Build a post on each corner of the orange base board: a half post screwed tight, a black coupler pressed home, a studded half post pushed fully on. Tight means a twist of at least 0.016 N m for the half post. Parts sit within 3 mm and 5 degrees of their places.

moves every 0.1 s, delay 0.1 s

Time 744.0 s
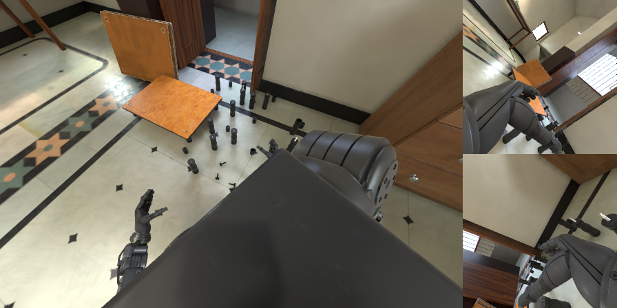C560 R545660357447483583579526555081t513490603i518589604m503590605r489590602l476588586e578616261 L435650287566488574574499433081t513510603i518411604m503411605r489410602l476412586e447622179 E458560

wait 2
Li501500500r500509501l500502501
Lm501500500r500536496l502520506
Li502500500m502500500r502554473l505545497
Lr502545457l506552473
Lr502521461l504534460
hold
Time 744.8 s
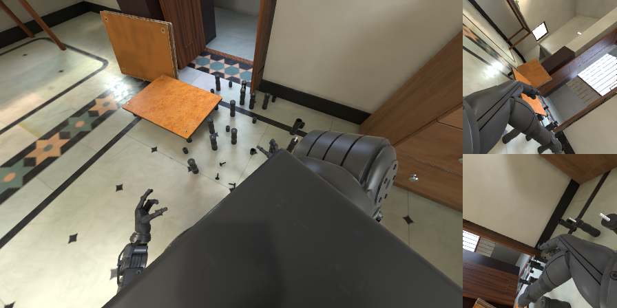C560 R545660357447483583579526555081t513490603i518589604m503590605r489590602l476588586e578616261 L435650287566488574574499433081t513510603i520411604m505411605r491466570l482465574e447622179 E458560

Ll500500487
Lr500500498l501500498
Lr500500498l500500498
Ri501500500r500491501l500498501
Rm501500500r500464495l502480506 Ll500500499
Ri502500500m502500500r502446473l505455497 Lr500500499l500499499
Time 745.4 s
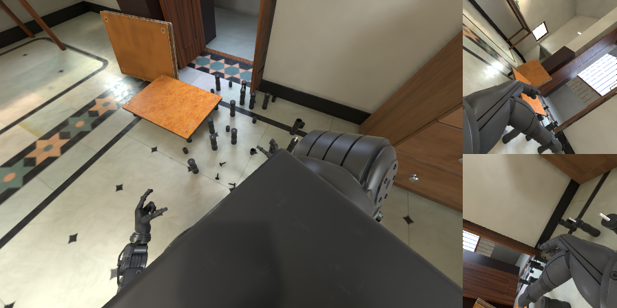C560 R545660357447483583579526555081t513490603i518589604m503590605r489585603l477586587e578616261 L435650287566488574574499433081t513511603i520411604m505411605r491467557l482468551e447622179 E458560

Rr502456456l506448473 Lr500499499
Rl504466460
hold
Rl500500487
Rr500500498l501500498
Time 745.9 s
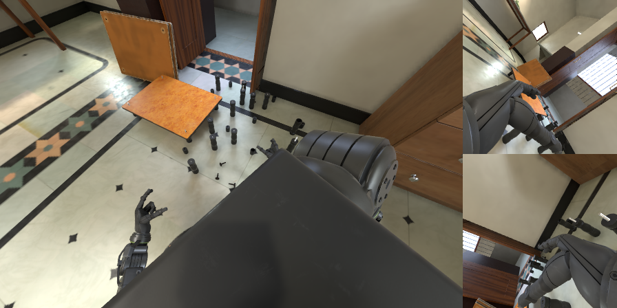C560 R545660357447483583579526555081t513489603i520589604m505590605r491533560l482532553e578616261 L435650287566488574574499433081t513511603i520411604m505411605r491466556l482467550e447622179 E458560

R498498501500499499500r500500498l500500498 L500498500500500501500
R496496502501498497500i500499500r500501497l500501498 L499496501499500503500i500501500
R490491504502497494500t500506501i500491501m500494500r500501497 L498492503497500507500t500494501i500509501m500506500
R484486506503495491500t500511501i500487501m500488500 L497488506495500511500t500489501i500513501m500512500
R477479509504492487500t500508501i500493501m500488500 L497482509494500515500t500492501i500507501m500512500
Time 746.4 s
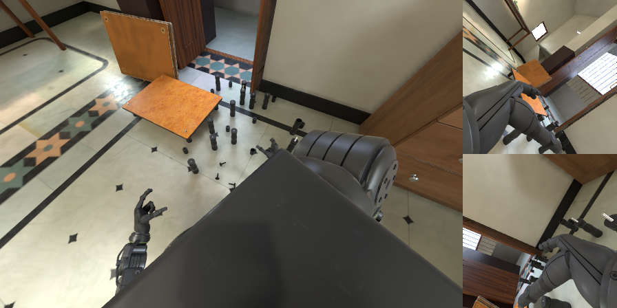C560 R543658357445484582579522557080t513493604i520583605m505586605r491534556l482533550e578615261 L434648287567492574574501433080t513507604i520417605m505414605r491466556l482467550e445621178 E458560

R471474511505489484500t500505500i500495500m500495500 L496478511493500519500t500495500i500505500m500505500
R467470513506488481500t500503500i500501500 L496475512492500522500t500497500i500499500
R465469513507487480500t500505501i500497500m500499500r500500499l500500499 L495473512491500523500t500495501i500503500m500501500r500500499
R464468514507487480500t500503500i500499500m500497500r500499500l501500500 L494472512491500523500t500497500i500501500m500503500r500501500
R463468514507487479500t500504500m500498500r500500499 L492471511491500523500t500496500m500502500r500500499
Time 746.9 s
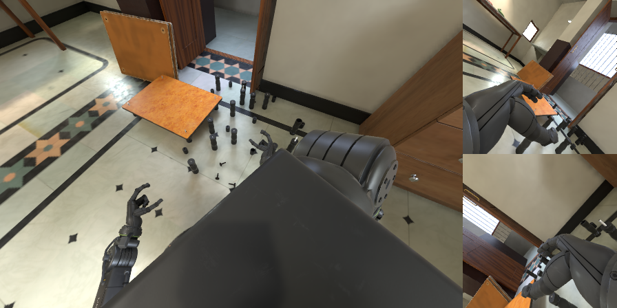C560 R531648362431493572572500569063t513502605i520577606m505578605r491534555l482533550e580615264 L433640292565518573572513432063t513498605i520423606m505422605r491466555l482467550e432615175 E458560

R464467514507487479500t500509500i500496500m500496500r500500498l500500499 L487469508491501523500t500491500i500504500m500504500r500500498l501500498
R464467513507487479500t500501500i500499500m500499500r500501500l500499500 L482467505491501524500t500499500i500501500m500501500r500499500l501500500
R464466511507487480500t500498500r500500501l500500501 L476465502490500524500t500502500r500500501
R465464509508487480500i500502500m500501500l500500501 L471464500490500524500i500498500m500499500
R466462507508487480500 L467464498490500523500
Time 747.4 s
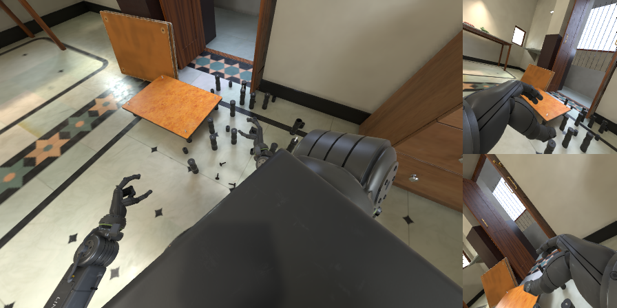C560 R515636367419509558555474580057t513505605i520575606m505575605r492534555l482533550e580616268 L427628295555548569565527429057t513495605i520425606m505425605r492466555l482467550e405595178 E458560

R466461505508487480500 L466464497490500523500
R467460503508487480500 L466463498490500524500
R467458502508487480500 L467462498490500524500
R467458500509487480500 L467462498490500524500
R467459500509487480500 L468462499491500524500
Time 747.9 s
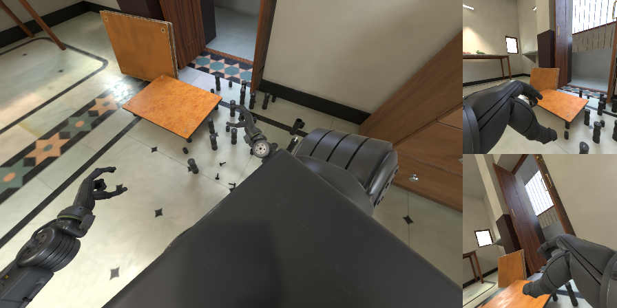C560 R501620369415527545530453583060t513504605i520576606m505575605r492534556l482533550e564622264 L413615294535572561555537425059t513496605i520424606m505425605r492466555l482467550e391571181 E458560

R468460500508487480500e464511515 L470461501491500524500
R468461501507487480500e484506530 L473459504490500524500
R468460501507488480500e500502541 L475458506490500524500e492461510
R468460501508488480500e508498551 L477457508490500524500e493463513
R468460501508488480500e508495556 L478457509490501524500
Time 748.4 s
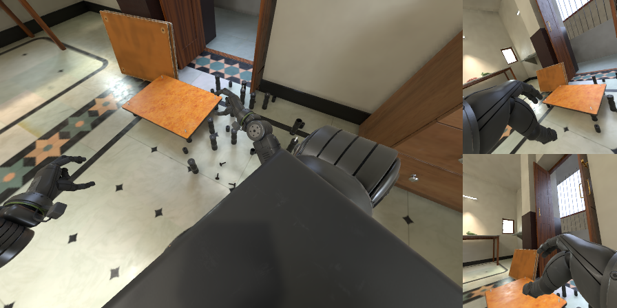C560 R488605368418546534499440580060t513504605i520576606m505575605r492534556l482533550e555625275 L400600295508586550542542420059t513496605i520424606m505425605r492466555l482467550e388555184 E458560

R468461500508488480500 L478456509490501524500
R468463499508488480500 L480459509491500523500
R468467496508487480500 L482463508492500520500
R470472493509487480500 L486470507494500516500
R471478490509488480500 L490478505495500512500
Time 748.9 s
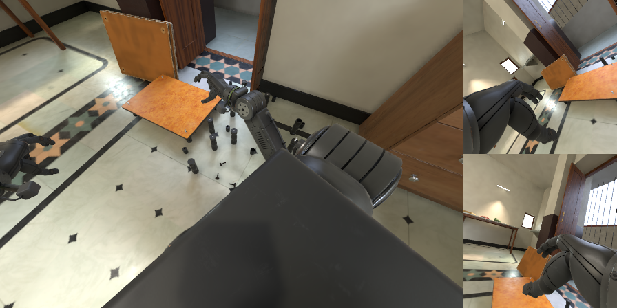C560 R475591368428564527468436570060t513504605i520576606m505576605r492534556l482533550e554621298 L391584298481590538528542414059t513496605i520424606m505425605r492466555l482467550e387544189 E458560

R471482488509488480500 L494486503497500508500
R471485487509488480500
R471486486509488480500
R471487485509488480500
R471487485509488480500e482474541
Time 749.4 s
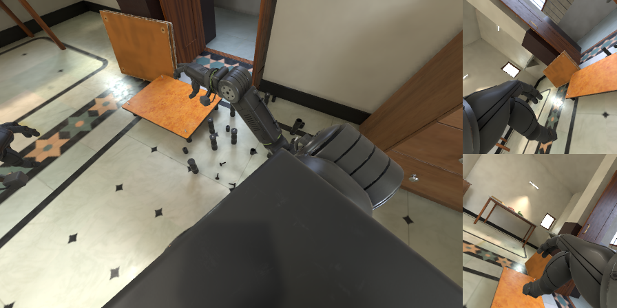C560 R463585363445579526440441554060t513504605i520576606m505576605r492534556l482533550e549614315 L388579299473590535524542412059t513496605i520424606m505425605r492466555l482467550e387542190 E458560

R471487485509488481500e484468543
R473488486508489482500e487464542
R477489487508490483500e489463539
R482492490506492487500e491467531
R487494493504494490500e494474523
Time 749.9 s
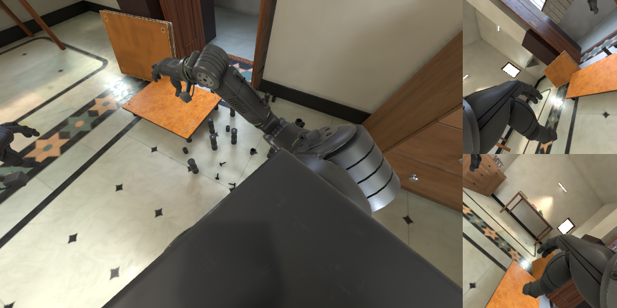C560 R453581357463588529420454537060t513504605i520576606m505576605r492534556l482533550e544600331 L388580299473590535524542412059t513496605i520424606m505425605r492466555l482467550e387542190 E458560

R492496495502496494500e496483514
hold
hold
hold
hold
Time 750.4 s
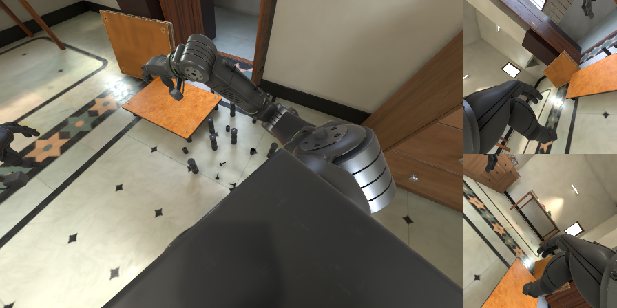C560 R450579356468590530415459532060t513504605i520576606m505576605r492534556l482533550e543596335 L388580299473590535524542412059t513496605i520424606m505425605r492466555l482467550e387542190 E458560

hold
hold
hold
L501499499
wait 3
E503499
L500499500 E518496
E545490
E579483
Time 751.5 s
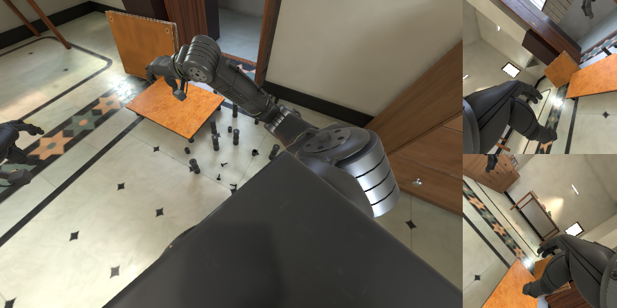C559 R459580359470590532417459538060t513504605i520576606m505576605r492534556l482533550e550596332 L393580307476590537518542411059t513496605i520424606m505425605r492466555l482467550e384542198 E462559

E610476
E632472
E644469
E643469
E629472
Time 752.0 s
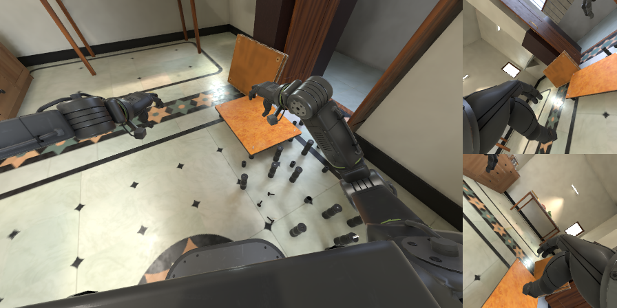C551 R547582358496590544459459581060t513504605i520576606m505576605r492534556l482533550e601599279 L463582358504590544458542419059t513496605i520424606m505425605r492466555l482467550e388545280 E501551

L500499499 E605477
E571485
hold
hold
hold
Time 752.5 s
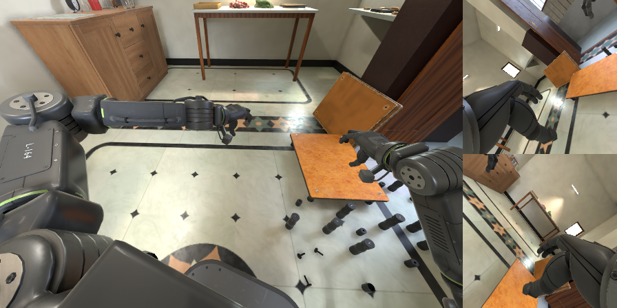C546 R591584332513590542493459591060t513504605i520576606m505576605r492534556l482533550e611600239 L514584363520590539431542441059t513496605i520424606m505425605r492466555l482467550e414546319 E523546

hold
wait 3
B500501499
B502504495
B504508489
B505512483
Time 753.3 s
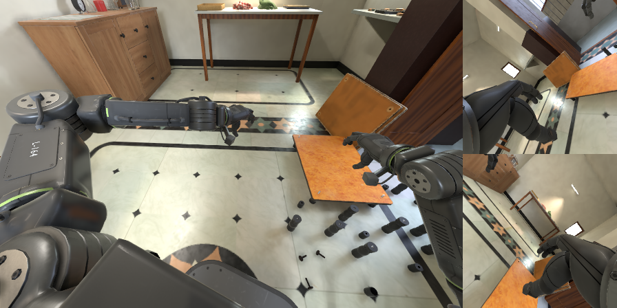C546 R592584331513590542493458591060t513504605i520576606m505576605r492534556l482533550e611600238 L514583364521590539431542441059t513496605i520424606m505425605r492466555l482467550e415546320 E523546

B507516478
B509520473
B512524467
B513528462
B515532457
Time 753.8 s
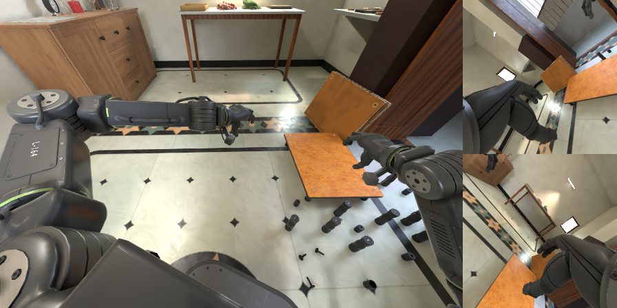C546 R592584331513590542493458591060t513504605i520576606m505576605r492534556l482533550e610600238 L514584364521590539431542441059t513496605i520424606m505425605r492466555l482467550e415546322 E523546

B517535452
B519538447
R500500500 B520541442
B522544438
B524547435
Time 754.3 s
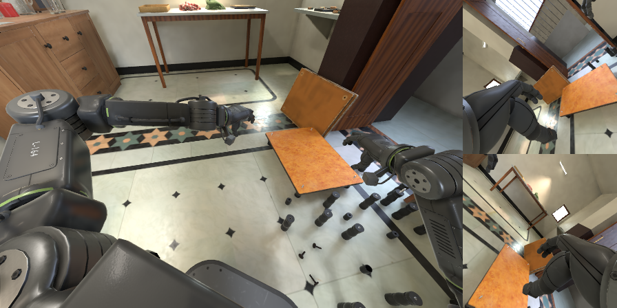C546 R592584331513590542493458591060t513504605i520576606m505576605r492534556l482533550e610600238 L514584364521590539431542441059t513496605i520424606m505425605r492466555l482467550e415546323 E523546

B525549432
B526551428
B527553425
B529556422
B530557420
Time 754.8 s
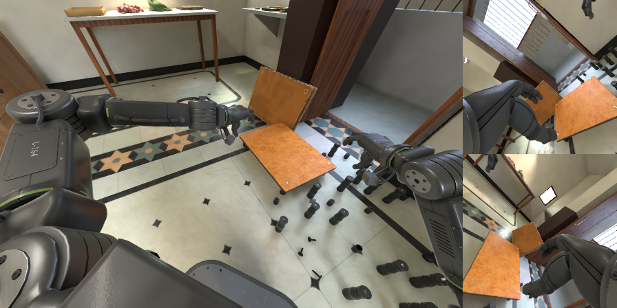C546 R592584331513590542493458591060t513504605i520576606m505576605r492534556l482533550e610600238 L514584364521590539431542441059t513496605i520424606m505425605r492466555l482467550e415546325 E523546

B531558418
B531559417
B531560415
B532561415
B532561414
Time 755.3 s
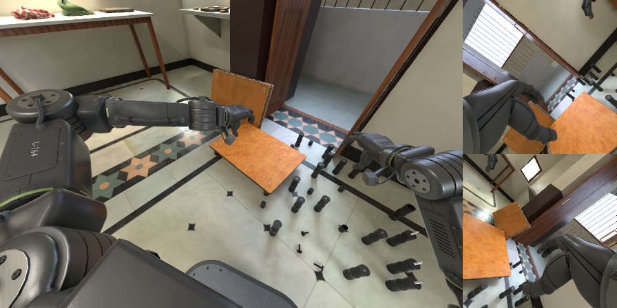C546 R592584331514590542493458591060t513504605i520576606m505576605r492534556l482533550e610600237 L514584364521590539431542441059t513496605i520424606m505425605r492466555l482467550e416546325 E523546

B532561414
B532560414
B532560415
B531560417
B530559418
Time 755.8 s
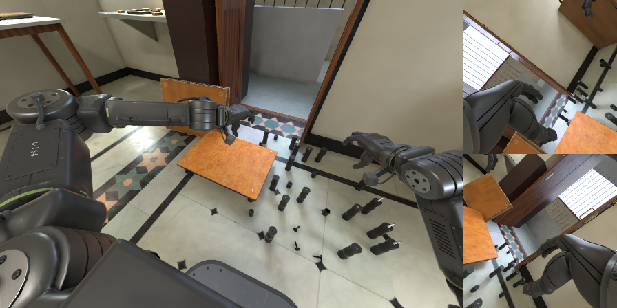C546 R592584331513590542493459591060t513504605i520576606m505576605r492534556l482533550e609600237 L514584364521590539431542441059t513496605i520424606m505425605r492466555l482467550e415546325 E523546

B530557420
B529555422
B528554424
B527552427
B525550431
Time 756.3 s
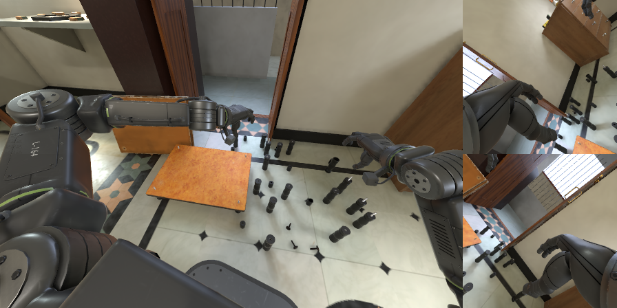C546 R592584331513590542493459591060t513504605i520576606m505576605r492534556l482533550e610600237 L514584363521590539431542441059t513496605i520424606m505425605r492466555l482467550e416546324 E523546

B524547434
B522544438
B521541442
B519539446
B517536451
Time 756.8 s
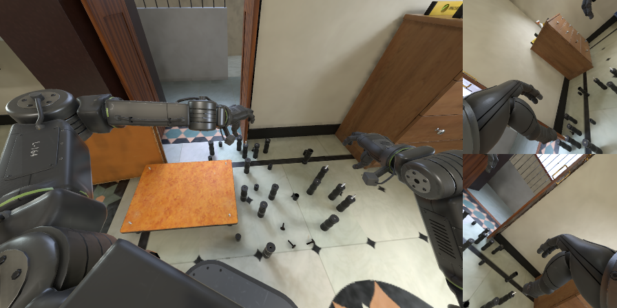C546 R592584331514590542493459591060t513504605i520576606m505576605r492534556l482533550e610600238 L514584363521590539431542441059t513496605i520424606m505425605r492466555l482467550e415546323 E523546

B515532456
B514528461
B512525466
B510521471
B507517476
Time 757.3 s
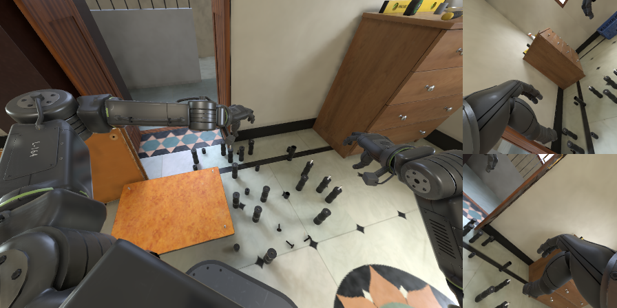C546 R592584331514590542493459591060t513504605i520576606m505576605r492534556l482533550e611600238 L514584363521590539431542441059t513496605i520424606m505425605r492466555l482467550e415546321 E523546

B506513482
B504509488
B502504494
hold
hold
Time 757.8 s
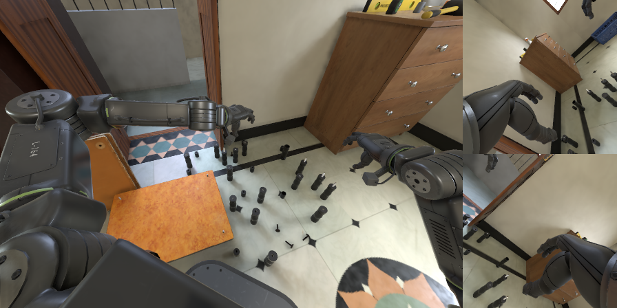C546 R592584331514590542493459591060t513504605i520576606m505576605r492534556l482533550e612600238 L514584363521590539431542441059t513496605i520424606m505425605r492466555l482467550e415546319 E523546

hold
hold
R500500499 L500500499
R500504499e500504500 L500503499e501504500
R500509499e500510500 L500509499e501510500
R500515500e500516501 L500515500e501516500
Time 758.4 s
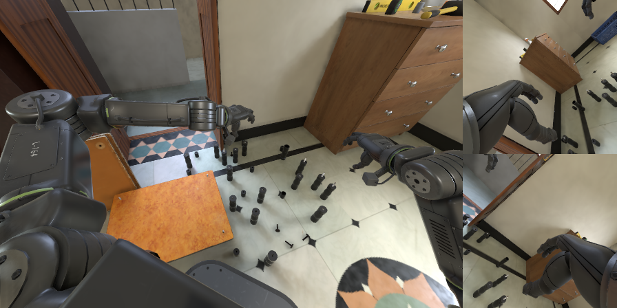C546 R592584331514590542493459591060t513504605i520576606m505576605r492534556l482533550e611601238 L514584363521590539431542441059t513496605i520424606m505425605r492466555l482467550e415547319 E523546

R500520500e500522501 L500521500e500522500
R500526500e499526500 L500526499e500526500
R500531499e499529498 L500531499e501530501
R500533499e499531497 L500533499e501531501
R500531499e499530498 L500531500e501530501
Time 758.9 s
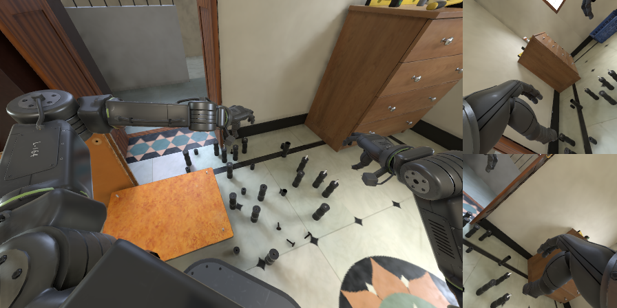C546 R592585331514590542493459591060t513504605i520576606m505576605r492534556l482533550e611602237 L514585363521590539431542441059t513496605i520424606m505425605r492466555l482467550e415548319 E523546

R500529499e499529499 L500528500e500529500
R500527499e500528500 L500527499e500528500
R499528499e500528500 L500527499e500528500
R500527500e500528501 L500527499e500528500
R500527500e500528501 L500527500e500528500
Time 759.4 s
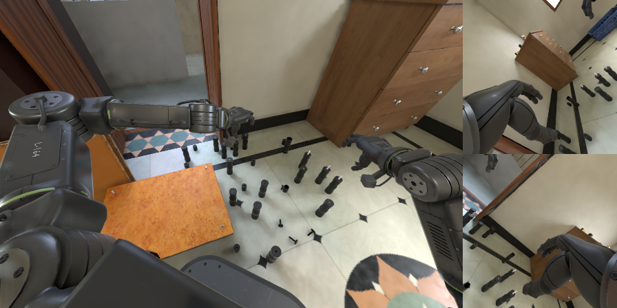C546 R592586331513590542493459591060t513504605i520576606m505576605r492534556l482533550e611602237 L514585363521590539431542441059t513496605i520424606m505425605r492466555l482467550e415548319 E523546

R500528500e500529500 L500528500e500529500
R500527499e500528501 L500527499e500528500
R500528499e500529500 L500528499e500529500
R500528499e500529500 L500528499e500529500
R500529500e500529500 L499529500e500530500
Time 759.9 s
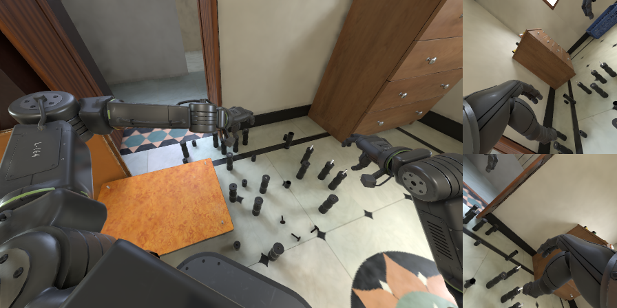C546 R592585331514590542493459591060t513504605i520576606m505576605r492534556l482533550e611602237 L514585363521590539431542441059t513496605i520424606m505425605r492466555l482467550e415548319 E523546

R500527500e500529501 L499527500e500529500
R500528500e500529500 L500528500e500529500
R500528499e499529500 L500528499e501528500
R500528499e500528500 L500527499e501528500
R500527499e500528500 L500527499e500528500
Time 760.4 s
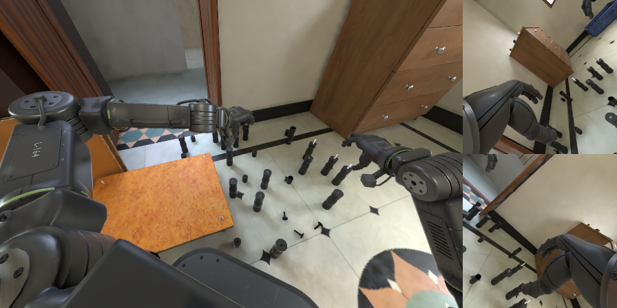C546 R592586331513590542493459591060t513504605i520576606m505576605r492534556l482533550e611602237 L514585363521590539431542441059t513496605i520424606m505425605r492466555l482467550e415548319 E523546

R500527500e500528501 L500527500e500528500
R499528500e500529501 L500528500e501529500
R499528500e500529501 L500528500e501529500
R500527499e500529501 L500527499e500529500
R500523499e500527503 L500523499e500527500
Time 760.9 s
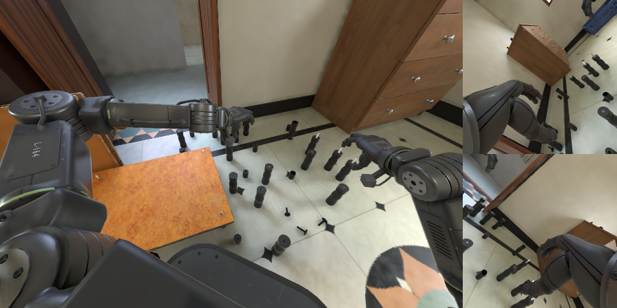C546 R592585331514590542493459591060t513504605i520576606m505576605r492534556l482533550e611602238 L514585364521590539431542441059t513496605i520424606m505425605r492466555l482467550e415548319 E523546

R500518499e501522503 L500517499e500522500
R500511500e500514503 L500511500
hold
hold
hold
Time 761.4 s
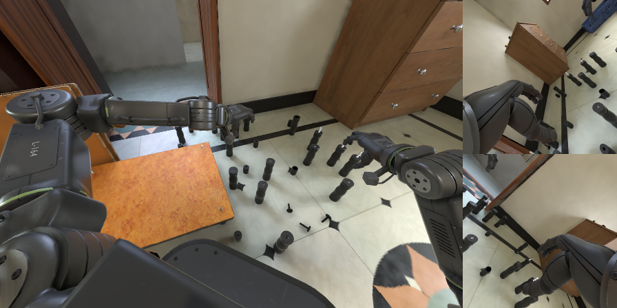C546 R592584331514590542493459591060t513504605i520576606m505576605r492534556l482533550e611600238 L514583364521590539431542441059t513496605i520424606m505425605r492466555l482467550e415546319 E523546

hold
hold
R497502499500498499500e503499496
R495505498501496498500e506496493
R490510497501491497500e510494487
R486515496501487495500e509496484
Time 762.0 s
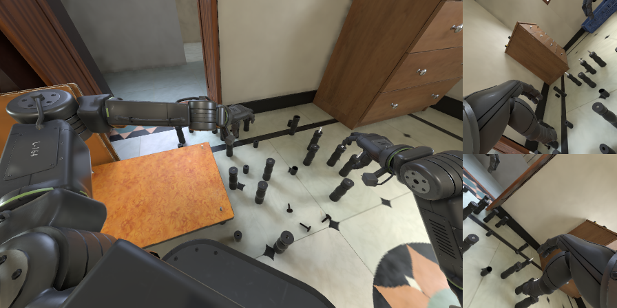C546 R591585331514589543491458590060t513504605i520576606m505576605r492534556l482533550e613599237 L514584364521590539431542441059t513496605i520424606m505425605r492466555l482467550e415546319 E523546

R480520495502483494500e506499482
R476524494502480493500e504502481
R473527494502477492500e502503483
R472529495502476491500
R470531497502476491500
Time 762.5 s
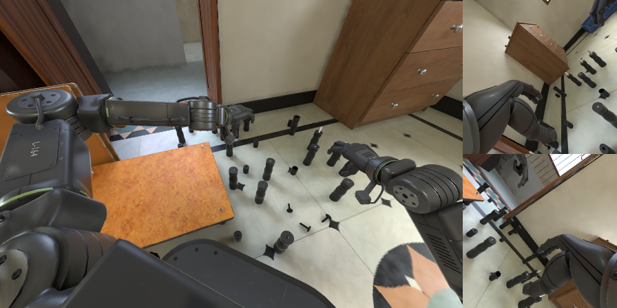C546 R582593329511587548464459584060t513504605i520576606m505576605r492534556l482533550e615600230 L514584364521590539431542441059t513496605i520424606m505425605r492466555l482467550e415546319 E523546

R467533499501476491500
R465535501500476491500
R463536503499476491500
R462537504499477490500
R461537504499477490500
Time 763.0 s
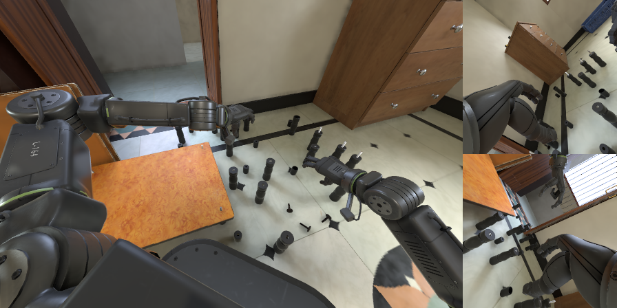C546 R568607330505586551434465566060t513504605i520576606m505576605r492534556l482533550e613601231 L514584364521590539431542441059t513496605i520424606m505425605r492466555l482467550e415546319 E523546

R461537503499476490500
R462536501499476491500
R467532492499476491500
R472526482499476491500
R481518467498476491500
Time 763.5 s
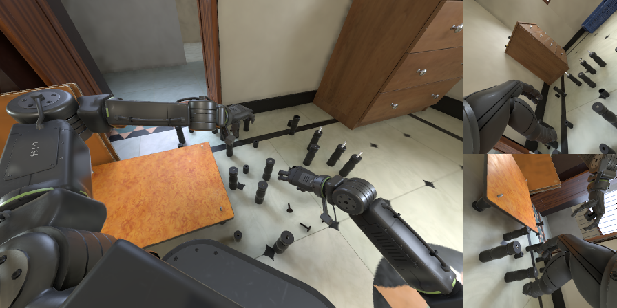C546 R553622330501586551412477541060t513504605i520576606m505576605r492534556l482533550e610602237 L514584364521590539431542441059t513496605i520424606m505425605r492466555l482467550e415546319 E523546

R488511454497477490500
R495505442496477491500
R498501436496477491500
R500502435496477491500
R500504438496478491500
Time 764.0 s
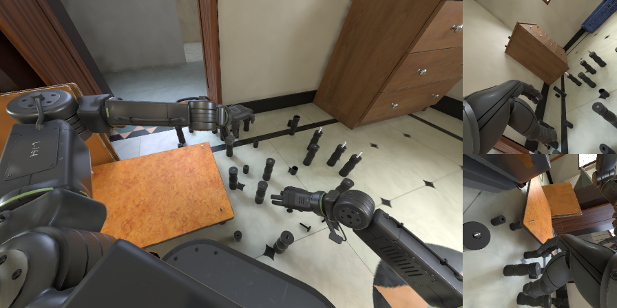C546 R549626310496588547401490511060t513504605i520576606m505576605r492534556l482533550e617597228 L514584364521590539431542441059t513496605i520424606m505425605r492466555l482467550e415546319 E523546

R500509448496481492500
R501512460496485494500
R501514475497489496500
R501512486
R500509494
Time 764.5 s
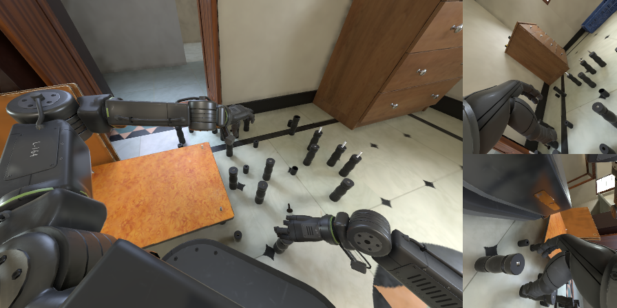C546 R549630292494590543401499488060t513504605i520576606m505576605r492534556l482533550e621593222 L514584364521590539431542441059t513496605i520424606m505425605r492466555l482467550e415546319 E523546

hold
hold
hold
hold
R500504500 L502494499500500499500
R500510500500499499500 L505488497499501497500
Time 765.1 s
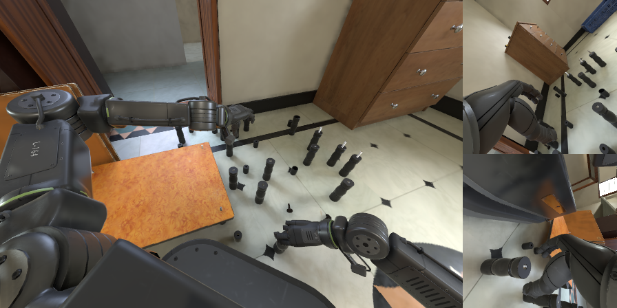C546 R549632291494591542401500487060t513504605i520576606m505576605r492534556l482533550e620593221 L514584364521590539431542441059t513496605i520424606m505425605r492466555l482467550e415546320 E523546

R500518500 L510476496498502494500
R500523500t500501500i500498500m500497500 L515465494497503490500
R500522500t500503500i500496500m500496500 L520453492496504487500
R500517499t500506500i500494500m500494500 L524444490496505484500e506484501
R500511500t500511500i500490500m500490500 L527438490495506483500
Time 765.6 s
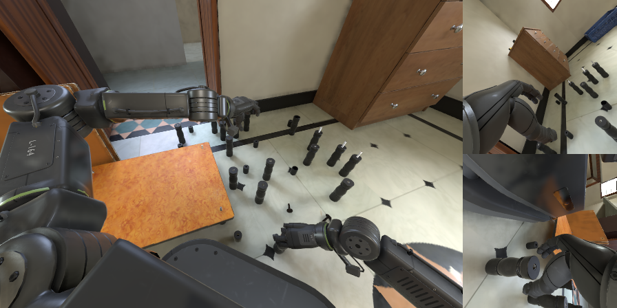C546 R549639291494591542401500486055t513505605i520573606m505573605r492534556l482533550e619596221 L520572361532588535434547442059t513496605i520424606m505425605r492466555l482467550e416543320 E523546

R500506500t500510500i500489500m500488500 L528435489495506482500
Rt500510500i500490500m500493500 L528435489495506482500
Rt500503500m500495500 L528436489495506482500
Rt500504499i500498499m500498499 L527438491495506481500e514485504
Rt501513497i499494498m500494498r500500498l501500498 L524443494495507481500
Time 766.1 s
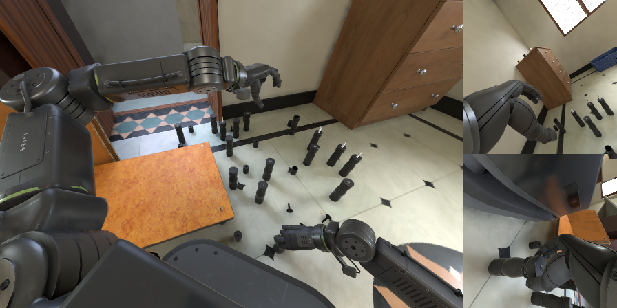C546 R549641291494591542401500486037t512513605i520563606m505562606r492534556l482533550e618597220 L532546357555580525442558443059t513496605i520424606m505425605r492466555l482467550e421536321 E523546

Rt502523495i499491498m500491497 L518450499495507480500
R500499500t503523494i499490498r500500497 L513458504494507479500
R500496500500500501500t503523494i499488498m500489497l501500498 L507466510494508478500
R501492500500501502500i499487497r500500498 L503472514494508477500
R502486501500502504500r500500498l500500498 L501476517494509477500
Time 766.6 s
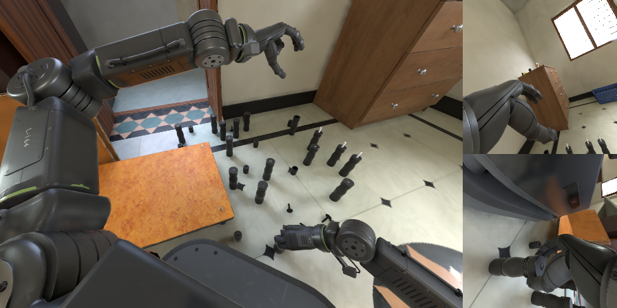C546 R549641291494591542401500486034t513516604i520563605m505562605r492534553l483533548e619596220 L539527358577563513454568443059t513496605i520424606m505425605r492466556l482467550e424536323 E523546

R504481503500503506500t501522494r500500498l500500498 L500478518493509477500
R508479506500505510500 L499479518493508477500
R512480510500507514500r500500498l500500498 L500480518493508477500
R517483513499509518500 L500485515494508477500
R521487516499510521500 L501493512494508478500
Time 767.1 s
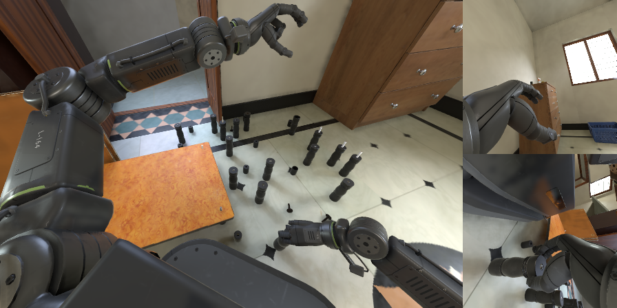C546 R552634293485590542401488492034t513515604i520562605m505561605r492533550l482533545e621593217 L540518364593536497469575441059t513496605i520424606m505425605r492466556l482467550e426539325 E523546

R523489517499511522500r500501498l500501499 L501510504495507480500
R524488519499511523500 L502525496495507482500
R523483519499511523500 L502543487495506485500
R523476519499511523500 L503556481496506486500
R523465520499512522500 L503564476496505487500
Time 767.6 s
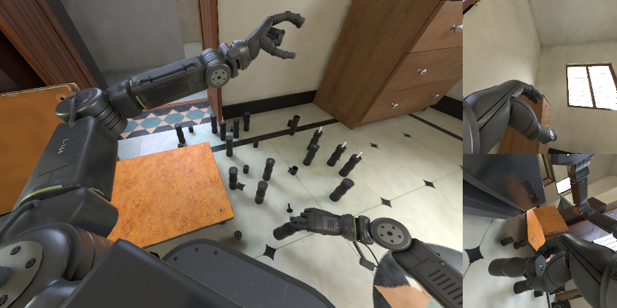C546 R560628301465583543410458507034t513515604i520562605m505561605r492534548l482534544e620594213 L541525363598511486483577438059t513496605i520424606m505425605r492466556l482467550e428556327 E523546

R523454521499512522500t503523494r500501499l500501499 L504568473496505487500e500545495
R522446521499511522500 L504569472496506487500
R522441521500511523500 L504569472496506488500
R522439521500511523500 L504569472496506488500
R522438521499511523500e502497506 L505569472496506488500
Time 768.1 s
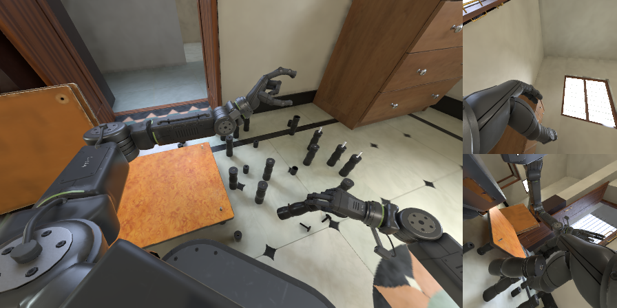C546 R569609309448570549429433521034t513515604i520562605m505561605r492535547l482535543e620594213 L543552353597492479492575435059t513496605i520424606m505425605r492466556l482467550e430574325 E523546

R522438522499511523500 L507566473496506488500
R524439523499511523500e498504512 L508561473496506488500e523535494
R526441525499511523500e493511516 L511550476497505490500
R527443526499511522500e492512520 L512537480498504491500
R526449525499510521500e492510521 L512522486498503493500
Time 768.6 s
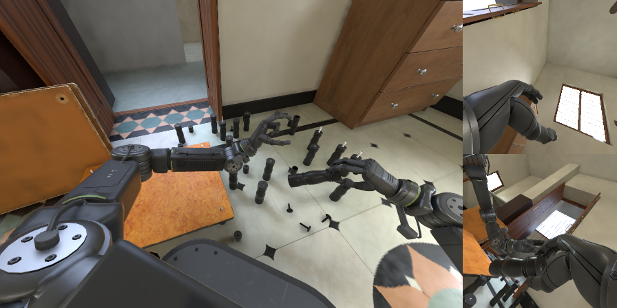C546 R578584319437553557457415531034t513515604i520562605m505561605r492535547l482535543e619595218 L546576343593476473499572431059t513496605i520424606m505425605r492466556l482467550e438588322 E523546

R524455522499509518500e492509521 L511511491
R519466517499507514500 L508503495
R513476512500505510500 L504500497500501499500
R507486507
R503492503500502503500
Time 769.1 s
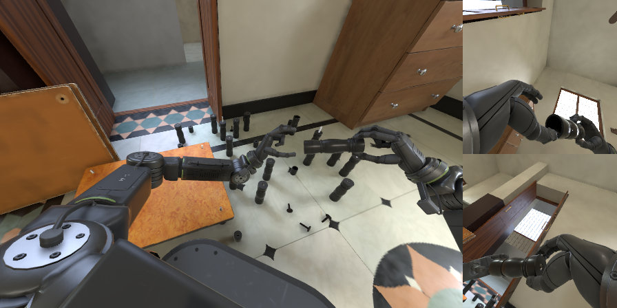C546 R586568327433540563479409536034t513515604i520562605m505561605r492535547l482535543e617597224 L549580340591470471501571430059t513496605i520424606m505425605r492466556l482467550e442591322 E523546

hold
hold
hold
hold
L506498499500501500500
L513496498
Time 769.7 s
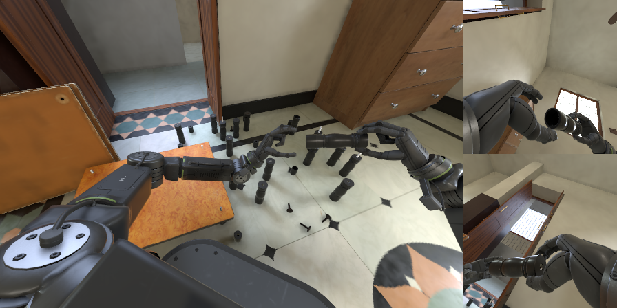C546 R587567327433539563481409536034t513515604i520562605m505561605r492535547l482535543e618597224 L549580339591470471501572430059t513496605i520424606m505425605r492466556l482467550e443591322 E523546

L522493495501502499500
L527491493501502499500t500499500i500502500m500503500
L526491492t500497500i500504500m500504500
L521492494t500494500i500506500m500506500
L513495496t500489500i500510500m500510500
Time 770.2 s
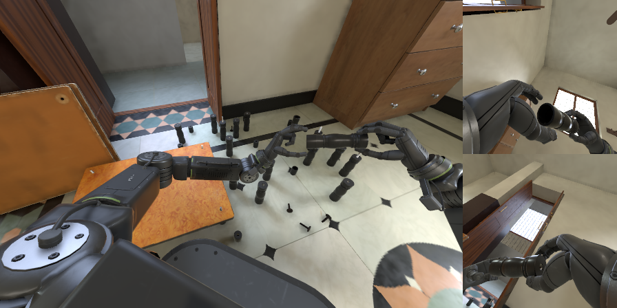C546 R587567327433539563481409536034t513515604i520562605m505561605r492535547l482535543e617597224 L558577337590470468500572431055t513495605i520427606m505428605r492466556l482467550e451592323 E523546

Lt500490500i500511500m500512500
Lt500490500i500510500m500505500
L501499499t500497500m500505500
Lt500496499i500502499m500502499
Lt501487497i499506498m500507498r500500498l500500498
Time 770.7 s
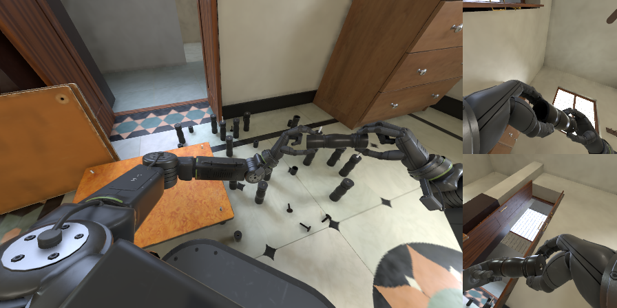C546 R587567327433539563481409536034t513515604i520562605m505561605r492535547l482535543e618597224 L561576337590470468500572431037t513487605i520437606m505438605r492466556l482467550e452592323 E523546

Lt502478495i499510498m500509497
Lt502478495i499511498m500510497r500500497
Lt502477495i499513498m500511497l500500498
Rt502517496i498490498m500491497r500501500 Lt501477494r500500498
Rt501506499i499497499m500497499 Lr500500498l501500498
Rt500499500i500501500m500501500r500499500 Lr500500498l501499498
Rt500499500i501502500m500502500r500499500
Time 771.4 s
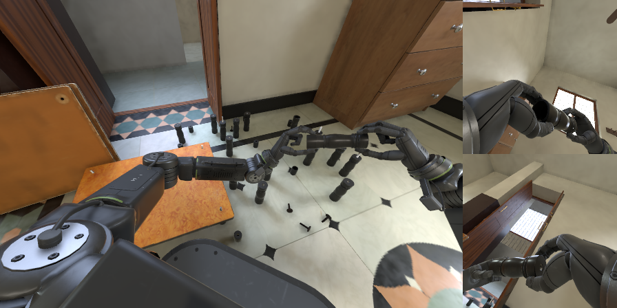C546 R587567327433539563481409536037t513513604i520563605m505562605r492536547l482535543e617597224 L561576337590470468500572431034t513485604i520438606m505439605r492466551l483467546e452592323 E523546

Rt500499500i501502500m500502500 Lt502477494r500500498l500500498
R499500500t500499500i500503500m500503500
R500500500t500495500i500505500m500506500r500500501l500500501 L499499500t503478494r500499498l500500498
R503499499t500489500i499511500m500511500r500498502l501498502 L496500501499500501500
R505497498500500499500m500510500r500499505l501498504 L492501503499499502500t503479495i498512497l500499499
R507497499499500497500t500495500r500499504l500499503 L484503510497497504500
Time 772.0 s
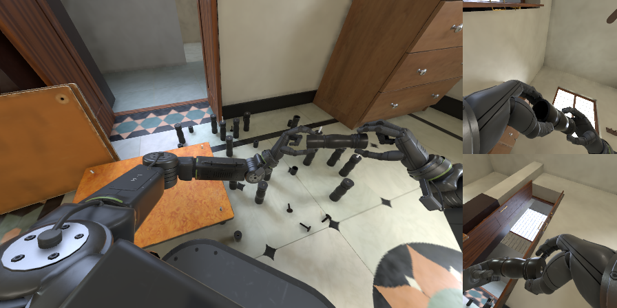C546 R587567327433539563481409536054t513505605i520572605m506571605r492534549l482534544e618597224 L560576337590470468499572430034t513485604i520438606m505439605r492466548l482466543e451592323 E523546

R506498502498500494500l500500502 L476505518496496506500t502480495r500499499
R499502510495500491500r500500502l500500501 L466506528495495508500
R489506518493499488500l500500501 L460508537495494509500t502479495l500499500e462485500
R475512528491499485500r500500502l500500501 L455508545494493508500t502478495r499499499e462481500
R465519534489499482500l500500501 L453509550494493508500t502477495
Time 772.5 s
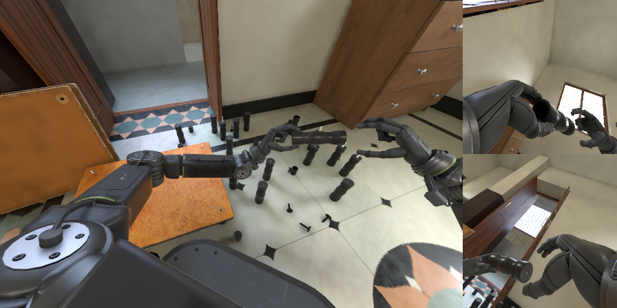C546 R587568331437549560472413541060t513503604i520576605m506575605r492533553l482533547e620592229 L549579347594478476497567426034t513485604i520438605m505439605r492465547l482465543e438588322 E523546

R458526536489499480500r500500502l501500503 L452508552494493508500
R456532534490499479500 L452508552493493509500
R457537529491499478500 L454506550493493510500
R458541525492499477500e494484533 L457505548492492512500
R459544521493498476500 L461503544491490514500
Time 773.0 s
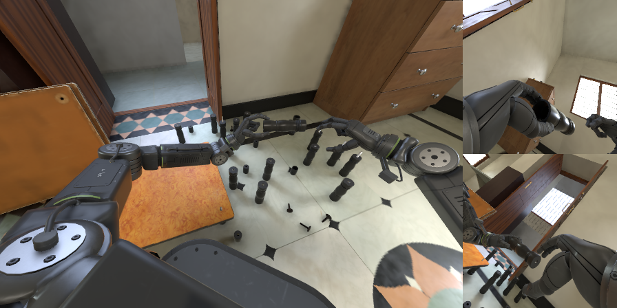C546 R571581344453572551449431551060t513503604i520576605m506575605r492533555l483533550e619585243 L530583368598488486496560420034t513485605i520438605m505439605r491464547l482465543e426580321 E523546

R459546519493498476500 L463502542490489516500
R459547516494498476500 L466501539490489518500
R460546512494498476500 L467499538489488519500e480477495
R461545504495498476500 L469499537489488520500
R462544496496498475500 L469499536489488520500
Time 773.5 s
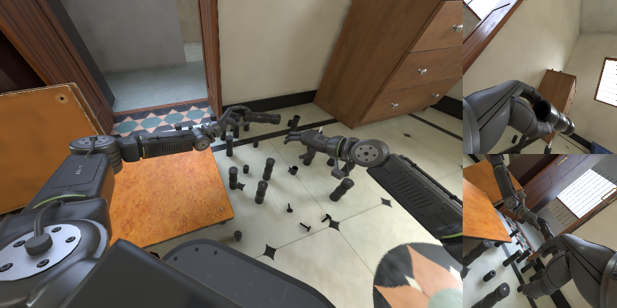C546 R556601351478588542429456555060t513503604i520576605m506575605r492533555l483533550e614581256 L516585385599511501496547412034t513485605i520438605m505439605r491464547l482465543e417571319 E523546

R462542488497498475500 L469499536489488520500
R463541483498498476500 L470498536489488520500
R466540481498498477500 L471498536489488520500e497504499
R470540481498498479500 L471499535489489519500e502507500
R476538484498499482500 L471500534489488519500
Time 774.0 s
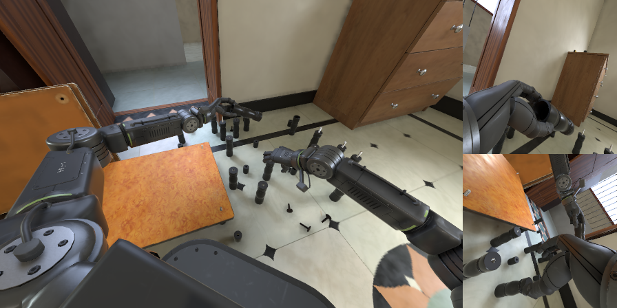C546 R542619345507592538417484554060t513503604i520576605m506575605r492533555l483533550e607584263 L504586400591539513499532405034t513485605i520438605m505439605r491464547l482465543e415568318 E523546

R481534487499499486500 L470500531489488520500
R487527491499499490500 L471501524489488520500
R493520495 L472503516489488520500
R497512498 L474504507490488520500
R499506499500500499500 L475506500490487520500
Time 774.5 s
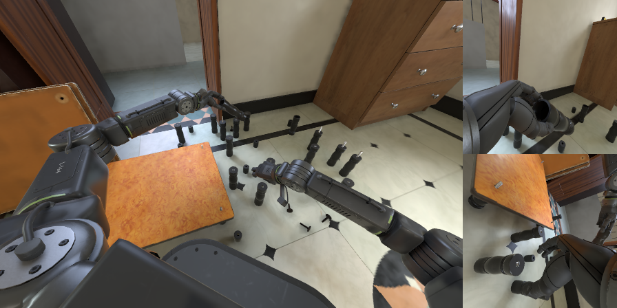C546 R536630341522591536415499553060t513503604i520576605m506575605r492533555l483533550e602588265 L492588410575564517508517402034t513485605i520438605m505439605r491464547l482465543e416565319 E523546

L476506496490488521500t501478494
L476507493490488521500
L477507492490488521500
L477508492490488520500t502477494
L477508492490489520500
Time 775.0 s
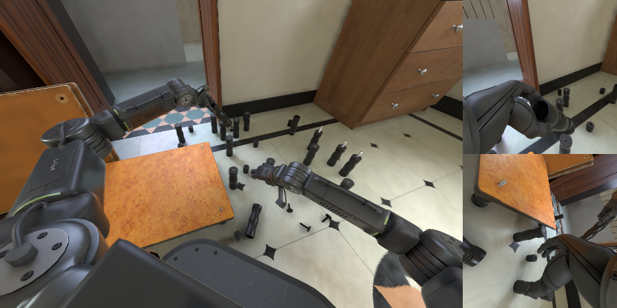C546 R536632341522590536415500553060t513503604i520576605m506575605r492533555l483533550e602589265 L482592408551584518521508403034t512485604i520438605m505439605r491464547l482465543e416562320 E523546

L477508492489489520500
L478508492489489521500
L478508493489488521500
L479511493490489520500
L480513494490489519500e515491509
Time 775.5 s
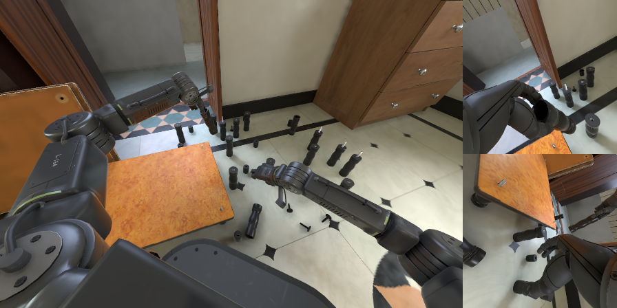C546 R536631341522590536415500553060t513503604i520576605m506575605r492533555l483533550e602589265 L471596405523597510536501407034t513485604i520438605m505439605r491464547l482465543e420559322 E523546

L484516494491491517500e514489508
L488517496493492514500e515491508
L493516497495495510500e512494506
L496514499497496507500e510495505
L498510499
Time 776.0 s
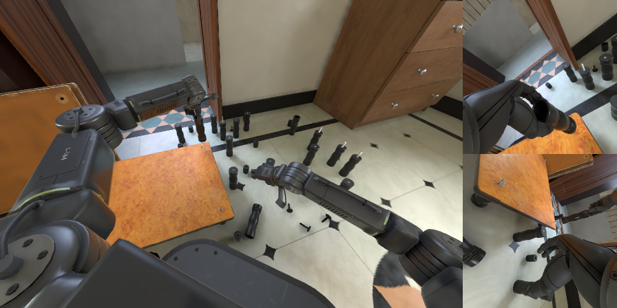C546 R536632341522590536415500553060t513503604i520576605m506575605r492533555l483533550e602589265 L465604403502600501546500411034t513485604i520438605m505439605r491464547l482465543e425557325 E523546

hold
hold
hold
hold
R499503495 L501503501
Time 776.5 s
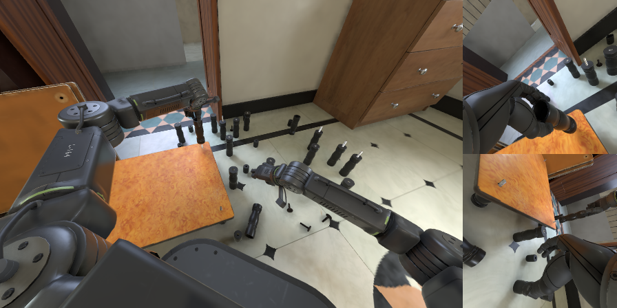C546 R536631341522590536415500553060t513503604i520576605m506575605r492533555l483533550e602588265 L465605403500600500547500412034t513485604i520438605m505439605r491464547l482465543e425555325 E523546

R497507490500498501500 L501508502
R494514481500496502500e505506489 L501512501e504500502
R491521473499494504500 L500513501e503500501
R487528463497493504500 L500511500t503477494e502498501
R485533457495491504500 L500510500
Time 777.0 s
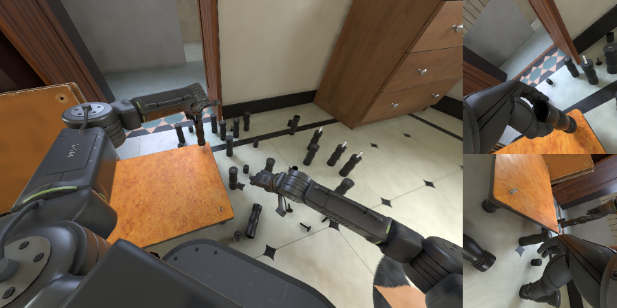C546 R533638333518591536413498548060t513503604i520576605m506575605r492533555l483533550e604592261 L465610404500600500547500412034t513485604i520438605m505439605r491464547l482465543e426556326 E523546

R485534456492490504500 L500507499
R486533459491490503500 L500504499500503500500
R489531467491491502500 L501501500500518500500
R492528475491493501500 L502502500500535500500
R495522485494495501500 L502501500500548499500
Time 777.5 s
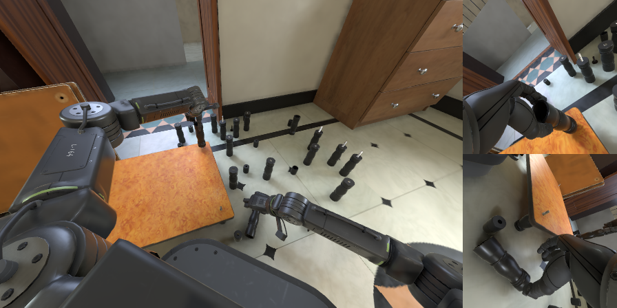C546 R528650318510595528407499537060t513503604i520576605m506575605r492533555l483533550e604596256 L465611404500600499533500406034t512486604i520439605m505439605r491464547l482465543e423556325 E523546

R497517492 L502501500500554499500
R499510497 L501501499501556499500t506476495
L501501499501554499500
L501499500502540499500
L501498500
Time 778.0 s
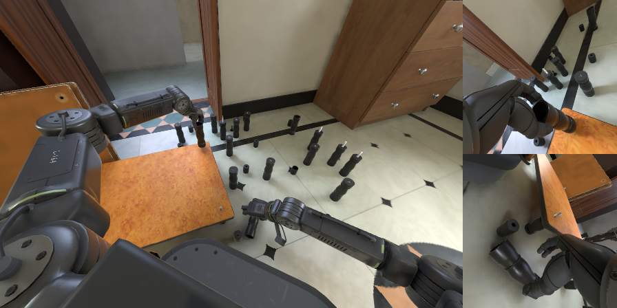C546 R527655316509596525406500535060t513503604i520576605m506575605r492533555l483533550e604597256 L465611404500600499463499407034t512485605i520438605m505439605r491464547l482465543e416558320 E523546

L501497500
L502496499
L502496499
L502496499500501500500
Lt503478495
hold
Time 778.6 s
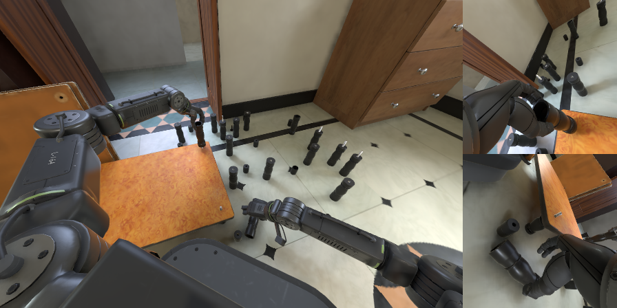C546 R527655316509596525406500535060t513503604i520576605m506575605r492533555l483533550e604597255 L465610404500600500456500410034t513485605i520438605m505439605r491464547l482465543e416558320 E523546

hold
R500503499499500500500 L502498499t503483497i499508499m500508498
R500507499 L502499499t501494499i500503499m500503499
R499514499 Lt500501500i500499500m500499500
R499519498 Li500499500m500499500
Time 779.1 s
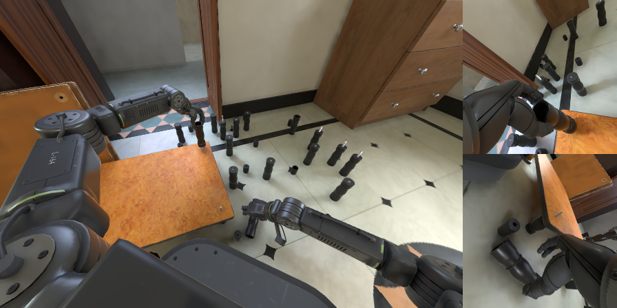C546 R527656316509597524406500535060t513503604i520576605m506575605r492533555l483533550e603598255 L465611404500600500455500410036t512486605i520437605m505438606r491464547l482465543e416558320 E523546

R500522499 L501499500t501502500i500498500m500498500
R500521499500500500500 L500499500t501502500i500497500m500498500
R500517500e494503500 L500496500t501505500i500494500m500494500r500501501l500501501
R499512500t500503500i500496500m500497500 L500492499501500500500t501509500i500490500m500489500l500500502
R500507500t500509500i500490500m500492500 L503485496503500499500i500491500m500489500r500502505l500501503
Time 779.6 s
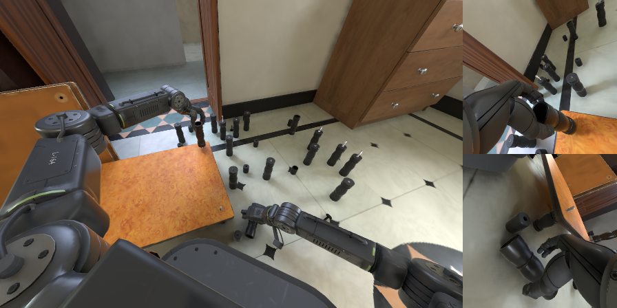C546 R527665316509597524406500535060t513503604i520576605m506575605r492533555l483533550e601601255 L465610404500600500455500411045t513491605i520432605m505433606r491465547l481465543e416558320 E523546

R500503499t500512500i500487500m500488500 L508480491505500499500t500505500r500501504l501502505
Rt500512500i500487500m500488500 L517476482509500498500
R500500500t500510500i500495500m500495500 L525475474512501496500r500500502l500500502
Rt500498500i500501500m500495500 L535478464516501495500r500500502l500500501
Rt501506499i500497500m500497499l500500499 L542481457518502494500l500500501
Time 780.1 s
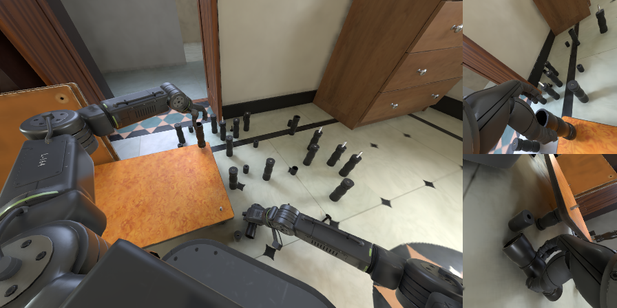C546 R527666315509597524406500535037t513514605i520563605m506563606r492533555l483533550e601601255 L471603398503599510455511411060t513497605i520425605m505424606r491466552l482467548e410556316 E523546

Rt501515497i499492499m499493498r500500498l500500498 L547483452520502493500r500500502
Rt502524495i499489498m499491497 L549484450521502493500
Rt501522495r500500497l500500498 L546485453519502493500r500500502l501500501
Rt502523494i499487497m500488496l500500498 L540486460517502493500
R500496500r500500498 L530489470512501494500e504505503
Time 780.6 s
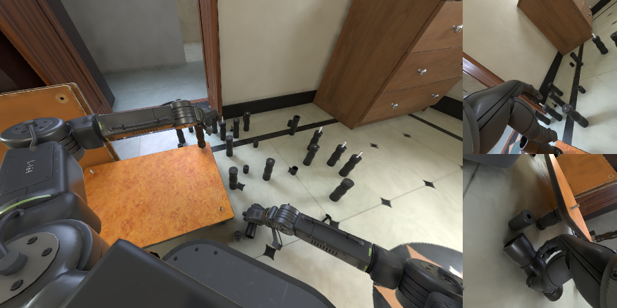C546 R527666316509597524406500535035t513515604i520562605m505562605r492533553l482533548e601601255 L489597381511592537455537419060t513497605i520425605m505424606r491466555l482467550e406559313 E523546

R500491500r500500498l501500498 L521492479509501496500e503502503
R501486500t501523494r500500498 L512496487
R501482500
R500482500r499500498l500500498
R500484500499500501500
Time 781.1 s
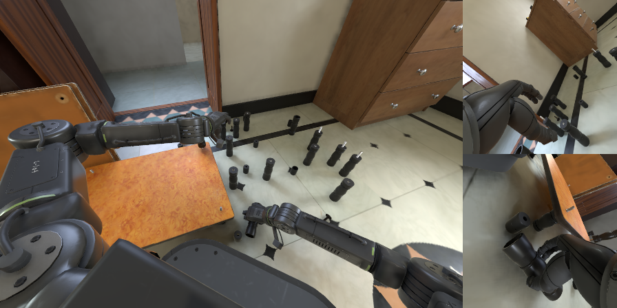C546 R527662316509597524406500535034t512515604i520562605m505562605r492533550l483533546e602599255 L496594374515588545457547423060t513497605i520425605m505424606r491466556l482467550e407560314 E523546

R500482501496500502500
R501479503494501503500
R501475506490501504500t502523494r500501499l500501499
R502473508486501506500
R502473511483501508500
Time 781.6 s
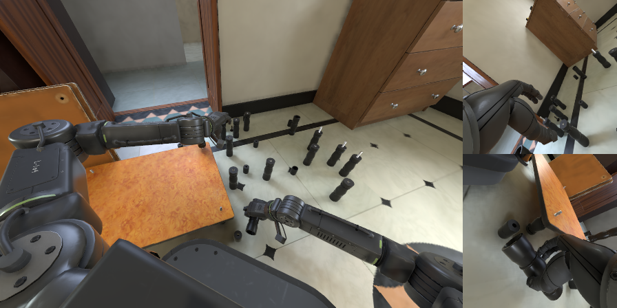C546 R527654316506598516407500536034t512515604i520562605m505562605r492533548l482534544e604594259 L496594374515588545456547423060t513497605i520425605m505424606r491466556l482467550e407560314 E523546

R503475513481501509500
R503476514479501509500
R503477515478502510500r500501499l500501499
R501477514478502510500
R499477513478502510500
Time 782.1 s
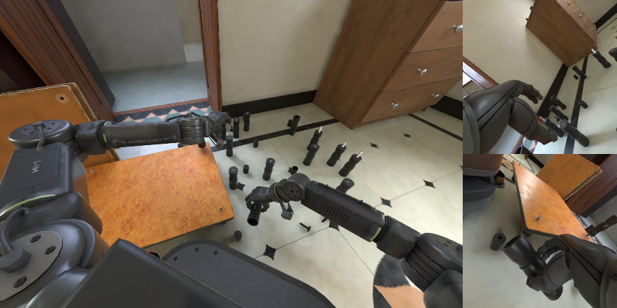C546 R528645321494599488407499538034t512515604i520562605m505562605r492534547l482535543e601589266 L496594374515588545456547423060t513497605i520425605m505424606r491466556l482467550e407560314 E523546

R494475510478502510500
R488474506478502510500r500501500
R481472501478502510500e481495517
R475471497479503511500e482496515
R471470494478503511500
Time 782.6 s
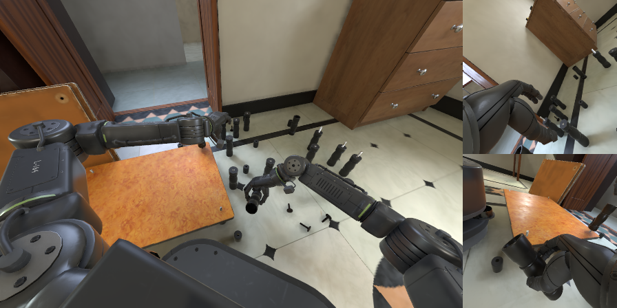C546 R524635323480589459409499541034t512515604i520562605m505562605r492535547l482535543e593588272 L496594374515588545456547423060t513497605i520425605m505424606r491466556l482467550e407560314 E523546

R468469492478503510500
R467469491478503510500e482495513
R467470491478503510500e484494512
R468472492478503511500e483497511
R469474494478504511500
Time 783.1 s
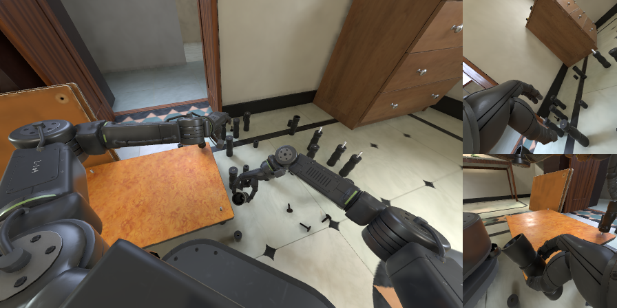C546 R510622319467569436411499545034t512515604i520562605m505562605r492536547l482535543e586586277 L496595374515588545456547423060t513497605i520425605m505424606r491466556l482467550e407560314 E523546

R471479497479504511500
R473484500479504511500
R476491503481504511500
R479499504482504510500
R484506504485504509500
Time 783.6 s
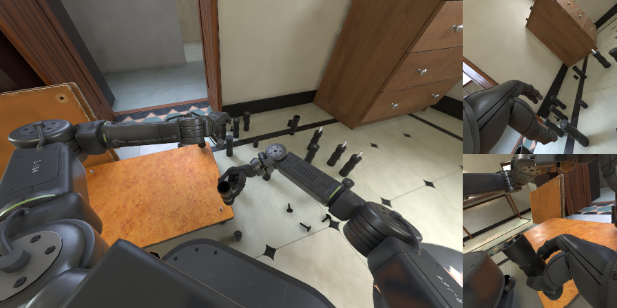C546 R499614318455542421413500550034t512515604i520561605m505562605r492536547l482535543e577590279 L497594374515588545456547423060t513497605i520425605m505424606r491466556l482467550e407560314 E523546

R489511503488503507500e480509501
R493512502492502505500e486504501
R496512500495502503500e491502501
hold
hold
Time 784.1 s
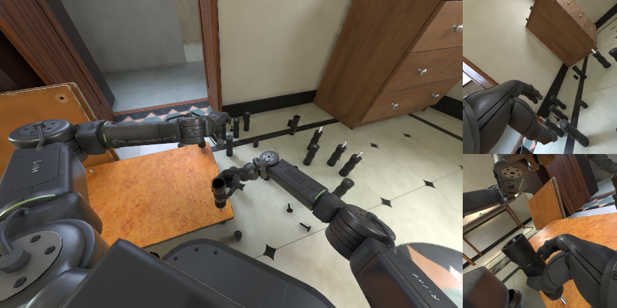C546 R495618319449526418415500553034t512515604i520561605m505562605r492536547l482535543e571592280 L497594374515588545456547423060t513497605i520425605m505424606r491466556l482467550e408560314 E523546

R500501500500500500500
hold
Rt503523494m500488497
hold
R501502500
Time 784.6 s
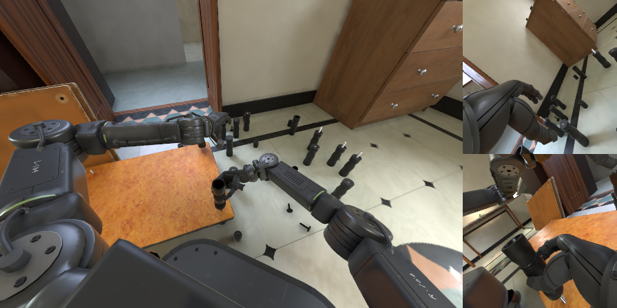C546 R495619319449526418415500553034t513515604i520561605m506562605r492536547l482535543e571592280 L497595374515588545456547423060t513497605i520425605m505424606r491466556l482467550e408560314 E523546

R502506500
R502510500
R501512500e494501501
R501512500
R501511499
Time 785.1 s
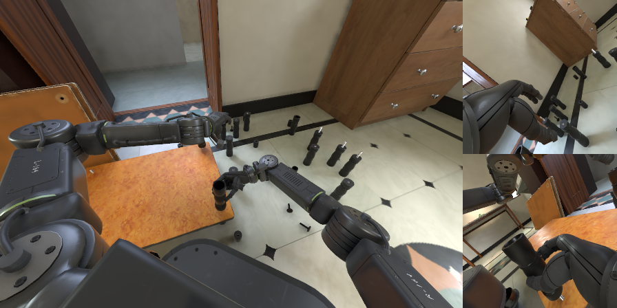C546 R495622319449526418415500553034t513515604i520561605m506562605r492536547l482535543e569593280 L497594374515588545456547423060t513497605i520425605m505424606r491466556l482467550e408560314 E523546

R500508499
R500506499t502522495m499489497
R500504499500504500500
R502502499500511500500
R503501498500518500500
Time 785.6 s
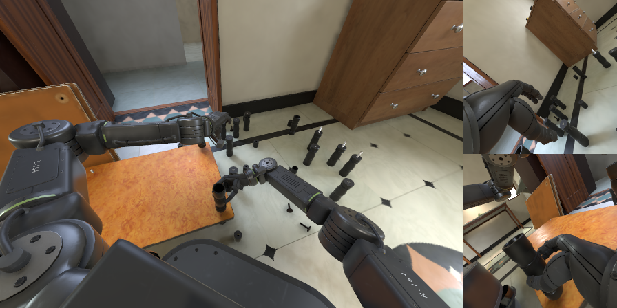C546 R495625319447526419416500555034t514516605i520562605m505562606r492536547l482535543e570595278 L497594374515588545456547423060t513497605i520425605m505424606r491466556l482467550e408560314 E523546

R504501497500522500500t501520495
R504500497500524500500i498488497
R504500496500525500500e540510473
R504500496500525500500
R504500496500525500500t500521495
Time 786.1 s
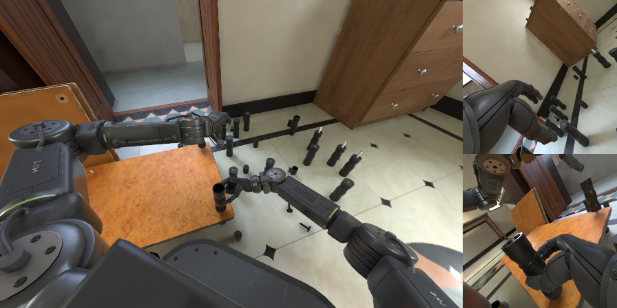C546 R495625319425526439436500577034t514515605i520562605m506562606r492536547l482535543e586599269 L497594374515588545456547423060t513497605i520425605m505424606r491466556l482467550e407560314 E523546

R503500496500525500500
R503500495500525500500
R503500495500525500500
R502500495500524501500
R502500495500524501500
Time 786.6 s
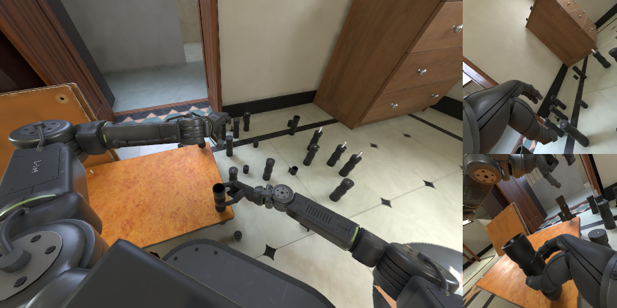C546 R495625319409527467466500594034t514515605i520562605m506562606r492536547l482535543e596600260 L496594374515588545456547423060t513497605i520425605m505424606r491466556l482467550e407560314 E523546

R502500495500524501500
R502499496500521501500
R502498497t499522494i498487497
R501496498
R501495498
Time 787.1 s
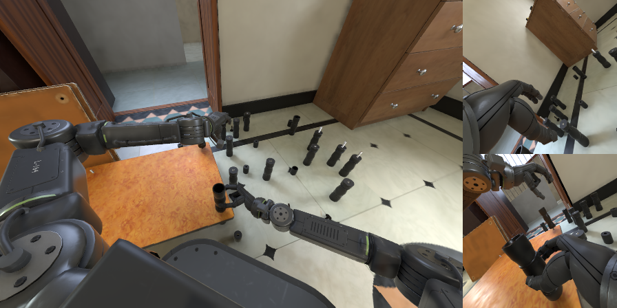C546 R496625318404526493493500600034t513515604i520562605m505562606r492536547l482535543e600596261 L496594374515588545456547423060t513497605i520425605m505424606r491466556l482467550e407560314 E523546

R501495499
Rm500487496
R501496499500500500500
hold
hold
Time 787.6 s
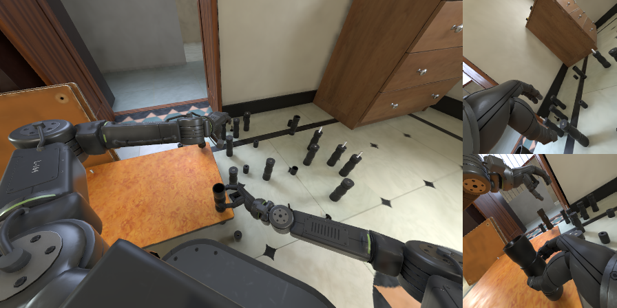C546 R496625318404526494494500600034t511516604i519562605m505563606r492536547l482535543e601594262 L497594374515588545456547423060t513497605i520425605m505424606r491466556l482467550e407560314 E523546

hold
R501498499t502516497i500490498m500490497
R501499499t501505499i500497499m500497499
R501500499t500499500i500501500m500501500
Rt500499500i500501500m500501500
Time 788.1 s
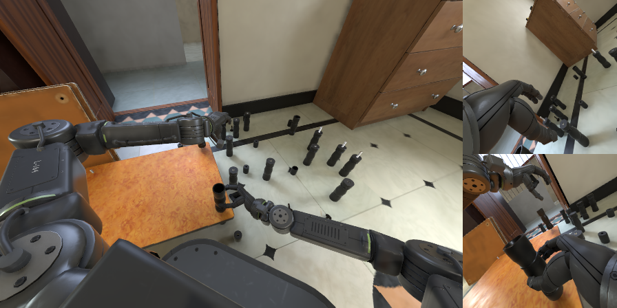C546 R496625318404526494494500600037t512515604i519564605m505564606r492536547l482535543e601594262 L496594374515588545456547423060t513497605i520425605m505424606r491466556l482467550e407560314 E523546

R501499500t500498500i500501500m500501500
Rt500498500i500502500m500502500
R501495500t500495500i500505500m500505500r500500501l500499501
R501491500501500499500t500490500i500510500m500510499r500498503
R505486501502498496500t501490500m500509499r500499505l500498504
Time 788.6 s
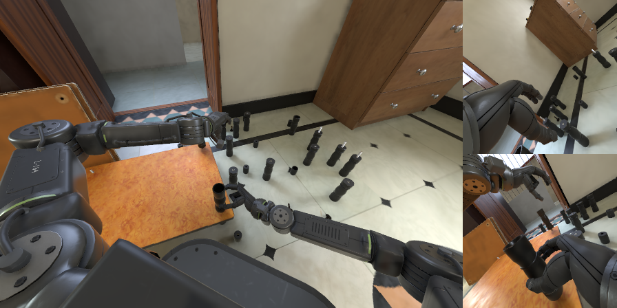C546 R496624318404526494494500600048t512509604i519570605m505570606r492535548l482534543e601593262 L496594374515588545456547423060t513497605i520425605m505424606r491466556l482467550e407560314 E523546

R510482502504496494500t501493500r500499503
R521480506506494490500t501497500r500500502
R532480509508493488500r500500502l501499502
R543484511510491485500i501501500m501500500l501499502
R552488514511489483500
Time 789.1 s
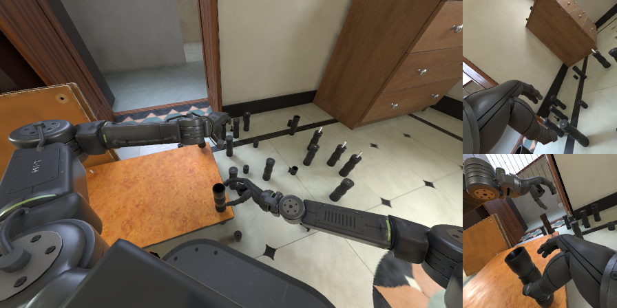C546 R505617320409539490486493599061t513503604i519575605m505576605r492534553l482532548e608580264 L496594374515588545456547423060t513497605i520425605m505424606r491466556l482467550e407560314 E523546

R557491515511488482500r500500502l500500501
R560493516511488481500l500500501e520487481
R561495515512488481500e517488483
R562496513512488481500r500500501
R563497512512489482500l500501501
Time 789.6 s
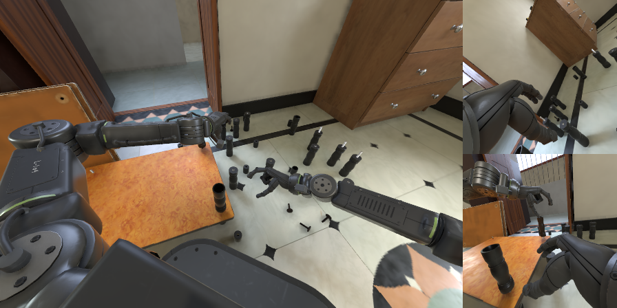C546 R529616326424563484467484593061t513502604i520576605m506576605r492534555l482532549e616574257 L496594374515588545456547423060t513497605i520425605m505424606r491466556l482467550e407560314 E523546

R564499510512490482500
R565501508513490481500
R565503506513490481500e511490485
R566503506514491480500
R566504505513491480500
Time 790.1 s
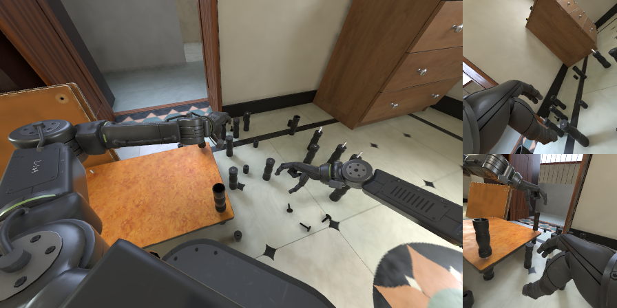C546 R556617330445583488449479583061t513502604i520576605m506576605r492534555l482533550e621570251 L496594374515588545456547423060t513497605i520425605m505424606r491466556l482467550e407560314 E523546

R566504506513491480500
R567505505513491481500
R566505505513491481500
R565505506514491481500e504495493
R562505507514491480500
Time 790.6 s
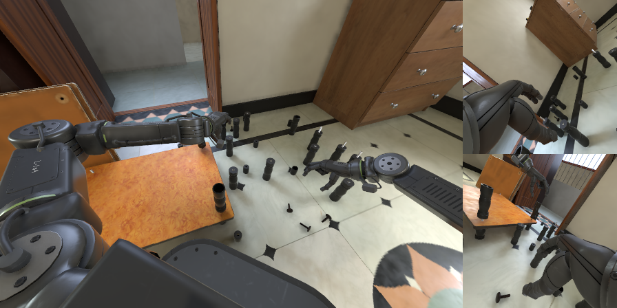C546 R583620333470595500434479572061t513502604i520576605m506576605r492534555l482533550e623569246 L496594374515588545456547423060t513497605i520425605m505424606r491466556l482467550e407560314 E523546

R560505509513492480500
R556505511513493479500
R553506512513494479500
R550506514513494479500
R548507515513494480500
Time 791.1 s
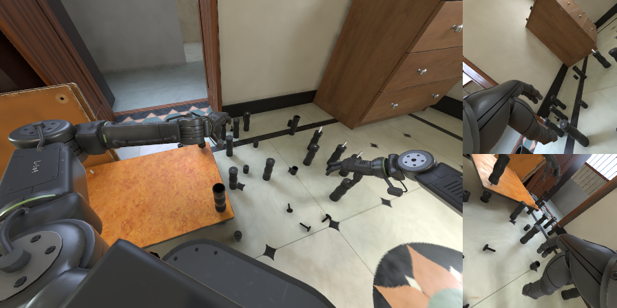C546 R607622338497599516422487561061t513502604i520576605m506576605r492534555l482533550e623568246 L496594374515588545456547423060t513497605i520425605m505424606r491466556l482467550e407560314 E523546

R545509515513495480500
R541512513513495481500
R534515510511496484500
R526517508509496487500
R516516505506497490500e496507504
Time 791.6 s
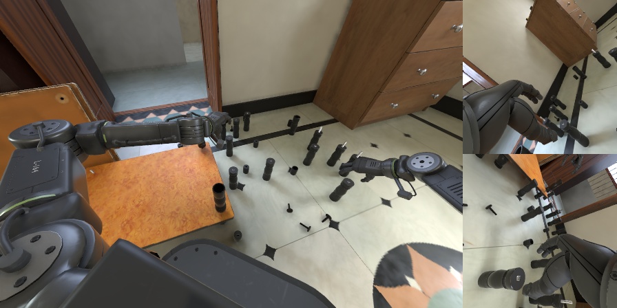C546 R623627344518593533416497554061t513502604i520576605m506576605r492534555l482533550e622571248 L496594374515588545456547423060t513497605i520425605m505424606r491466556l482467550e407560314 E523546

R508514503e497504503
hold
R501504500
hold
hold
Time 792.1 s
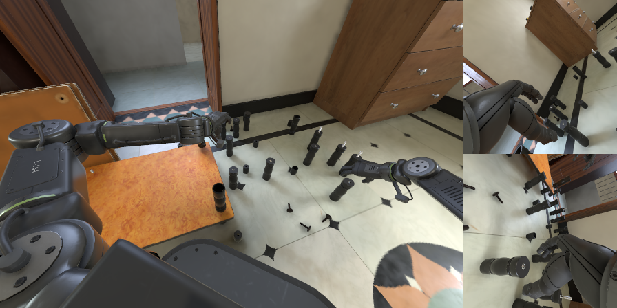C546 R626631344522591536415500553061t513502604i520576605m506576605r492534555l482533550e621572249 L496594374515588545456547423060t513497605i520425605m505424606r491466556l482467550e407560314 E523546

hold
R499505499 L500497500499500499500
R499511499 L500495500497501497500
R499519499501500500500 L501491500493502494500
R500523499t500503500i500497500m500497500 L501487499490503491500
R499522499i500499500m500498500 L501483499487503489500
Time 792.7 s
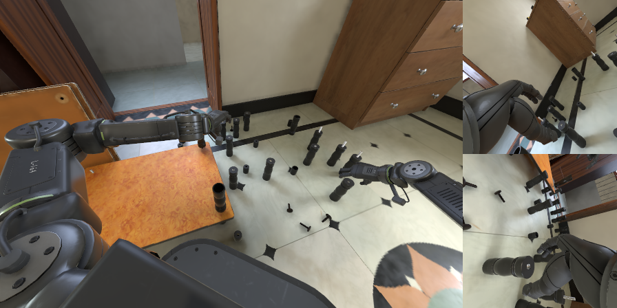C546 R626636344522591536415500553060t513503604i520575605m506575605r492534555l482533550e620575250 L497592374521590540457545421060t513497605i520425605m505424606r491466556l482467550e406559313 E523546

R499517500t500510500i499496500m500495500r500500499l500500499 L501480499484504487500
R499510500t500504500i500496500r499500500l501500500 L502478499482504485500
R500505500t500508500i500491500m500491500 L503477499481505484500
Rt500510500i500488500m500488500r500500501l500500501 L503477499481505483500
Rt500501500i500497500m500497500 L503476499482505483500
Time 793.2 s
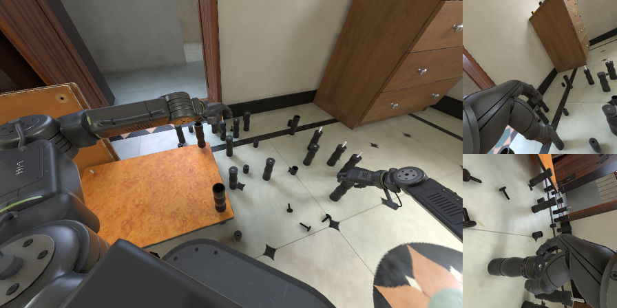C546 R625641344522591536415500553040t513513605i520566605m506565605r491534555l482533550e619578250 L498584373540590516460533414060t513497605i520425605m505424606r491466556l482467550e404555311 E523546

R500500500t500510499i499496500m500496499r500500499l500500499 L502478499482505483500
Rt501518496i499494499m499494498r500500497l501500498 L502480498482505483500
Rt502523494i499490498m499490497 L502484498482504483500
Rt502520495i499489498l501500498 L502489498483504482500
R500496499500501500500t502520495i499486498m500487497r500500498l500500498 L501495497483504482500
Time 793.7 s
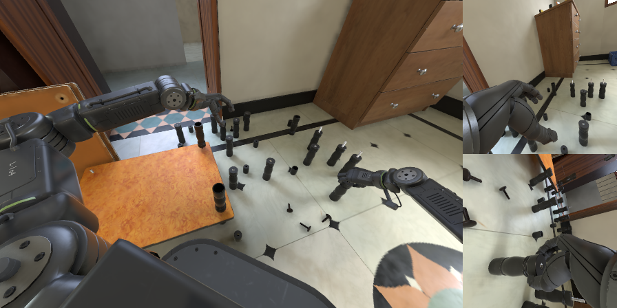C546 R625641344522591536415500553035t513518604i520565605m505564605r492534553l483533548e618578251 L500577372560579491461520410060t513497605i520425605m505424606r491466556l482467550e404555311 E523546

R499491499500501501500t501520495r500500498 L500500497484504481500
R498482497501502502500m500488497r500500498l500500498 L499503497484504481500
R496474494501503504500t501522494i499488497r500500498 L499506497484503480500
R491463488501506505500e517479477 L500507496484503480500
R485455482501508507500r500500498l500501498e520474469 L500507496484503480500
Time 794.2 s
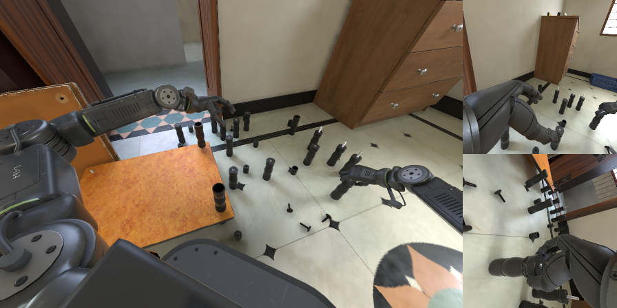C546 R624634343521591536417497556034t513517604i520564605m505563605r492534550l482533546e622574246 L501578370577556472460510409060t513497605i520425605m505424606r491466556l482467550e403559310 E523546

R479450474501510508500e522469461 L500507496484503480500
R475447469501512510500 L500508496484503480500
R472446465500513510500r500501499l500501499 L501510496485504480500
R471445463500513511500 L502513497486504480500
R470445463500513510500 L502519498487504479500e511539499
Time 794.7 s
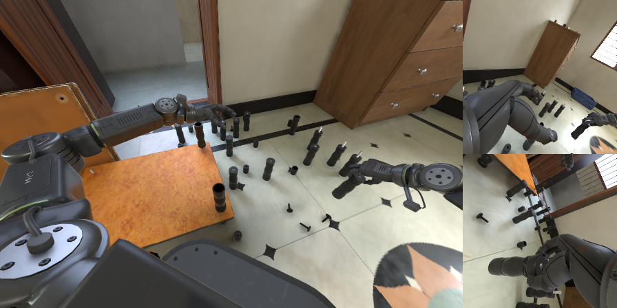C546 R615613331516593534429487569034t513517604i520564605m505563605r492534548l482535544e630562229 L501580368587526458456502410060t513497605i520425605m505424606r491466556l482467550e404567309 E523546

R470445463500513510500 L501525499488504479500e515548497
R470445463500513510500r500501499 L501532500489505478500e521558494
R470445463500513511500 L501537500490505478500e528563492
R470445463500513511500 L502539499491505478500e533563490
R470445464501514510500 L504537498491504479500e536557489
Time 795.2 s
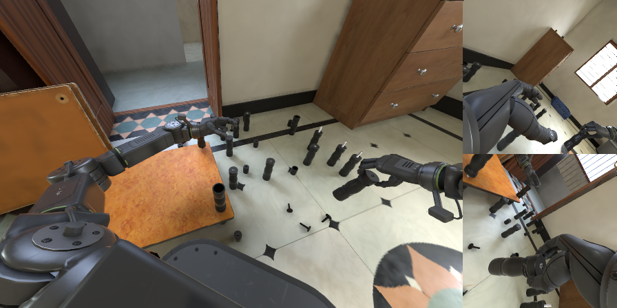C546 R603591316509594532445478580034t513517604i520564605m505563605r492535547l482535543e631554213 L502592368587493450450502413060t513497605i520425605m505424606r491466556l482467550e412589308 E523546

R470447466501514510500 L507530495492504481500e535548489
R471452469501513510500 L510522494493503485500e532538490
R472465478502512511500 L511513493495502489500e524527491
R473482490503512511500 L510505494496502493500e516518494
R474504506504511511500 Le509510496
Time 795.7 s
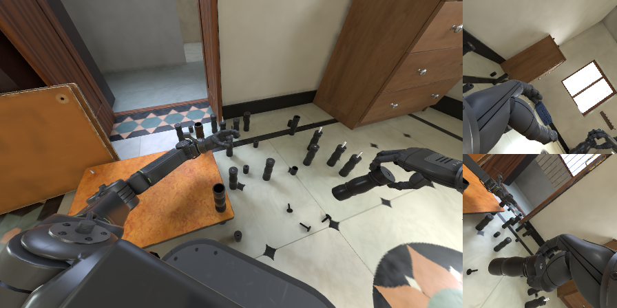C546 R591575306502594533464469588034t513517604i520564605m505563605r492535547l482535543e631551204 L505600366581472448448505415060t513497605i520425605m505424606r491466556l482467550e424604304 E523546

R475523520506510511500
R475538530507509512500 L501499499500500500500
R475546536508509512500
R475550538509509512500
R474552539509509512500
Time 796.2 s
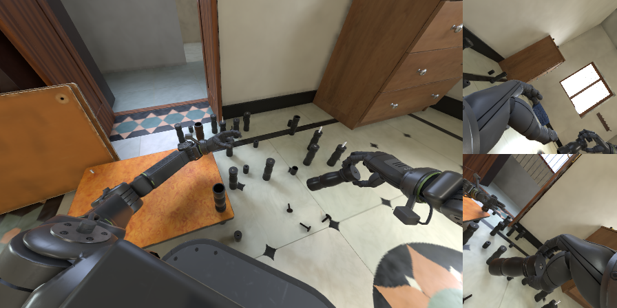C546 R581588317493591542482458589034t513517604i520564605m505563605r492535547l482535543e631556217 L506600365580470448447505415060t513497605i520425605m505424606r491466556l482467550e425605303 E523546

R474553539510509512500
R474553540510509512500
R474550539510508512500
R473544537510507512500
R470529532510505513500e475550527
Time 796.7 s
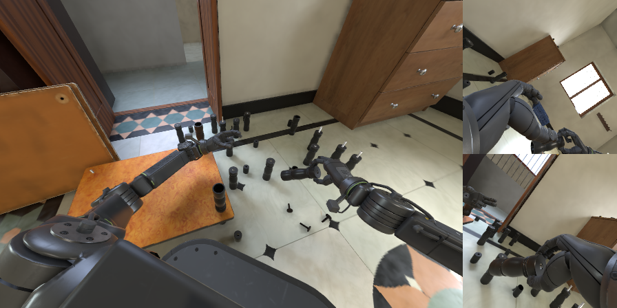C546 R570608333483582554500445584034t512517604i520564605m505563605r492535547l482535543e626577233 L506600365580470448447505415060t513497605i520425605m505424606r491466556l482467550e425605303 E523546

R467513526511502513500e476542522
R463491518512499513500e480531518
R459473512513495513500
R457460508514493513500
R456454506514491513500
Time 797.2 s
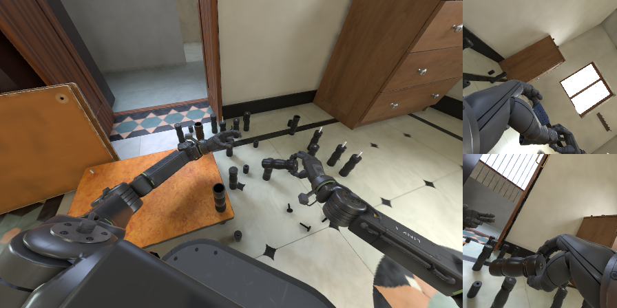C546 R555604341468569565509434574034t512517604i520564605m505563605r492535547l482535543e618590240 L506600365580470448447505415060t513497605i520425605m505424606r491466556l482467550e425605303 E523546

R459455504514492512500
R464459503512493510500e485511515
R473468502509494508500e488508512
R481477502507496505500e492505509
R490487501
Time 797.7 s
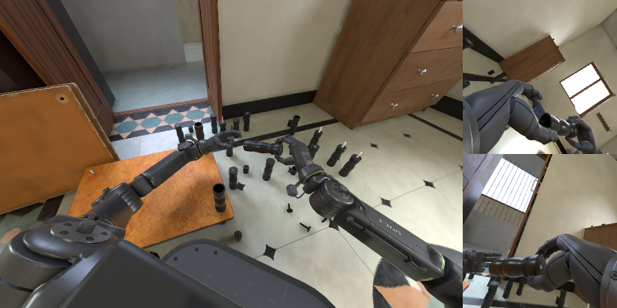C546 R541589343454553571512425565034t512517604i520564605m505563605r492535547l482535543e613594246 L506600365580470448447505415060t513497605i520425605m505424606r491466556l482467550e425605303 E523546

R495494500502499502500
hold
hold
hold
L506499496500500499500
L513499492500501499500e509510495
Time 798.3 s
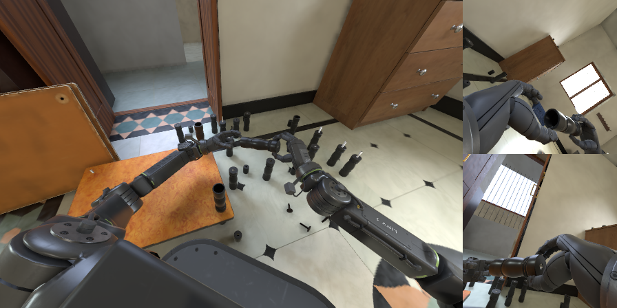C546 R539588343452551571513424564034t512517604i520564605m505563605r492535547l482535543e612595247 L506600365580470448447505415060t513497605i520425605m505424606r491466556l482467550e425605303 E523546

L521497487499501498500e513515492
L525494484t500499500i500503500m500503500e515517490
L524493485t500497500m500504500e513514491
L518493488t500494500i500506500m500507500e510511493
L511495493t500490500i500510500m500511500e508508495
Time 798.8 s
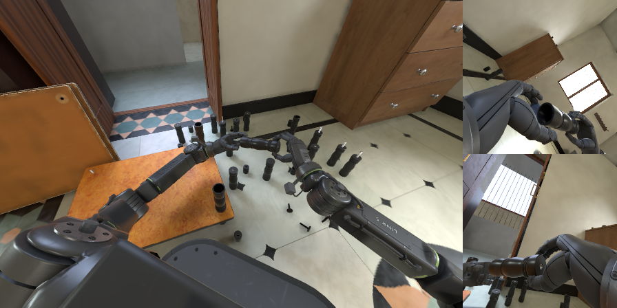C546 R539588343452551571513424564034t512517604i520564605m505563605r492535547l482535543e612595247 L514598360579468448446505416056t513496605i520427605m505427606r491466556l482467550e430611300 E523546

L506497496t500490500i500512500m500512500e506506496
L503498498t500490500i500507500m500506500
Lt500495500i500505500m500505500
Lt500497499i500502499m500503499
Lt501489498i499507499m500507498r500500498l500500498
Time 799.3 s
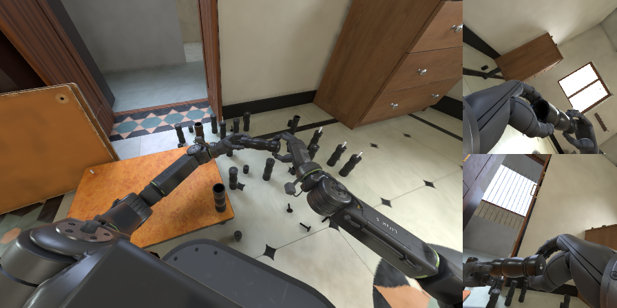C546 R540588343452551571513424564034t512517604i520563605m505563605r492535547l482535543e612595247 L517597359579468448447505416037t513487605i520437605m505438606r491466556l482467550e431612299 E523546

Lt502480495i499510497m500510496
Lt502478495i499511498r500500497
Lt502477494i499513497m500512496l501500498
Rt501517496i499491498m500491497 Lr500500498
Rt500506499i500497499m500497499 Lr500500498l501500498
R500499499t500499500i500501500m500501500 Lr500500498l500500498
Rt500499500i500502500m500502500
R500499500t500499500i500502500m500502500 Lr500500498l500500498
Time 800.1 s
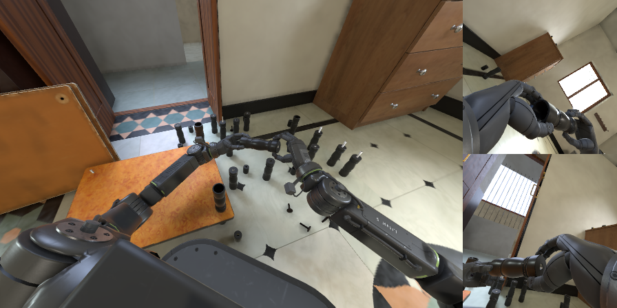C546 R539588343452551571513424564039t512514604i520565605m505565605r492535547l482535543e612595247 L517597359579468448447505416034t513486604i520439605m505440605r492466550l482467545e431612299 E523546

Rt500499500i500503500m500502500
Rt500494500i500505500m500505500r500500501l500500501
R502498498t501488500i500510500m500510500r500499504l500499503 L497500501500500501500r500499498l500499499
R505497496500499499500t501487499m500509500r500499503 L492500503500499503500e496500498
R506496492499499498500t501493500i500505500r500499505l501498503 L482500506499497506500e488498495
R503495489497498496500t500499500l501499503 L472498507498494510500e478495491
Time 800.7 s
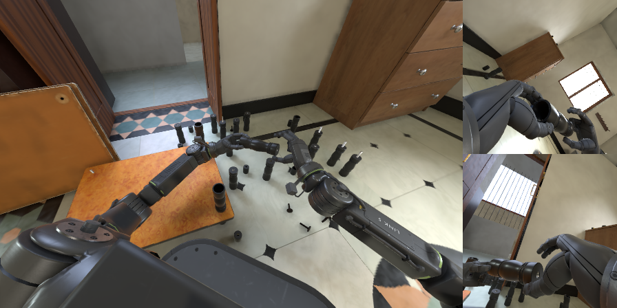C546 R541587342452552571512424564062t512501604i520575605m505575605r492534551l482533546e613593246 L514598360581470449447503415034t513486604i520439605m505440605r492466548l482466544e430612298 E523546

R494496487495497493500r500500504l501499502 L459495508497491514500e463488488
R483497485492495490500r500500502 L448492509497490517500e450476487
R469500485490494487500l500500501 L439489509496488519500
R458503486488493485500r500500501l500500501 L434486508496488520500
R450505486487492483500 L433484506496487520500
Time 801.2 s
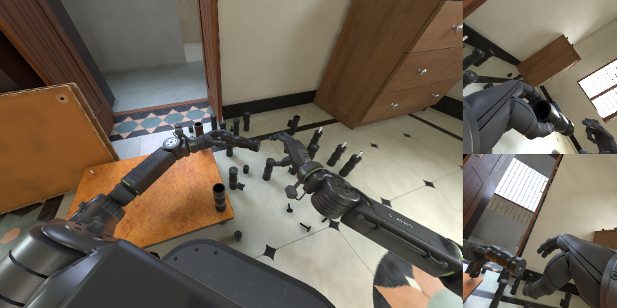C546 R533587337456565562498430572061t512503604i520576605m505575605r492534555l482533549e615584252 L494596364592488463461488409034t513486604i520439605m505440605r492466548l482466544e410602293 E523546

R447506487486492482500l500500501e478466550 L433483506497487520500
R445506487486492481500e472465552 L434484505497487521500
R445507487486492481500e466465551 L434485504496488521500e460441480
R445506487486491482500e459466549 L435489502495488521500e469451476
R445507487486491482500e454466546 L436495499495488521500
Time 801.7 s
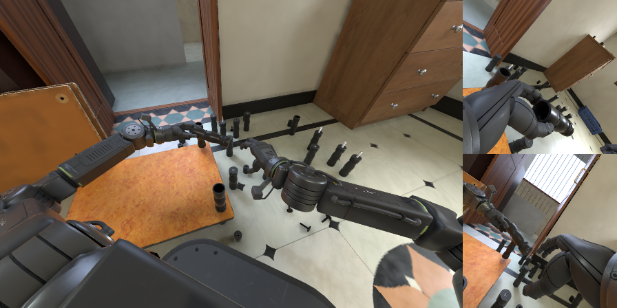C546 R512591331469585543474449582061t512503604i520576605m505575605r492534555l482533550e604571272 L467591367597514480484474405034t513486604i520439605m505440605r492466548l482466544e390578284 E523546

R447508487486492482500 L435501496495488521500
R450510488487493483500 L434505494495488521500
R458512489489494486500 L432508493494487521500
R467514492491495489500 L431510492494487522500
R479514495494496493500 L431511492494487522500e496505475
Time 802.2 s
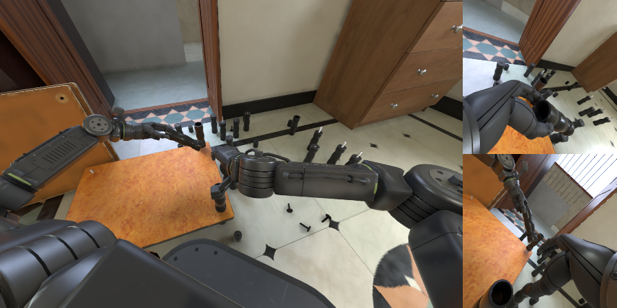C546 R493596326485596525457471586061t512503604i520576605m505575605r492534555l482533550e585562285 L441594365591541494509467406034t513486604i520439605m505440605r492466548l482466544e385574272 E523546

R488511497 L431512491494487522500e498507479
R495507498 L431512491494487522500e500510483
L431513491494486522500e500508485
R499501499500500500500 L431513491493486522500
R500500500 L432512492493486522500
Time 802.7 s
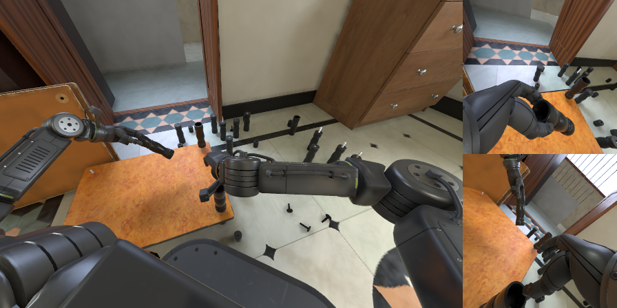C546 R490599326488597522455475585061t512503604i520576605m505575605r492534555l482533550e582562287 L414600363575566505536466413034t513486604i520439605m505440605r492466548l482466544e385577265 E523546

L432510493493487522500
L432507494493487522500
L433503495493487522500
L433499497493488522500e497485505
L433496499493488522500
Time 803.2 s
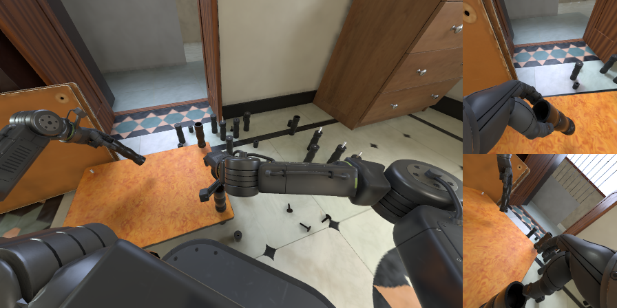C546 R490599326488597522455475585061t512503604i520576605m505575605r492534555l482533550e582562287 L387603361551586509559473424034t513486604i520439605m505440605r492466548l482466544e384573265 E523546

R500499499 L433494500493488522500e499488514
L433493500492488523500e500488517
L433492501492488523500
L436495501492488522500
L441499500493488521500e503492519
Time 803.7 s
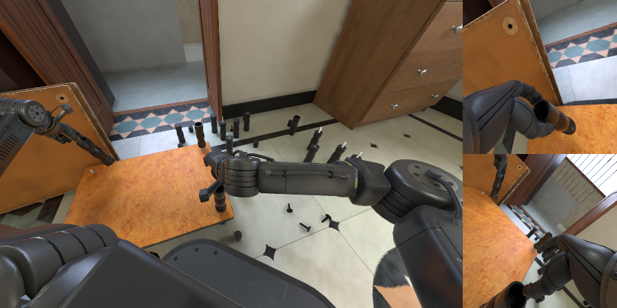C546 R490599326488597522455475585061t512503604i520576605m505575605r492534555l482533550e582562287 L360600362522597506576487437034t513486604i520439605m505440605r492466548l482466544e384567272 E523546

L452505499494490519500
L463509499495491516500
L476512498497494511500
L486512498498496507500
L494509498
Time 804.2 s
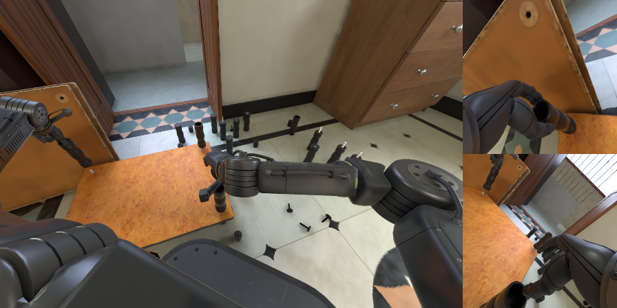C546 R490599326488597522455475585061t512503604i520576605m505575605r492534555l482533550e582562287 L345604362502600501584499446034t513486604i520439605m505440605r492466548l482466544e385565276 E523546

hold
L499501499500499501500
hold
hold
L500499499
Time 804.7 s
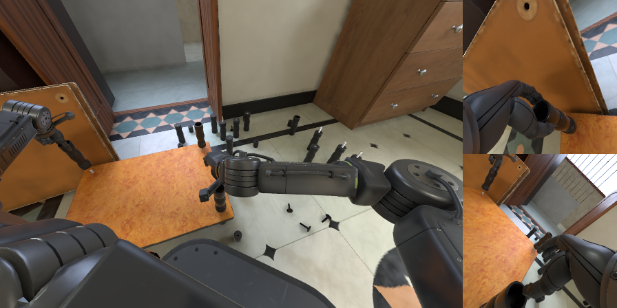C546 R490599326488597522455475585061t512503604i520576605m505575605r492534555l482533550e582562287 L344605362500600500585500447034t513486604i520439605m505440605r492466548l482466544e385566276 E523546

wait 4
R501506499 L500503500
R501513499500500499500 L499507500t503477494i498513497m500511497r500499499l500499499
R500518499 L500511501
R499519499 L500512500
R493514496 L500511500e501505502
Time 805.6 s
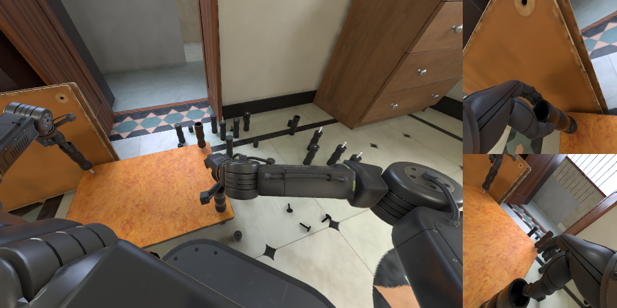C546 R491603326489597522454475586061t512503604i520576605m505575605r492534555l482533550e582565286 L344608363500600500585500447034t514486604i520439605m506440605r492465547l482465543e385566277 E523546

R488509495 L500509499e501506502
R490505506 L500506500t501478495r500499500e502507501
R498502519 L500504500500503500500e502508500
R515500516 L501502500500518500500e500510494
R527499503t501501500e526497491 L502501500500535500500
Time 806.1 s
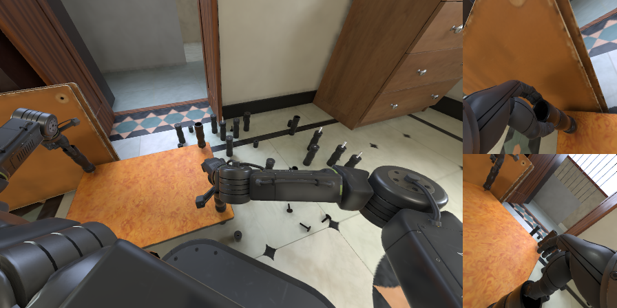C546 R488607328489597522454476585062t512501604i520576605m505575605r492534555l482533550e580567287 L344612363500600500584500445034t513486604i520439605m506440605r492464547l482465543e385569276 E523546

R522500483500500501500e523499491 L502501499500548500500
R506500472t500503500e509501496 L501501499500554500500t503480496i499512498m499511497
R485500478 L501501499501556500500
R472500494t496498500 L501501499501554500500t504480495i499514497m500512496
R478500514t497495500 L501499499501540500500
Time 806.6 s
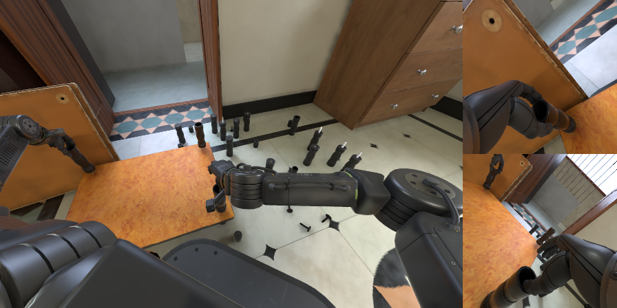C546 R491607323488597522455475586055t513508605i520576605m505575605r492534555l482533550e582567286 L344612363500600499533499406034t512485604i520438605m505439606r492464547l482465543e385571276 E523546

R492500526t499495500 L501497499
R505499516t501496500 L501496499
R512499499t502498500 L502495499t505478495i498513497
R510499490 L502495499
Rt501501500e507497498
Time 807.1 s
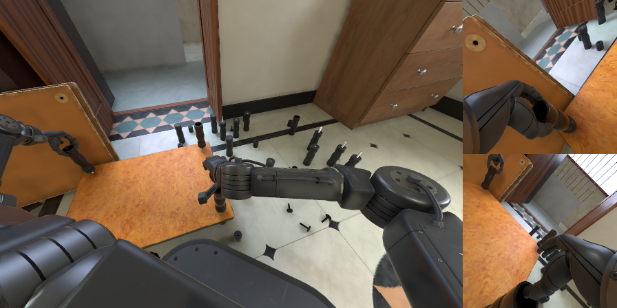C546 R490607327488597522454475586062t512501604i520576605m505575605r492534555l482533550e581567286 L344611363500600500507500400034t512485604i520438605m505439605r492464547l482465543e386569279 E523546

Rt501502500 Lt506479495
hold
Lt505481496
hold
R497499498 Lt502490499i499507499m500506499
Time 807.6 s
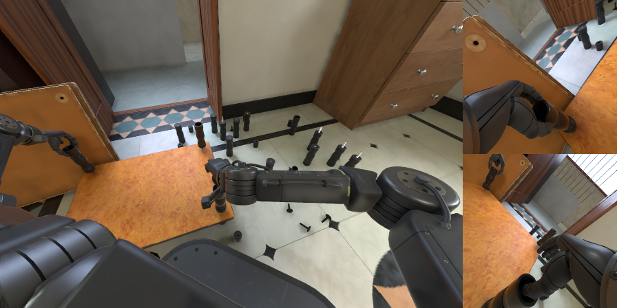C546 R491607325488597522454475586060t513503604i520576605m505575605r492534555l482533550e582567286 L344611363500600500507500400034t513485604i520438605m505439606r492464547l482465543e386569279 E523546

R490499494 L502498499t500499500i500501500m500501500
R489499500 Lt500501500i500499500m500499500
R493500514 L501499499t500501500i500499500m500499500
R506500519 Lt501502500i500498500m500499500
R523500511 Lt501503500i500498500m500498500
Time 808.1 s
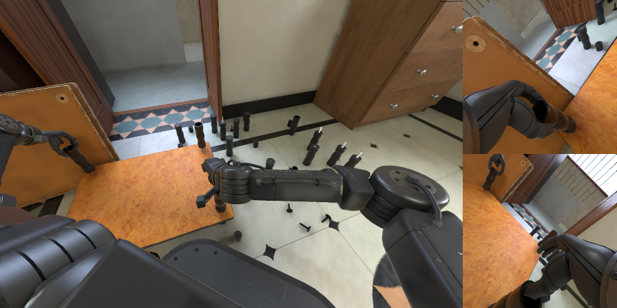C546 R488607328489597522454476586062t512501604i520576605m505575605r492534555l482533550e579567287 L344611363500600500506500400039t512487605i520436606m505436606r492464547l482465543e386569279 E523546

R526499493 L501489499502500500500t501507500i500492500m500491499r500501503l500501503
R515499475t500503500e517501493 L501469499506499500500t500510500i500489500m500487499
R495500473t498503500e497500501 L500461503509498501500m500490499r500502506l501502505
R476500484t495500500e479502508 L498468510510497501500m500496500l500500503
R474500504t496496500e473500510 L497483517510496501500t500501500r500500503
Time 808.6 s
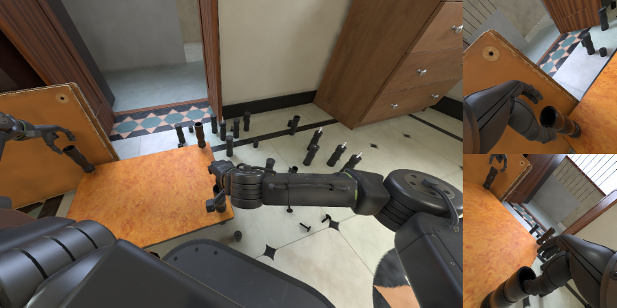C546 R491607323488597522455475586056t513508605i520576605m505575605r492534555l482533550e583567286 L344602364499600507508507401060t512497605i520424606m505424605r492466552l482467547e386570277 E523546

R485500523t498495500 L497494522511496501500r500500502l500500501
R505500526t501495500 L497502519511496502500r500500502l501501502
R524499515 L498509512512497502500l501501502
R527499495t502500500 L499514505510497501500
R515499476 L501516501
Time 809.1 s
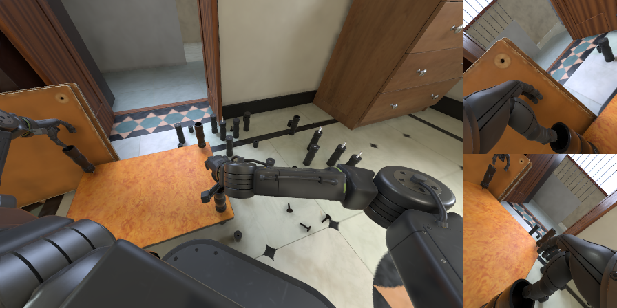C546 R492607328488597522454475586063t514500604i520576605m505575605r492534555l482533550e583567285 L343603371497598522513522403060t512497605i520424606m505424606r492466555l482467550e386572278 E523546

R496500473 L497513499
R477500484t496499500e478501508 L489509498
R474500504t496496499 L490504504
R485500523t498494499 L499501516
R505500526t500495499 L513500516
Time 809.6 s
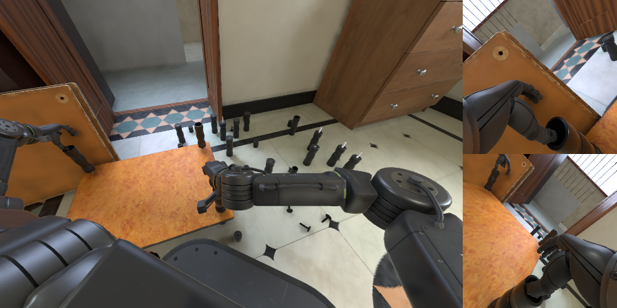C546 R488607325489597522454476586060t510503604i520576605m505575605r492534555l482533550e579567287 L341607373497597524514524404061t513497605i520424606m505424606r492466555l482467550e387572280 E523546

R524499514t501498500 L525498502
R527499494t502500500 L521498484e495516467
R515499475t501502501 L505497470t501496500e495516465
R495500473t499503501 L486498475t503496500
R476500484t496500500 L473499493t505499500
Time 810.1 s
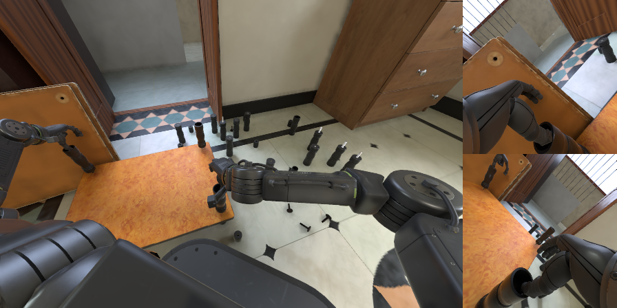C546 R493607324488597522455475586057t515506605i520576605m505575605r492534555l482533550e585568285 L345607369497597524513525404056t510493604i520424606m505424606r492466555l482467550e386576273 E523546

R473500504t496496499e474500510 L477500512500500500500t504503500
R484500523t498494499e481495508 L493499526t502505500
R505500526 L513497522t500504500
R524499514t501499500 L527497505t499502500
R527499494 L523498485
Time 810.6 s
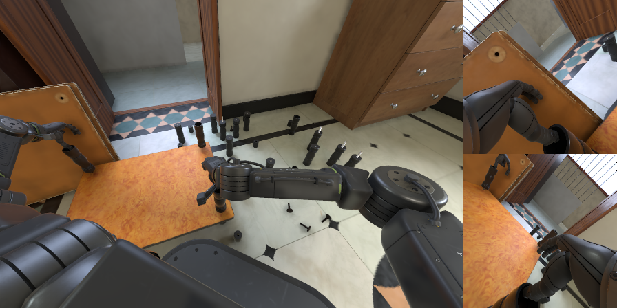C546 R490607329489597522454476586063t512500604i520576605m505575605r492534555l482533550e581567286 L344607375497597524513524404064t513500604i520424606m505424606r492466555l482467550e387572280 E523546

R515499475t501502501 L505497470t499497501
R495500473t499503500 L485498475t502496501
R476500484t496500500 L472499493t505500500
R474500504e473499510 L477500513t505504500
R485500523t498495500e480494508 L493499526t502505499
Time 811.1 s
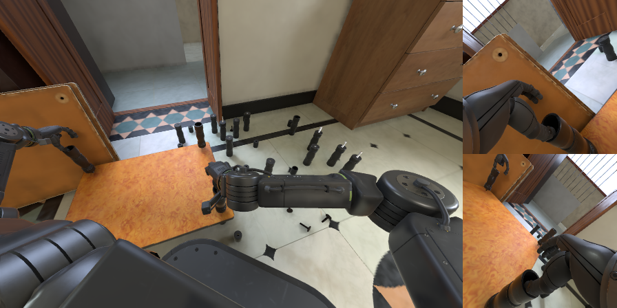C546 R489607323488597522454475586057t511506605i520576605m505575605r492534555l482533550e580568286 L341607370497597524513524404057t514494605i520424606m505424606r492466555l482467550e387574277 E523546

R505500526t500495500e500494501 L513498522t500504500e501488513
R524499515t501497500 L527497504
R527499495t502500500 L524498485t498498500
R515499475 L505497470
R495500473t499503500 L486498475t502496500
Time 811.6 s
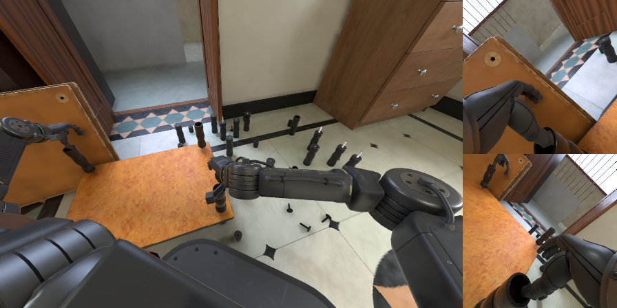C546 R494607326488597522455475586060t516503605i520576605m505575605r492534555l482533550e585567285 L346607371497597524513525404060t509496604i520424606m505424606r492466555l482467550e386575274 E523546

R476500484t496499499 L473500493t505500500
R474500504t496496499 L477500512t504504500
R485500523t498495499e482497507 L493499526t502505500
R505500526t501496500e500494501 L512497522t501504500
R524499514t501498500e519494494 L527497505t499502500
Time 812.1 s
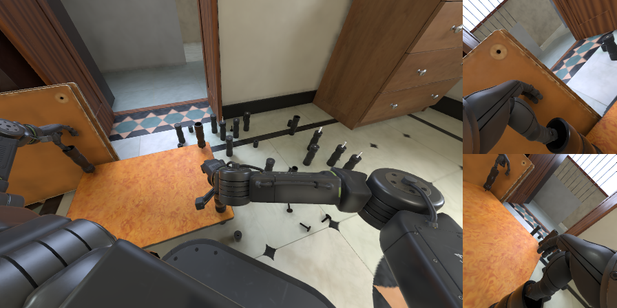C546 R488608328489597521454476586062t511501604i520576605m505575605r492534555l482533550e579568287 L342608374497597524513524404063t515500604i520424606m505424606r492466555l482467550e387571281 E523546

R527499495t501500500 L523498485t498498500
R515499475t501502500 L505497470t499496501e494516466
R495500473 L485498475t503496501
R476500484t496499500 L473499493t505499501
R474500504t496496500 L477500512t504503500
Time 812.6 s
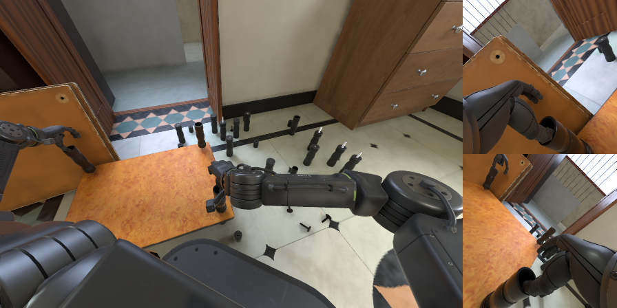C546 R491607323488597522455475586057t513507604i520576605m505575605r492534555l482533550e583569285 L343608369497597524513525404057t513494605i520424606m505424606r492466555l482467550e386575274 E523546

R485500523t498495500 L493499526
R505500526t500496500 L513497522t500503499
R524499514t501498500e518495494 L527497505t499501500
R527499495 L523497485t498498500
R515500475t501502500 L505497470t500496500
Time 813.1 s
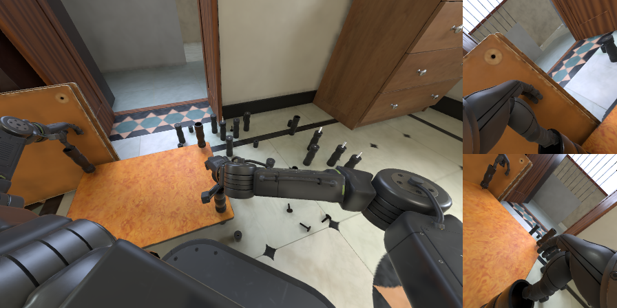C546 R492608328488597522454475586064t514500604i520576605m505575605r492534555l482533550e583568285 L346608373497597524513524404064t510500604i520424606m505424606r492466555l482467550e386573277 E523546

R495500473 L485498475t503495500
R476500484t496500500 L473499493
R473500504t496496500 L477500512t504502500
R485500523t498495500e481496508 L494499526t501503500e505477534
R505499526t500496500 L513498522t500503500
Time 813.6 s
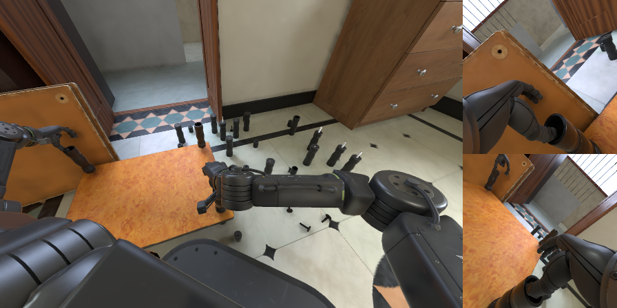C546 R487608325489597522454476586060t510503605i520576605m505575605r492534555l482533550e579569287 L340608372498597524513524404059t514496604i520424606m505424606r492466555l482467550e387572280 E523546

R524499514t502499500 L527497505t499502500
R527499495 L523498485
R515499476t501503500 L506497470t500496501
R495500473 L486498475
R476500484e478501508 L473499493t505499501
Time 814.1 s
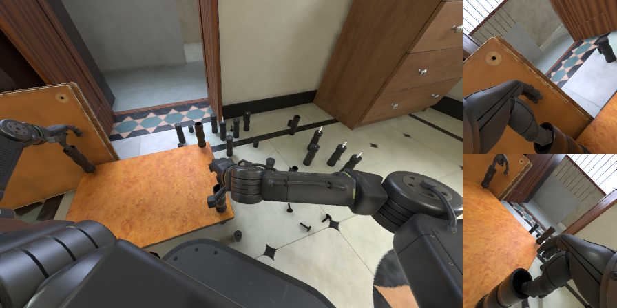C546 R493607324488597522455475586057t515506605i520576605m505575605r492534555l482533550e584569285 L345607369497597524513525404056t510493605i520424606m505424606r492466555l482467550e386575273 E523546

R474500504t496497499e473499510 L476500512t504503500
R485500523e482497507 L493498526t502504500
R505500526t501496500e499496501 L513497521t500503499
R524499515 L527497504
R527499495t502500500 L523498485t498497500
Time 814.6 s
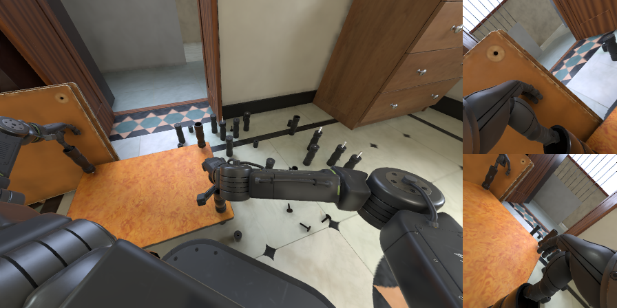C546 R490608329489597521454476586063t512500604i520576605m505575605r492534555l482533550e581568286 L344608375497597524513524404064t513501604i520424606m505424606r492466555l482467550e387571280 E523546

R516499476t501502500 L505497470t499495500
R495500473t499503500 L486497475
R476500484t496500500 L473499493t504499500
R474500504 L477500513
R485500523t498496500e482496507 L493499526t502504500
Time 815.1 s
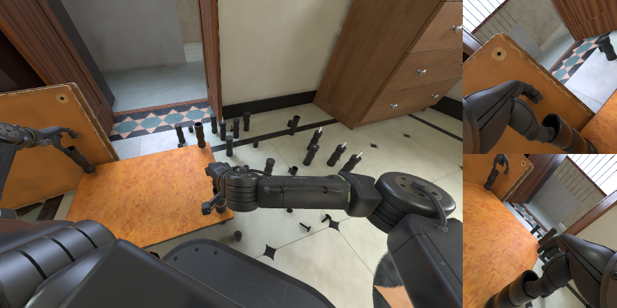C546 R488608323488597522454475586058t511506604i520576605m505575605r492534555l482533550e580570286 L341608370497597524513524404057t514494604i520424606m505424606r492466555l482467550e386573277 E523546

R505499526t501496500 L513497522t500503500
R524499515 L527497505t499501500
R524499500t502500500 L522498491e494510472
R508500490t501502500 L503497486t500496501
R494500488 L490497490
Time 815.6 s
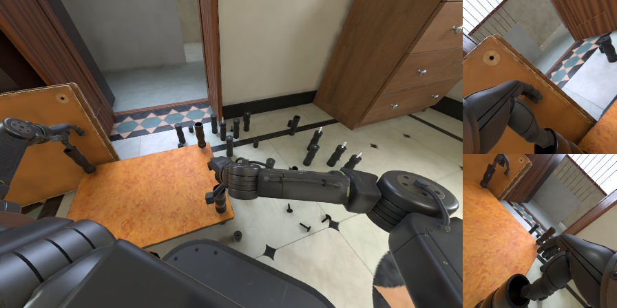C546 R493608328488597522455475586062t515501604i520576605m505575605r492534555l482533550e584569285 L346608373497597524513524404062t511499604i520424606m505424606r492466555l482467550e386573276 E523546

R491500491t498503500 L489497494t503497501
Rt499502500 Lt501499500
hold
L499499499t499501500
hold
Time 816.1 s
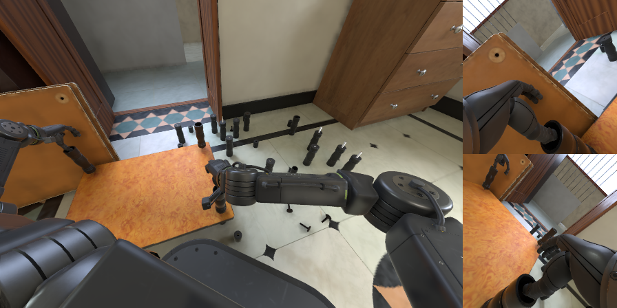C546 R490608326488597522454475586060t512503604i520576605m505575605r492534555l482533550e582569286 L343608371497597524513525404060t513497605i520424606m505424606r492466555l482467550e386573276 E523546

R500499500
R499499499 L499499499
R493499496 L492499498
R488499496 L487499500
R490499507 L493498511
R498499519e494495503 L505498520
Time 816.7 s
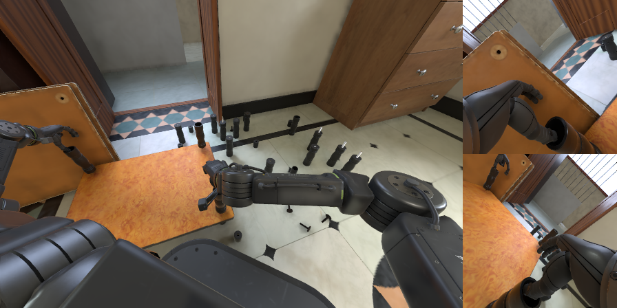C546 R488608326489597522455475586060t512503604i520576605m505575605r492534555l482533550e579570286 L340608372497597524513524404061t513498605i520424606m505424606r492466555l482467550e387571280 E523546

R514500516e510493498 L520499511
R527500503e524495492 L527499493t499497500
R522500484 L515498475t499494500
R507500471t500504501 L495497468t502494500e495513468
R485500478t498502501 L477498482t504495500
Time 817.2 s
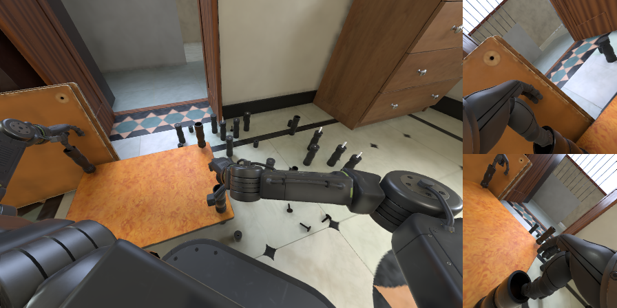C546 R493608325488597522455475586058t515505604i520576605m505575605r492534555l482533550e585569285 L346608370497597524513525404058t510495604i520424606m505424606r492466555l482467550e386574273 E523546

R472500493 L470499503
R478500515t498497500 L484499522t503503500
R494499528t499497500 L503498528
R515499521e511495497 L522497514t499503500
R529499505t502500500 L529498494t497499500
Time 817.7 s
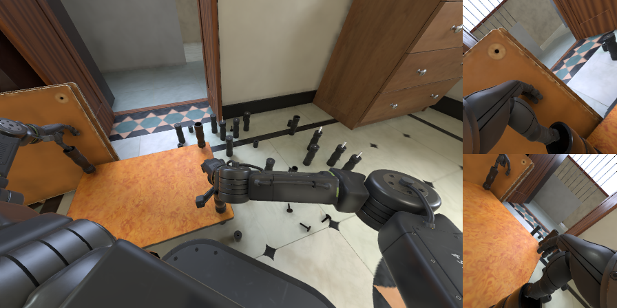C546 R488608329489597521454476586063t511500605i520576605m505575605r492534555l482533550e579569286 L342608375497597524513524404064t515501604i520424606m505424606r492466555l482467550e387570282 E523546

R523500484t502503500 L516497476t497496500
R507500472t501504500 L496497468t500496501
R485500478 L477498483t502497501
R472500493t497500499e473501510 L471499503t503500500
R478500514t498497499 L484499521t502504500
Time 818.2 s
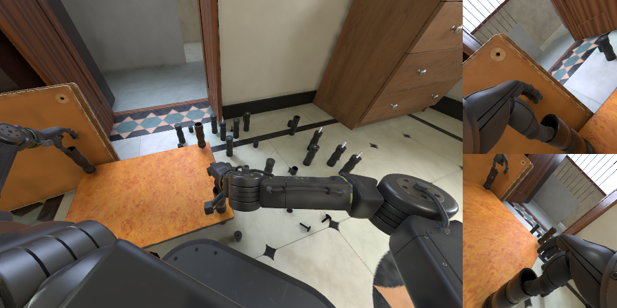C546 R490608323488597522455475586057t513506605i520576605m505575605r492534555l482533550e581570286 L341609369497597524513524404056t513493605i520424606m505424606r492466555l482467550e386573276 E523546

R494499528t499497499 L503498528t501504500e505480530
R515499522t502497500 L522497515t499503500
R529499506 L529498495
R523499485t502502500 L516498475t498496500
R507500472t500503500 L495497468t500495500
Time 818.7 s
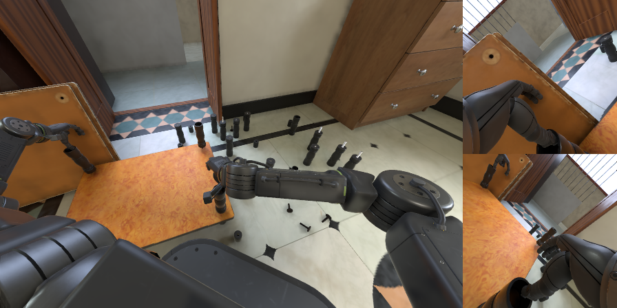C546 R493608328488597522454475586062t515501604i520576605m505575605r492534555l482533550e584569285 L346609372497597524513524404062t510499604i520424606m505424606r492466555l482467550e386572275 E523546

R485500477e488503504 L477498482t503497500
R472500493t497500500e473500510 L471499503t504501500
R478500514 L484499521t503505500
R494500528t499497500 L503498528t501505500
R516499522t502498501 L522497515t499504500
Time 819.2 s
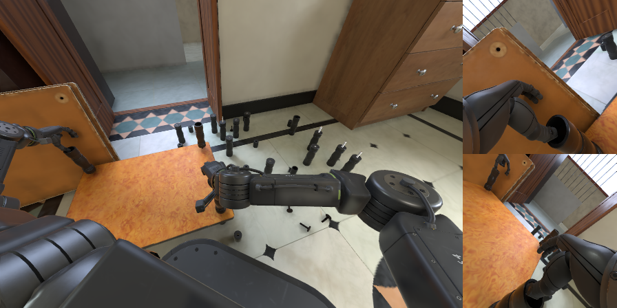C546 R487609327489597522454476586061t510502604i520576605m505575605r492534555l482533550e578569287 L340609373497597524513524404062t516498604i520424606m505424606r492466555l482467550e387570281 E523546

R529499506 L529498495t498500500
R523499485t502503501 L516497476t498497500e492515461
R507500471t500504500 L495497468t500496501
R486500477e488502504 L477498482t503497501
R472500493 L470499503t504501500
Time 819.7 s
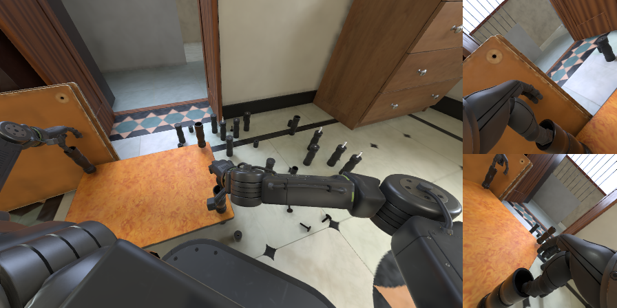C546 R492608323488597522455475586057t514506605i520576605m505575605r492534555l482533550e584570285 L344608368497597524513525404056t511493605i520424606m505424606r492466555l482467550e385573272 E523546

R478500515t498497500 L484499521
R494500528 L503498528t501504499
R515499521t502498500 L522497514t499503500
R529499506e525496491 L529497495t498500500
R523499485 L516497475t498497500
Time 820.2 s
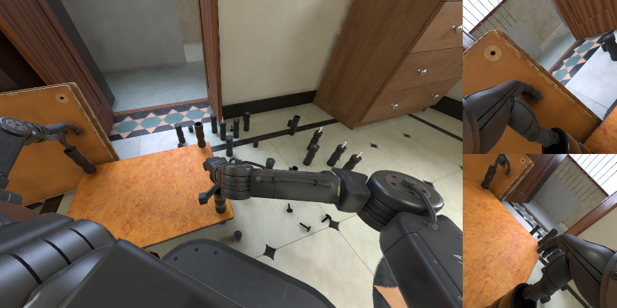C546 R491609329488597522454476586063t513500604i520576605m505575605r492534555l482533550e582570286 L345609375497597524513524404064t512501604i520424606m505424606r492466555l482467550e386570279 E523546

R507500472t500503500 L495497468t500496501
R485500477t498503500 L477498482t503497501
R472500493t497500500 L470499503t504501500
R477500514e475497510 L484499521t503504500
R494500528t499498500 L503498528e506481530
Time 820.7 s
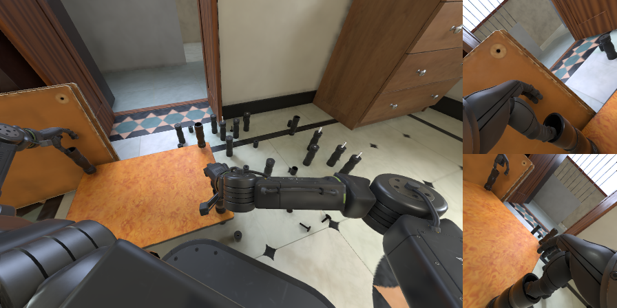C546 R487609324489597522454475586059t511505604i520576605m505575605r492534555l482533550e579571286 L340609371498597524513524404058t515495605i520424606m505424606r492466555l482467550e387571279 E523546

R515499522t501498500 L522497514t499503500
R529499506t502501500 L529498494t498500500
R523499485t502504501 L516497475t498496500
R507500472 L495497468t501495500
R485500478t498503500 L477498483
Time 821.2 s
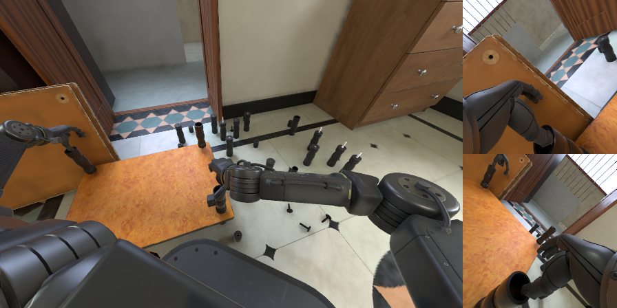C546 R493609325488597522455475586059t515504605i520576605m505575605r492534555l482533550e585570284 L346609370497597524513525404058t510495604i520424606m505424606r492466555l482467550e385573272 E523546

R472500493 L470499503t504501500
R478500514 L484499522
R494500527t500498500e489495505 L503498528t500504500
R515499521 L522497514t499504500
R528499506t503501500 L529498494t498500500
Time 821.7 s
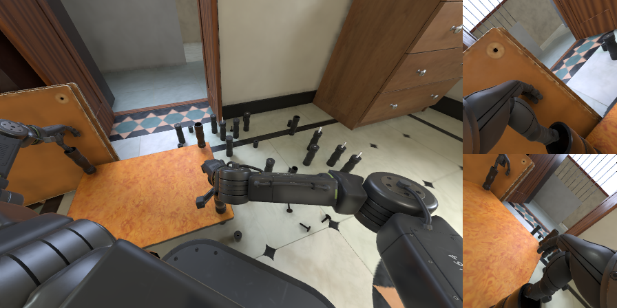C546 R488609329489597521454476586063t511500604i520576605m505575605r492534555l482533550e579570286 L342609375497597524513524404065t514501604i520424606m505424606r492466555l482467550e387569281 E523546

R523499485 L516497475t498496500e491514460
R507500472t500504500 L495496468
R486500478 L477497483t503497501
R472500493t497500500e473501510 L471499503t504501501
R478500515 L483500522t503504500
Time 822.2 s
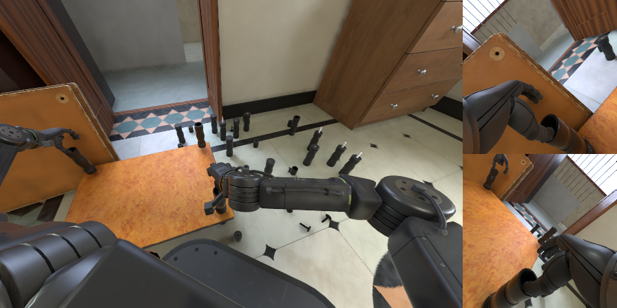C546 R489609323488597522455475586058t512506604i520576605m505575605r492534555l482533550e581572285 L341609369497597524513524404057t513493605i520424606m505424606r492466555l482467550e385572275 E523546

R494500528t499498500 L503499528t501504500
R515499521t502498500 L522497515t500503499
R529499505t503501501 L529497494t498500500
R523499485 L515497475t498496500e492514459
R507500472t500504501 L495496468t500496500
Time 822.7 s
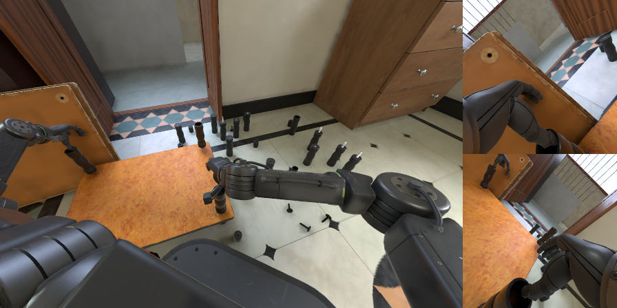C546 R493609328488597522454475586062t515501605i520576605m505575605r492534555l482533550e584570285 L346610372497597524513524404062t509499604i520424606m505424606r492466555l482467550e385572275 E523546

R485500478t498503500e488502504 L477497483t504497500
R472500493 L471499503
R478500515 L484499521t503505500
R494500528t500498500 L503498528t501505500
R516499521 L522497514t499504500
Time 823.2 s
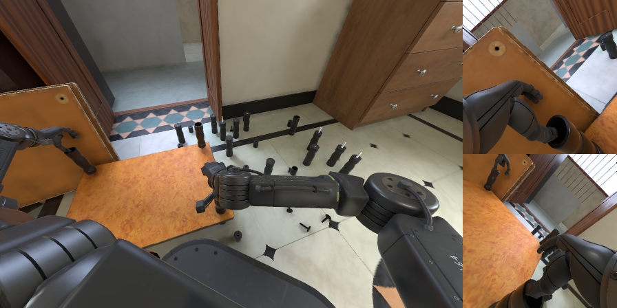C546 R487610327489597521454476586061t510502604i520576605m505575605r492534555l482533550e578571286 L341610373497597524513524404062t515498604i520424606m505424606r492466555l482467550e387569281 E523546

R529499505t503501500 L529498494
R523499485t502504500e523500491 L515497475t498497501
R507500472t500504500e510501496 L495496468t501496501
R485500478t498503500 L477498483
R472500493t497501500 L471499503t504501500
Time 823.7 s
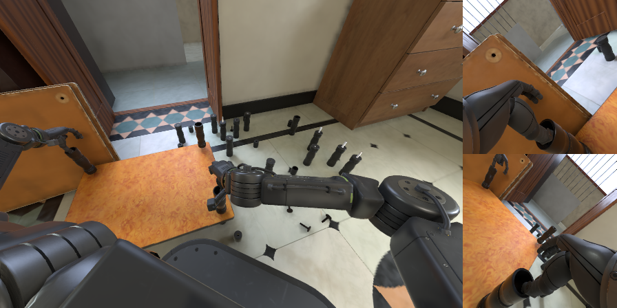C546 R492609324488597522455475586058t514505604i520576605m505575605r492534555l482533550e584571285 L344609368497597524513525404056t511493605i520424606m505424606r492466555l482467550e385573272 E523546

R478500515t498499500 L484499521t503504500
R494500528 L503498528t500504499
R516499521t501499500 L522498514t499503499
R528499507t503502501e523495492 L529497496t498500500
R517499494 L514497487t498496500
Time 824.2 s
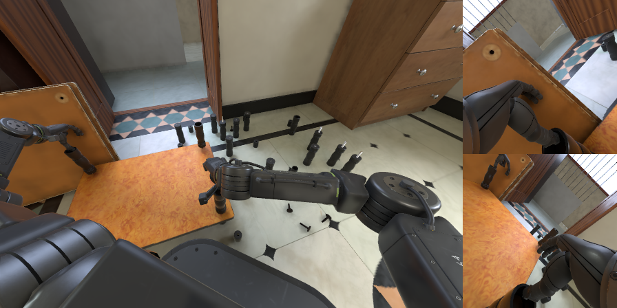C546 R491609329488597521454476586063t513500604i520576605m505575605r492534555l482533550e581571285 L345610374497597524513524404064t512501604i520424606m505424606r492466555l482467550e386570278 E523546

R500500489t500505501 L494496487
R492500490 L487497492t503496500
L490498496
Rt499500499 Lt501500500
Rt499499499
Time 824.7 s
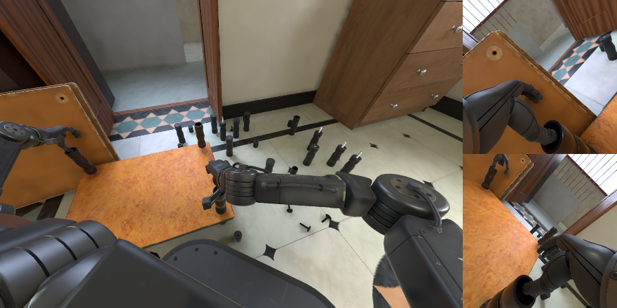C546 R490610326488597522455475586059t513505605i520576605m505575605r492534555l482533550e582571285 L343609371497597524513525404060t513496604i520424606m505424606r492466555l482467550e386572276 E523546

hold
Rt500499500
hold
hold
L500498499
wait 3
R493500496 L493499498
R488500495 L488499499
R489500506 L493500510
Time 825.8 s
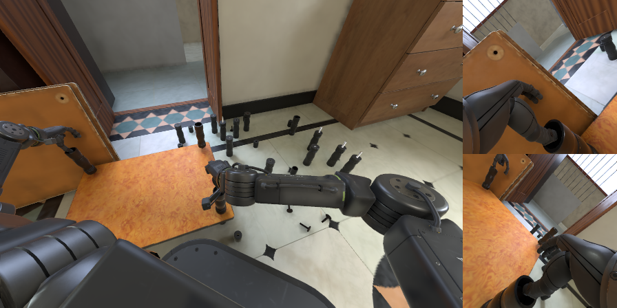C546 R489610326488597522454475585060t513503604i520576605m505575605r492534555l482533550e580571286 L342609371497597524513525404060t513497604i520424606m505424606r492466555l482467550e386571277 E523546

R498499519 L506500519
R514499516 L521500511
R527499503 L528499493t499498501
R521499484t501505501e522498492 L514498475t499496501
R506500472t499505500 L494497468t501495501
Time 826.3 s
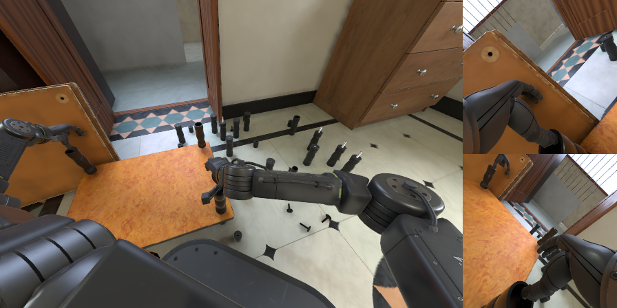C546 R492610329488597522454475586063t514500604i520576605m505575605r492534555l482533550e584571284 L346610373497597524513524404063t510500604i520424606m505424606r492466555l482467550e386572275 E523546

R485500478t498504500 L477498483
R472500493t498502500 L471500503t504501500
R478500515t499500500 L484499522t503505500
R495499528t500498500 L503498528e506482531
R516499521 L522497514t500504499
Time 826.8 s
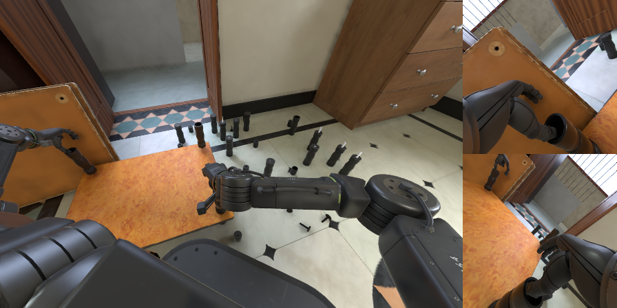C546 R487610326489597522454476586060t510504604i520576605m505575605r492534555l482533550e578572286 L340610372498597524513524404059t515496605i520424606m505424606r492466555l482467550e387570281 E523546

R529499505 L529498494t498500500
R522500484t502505501e524499491 L516497475t498497500
R507500472 L495496468t501496500
R486500478t499504500 L477498483t504497500
R472500494t498501500 L471500503t505501500
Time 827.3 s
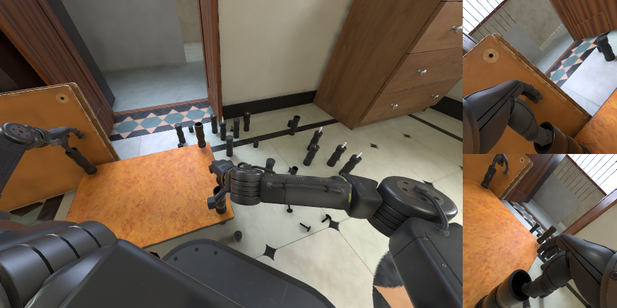C546 R493610324488597522455475585059t514505605i520576605m505575605r492534555l482533550e584572284 L345610369497597524513525404056t510493604i520424606m505424606r492466555l482467550e385573272 E523546

R478500515 L484500522t503505500
R494499528t499498500 L503498528t501505500
R516499521t502499500e510494498 L522497515
R529499505 L529497494t499501500e492507470
R522500485t502505500 L515497475t499497500
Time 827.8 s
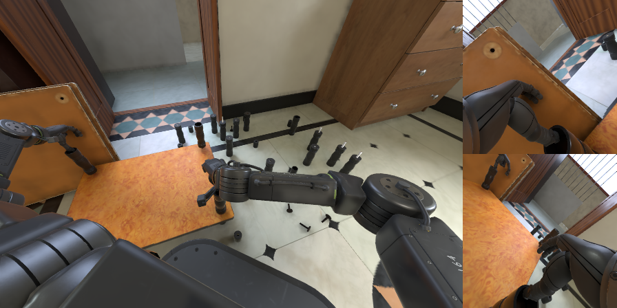C546 R490610329489597521454476586064t513499604i520576605m505575605r492534555l482533550e581571285 L344610375497597524513524404065t513501604i520424606m505424606r492466555l482467550e386571278 E523546

R507500472t500505500 L495496468t501496501
R485500478t498504500 L477498483
R472500493 L471500503t505501500
R478500515t499499500 L484500521t503505500
R494499528t500498500e489495505 L503498528t501505499
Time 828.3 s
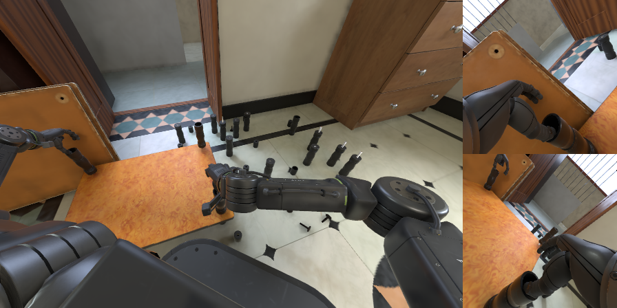C546 R488610324488597522454475586058t512505604i520576605m505575605r492534555l482533550e579573286 L341611370498597524513524404058t514494605i520424606m505424606r492466555l482467550e386571279 E523546

R516499521e510493498 L522497514
R529499506e525494492 L529497494t499501500
R523500485t503505501 L515497475t499497500e491513461
R507500472t500505501 L495496468
R485500477 L477498483t504498500
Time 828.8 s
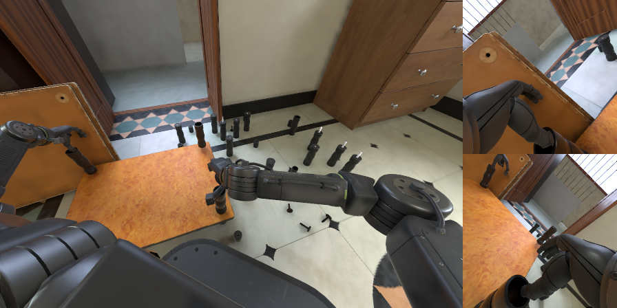C546 R493610327488597522455475586061t515503605i520576605m505575605r492534555l482533550e584571284 L346610371497597524513524404060t509497604i520424606m505424606r492466555l482467550e385572272 E523546

R472500493t498501500 L471499503t505502500
R478500515t498499500 L484499521t503505500
R494499528 L503498528t501505500
R516499521t502499500e509494498 L522497514t499502500
R529499506 L529498494t498500500
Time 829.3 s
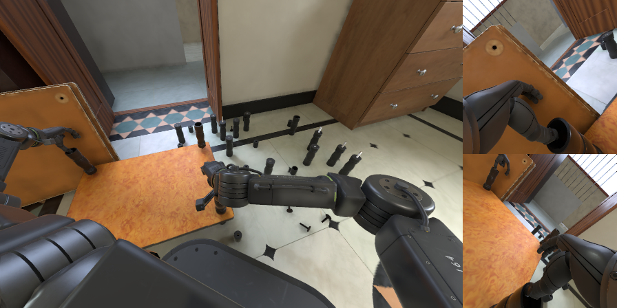C546 R487610328489597521454476586064t510500604i520576605m505575605r492534555l482533550e579572286 L341611374497597524513524404063t515500604i520424606m505424606r492466555l482467550e387569281 E523546

R523500485t503505500 L515497475t498496501e492514459
R507500472t500505500 L495497468t501496501e494511468
R485500478t498504500 L477498482t504497501
R472500493 L471499503t505501500
R478500515t498500500 L483499521t503504500
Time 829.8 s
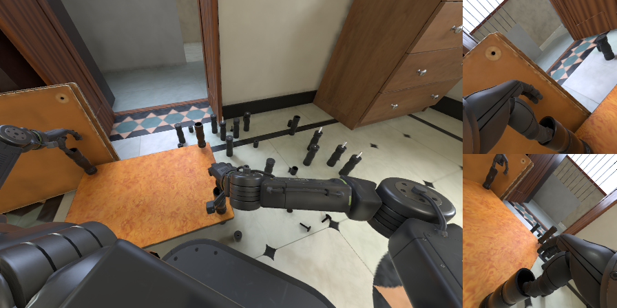C546 R491610323488597522454475585058t513505604i520576605m505575605r492534555l482533550e581573285 L343611368497597524513525404056t512493605i520424606m505424606r492466555l482467550e385572275 E523546

R494499528t499499500 L503498528t501505499
R515499521t502499500e510494498 L522497514
R529499506 L529497495
R523500485t503505501 L515497475t499496500
R507500472 L495496468
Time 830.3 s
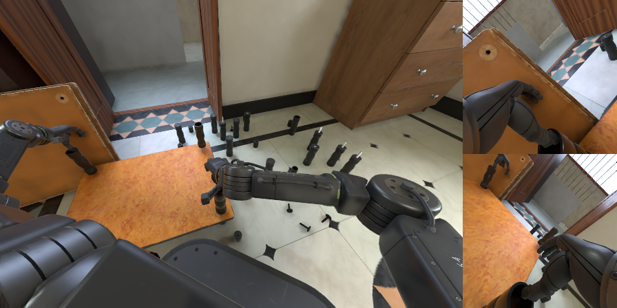C546 R492610329488597522454475586063t515500604i520576605m505575605r492534555l482533550e583572284 L346611373497597524513524404063t510500604i520424606m505424606r492466555l482467550e385572275 E523546

R486500478t498504500 L477497483t505498501
R472500493 L471500503
R478500515t499500500e475496510 L484500521t503505500
R494500528t499498500 L503498528t501504500
R516499521 L522497514t499503500
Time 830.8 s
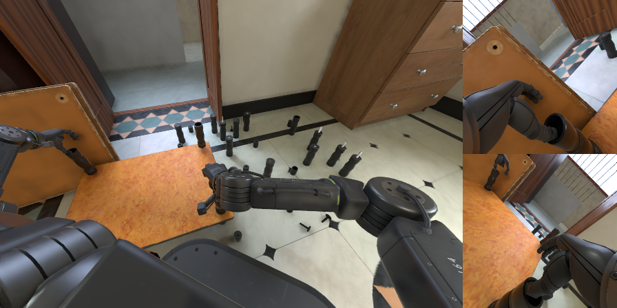C546 R487611326489597522454476586060t510503604i520576605m505575605r492534555l482533550e578572286 L340611372498597524513524404060t515496605i520424606m505424606r492466555l482467550e387570281 E523546

R529499506t503502500 L529497494e495516472
R523499485t503505501 L515497475t498496500e494521461
R507500472t500506501 L494496468t501495500
R485500478 L476498483t505497500
R472500493 L470500503t505502500
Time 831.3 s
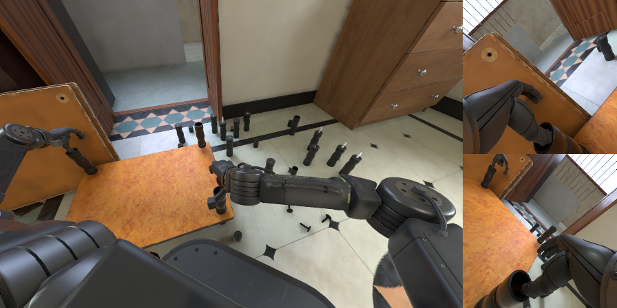C546 R493610325488597522455475586059t514505605i520576605m505575605r492534555l482533550e583573284 L345611369497597524513525404056t510492604i520424606m505424606r492466555l482467550e386575272 E523546

R478500515t499499500 L484500521t504505500
R494499528e490495505 L504498528t501505500
R515499521t502499500e510493498 L523497514
R528499506t503502500 L529498494e494515473
R523500485t502505500 L515498475t499497501
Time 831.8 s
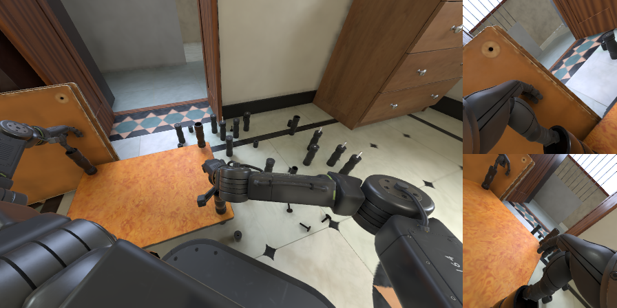C546 R489611329488597521454476586065t513498604i520576605m505575605r492534555l482533550e581572285 L344611375497597524513524404065t513501604i520424606m505424606r492466555l482467550e387572278 E523546

R508500472t500505500 L494497468t502496501
R486500478t498504500 L477498482
R472500493 L471499503t505502500
R478500515t498499500e476499509 L484499521t504504499
R494499528e488493506 L503498528t501504499
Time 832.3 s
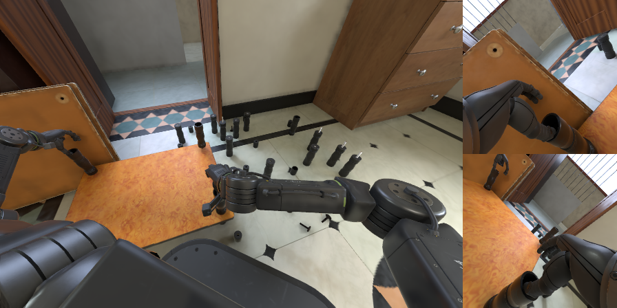C546 R488611324488597522454475586058t512505604i520576605m505575605r492534555l482533550e579574286 L341612370497597524513524404058t514495605i520424606m505424606r492466555l482467550e387573279 E523546

R515498521t502499500 L522497514t499502500
R529499506 L529498494e496518472
R523499485t500506501 L515498475t498496500e495522462
R507500472 L494497468t501495500
R486500478t497503500 L476498482t505497500
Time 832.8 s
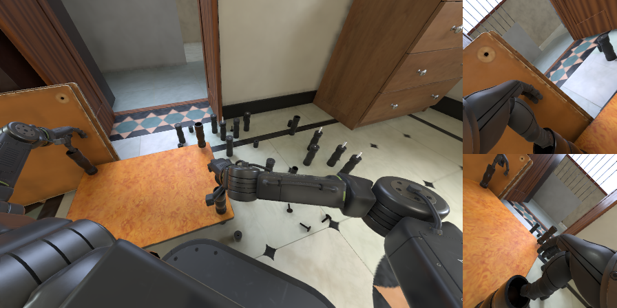C546 R493611327488597522455475586060t515503605i520576605m505575605r492534555l482533550e584573284 L347611371497597524513524404060t508496604i520424606m505424606r492466555l482467550e386577273 E523546

R472500493 L470500503
R478500515t499499500 L484500521t504504500
R494499528t500498500e490495505 L504498528t501504500
R516499522e510493498 L523497514t499504500
R528499507t503503500 L529497496e496516474
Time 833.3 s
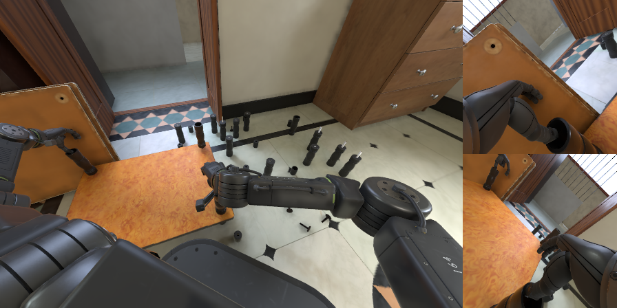C546 R487611328489597521454476586065t511499604i520576605m505575605r492534555l482533550e579573286 L341612374497597524513524404063t515499604i520424606m505424606r492466555l482467550e388573282 E523546

R518499494t501506501 L514498486t498497501
R500500488t499506500 L494497487t501496501
R492500490t497504500 L487498492t504496501
Rt497502500 L490498496
R496499497t499499500 Lt501499500
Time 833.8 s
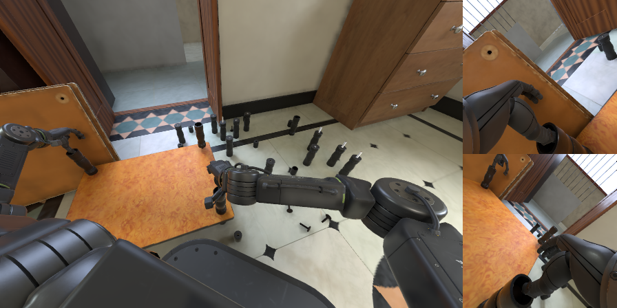C546 R491611327488597522455475586058t514505604i520576605m505575605r492534555l482533550e582573285 L344612372497597524513525404060t513497605i520424606m505424606r492466555l482467550e387576277 E523546

hold
hold
Rt500499500
R501494500499497498500 L496499499
R501483500496491496500 L488498498
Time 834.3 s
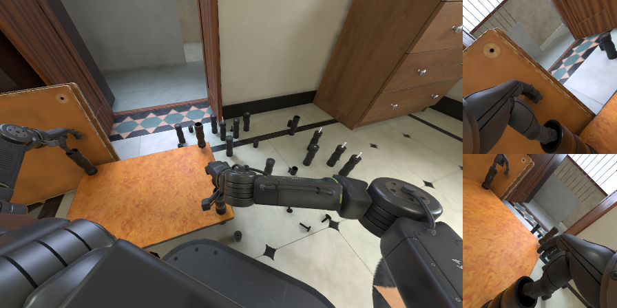C546 R490611326488597522454475585060t513504604i520576605m505575605r492534555l482533550e581573285 L343612371497597524513525404060t513496605i520424606m505424606r492466555l482467550e387576277 E523546

R502477497494485494500 L489498504
R505479490492482494500 L499499516
R509488483492481494500 L514499517
R511496479491480493500 L527499503t499500500e498513484
R510505481491480493500 L522498483
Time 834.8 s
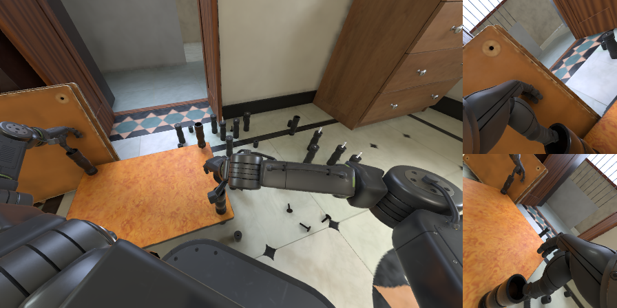C546 R492605323493599511436487576060t513503604i520576605m505575605r492534555l482533550e585563285 L343612375497597524513524404064t513501604i520424606m505424606r492466555l482467550e388575281 E523546

R506517488491480493500e502492500 L504498469t500495500
R503524495493484494500t500502500i500498500m500499500e498500501 L484498473t503495500
R501527498495490496500t500507500i500496500m500497500r500500499l500500499e494505502 L471500493t504498500
R500522499t500505500i500494500m500495500r499500500l500501500 L476500513t504502500
R500514500t500509500i500490500m500490500 L493498527t502504500
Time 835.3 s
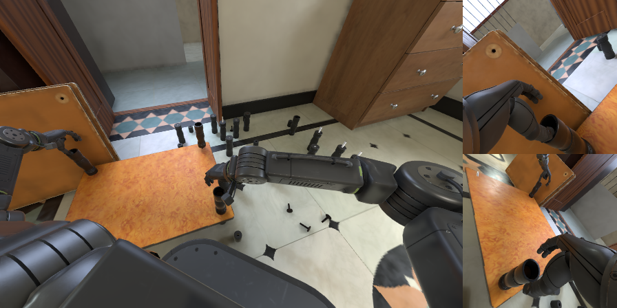C546 R494612319500600500420500560054t513507605i520573605m505574605r492534555l482533549e585563285 L341612369497597524513524404056t513492604i520424606m505424606r492466555l482467550e388577278 E523546

R500507500t500511500i500488500m500488500l500500501 L513497522t501504500
Rt500504500i500495500m500494500 L528497504t499502500
Rt500504500i499500500m500501500l500500499 L524497484
Rt501508499i499500500m500501499r500500497l500500498 L506497469t501496501
Rt501511499i500498500m500499499l501500498 L485497474
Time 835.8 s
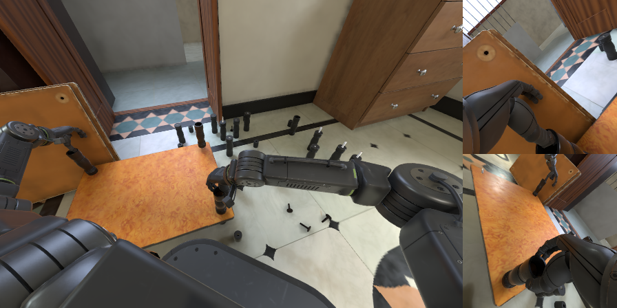C546 R494615319501600500420501560040t512512605i519564605m505565605r491534555l482533550e585563285 L347612372497597524513524404061t509498604i520424606m505424606r492466555l482467550e387578275 E523546

Rt501511498l501500498 L471500493t505501500
R500500500501509500500t501514498i500495499m500495499r500500498l501501498 L475501513t504505500
R500500500501525500500i500494499r500500498 L493499527
R499499500501541500500m500496500r500500498l500500498 L513497522t499503500e501489514
R499499500500551501500t503513498r500500498l500500498e477498509 L528497505
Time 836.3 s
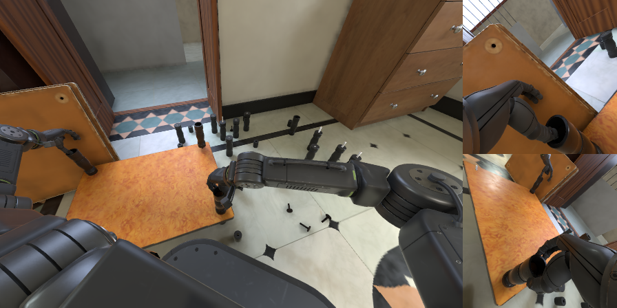C546 R494615319501600499429501570036t510514604i520562605m505562604r491534551l482534547e583565286 L341612373497597524513524404062t515498605i520424606m505424606r492466555l482467550e389574283 E523546

R499498500501546501500t506513498r500500498e474487511 L524498484t498498500
R499498500502531501500t509513498r500501498l500501498 L506498469t500496500
Rt505506500i499498500m500499500r500500499l500500499 L485497474t503496500
Rt502500500i500501500m500500499r500500501l500500501e494489503 L471499493t504501500
R498498500t502499500i500501500m500501500 L476500507t504505500
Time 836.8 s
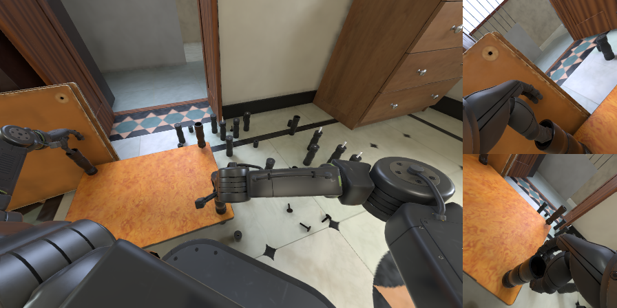C546 R494615319500600500468500595035t506514604i520562605m505561605r491534549l482534544e577561288 L344611368497597525513525404055t512492605i520424606m505424606r492466555l482467550e387578274 E523546

R499499500500501500500t502498500i500502500m500502500e496486502 L495499511
Rt501499500i500503500m500503500e496487502 L509497507t499505499
Rt501498500i500503500m500504500 Lt497504499
Rt503492500i500509500m500509500r500500502l500500501 Lt498501500
Rt505489500i500511500m500511500r500500503
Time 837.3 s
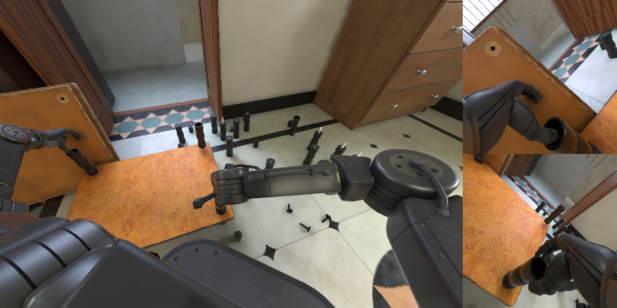C546 R494615319500600500469500595043t507510604i520565605m505566605r492534550l482534546e576557289 L343612371497597524513524404062t514498604i520424606m505424606r492466555l482467550e387576277 E523546

Rt504493500r500500504l500500501 L502499499
Rt503498500r500499502l500500501 L501499499t500499500
Rr500500502l500500501
R500499500l500500501 L500497499499499500500
R500496500l500500501 L500488500497494499500
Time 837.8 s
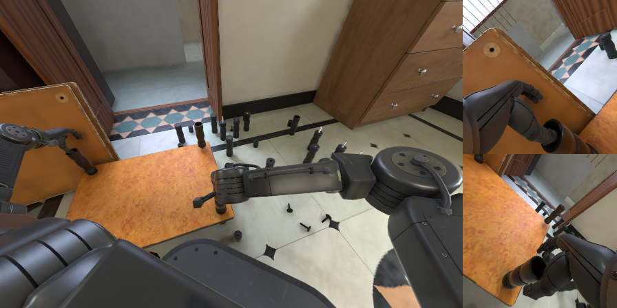C546 R494615319500600500469500595060t512503604i520576605m505576605r492534555l481534547e576557289 L343611371497597524513524404061t513497604i520424606m505424606r492466555l482467550e387576277 E523546

R501492500l501500501 L501478499494488498500
R504486500502500500500l501499502e502486500 L502477493491483497500
R508482501503501500500l501499502 L503483485490481496500
R518479503506502500500e514474495 L503492478490480496500
R529480505508502501500e525477490 L503500476490480496500e495498485
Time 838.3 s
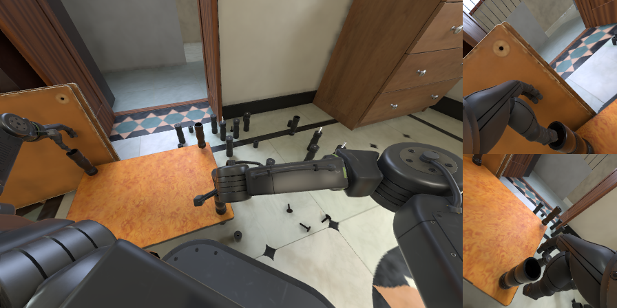C546 R496611319500600503470497595060t512503604i520576605m505576605r492534555l482533550e578553288 L344606367497599512534512407061t513497604i520424606m505424606r492466555l482467550e385573274 E523546

R542483508511502501500 L502511483490480497500
R553486511513503502500 L501521491490481497500t500497500i500501499m500503499
R560490512514503502500 L501526496492487498500i500503499
R563492513514503502500e554500467 L500524498t499494500i500505500m500505500
R564492513514504501500e551500464 L500517499t499490500i500510500m500509500
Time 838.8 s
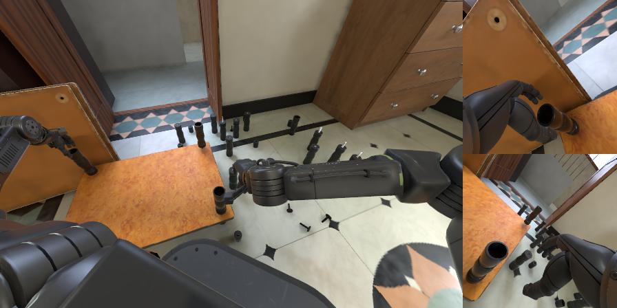C546 R517605324498598520474480594060t512503604i520576605m505576605r492534555l482533550e597548279 L344613363500600500554500416055t513494604i520427605m505427605r492466555l482467550e385571273 E523546

R564491514513505500500 L500509500500499500500t500488500i500513500m500512500
R564489515510507500500 Lt500492500i500508500m500508500
R563488516508508499500 Li500501500m500502500
R563486516507508499500e532496463 L500500499t501492499i499502500m500502499r500500498l500500498
R562486516508509499500e527495465 Lt501488498i499504499m500503499
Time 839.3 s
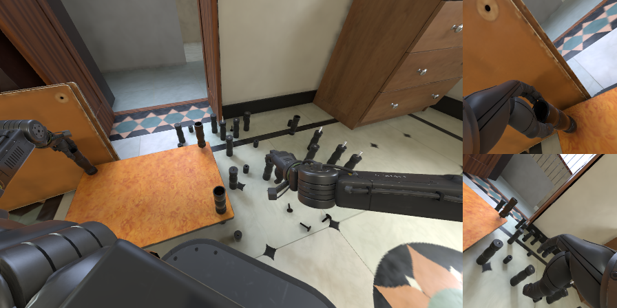C546 R542600331500594534482467593060t512503604i520576605m505576605r492534555l482533550e614548264 L344615363500600500555500416037t512486605i520436605m505436605r492466555l482467549e385571274 E523546

R562485516508509499500 Lt501489498m500504499r500500497
R560485516509509499500 L500499500500503500500t501488498i499507499m500506499l501500498
R555486514508508499500 L500499500500517500500r500500498
R547488512508507499500 L500499500500534500500r500500498l501500498
R535491509506505500500 L501500500500546499500r500500498l500500498
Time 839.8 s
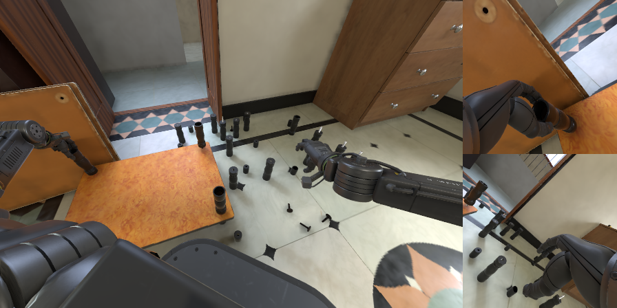C546 R565594338505590544492457590060t512503604i520576605m505576605r492534555l482533550e622548251 L344615363500600499542499409035t515484604i519436605m505437605r492466551l483467546e385571275 E523546

R525493506505504500500 L501500500500550500500
R514496503 L500499500501538500500t495489498i500507499r500500498l500500498
R507498501 L499498499502522501500t495492499i500505500m500504499
L499497499t497497500i500501500m500501500r499500500l501500500
Lt499500500i500499500m500499500r500500501l500500501
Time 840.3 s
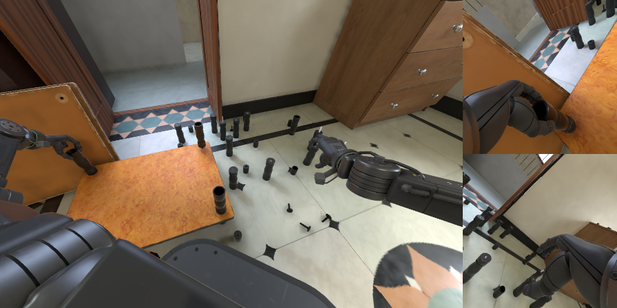C546 R572593340507588547495453588060t512503604i520576605m505576605r492534555l482533550e624549248 L344616363500600500498500400036t517485605i520436606m505437605r492466549l483467544e387569282 E523546

Lt500501500i500498500m500499500
L500498500500501500500t500502500i500498500m500498500
Lt500502500i500497500m500497500
Lt499506500i500494500m500494500r500500501l500500501
Lt498510500i500490500m500490500r500500502l500500502
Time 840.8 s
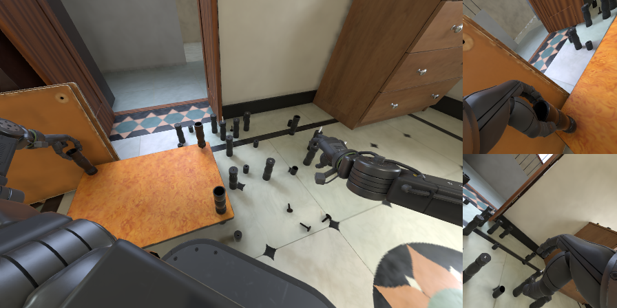C546 R572593340507588547495453588060t512503604i520576605m505576605r492534555l482533550e624549248 L344615363500600500496500400043t517488605i520432606m505432605r492466550l482467545e387569283 E523546

Lt497509500i500493500l500500503
L501499499t497506500i500496500m501495500r500500502
Ll500500502
Lr499500502
Lt499500500l500500501
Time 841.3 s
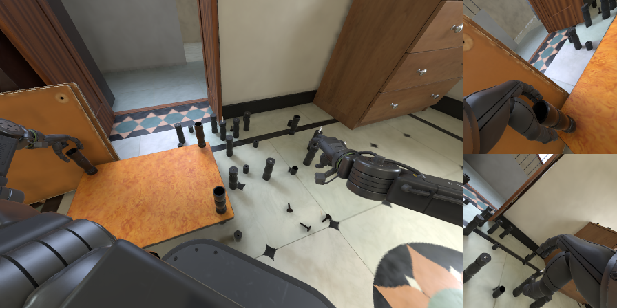C546 R572593340507588547495453588060t512503604i520576605m505576605r492534555l482533550e624549248 L344615363500600500496500400060t513497605i520425606m506425605r492466554l482467549e387569282 E523546

L500497499r500500502l500500501
L500494499
L502488501
L504480504501501501500r500500501
L505479505
L504485504e501501503
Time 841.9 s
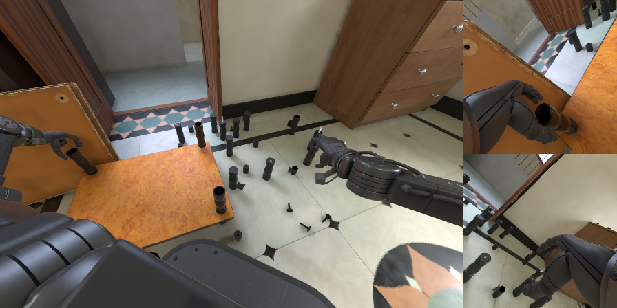C546 R572593340507588547495453588060t512503604i520576605m505576605r492534555l482533550e624549248 L345611364499600500496500400060t513497605i520425606m506425605r492466555l482467549e387568282 E523546

Le504508504
Le506514506
Le507516507
Le508516508
Le509516510
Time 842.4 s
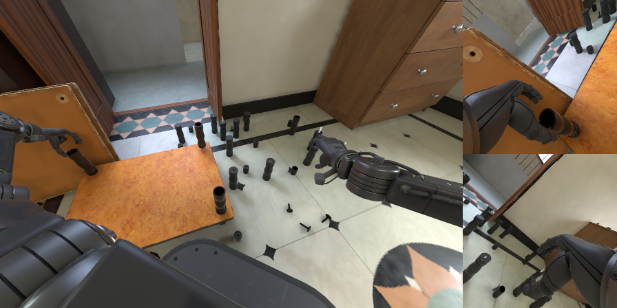C546 R572593340507588547495453588060t512503604i520576605m505576605r492534555l482533550e624549248 L345609364499600501495500400060t513497605i520425606m506425605r492466556l482467549e389573284 E523546

L506493504501501500500t500496500i500503500m500505500
L514482514502501501500e502499503
L524472525504501502500i500503500e499492503
L533468534505502503500t500499500i500500499m500501500e499488505
L540467541506502503500t500494500i500503500m500503500r500500499
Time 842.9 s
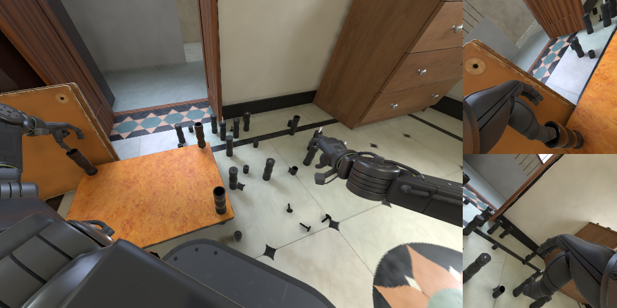C546 R572593340507588547495453588060t512503604i520576605m505576605r492534555l482533550e624549248 L351603371497600504494503400052t513493605i520428605m506429605r492466556l482467549e390573286 E523546

L544467544507502503500t499500500i501500500m500501500r499500500
L545467546507501503500t500494499i500503500m500503499r500500499
L545468546507501502500t500501500i500501500m500499500r500500501e504473518
L543469544507501502500e506472520
L539471540507501502500i500499500
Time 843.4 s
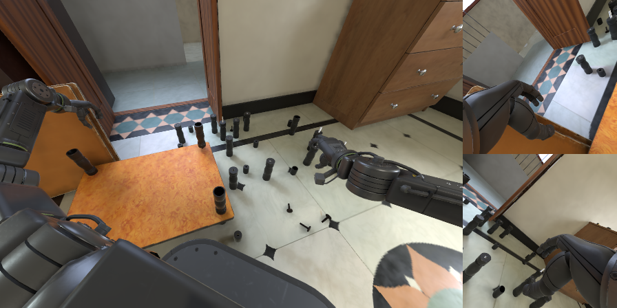C546 R572593340507588547495453588060t512503604i520576605m505576605r492534555l482533550e624549248 L369590389493599511492511401048t513490605i520430605m506430605r492466556l482467549e391564293 E523546

L536472538507501502500
L538471540507501502500
L542468544507502503500
L545466547508502503500
L546465547508502503500
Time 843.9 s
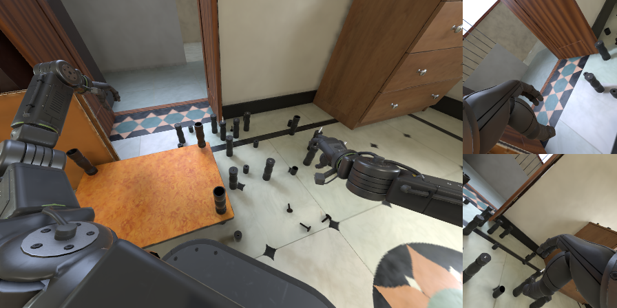C546 R572593340507588547495453588060t512503604i520576605m505576605r492534555l482533550e624549248 L384580406490597520490519402049t513491605i520429605m506430605r492466556l482467549e401565307 E523546

L547466544508502503500
L549470539507502504500
L552479529506502504500
L555488518504502503500
L559500505502503503500
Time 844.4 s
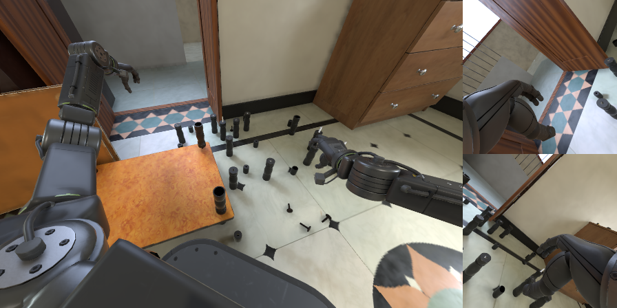C546 R572593339507588547495453588060t512503604i520576605m505576605r492534555l482533550e624549248 L404570421486595528486526405049t513491605i520429605m506430605r492466556l482467549e415562319 E523546

L562509494
L565516486500504502500
L567519482499504502500e496521493
L567521480498504502500
L568521480498504501500
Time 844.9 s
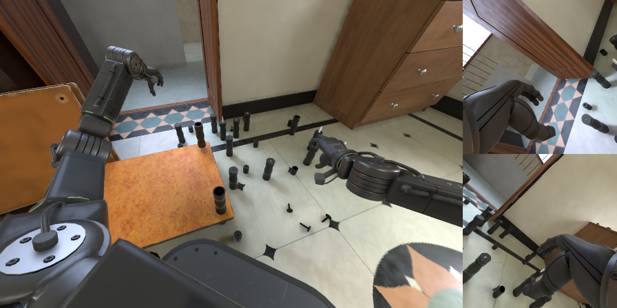C546 R572593339507588547495453588060t512503604i520576605m505576605r492534555l482533550e624549248 L430575417484594529481526405049t513491605i520429605m506430605r492466556l482467549e414571317 E523546

L567521479498504501500
L568521480498504501500
L567521480498504502500
L567520480498504502500e519512507
L567520480498504502500e519507508
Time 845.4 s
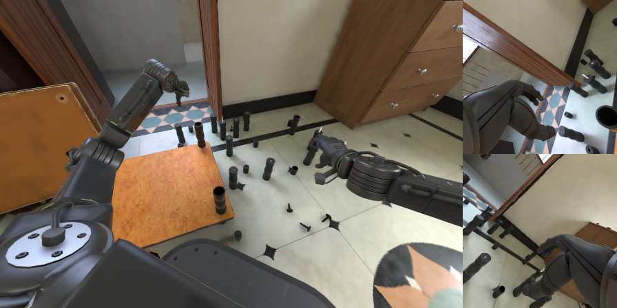C546 R572593339507588547495453588060t512503604i520576605m505576605r492534555l482533550e624549247 L457584409483595528475523406049t513491605i520429605m506430605r492466556l482467549e420577319 E523546

L567520480498504502500e518499510
L567520480498504502500e519496511
L567520480498504502500e522493513
L565522481498504501500e525494513
L562525481498504501500e526494513
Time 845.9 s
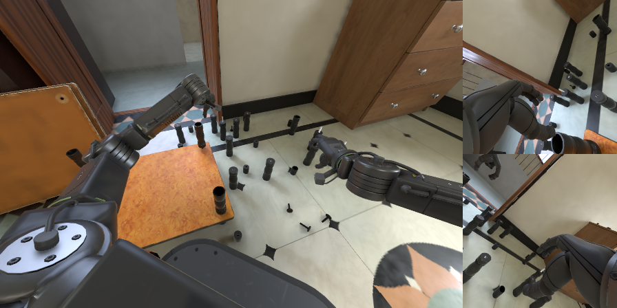C546 R572593339507588547495453588060t512503604i520576605m505576605r492534555l482533550e624549248 L484593402481595526470520407049t513491605i520429605m506430605r492466556l482467549e428576323 E523546

L556531481497505501500e526500510
L551538481496506501500
L543546481495507501500
L538553482494507501500
L534558482494507501500
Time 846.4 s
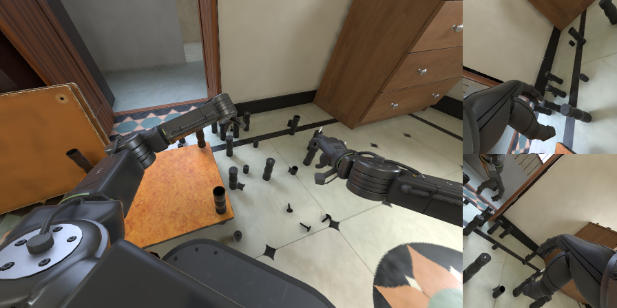C546 R572593339507588547495453588060t512503604i520576605m505576605r492534555l482533550e624549248 L504609394481596522462514409049t513491605i520429605m506430605r492466556l482467549e438580326 E523546

L532560482493507500500
L531561482493508500500
L530561482493508500500e523522494
L529560483494508501500e525523492
L527559484494507501500
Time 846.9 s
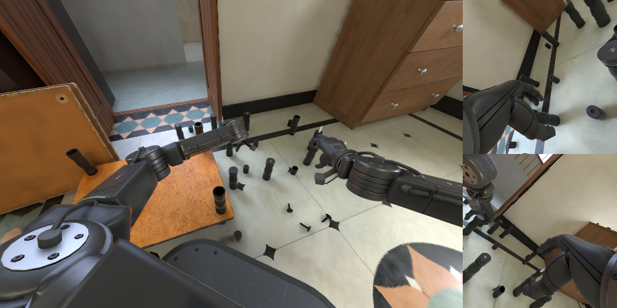C546 R572593339507588547495453588060t512503604i520576605m505576605r492534555l482533550e624549248 L516634387482597515453505412049t513491605i520429605m506430605r492466556l482467549e447589323 E523546

L522553486495506500500
L517546489497505500500
L511535493498503500500
L506524496499502500500
L502514498
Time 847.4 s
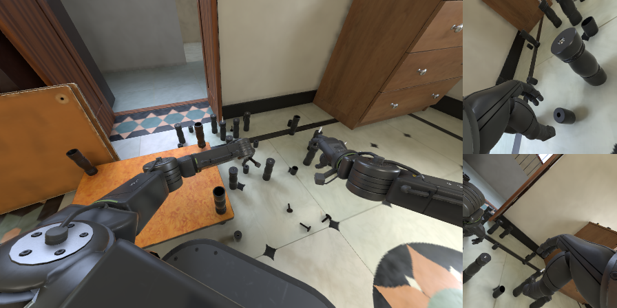C546 R572593339507588547495453588060t512503604i520576605m505576605r492534555l482533550e624549247 L523652383482598511447500415049t513491605i520429605m506430605r492466556l482467549e455596320 E523546

hold
hold
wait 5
L500499501
hold
hold
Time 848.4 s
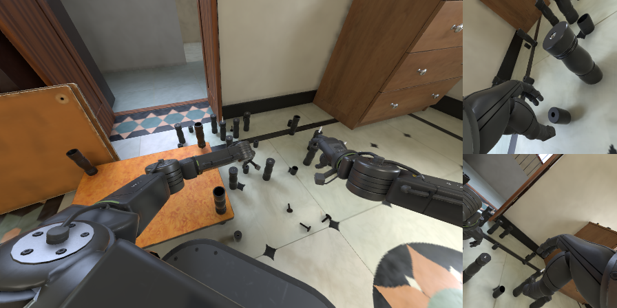C546 R572593339507588547495453588060t512503604i520576605m505576605r492534555l482533550e624549248 L523654383482598511447500415049t513491605i520429605m506430605r492466556l482467549e455597320 E523546

hold
R501498505499499499500 L500504499
R502497511498498498500 L500510499
R504495523496496496500e490484516 L500518499
R505492534493495494500 L500523499t500498500i500503500m500503500
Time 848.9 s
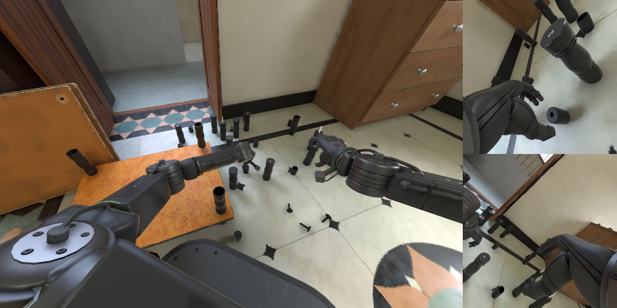C546 R572593343508589546492455589060t512503604i520576605m505576605r492534555l482533550e623547249 L523656383482598511447500415049t513491605i520429605m506430605r492466556l482467549e456597319 E523546

R508490547491493492500 L499522500i500501500m500502500r500500499
R509489555489492491500 L499517500t500493499i500504500m500504499r500500498l501500499
R506493556489491491500 L500510500501500500500t500497500i500504500m500504500r500500499l500500501
R500500553490490491500 Lt500492500i500510500m500509500
R491513546492490491500e456488543 L500502500t500490500i500512500m500511500r500500501l500500501
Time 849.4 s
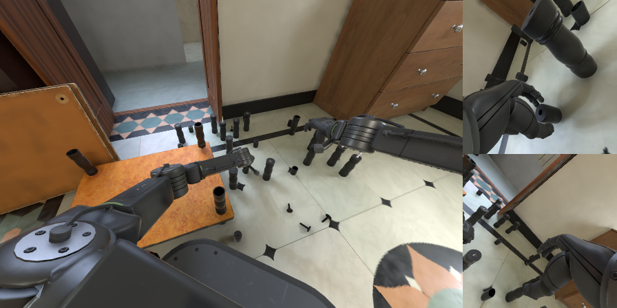C546 R575591362514593533478471593060t512503604i520576605m505576605r492534555l482533550e611536264 L523663383482598511447500415038t513486605i520435605m505436605r492466555l482467550e458600318 E523546

R482526538493490491500e457501541 Lt500495500i500502500m500502500
R475539530493490491500 Lt499500500i500501500m500501500
R469548523494490491500 Lt500498499i500502499m500502499
R466554519494490491500e465540532 Lt501492498i499507499m500506499r500500498l500500498
R464555516494490491500e468549526 Lt501486497i499509499m499508498
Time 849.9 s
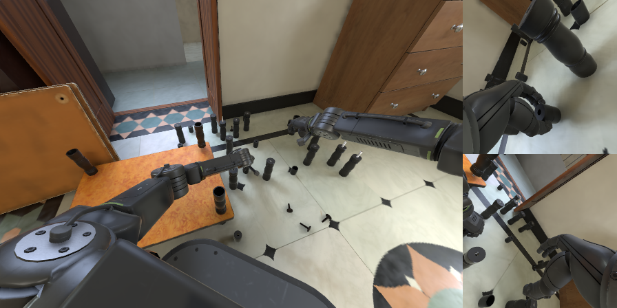C546 R566606375521594526462484591060t512503604i520576605m505576605r492534555l482533550e595541279 L523663383482598511447500415026t513481604i520442605m506442605r492466555l482467550e459600318 E523546

R464551511495489491500e470548522 L500496500t501485497i499508499r500500497l501500498
R466545506495488491500e470536518 L499491500t501485496i499508498m500507497l501500498
R469538498497487490500e476526512 L496482500m500507498r500500498
R473530493498487490500e484520507 L492473499501499500500r500500498l500500498
R479524490499488491500e493519502 L484463499503499501500r500500498l500500498
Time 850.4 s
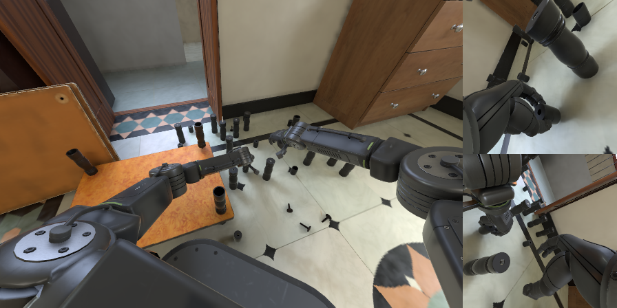C546 R553624377530592524446495584060t512503604i520576605m505576605r492534555l482533550e585555286 L522659383482598511447500415024t513479604i520443605m505443605r492467552l482467547e456599318 E523546

R484520490499491493500 L475456500505498501500
R491516493499494495500 L465451500506497501500r500500498l500500498
R495514496 L458449500507497501500
R498509498500498499500 L454447499507497502500
L452446499508497502500t500486496r500499498l500499499e451477499
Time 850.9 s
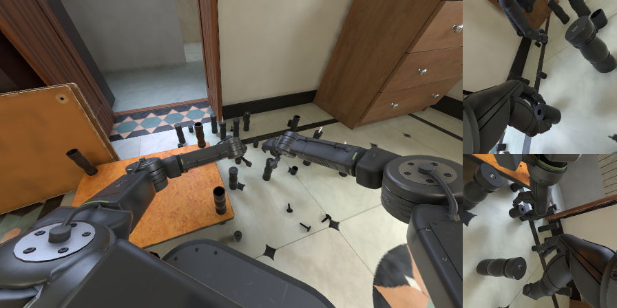C546 R549631374534591526439500579060t512503604i520576605m505576605r492534555l482533550e583560286 L509640383481596519450507414024t513479604i520443605m505443605r492467549l482467544e439593319 E523546

R500501499 L451447498507497502500e451474496
L449449497507497502500
L447452494505497501500
L444455492504497501500r499499499l500499499
L442458489
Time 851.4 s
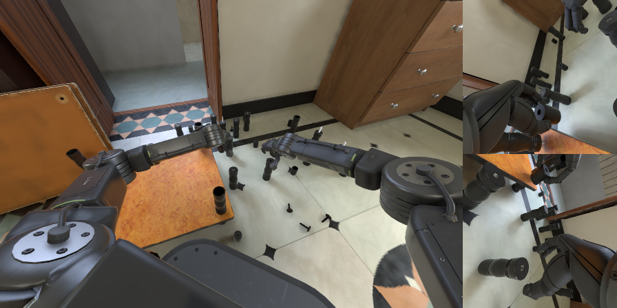C546 R549631374534591526438500579060t512503604i520576605m505576605r492534555l482533550e583560286 L488620382478594527453514413024t512480604i520443605m505443605r492466547l482466543e419583316 E523546

L440461487501498501500
L439463486
L438464485500498500500
L437464485
L437464485500498500500
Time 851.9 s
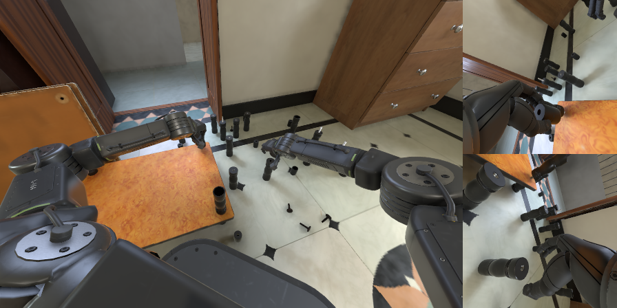C546 R549631374534591526438500579060t512503604i520576605m505576605r492534555l482533550e583560286 L464605377478593528455515412024t512480604i520443605m505443605r491465547l482465543e399568304 E523546

L437463485
L438464485500498500500
L438464484
L438464484e480453447
L438463484500498500500
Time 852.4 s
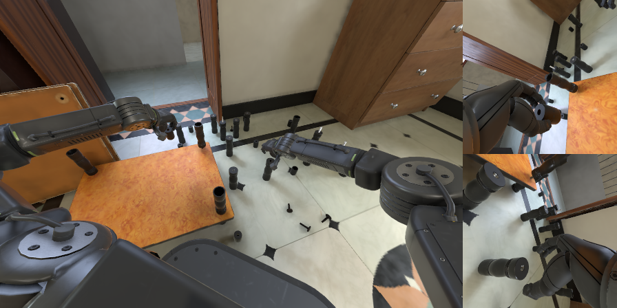C546 R549631374533591526438500579060t512503604i520576605m505576605r492534555l482533550e583560286 L439591371477593527457515411024t512480604i520443605m505443605r491465547l482465543e387547284 E523546

L438464485
L438466485499498499500
L437470486499498499500
L436478489
L435487491498498500500e499491472
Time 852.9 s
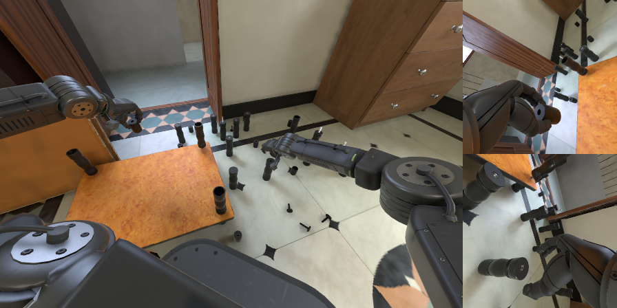C546 R549631374533591526438500579060t512503604i520576605m505576605r492534555l482533550e583560286 L414579365477594526459515410024t512480604i520443605m505443605r491465547l482465543e384533265 E523546

L434498494497499499500
L432507496495499499500
L431514498495499499500
L431517499495499500500
L431519499495499500500
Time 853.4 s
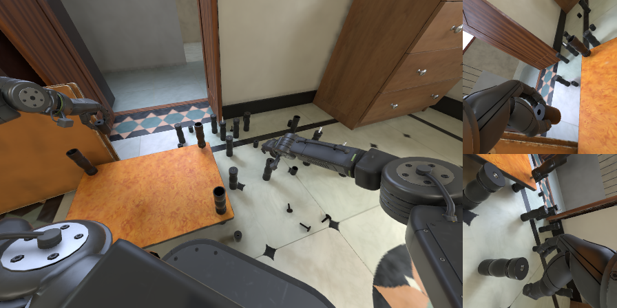C546 R549631374534591526438500579060t512503604i520576605m505576605r492534555l482533550e583560286 L386582363479596520461510409024t512480604i520443605m505443605r491465547l482465543e383536260 E523546

L431519499494499500500
L431519499494499499500
L432519499494499499500
L436521499495500500500
L441523499495500500500
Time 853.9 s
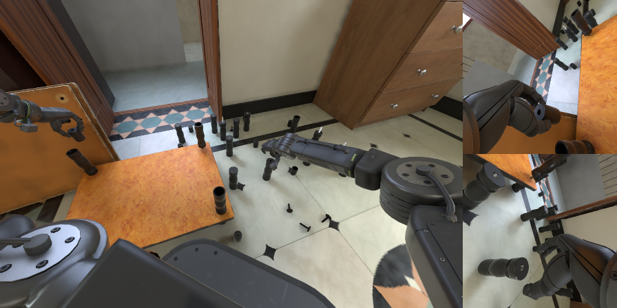C546 R549631374534591526438500579060t512503604i520576605m505576605r492534555l482533550e583560286 L359590363481597512462504408024t512480604i520443605m505443605r491465547l482465543e382544268 E523546

L452524499
L464523499497499501500
L478520500498499501500
L489515500
L496509500
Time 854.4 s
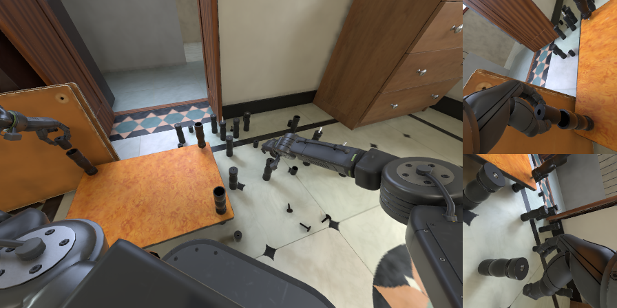C546 R549631374534591526438500579060t512503604i520576605m505576605r492534555l482533550e583560286 L345599362481598508462501407024t512480604i520443605m505443605r491465547l482465543e384550279 E523546

hold
L500501500
hold
Lt501486497i499508498m500508497r500499500
hold
E508500
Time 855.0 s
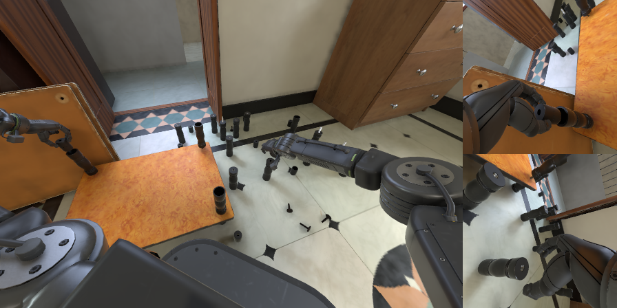C546 R549631374534591526438500579060t512503604i520576605m505576605r492534555l482533550e583560286 L344600363481598508462500407024t512480604i520443605m505443605r491465547l482465543e385551279 E523546

E530500
E554500
E567500
E557500
hold
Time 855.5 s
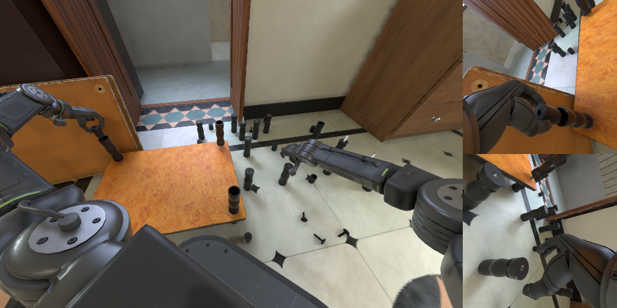C546 R579631361538591518457500590060t512503604i520576605m505576605r492534555l482533550e593560268 L376600394483598512443500418024t512480604i520443605m505443605r491464547l482465543e398551304 E535546

hold
hold
hold
hold
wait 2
R500504498 L501503499
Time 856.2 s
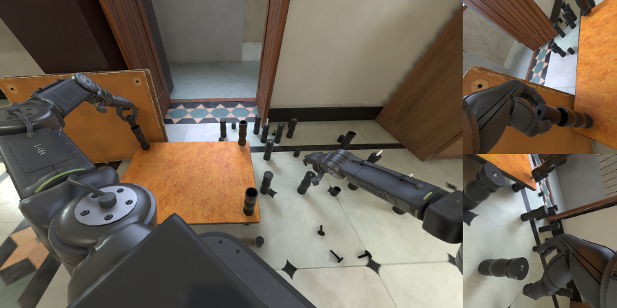C546 R590631355540591515464500593060t512503604i520576605m505576605r492534555l482533550e596560260 L390600404484598513437500423024t512480604i520443605m505443605r491464547l482465543e404551312 E540546

R500510497 L502507498
R500518496 L502510498
R500524497t500504500i499497500m500497500 L502509498
R500523498t500506500i499498500m500498500 L501508499
R500518499t501510500i499495500m500496500r500500499l500500499 L500506499
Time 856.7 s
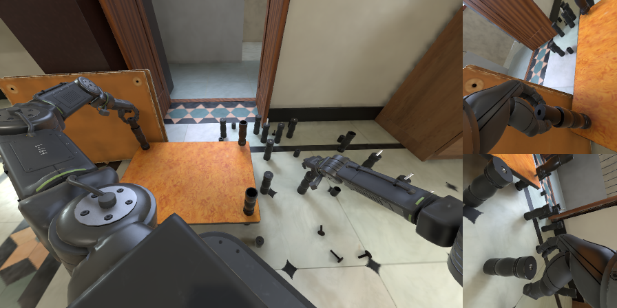C546 R590638354540591515464500593056t512506604i520574605m505574605r492534555l482533550e595565260 L390604403484598513437500423024t512480604i520443605m505443605r491464547l482465543e404551312 E540546

R500511499t500505500i500495500m500496500r500500501l500500501 L500504500
Rt500508500i500491500m500491500l500500501
Rt500504500i500488500m500488500r500500501l500500501
Rt500504500i500495500
R500500499t500498500i501500500m500496500
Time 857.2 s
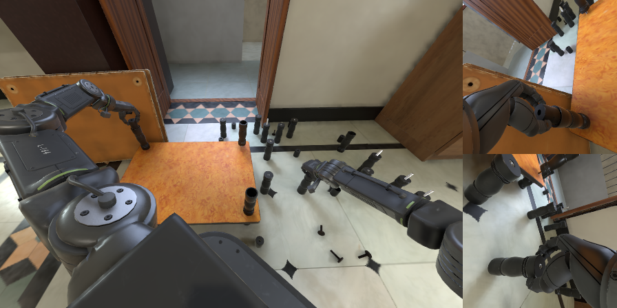C546 R590641354540591515464500593038t513513604i520563605m505563605r492534556l482533550e595567261 L390605404484598513437500423024t512480604i520443605m505443605r491464547l482465543e404551312 E540546

Rt500503500i500499500m500501500r500500499l500500499
Rt501510499i500495499m500498499r500500498l500500498
R500499500t501515498i499493499m500496499r500500497l501500498
R500496500t501513498l501500498
R500491499500501500500t501513498i499493499m500493499r500500498l501501498
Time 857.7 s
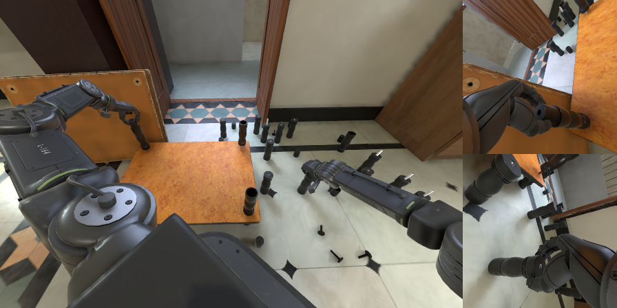C546 R590641354540591515464500593036t513515604i520563605m505563605r492534553l482533548e595567260 L390605404484598513437500423024t512480604i520443605m505443605r491464547l482465543e404551312 E540546

R501483495499501501500t501513498i499492499r500500498
R502475490498501501500t501514498r500500498l500500498e512477493
R505466480496502502500r500500498l500500498
R508461470495503502500t501515497m500493498r500500498
R509457459494503502500r500500498l500500498
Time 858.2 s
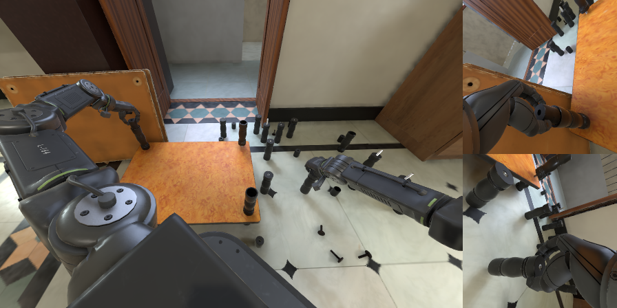C546 R591631348539592511466503594035t513515604i520563605m506563605r492534551l482534545e601558257 L390605404484598513437500423024t512480604i520443605m505443605r491464547l482465543e404551312 E540546

R510454452495503502500r500500498
R510450448496504501500e531458458
R510448448498504500500e528459454
R511446449500504500500i499492498r500501499l500501499e524460452
R513446451503504499500
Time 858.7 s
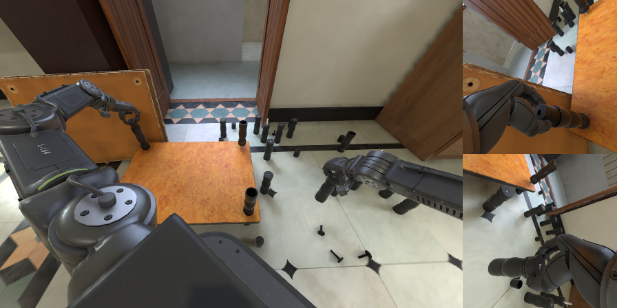C546 R595612329538592506471506595035t513515604i520563605m506563605r492534549l482534544e613542240 L390605404484598513437500423024t512480604i520443605m505443605r491464547l482465543e404551312 E540546

R514449456504503499500
R513455463505503498500
R511465472504502498500r500501499l500501499
R508475480503502498500
hold
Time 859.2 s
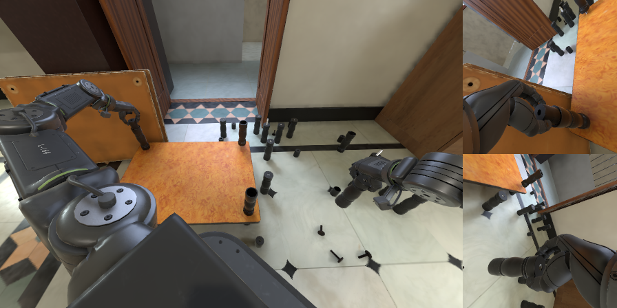C546 R600595315541591510474500597035t513515604i520562605m506562605r492535547l482535543e619534223 L390605404484598513437500423024t512480604i520443605m505443605r491464547l482465543e404551313 E540546

R502493494 Lt502486497i499508498
R501497498
hold
hold
L500504499
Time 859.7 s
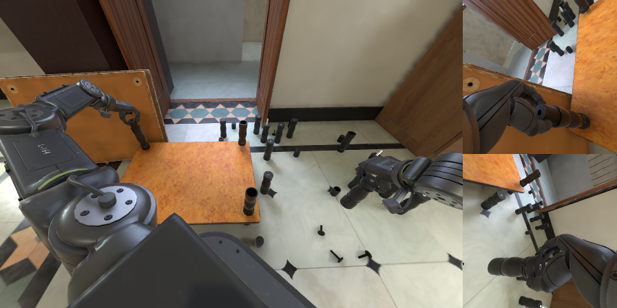C546 R601593314541591510475500597035t513515604i520562605m506562605r492535547l482535542e619533221 L390605404484598513437500423024t513480604i520443605m505444605r491464547l482465543e404551313 E540546

L500509499
L500513499
L500512500
L500509500
L500506500
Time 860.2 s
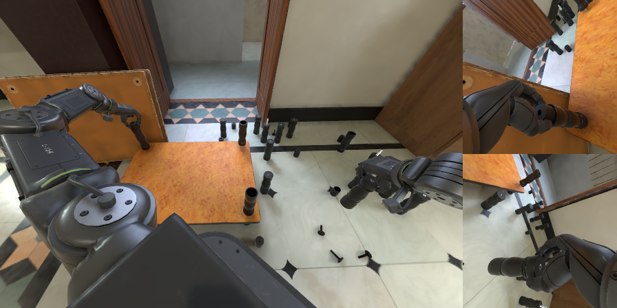C546 R601593314541591510475500597035t513515604i520562605m506562605r492535547l482535542e619533221 L390610404484598513437500423024t512480604i520443605m505444605r491464547l482465543e405552313 E540546

hold
L501503499
hold
hold
hold
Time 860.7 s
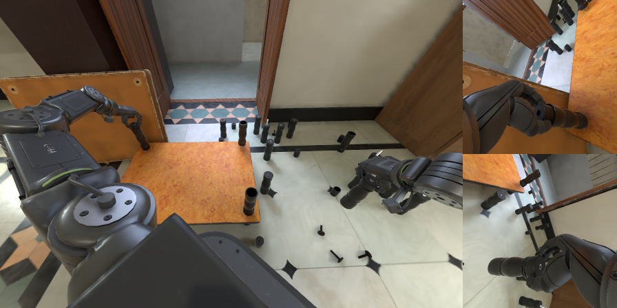C546 R601593314541591510475500597035t513515604i520562605m506562605r492535547l482535542e619533222 L390610404484598514437500423024t511480604i520444605m505444605r491464547l482465543e405552314 E540546

R499499500500501502500t501518496i499491499m499492497r499501500 L500501499t502489498i499505499m500505499
R498498500501502504500t502522494i499489498m499490496 L500500499t501496500i500502500m500502500
R495498500501505508500t502523494 Lt500501500i500499500m500499500
R492498500501508511500t502523494i499487498m500489497 L500499499t500501500i500499500m500499500
R490498500501511515500 Lt500502500i500498500m500498500
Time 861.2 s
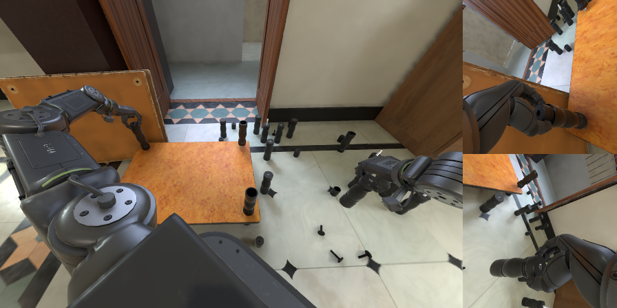C546 R599593314535593509479498598034t513515604i520562605m505562605r491536547l482535542e619534221 L390610404484598513437500423027t511482605i520442605m505442605r491464547l482465543e405552313 E540546

R488498499502512517500e501503499 Lt500502500i500497500m500498500
R487498500502513519500e501503499 L500494500t501505500i500494500m500494500r500501501l500500501
R486498499502514520500 L500490500t501510500i500489500m500489500r500502503
R486498500502515521500 L500488500500500499500t501508500i500490500m500490500r500501505l501502504
R486498499502515521500t502522495i498488497 L501487500499501498500m500493500l501503504
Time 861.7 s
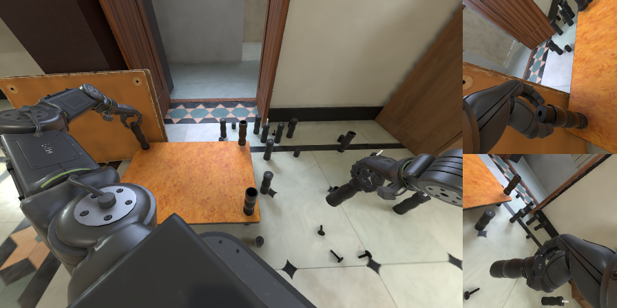C546 R593593314512599507499493600034t513515604i521562606m505562605r491536547l482535542e620535221 L390608404484598513437500423046t512490605i520432605m505432605r491466550l482465544e404552313 E540546

R486498500502514521500 L507485500497501496500r500500502l501502504
R485498499502514520500 L515483501495502493500r500500502l500500503
R485499499502514520500t502521495i499489497m500490497 L528482503493503490500t500505500i500495500m500495500
R486499499502514520500 L541482505492504487500m500495500r500500502l500500502
R486499499502515521500 L552483506490504484500r500500502
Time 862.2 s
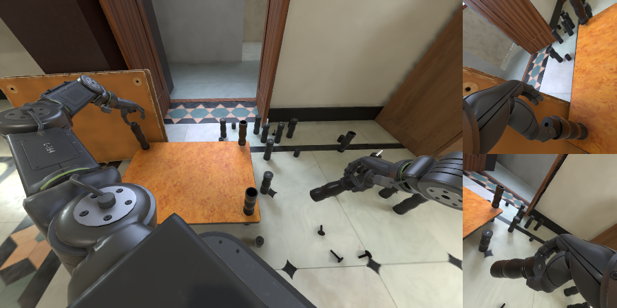C546 R586592314485598510521493598035t513515604i520562605m505562605r491536547l482535542e621539219 L398602404494600507434501425056t512495605i520426605m505426605r491466553l482467549e407552316 E540546

R486499499502515521500t502523494 L561485506489504483500
R485499499502514521500 L565487506488505482500i500499500
R485499499502514520500 L567489505488505482500r500500501
R485499499502514520500e502508497 L567493502488505481500
R486500499502514520500 L566497498488505481500
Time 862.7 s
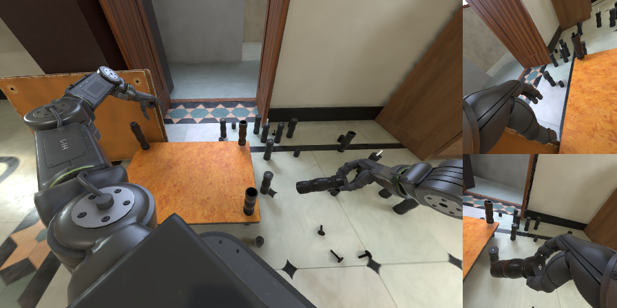C546 R579592314461590518542500591034t512515604i521562605m505562605r491536547l482535542e622544218 L424597406518598490431506428060t512497605i520424605m505425605r491466555l482467550e414555324 E540546

R486500499502514520500 L564503492488506481500
R485500499502514520500 L562509486487506480500
R484500498503515521500 L560514481487506480500
R484500498502515521500 L559517478487507479500
R485500498502514521500 L558518476487507479500
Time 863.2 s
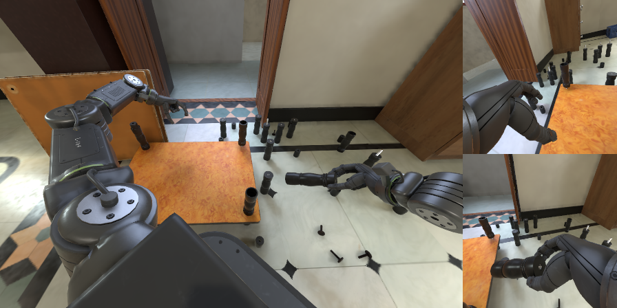C546 R573592314442575530558512581034t512515604i521562605m505562605r491536547l482535542e623550217 L450601401542586471427513433060t512497605i520424605m505425605r491466555l482467550e417558327 E540546

R485500498502514521500 L558519476487507479500
R485500498502514520500 L557519476487506480500
R485500498502514519500 L556519477488506481500
R485500498502514519500t503524494i498488498m500489497 L555517475488506481500
R485500499502514520500 L555514473488506481500
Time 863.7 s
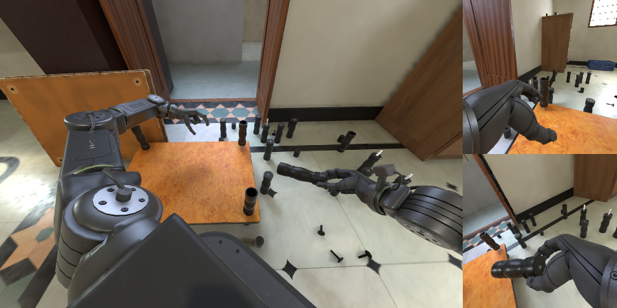C546 R566592314431557545567528569034t512515604i521562605m505562605r491536547l482535542e623558216 L474608391559565453426522437060t512497605i520424605m505425605r491466555l482467550e420565329 E540546

R485500499503513519500 L554507470488506481500
R486501499502511517500 L553499467489506482500
R489501498502509513500t502522494m500490497e497516502 L552491464489506483500
R492500499501507510500 L552484461490506484500
L552480459490506485500e502529489
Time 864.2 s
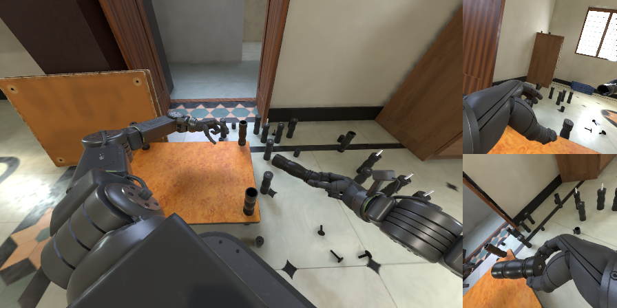C546 R561591314428540557569541559034t513515604i520562606m505562605r491536547l482535542e622566216 L497607377568541439427530439060t512497605i520424605m505425605r491466555l482467550e422577326 E540546

L552477458490506485500e506534488
Rt502521495i498489497 L552476457490506485500e511541486
L552476457490506485500e518546485
L551478458490506485500e525550484
Rt502522495 L549479459491506485500e532552482
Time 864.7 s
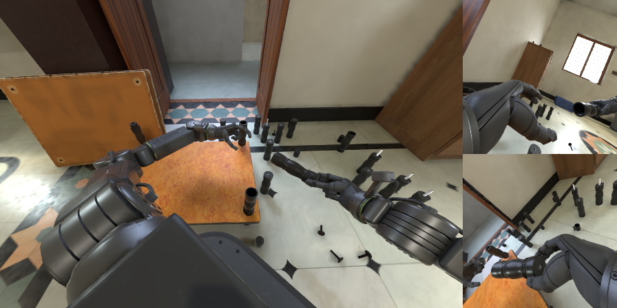C546 R560591314428538558569543558035t513515604i520562605m505562605r491536547l482535542e622566216 L518598360568518429428537441060t512497605i520424605m505425605r491466555l482467550e426593321 E540546

Rt502523494i499488497 L544482462492505486500e535550481
L538485467493504489500e535544480
L528490474495503492500e529534483
L519494482496502495500e521523486
L511497489498501497500
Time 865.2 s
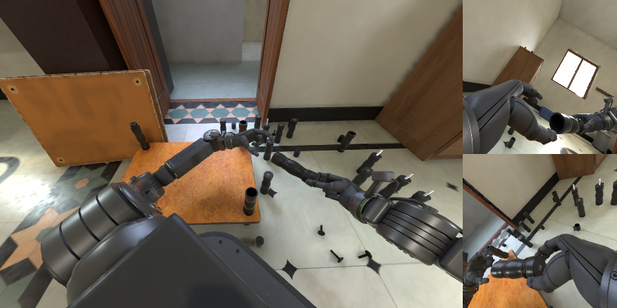C546 R560591314428538558569543558034t512515604i520562605m505562605r491536547l482535542e622566217 L532592347565502424430542442060t512497605i520424605m505425605r491466555l482467550e438609314 E540546

hold
hold
hold
hold
L501501496499499499500
L503503492498499498500
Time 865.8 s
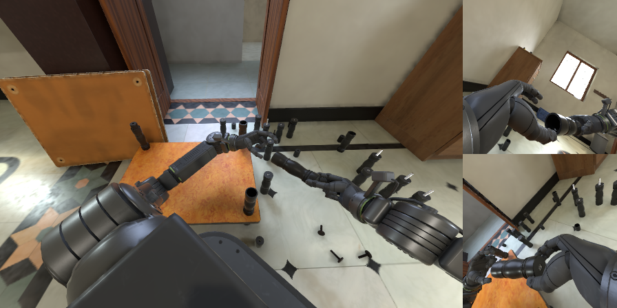C546 R560591314428538558569543558034t512515604i520562605m505562605r491536547l482535542e622566217 L534592346565500424431542441060t512497605i520424605m505425605r491466555l482467550e440611312 E540546

L507506485496498496500
L510507480495498495500
L513505477496498496500
L514502478t501498500i500502500m500503500
L513500483499499499500i500501500m500501500
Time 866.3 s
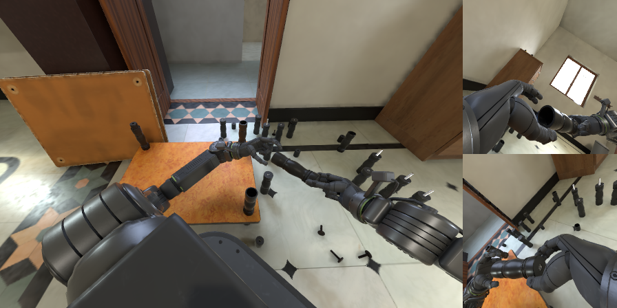C546 R560591314428538558569543558034t512515604i520562605m505562605r491536547l482535542e622566217 L538594339566493426434542437059t512496605i520425605m505425605r491466555l482467550e441616306 E540546

L510499488t501492500i500504500m500504500r500500499l500500499
L506499493t500497500i500504500m500504500r500501500l501500500
L503500495t500493500i500509500m500509500
Lt500490500i500512500m500512500r500500501l500500501
Lt500489500i500511500m500510500
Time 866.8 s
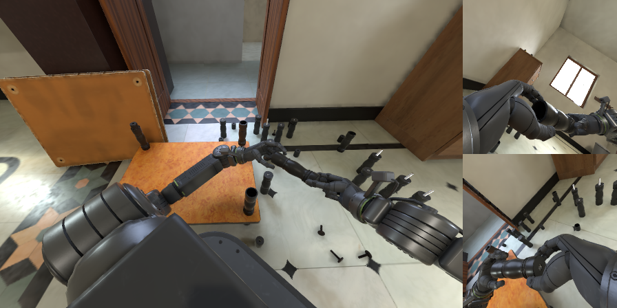C546 R560591314428538558569543558034t512515604i520562605m505562605r491536547l482535542e622566217 L540594335567492426435542437041t513488605i520434605m505435605r492467555l482467550e442617305 E540546

Lt500493499i500503500m500503499r500499499l500500499
Rt503524494m499489497 L500499500t501486497i499504499m500506498r500500497l501500498
Lt502478494i499508498m500509496
Lt501480495i499509498m500510497r500500498l501500498
Lt501479494i499513497m500514496r500500498l501500498
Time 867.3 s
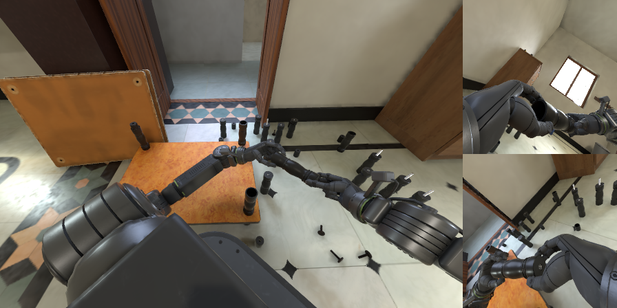C546 R560591314428538558569543558034t512515604i520562605m504562605r491536547l482535542e622566217 L540594335567492426435542437034t513483604i520437605m505437605r492466553l483467547e442617305 E540546

Rt502518496i499491498m500492497 Lr500500498
R500499499t501506499i500497499m500497499 Lr500500498l500500498
Rt500499500i500501500m500501500 Li499511498m500512497r500500498l500500498
Rt500499500i500501500m500501500
Rt500499500i500502500m500502500 Lt501477494r500500498l500499498
Rt500498500i500502500m500502500
R500500499t500495500i500505500m500506500r500499501l500499501
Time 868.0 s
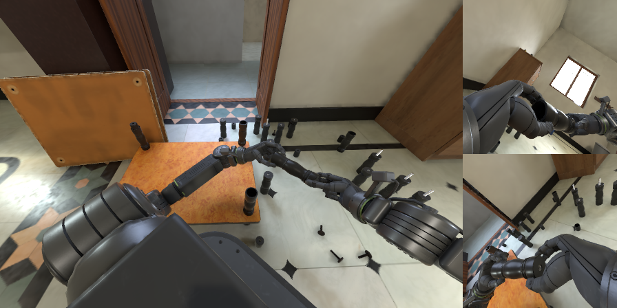C546 R560591314428538558569543558039t512513604i520564605m504564605r491536547l482535542e622566216 L540594336567492426435542437034t513484604i521438605m505437605r492466549l482467544e442617305 E540546

R502500497501499499500t500491500i500510500m500510500r500500503l501498502 L498499502r500499499l500499499
R505499494501498498500t500491500i500510500m501510500r500498505l500499503 L497498506502500502500
R508496490502495497500t500494500r500499503l501499505 L497493513505500504500
R510492487504492495500t500502500i500499500m501499500r500498506l500499506 L499487521508501507500
R508486486506489493500t501510500i499494500m500494500r500499503l501499504 L504478530512502509500t503478494r500499499l500499499
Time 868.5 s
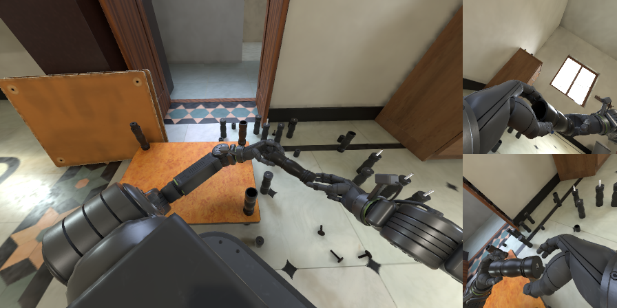C546 R562591312427539556568540561060t512503604i520575605m505575605r491534552l482533547e623565212 L540593338567496426434542438034t513484604i521438605m505437605r492466548l482466543e442615308 E540546

R505480486507486491500t500503500i500498500m500498500r500500503 L510471537514502512500e508464549
R500474488508483489500t500504500i500498500m500498500 L516463541517502514500
R496470491509482488500t500499500e502471491 L520459543518501515500
R493467493509481487500t500499500 L520461540519501516500
R491466494510480487500 L518467534520501516500
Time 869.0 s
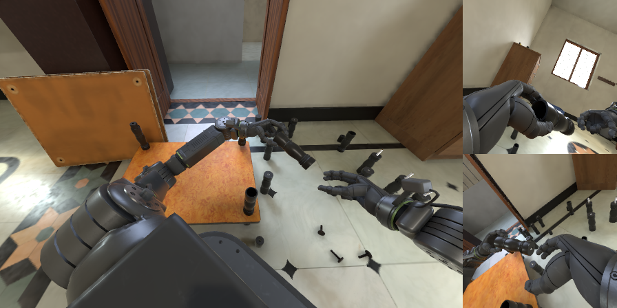C546 R563582307422544544558524578049t513509605i520571605m505571605r491534555l482533550e624555206 L545582353562523425424542450034t514484604i521438605m505437605r492465547l482465542e448598328 E540546

R490467495510480487500 L514478523520501516500
R490469495510480488500 L509488513521500516500
R489476495509480488500 L504499503521500516500
R488483496509480487500 L501506497521500516500
R486493496510480487500 L500511493520500516500
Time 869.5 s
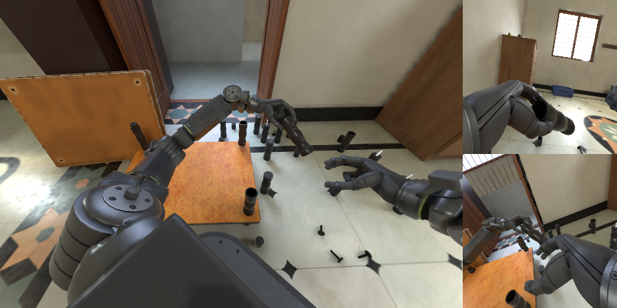C546 R559571304421554529537505593050t512508605i520570605m505571605r491534555l482533550e624545206 L549577361552556436415536462034t514484604i521438605m505437605r492465547l482465542e452586337 E540546

R485500496510480487500 L499512491520500516500
R484507496510481487500 L498513490520500516500
R484510497510481487500 L496513490520500516500
R484512497510481487500 L492513491520500516500
R484512496510480487500 L487513493520500516500
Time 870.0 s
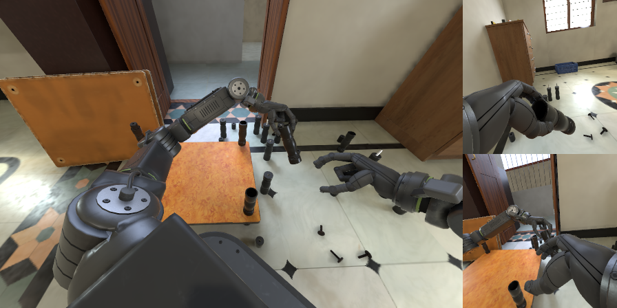C546 R553573303425565516510487599050t512508605i520570605m505571605r491534555l482533550e624546210 L548583358537581455408525470034t514484604i521438605m505437605r492465547l482465542e449580339 E540546

R483512496510480487500 L481513494520500516500
R483512496510480487500 L475513495520499516500
R483512496510480487500 L471513496520499516500
R483512496510480487500 L470513496519499516500
R483512496510480487500 L472511497518499515500
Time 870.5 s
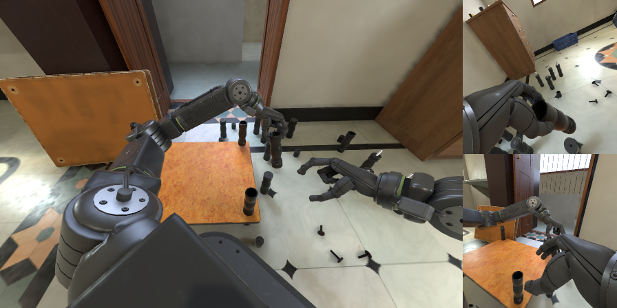C546 R546578301435576506479475595050t512508605i520570605m505571605r491534555l482533550e623552216 L539590356517597480404512475034t514484604i521438605m505438605r492465547l482465542e441575338 E540546

R483512496510480487500 L475510496515499513500
R483513496510481487500 L481507497512499510500
R484515495510481487500e494508519 L486505498508500507500
R485521496510481487500e495509517 L492503499505500504500
R486528496510480487500e494511518
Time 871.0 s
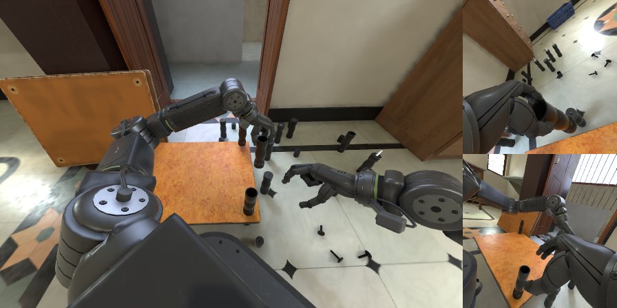C546 R540584299449586501450469581050t512508605i520570605m505571605r491534555l482533550e621556224 L530594356502600499403501475034t514484604i521438605m505438605r492465547l482465542e437572337 E540546

R488536496509480487500e493518517 Le500496501
R489543496510480487500e492522517 Lt500478495m499512496r499499499
R490549496510480487500e492524515
R491554496510481487500 L500499499
R491555496510481487500
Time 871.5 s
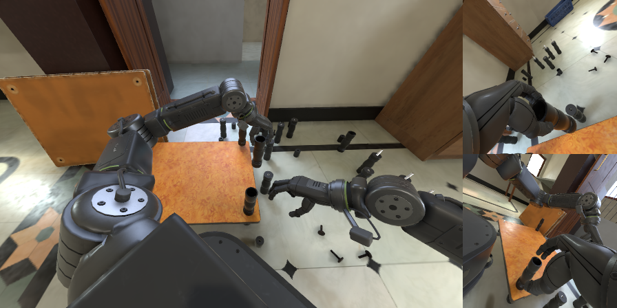C546 R536600298465594502425471559050t512508605i520570605m505571605r491534555l482533550e618564230 L529594356501600500403501475034t513484604i520438605m505438605r491464547l482465542e436571337 E540546

R491556495510481486500
R491556496510480486500
R491556496510480486500e488519516
R492556495510480486500
R492556495510481487500
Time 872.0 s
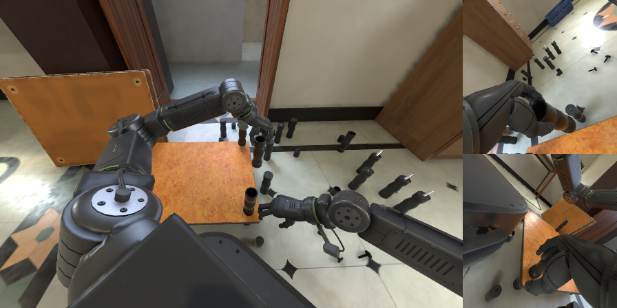C546 R533624297482598508407481532050t512508605i520570605m505571605r491534555l482533550e613573236 L529594356501600500403501475034t513484605i520438605m505438605r491464547l482465542e436571337 E540546

R492555495510481487500
R492554496509482488500
R494550497508484489500
R496544497507487490500e486515511
R497533498505490493500e489510509
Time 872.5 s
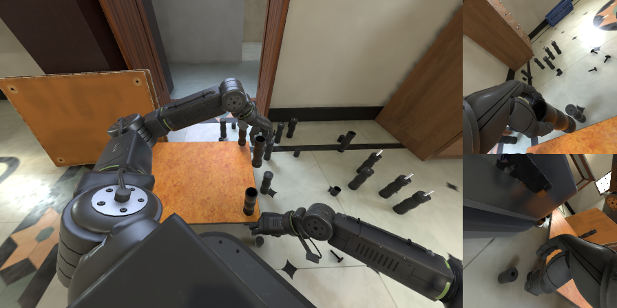C546 R531645296496598517400494506050t512508605i520570605m505571605r491534555l482533550e607582241 L529594356501600500403501475034t513484605i520438605m505438605r491464547l482465542e436571337 E540546

R499523499504494495500
R499513499
hold
hold
hold
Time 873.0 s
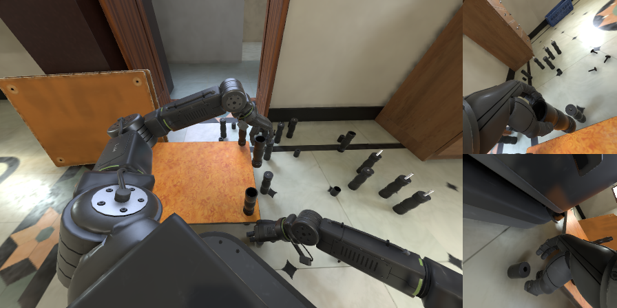C546 R530653295500598521400500499050t512508605i520570605m505571605r491534555l482533550e605584243 L529594356501600500403501475034t513484605i520438605m505438605r491464547l482465542e436571337 E540546

hold
R500504500500499500500
R501509500
R501517500
R501522500t500502500i500497500m500497500
R500521500t500503500i500499500m500499500
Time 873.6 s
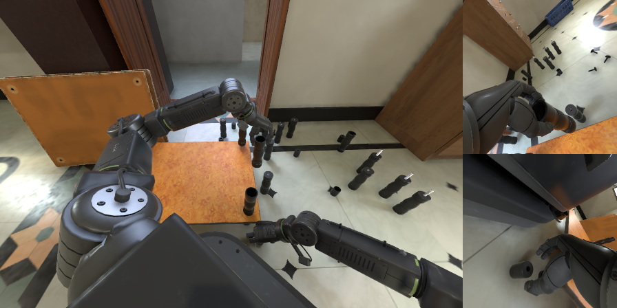C546 R530657295500598521400500498050t512508605i520570605m505571605r491534555l482533550e604586243 L529594356501600500403501475034t513484605i520438605m505438605r491464547l482465542e436571337 E540546

R500517500t500508500i500496500m500496500r500500499l500500499
R500510500500500500500t500504500i500496500m500496500r501500500l500500501
Rt500508500i500490500m500490500
R500502500t500510500i500488500m500488500r500500501l500500501
Rt500505499i500498499m500498499l500500499
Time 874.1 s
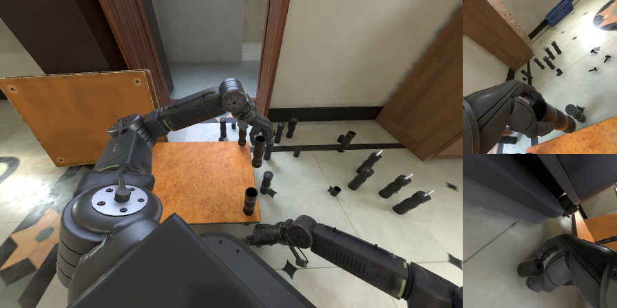C546 R530663295500598521400500498034t513516605i520562605m505562605r492534555l482533550e602589242 L529594356501600500403501475034t513484605i520438605m505438605r491464547l482465542e436571337 E540546

Rt500500499i500498500m500499500l500500499
Rt500503499i499497499m500498499
Rt501509499i499493499m500493499r500500498l500500499
R500499500t501515497i499491498m500492498l501500498
R500496500t501515496r500500497
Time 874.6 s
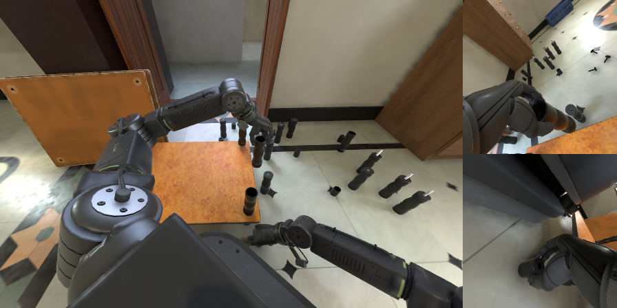C546 R530663295500598521400500498026t512520604i520558605m505557605r492534555l482533549e602589242 L529594356501600500403501475034t513484605i520438605m505438605r491464547l482465542e436571337 E540546

R500492500500501500500t501515496m499493498l501500498
R503485499500503500500r500500498l501500498
R507477498500504500500r500500498
R516469497501507500500r500500498l500500498
R524463495501510500500e524474483
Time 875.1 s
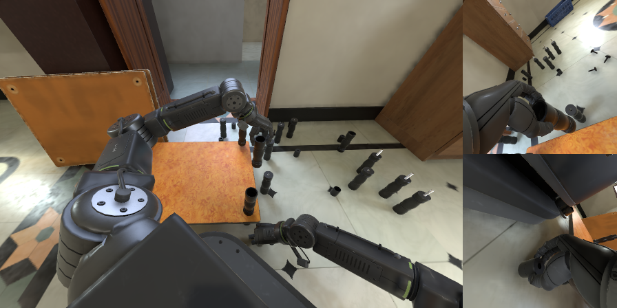C546 R532658295500598521400500501024t512521604i520558605m505557605r492534551l483533546e605585241 L529594356501600500403501475034t513484605i520438605m505438605r491464547l482465542e436571337 E540546

R534459493501514500500i499492498r500500498l500500498
R540456491501517500500
R544453490501518500500
R545451489500518501500r500501498l500501499
R545450488500518501500
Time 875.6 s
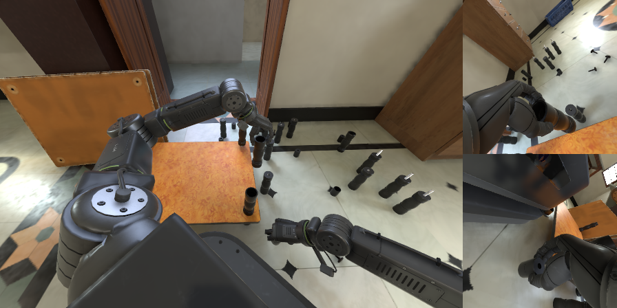C546 R546641292505597522402500522024t512521604i520558605m505557605r492534549l483533544e617573227 L529594356501600500403501475034t513484605i520438605m505438605r491464547l482465542e436571337 E540546

R543449488500519500500 Lt502478494i498511497m501512496
R543448488500519500500
R542447489500518500500e512467458
R543447490499518500500
R543448492499517500500r499501499l500501500
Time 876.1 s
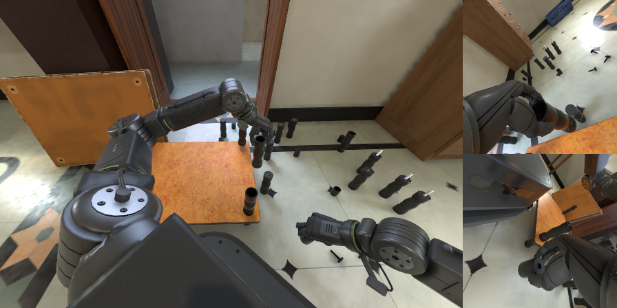C546 R564620288510597520411499546024t512521604i520558605m505557605r492534548l482534543e624561209 L529594356501600500403501475034t513485604i520438605m506438605r491464547l482465542e436571337 E540546

R543449493499517500500
R543451495499517500500
R539455496499515500500
R534461497499513500500
R525470498499510500500
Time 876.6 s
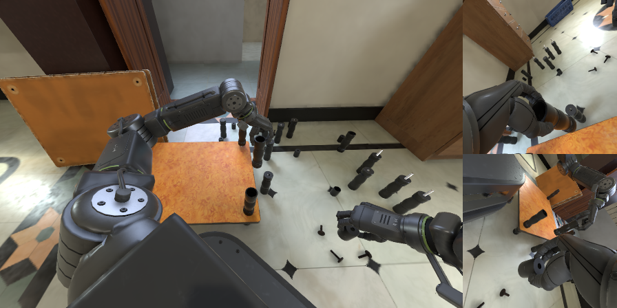C546 R581600285514598516424500565024t512521604i520558605m505557605r491535547l482535543e624552197 L529594356501600500403501475034t513485604i520438605m506438605r491464547l482465542e436571337 E540546

R518479498500507500500
R510488499
hold
hold
hold
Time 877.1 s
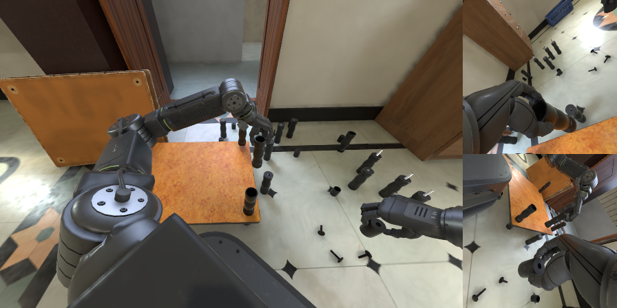C546 R587594285515598515429500571024t512521604i520558605m505557605r491535547l482535543e624551194 L529594356501600500403501475034t513485604i520438605m506438605r491464547l482465542e436571337 E540546

R500499500
hold
B500500502
B501498508
B502496517
B503493526
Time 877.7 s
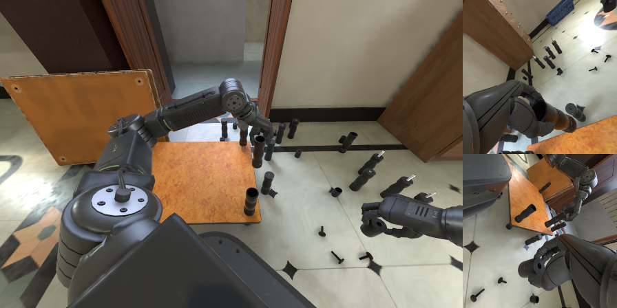C546 R587594285515598515429500571024t512521604i520558605m505557605r491535547l482535543e624551194 L529594356501600500403501475034t513485604i520438605m506438605r491464547l482465542e436571337 E540546

Lt503477494i498511498 B504492535
B505490543
B506488551
B507486557
B508485564
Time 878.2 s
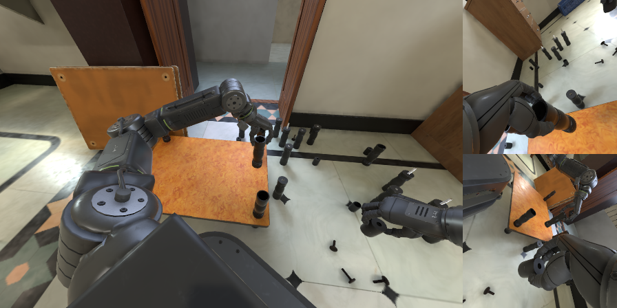C546 R587594285515598515429500571024t512521604i520558605m505557605r491535547l482535543e624551194 L529594356501600500403501475034t515485605i519438605m506438605r491464547l482465542e436571337 E540546

B509484569
Lt500477494 B509483574
B509482577
B510481579
B511481581
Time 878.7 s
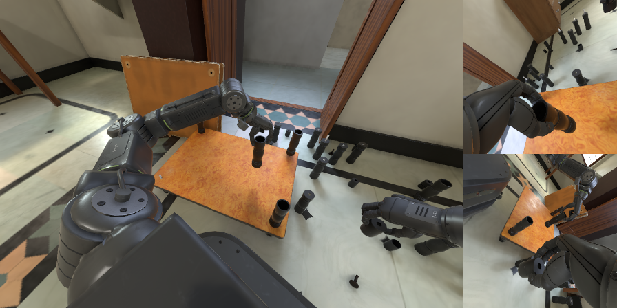C546 R587594285515598515429500571024t512521604i520558605m505557605r491535547l482535543e624551194 L529594356501600500403501475034t514485604i519438605m506438605r491464547l482465542e436571337 E540546

B511481582
B510482581
B510482579
B510482577
B509483574
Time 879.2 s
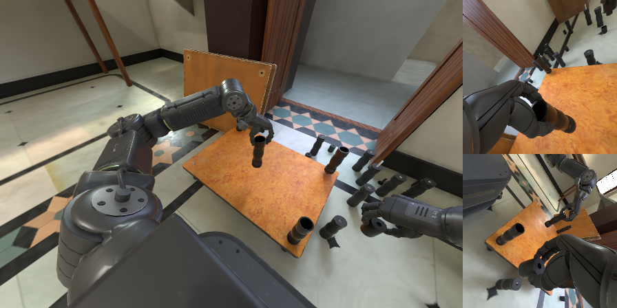C546 R587594285515598515429500571024t512521604i520558605m505557605r491535547l482535543e624551194 L529594356501600500403501475034t514485604i519438605m506438605r491464547l482465542e436571337 E540546

B508484569
B508485564
B507486558
B506488550
B505490542
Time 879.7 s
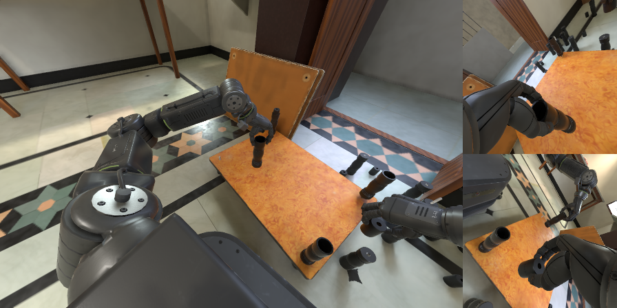C546 R587594285515598515429500571024t512521604i520558605m505557605r491535547l482535543e624551194 L529594356501600500403501475034t514485604i519438605m506438605r491464547l482465542e436571337 E540546

B504492535
B503494527
B502496518
B501498508
hold
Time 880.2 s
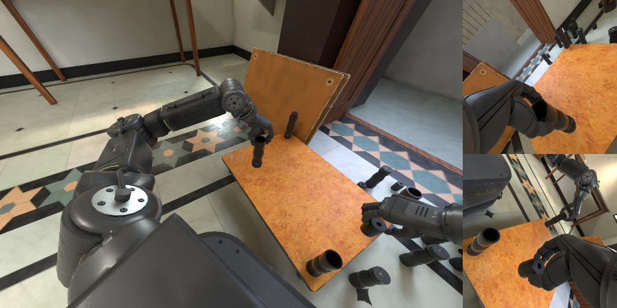C546 R587594285515598515429500571024t512521604i520558605m505557605r491535547l482535543e624551194 L529594356501600500403501475034t514485604i519438605m506438605r491464547l482465542e436571337 E540546

hold
E497500
Lt500477494i499511498m499512496 E479500
E450500
E415500
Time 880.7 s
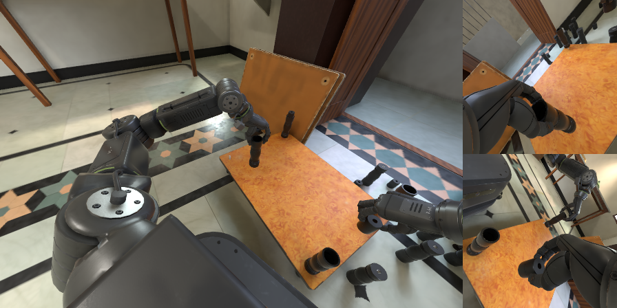C546 R583594291514598516424500565024t512521604i520558605m505557605r491535547l482535543e627551204 L519594358501600500406501467034t513484604i519438605m505438605r491464547l482465542e428571331 E536546

E386500
E367500
E362500
E372500
E394500
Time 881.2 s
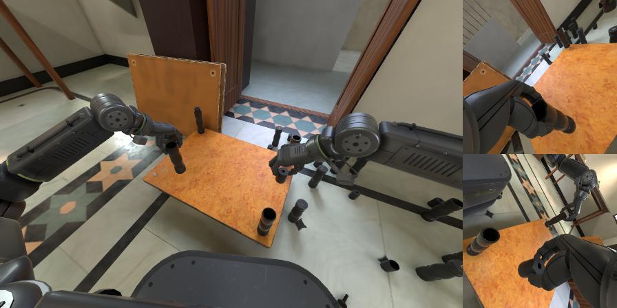C546 R529594327501598521400500504024t512521604i520558605m505557605r491535547l482535543e617551285 L438594340501600501446501416034t513484604i520438605m505438605r491464547l482465542e382571263 E497546

E427500
hold
hold
hold
hold
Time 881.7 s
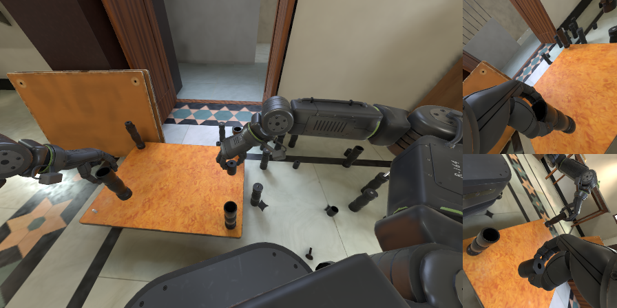C546 R504594330495598521402500479024t512521604i520558605m505557605r491535547l482535543e600551312 L413594320500600501469501405034t513484604i520438605m505438605r491464547l482465542e378571231 E483546

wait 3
R500499499500498500500 L497500499500498500500t500479495i500510498m500511497
R500499498500495500500 L492501499500495500500t500481496i500509498m500510497
R499498495500491500500t500514496i498491498m501494498r500501499l500501499 L485502499501491501500t500482496i499508498
R499498492499487500500 L477504498501486501500t501483496m500510497
R499501486499482500500 L469507497501481501500m500509497
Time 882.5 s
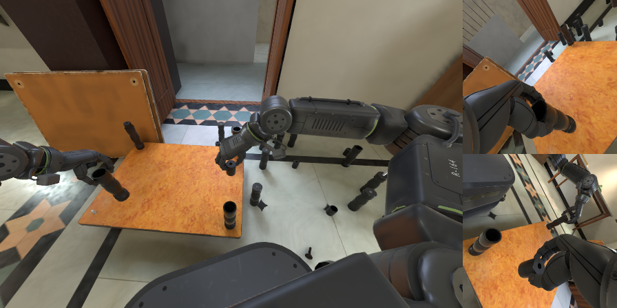C546 R503593329494598520404500471024t511520604i520557605m505557605r491536547l482535542e600551313 L408594319500600501477501403034t512485604i520438605m505438605r491464547l482465542e378570229 E483546

R500505479499478500500 L464511496500478501500t501483497i499507499
R501510470499476500500 L460516495500476501500t501484497
R501512462499476500500 L459519494500475501500
R500511457499477500500t503515496i499492498 L458518493500475501500t502484497
R499507456499479500500e495503504 L457513493499475501500m500508498
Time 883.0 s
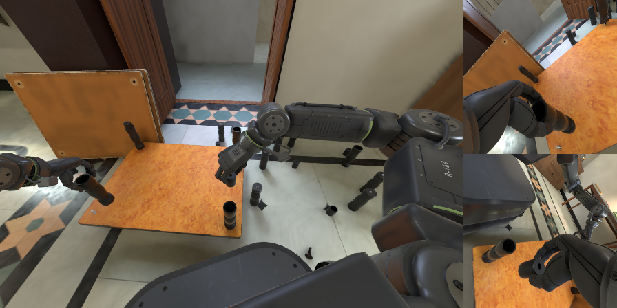C546 R503597317488598516418500443024t511520604i520557605m506557605r491536547l481536542e599554313 L393601317499600501510501400035t512485604i520438605m505438605r491464547l482465542e377569222 E483546

R498505462498483500500e494501505 L458506494499476501500
R498505471499487500500 L459501494499477501500
R499506481499492500500 L466500495499481501500
R500508489499495500500 L473502496499485501500
R500506495 L483505498499490501500
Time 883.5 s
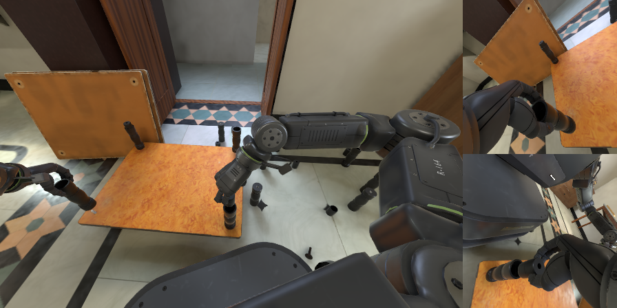C546 R503599305486598513429499429024t512520604i520557605m506557605r491536547l481536542e597555315 L378603315499600499538500408035t513485605i520438605m505438605r491464547l482465542e377567220 E483546

L491508499
L497506500500497500500
hold
R500500500
hold
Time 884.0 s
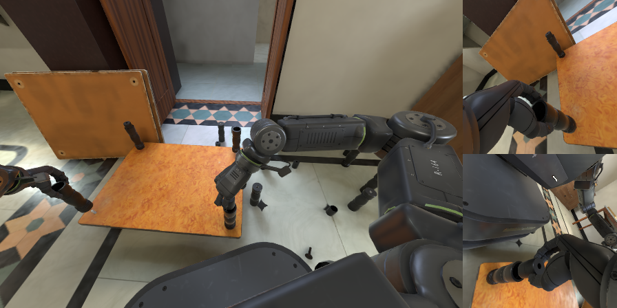C546 R503600305486598512430499429024t512520604i520557605m506557605r491536547l481536542e597555315 L375605315499600498543499410035t513485605i520438605m505438605r491464547l482465542e377568220 E483546

hold
hold
R501503499 L501504500
R502507499 L501510500
R502509499 L501514500
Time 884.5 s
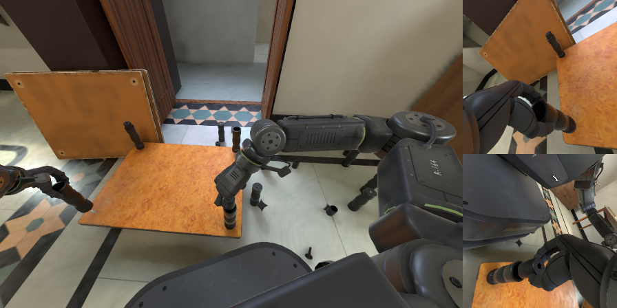C546 R503601305486598512430499429024t512520604i520557605m506557605r491536547l481536542e597556315 L375606315499600499543499410035t513485605i520438605m505438605r491464547l482465542e377569220 E483546

R501509499 L500515500
R501508500 L500513499
R500507500 L500511499
R500505500 L500507499
L500505500500503501500
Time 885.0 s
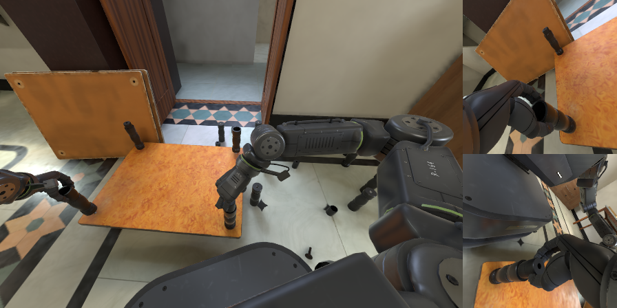C546 R503605305486598512430499429024t512520604i520557605m506557605r491536547l481536542e597557315 L375612315499600498543499410035t513485605i520438605m505438605r491464547l482465542e377570219 E483546

L501503500500518500500
L501502499500535500500
L501502499500547500500
L500501499500553500500
L500501499500556500500
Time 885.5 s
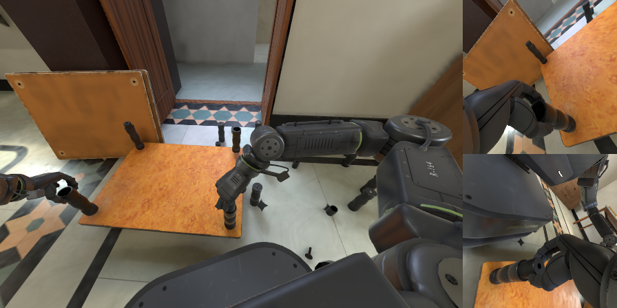C546 R503605305486598512430499429024t512520604i520557605m506557605r491536547l481536542e597557315 L376612315497600498501498400034t512485604i520438605m505438605r491464547l482465542e377569218 E483546

L500501499501554499500
L500500499501540499500
L500498500501523499500
L500497500
L500496500
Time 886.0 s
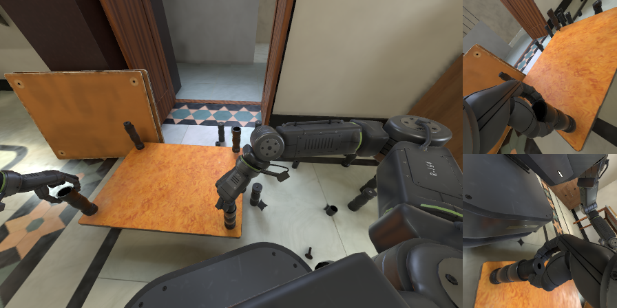C546 R503605305486598512430499429024t512520604i520557605m506557605r491536547l481536542e597557315 L376612315498600500453499412035t513485604i520438605m505438605r491464547l482465542e378571223 E483546

hold
hold
hold
R501505499 L501498500t500492499i500504499m500504499
R501510499 L501499500t499500500i500501500m500501500
R501514500 Lt500501500i500499500m500499500
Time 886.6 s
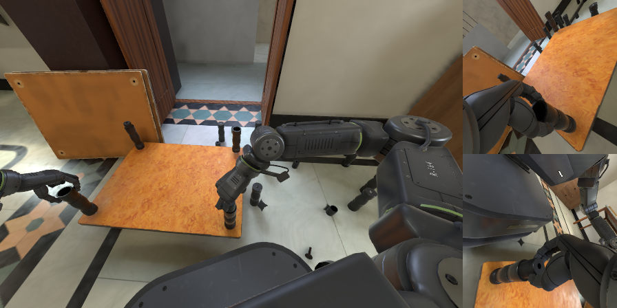C546 R503606305486598512430499429024t512520604i520557605m506557605r491536547l481536542e597558314 L376612315498600500452499412036t513486605i520438605m505437605r491464547l482465542e378571223 E483546

R500513500 Lt500501500i500498500m500498500
R500510500 L500500499t500501500i500497500m500498500
R500507500 L500496499501501500500t500502500i500497500m500497500
Rt503515496 L500479499503502498500t500508500i500492500m500492500r500501503l500501503
L501461500506503496500t500510500i500490500m500490500l500501502
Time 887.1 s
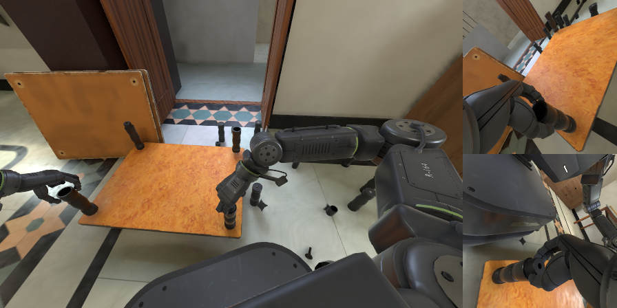C546 R503610305486598512430499429024t512520604i520557605m506556605r491536547l481536542e597560315 L376610315498600501451500413044t513489605i520433605m505433606r491464547l482465543e378571223 E483546

L504462506508504495500t500508500r500502506l501502505
L508474512509504494500r500501503l500501502e500499506
L511490518509504493500l501502503e502505509
L513498519509504493500r500500502l501501502e503509510
L510507514509505493500l501501502e503510507
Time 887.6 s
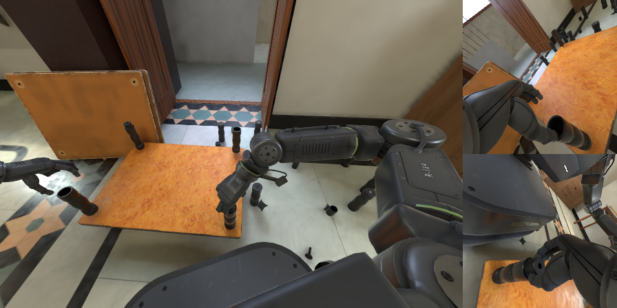C546 R503610305486598512430499429024t512520604i520557605m506556605r491536547l481536542e597560315 L379601320507599513447514416060t513497605i520425605m505425606r491466552l482468548e378571225 E483546

L505512507509504494500
L502515503507503495500r500500502l500500501
L499516501
L494512504
L491506508l500499501
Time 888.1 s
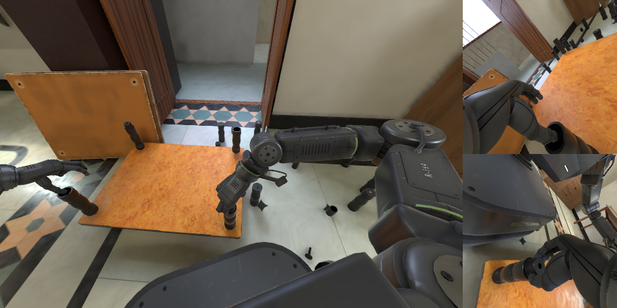C546 R503610305486598512430499429024t512520604i520557605m506556605r491536547l481536542e597560315 L380606322514597520445525420060t513498605i520425605m505425606r491466555l482468549e379575226 E483546

L502502512
L516500510
L522500495
L516500478t499498500
L496499474t499496500
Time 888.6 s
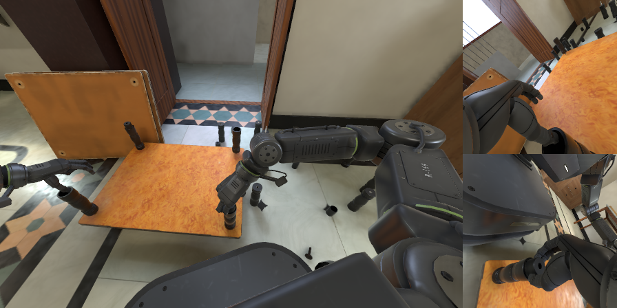C546 R503610305486598512430499429024t512520604i520557605m506556605r491536547l481536542e597560315 L383607323514597520445525420062t512500604i520425605m505425606r491466555l482467550e379575225 E483546

L478499482
L473499503t503497500
L481500522t503501500
L504500526t503504500
L522500519t500505500
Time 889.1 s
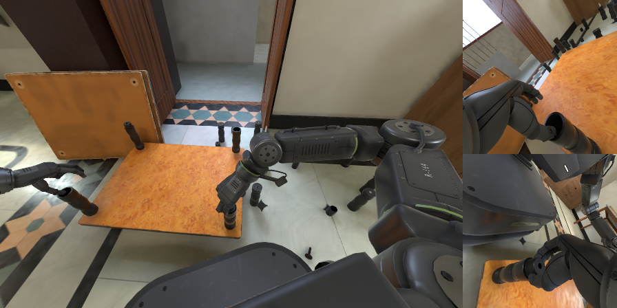C546 R503610305486598512430499429024t512520604i520557605m506557605r491536547l481536542e597560315 L377607324514597520445525420056t516494605i520425605m505425606r491466555l482467550e379576228 E483546

L519500503t497504500
L505499490t497501500e496492486
L496499487t497498500e496492486
hold
Lt500499500
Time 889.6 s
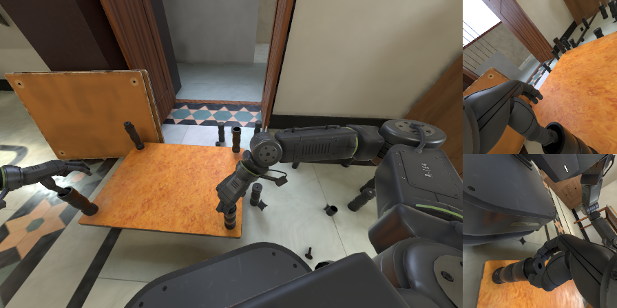C546 R503610305486598512430499429024t512520604i520557605m506556605r491536547l481536542e597560315 L380607323514597520445525420061t512498604i520425605m505425606r491466555l482467550e379574226 E483546

Lt500499500
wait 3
L500500499
hold
L500500499
hold
hold
Rt502508498i499496499m500497499 L494500504
R500501500t499500500i500499500m500499500 L491500508
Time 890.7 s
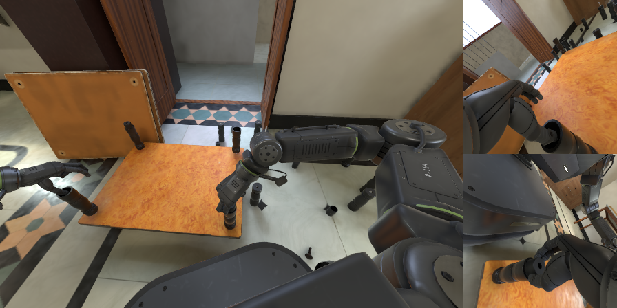C546 R503610305486598512430499429024t512520604i520557605m506557605r491536547l481536542e597560315 L380607322514597520445525420060t512497604i520425605m505425606r491466555l482467550e379574225 E483546

R500500500t500499500i500501500m500501500 L501500512
Rt500499500i500502500m500502500 L516499511
R501499499t500499500i500503500m500503500 L522499495
R501498499t500498500i500503500m500503500 L516499478
R501495499t501491500i500509500m500509500r500499503l500500502 L496499473
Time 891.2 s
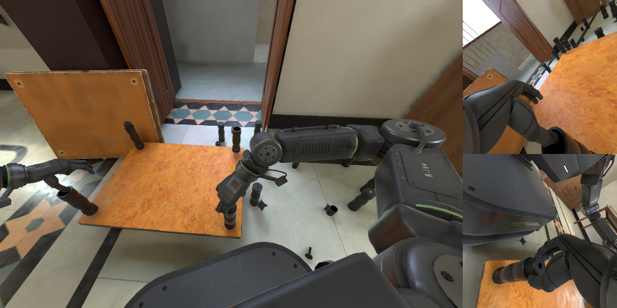C546 R503610305486598512430499429030t512518604i520561605m506560605r491536547l481536542e597560314 L383607323514597520445525420062t512499604i520425605m505425606r491466555l482467550e379575225 E483546

R500491500t501490500i500510500m500511500l500498504 L478499481t501497501
R500489500r500498506l501498505 L474500503
R500488502500502500500t500500501i500501500m500501500r500499503l500499503 L482500522t504502500
R500484507499505501500t500496500i500504500m500504500l501498503 L503501526
R500480515498508501500t500494500i500506500m500506500r500500502 L522500518t500506499
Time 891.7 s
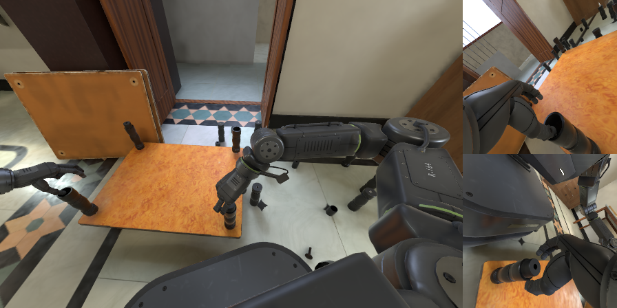C546 R503605305486598512429498430048t512509604i520570605m506569605r491534552l482533547e597558314 L377607323514597520445525420056t516494605i520425605m505425606r491466555l482467550e379576228 E483546

R500475528497512502500l501499502e505488497 L527499497t498505499
R500472540495516502500 L519499478t497502500
R500472551494520502500r500500502 L497499473
R500474559494522503500l500500501 L478499481t499499500
R501478563494523503500 L474500503t502499500
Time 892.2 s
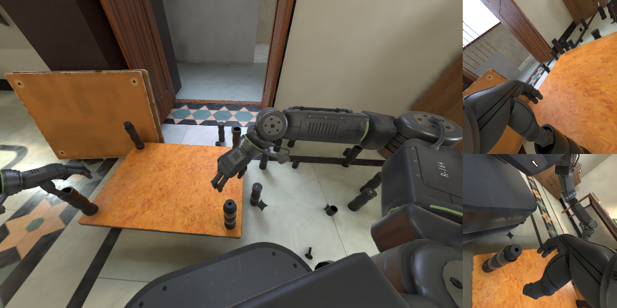C546 R503595321486599508415492448060t512503604i520576605m506575605r491534555l482532549e599554313 L381607319514597521445525420058t509495604i520425605m505425606r491466555l482467550e378574221 E483546

R502483566494524503500 L482500522t504502500
R503489567495525503500e494497505 L503501526t503506500e505508527
R504495568496525504500e492498506 L522501518t500507500e502503513
R505500569496525504500 L527500496t497506499
R505503569497524504500 L519499478
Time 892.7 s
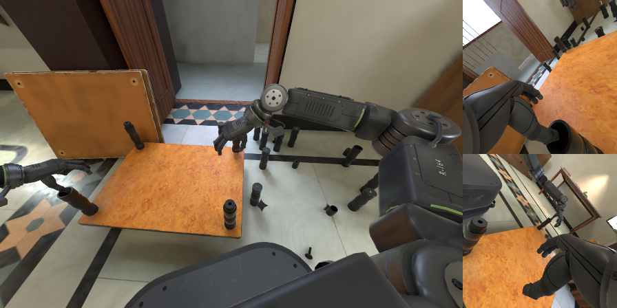C546 R504591348483598505403485480060t512503604i520576605m506575605r491534555l482532550e596554315 L382608325514597520445524420063t514500604i520425605m505425606r491466555l482467550e379576228 E483546

R504504569497525503500 L497499473t498500500
R503504569497525503500 L478499481t499498500
R500504570498524504500e475502514 L474500503t503498501
R498505570498524504500e470503515 L482500522
R495506568499523504500e465504516 L503501526t503506500
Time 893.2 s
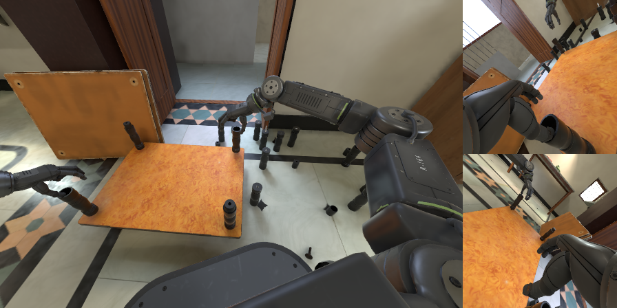C546 R504592376480598506403480513060t512503604i520576605m506575605r491534555l482532550e587555320 L377607321514597520445525420055t514493605i520425605m505425606r491466555l482467550e379575225 E483546

R494508564499522504500e464506514 L522500518t500506499
R494511553500519503500e466505513 L527499497t498505499
R495514542501516503500 L520499479
R497513527501511502500 L503499482t498500500
R498511515501507501500 L490499495t499499500
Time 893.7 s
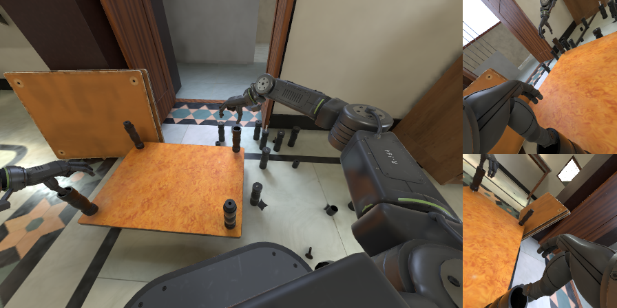C546 R502596397477597509410476537060t512503604i520576605m506575605r491534555l482532550e575557325 L383607321513597520445524420062t510500604i520425605m505425606r491466555l482467550e378574223 E483546

R499508506 L488499504t502498501
R500505502501502500500 L491499504
R500502501 Lt501498500
hold
hold
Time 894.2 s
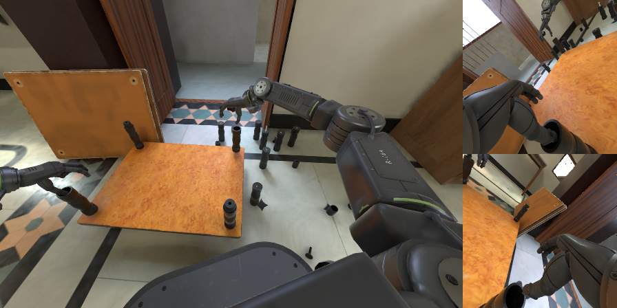C546 R502598399478597511412475540060t512503604i520576605m506575605r491534555l482532550e574558325 L380607322514597520445525420060t512497604i520425605m505425606r491466555l482467550e379575225 E483546

hold
hold
hold
R499499499
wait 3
R502509499 L494499504
R503517499499500500500 L491499509
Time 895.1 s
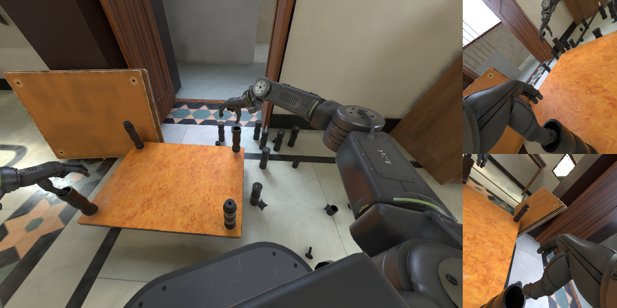C546 R501598398478597511412475540060t512503604i520576605m506575605r491534555l482532550e574558325 L380607322514597520445525420060t512497604i520425605m505425606r491466555l482467550e379575225 E483546

R503522499 L502499513e503501514
R501520498 L517499511
R498515492 L522499495
R493509489 L516500478
R488504499 L496500473t499496501
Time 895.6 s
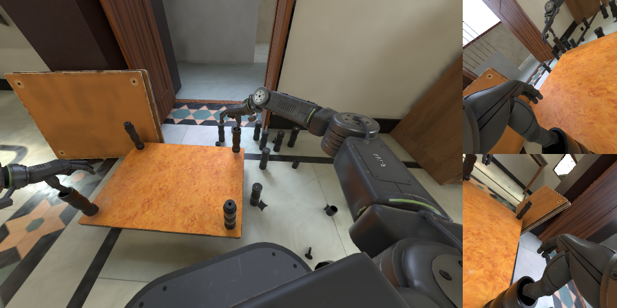C546 R501607397478597510412476540060t512503604i520576605m506575605r491534555l482532550e574562325 L383608323514597520445524420062t512499604i520425605m505425606r491466555l482467550e379575225 E483546

R487501514 L478499481
R501501521 L473499503t503497501
R519500518 L481500522t504501500
R527500500t501503501 L504500526t503504500
R523500481 L523500518t500505500
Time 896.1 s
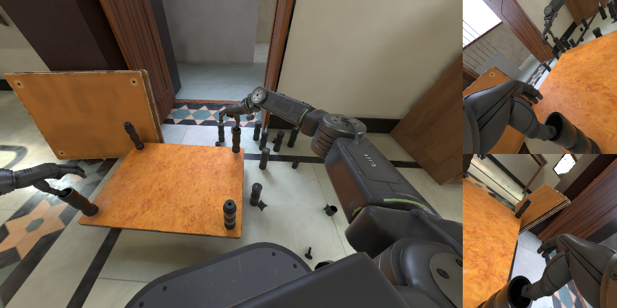C546 R503607401478597509412476540061t515502604i520576605m506575605r491534555l482532550e570564326 L377608323514597520445525420056t516493605i520425605m505425606r491466555l482467550e380576228 E483546

R502500473t497502500e531493492 L528499496t497505500
R482500477e512494497 L519499478t497502499e495490471
R474500497500500500500t497497500e483498505 L497500473t497499499e494487473
R478500517t500496500 L478499481
R499500525 L474500503t502499500
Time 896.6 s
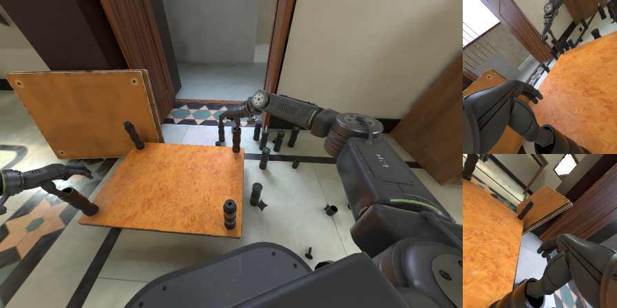C546 R499607397478597510412476540060t510503605i520576605m506575605r491534555l482532550e572562325 L381608319514597521445525420058t509495604i520425605m505425606r491466555l482467550e378574221 E483546

R518500521t502499500 L482500522
R527500501t502501500 L503500526t503505500
R522500481t500502500 L522500519t500506500
R502500473 L527499497t497505500
R482500477t496499500e510493498 L519499478
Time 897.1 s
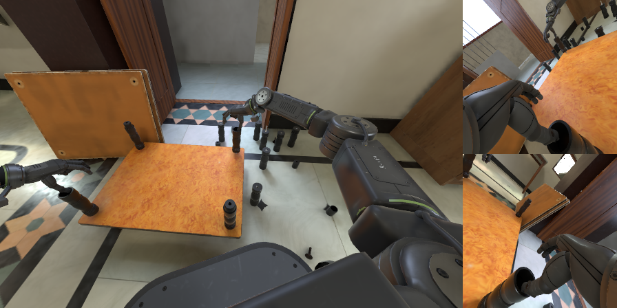C546 R505607397478597511412476540057t514507605i520576605m506575605r491534555l482532550e576563324 L382608325514597520445524420063t514500604i520425605m505425606r491466555l482467550e379576228 E483546

R474500498 L497499473t498499500
R478500517t500496500 L478499481t499498500
R499500525t502497500 L474500503
R518500520t502499500 L481500521t503502500
R527499501t502501500 L503500526t502506500
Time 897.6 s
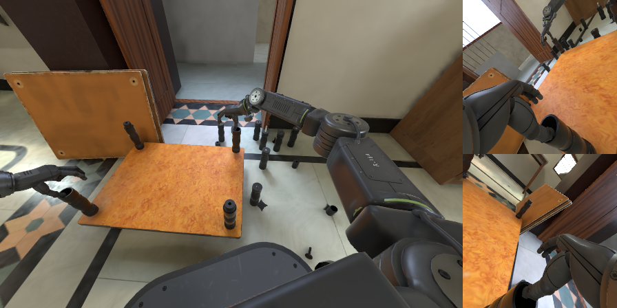C546 R501607401478597510412476540063t513500604i520576605m506575605r491534555l482532550e569563326 L377608321514597520445525420056t513493605i520425605m505425606r491466555l482467550e379576225 E483546

R522500481t500502500 L522500518
R502500473 L527500497t498505499e498496489
R482500477t497499499 L519499478
R474500498t498496499 L497499473t499499500
R478500517t500496499 L478499481t500498500
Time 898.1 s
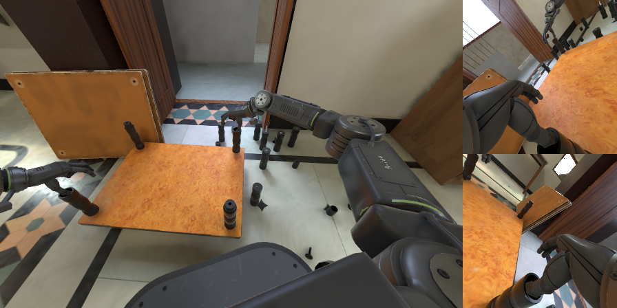C546 R501607395478597510412476540059t511504604i520576605m506575605r491534555l482532550e575563324 L383608320513597521445524420062t510499604i520425605m505425606r491466555l482467550e378574222 E483546

R499500525t501497500 L474500503
R518500520t501499500e486502504 L482500522t503502500
R527500501t501501500 L504500526t502506500
R522499481 L523500518t500506500
R502499473t497501500 L527499497t498505500
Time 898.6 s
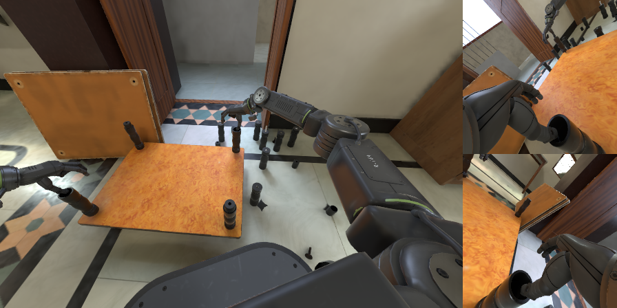C546 R505607400478597510412476540059t515504604i520576605m506575605r491534555l482532550e573563325 L380608325514597520445524420061t515498604i520425605m505425606r491466555l482467550e380577229 E483546

R483500477 L519499478
R474500498 L497499473t498499500
R478500517t500496500 L478500481t500498500
R498500525t502497501 L474500503t503498500e501501513
R518500520t502499501 L481500522
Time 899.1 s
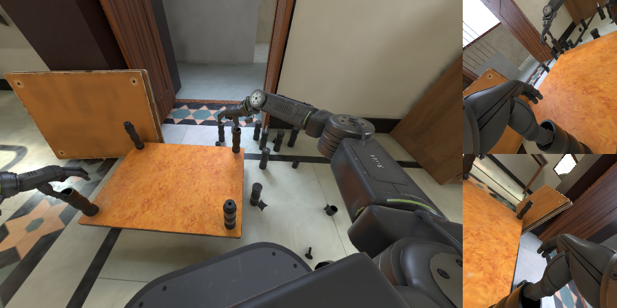C546 R499607400478597510412476540063t511500604i520576605m506575605r491534555l482532550e569564326 L379608319514597521445525420056t511494605i520425605m505425606r491466555l482467550e379575222 E483546

R527500501e517501495 L503500526t503504500
R522500481t500502500e536496491 L522500519t500505500
R502500473t498502500e530494493 L527499497t497504500
R482500477t497500499e510494498 L519499478t497501500
R474500497t498496499 L497499473
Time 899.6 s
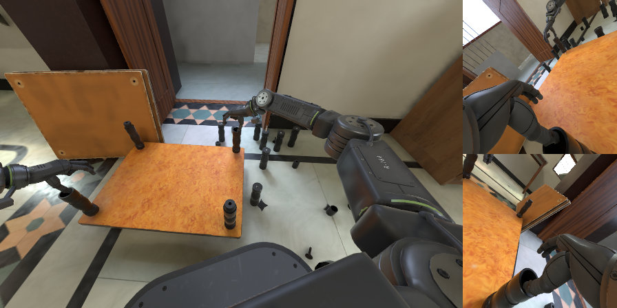C546 R503607396478597510412476540057t512506605i520576605m506575605r491534555l482532550e577562324 L383608323513597520445524420063t512500604i520425605m505425606r491466555l482467550e379575225 E483546

R478500517 L478499481t499498500
R499500526t501497500 L474499503
R518500521 L482500521t503501500
R527500501 L504500526
R522500481t500503500 L523500518t499505499
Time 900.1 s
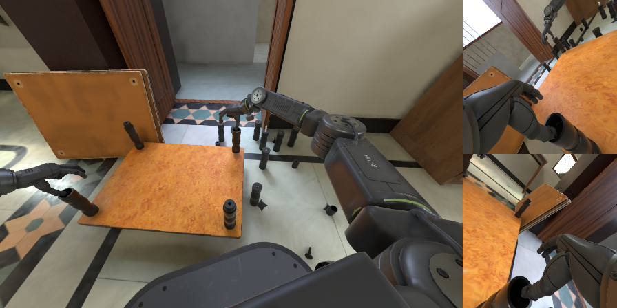C546 R503608401478597510412476540062t515501604i520576605m506575605r491534555l482532550e570564326 L377608323514597520445525420057t516495605i520425605m505425606r491466555l482467550e380576228 E483546

R502499473e531495492 L527499497t497505499
R483499477t497499500e511495497 L519499478
R474500497e483497505 L497499473t498499500
R478500517t499497500 L478499481t500498500
R498500525t501498500 L474500503
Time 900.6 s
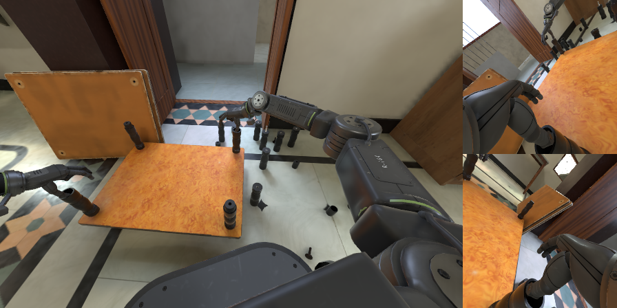C546 R499608397478597510412476540061t510502604i520576605m506575605r491534555l482532550e572563325 L381609319514597521445525420059t509497604i520425605m505425606r491466555l482467550e379575222 E483546

R518499521t502499500 L481500522
R527500501t502502500 L504500526t502505500
R522500481t500503500 L523500519
R502500473t497503500 L527500497t497504500e498496489
R483500477 L519499478
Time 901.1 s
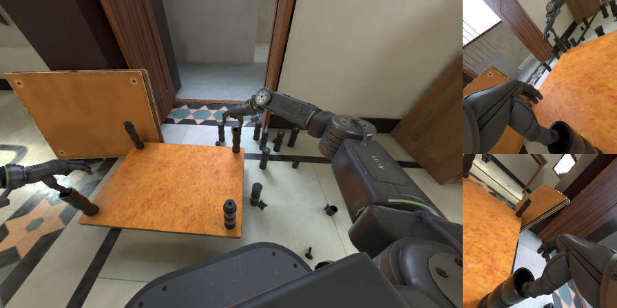C546 R505608398478597510412476540057t514506605i520576605m506575605r491534555l482532550e576564324 L382609325514597520445524420063t514500604i520425605m505425606r491466555l482467550e380577228 E483546

R474500497t498497500 L497499473
R478500517 L478499481t500498501
R498500525t502498500 L474500503
R518500521t502500500 L481500522t503501500
R527500501e517499496 L504500526t502505500
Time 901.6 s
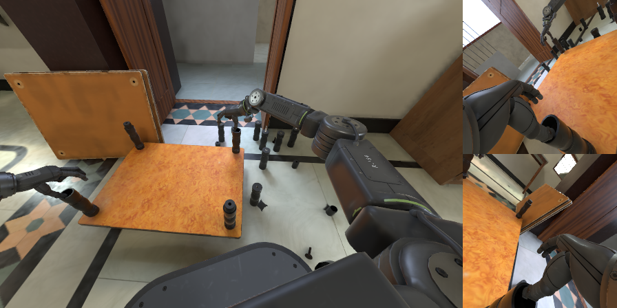C546 R500608401478597510412476540063t513500604i520576605m506575605r491534555l482532550e568565326 L377609321514597520445525420056t514494605i520425605m505425606r491466555l482467550e379576225 E483546

R522500481t500503500 L523500518t499505499
R502500473 L527499496
R483500477t497500500 L519499478
R474500498 L497499473t498498500
R479500517t500497500 L478500482t500498500
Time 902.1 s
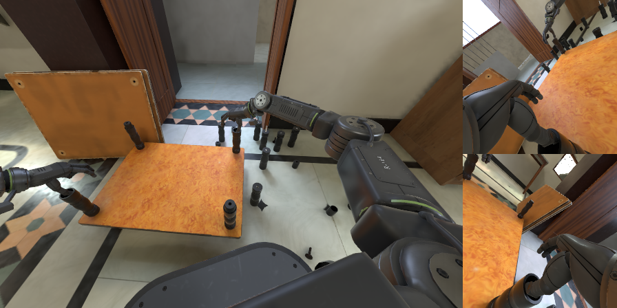C546 R501608396478597510412476540059t510505604i520576605m506575605r491534555l482532550e575563324 L383609320513597520445524420062t510499604i520425605m505425606r491466555l482467550e379576223 E483546

R498500525 L474500503t502498500
R518500520 L482500522t503501500
R527500501t502503501 L504500526t502504500e505508528
R522500482e537496491 L523500518t499505500e503504513
R502500473t498502500 L527499497e497494488
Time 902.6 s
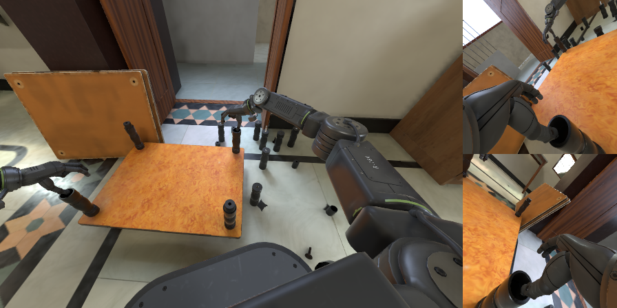C546 R505608400478597510412476540059t515504605i520576605m506575605r491534555l482532550e573565325 L380609325514597520445524420061t515499604i520425605m505425606r491466555l482467550e380577229 E483546

R484500476 L520499479t497500500e495491473
R484500493t498498500 L503499482e496493481
R494500508t500497500 L490500495t500497500
R502500512 L487500504
R503499509t502499500
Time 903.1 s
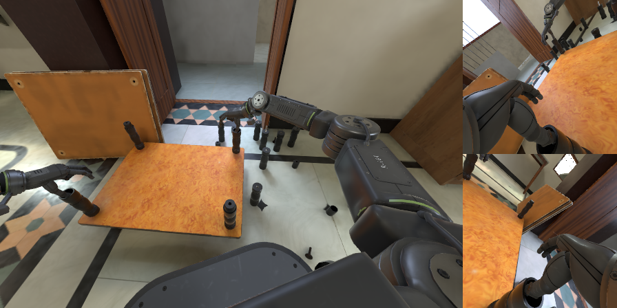C546 R501608397478597510412476540060t512503605i520576605m506575605r491534555l482532550e574563325 L381609322514597520445525420061t512498604i520425605m505425606r491466555l482467550e379576224 E483546

Lt501499500
hold
hold
hold
R497500492 L494499504
R493500488 L491499508
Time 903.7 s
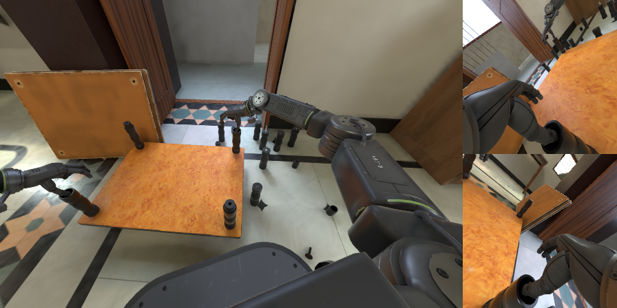C546 R502608398478597510412476540060t513503605i520576605m506575605r491534555l482532550e573564325 L380609322514597520445525420060t513497604i520425605m505425606r491466555l482467550e379576226 E483546

R487500499 L502499512
R487499514 L516499510
R501499521 L522499495
R519500518t501503500 L516499478
R526500500 L496499474t499496501
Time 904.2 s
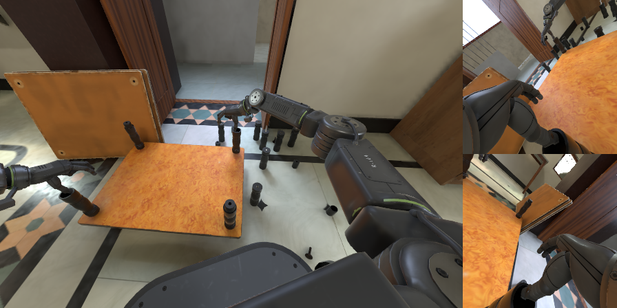C546 R500608401478597510412476540064t514499604i520576605m506575605r491534555l482532550e568565326 L384609323514597520445524420063t511500604i520425605m505425606r491466555l482467550e379576225 E483546

R522500481t499505500e536496491 L478499481t501495501
R502499473t498504500 L473499503
R482500477t498502500 L481500522t503499500
R474500497t498499500 L504500527t502502500
R478500518t500498500 L523500518t500504500
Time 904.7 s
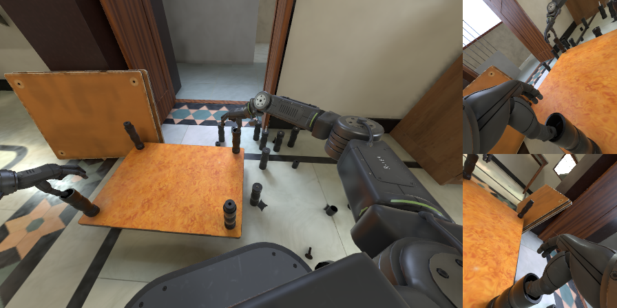C546 R501609396478597510412476540058t511506604i520576605m506575605r491534555l482532550e575563324 L377609324514597520445525420056t516494605i520425605m505425606r491466555l482467550e380577228 E483546

R498499525t502498500 L527499496t497503500
R518500520t503500500 L520500478t496500500
R527500501 L498500473t497497500
R523500482t500504500 L479500481t499497500
R502500473t499503500e531495492 L474499503t501497500e501501513
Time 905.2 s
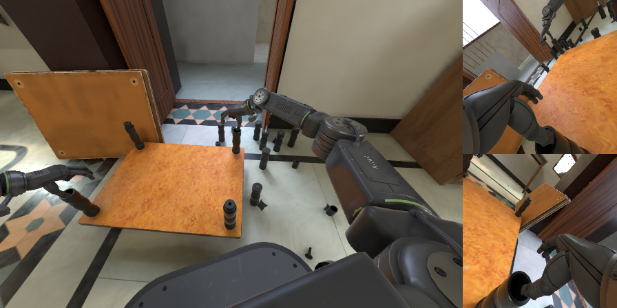C546 R504608400478597510412476540059t515504604i520576605m506575605r491534555l482532550e573565325 L381609319514597520445525420059t510496605i520425605m505425606r491466555l482467550e379575222 E483546

R482500477t498501500e511495497 L482499522t502500500
R473500497e482497506 L504500527
R478500518t500498500 L523500518t500504499
R498500526t501498500 L527500497t497504499
R518500521t503500501 L519499478t496500500
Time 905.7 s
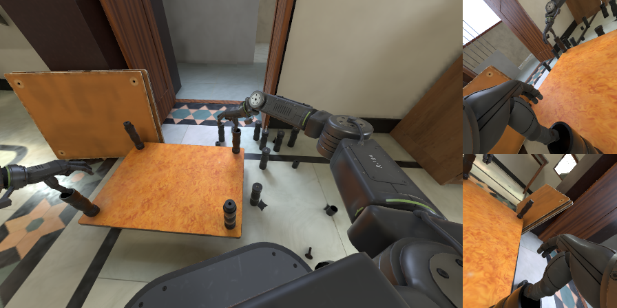C546 R499608400478597510412476540064t511500604i520576605m506575605r491534555l482532550e569564326 L382609325514597520445524420063t514500604i520425605m505425606r491466555l482467550e380577228 E483546

R526500501t502504501 L498499473t497497500
R523500481 L479499481
R502500473t498504500 L474499503t501498500
R482500477e511495497 L482500522t502500500
R474500498t498499500e482498505 L504500526
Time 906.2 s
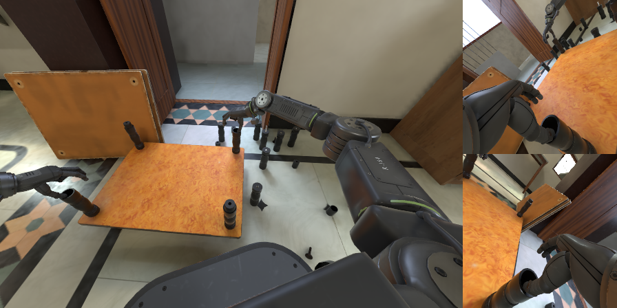C546 R503609396478597511412476540057t512506605i520576605m506575605r491534555l482532550e576564324 L377609321514597520445525420056t514494604i520425605m505425606r491466555l482467550e379577226 E483546

R478499518t500498500e463501508 L523500518t499504500
R498500525t502498500 L527499496
R518500520 L520500478t496500501
R527500501t502505501 L498500473t497497501
R523500482t500505500 L479500481
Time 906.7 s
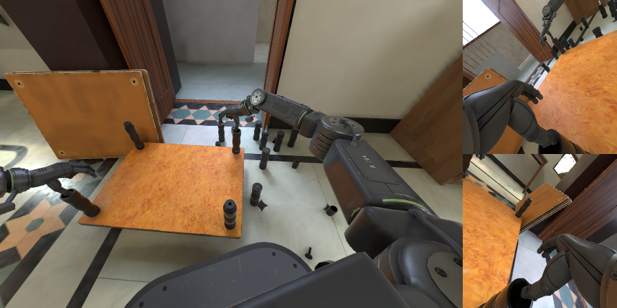C546 R503609402478597510412476540062t514501605i520576605m506575605r491534555l482532550e569565326 L383610320513597520445524420062t510499605i520425605m505425606r491466555l482467550e379576223 E483546

R502500473t499504500 L474499503t502497500
R482500477t498502500 L482499522
R474500498t499499500e482499505 L504499527t502502499
R478500518t500498500e462502509 L523500518t500504499
R498499525e467503508 L527500496500500501500t497503499
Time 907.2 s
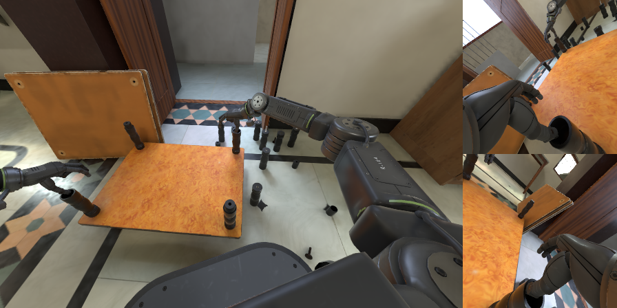C546 R499609397478597510412476540061t510502604i520576605m506575605r491534555l482532550e572565325 L380610325514597520445524420061t515498604i520425605m505425606r491466555l482467550e380578229 E483546

R518500520t503501500e486503503 L519500478t496500500e494489470
R527500501t502505501 L498499474t497498500e494487473
R523500482t500505500 L479499482t500498501
R502500473t499504500 L474499503t502497501
R482500477t498502500 L482500521
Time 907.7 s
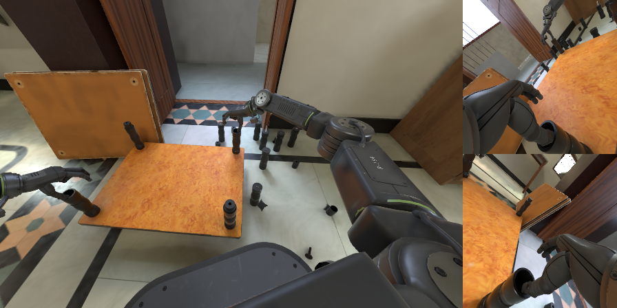C546 R505609398478597510412476540057t514506604i520576605m506575605r491534555l482532550e576565324 L379610319514597520445524420057t511495605i520425605m505425606r491466555l482467550e379575223 E483546

R473500498t499499500 L504500526t502502500
R478499518 L523500518
R498499526t501498500 L527499497t497503499
R518499521 L519500478
R527500501t502505501e517500496 L497499473t497496500
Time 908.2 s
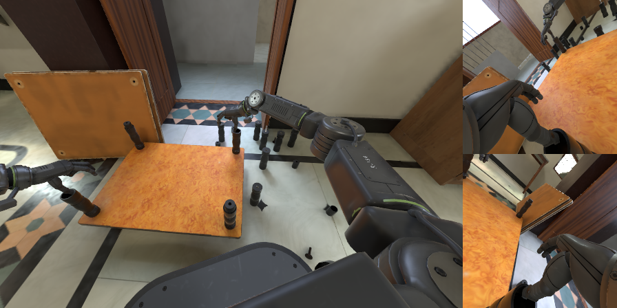C546 R500609401478597510412476540064t513499604i520576605m506575605r491534555l482532550e568566326 L384610323513597520445524420063t512500604i520425605m505425606r491466555l482467550e380577225 E483546

R523500481 L479499481
R502500473t498504500 L474499503t501497500
R482500477 L482500522t502499500
R474500498t499499500 L504500526t502502500
R479500518 L523500518e503504512
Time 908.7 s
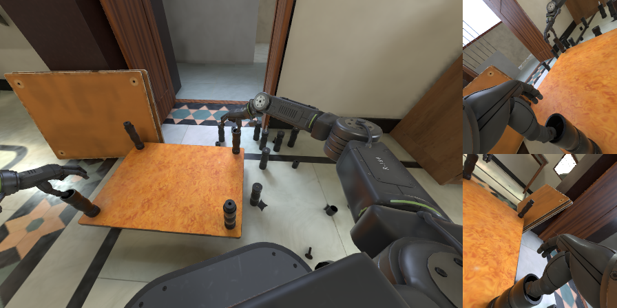C546 R500609396478597510412476540058t510505604i520576605m506575605r491534555l482532550e575564324 L378610324514597520445524420057t515494604i520425605m505425606r491466555l482467550e380578228 E483546

R499500526t502498500 L527499497t497503500e497494489
R518500521t504501500 L519499478t496500500e494488471
R526500501t503505500 L498500473t497497501
R523500481t500505500 L479500481t500496501
R502500473t499504500e532497491 L474500503
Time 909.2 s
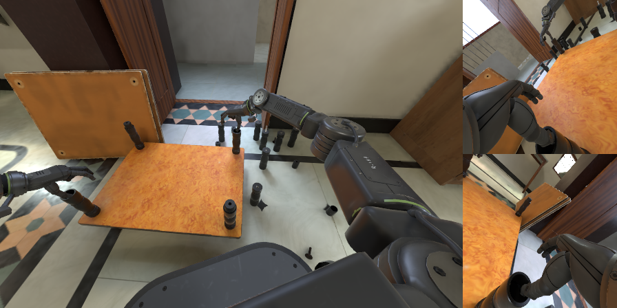C546 R504609400478597510412476540060t515503604i520576605m506575605r491534555l482532550e573566325 L381610319513597520445524420059t510496605i520425605m505425606r491466555l482467550e379575222 E483546

R482500477t498502501e511496497 L482500522
R474500498e482498505 L504500527t502502500
R479500518t499499500e462501510 L523499519t499503499
R498499526t501499500 L527499497t497502499
R518499521 L519500478t496499500
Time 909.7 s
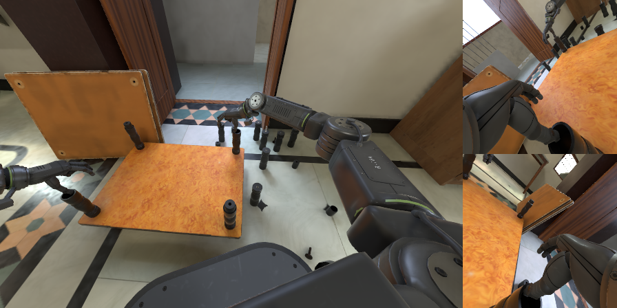C546 R499610400478597510412476540064t511499604i520576605m506575605r491534555l482532550e568565326 L382610325513597520445524420064t514501604i520425605m505425606r491466555l482467550e380578228 E483546

R526499501t502505501 L498499473t497495500
R523500482 L479499481
R502500473t499504500 L474499503t501497500
R482500477t499502500 L482500522
R474500498t499500500 L504500526t501501500
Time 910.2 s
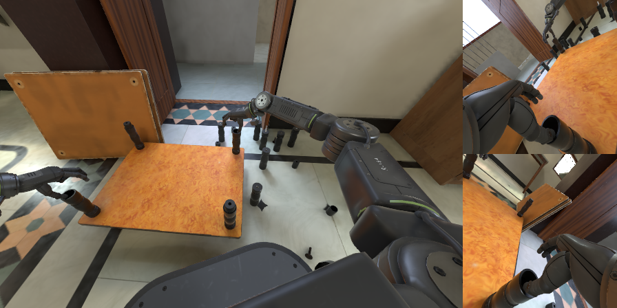C546 R503609396478597511412476540057t513506605i520576605m506575605r491534555l482532550e576565324 L377610322514597520445525420056t513493604i520425605m505425606r491466555l482467550e379577226 E483546

R479500518t500498500 L523500518t499503500
R499499526t501498500 L527499496t496502500
R518500521t503501500 L520500478
R526500501t502505500e517500495 L498500473t497496500
R523500482t500506500e537496491 L479499482
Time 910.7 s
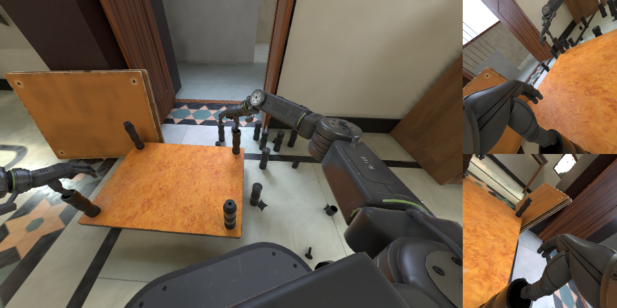C546 R502610402478597510412476540062t515501604i520576605m506575605r491534555l482532550e569566326 L383610321513597520445524420061t510498604i520425605m505425606r491466555l482467550e379577223 E483546

R502499473 L474499503t501497501e501501513
R482500477t499501500 L482499522t502499501
R473500498t499499500 L504500526
R478500518t500498500 L523500518t499503500
R498499526t502498500 L527499497t497502499
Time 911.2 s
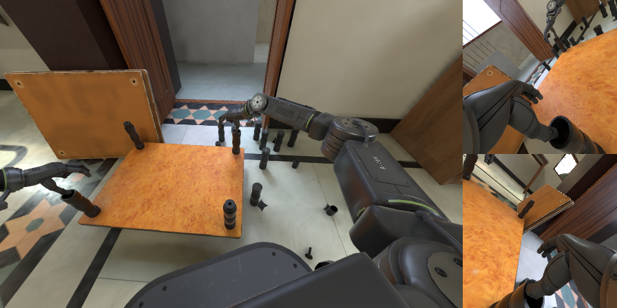C546 R499610398478597510412476540062t510501604i520576605m506575605r491534555l482532550e571565325 L380610325514597520445524420061t516498605i520425605m505425606r491466555l482467550e380578229 E483546

R517500521t504502501 L521500480t496499500
R516500505 L504500483t497496500
R507500490t500506501 L491500495t500496500
R500500487 L488499503t502496500
R498500490t498502500 L492499504t502498500
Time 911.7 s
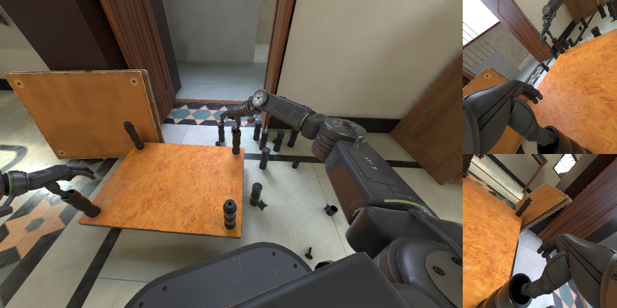C546 R502610400478597510412476540060t514504605i520576605m506575605r491534555l482532550e571566325 L382611322514597520445524420059t511496604i520425605m505425606r491466555l482467550e379577225 E483546

Rt499500500 Lt501500500
Lt501501500
Rt499499500
hold
R499499496 L497499502
R495499489 L491499506
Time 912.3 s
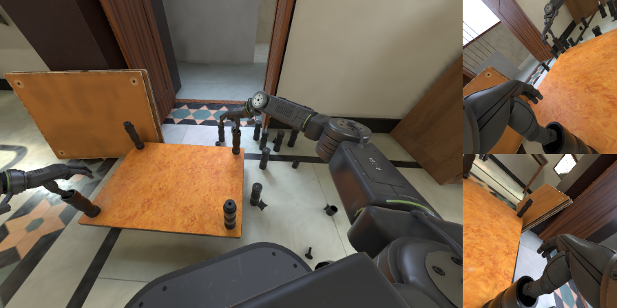C546 R501610398478597510412476540060t512504605i520576605m506575605r491534555l482532550e572566325 L381611322514597520445524420059t512497604i520425605m505425606r491466555l482467550e380577226 E483546

R490498493e499496501 L495499510
R485499507e479499505 L510499513
R493499519e470501507 L520500503
R511500522t502502500e478503504 L521500485
R525499510e504502499 L507500475
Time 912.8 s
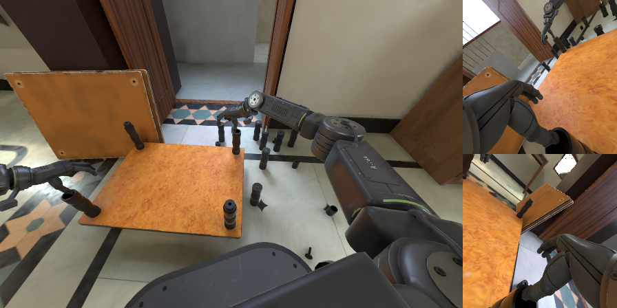C546 R499610401478597510412476540066t513497604i520576605m506575605r491534555l482532550e567566326 L383611324513597520445524420063t512501604i520425605m505425606r491466555l482467550e380578227 E483546

R528500489t500507500e532500492 L486499476t500495501
R514500475t498506500 L474499492t502495501
R490500471t498504500 L475499514
R475500486t498501500 L493499526t502500500
R472500510t499499500 L516500525
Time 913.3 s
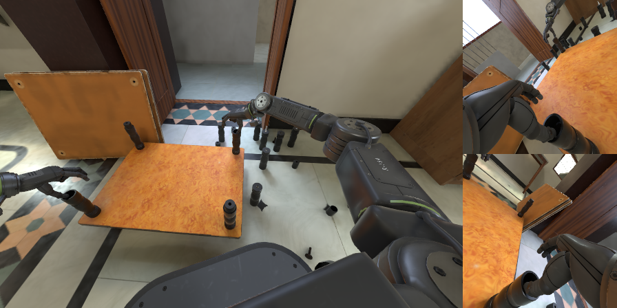C546 R501610395478597511412476540057t511506604i520576605m506575605r491534555l482532550e576565324 L377611323514597520445525420056t515494605i520425605m505425606r491466555l482467550e380578228 E483546

R487500524 L527499508t498503500
R510500526t503500500 L525499485t496500500
R525500512t504505501 L508500474t496496500e494488468
R528500490 L487500475t499494500
R514500475t499506500e539496490 L475500492t501495500
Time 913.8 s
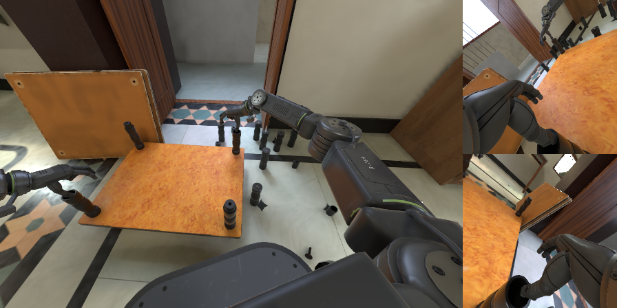C546 R504610401478597510412476540060t515503605i520576605m506575605r491534555l482532550e570566325 L383611320513597520445524420060t511497604i520425605m505425606r491466555l482467550e379576222 E483546

R491500471t498503500e525494494 L476499514
R475500486t499500500 L493499526
R472500510t499498500 L516500524t500501500
R487500525t501497500 L527499508t498502500
R510500526t504500500 L525499486t496500500
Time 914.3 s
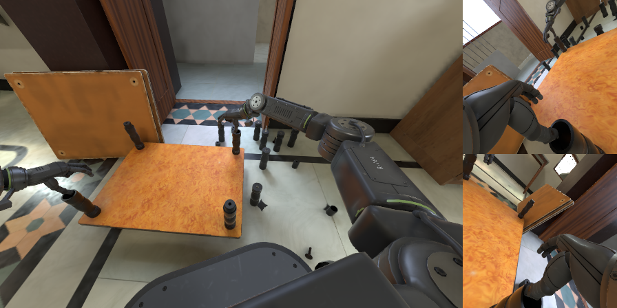C546 R498610399478597510412476540064t510499604i520576605m506575605r491534555l482532550e569566326 L381611326514597520445524420063t515500604i520425605m505425606r491466555l482467550e380579229 E483546

R525500512t504504501 L509500474
R528501490t501506501 L487500475t500495501
R514500475 L475499492t502496501
R491500471t498503500e524494495 L476499514
R475500486t498501500 L493499526t502500500
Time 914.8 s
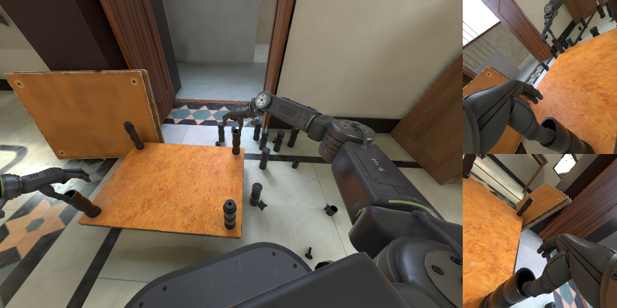C546 R504610396478597511412476540058t514505605i520576605m506575605r491534555l482532550e576566324 L378611320514597520445524420057t512494605i520425605m505425606r491466555l482467550e379577224 E483546

R473500510t499499500 L516499524t500502500
R487500524t501498500 L527499508t498503499
R510500526 L525499486t496500500e495491478
R525500512t504505500 L509499474t497495500e494488469
R528500490t502507500 L487499475t500494501e495489478
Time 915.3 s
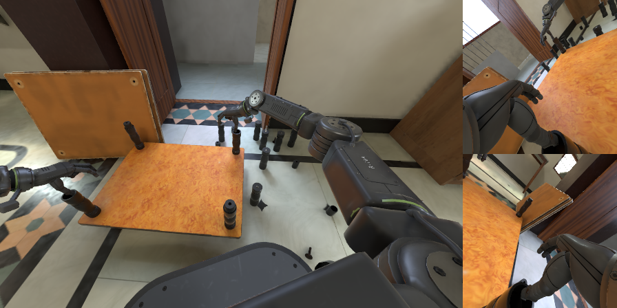C546 R501610402478597510412476540063t514500604i520576605m506575605r491534555l482532550e568566326 L384611322513597520445524420062t510500604i520425605m505425606r491466555l482467550e379577224 E483546

R514500475t499506500 L475500491t502495500
R491500472 L475500514
R476500486t498500500 L493500526
R473500510t499498500 L515500525t500502500
R487500525t501497500 L527499508
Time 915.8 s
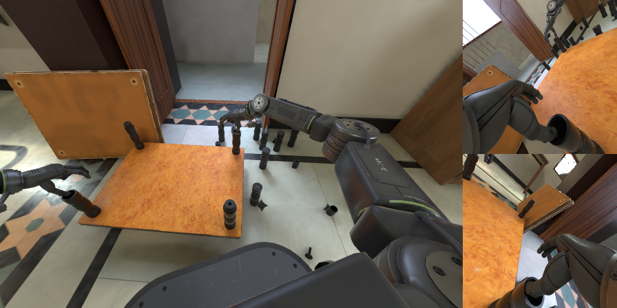C546 R499610396478597510412476540060t510504604i520576605m506575605r491534555l482532550e573566325 L379611325514597520445524420060t515497604i520425605m505425606r491466555l482467550e380578229 E483546

R510500527 L525499486t497500500
R525500512t503503501 L509499474t497495501
R528500490t500505501e532500491 L487499475
R514500475t498505501e539496490 L475499492t501495501
R491500471e525494494 L476499514t502498500
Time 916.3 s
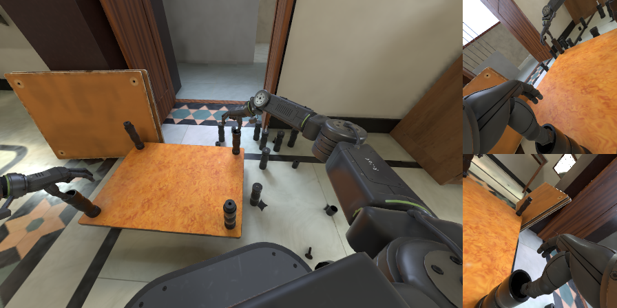C546 R505610399478597510412476540059t514504605i520576605m506575605r491534555l482532550e574566324 L380611319513597520445524420058t511495605i520425605m505425606r491466555l482467550e379577222 E483546

R481500483 L490499521
R488500502t499499499 L506499511t501502499
R498500513t502498499 L513499499t498502499
R503500512 L512499495t497502500
Rt501499500
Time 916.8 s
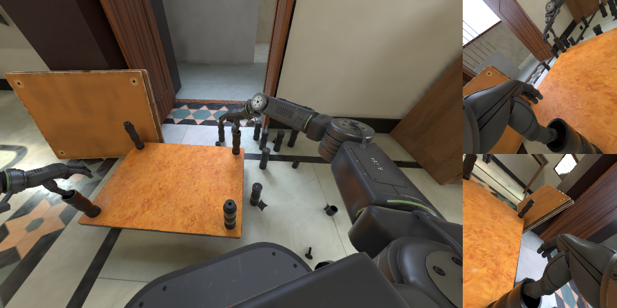C546 R501610398478597510412476540059t512504604i520576605m506575605r491534555l482532550e572566325 L380611323513597520445524420059t513496604i520425605m505425606r491466555l482467550e380578226 E483546

hold
hold
hold
R497499492 L501489500497496501500
R493499488 L500479499494492503500
R487499499 L496478494492489505500
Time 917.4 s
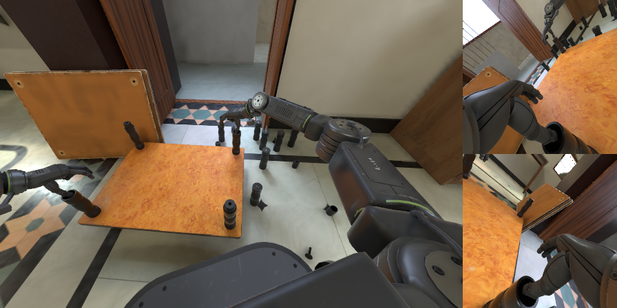C546 R501610397478597510412476540060t513503604i520576605m506575605r491534555l482532550e573566325 L381610322513597519447523419060t512497605i520425605m505425606r491466555l482467550e379577226 E483546

R485499515 L492484487491487505500
R501499523 L488493482490487505500
R520499519 L487500481490487505500
R528500500t501506501e520501494 L490511486490487505500
R524500479t499507501e541497490 L495521492491487505500t500498500i500503500m500502500
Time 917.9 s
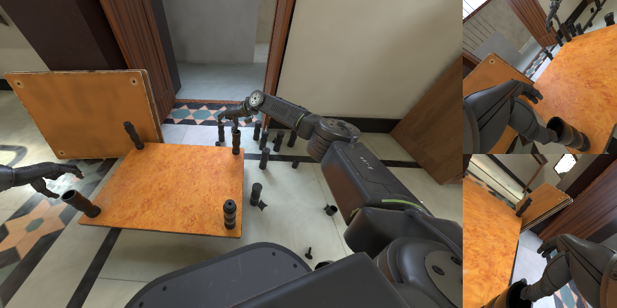C546 R501610402478597510412476540064t515499604i520576605m506575605r491534555l482532550e568567326 L377606317504600507461508408060t512497605i520425605m505425606r491466555l482467550e378571221 E483546

R502500470t497505500e535495491 L499526497493491503500i500501500m500501500
R481500475t497502500e512496497 L500525499496495502500t500493500i499503500m500504499r500500499l500500499
R471500498e480501505 L500518500t500497500i500504500m500504500r500500501l501500500
R476500520t500498500e458502510 L500511500t500493500i500509500m500509500
R498500528 Lt500490500i500512500m500512500r500500501
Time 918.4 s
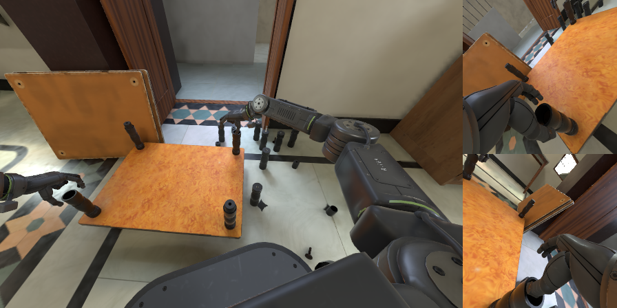C546 R499611396478597510412476540060t509504604i520576605m506575605r491534555l482532550e571566325 L376615315500600500470500405051t513493605i520429605m505429605r491466555l482467550e378572221 E483546

R520500522t504502500 Lt500490500i500510500
R529500501t503507501 Lt500502500m500505500
R524500480t500507500 Lt500499500i500500499m500500499r500500499
R503500471t498505500 Lt500493499i500501499m500501499r500500498l500500499
R481500475t498502500 L500499499500503500500t501487498i499503499m500503499r500500497l500500498
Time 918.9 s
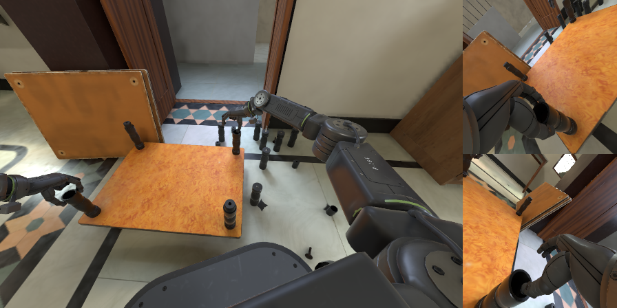C546 R505610399478597510412476540058t515505604i520576605m506575605r491534555l482532550e575566324 L376616315500600500470500405038t513490605i520439605m505439605r491466556l483467550e378572221 E483546

R472500498t498499500 L500499499500517500500i499504499m500504499
R476500519 L500499500500534500500t501488498i499507499m500507499r500500498l500500498
R498499528t503498500 L501499500500547500500t499489498r500500498l501500498e504504535
R519500522t504502501 L501499500500550500500t496488498r500500498e504497540
R528500501t503506501 L501498500501538499500r500500498l500500498
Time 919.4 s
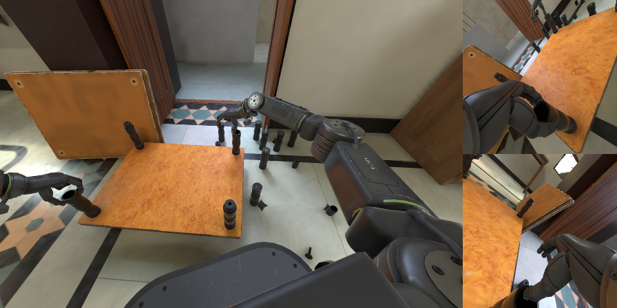C546 R499610401478597510412476540065t513498604i520576605m506575605r491534555l482532550e567567326 L376616315499600499439499421035t517487604i519439605m505440605r492466552l483467547e379574229 E483546

R524500480t500506501e541498489 L501497500501522500500t495491499i500505500m500504499l500500499
R503500471t498505500e535495491 Lt498497500i500501500m500501500r500499500
R483500474t498502500e515495497 Lt500501500i500499500m500499500r500500501l500500501e500495504
R483500492t498500500e494499502 L500498500t500501500
R494500510t500498500e483501505 L500499500t500502500i500498500m500498500
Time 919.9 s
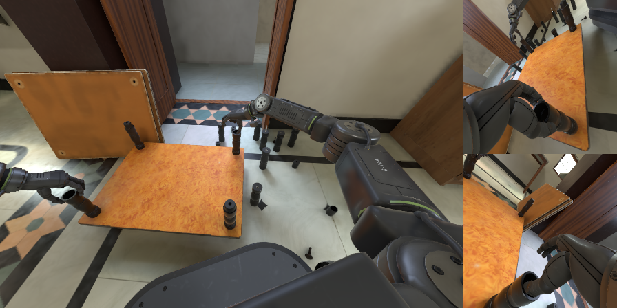C546 R502611395478597511412476540057t511506605i520576605m506575605r491534555l482532550e576566324 L376616315500600500420500439037t517489605i520438605m505439605r492466551l482467546e379572234 E483546

R501500514t504497500e484503504 Lt500502500i500497500m500498500e499497502
Lt499505500i500493500m500493500r500500501l501500501
R502499504 Lt498509500i500488500m500487500r500500502l500500501
L500499500500500500500t497507500l500500501
Lt497503500r500500502l500500501
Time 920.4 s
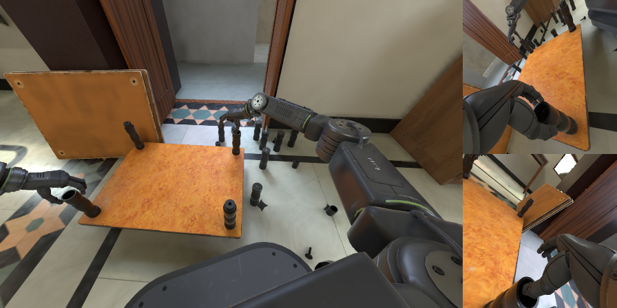C546 R501611398478597510412476540060t513503605i520576605m506575605r491534555l482532550e572566325 L376616315499600500420500440054t515495605i520429605m505429606r492466553l482467548e379571234 E483546

Lm501497500r500500502l500500501
R499499496 L500498500l500500501
R495499488 L500494500l500500501
R490499493 L501488500501500500500l500500501e498491498
R484499508 L503481501503500501500e496486496
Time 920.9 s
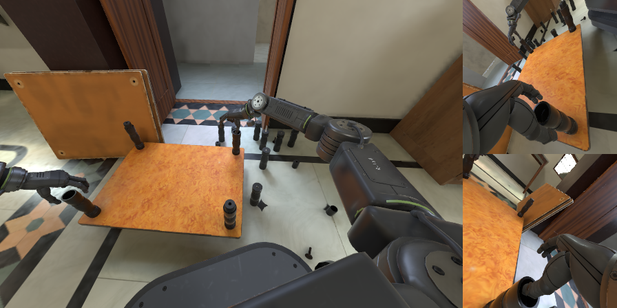C546 R501611397478597510412476540060t513503605i520576605m506575605r491534555l482532550e574566325 L376615315500600500420500440060t513497605i520425605m506424606r492466555l482467549e379571234 E483546

R492499520 L508472504505499502500e495481493
R511500523t501502500 L515465508508499503500
R526500510t501506501 L523459513512498505500
R529500489t499507501 L531456518516498506500
R514499474t497507500 L536454521518497506500
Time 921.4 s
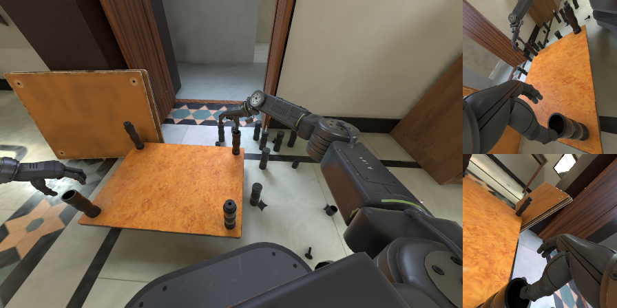C546 R503611402478597510412476540062t515501604i520576605m506575605r491534555l482532550e570567325 L381603319495599510421502439060t513497605i520425605m506424606r492466555l482467549e377564230 E483546

R490500470 L540453523519497506500
R474500485 L541454524518497506500
R471500510t500498500 L541454525518497505500
R487500525t502497500 L539456524516497504500
R510500527t504499501 L535462521514497503500
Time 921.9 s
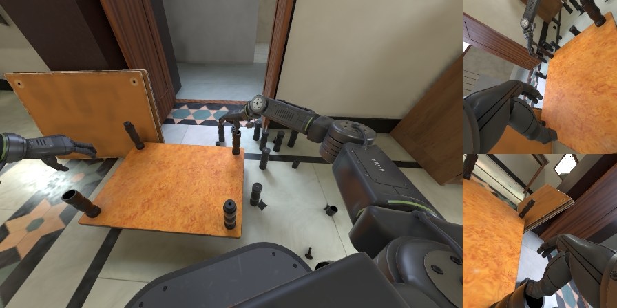C546 R498611398478597510412476540062t509501604i520576605m506575605r491534555l482532550e569567325 L396584329485593533423510437060t513497605i520425605m506424606r492466555l482467550e377562231 E483546

R526500512t504503501e501499501 L529469517510498503500
R529500489t501505501 L521477512507499502500
R514500474t498505500 L513485507505499501500
R490500470t497503500 L507492504
R475500485
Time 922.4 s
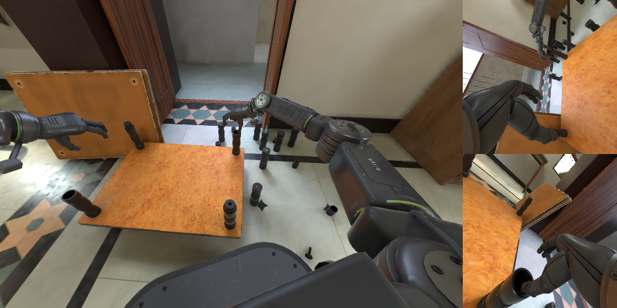C546 R505611398478597510412476540058t514505605i520576605m506575605r491534555l482532550e576566324 L405574335481588544425516436060t513497605i520425605m506424606r492466555l482467549e378561235 E483546

R472500510t499499500 L501498500
R487499526t502498500
R510499528
R526499513t502505500
R529500489t499507500
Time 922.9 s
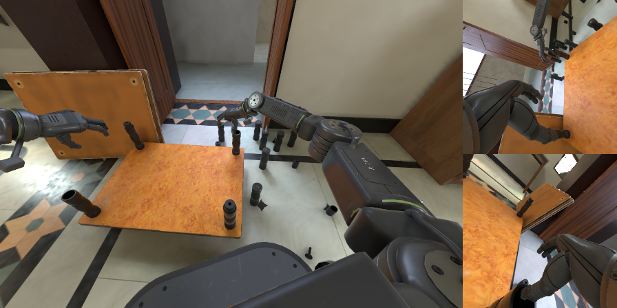C546 R500611402478597510412476540064t515499604i520576605m506575605r491534555l482532550e567567326 L406573336481588544425516436060t513497605i520425605m506424606r492466555l482467549e378561235 E483546

R515500473t497506500e541497490
R491499470e526494494
R475499486t498500500
R471500510t499498500
R486500526
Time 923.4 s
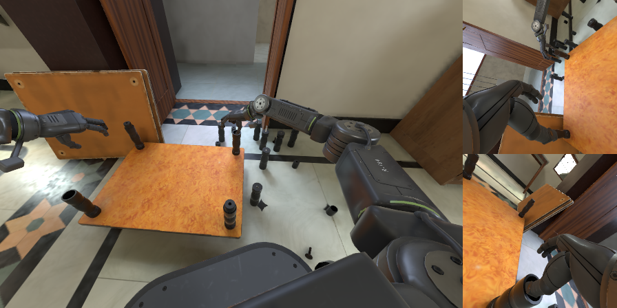C546 R501611395478597510412476540059t510505604i520576605m506575605r491534555l482532550e573566325 L406573336481588544425516436060t513497605i520425605m506424606r492466555l482467550e378561235 E483546

R510499528t503500501
R526499513t503504501
R529500489t499506501
R515500473t497505500e541497490
R491500470t496502500e526496493
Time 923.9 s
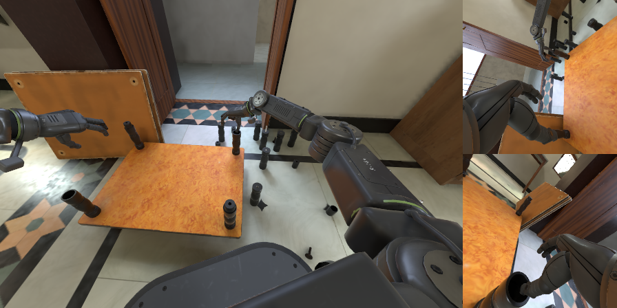C546 R505611400478597510412476540059t515504605i520576605m506575605r491534555l482532550e574567324 L406573336481588544425516436060t513497605i520425605m506424606r492466555l482467550e378561235 E483546

R475499486e496496502
R471499510 L500500500
R487499526t501499500
R510499528t503501500
R520499515
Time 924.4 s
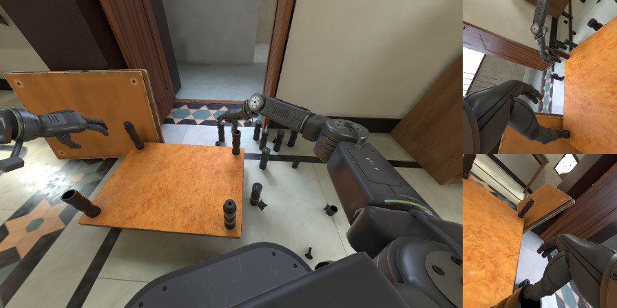C546 R498611400478597510412476540065t512498604i520576605m506575605r491534555l482532550e567567326 L406573336481588544425516436060t513497605i520425605m506424606r492466555l482467550e378561235 E483546

R513500496t499507500
R503499486t496506500
R499500487t496504500
Rt499500500
Rt500498500
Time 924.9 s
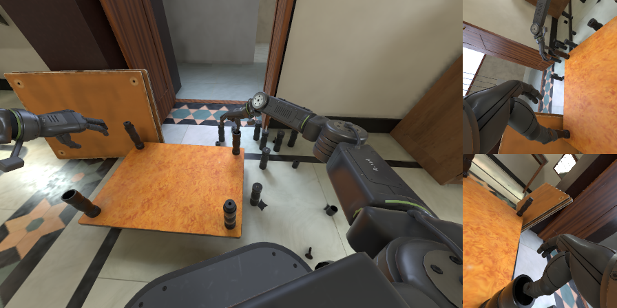C546 R502611399478597510412476540058t512505604i520576605m506575605r491534555l482532550e572567325 L406573336481588544425516436060t513497605i520425605m506424606r492466555l482467549e378561235 E483546

hold
hold
R500488500499500497500
R501478499497500494500
R507477496496500492500
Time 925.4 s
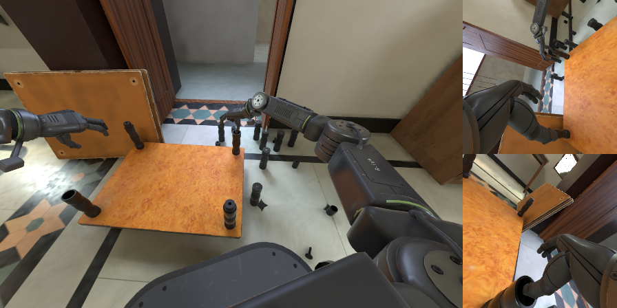C546 R502609398480598509411478540060t512503604i520576605m506575605r491534555l482532550e571565325 L406573336481588544425516436060t513497605i520425605m506424606r492466555l482467550e378561235 E483546

R514484493495500490500e504479501
R520493491495500490500
R522500490495500490500
R516511492496500490500
R509521495496500490500t500503500i500497500m500497500
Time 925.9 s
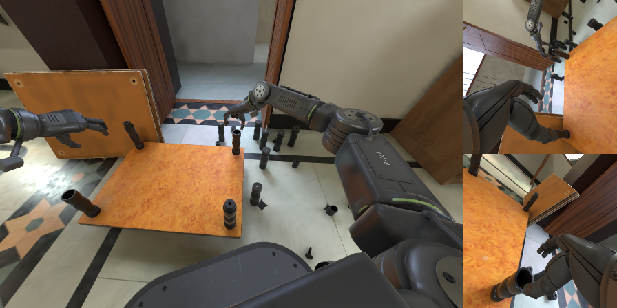C546 R509606395494600503409493541060t512503604i520576605m506575605r491534555l482532550e574559325 L406573336481588544425516436060t513497605i520425605m506424606r492466555l482467549e378561235 E483546

R503527498497500493500t501505500i500498500m500498500
R500525499498500496500t501509500i500496500m500496500r500500498l500501498
R500518500t500504500i500496500m500496500r500500501l500501500
R500510500t500507500i500491500m500491500r500500501
Rt500509500i500488500m500488500
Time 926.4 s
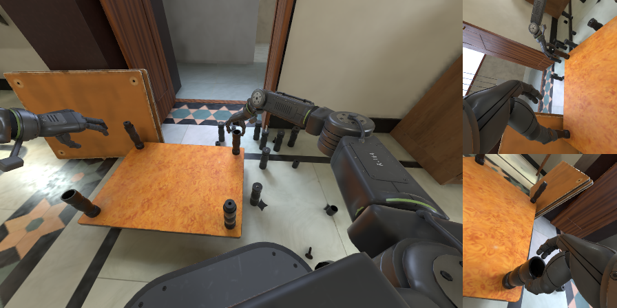C546 R510615395500600500409500541046t513511604i520569605m506569605r492534555l482533550e571562326 L406573336481588544425516436060t513497605i520425605m506424606r492466555l482467549e378561235 E483546

Rt500502500i500499500m500499500
Rt500505500i500501500m500501500r500500499l501500499
Rt501509498i500501499m500501499r500500497l501500498
Rt501511498i500497499m499498499
R500499500500503500500t501513498i500494499m499495499l500500498
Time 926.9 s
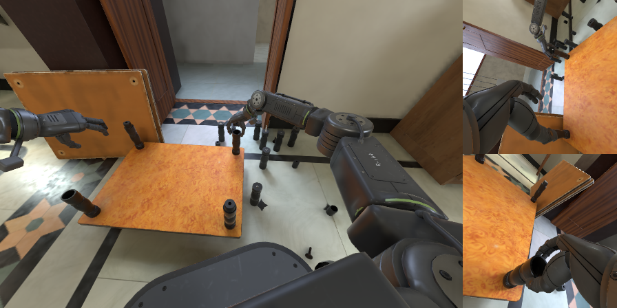C546 R510615395500600500409500542038t513514604i520564605m505565604r492534553l482533548e571562326 L406573336481588544425516436060t513497605i520425605m506424606r492466555l482467549e378561235 E483546

R499499500500517500500t501513499m500495500r500500498l500500498
R499499500500534500500t501513498r500500498
R499499500500547500500i499497500r500500498l501500498e513476497
R499499499501550501500t503513498r500500498
R499498499502537502500t506513498r500500498l500500498
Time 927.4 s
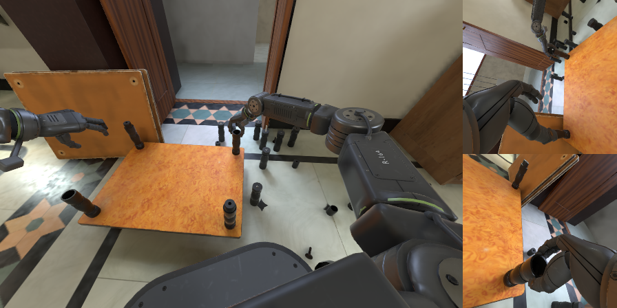C546 R510615395501600499435502576035t508515604i520563605m506563605r492534551l483533546e575557325 L406573336481588544425516436060t513497605i520425605m506424606r492466555l482467550e378561235 E483546

R498498499502521502500t506509499m500498499
R498498500501509501500t503503500i500499500m500499500r500500501l500500501
Rt502499500i500501500m500501500
Rt501499500m500501500
Rt501499500i500503500m500502500
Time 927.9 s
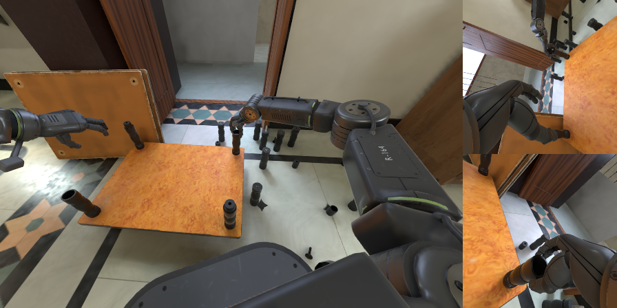C546 R510615395500600500450500586039t507513604i520564605m506564605r492534551l482533546e575554325 L406573336481588544425516436060t513497605i520425605m506424606r492466555l482467550e378561235 E483546

Rt501498500i500503500m500503500
Rt502495500i500506500m500506500r500500501
Rt504489500i500510500m500510500r500500502l500500501
Rt504491500
R500500499t503495500r500500502l500500501
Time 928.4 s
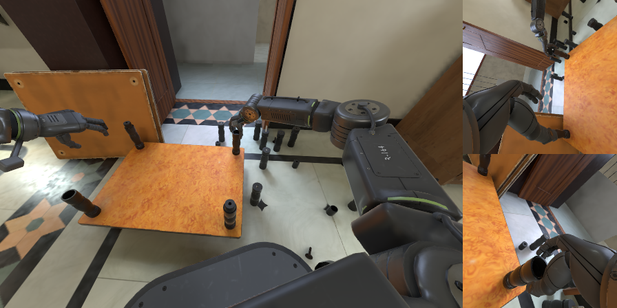C546 R509615395500600500450500586058t511504604i520574605m506574605r492534553l482533547e575554325 L406573336481588544425516436060t513497605i520425605m506424606r492466555l482467550e378561235 E483546

Rr500500502l500500501
Rl500500501
R501497500r500500502l500500501
R501494500l500500501
R503489500501501499500l500500501
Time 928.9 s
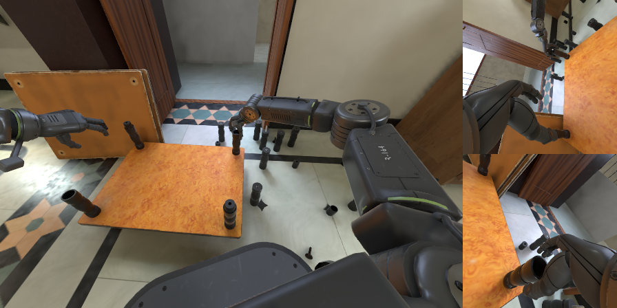C546 R510615395500600500450500586060t512503604i520575605m506575605r492534555l482533548e575554325 L406573336481588544425516436060t513497605i520425605m506424606r492466555l482467550e378561235 E483546

R506484500502501499500l501499502
R515481500505502497500t500502500i500499500m500499500
R528481502508503496500t501507500i500496500m500497500r500500499e521487492
R542486502512504494500t500504500i500497500m500498500r500501500
R554493503515505493500t500504500i500497500
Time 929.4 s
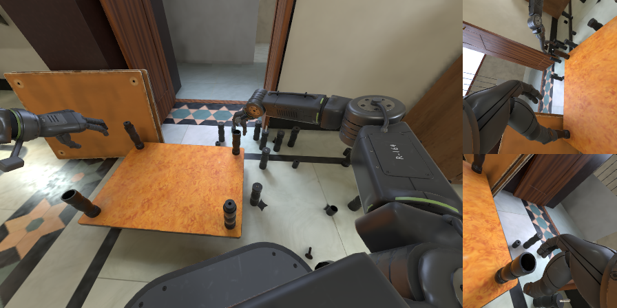C546 R517609396505600508452495588053t513507604i520573605m506573605r492534555l482532550e581550323 L406573336481588544425516436060t513497605i520425605m506424606r492466555l482467550e378561235 E483546

R561502502515506492500t500509500i500495500m499495500r500500499l500501499
R563512500512507491500t500502500i500498500m500499500r500499500l500501500
R562522497507507490500t500499500m500498500
R559531494502508490500r500500501e522509486
R557537492498508490500e518508488
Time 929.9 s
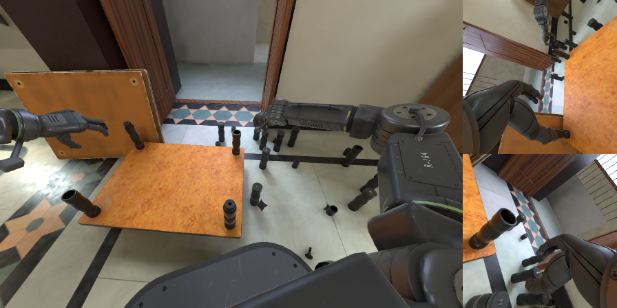C546 R542614396518596521459487591049t513509604i520570605m505571605r492533556l482533550e596553315 L406573336481588544425516436060t513497605i520425605m506424606r492466555l482467550e378561235 E483546

R556540491496508490500
R557542492495507491500
R559542493496506492500
R560541495497505493500
R561539496498505494500
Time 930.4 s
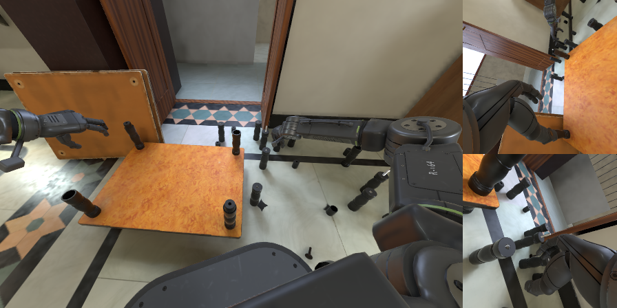C546 R566631393531594514467497594050t512508604i520570605m505570605r492534556l482533550e601557311 L406573336481588544425516436060t513497605i520425605m506424606r492466555l482467550e378561235 E483546

R559539497499504495500e508512492
R557539498499504495500e503512496
R549538499500503496500
R539535499500503496500
R527530499
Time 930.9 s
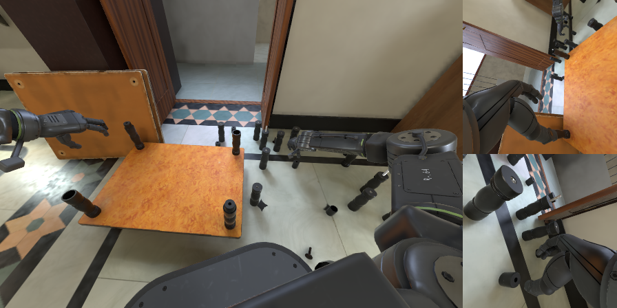C546 R587647393537592511472500596050t512508604i520570605m505570605r492534556l482533550e603563309 L406573336481588544425516436060t513497605i520425605m506424606r492466555l482467550e377561235 E483546

R516523499
R507515499
hold
R500503500
hold
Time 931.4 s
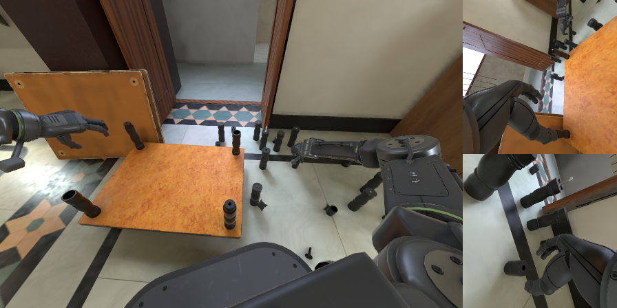C546 R591653392539592511473500596050t512508604i520570605m505570605r492534556l482533550e602566310 L406573336481588544425516436060t513497605i520425605m506424606r492466555l482467550e377561235 E483546

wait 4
R500498500
R500498501
hold
hold
hold
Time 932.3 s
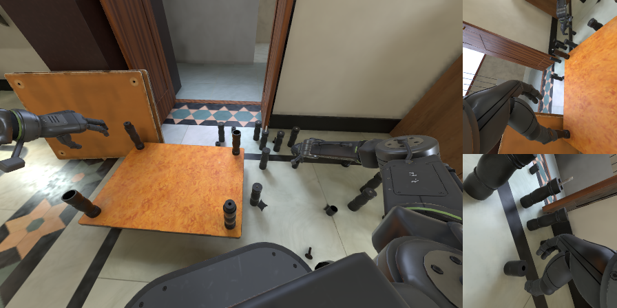C546 R591653393539592511473500596050t512508604i520570605m505570605r492534556l482533550e601567310 L406573336481588544425516436060t513497605i520425605m506424606r492466555l482467550e377561235 E483546

R501504499
R501510499
R502519499500500499500
R501524499t500503500i500497500m500497500
R501522499t500504500i500498500m500498500r500500499
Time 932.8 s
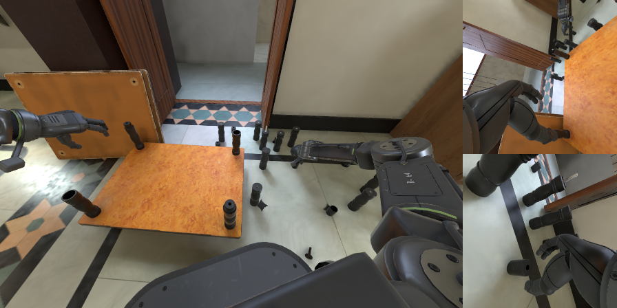C546 R592658392539591511473500596049t512509604i520570605m505570605r492534556l482533550e599570311 L406573336481588544425516436060t513497605i520425605m506424606r492466555l482467550e377561235 E483546

R500517499t500509500i500496500m500496500r500500498l500500498
R500510500501500500500t500504500i500496500m500496500r499500500l500499500
R500506500t500508500i500491500m500491500
Rt500504500i500494500m500493500r500500501
Rt500505500i500498500m500498500r500500499
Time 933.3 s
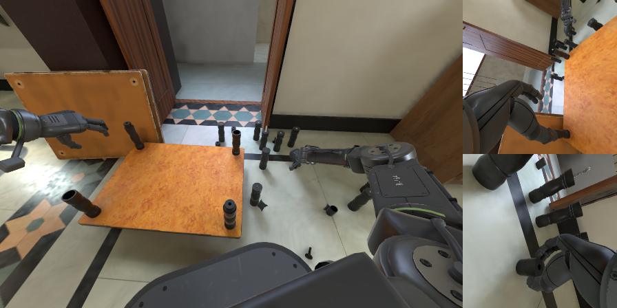C546 R592663392539591511473500596031t513518604i520561605m505561605r491533556l482532550e597573311 L406573336481588544425516436060t513497605i520425605m506424606r492466555l482467549e377561235 E483546

Rt500499500i500499500m500499500r501500500
Rt500503500i500496500m500495500
Rt500503500m500495500
R500498500t500504500i500496500m500495500
R500495500t500504499i500499499m500499499r499500500
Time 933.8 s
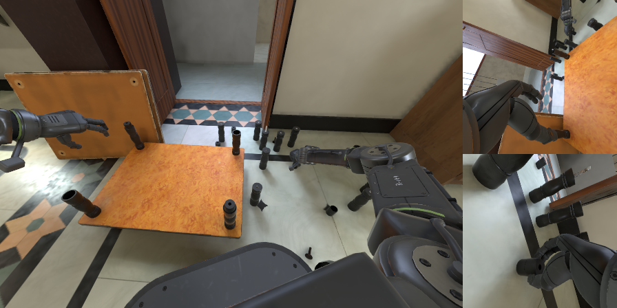C546 R592663392540591511473500596027t513519605i520558605m505558606r492533556l482532550e597573311 L406573336481588544425516436060t513497605i520425605m506424606r492466555l482467549e377561235 E483546

R500491500500499500500t501510498i499497499m500497498r499500498l500501498
R497482499500497500500t501516496i499494498m500494497l501500498
R494472499500493500500t501514497r500500497l501500498
R488461499500489500500t501514497i499492499m499493498l501500498e516472493
R482452498500484500500r500500498e517468493
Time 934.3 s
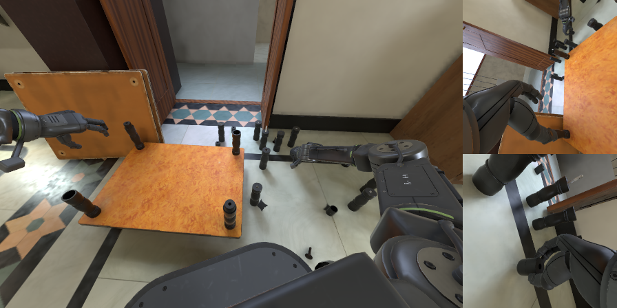C546 R590655392539591514467500594025t513521604i520558605m506558605r492533553l483533548e601568310 L406573336481588544425516436060t513497605i520425605m506424606r492466555l482467550e377561235 E483546

R475447498500481500500t501514496r500500498l500500498
R469445497500478500500m500493498r500500498l500500498e517472488
R462447498500477500500
R456449498500477500500r500500498l500500498
R449453498500478500500
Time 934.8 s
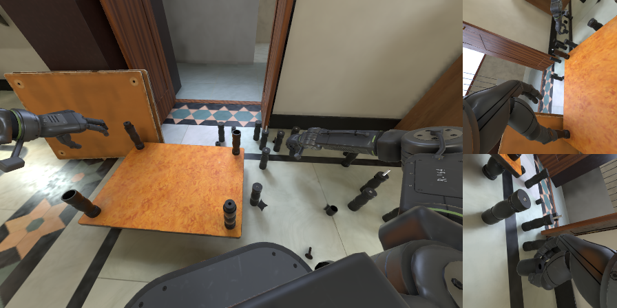C546 R578634392534591524442500581024t513521604i520558606m505557605r492533550l482533545e607556306 L406573336481588544425516436060t513497605i520425605m506424606r492466555l482467550e377561235 E483546

R444457499500478501500
R440460499500479501500r500501498l500501499e491489509
R439462499500480500500
R438463499500480500500
R438463499500480500500
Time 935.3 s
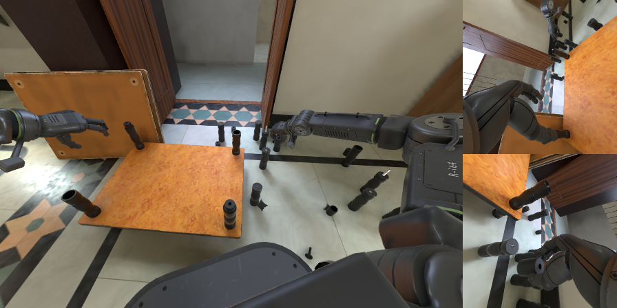C546 R554618392526591533421500561024t513521604i520558606m505557605r492534548l482534543e604551309 L406573336481588544425516436060t513497605i520425605m506424606r492466555l482467549e377561235 E483546

R437463500500479500500
R437464501500479500500
R437465502500478501500i499492498r500501499l500501499e469486520
R438466504500477501500e467491520
R441470505500477501500e465496520
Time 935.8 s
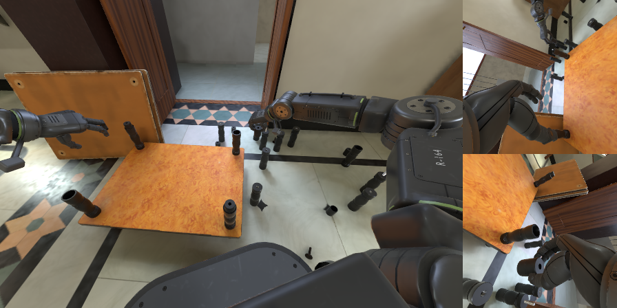C546 R528604393515591539406500535024t513521604i520558605m505557605r492535547l482535543e593546317 L406573336481588544425516436060t513497605i520425605m506424606r492466555l482467550e378561235 E483546

R445476505499478500500e464502519
R455486504500481500500r499501500e468505516
R466495503500484500500e474507512
R479503502500489501500
R488506501
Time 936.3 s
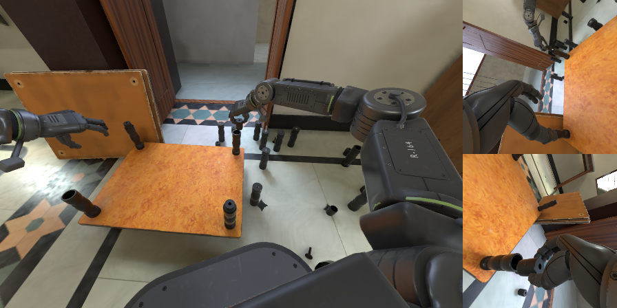C546 R511599395505591540401501510024t513521604i520558605m505557605r491536547l482535543e581547323 L406573336481588544425516436060t513497605i520425605m506424606r492466555l482467550e378561235 E483546

R496506500
hold
hold
hold
hold
hold
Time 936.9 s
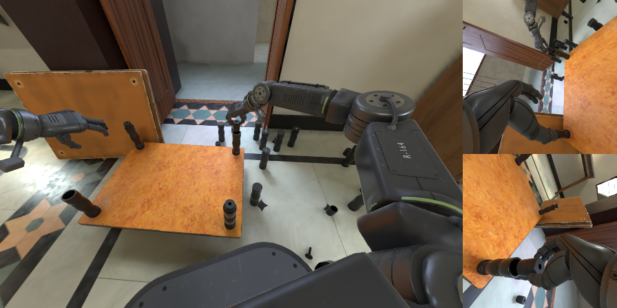C546 R510600395504591540400500508024t513521604i520558605m505557605r491536547l482535543e580548323 L406573336481588544425516436060t513497605i520425605m506424606r492466555l482467549e378561235 E483546

R501501499498499501500
R502502499496499502500
R502504499496500502500
R501504500
R501506500
R500507499
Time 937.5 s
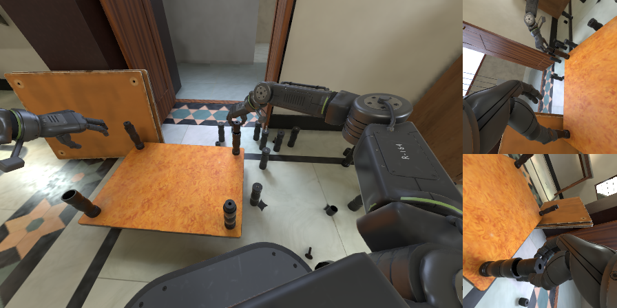C546 R510602395502593537400499508024t513521604i520558605m505557605r491536547l482535543e580550323 L406573336481588544425516436060t513497605i520425605m506424606r492466555l482467550e378561235 E483546

R500507499
R500506500
R500504500
hold
hold
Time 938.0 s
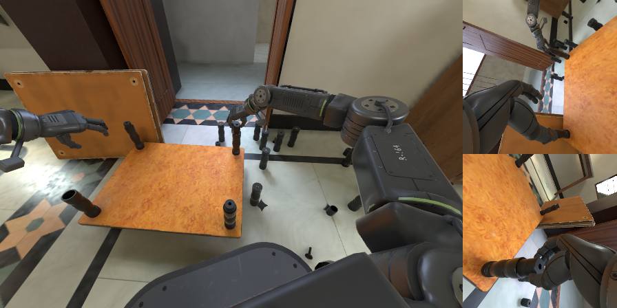C546 R510605395502593537400499508024t513521604i520558605m505557605r491536547l482535543e580551323 L406573336481588544425516436060t513497605i520425605m506424606r492466555l482467550e378561235 E483546

hold
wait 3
R500500499t500514496m500494498
hold
hold
hold
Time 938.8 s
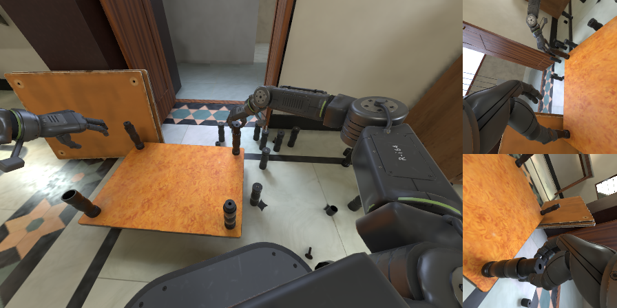C546 R510605394502593537400499508024t512521604i520558605m505557605r491536547l482535543e580552323 L406573336481588544425516436060t513497605i520425605m506424606r492466555l482467550e378561235 E483546

R501505499
R501510499
R500513499
R500512500
R500509500
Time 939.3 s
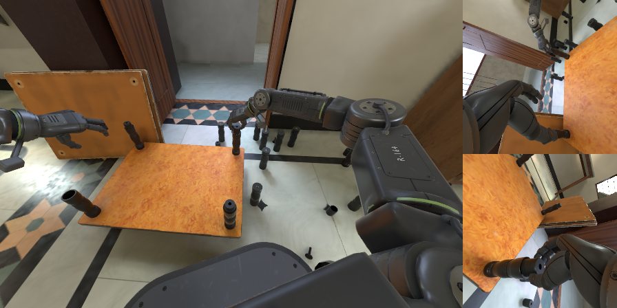C546 R510608394502593537400499508024t512521604i520558605m505557605r491536547l482535543e580553323 L406573336481588544425516436060t513497605i520425605m506424606r492466555l482467549e378561235 E483546

R500507500
hold
hold
Rt503514497
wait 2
R501502500t501507498i500496499m500497499
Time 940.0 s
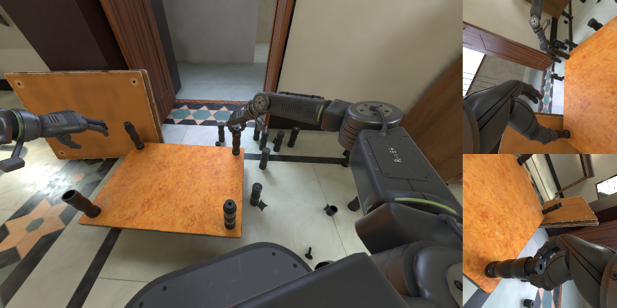C546 R510610395501593537400498508025t511520604i520557605m505557605r491536547l482535543e580554324 L406573336481588544425516436060t513497605i520425605m506424606r492466555l482467550e378561235 E483546

R501501500t499500500i500501500m500500501
R501500500t500499500m500501500
Rt500499500i500502500m500502500
Rt500498500i500502500m500502499
R500498499t500498500i500503500m500503500
R500494499t501492500i500508500m500509500r500500502l500499503
R500490499t501490500i500510500m500510500r500499503
R500488500t502492500m500508500r500499506l501499505
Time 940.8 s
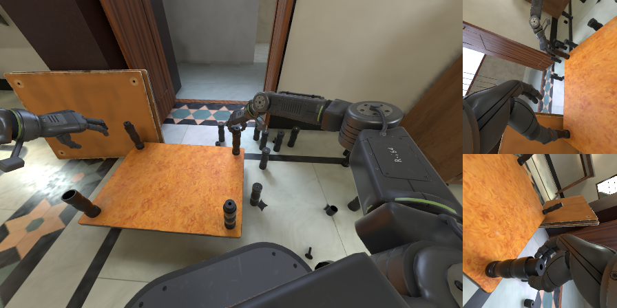C546 R510609394502593537400499508038t511514604i520564605m505564605r491535548l481534544e580554323 L406573336481588544425516436060t513497605i520425605m506424606r492466555l482467550e378561235 E483546

R502488500500502500500m500504500l501499502
R508485500499504501500e505490498
R516480501500507501500t500499500i500501500m500502500r500500502l500500501
R529475503500510502500t500495500i500505500m500506500l500500502
R542473505501512502500t500495500i500505500m500505500
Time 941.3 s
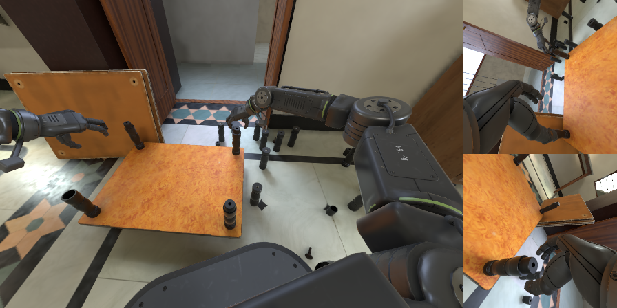C546 R513603395503593537401498513050t513508604i520571605m505571605r491534554l482533547e583549322 L406573336481588544425516436060t513497605i520425605m506424606r492466555l482467549e378561235 E483546

R554473506501514502500r500500501
R562473506502515502500l500500501e536490479
R566473507502515502500e535490477
R568474507502516502500r500499501
R569475507502516502500l501500501
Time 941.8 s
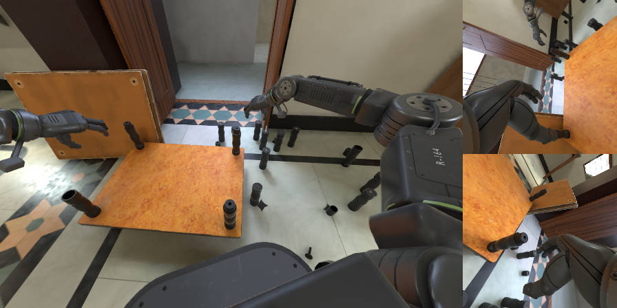C546 R536592397507592538405494532059t513503604i520575605m505575605r491534555l482533549e598545313 L406573336481588544425516436060t513497605i520425605m506424606r492466555l482467550e378561235 E483546

R569476506502516502500
R569478504502516502500
R569482501501517502500
R569489496501518503500e526502473
R570496491500519504500e526504472
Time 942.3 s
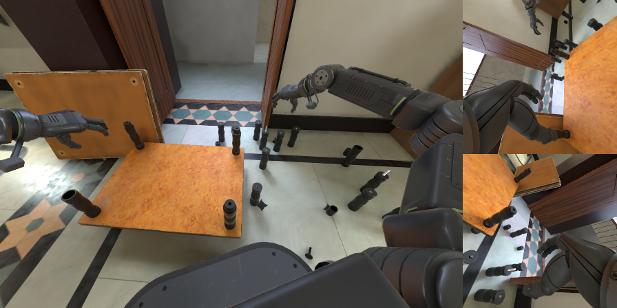C546 R564584399513592537415490552060t513503604i520575605m505575605r491534556l482533550e609546303 L406573336481588544425516436060t513497605i520425605m506424606r492466555l482467550e377561235 E483546

R570501486500519504500
R570504484500520504500
R570506482500520504500
R570507482500520505500
R571507481500520505500
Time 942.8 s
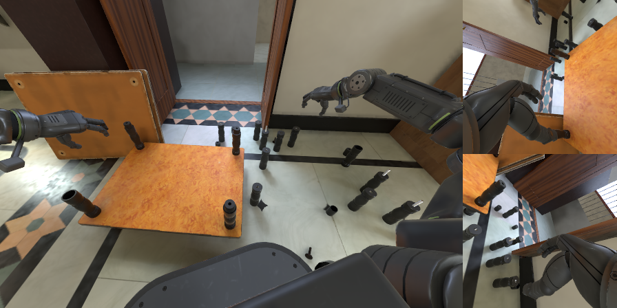C546 R592585394516593533433485573060t513503604i520575605m505575605r491534556l482533550e619550290 L406573336481588544425516436060t513497605i520425605m506424606r492466555l482467550e377561235 E483546

R571508481500520505500
R570509480499520505500
R568511479498520505500
R564516476497519504500
R560521472496518504500
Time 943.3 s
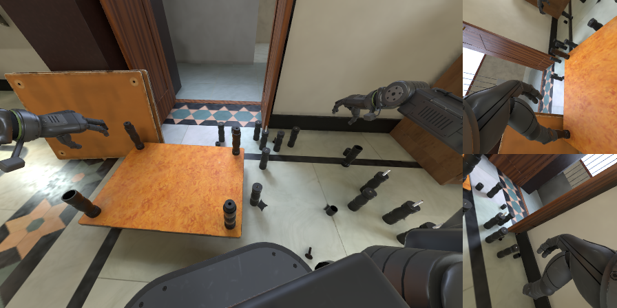C546 R620589386518595527457482589060t513503604i520575605m505575605r491534556l482533550e625554279 L406573336481588544425516436060t513497605i520425605m506424606r492466555l482467549e377561235 E483546

R556527468495516504500
R554530465494515504500e506510477
R552533464493515504500e505511480
R551534463493515504500
R550535463493514505500
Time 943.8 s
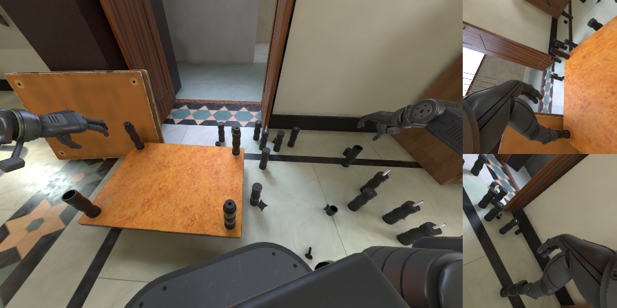C546 R643601373517597516479488597060t513503604i520575605m505575605r491534556l482533550e627558271 L405573336481588544425516436060t513497605i520425605m506424606r492466555l482467550e377561235 E483546

R550535463493514505500
R548536465493514504500
R544536468493514504500
R536534473494512503500
R528531479496510502500
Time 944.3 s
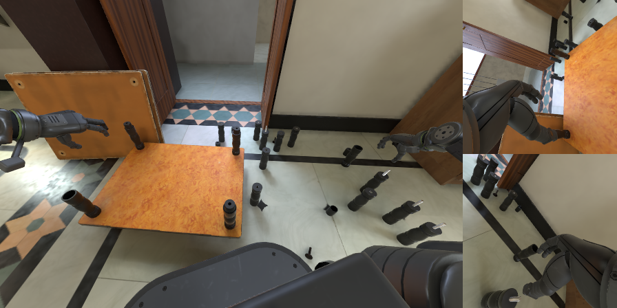C546 R662616358512599504499496600060t513503604i520575605m505575605r491534556l482533550e628560268 L405573336481588544425516436060t513497605i520425605m506424606r492466555l482467550e377561236 E483546

R518525487497507501500
R510518493
R504510497499503500500
hold
R500501500
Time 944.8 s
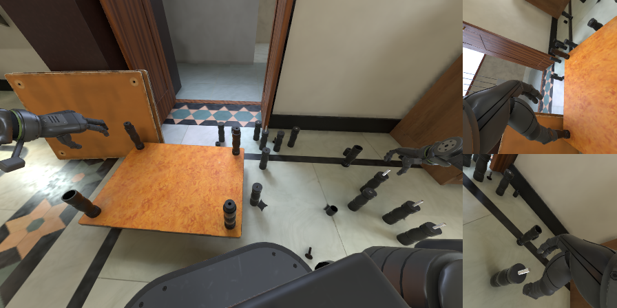C546 R668624354510599499507500600060t513503604i520575605m505575605r491534556l482533550e627560270 L405573336481588544425516436060t513497605i520425605m506424606r492466555l482467550e377561235 E483546

hold
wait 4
R499498501
hold
hold
hold
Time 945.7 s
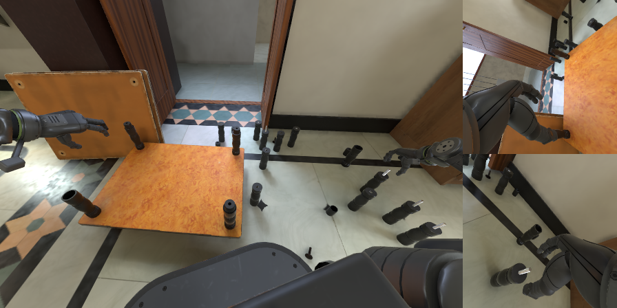C546 R667625354511599499508500600060t513503604i520575605m505575605r491534556l482533550e627560270 L405573336481588544425516436060t513497605i520425605m506424606r492466555l482467550e377561236 E483546

R500504500
R499511499
R499521498501499500500
R499528498
R500531498
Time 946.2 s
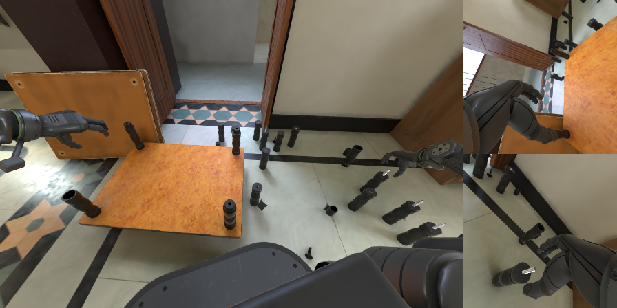C546 R667631354510599500507500600060t513503604i520575605m505575605r491534556l482533550e627560272 L405573336481588544425516436060t513497605i520425605m506424606r492466555l482467550e377561236 E483546

R501530499500500500500t500504500i500497500m500497500
R502524499t500505500i500498500m500498500
R502518499t500511500i500495500m500495500r500500498l500500498
R501511500t500504500i500496500m500496500r501500500l500499500
Rt500507500i500491500m500491500
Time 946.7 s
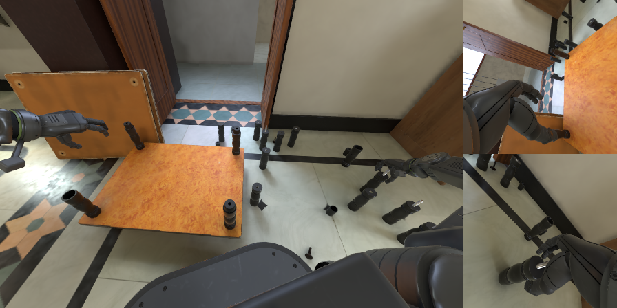C546 R667640354510599499507500600047t513511604i520571605m505571605r492534555l482533549e624559281 L405573336481588544425516436060t513497605i520425605m506424606r492466555l482467550e377561235 E483546

Ri500488500m500488500r500500501l500500501
Ri500495500m500493500
Rt500499500i500495500m500495500
Rt500506499i499498499m500499499r500500499
Rt501515498i499494499m500495498r500500498l500500498
Rt502524495i499491498m500492497r500500497l501500498
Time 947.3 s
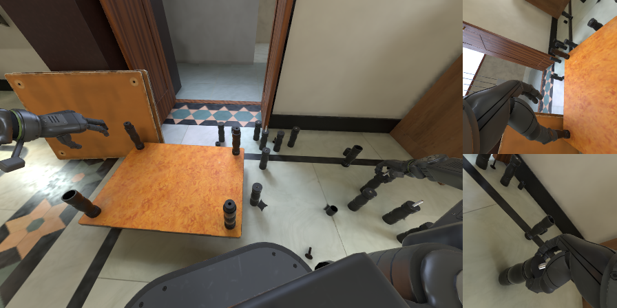C546 R667641354510599499507500600036t513514604i520562605m505562605r492534555l482533550e623559282 L405573336481588544425516436060t513497605i520425605m506424606r492466555l482467549e377561235 E483546

R500496500i499490498m500491497
R499492500t502522495i499487498m500488497r500500498l501501498
R494486501501498500500r500500498
R487482502502496499500t502522494r500500498l500500498e510498475
R476479505504493498500r500500498l500500498e511497469
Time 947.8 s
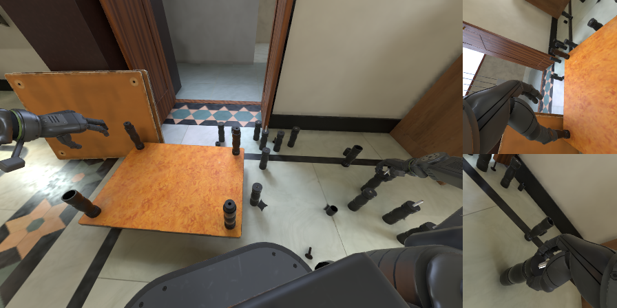C546 R666638354510599500505499600034t513515604i521562606m505562605r492534552l482534547e625559277 L405573336481588544425516436060t513497605i520425605m506424606r492466555l482467550e377561235 E483546

R464478508507490496500
R451480511510486494500i498489497r500500498l500500498
R441484514512484494500t501521495m499490497r500500498
R433488515512483494500
R430490516512482494500
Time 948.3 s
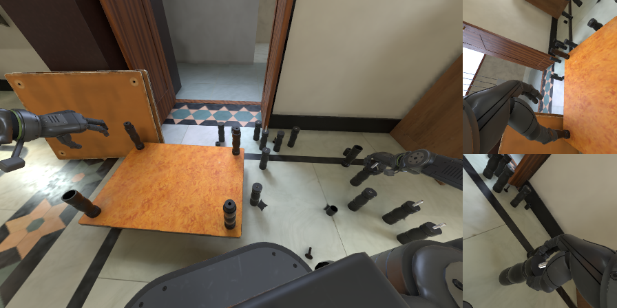C546 R647632359516598514488488598034t513515604i520562605m505562605r492533549l482533544e628557267 L405573336481588544425516436060t513497605i520425605m506424606r492466555l482467550e377561236 E483546

R429490514512482494500
R430489513511483495500t502522495r500501499l500501499
R430485509509485496500
R431479506507487496500
R434473502505489497500
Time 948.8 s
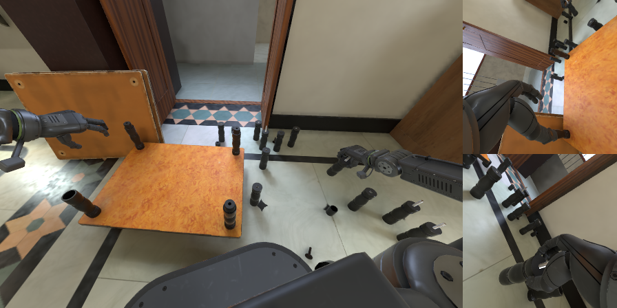C546 R620627364519593531465477591034t513515604i520562605m504562605r492534548l482534543e629557265 L405573336481588544425516436060t513497605i520425605m506424606r492466555l482467550e377561236 E483546

R436468499503491497500
R438465496501493498500r499501499l500501499
R438464494500494498500e500502500
R439463494500494498500e499503506
R439462494500494498500
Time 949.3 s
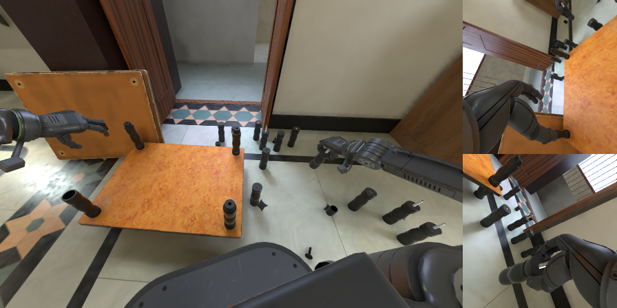C546 R594613363518592535455476586034t513515605i520562605m504562605r491535547l481535542e629558264 L405573336481588544425516436060t513497605i520425605m506424606r492466555l482467549e377561236 E483546

R439462494500494498500
R438462493499494499500
R439462493499494499500
R439462493499493499500
R439463496499494498500
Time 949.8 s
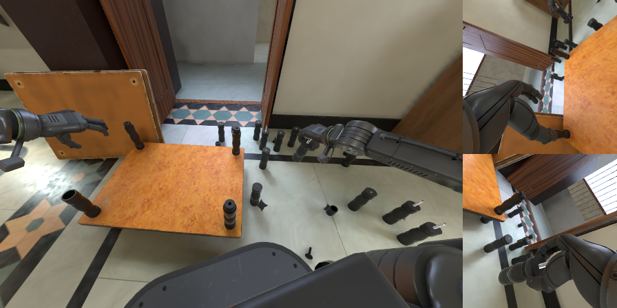C546 R570598361518592536448478582034t513515605i520562605m504562605r491535547l481535542e627556273 L406573336481588544425516436060t513497605i520425605m506424606r492466555l482467550e377561236 E483546

R440464499499494499500
R441465506497495500500
R443467514495496501500e471479554
R445469525493497501500e463475558
R446470534492499502500e457471557
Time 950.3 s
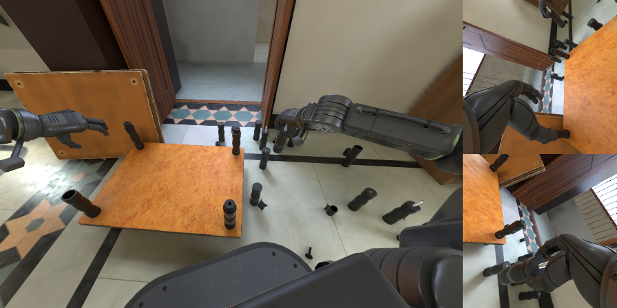C546 R546585364516593532442483580034t513515605i520562605m504562605r491535547l481535542e617550293 L406573336481588544425516436060t513497605i520425605m506424606r492466555l482467550e377561235 E483546

R447471539491499503500
R448472542490500503500
R448472544490500504500
R449473545489500504500
R451477543490500504500
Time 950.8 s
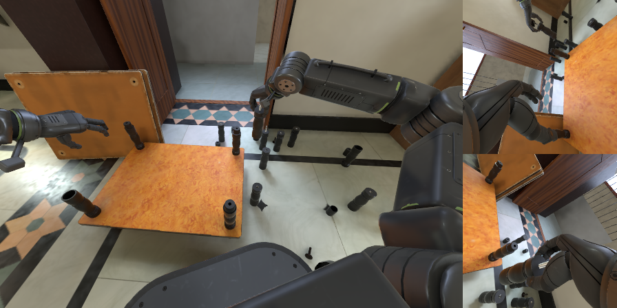C546 R525574381512598517442493582034t513515605i520562605m504562605r491535547l481535542e596540313 L406573336481588544425516436060t513497605i520425605m506424606r492466555l482467550e378561235 E483546

R455482540491500503500e439488530
R463491533493499503500e449494522
R472499525495499502500t501522495m501490497r500501500e459497516
R483505516
R492508509
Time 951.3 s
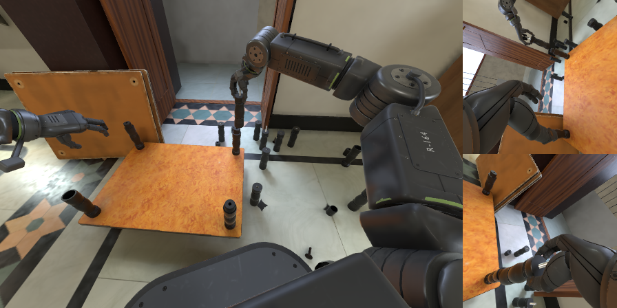C546 R510571393509599506442500581034t512515605i520562605m505562605r491536547l481535542e576537323 L406573336481588544425516436060t513497605i520425605m506424606r492466555l482467549e378561235 E483546

R497507505
hold
hold
hold
hold
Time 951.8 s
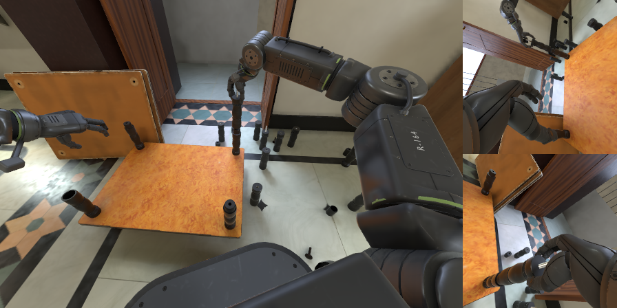C546 R509573394509599507442500581034t512515605i520562605m506562605r491536547l481535542e575537323 L406573336481588544425516436060t513497605i520425605m506424606r492466555l482467549e378561235 E483546

R501499499
hold
R502503500
R502506501
R502509501
R501509501
R500508500
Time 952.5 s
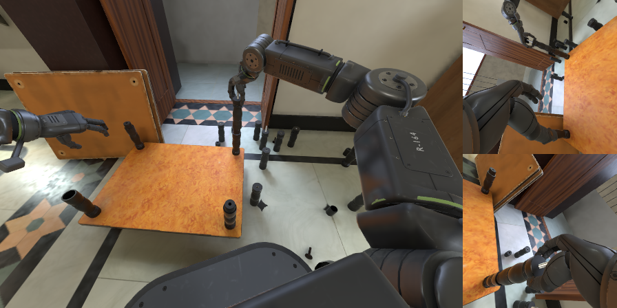C546 R510575394509599507442500581034t512515605i520562605m506562605r491536547l481535542e576539323 L406573336481588544425516436060t513497605i520425605m506424606r492466555l482467550e378561235 E483546

R500507500t503521495
R500505499
hold
hold
Rt502522494
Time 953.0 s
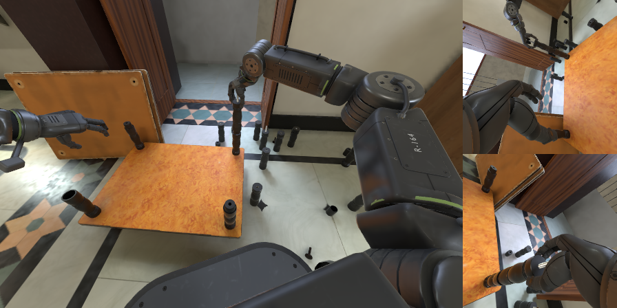C546 R510577394509599507442500581034t513515605i520562605m506562605r491536547l481535542e576540323 L406573336481588544425516436060t513497605i520425605m506424606r492466555l482467549e378561235 E483546

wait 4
R501499499
hold
hold
hold
R500505499t501523494m499489497
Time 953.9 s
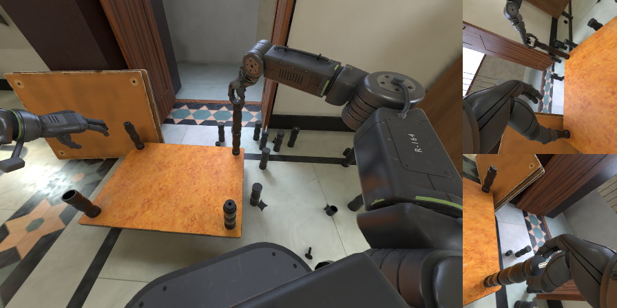C546 R510577394509599507442500581034t513515604i520562605m506562605r491536547l481535542e576540323 L406573336481588544425516436060t513497605i520425605m506424606r492466555l482467549e378561235 E483546

R500510499
R500513499
R501512499
R501510500
R501507500
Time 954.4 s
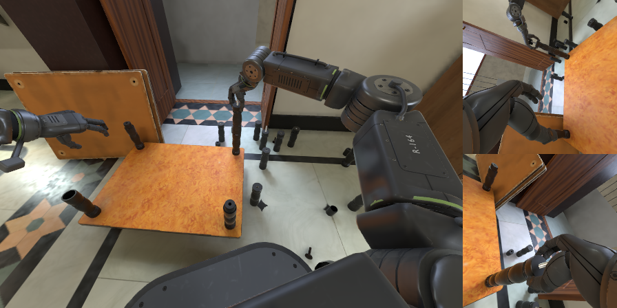C546 R510582394509599507442499581034t512516604i520562605m505562605r491536547l481535542e577542323 L406573336481588544425516436060t513497605i520425605m506424606r492466555l482467550e378561235 E483546

hold
R500504499499499500500
hold
hold
R501503500
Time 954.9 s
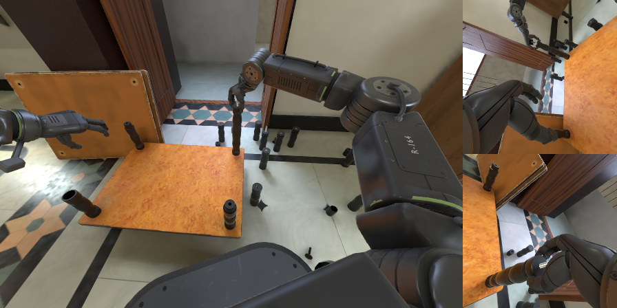C546 R510582394509599507441499581034t512516604i520562605m504562605r491536547l481535542e577542324 L406574336481588544425516436060t513497605i520425605m506424606r492466555l482467550e378561235 E483546

hold
hold
E493499
E473499
E442497
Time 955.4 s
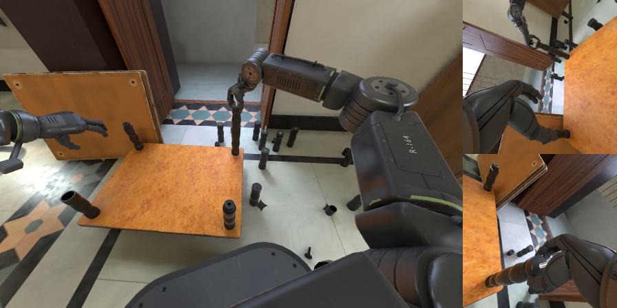C546 R505582394508599507438500579034t512516604i520562605m504562605r491536547l481535542e574542326 L402574333480588544427516434060t513497605i520425605m506424606r492466555l482467550e378561231 E481546

E409496
E380495
E361494
E354494
E360494
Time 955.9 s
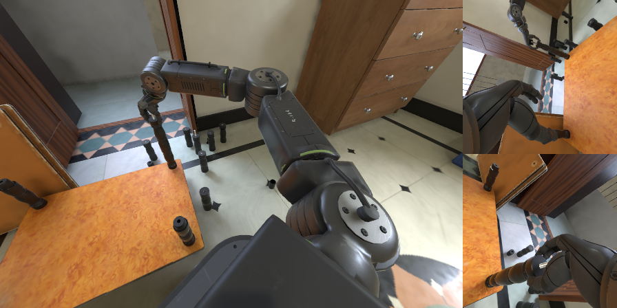C544 R410583364503599511404500529034t512516604i520562605m504562605r491536547l481535542e506543348 L362574254458588524479516404060t513497605i520425605m506424606r492466555l482467550e401562158 E445544

E377495
E405496
E440497
hold
hold
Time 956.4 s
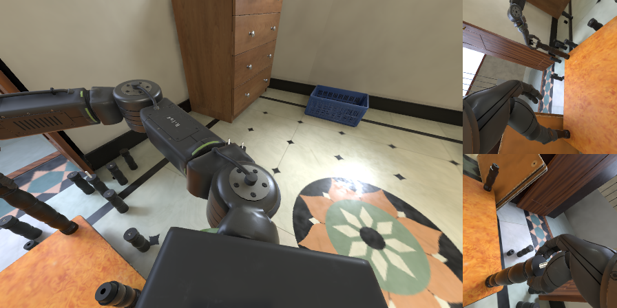C543 R358583304497599511402500480034t512516604i520562605m504562605r491536547l481535542e451543335 L368574185452588502526516405060t513497605i520425605m506424606r492466555l482467550e447562118 E418543

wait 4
R501502500t503519495i499490498m501490497
R501501500t501508499i499496500m500496499
R501500500t500499500i500501500m499500500
Rm499501500
Rt500499500i500502500m500502500
R501499500t500498500i500502500m500502500
R501495500t500496500i500504500m500505500
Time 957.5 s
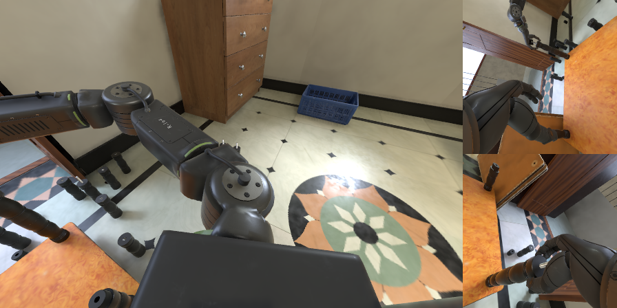C543 R358583302498599511402500479039t512513604i520565605m504564605r491536547l481535542e449543334 L369574183452588501528516405060t513497605i520425605m506424606r492466555l482467550e449562117 E417543

R501490500t500491500i500510500m501510500r500498502l500499501
R501487500t501490500i500510500m501510500r500498505l501498504
R501486500500500501500t501493500r500499504l501497504
R500481500r500500503l501499505
R501476499500500501500r500500502
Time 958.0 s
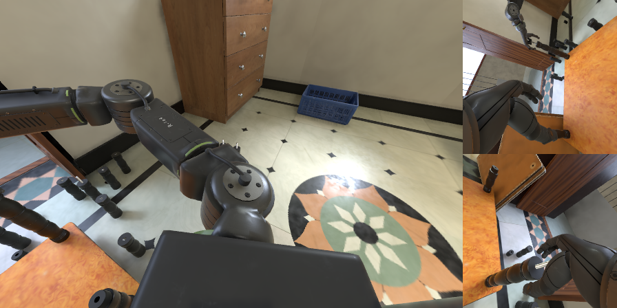C543 R358579302497599510402500479060t513503604i520575605m505575605r491534551l482533547e450541334 L369574183452588501528516405060t513497605i520425605m506424606r492466555l482467550e449562117 E417543

R504472495499500503500e504487500
R509472489498499506500r500500502l500500502
R517479478497498509500
R524488468496496513500r500500502
R532498457495495516500
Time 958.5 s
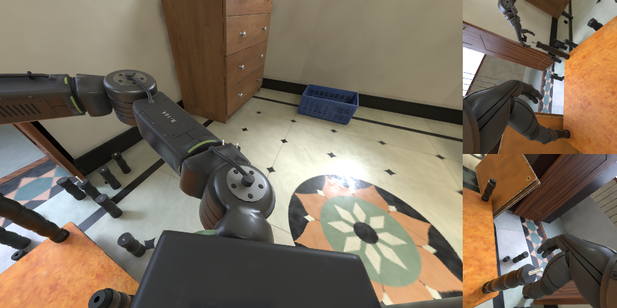C543 R362569297488599508403490478060t513503604i520575605m505575605r491534554l482533550e453538337 L369574183452588501527516405060t513497605i520425605m506424606r492466555l482467550e449562117 E417543

R537505450494494518500
R541509445493494519500r500500501
R542511444493493519500
R539511448493493518500
R535509454494494516500e501514504
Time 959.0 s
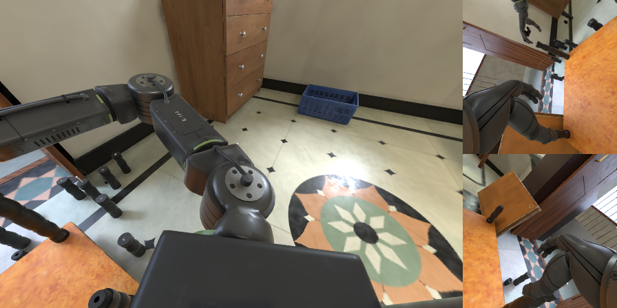C543 R376572276463593499411464472060t513503604i520575605m505575605r491534555l482533550e459543343 L368574183452588501527516405060t513497605i520425605m506424606r492466555l482467550e449562117 E417543

R526507465495495512500
R519505475496497508500
R511503486498498504500
hold
hold
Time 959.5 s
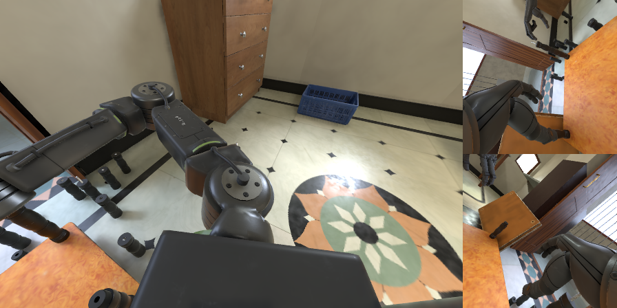C543 R383574266453588493417453470060t513503604i520575605m505575605r491534555l482533550e458546343 L368574183452588501527516405060t513497605i520425605m506424606r492466555l482467549e449562117 E417543

hold
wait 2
B493499499
B482498497
B468498495
B457497492
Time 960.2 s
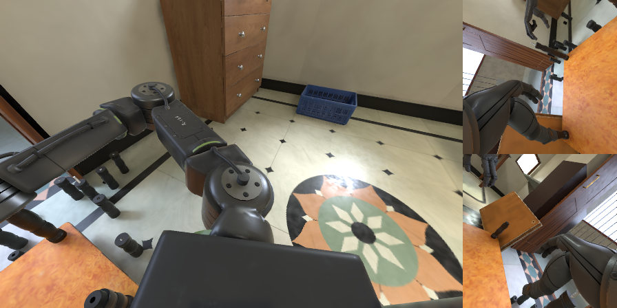C543 R383574266453588493417453470060t513503604i520575605m505575605r491534555l482533550e461546343 L369574183452588501527516405060t513497605i520425605m506424606r492466555l482467550e451562117 E417543

B448497490
B442496489
B438496488
B437495488
B439496488
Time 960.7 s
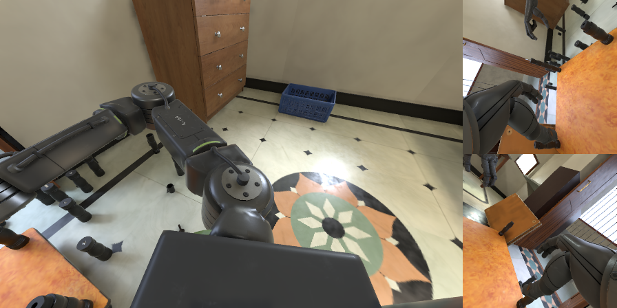C543 R383574266453588493417453470060t513503604i520575605m505575605r491534555l482533550e462546344 L369574183452588501527516405060t513497605i520425605m506424606r492466555l482467550e452562117 E417543

B444496489
B452497491
B462497493
B474498495
B487499497
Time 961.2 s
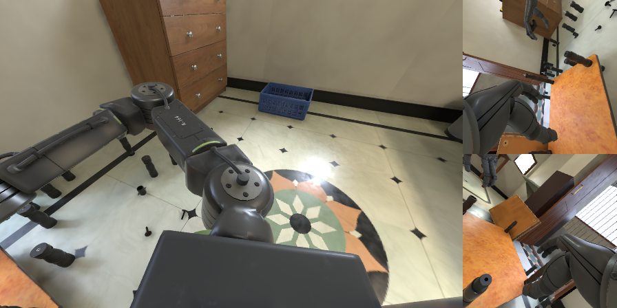C543 R383574265453588493417453470060t513503604i520575605m505575605r491534555l482533550e459546343 L368574183452588501528516405060t513497605i520425605m506424606r492466555l482467550e449562117 E417543

B496499500
B499495504
B497489507
B494483510
B491479513
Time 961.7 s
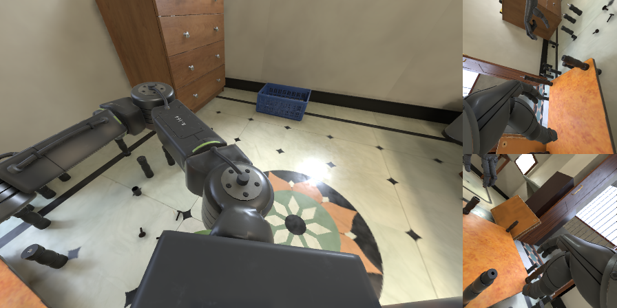C543 R383574266453588493417453470060t513503604i520575605m505575605r491534555l482533550e458546344 L369575183452588501527516405060t513497605i520425605m506424606r492466555l482467550e450562118 E417543

B489474517
B488469520
B487464523
B485459525
B484455528
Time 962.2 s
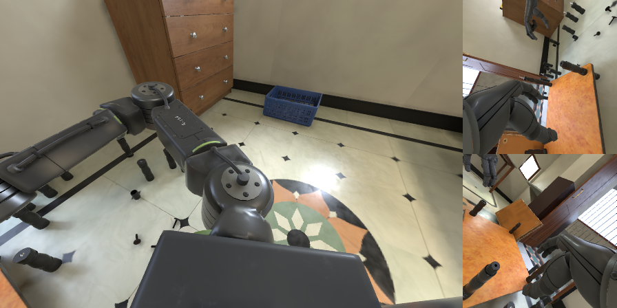C543 R383574266453588493417453470060t513503604i520575605m505575605r491534555l482533550e458546345 L369574183452588501527516405060t513497605i520425605m506424606r492466555l482467550e451562119 E417543

B482451531
B481447534
B480444535
B479441537
B478438539
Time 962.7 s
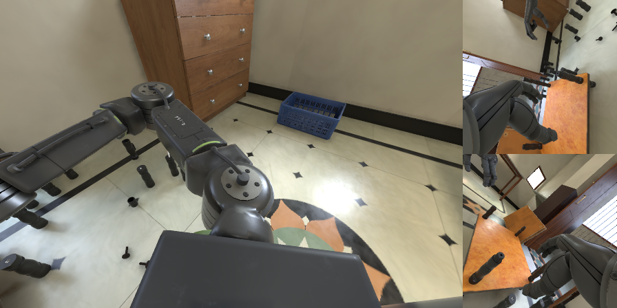C543 R383574266453588493417453470060t513503604i520575605m505575605r491534555l482533550e458546346 L368574183452588501527516405060t513497605i520425605m506424606r492466555l482467550e452562119 E417543

B477435541
B477434541
B477432542
B476431543
B476430544
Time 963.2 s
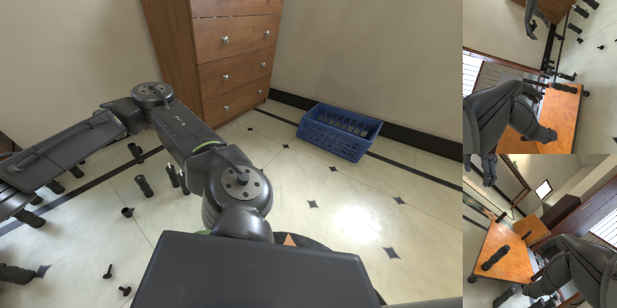C543 R383574266453588493417453470060t513503604i520575605m505575605r491534555l482533550e458546346 L368574183452588501528516405060t513497605i520425605m506424606r492466555l482467550e453562119 E417543

B476430544
B476431544
B476431543
B476432543
B476433542
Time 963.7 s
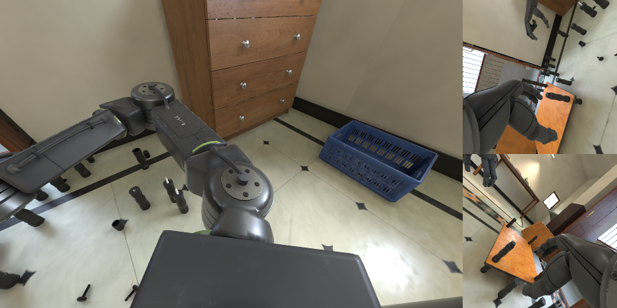C543 R383574266453588493417453470060t513503604i520575605m505575605r491534555l482533550e458546346 L368574183452588501527516405060t513497605i520425605m506424606r492466555l482467550e452562119 E417543

B477435541
B478437539
B479440538
B480443536
B481447534
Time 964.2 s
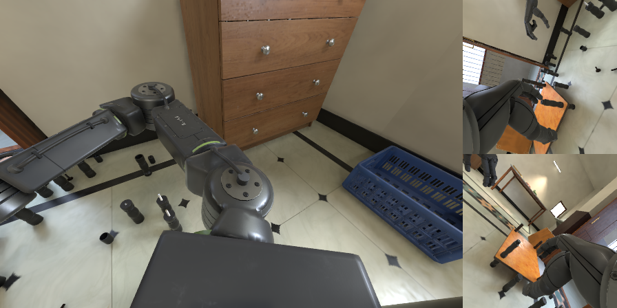C543 R383574265453588493417453470060t513503604i520575605m505575605r491534555l482533550e458546345 L368574183452588501528516405060t513497605i520425605m506424606r492466555l482467550e452562119 E417543

B482450531
B483454529
B485458526
B486463524
B488467521
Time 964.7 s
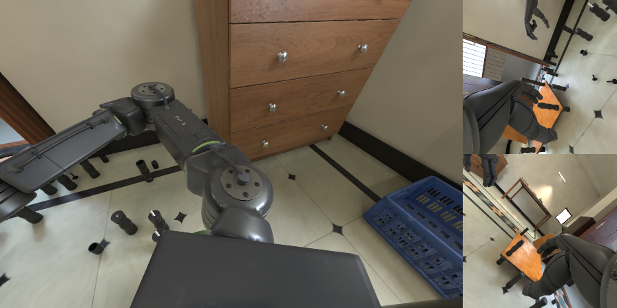C543 R383574265453588493417453470060t513503604i520575605m505575605r491534555l482533550e458546344 L368574183452588501528516405060t513497605i520425605m506424606r492466555l482467550e451562118 E417543

B489472518
B491477514
B493483511
B496488508
B498493504
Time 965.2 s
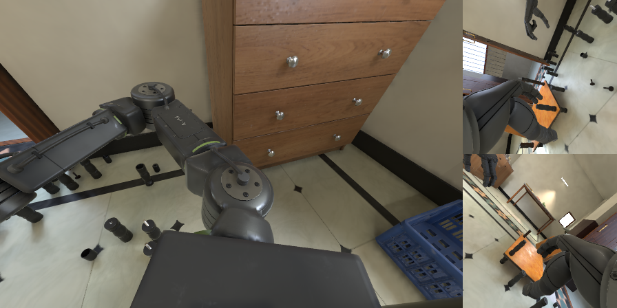C543 R383574265453588493417453470060t513503604i520575605m505575605r491534555l482533550e458546343 L368574183452588501528516405060t513497605i520425605m506424606r492466555l482467550e449562117 E417543

hold
hold
hold
R499500505 L503501504500501500500
R498500512501501499500t500503500i500497500m500497500 L507503510499503499500
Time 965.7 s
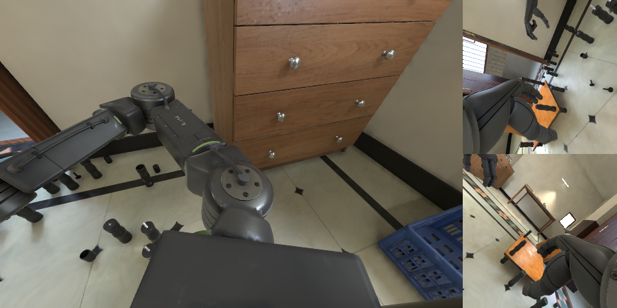C543 R383574266453588493417453470060t513503604i520575605m505575605r491534555l482533550e458546343 L368574183452588501527516405060t513497605i520425605m506424606r492466555l482467550e449562117 E417543

R495502524502502498500i500499500m500499500 L513507519499505499500
R493503535503503496500t500508500i500497500m500496499r500500499l500500499 L520510528498508498500
R490504548503503495500t500504500i500497500m500497500r501500500l501500500 L526515538498511497500
R488505557504504494500t500505500m500497500r500500499 L532518547498513496500
R486506564505504493500t500499500r500500501l500500501e525497515 L535520552498514496500
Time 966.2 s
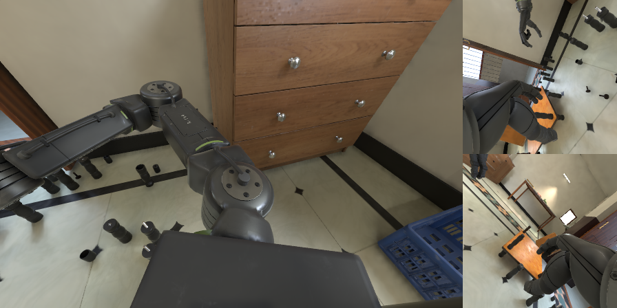C543 R380576278456590497414457471051t513509604i520572605m505571605r492534555l482533550e465546348 L375578193454589504519514403060t513497605i520425605m506424606r492466555l482467550e446564119 E417543

R486507566505505493500t500499500e523498513 L537521554497515496500
R486507567505505493500e521497511 L537521555497515496500
R487508567505505493500 L537522555498515497500
R488511566505505494500 L537522554498515498500
R490515565505505494500 L537522554498515499500e479512526
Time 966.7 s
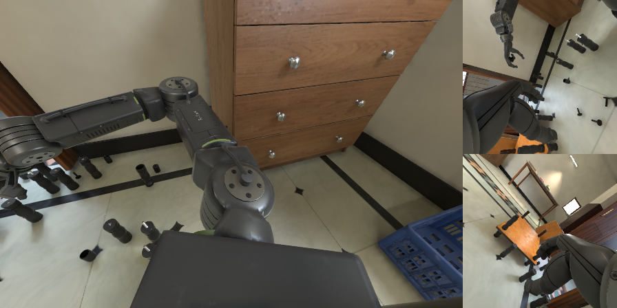C543 R375579305466594505409468474050t513508604i520571605m505570605r492534556l482533550e473546352 L390587215460591509499509400060t513497605i520425605m506424606r492466555l482467550e438568127 E417543

R493522564505505495500 L538523554499514499500e479512529
R496526562505505495500 L538523555499514500500
R498530561505505496500 L538524554499513500500
R499533560506505496500 L538523554499513500500
R500535560506505496500 L538523554499513500500
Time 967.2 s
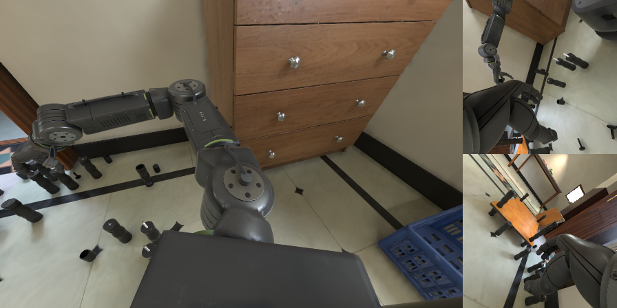C543 R373589330473595513405476478050t513508604i520571605m505570605r492534556l482533550e477549354 L405597237463592514480507402060t513497605i520425605m506424606r492466555l482467550e429574140 E417543

R500535559505505496500e502508501 L537523554499513500500
R500535559505505496500e499508500 L537523554498512498500
R500535559505505496500e495508498 L537523554497512496500
R500534559506505497500e491509497 L537522554495511494500
R500535559506505497500 L536522554494510492500
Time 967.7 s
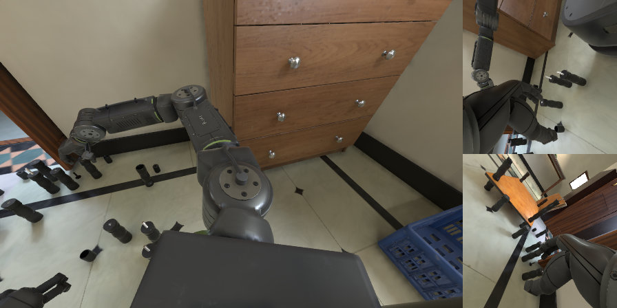C543 R372604354480596521403483483050t513508604i520571605m505570605r492534556l482533550e476553354 L419607259468593517464504407060t513497605i520425605m506424606r492466555l482467550e423580161 E417543

R502534558506505497500 L536521555493509490500
R505536556505505496500 L535521554493509489500
R512538551505505496500 L533523551493508489500
R519540546505506496500 L530524546493508490500
R527542541506506496500 L525525537494506492500
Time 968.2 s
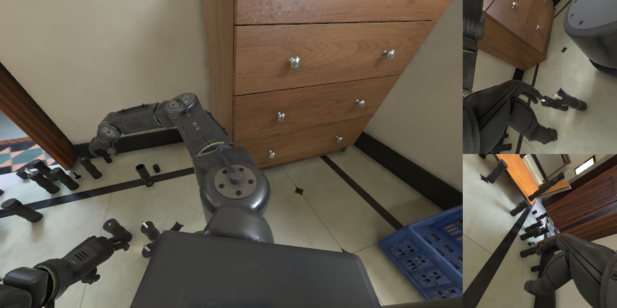C543 R375619377487595529401490489050t513508604i520571605m505570605r492534556l482533550e473559353 L434616281483598510453501412060t513497605i520425605m506424606r492466555l482467550e423584187 E417543

R533543536506506496500 L519524527496505494500
R538544534505506496500 L511520517498504496500
R540545532505507496500 L505515509
R538545530504506496500e505514500 L502510503
R534545527504506496500
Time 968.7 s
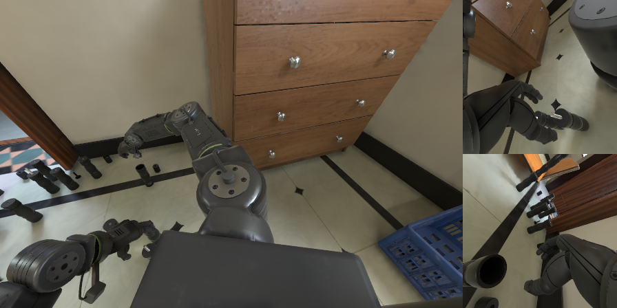C543 R389637392495593536400496497050t513508604i520571605m505570605r492534556l482533550e476565353 L440625290491599505447500415060t513497605i520425605m506424606r492466555l482467550e426587196 E417543

R528541522504505497500
R521536516504504497500
R513527510
R507519505
hold
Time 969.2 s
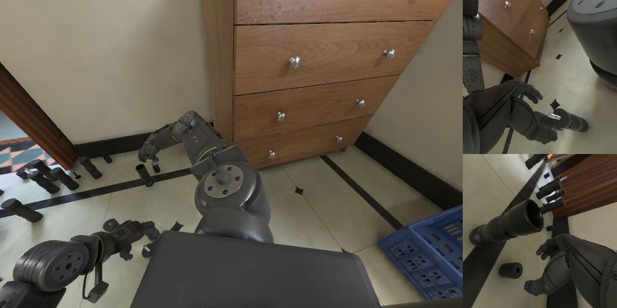C543 R398652400501592540400500503050t513508604i520571605m505570605r492534556l482533550e475572351 L440626290491599506447500415060t513497605i520425605m506424606r492466555l482467550e426588195 E417543

R502504500
hold
R500499499
hold
hold
hold
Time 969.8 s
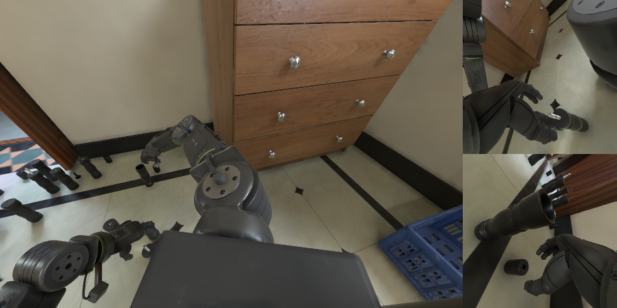C543 R399655400501591540400500503050t513508604i520571605m505570605r492534556l482533550e475573351 L440626290491599506447500415060t513497605i520425605m506424606r492466555l482467550e426588195 E417543

hold
R500498500 L500499501
hold
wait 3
R500503499 L501505499
R500508499500501500500 L501512499
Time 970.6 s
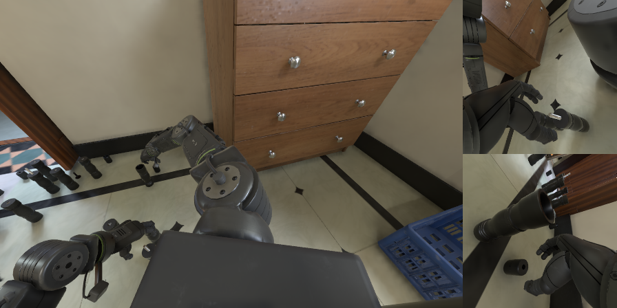C543 R398654400501591540400500503050t513508604i520571605m505570605r492534556l482533550e474574351 L440626290491599506447500415060t513497605i520425605m506424606r492466555l482467550e426588196 E417543

R500516499 L500522499
R500521499t500503500i500497500m500497500 L500529499
R501521499i500499500m500499500 L500533499
R501517499t500508500i500496500m500496500r500500498l500500498 L501532499t500498500i500503500m500503500
R501510499t500504500i500496500m500496500r500500499l501500500 L501526499t500499500i500501500m500501500
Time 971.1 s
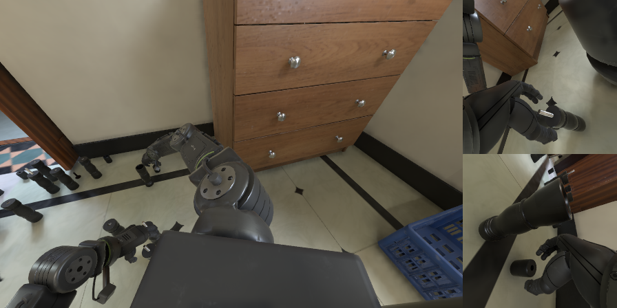C543 R398661400502592540400500504046t513510604i520569605m505569605r492534556l482533550e472581347 L440636290491599506447500415059t513497605i520425605m506424606r492466555l482467550e429593195 E417543

R501505500t500508500i500491500m500490500 L501519500t500494500i500504500m500503499r500500499
Rt500510500i500488500m500488500r500500501l500500501 L500511500t500497500i500504500m500504500r500500501
Rt500505499i500498499m500498499 Lt499492500i500510500m500509500
Rt500499500i500499500m500499500 L500502500t499490500i500512500m500512500r500500501
Rt500502499i500497499m500498499 Lt500490500i500507500m500511500
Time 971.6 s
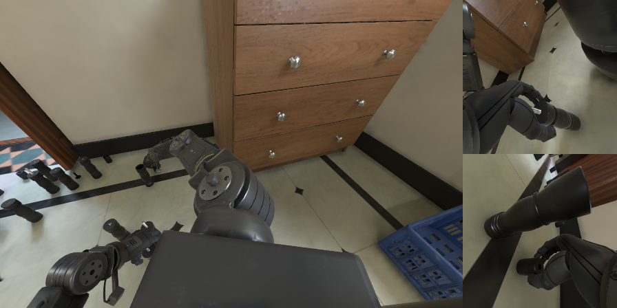C543 R398664400502592540400500504028t513519604i520560605m505560605r492534555l482533550e471583346 L440642290491599506447500415045t513490605i520433605m506432605r492466556l482467550e430595195 E417543

Rt500508499i499493500m500493499r500500498l500500498 Lt500495500i500505500m500505500
Rt501514497i499491499m500492498l501500498 Lt501498499i500502499m500500499
R500494499t501515497m500493498r500500497 Lt501492498i500505499m500503498r500500498l501500499
R500489499t501515496i499492498m500493498l501501498 L500499500t501486497i499507499m500506498l501500498
R498479499500498500500r500500498l501500498 L500495500t501485498i499507499r500500497
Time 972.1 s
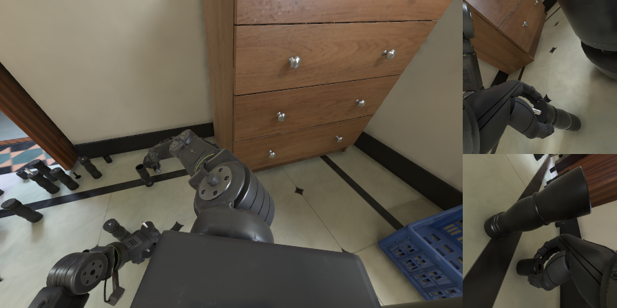C543 R398663400502592540400500504025t513520604i520558606m505557605r492534553l482533548e472582347 L440642290491599506447500415036t513486604i520438605m506437605r492466555l482467549e430595195 E417543

R497469498500497499500r500500498 L500491499500499500500t501485498i499509499m499508499l500500498
R493456496499496498500r500500498l500500498 L498484494501498501500r500500498l500500498e493491493
R489446494498495497500 L496478488502496502500t501485497r500500498
R484437493497494496500r500500498l500500498 L492473476504494503500m500507498r500500498l501499498
R481433492496493495500e500469505 L488471465506491505500
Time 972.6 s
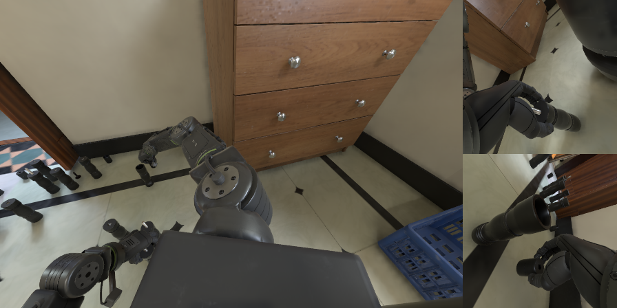C543 R396649399502592539400502499024t513521604i520558606m505557605r492534550l482533546e475570352 L439637288490599507449500414035t513486605i520439606m505438605r492467552l482467546e427593191 E417543

R479430491496492495500r500500498l500500498e494470502 L483472452508489506500r500500498l500500498
R478430489496492495500 L480473444509487507500
R479434484497492495500 L478473439508487506500r500500498l500500498
R481440476497492496500 L477472437506487504500
R483449464498492497500i499492498r500501499l500501500 L476470437504488502500
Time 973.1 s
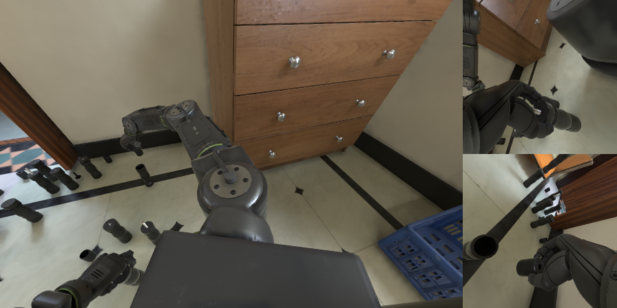C543 R387622394504594535401509488024t513521604i520558606m505557605r492534548l482533543e472559352 L432626268480597515464507407035t513486604i520439606m505438605r492467549l482466544e426590164 E417543

R486458453498493498500 L476469438502489500500r500499499l500499500
R489466443498493499500 L475468439501489499500
R490471437499493500500e509485503 L475468439501489498500
R491473434499493501500r499501499l500501499e506485502 L474466439499489497500
R491474432499493501500e502487500 L474465440498490496500r499499499
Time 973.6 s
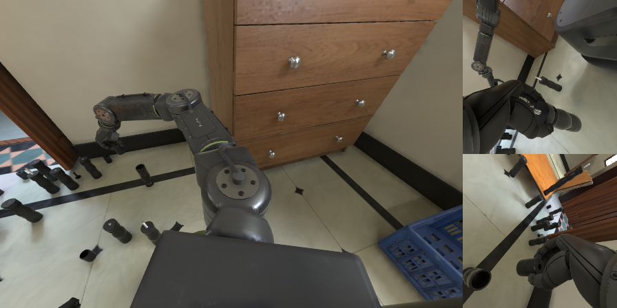C543 R382607374503594534403511478024t513521604i520558606m505557605r492535548l482534543e475552354 L422614244478596515479510403035t513486604i520439606m505438605r492466548l482465543e432581140 E417543

R492475431498492501500e497487498 L473463442495490494500
R492475430498492501500 L473463444493491493500
R493474431499492501500 L475465449493491492500
R496472432500493501500 L478468456493493492500
R501469434500493503500 L483475467494494493500
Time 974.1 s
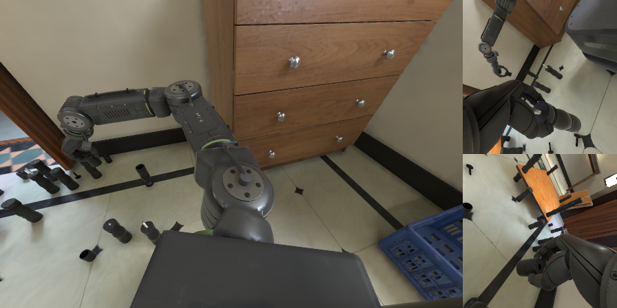C543 R378596347498595533406509468024t513521604i520558606m505557605r491535547l482535543e473547353 L412600221484599506493505400035t513486604i520439606m505438605r491465547l482465543e439569126 E417543

R505466435501492504500 L488481477
R509464437502492506500e498486497 L493489486497498497500
R512462439503492507500e497484496
R513464444503493507500e496484495
R512468451503494506500
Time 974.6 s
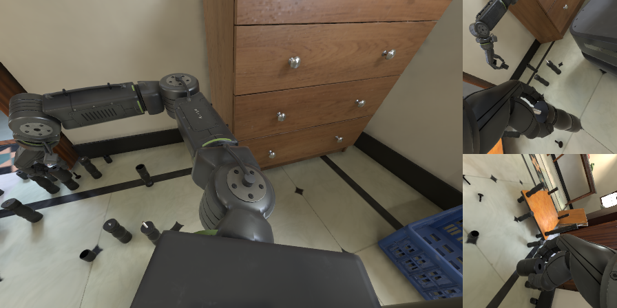C543 R380583321488593535409504458024t513521604i520558606m505557605r491535547l482535543e472542351 L408594213490599500497500400035t512486604i520439606m505438605r491465547l482465543e440566125 E417543

R510476462502495504500
R507483474501496503500
R504490485t502514497r500501500
R502495493
hold
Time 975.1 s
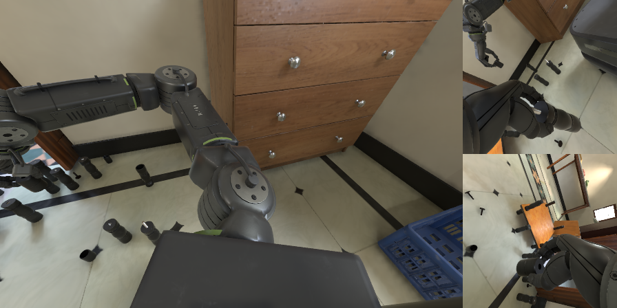C543 R383575309481591536412500453024t513520604i520558606m505557605r491536547l482535543e471539350 L408594213490599500497500400035t513486604i520439606m505438605r491465547l482465543e440566125 E417543

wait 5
R501500500
hold
Lt500485497i499509498r500499499
hold
hold
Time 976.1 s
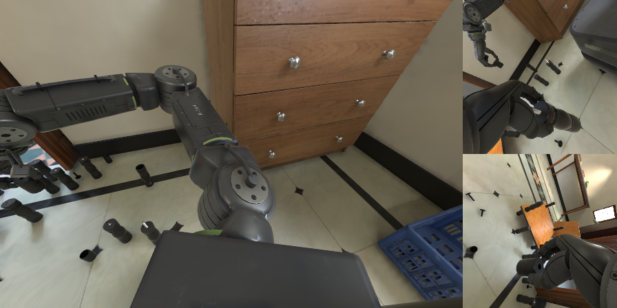C543 R383575308481591536412500453024t513520604i520558605m505557605r491536547l482535542e471539350 L408594213490599500497500400035t512486604i520439606m505438605r491465547l482465543e440566125 E417543

B501502500
B505507501
B510515501
B515524501
B520532502
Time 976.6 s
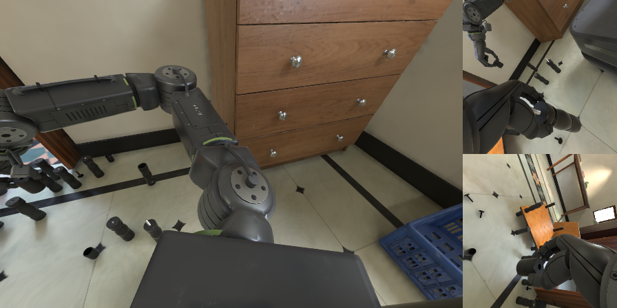C543 R383575308481591536412500453024t513520604i520558605m505557605r491536547l482535542e469539348 L408594213490599500497500400035t511486604i520439605m505438605r491464547l482465543e438566123 E417543

B525539503
B529545503
R500499500 B532550503
B534553503
Lt502484498m501507498 B535556504
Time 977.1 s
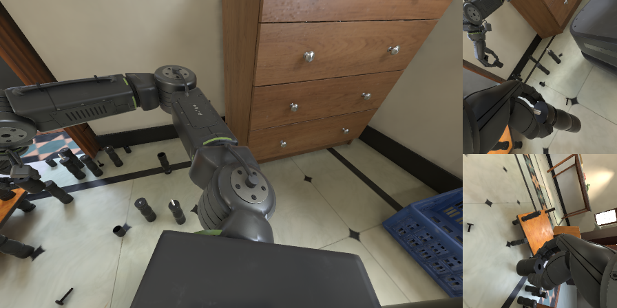C543 R383575308481591536412500453024t513520604i520558605m505557605r491536547l482535542e468539347 L408594213490599500497500400035t511486604i520439605m505438605r491464547l482465543e437566122 E417543

B536558504
B537558504
B536557504
B535554504
B532551503
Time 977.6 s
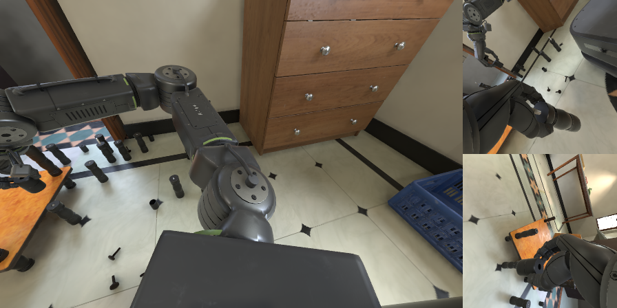C543 R383575309481591536412500453024t513520604i520558605m505557605r491536547l482535542e468539347 L408594213490599500497500400035t512486605i520439605m506438605r491464547l482465543e438566122 E417543

B530547503
Lt503484497i498508498 B526541502
B522534502
B517527502
B512519502
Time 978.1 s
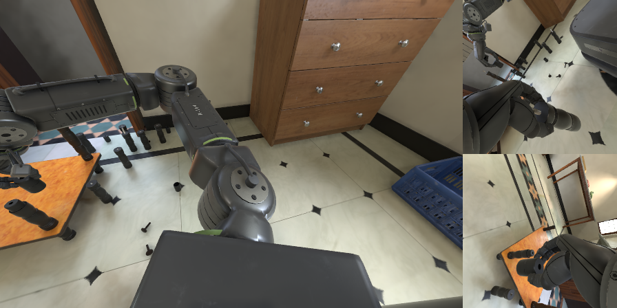C543 R383575309481591536412500453024t513520604i520558605m505557605r491536547l482535543e470539349 L408594213490599500497500400035t513486605i519439605m506439605r491464547l482465543e439566124 E417543

B507511501
B505504500
B510503500
B522506500
B535511501
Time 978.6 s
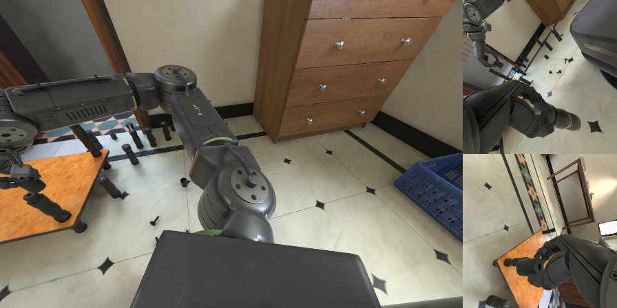C543 R383574309480591536412500453024t513520604i520558605m505557605r491536547l482535542e468539350 L407594213490599500497500400035t513486605i519439605m506439605r491464547l482465543e437566125 E417543

B546515501
B553517502
B557518502
Lt500484497m499507498 B558518502
B556517501
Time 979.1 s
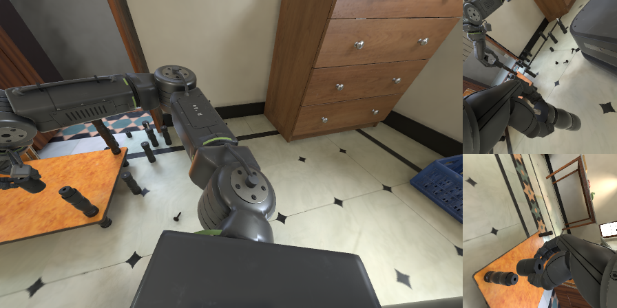C543 R383575309481591536412500453024t513520604i520558605m505557605r491536547l482535542e467539349 L408594213490599500497500400035t513486605i519439605m506439605r491464547l482465543e436566124 E417543

B550515501
B542513501
B531509501
B518505500
B507502500
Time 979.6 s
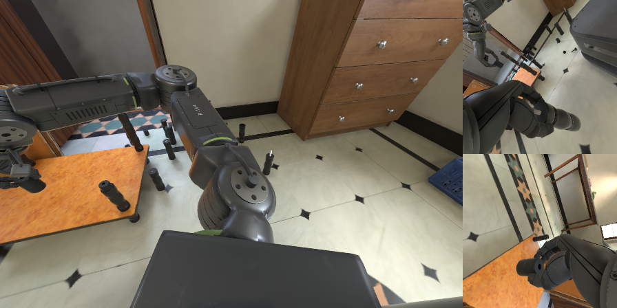C543 R384575309481591536412500453024t513520604i520558605m505557605r491536547l482535542e471539350 L408594213490600500497500400035t512486605i519439605m505438605r491464547l482465543e440566125 E417543

B507500500
B517498501
B529497501
B540496501
B548495500
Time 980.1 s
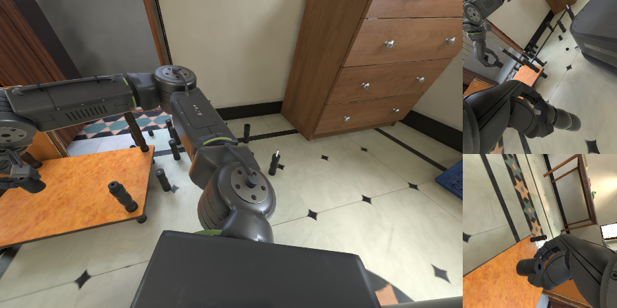C543 R383575309481591536412500453024t513520604i520558605m505557605r491536547l482535542e468539351 L408594213490599500497500400035t512486605i519439605m505438605r491464547l482465543e437566126 E417543

B555494501
B560494501
B564494501
B566493501
B566493501
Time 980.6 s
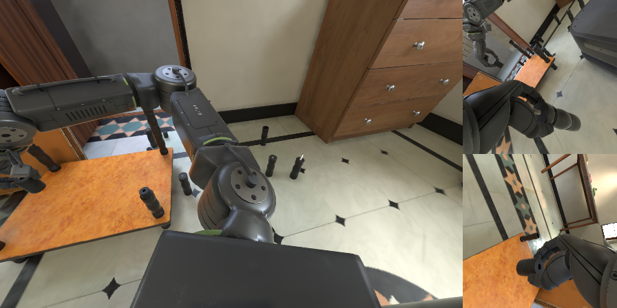C543 R383575309481591536412500453024t513520604i520558605m505557605r491536547l482535542e467539351 L408594213490599500497500400035t512486605i519439605m505438605r491464547l482465543e436566126 E417543

B565493501
B561494501
B556495501
B549495501
B540496501
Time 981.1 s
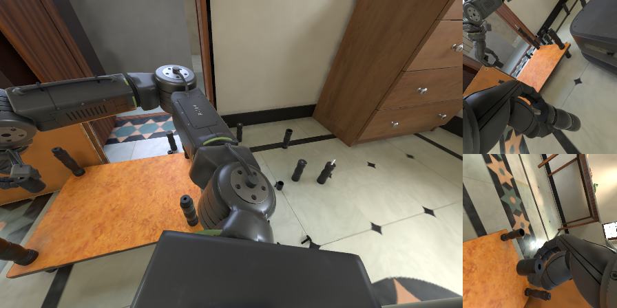C543 R383575309481591536412500453024t513520604i520558605m505557605r491536547l482535542e469539351 L408594213490599500497500400035t512486605i519439605m505438605r491464547l482465543e437566126 E417543

B531497501
B521498501
B510499500
hold
Lt500484497
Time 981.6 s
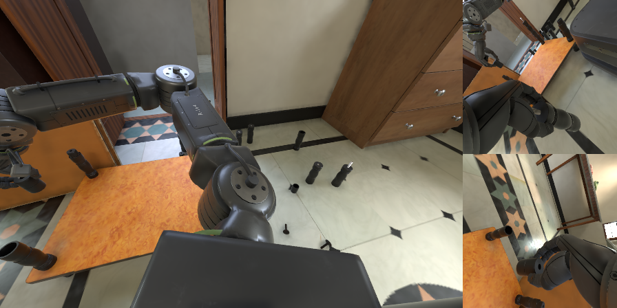C543 R383575309481591536412500453024t513520604i520558605m505557605r491536547l482535542e471539350 L408594213490599500497500400035t512486605i519439605m505438605r491464547l482465543e440566125 E417543

hold
hold
hold
hold
E511501
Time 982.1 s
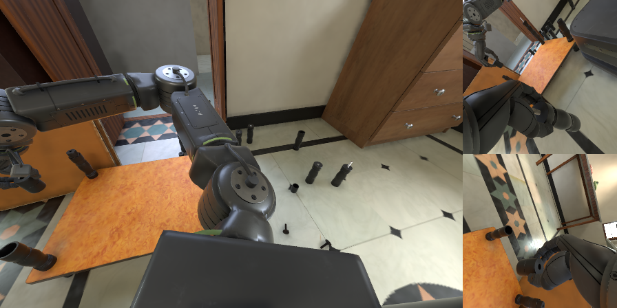C543 R383575309481591536412500453024t513520604i520558605m505557605r491536547l482535542e471539350 L408594213490599500497500400035t512486605i519439605m505438605r491464547l482465543e440566125 E417543

E536502
E570504
E603505
E626507
E636507
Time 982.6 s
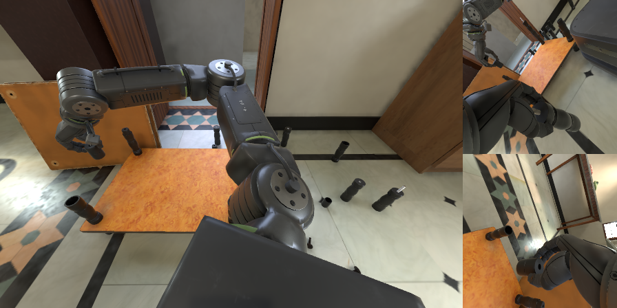C544 R421574348496591540401500489024t513520604i520558605m505557605r491536547l482535542e518539354 L408594251491599504460500408035t512486605i519439605m505438605r491464547l482465543e405566157 E439544

E630507
E610506
E578504
hold
hold
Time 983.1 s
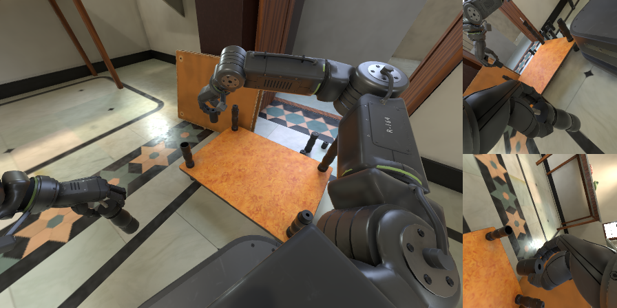C546 R494574375517591537409500542024t513520604i520558605m505557605r491536547l482535542e580538329 L433593298494599508418500443035t512486605i519439605m505438605r491464547l482465543e381565220 E470546

hold
hold
hold
Rt500515496m500494498
hold
R499500500
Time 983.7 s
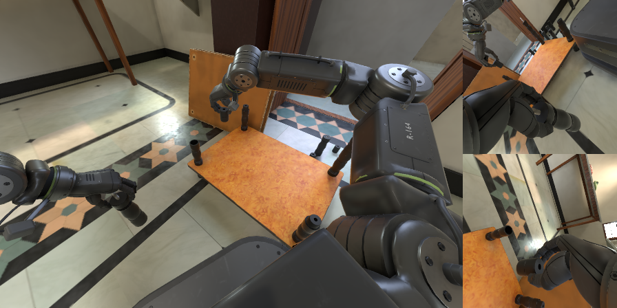C546 R497574375518591536410500544024t512520604i520557605m505557605r491536547l482535542e582538328 L434593300494599508417500445035t512486605i519439605m505438605r491464547l482465543e381565222 E471546

R495502500500498500500
R489506501500495500500
R480512502500492501500
R471518502500488501500
R462525503500485501500
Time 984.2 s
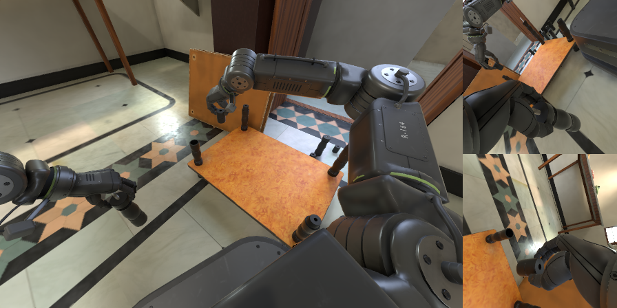C546 R492577376515592537407500537024t512520604i520557605m505557605r491536547l482535542e578539330 L434593300494599508417500445035t512486605i519439605m505438605r491464547l482465543e381565222 E471546

R456530503500482501500t503514496
R452533503499480501500
R451533503499480501500
R454533503499481501500e463515511
R461532502499484501500e465514509
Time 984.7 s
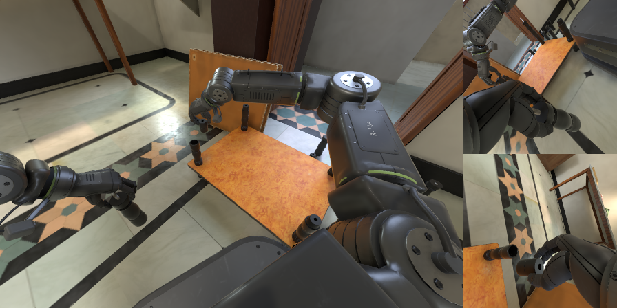C546 R473590377505592538401500512024t513520604i520558605m505557605r491536547l482535542e564544335 L434593300494599508417500445035t512486605i519439605m505438605r491464547l482465543e381565222 E471546

R470529501499487501500 Lt502485497i500508498m500508497
R479524501499491501500
R488518500500494500500
R494512500
hold
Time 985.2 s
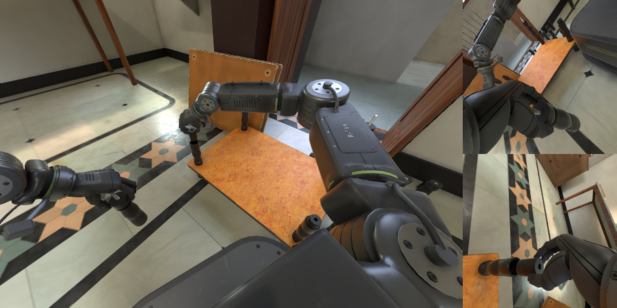C546 R464599377500593538400500499024t513520604i520558605m505557605r491536547l482535542e557548337 L434593300494599508417500445035t512487605i520440605m506439605r491464547l482465543e381565222 E471546

hold
hold
hold
R500503500
R500507500
R500509500
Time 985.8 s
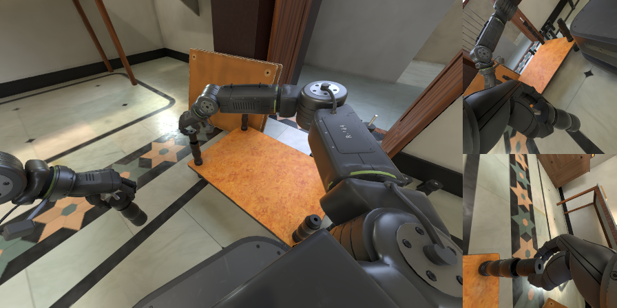C546 R464601377499593538400500499024t513520604i520558605m505557605r491536547l482535542e556549337 L434593300494599508417500445035t512487605i520440605m506439605r491464547l482465543e381565222 E471546

R500509500
R500508500
R500507500
Rt500514496
hold
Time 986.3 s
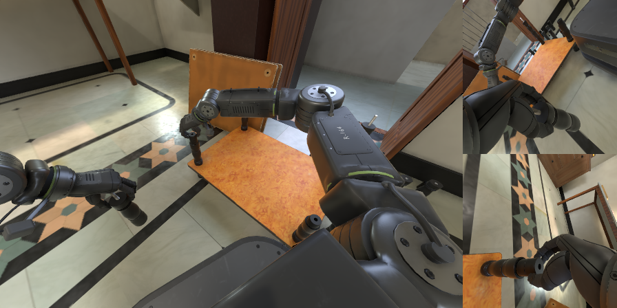C546 R464604378499593538400500499024t513520604i520558605m505557605r491536547l482535542e556551337 L434593300494599508417500445035t512487605i520440605m506439605r491464547l482465543e381565222 E471546

Lt502483497m500506498
hold
hold
R500505499
R500511499
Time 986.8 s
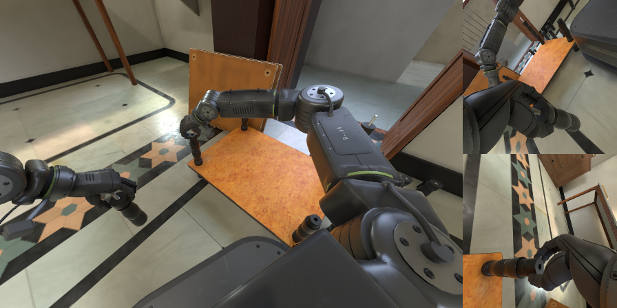C546 R464605378499593538400500499024t512520604i520557605m505557605r491536547l482535542e556551337 L434593300494599508417500445035t512486605i520439605m506439605r491464547l482465543e381565222 E471546

R500514499
R500513500t502514497
R500509500
R500507500
hold
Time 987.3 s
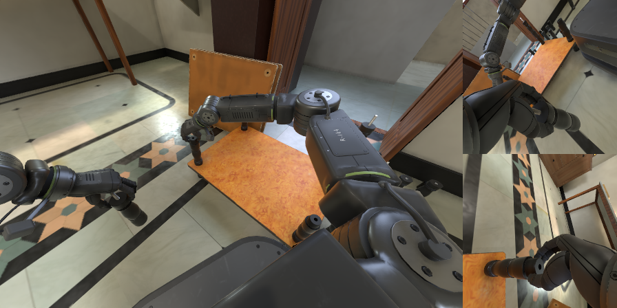C546 R464609378499593538400500499025t512520604i520557605m505556605r491536547l482535542e555553337 L434593300494599508417500445035t512486605i520439605m506439605r491464547l482465543e381565222 E471546

hold
hold
R501502500t501508498i500496499m500497499
R501501500t501500500i500500501m500500501
R501500500t500499500i500501500m500501500
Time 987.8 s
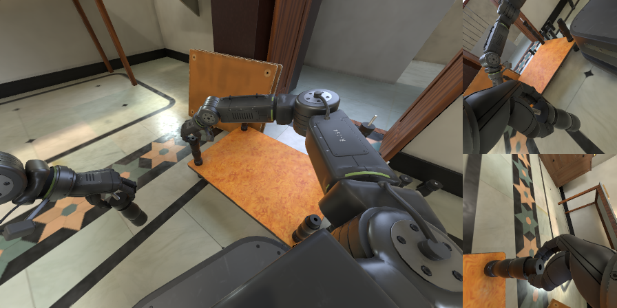C546 R464609378499593538400500499026t512519604i520557605m505556605r491536547l482535542e555554337 L434593300494599508417500445035t512486605i520439605m506439605r491464547l482465543e381565223 E471546

Rt500499500i500502500m500502500
Rt500498500i500502499m500502499
R500498499t500497500i500503500m500503500
R500494499t500492500i500509500m500509500r500499503l500499503
R500490500t501491500i500511500m500511500
R501488500500501501500m500509500r500498506l501498505
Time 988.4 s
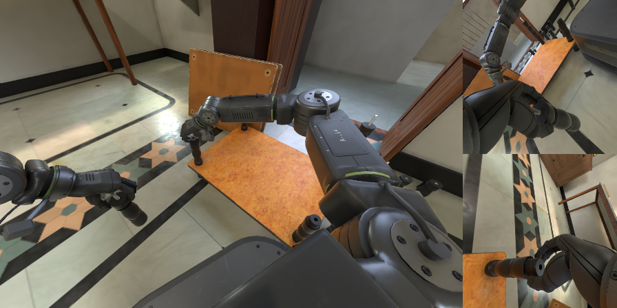C546 R464609377499593538400500499039t512513604i520564605m505563605r491535548l481534544e556553337 L434593300494599508417500445035t512486605i520439605m506439605r491464547l482465543e381565222 E471546

R502487500500503501500m500505500l500499502
R507484500500505501500r500500503e507491499
R515481500499507501500t500499500m500502500r500500502l500500501e513488498
R529477500499509501500t500495500i500505500m500505500r500500502e527487495
R541475500499510501500m500505500e537487492
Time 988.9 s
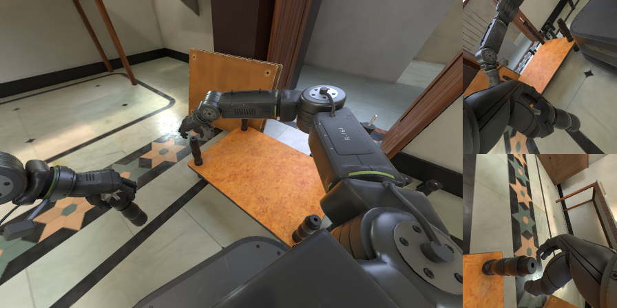C546 R467603378501593537400499505051t513508604i520571605m505571605r491534554l481533547e560550336 L434593300494599508417500445035t512486605i520439605m506439605r491464547l482465543e381566222 E471546

R553474500499511502500l501500501
R561475500499511502500r500500501l501500501
R566476500499511502500l500500501
R569477500499511501500l500500501
R569476500499511501500l500500501
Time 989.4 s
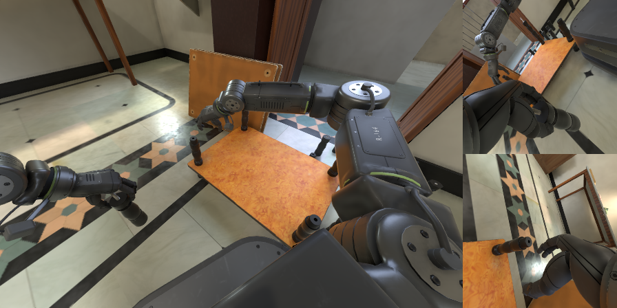C546 R489593378503593536402496520060t513503604i520575605m505575605r492534555l482533549e581547330 L434593300494599508417500445035t512486605i520439605m506439605r491464547l482465543e381565222 E471546

R569476500499511501500
R569476500499511501500
R569477500499511501500 Lt503483497i498508499
R569476500499510501500
R570476500499510501500
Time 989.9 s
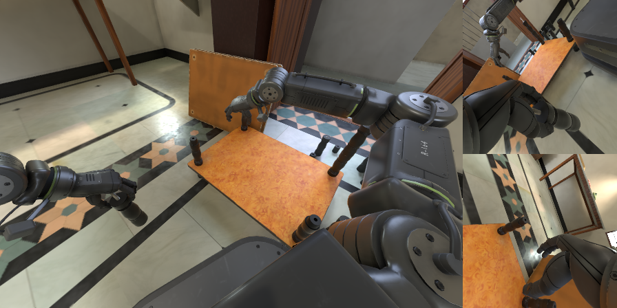C546 R517584378507594535406494534060t513503604i520576605m505575605r492534556l482533550e601549316 L434593300494599508417500445035t513486605i520439605m506439605r491464547l482465543e381565222 E471546

R570476500499511501500
R570476500499511501500
R569476500499511501500
R569476500499511501500
R569476500499511501500 Lt500484497
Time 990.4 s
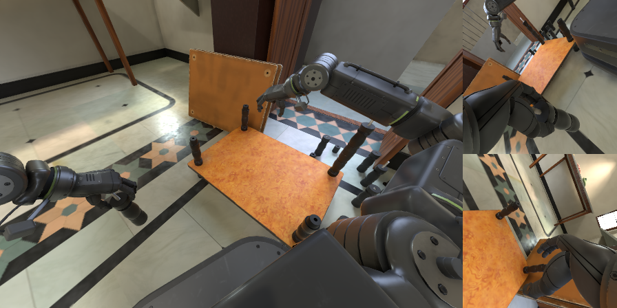C546 R544575378509594532412492548060t513503604i520576605m505575605r492534556l482533550e613553302 L434593300494599508417500445035t514486605i519439606m506439605r491464547l482465543e381566222 E471546

R570476501499511501500e514512476 Le500499500
R570477501499511501500
R569478501499512501500
R569481503499514501500
R568485505499516501500
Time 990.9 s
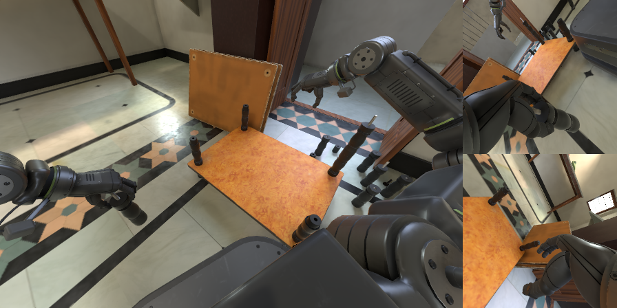C546 R572566379512595529421491561060t513503604i520576605m505575605r492534556l482533550e617556293 L434593300494599508417500445035t513486605i519439606m506439605r491464547l482465543e381565222 E471546

R568489507499519502500
R568493509499521502500
R567496511499523502500
R567498512499524502500e499501501
R567498512499525503500
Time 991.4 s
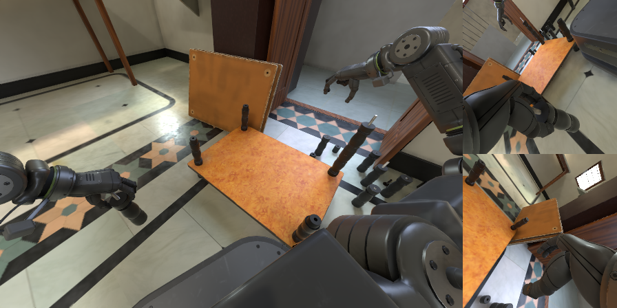C546 R599562382516596524441490580060t513503604i520576605m505575605r492534556l482533550e619557291 L434593300494599508417500445035t513486605i519439606m506439605r491464547l482465543e380565222 E471546

R567498512499525503500 Lt499484497i500508498
R567498513499525503500
R567498513499525502500
R567499513499525502500
R567499513499525502500
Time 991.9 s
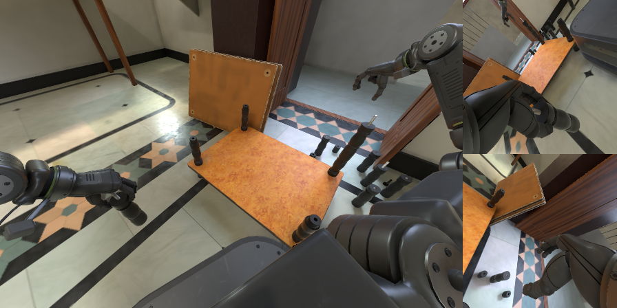C546 R626562387518597516471490595060t513503604i520576605m505575605r492534556l482533550e617555295 L434593300494599508417500445035t511486605i520439605m506438605r491464547l482465543e380565222 E471546

R566500511499525502500 Lt503484497
R563503509499525502500
R557512503499525502500
R549522497498525502500
R540535488498524502500
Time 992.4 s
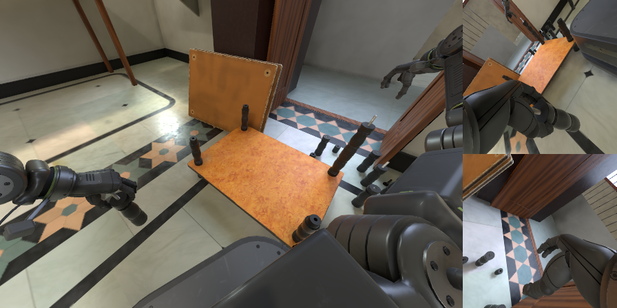C546 R651564390517598507505492600060t513503604i520576605m505575605r492534556l482533550e611549304 L434593300494599508417500445035t512486605i520439605m506438605r491464547l482465543e380565222 E471546

R532545481499523502500
R525553475499523502500
R521557472499522502500e519523466 Le500499500
R519559470499522503500
R518561470499522503500
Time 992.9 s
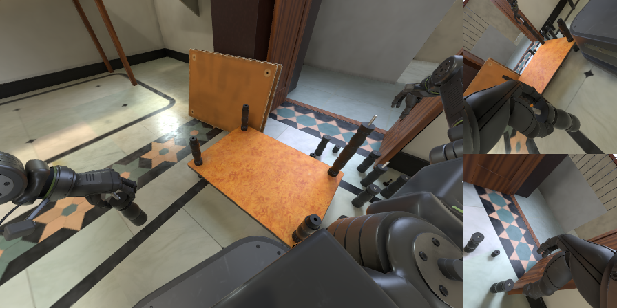C546 R663584382515599500537494593060t513503604i520576605m505575605r492534556l482533550e617556294 L434593300494599508417500445035t512486605i520439605m506438605r491464547l482465543e380565222 E471546

R518561469499522503500
R519561469499521503500
R518560471499521503500
R516558473499520503500
R513552478499518503500
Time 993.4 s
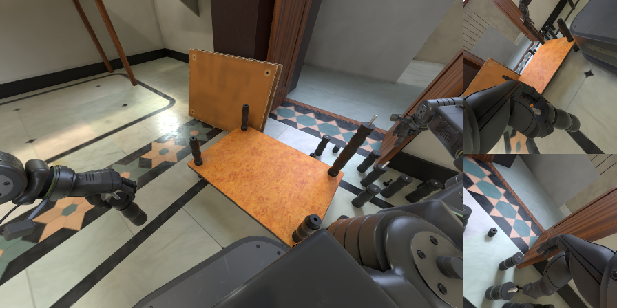C546 R671609370510599494563498578060t513503604i520576605m505575605r492534556l482533550e620560287 L434593300494599508417500445035t512486605i520439605m506438605r491464547l482465543e380565222 E471546

R510544483499515502500
R507533489499511502500e496505510
R503522495
R502511498
R500504499500501500500
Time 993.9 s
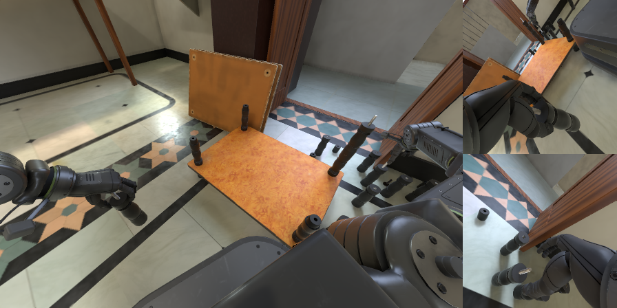C546 R674625365506599492575501566060t513503604i520576605m505575605r492534556l482533550e619561289 L434593300494599508417500445035t512486605i520439605m506438605r491464547l482465543e380565222 E471546

hold
hold
R500499500
hold
hold
hold
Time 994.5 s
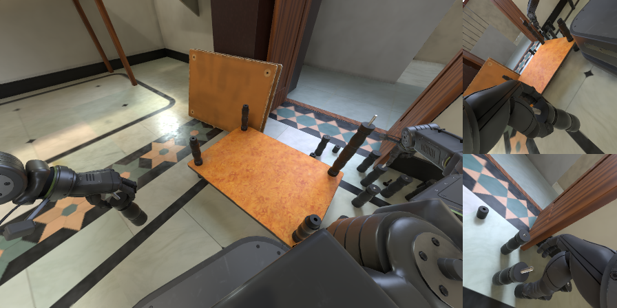C546 R674626365506599492576501565060t513503604i520576605m505575605r492534556l482533550e619562290 L434593300494599508417500445035t512486605i520439605m506438605r491464547l482465543e380565222 E471546

R500504499
R500509499
R500518499
R500525499
R500528500501500499500e491496522
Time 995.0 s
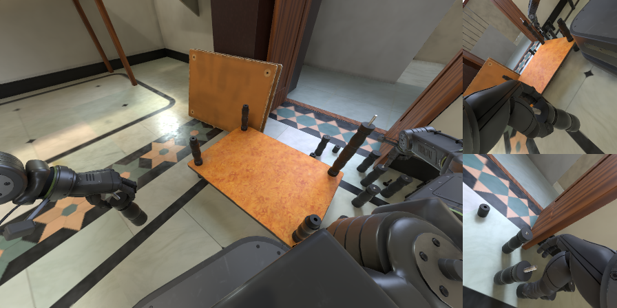C546 R674631365506599491576501565060t513503604i520576605m505575605r492534556l482533550e618562292 L434593300494599508417500445035t512486605i520439605m506438605r491464547l482465543e380565222 E471546

R500527500t500504500i500496500m500497500
R501522500t500505500i500498500m500498500
R501517499t500511500i499495500m500495500r500500498l500500499
R500511500t500504500i500496500r500499500l500500501
R500506500t500507500i500490500m500491500r500500501
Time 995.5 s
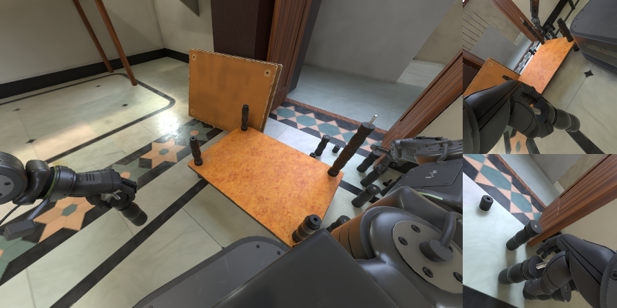C546 R674640365507599492576500565047t513511604i520571605m505571605r492534555l482533549e613560301 L434593300494599508417500445035t512486605i520439605m506438605r491464547l482465543e380565222 E471546

Ri500488500m500488500r500500501
R500500499i500495500 Lt503484497i498509498m500506499
Rt500503500i500498500m500495500
Rt500505500i500498500m500499500l501500499
Rt501514498i499493499m500495498r500500498l501500498
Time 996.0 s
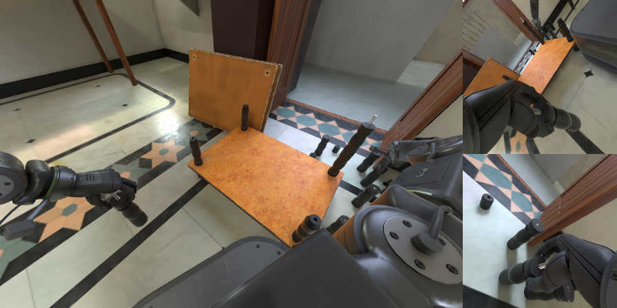C546 R674641365507599492576500565037t513513605i520563605m505562606r492534556l482533550e612561302 L434593300494599508417500445035t514486605i519439605m506438605r491464547l482465543e380565222 E471546

Rt501517497i499492499m500494498
R500496500r500500497l500500498
R499491500500499500500t501517496i499490498m500491497l500500498
R498481500500497500500t501517496r500500498
R496469501501496500500t501518496r500500498l501500498e516491471 Lt500484497e499500500
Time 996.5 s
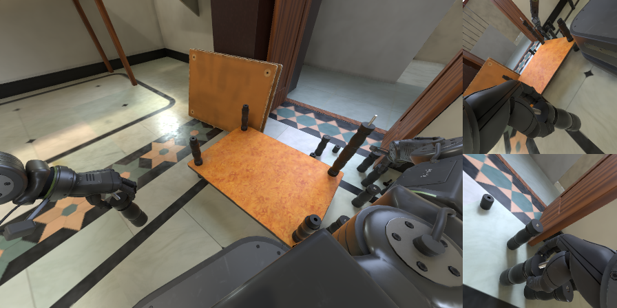C546 R674639365507599492575500566034t513515604i520562605m505562605r492534552l482533547e614560300 L434593300494599508417500445035t514486605i519439605m506439605r491464547l482465543e380565222 E471546

R493455504502495499500i499490498r500500498
R491443506502494498500t501521495i499489497m500490497r500500498l500500498
R488432509503493497500t502523494i498488497m500489497r500500498l500500498
R485428510504493497500r500500498
R484426510504493497500r500501498l500501498
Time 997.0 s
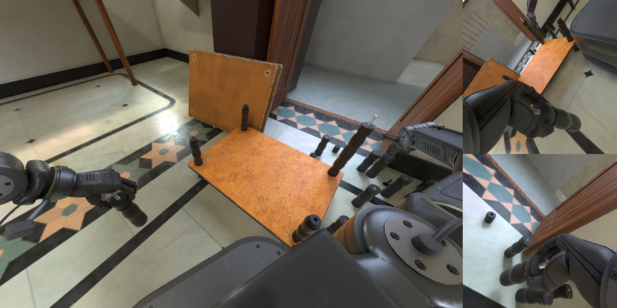C546 R669618367509599495569497572034t512515604i520561605m505562605r492533550l482533545e620555286 L434593300494599508417500445035t513486605i519439605m506438605r491464547l482465543e380565222 E471546

R483426510504493497500
R482426510504493497500
R481427510504493497500e502495492
R480428511504493498500r500501499l500501499e500497499
R480428511504493498500e499498506
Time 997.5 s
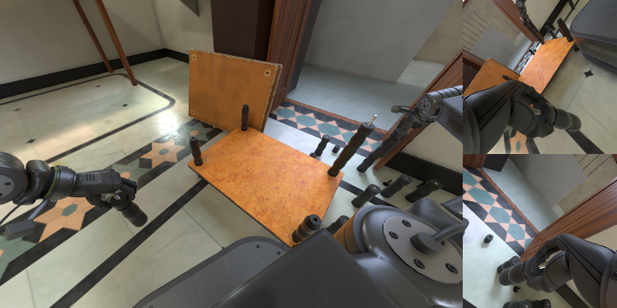C546 R663589372514599501562490578034t512515604i520561605m505562605r492534548l482534543e622552280 L434593300494599508417500445035t513486605i519439605m506438605r491464547l482465543e380565222 E471546

R480428511503493498500 Le501504501
R480428511503493497500
R480429510503493497500r499501499
R480430510504493497500e491490522
R476436509503491498500e491486520
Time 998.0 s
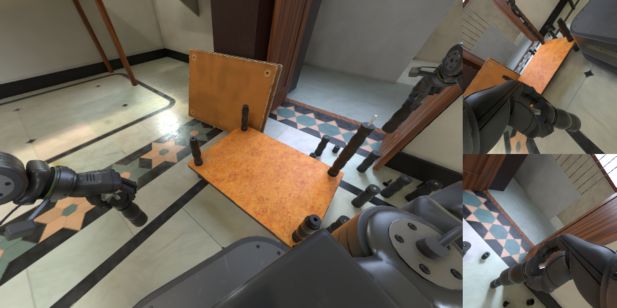C546 R655560376517598507554484582034t512515604i520561605m505562605r491536547l482535542e620550287 L434593300494599508417500445035t513486605i519439605m506438605r491464547l482465543e381566223 E471546

R470445508502490498500e492484516
R459461506501487497500e497484503
R450475503501485497500e501483491
R440489500500482497500e505480480
R432500497499480497500e505476474
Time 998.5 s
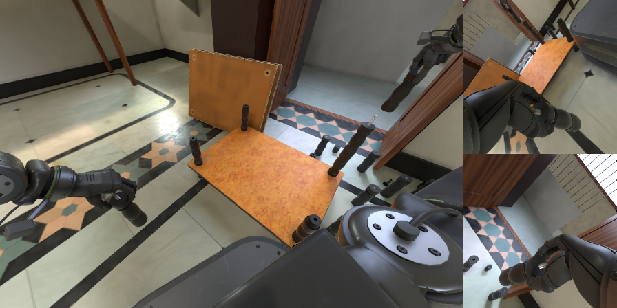C546 R639544378520597513538481590034t512515604i520561605m505562605r491536547l482535542e619543287 L434593300494599508417500445035t513486605i519439605m506438605r491464547l482465543e381566223 E471546

R427507496498478497500e503472474
R425511495497478497500e500470477
R424512494497478498500e498475485
R424513494497478498500e498485493 Lt500484497i500508498
R425514493497477498500
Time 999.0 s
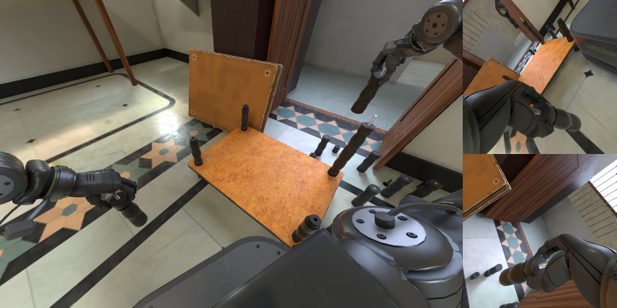C546 R610548377521596516509482598034t512515604i520561605m505562605r491536547l482535542e620533279 L434593300494599508417500445035t513486605i520439605m506438605r491464547l482465543e381566223 E471546

R427515491497477499500
R429516488496477500500
R431520483495477500500
R433523478494476501500
R436526474494476502500
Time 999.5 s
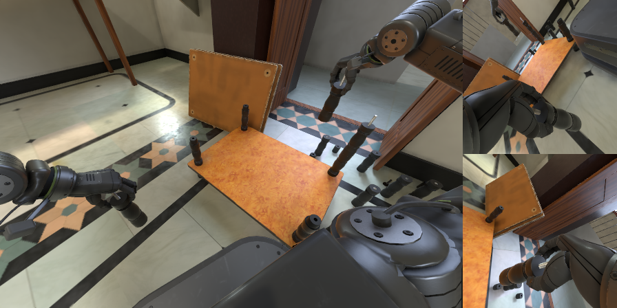C546 R582555372519597517478487597034t512515604i520561605m505562605r491536547l482535542e619535282 L434593300494599508417500445035t512486605i520439605m506438605r491464547l482465543e381566223 E471546

R437528471493475502500
R438529470492475502500
R438530470492475502500 Lt502484497m499507498
R439530470492476503500
R444527472492478503500
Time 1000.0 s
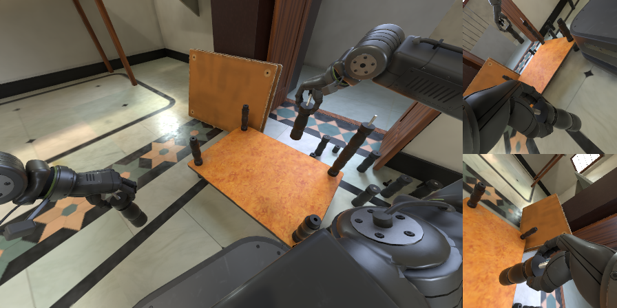C546 R557566361512598513447496585034t512515604i520561605m505562605r491536547l482535542e619538286 L434593300494599508417500445035t512486605i520439605m505438605r491464547l482465543e381566223 E471546

R451524475493481503500
R462518481495485502500
R473513486496489502500
R484507492
Rt503523494
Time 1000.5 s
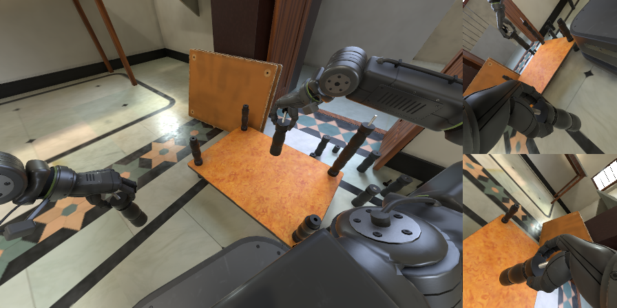C546 R542574353508599508432500573034t512515604i520561605m505562605r491536547l482535542e617543293 L434593300494599508417500445035t512486605i520439605m505438605r491464547l482465543e381566223 E471546

R497500498
hold
hold
hold
B499500498
B498502490
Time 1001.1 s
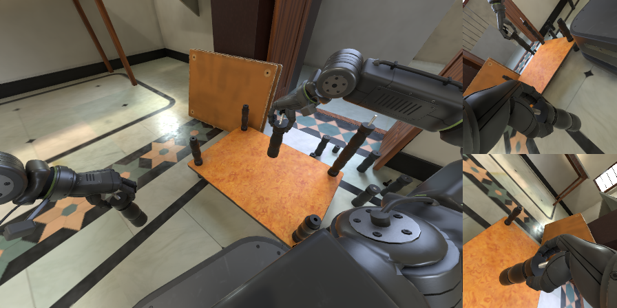C546 R542574353507599507431500572034t513515604i520561605m505561605r491536547l482535542e617543293 L434593300494599508417500445035t512486605i520439605m505438605r491464547l482465543e381566223 E471546

B497504479
Lt503484497i498508499 B495506468
B493508458
B492509449
B491511441
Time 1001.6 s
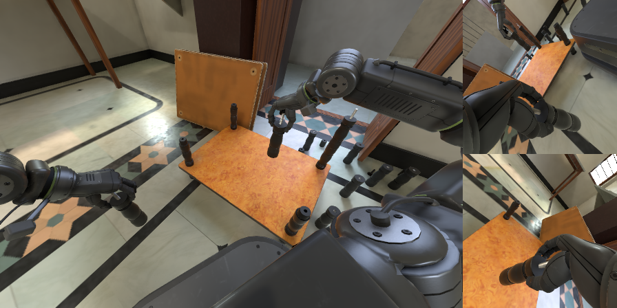C546 R542574353507599507431500572034t513515604i520561605m505561605r491536547l482535542e618543290 L434593300494599508417500445035t513486605i519438605m505438605r491464547l482465543e381566225 E471546

B489512434
B488514428
B488514424
B488515422
Lt500484497i499509498 B488515421
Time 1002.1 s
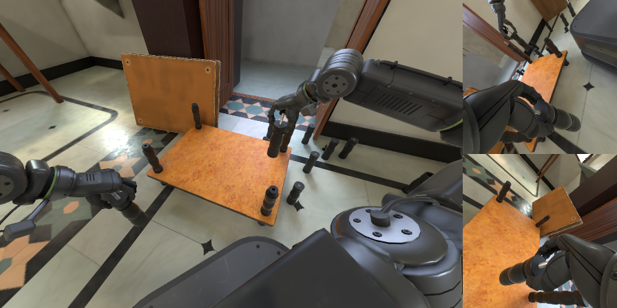C546 R542574353507599507431500572034t513515604i520561605m505561605r491536547l482535542e619543289 L434593300494599508417500445035t513486605i519438606m505438605r491464547l482465543e381566225 E471546

B488515421
B488514424
B489514428
B490513433
B490511439
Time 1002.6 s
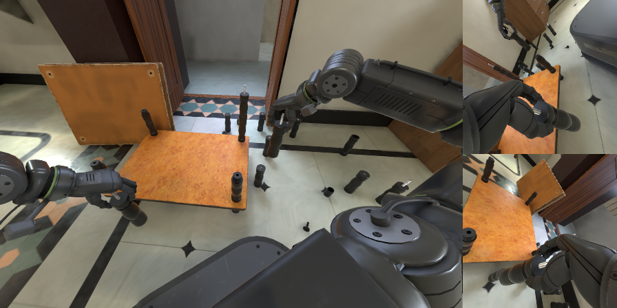C546 R542574353507599507431500572034t513515604i520561605m505561605r491536547l482535542e618543290 L434593300494599508417500445035t512486605i519439605m505438605r491464547l482465543e380566225 E471546

B491509447
B493508456
B495507466
B496505477
B498502488
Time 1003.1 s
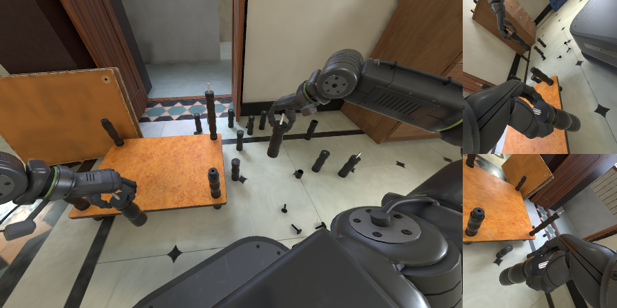C546 R542574353507599507431500572034t513515604i520561605m505561605r491536547l482535542e617543292 L434593300494599508417500445035t512486605i519439605m505438605r491464547l482465543e381566223 E471546

hold
hold
Rt501523494i499488498
hold
hold
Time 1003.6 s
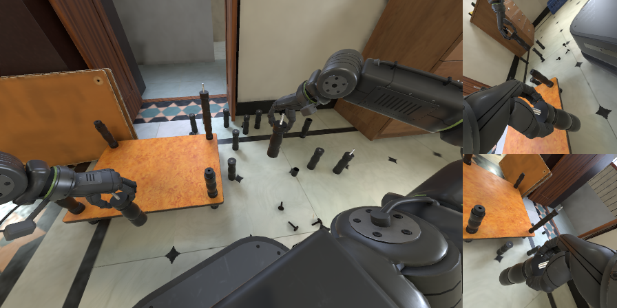C546 R542574353507599507431500572034t513515604i520561605m505562605r491536547l482535542e617543293 L434593300494599508417500445035t512486605i519439605m505438605r491464547l482465543e381566223 E471546

E509500
E533500
Lt500485497 E564500
E589500
E596500
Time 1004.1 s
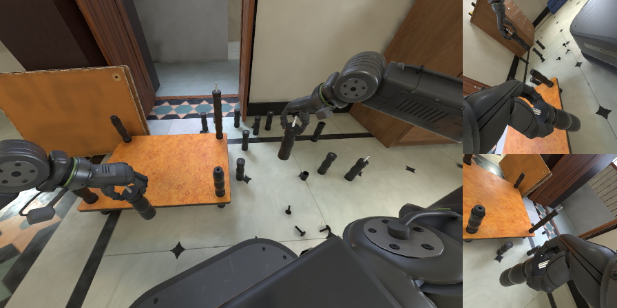C546 R561574345508599506444500583034t513515604i520561606m505562605r491536547l482535542e625543274 L446593310496599509409500459035t512486605i519439605m505438605r491464547l482465543e381566243 E481546

E581500
hold
hold
hold
hold
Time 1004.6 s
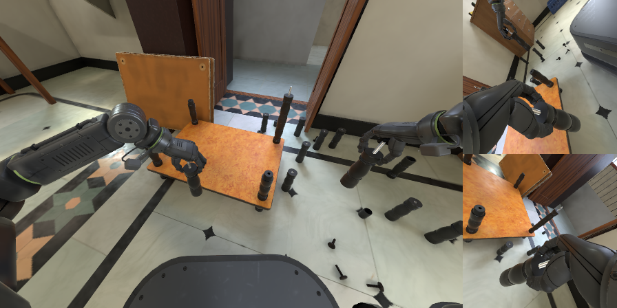C546 R595574321510599503474500596034t513515604i520561606m505562605r491536547l482535542e633543233 L475593325499599510400500491035t511486604i519439605m505438605r491464547l482465543e391566282 E500546

hold
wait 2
R503496496501500500500 L496498504500499500500t502482496i499510498m501509497
R508493491502499500500t502521495i499489498 L491497509501497500500t502478495i499512497m500510496
R517486483504498499500 L482495518502493500500t502477494m500511496
R525480475505497499500t502520496m499490497 L474493526502490499500
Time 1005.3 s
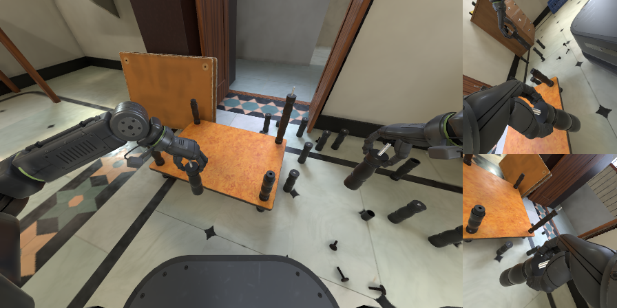C546 R597573319510599504473499596034t513515604i521561606m505562605r491536547l482535542e632540227 L474593327499599510401500489034t512486604i520439605m505439605r491464547l482465543e391566282 E500546

R534473466507497499500t502519496i498490498 L465490535503486499500
R539470461508496499500m500491497 L457488542503484499500
R533471463509496499500t502518496i498491498 L452485545503483500500
R522476470508495499500 L449484546502483500500
R500485483506494499500t501518496 L448482545502483500500
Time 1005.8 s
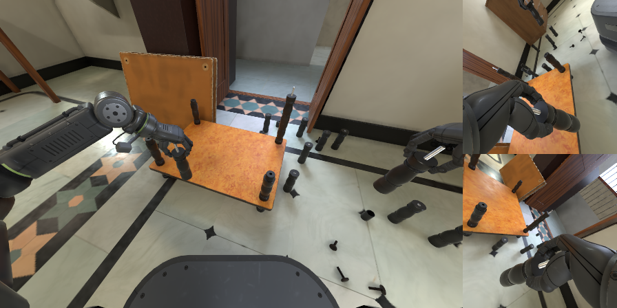C546 R610562306511598515468489594034t513515604i520561606m505561605r491536547l482535542e624535205 L458589342498599513405502470034t512486604i520439605m505439605r491464547l482465543e388564279 E500546

R480494497504494499500t501520495i499490497 L447480544501484499500
R459504510502493499500t501521495m500490497 L447478543500484499500
R445510519500493499500i499489498 L448476543500485499500e505483510
R437514524500493499500t501523495i498489498m500489497 L450472543499487500500e508474514
R434515526500493499500t501523494i498488498 L452470543499488500500
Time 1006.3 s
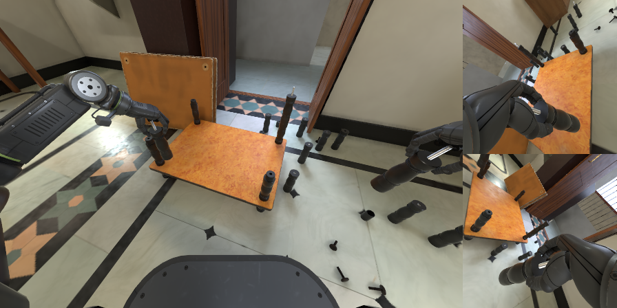C546 R598562307511597520460486591034t513515604i521561605m505561605r491536547l482535542e627535211 L438581360496599512413503450034t512486604i520439605m505439605r491464547l482465543e390559281 E500546

R432516526500493499500 L455470541499489500500
R431516526500493499500t502522494 L458475538499490500500e519466520
R432515527501493500500t502521495i499489497m499490496e507576613 L466484531499491500500e517470517
R434514527501493501500t502520495e490578615 L474492524499493501500
R435510526500492501500t502519496i499490498m500490497e477548601 L484500515500495501500t503477495
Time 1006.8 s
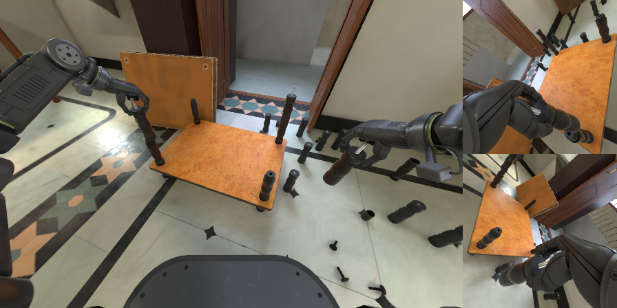C546 R571569318511597520451488586034t513515604i520561606m505561605r491536547l482535542e633555249 L421572375496600508421502439034t511486604i520439605m505439605r491464547l482465543e396548289 E500546

R436507525498490500500m500491498e472520585 L491505508
R441500523496487499500t501521495m500491497e471498570
R447496521494485499500e470488559
R455493518492483499500e473483547
R462493516491482500500e476483537
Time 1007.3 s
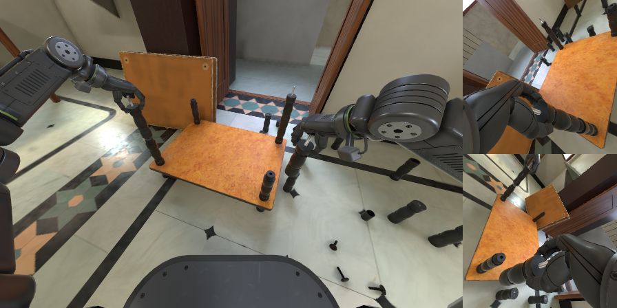C546 R547571328509598516438493578034t513515604i521561606m505561605r491536547l482535542e621558278 L418573378495600508423501436034t512486604i520439605m505439605r491464547l482465543e398548290 E500546

R471498513491484500500e482486526 Le501500501
R479503510493487501500e488490517
R487507505e494493508
R493508502498495501500e499495501 Le500498499
R497507501e502497498
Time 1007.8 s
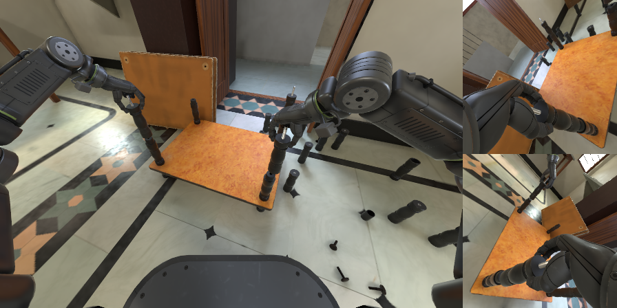C546 R537571332507600507425500566034t513515604i521561606m505562605r491536547l482535542e616554285 L418573378495600508423501436034t512486604i520439605m505439605r491464547l482465543e397547290 E500546

R500504500500499500500 L500500499
hold
hold
hold
R499503500i498489497 L501502498
R499507499e500499499 L501505497
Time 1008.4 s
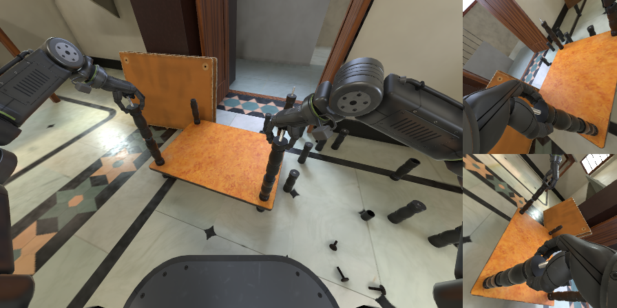C546 R537573332506600507424500565034t513515604i521561606m505562605r491536547l482535542e616553285 L418573377495600508423501436034t512486604i520439605m505439605r491464547l482465543e397547289 E500546

R499509499e501497498 L501507497
R500509499e502497497 L500508498t503478495m500509497
R500508500t502523494i499488497m501489497e503499497 L500507499
R500507500 L500506500
L500504500
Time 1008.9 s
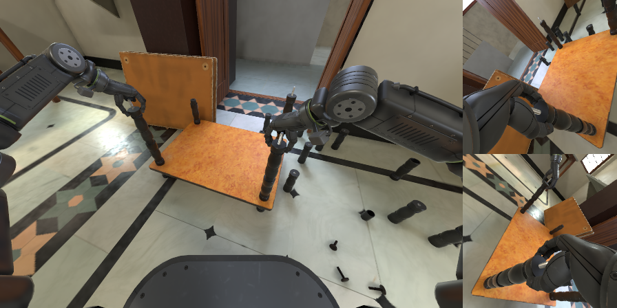C546 R536576332506600507424500565034t513515604i520561605m505561605r491536547l482535542e617552284 L418576377495600508423501436034t513486605i520439605m506439605r491464547l482465543e396549289 E500546

hold
L500500499
hold
Rt502522495
hold
R500503499 L500502499
R500508499t502521495i498489498m499490497 L500507499
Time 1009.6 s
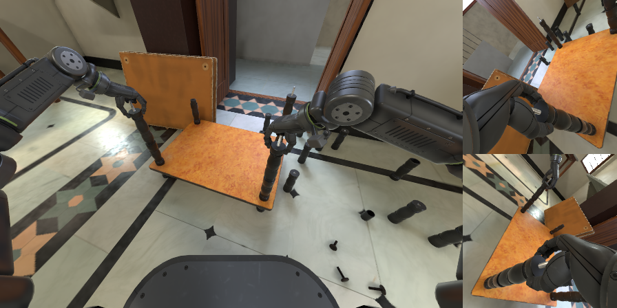C546 R536578332506600507424500565034t513515605i521561605m506561605r491536547l482535542e617553284 L418578377495600508423501436034t513486605i520439605m506439605r491464547l482465543e396549288 E500546

R500512499 L500511500
R500513500t502520495i498490498m499491497 L500513500
R500511500 L501511500
R501508500m500491497 L501508499
R501505499t502521495 L501505499
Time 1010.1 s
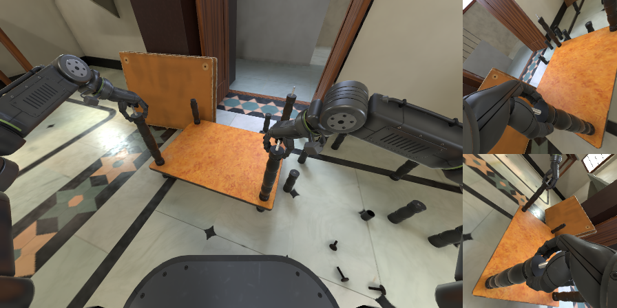C546 R536582332506600507424500565034t513515604i520561605m505561605r491536547l482535542e618555283 L418582377495600508423501436034t513486604i520439605m506439605r491464547l482465543e395551288 E500546

hold
Rt503523494i498488497m500490497 Lt502477494m500510497
R500504500t503524494 L500503500
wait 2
R500502500t502518496i499491498m500492498 L500502499t502483497i499509498m500508498
R500501500t501506499i500497499m500497499 L500500499t501494499i500503499m500503499
Rt500499500i500501500m500501500 Lt500501500i500499500m500499500
R500500499t500499500 L500499500t500501500i500499500m500499500
Rt500499500i500502500m500502500 Lt500501500i500498500m500498500
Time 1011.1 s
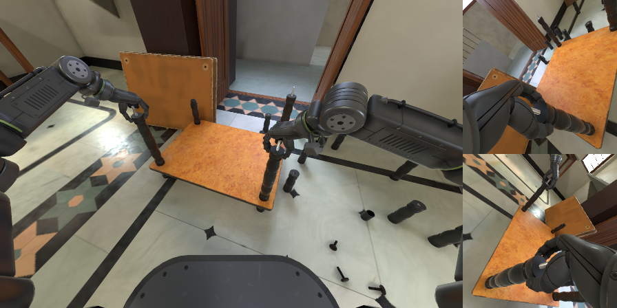C546 R536582332506600507424500565037t513513604i520562605m504562605r491536547l482535542e618555283 L418582377495600508423501436037t512487604i520438605m506437605r491464547l482465543e395551288 E500546

R500498499t500498500i500503500m500503500 Lt500502500i500498500m500498500
R500495500t500495500i500506500m500506500r500499501l500500501 L500494499t500505500i500494500m500494500r500501501l500500501
R500491500t500491500i500511500m500511500l501498502 L500490499t501510500i500489500m500489500r500502503l500501503
R500488500t500492500i500510500m501510500r500500504l500499503 L500488499t501508500i500489500r500501505
R500487499500501500500i500507500r500499504l501498505 L500487499l501502503
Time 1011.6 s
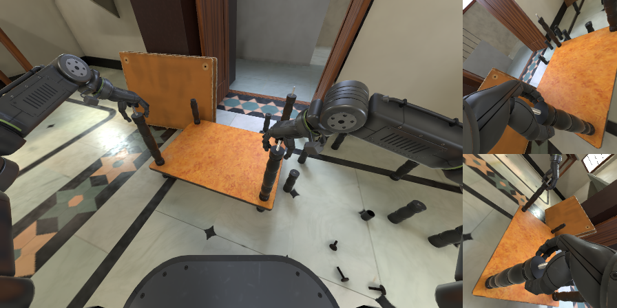C546 R536581332506600507424500565052t513506604i520571605m504571605r491535548l482534544e618554283 L418580377495600508423501436053t512494604i520429605m506429605r491466549l482466545e396550288 E500546

R500482499500502500500r500499506e499488501 L500483500r500500502l501501503
R501476499500503500500l500500503e499480500 L501477499r500500502l501501502
R507471499500505500500r500500504l500500502e502475495 L504475497502501500500
R514470499500507500500r500500502e506474489 L508477494503503500500r500500502l500500502
R528475499500509500500e513478478 L515484489505505501500r500500502
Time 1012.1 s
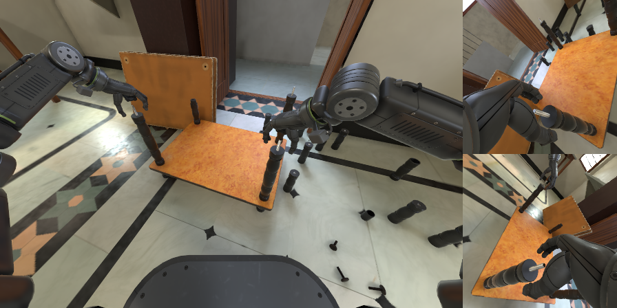C546 R538572332507600507426500568060t513503604i520575605m505575605r491534555l482533549e618546282 L418573376495599509423502437060t513498604i520424605m506425605r492466553l482467548e396547288 E500546

R540481498501511500500l501500501e518484469 L521490484508507501500
R554489497501513500500 L528491478511509501500r500500501
R563494496501514500500 L532487473514511501500r500500501
R568498496500515499500 L534477470516512502500
R570500496500515499500 L534467469518512502500
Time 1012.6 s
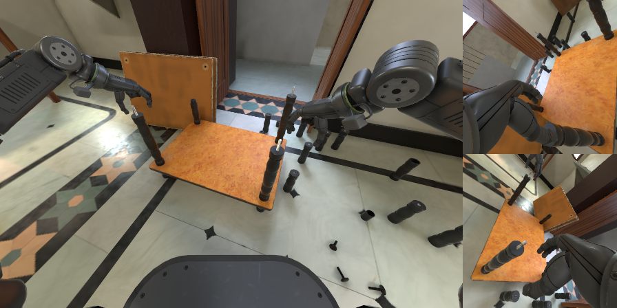C546 R556566331507600507438499579060t513503604i520575605m505575605r491534555l482533550e627545267 L428568370495597523416508446060t513498604i520424605m506425605r492466555l482467550e389548280 E500546

R572500496500516499500 L531464472518510502500
R572501496501516499500 L526466476516508502500
R572500496501516499500 L520474482513506502500
R572501496501516499500 L514481487509504501500
R571503496500516499500
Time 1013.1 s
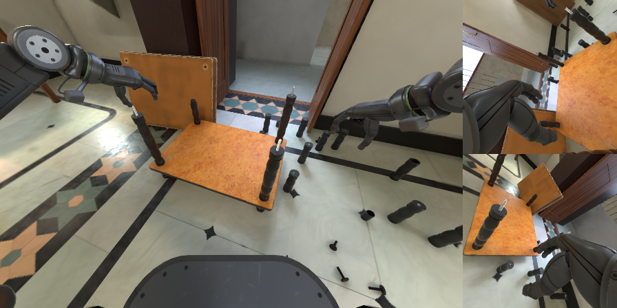C546 R585567330509599506457499590060t513503604i520575605m505575605r491534555l482533550e633550249 L439555361495589545410515459060t513498604i520424605m506425605r492466555l482467550e385547274 E500546

R570508495500517499500 L504494496
R567515494500518499500 L501498498501501500500
R564523493501519499500
R561531493501521499500
R559538492500522499500
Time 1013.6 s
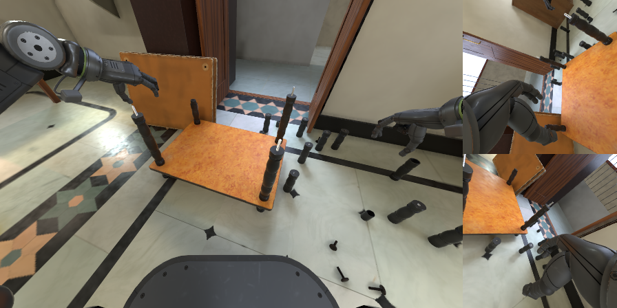C546 R612572328510599503480499598060t513503604i520575605m505575605r491534555l482533550e634553235 L440553359496588548409517461060t513498604i520424605m506425605r492466555l482467550e385547274 E500546

R558541491500523499500e500506476
R557543491500523500500e500506480
R557544491501523500500e500505484 L500499500
R557544491501523500500e500503488
R557544491501523499500e499502493 Le500500501
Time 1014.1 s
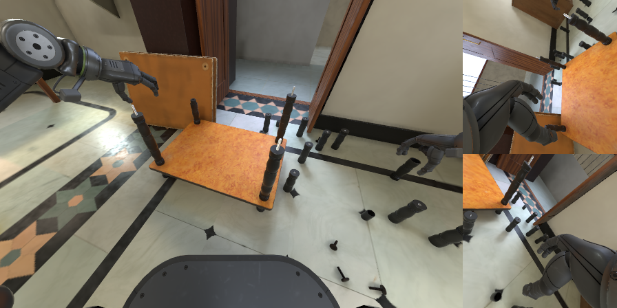C546 R636588325510599500511499599060t513503604i520575605m505575605r491534555l482533550e633554227 L440553360496588548409517462060t513498604i520424605m506425605r492466555l482467550e385547274 E500546

R556543491501523499500e500501498
R556541490500523499500e500500502
R557539487500523500500e500501504
R558533483500523500500e499502503
R559528478500523500500
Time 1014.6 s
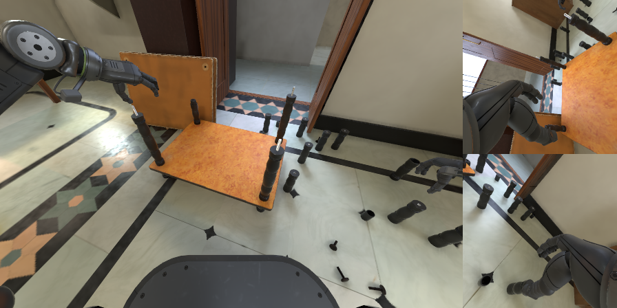C546 R659606320510599497542499591060t513503604i520575605m505575605r491534555l482533550e633555227 L440553360496588548409517462060t513498604i520424605m506425605r492466555l482467550e385548274 E500546

R560522473500523499500
R561517469500523499500
R561514466500522500500
R560513466500522500500
R558515467500522500500
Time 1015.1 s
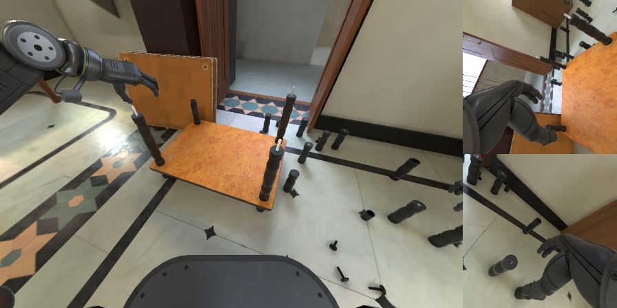C546 R683615309507600494568500573060t513503604i520575605m505575605r491534555l482533550e633555228 L440553360496588548409517462060t513498604i520424605m506425605r492466555l482467550e385548274 E500546

R553517470499521500500
R543519476499518500500
R533519481499515499500
R520517489500511499500
R511514495
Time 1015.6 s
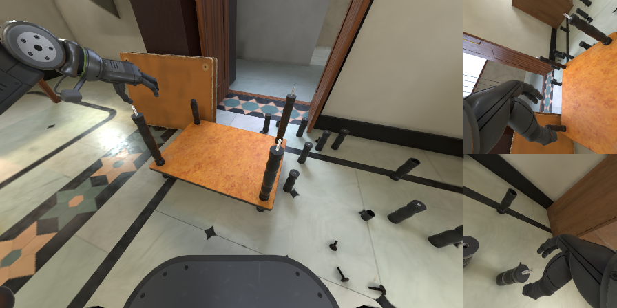C546 R702622298505599491585501553060t513503604i520575605m505575605r491534555l482533550e634556235 L440553360496588548409517462060t513498604i520424605m506425605r492466555l482467550e385548274 E500546

hold
R501504500
hold
hold
R500499500
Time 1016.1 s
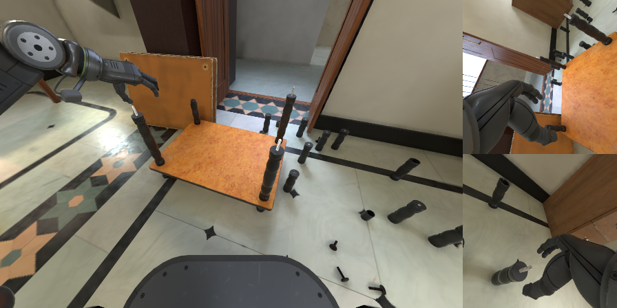C546 R703625297505599491587500550060t513503604i520575605m505575605r491534555l482533550e634556237 L440553360496588548409517462060t513498604i520424605m506425605r492466555l482467550e385548274 E500546

hold
R500501500
R500506500
R500514501500501500500
R500523501
R499529501
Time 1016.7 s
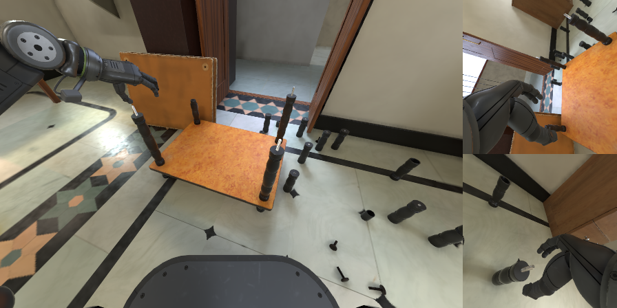C546 R703629297505599491587500549060t513503604i520575605m505575605r491534555l482533550e633557239 L440553360496588548409517462060t513498604i520424605m506425605r492466555l482467550e385548274 E500546

R500531501
R500528501501500499500t500502500i500499500m500499500
R500521500t500508500i500496500m500497500r500500499
R500514499t500503500i500498500m500498500r501500500
R499507500t500507500i500493500m500493500r501500500
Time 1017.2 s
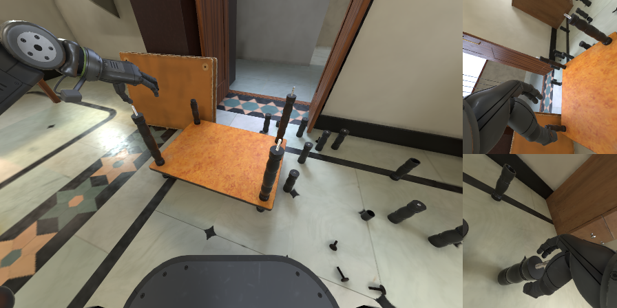C546 R703640298505599491587500549053t513507604i520573605m505573605r492534555l482533550e633560245 L440553360496588548409517462060t513498604i520424605m506425605r492466555l482467550e385548274 E500546

R500503500t500510500i500489500m500489500r500500501
R500501500t500512500i500488500m500488500
Rt500504500i500498500m500499500r499500500
Rt501511498i499496499m500496499r500500498l500500498
Rt502520495i499492498m500492497
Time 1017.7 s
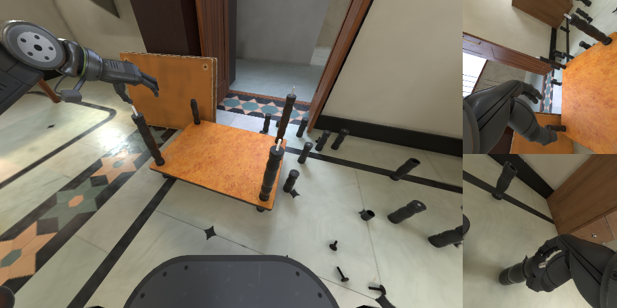C546 R704641298506599491587499549036t513516604i520564605m505564605r492534555l482533549e633560246 L440553360496588548409517462060t513498604i520424605m506425605r492466555l482467550e385548274 E500546

Rt502521495i499489498m500490497r500500497
R500497500t501521495i499488498m500488497l501500498
R499493500r500500498
R499486501500499500500i499488498r500500498l501500498
R499476502500498499500r500500498l500500498
R499465504501497498500
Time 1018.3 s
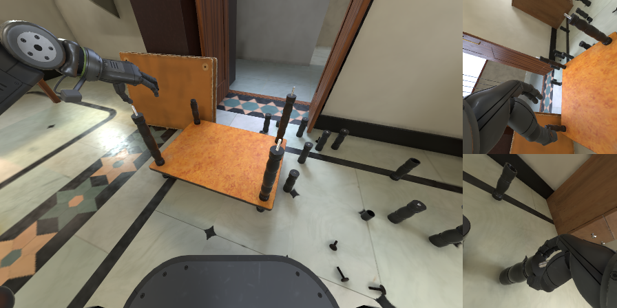C546 R703639298506599491587499550034t512516604i520563605m506563605r492534552l483533546e633559244 L440553360496588548409517462060t513498604i520424605m506425605r492466555l482467550e385548274 E500546

R497453508502496497500t502522494r500500498l500500498
R496443511503495495500
R494436515503494494500e499494472
R494433517504493493500r500501498l500501499e500497476 Le500496500
R493431518504493492500
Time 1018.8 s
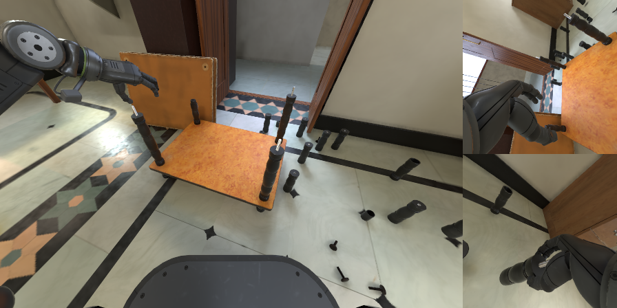C546 R702619302512599495583493555034t512517604i521563605m506563605r492534549l482533544e634555233 L440553360496588548409517462060t513498604i520424605m506425605r492466555l482467550e385547274 E500546

R493431518505493492500
R493431518505494492500
R493431518505494492500
R493430519504493492500t503522494r499501499l500501499
R493431519504493492500
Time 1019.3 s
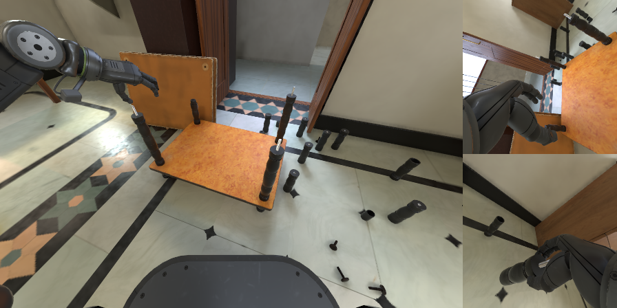C546 R700591310522597502576481562034t512517604i521563605m506563605r492534548l482534543e633554230 L440553360496588548409516462060t513498604i520424605m506425605r492466555l482467550e385547274 E500546

R492431519504493493500
R489435519504493493500
R482439521503492493500
R473447523502491494500
R463455526500490495500
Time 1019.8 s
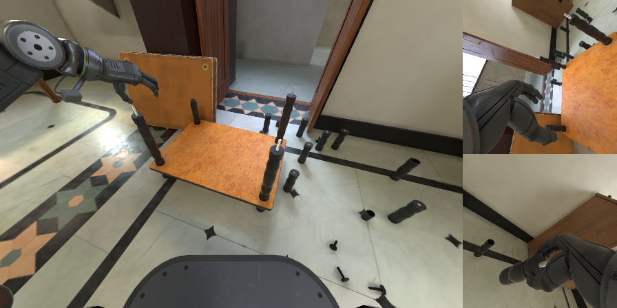C546 R696565318531595510567471568034t513517604i521563605m506563605r491535547l482535543e634553235 L440553360496588548409516462060t513498604i520424605m506425605r492466555l482467550e385547274 E500546

R455462528499488496500
R448467530498487496500
R444471530497487497500
R442473530497487497500
R441478529496487499500
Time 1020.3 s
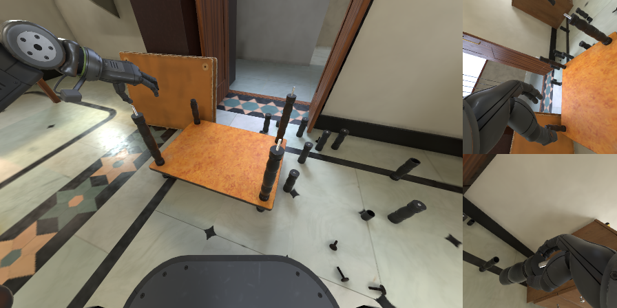C546 R677551330535593513553469579034t513517604i521563605m506563605r491535547l482535543e633551242 L440553360496588548409517462060t513498604i520424605m506425605r492466555l482467550e385547274 E500546

R441484527496488500500
R441496524495489502500
R441507521494490504500
R441519518494491506500e497496513
R441527515493492507500e497495510
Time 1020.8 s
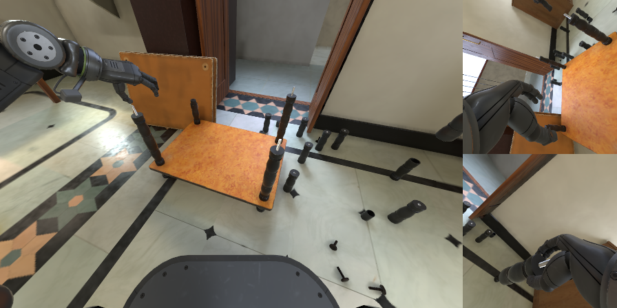C546 R653548340531594512541475588034t513517604i521563605m506563605r491535547l482535543e632549250 L440553360496588548409517462060t513498604i520424605m506425605r492466555l482467550e385546274 E500546

R441531513493492508500e497494509
R440534513492493509500e497496511
R441535513492493509500e496496515
R441535513492493509500
R445533512493493508500
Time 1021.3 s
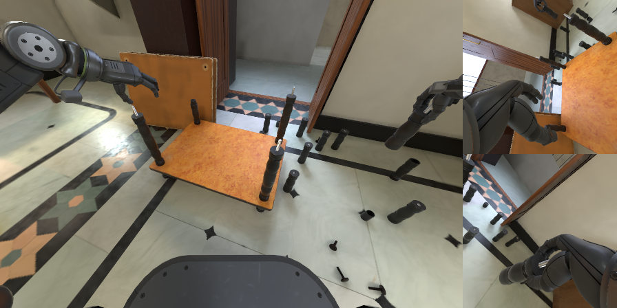C546 R629562346520598505533489594034t513517604i521563605m506563605r491535547l482535543e631548255 L440553360496588548409517462060t513498604i520424605m506425605r492466555l482467550e385547274 E500546

R450529511494494508500
R460524508495495506500
R470517506496496505500
R481510503
R490505502
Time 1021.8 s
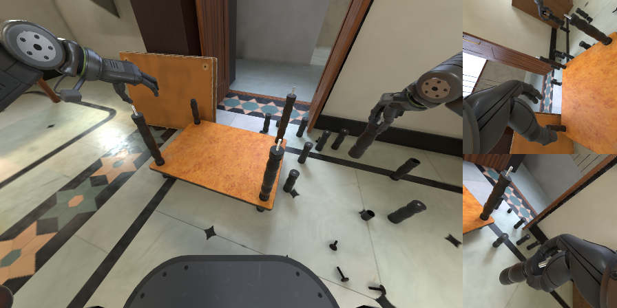C546 R611572349511599498527499596034t513517604i521563605m506563605r491535547l482535543e629547261 L440553360496588548409517462060t513498604i520424605m506425605r492466555l482467550e385547274 E500546

hold
hold
hold
hold
B502502502
B506507508
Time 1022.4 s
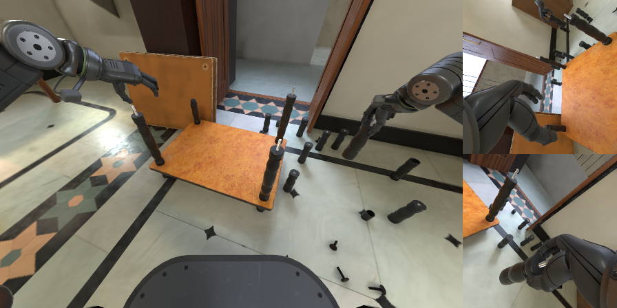C546 R609573350510599498526500597034t513517604i521563605m506563605r491535547l482535543e629547262 L440553360496588548409517462060t513498604i520424605m506425605r492466555l482467550e385547274 E500546

B513516516
B520524524
B527532532
B532539539
B536544544
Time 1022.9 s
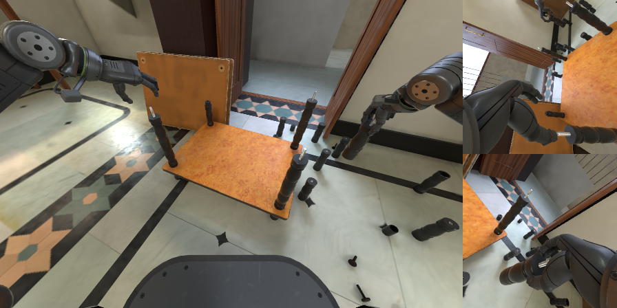C546 R609574350510599498526500597034t513517604i521563605m506563605r491535547l482535543e626547265 L440553360496588548409516461060t513498604i520424605m506425605r492466555l482467550e382547274 E500546

B538548548
B540551551
B541552553
B542552552
Rt501522494r500501500 B540551550
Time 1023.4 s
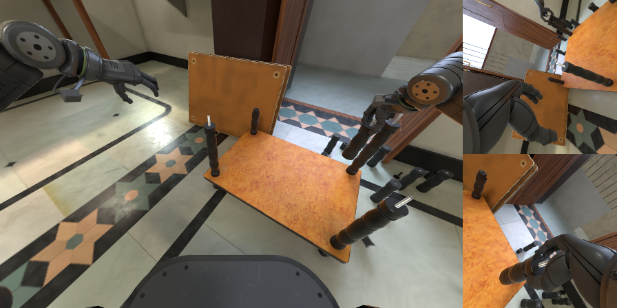C546 R609574350510599497526500597034t513517604i521563605m506563605r491535547l482535543e626547266 L440553359496588548409517462060t513498604i520424605m506425605r492466555l482467550e381547274 E500546

B538548547
B534543544
B530536538
B525530531
B519522523
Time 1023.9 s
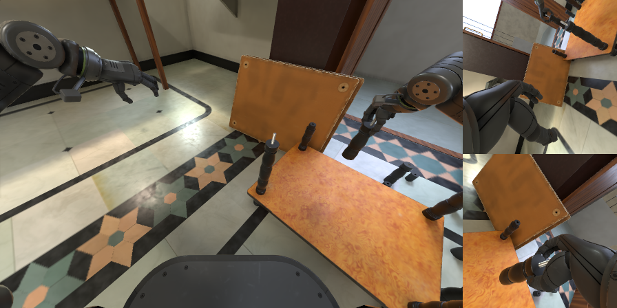C546 R609573350511599497526500597034t513517604i521563605m506563605r491536547l482535543e627547264 L440553359496588548409517462060t513498604i520424605m506425605r492466555l482467550e383547273 E500546

B512514515
B505506506
hold
hold
hold
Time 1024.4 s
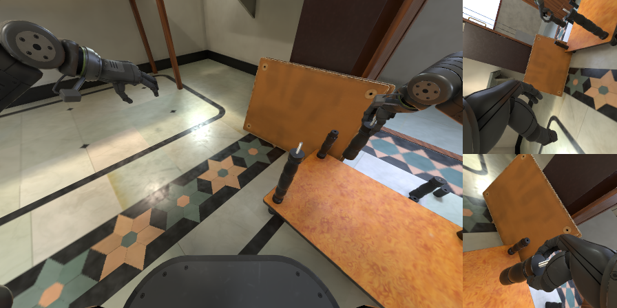C546 R609573350510599498526500597034t513517604i521563605m506563605r491536547l482535543e629547261 L440553359496588548409517462060t513498604i520424605m506425605r492466555l482467550e385547274 E500546

hold
hold
R501500504501500500500
R503501510503499499500
R505502520506499498500
R507502531508498497500
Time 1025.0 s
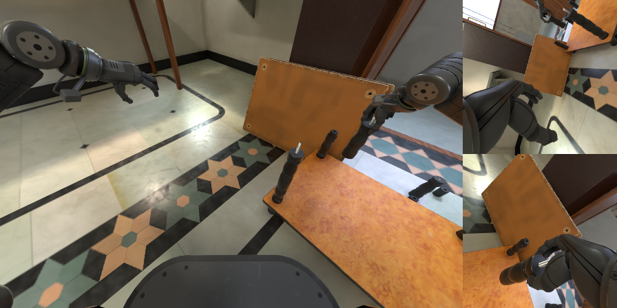C546 R610574353511599500525497597034t513517604i521563605m506563605r491536547l482535543e629548262 L440553360496588548409517462060t513498604i520424605m506425605r492466555l482467550e385547274 E500546

R509499542509498497500
R510495551509499497500
R511489557506500498500
R511485559502502500500
R510486556497503502500e463486554
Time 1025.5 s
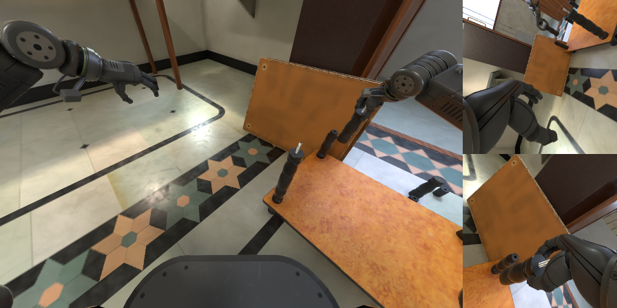C546 R614572373514599508524488596034t513517604i521563605m506563605r491536547l482535543e622546275 L440553359496588548409517462060t513498604i520424605m506425605r492466555l482467550e385547274 E500546

R508489551494504503500
R506496541493504503500
R504502530493503502500
R503507518495502501500
R501508509
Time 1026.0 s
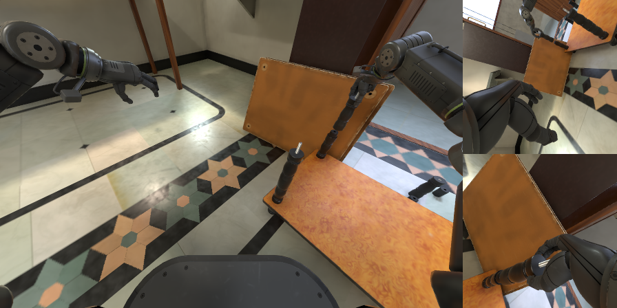C546 R617571389510600498529499596034t513517604i521563605m506563605r491536547l482535543e607543293 L440553359496588548409517462060t513498604i520424605m506425605r492466555l482467550e385547273 E500546

R501506504
R500503501
hold
hold
Rt503522494i498488498
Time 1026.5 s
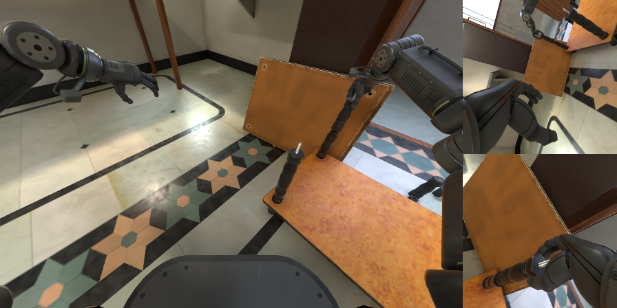C546 R617573390510600498529499596034t513517604i521563605m506563605r491536547l482535543e605543295 L440553359496588548409517462060t513498604i520424605m506425605r492466555l482467550e385547273 E500546

hold
R500501499
R499504499
R498507498
R499508499
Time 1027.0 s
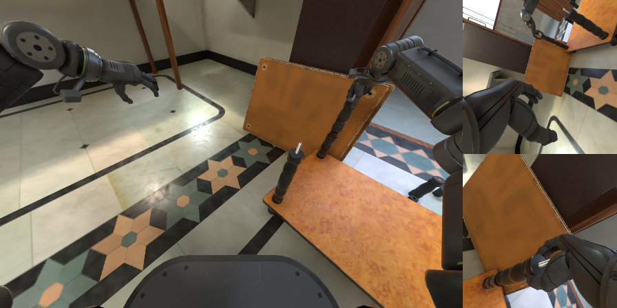C546 R617574389510599498529499596034t514517604i520563605m506563605r491536547l482535543e606544294 L440553359496588548409517462060t513498604i520424605m506425605r492466555l482467550e385547273 E500546

R499508499
R500507499
R500505499
hold
hold
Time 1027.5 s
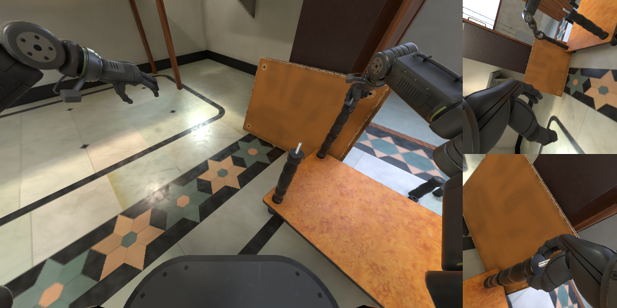C546 R617577389510599498529499596034t514517604i520563605m506563605r491536547l482535543e607545294 L440553359496588548409517462060t513498604i520424605m506425605r492466555l482467550e385547273 E500546

hold
R500505499
R500510499
R500513500
R499513500
R500510500
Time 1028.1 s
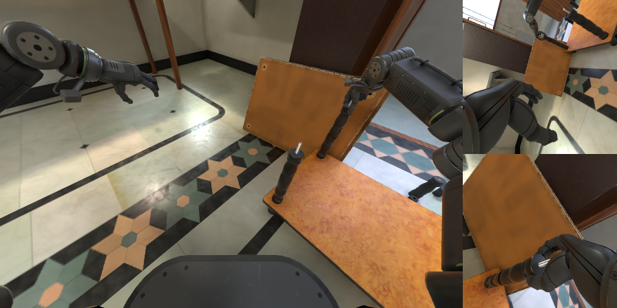C546 R617580389510599498529499596034t514517604i520563605m506563605r491536547l482535543e607547293 L440553359496588548409517462060t513498604i520424605m506425605r492466555l482467550e385547273 E500546

R500507499t501522494m500490497
hold
hold
hold
hold
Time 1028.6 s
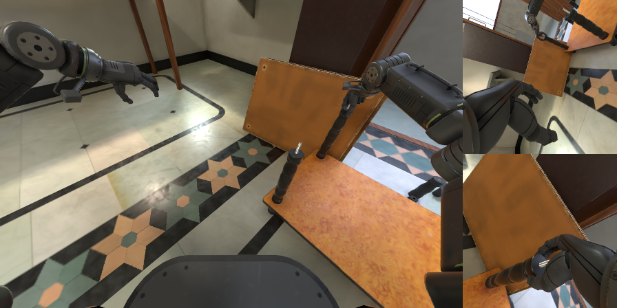C546 R617582389510600498529499596034t512517604i520563605m506563605r491536547l482535543e608548293 L440553360496588548409517462060t513498604i520424605m506425605r492466555l482467550e385547274 E500546

R500502500t502516496i499491498m500492498
R500501500t501506499i500497499m500497499
R500500500t500499500i500501500m500501500
Rt500499500i500502500
R500499499t500499500i500502500m500502500
R500498499t500498500i500503500m500502500
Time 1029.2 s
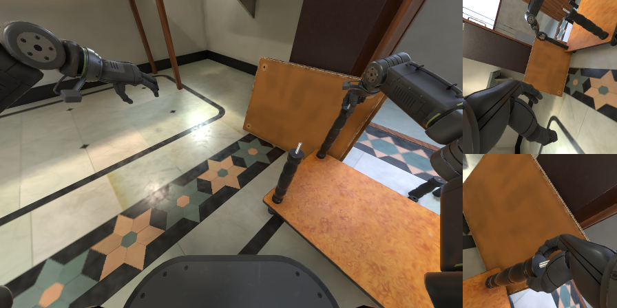C546 R617582389510599498529499596039t512514604i520565605m506565605r491536547l482535543e607548294 L440553359496588548409517462060t513498604i520424605m506425605r492466555l482467550e385547273 E500546

R500494499t500494500i500505500m500506500r500499501l500500501
R500490499t500489500i500510500m500511500r500499504
R500488499m500509500r500499503l500498504
R500486500t501494500m500505500r500499505l500499503
R500481500r500499504l501499505
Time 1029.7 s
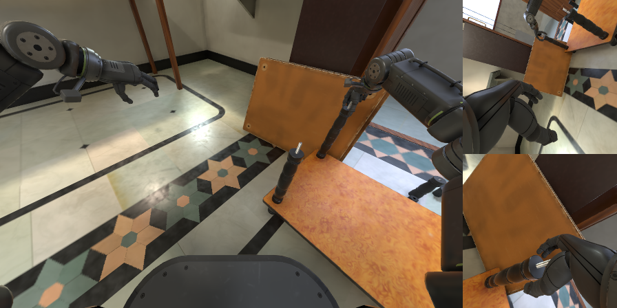C546 R617579389510599498529499596059t512504604i520575605m506575605r491535551l482534546e607546294 L440553359496588548409517462060t513498604i520424605m506425605r492466555l482467550e385547273 E500546

R498475499501500500500r500499504
R494469495503498500500r500500502l501499503e503487495
R487467491505497500500r500500502l500500501e510487488
R476469484509494499500r500500501l500500501
R464472477512492499500
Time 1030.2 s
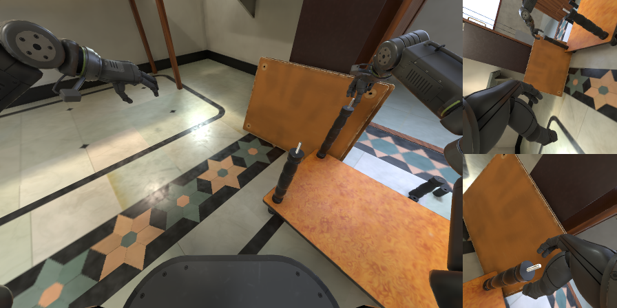C546 R613567387510599503526494596060t513503604i520576605m506576605r492534555l482533550e610542291 L440553359496588548409517462060t513498604i520424605m506425605r492466555l482467550e385546274 E500546

R453477470515489498500
R445481465516487498500
R440483462517486498500
R438484461517486499500
R437485460517485500500e516502475
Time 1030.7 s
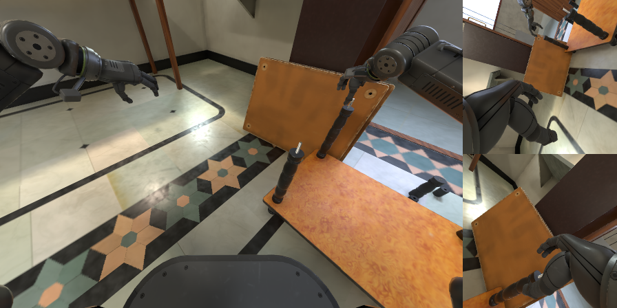C546 R592559375511596527510472596060t513503604i520576605m506576605r492534555l482533550e621543277 L440553359496588548409517462060t513498604i520424605m506425605r492466555l482467550e385547274 E500546

R439485461515485500500e512500480
R444487464513486500500
R450488469511488500500
R462491476508490500500
R473493483506493500500
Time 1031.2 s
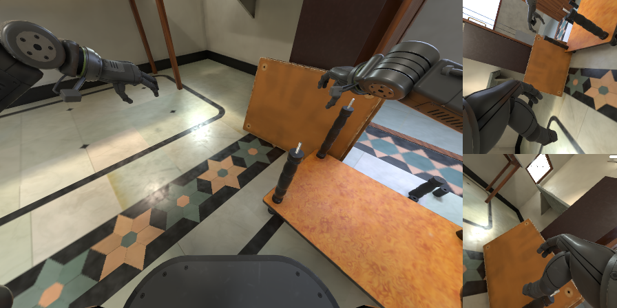C546 R571554363506589545493455589060t513503604i520576605m506576605r492534555l482533550e624544272 L440553360496588548409517462060t513498604i520424605m506425605r492466555l482467550e385547274 E500546

R485496490
hold
R497499498
hold
hold
hold
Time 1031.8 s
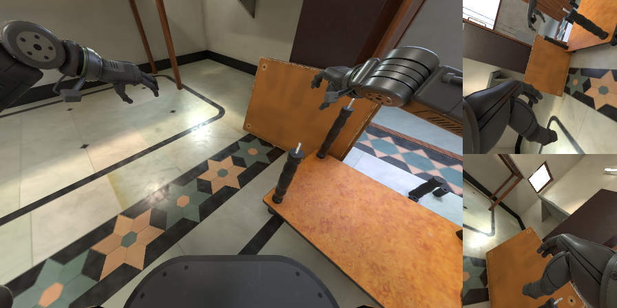C546 R567553360504588548490452587060t513503604i520576605m506576605r492534555l482533550e624544272 L440553360496588548409517462060t513498604i520424605m506425605r492466555l482467550e385547274 E500546

E493500
E472500
E440500
E406500
E379500
E364500
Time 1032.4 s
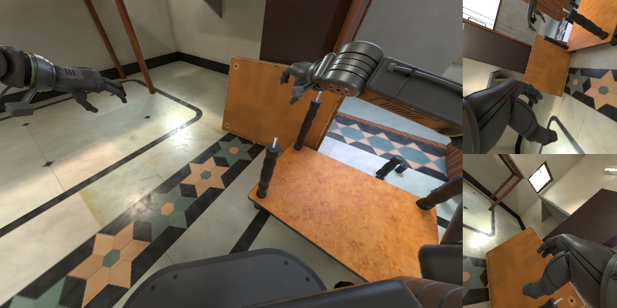C546 R530553372491588547467453582060t513503604i520576605m506576605r492534555l482533550e609544302 L408553338483588545423517439060t513498604i520424605m506425605r492466555l482467550e378547240 E484546

E363500
E377500
E403500
E438500
hold
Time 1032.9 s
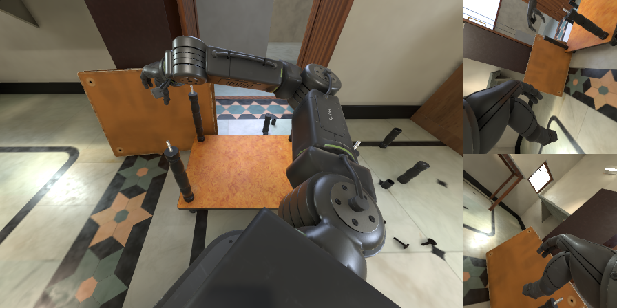C546 R438553359464588532424453545060t513503604i520576605m506576605r492534555l482533550e544544352 L363553257459588525476517404060t513498604i520424605m506425605r492466555l482467550e399547161 E447546

hold
hold
hold
hold
hold
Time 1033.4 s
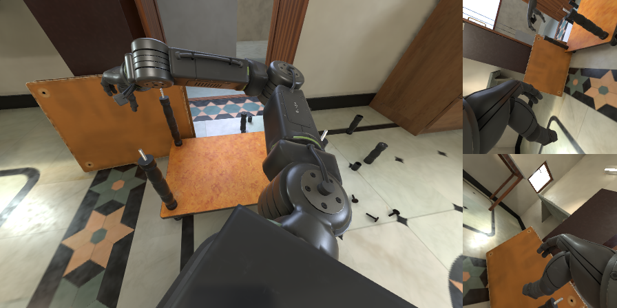C546 R429553354462588529421453539060t513503604i520576605m506576605r492534555l482533550e535544354 L362553247458588522483517403060t513498604i520424605m506425605r492466555l482467550e404547154 E443546

hold
hold
hold
hold
hold
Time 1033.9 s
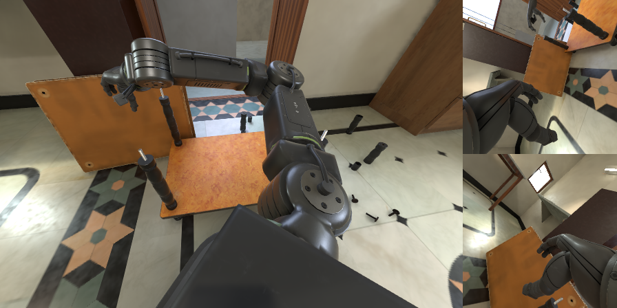C546 R429553354462588529421453539060t513503604i520576605m506576605r492534555l482533550e535544354 L362553247458588522483517403060t513498604i520424605m506425605r492466555l482467550e404547154 E443546

done
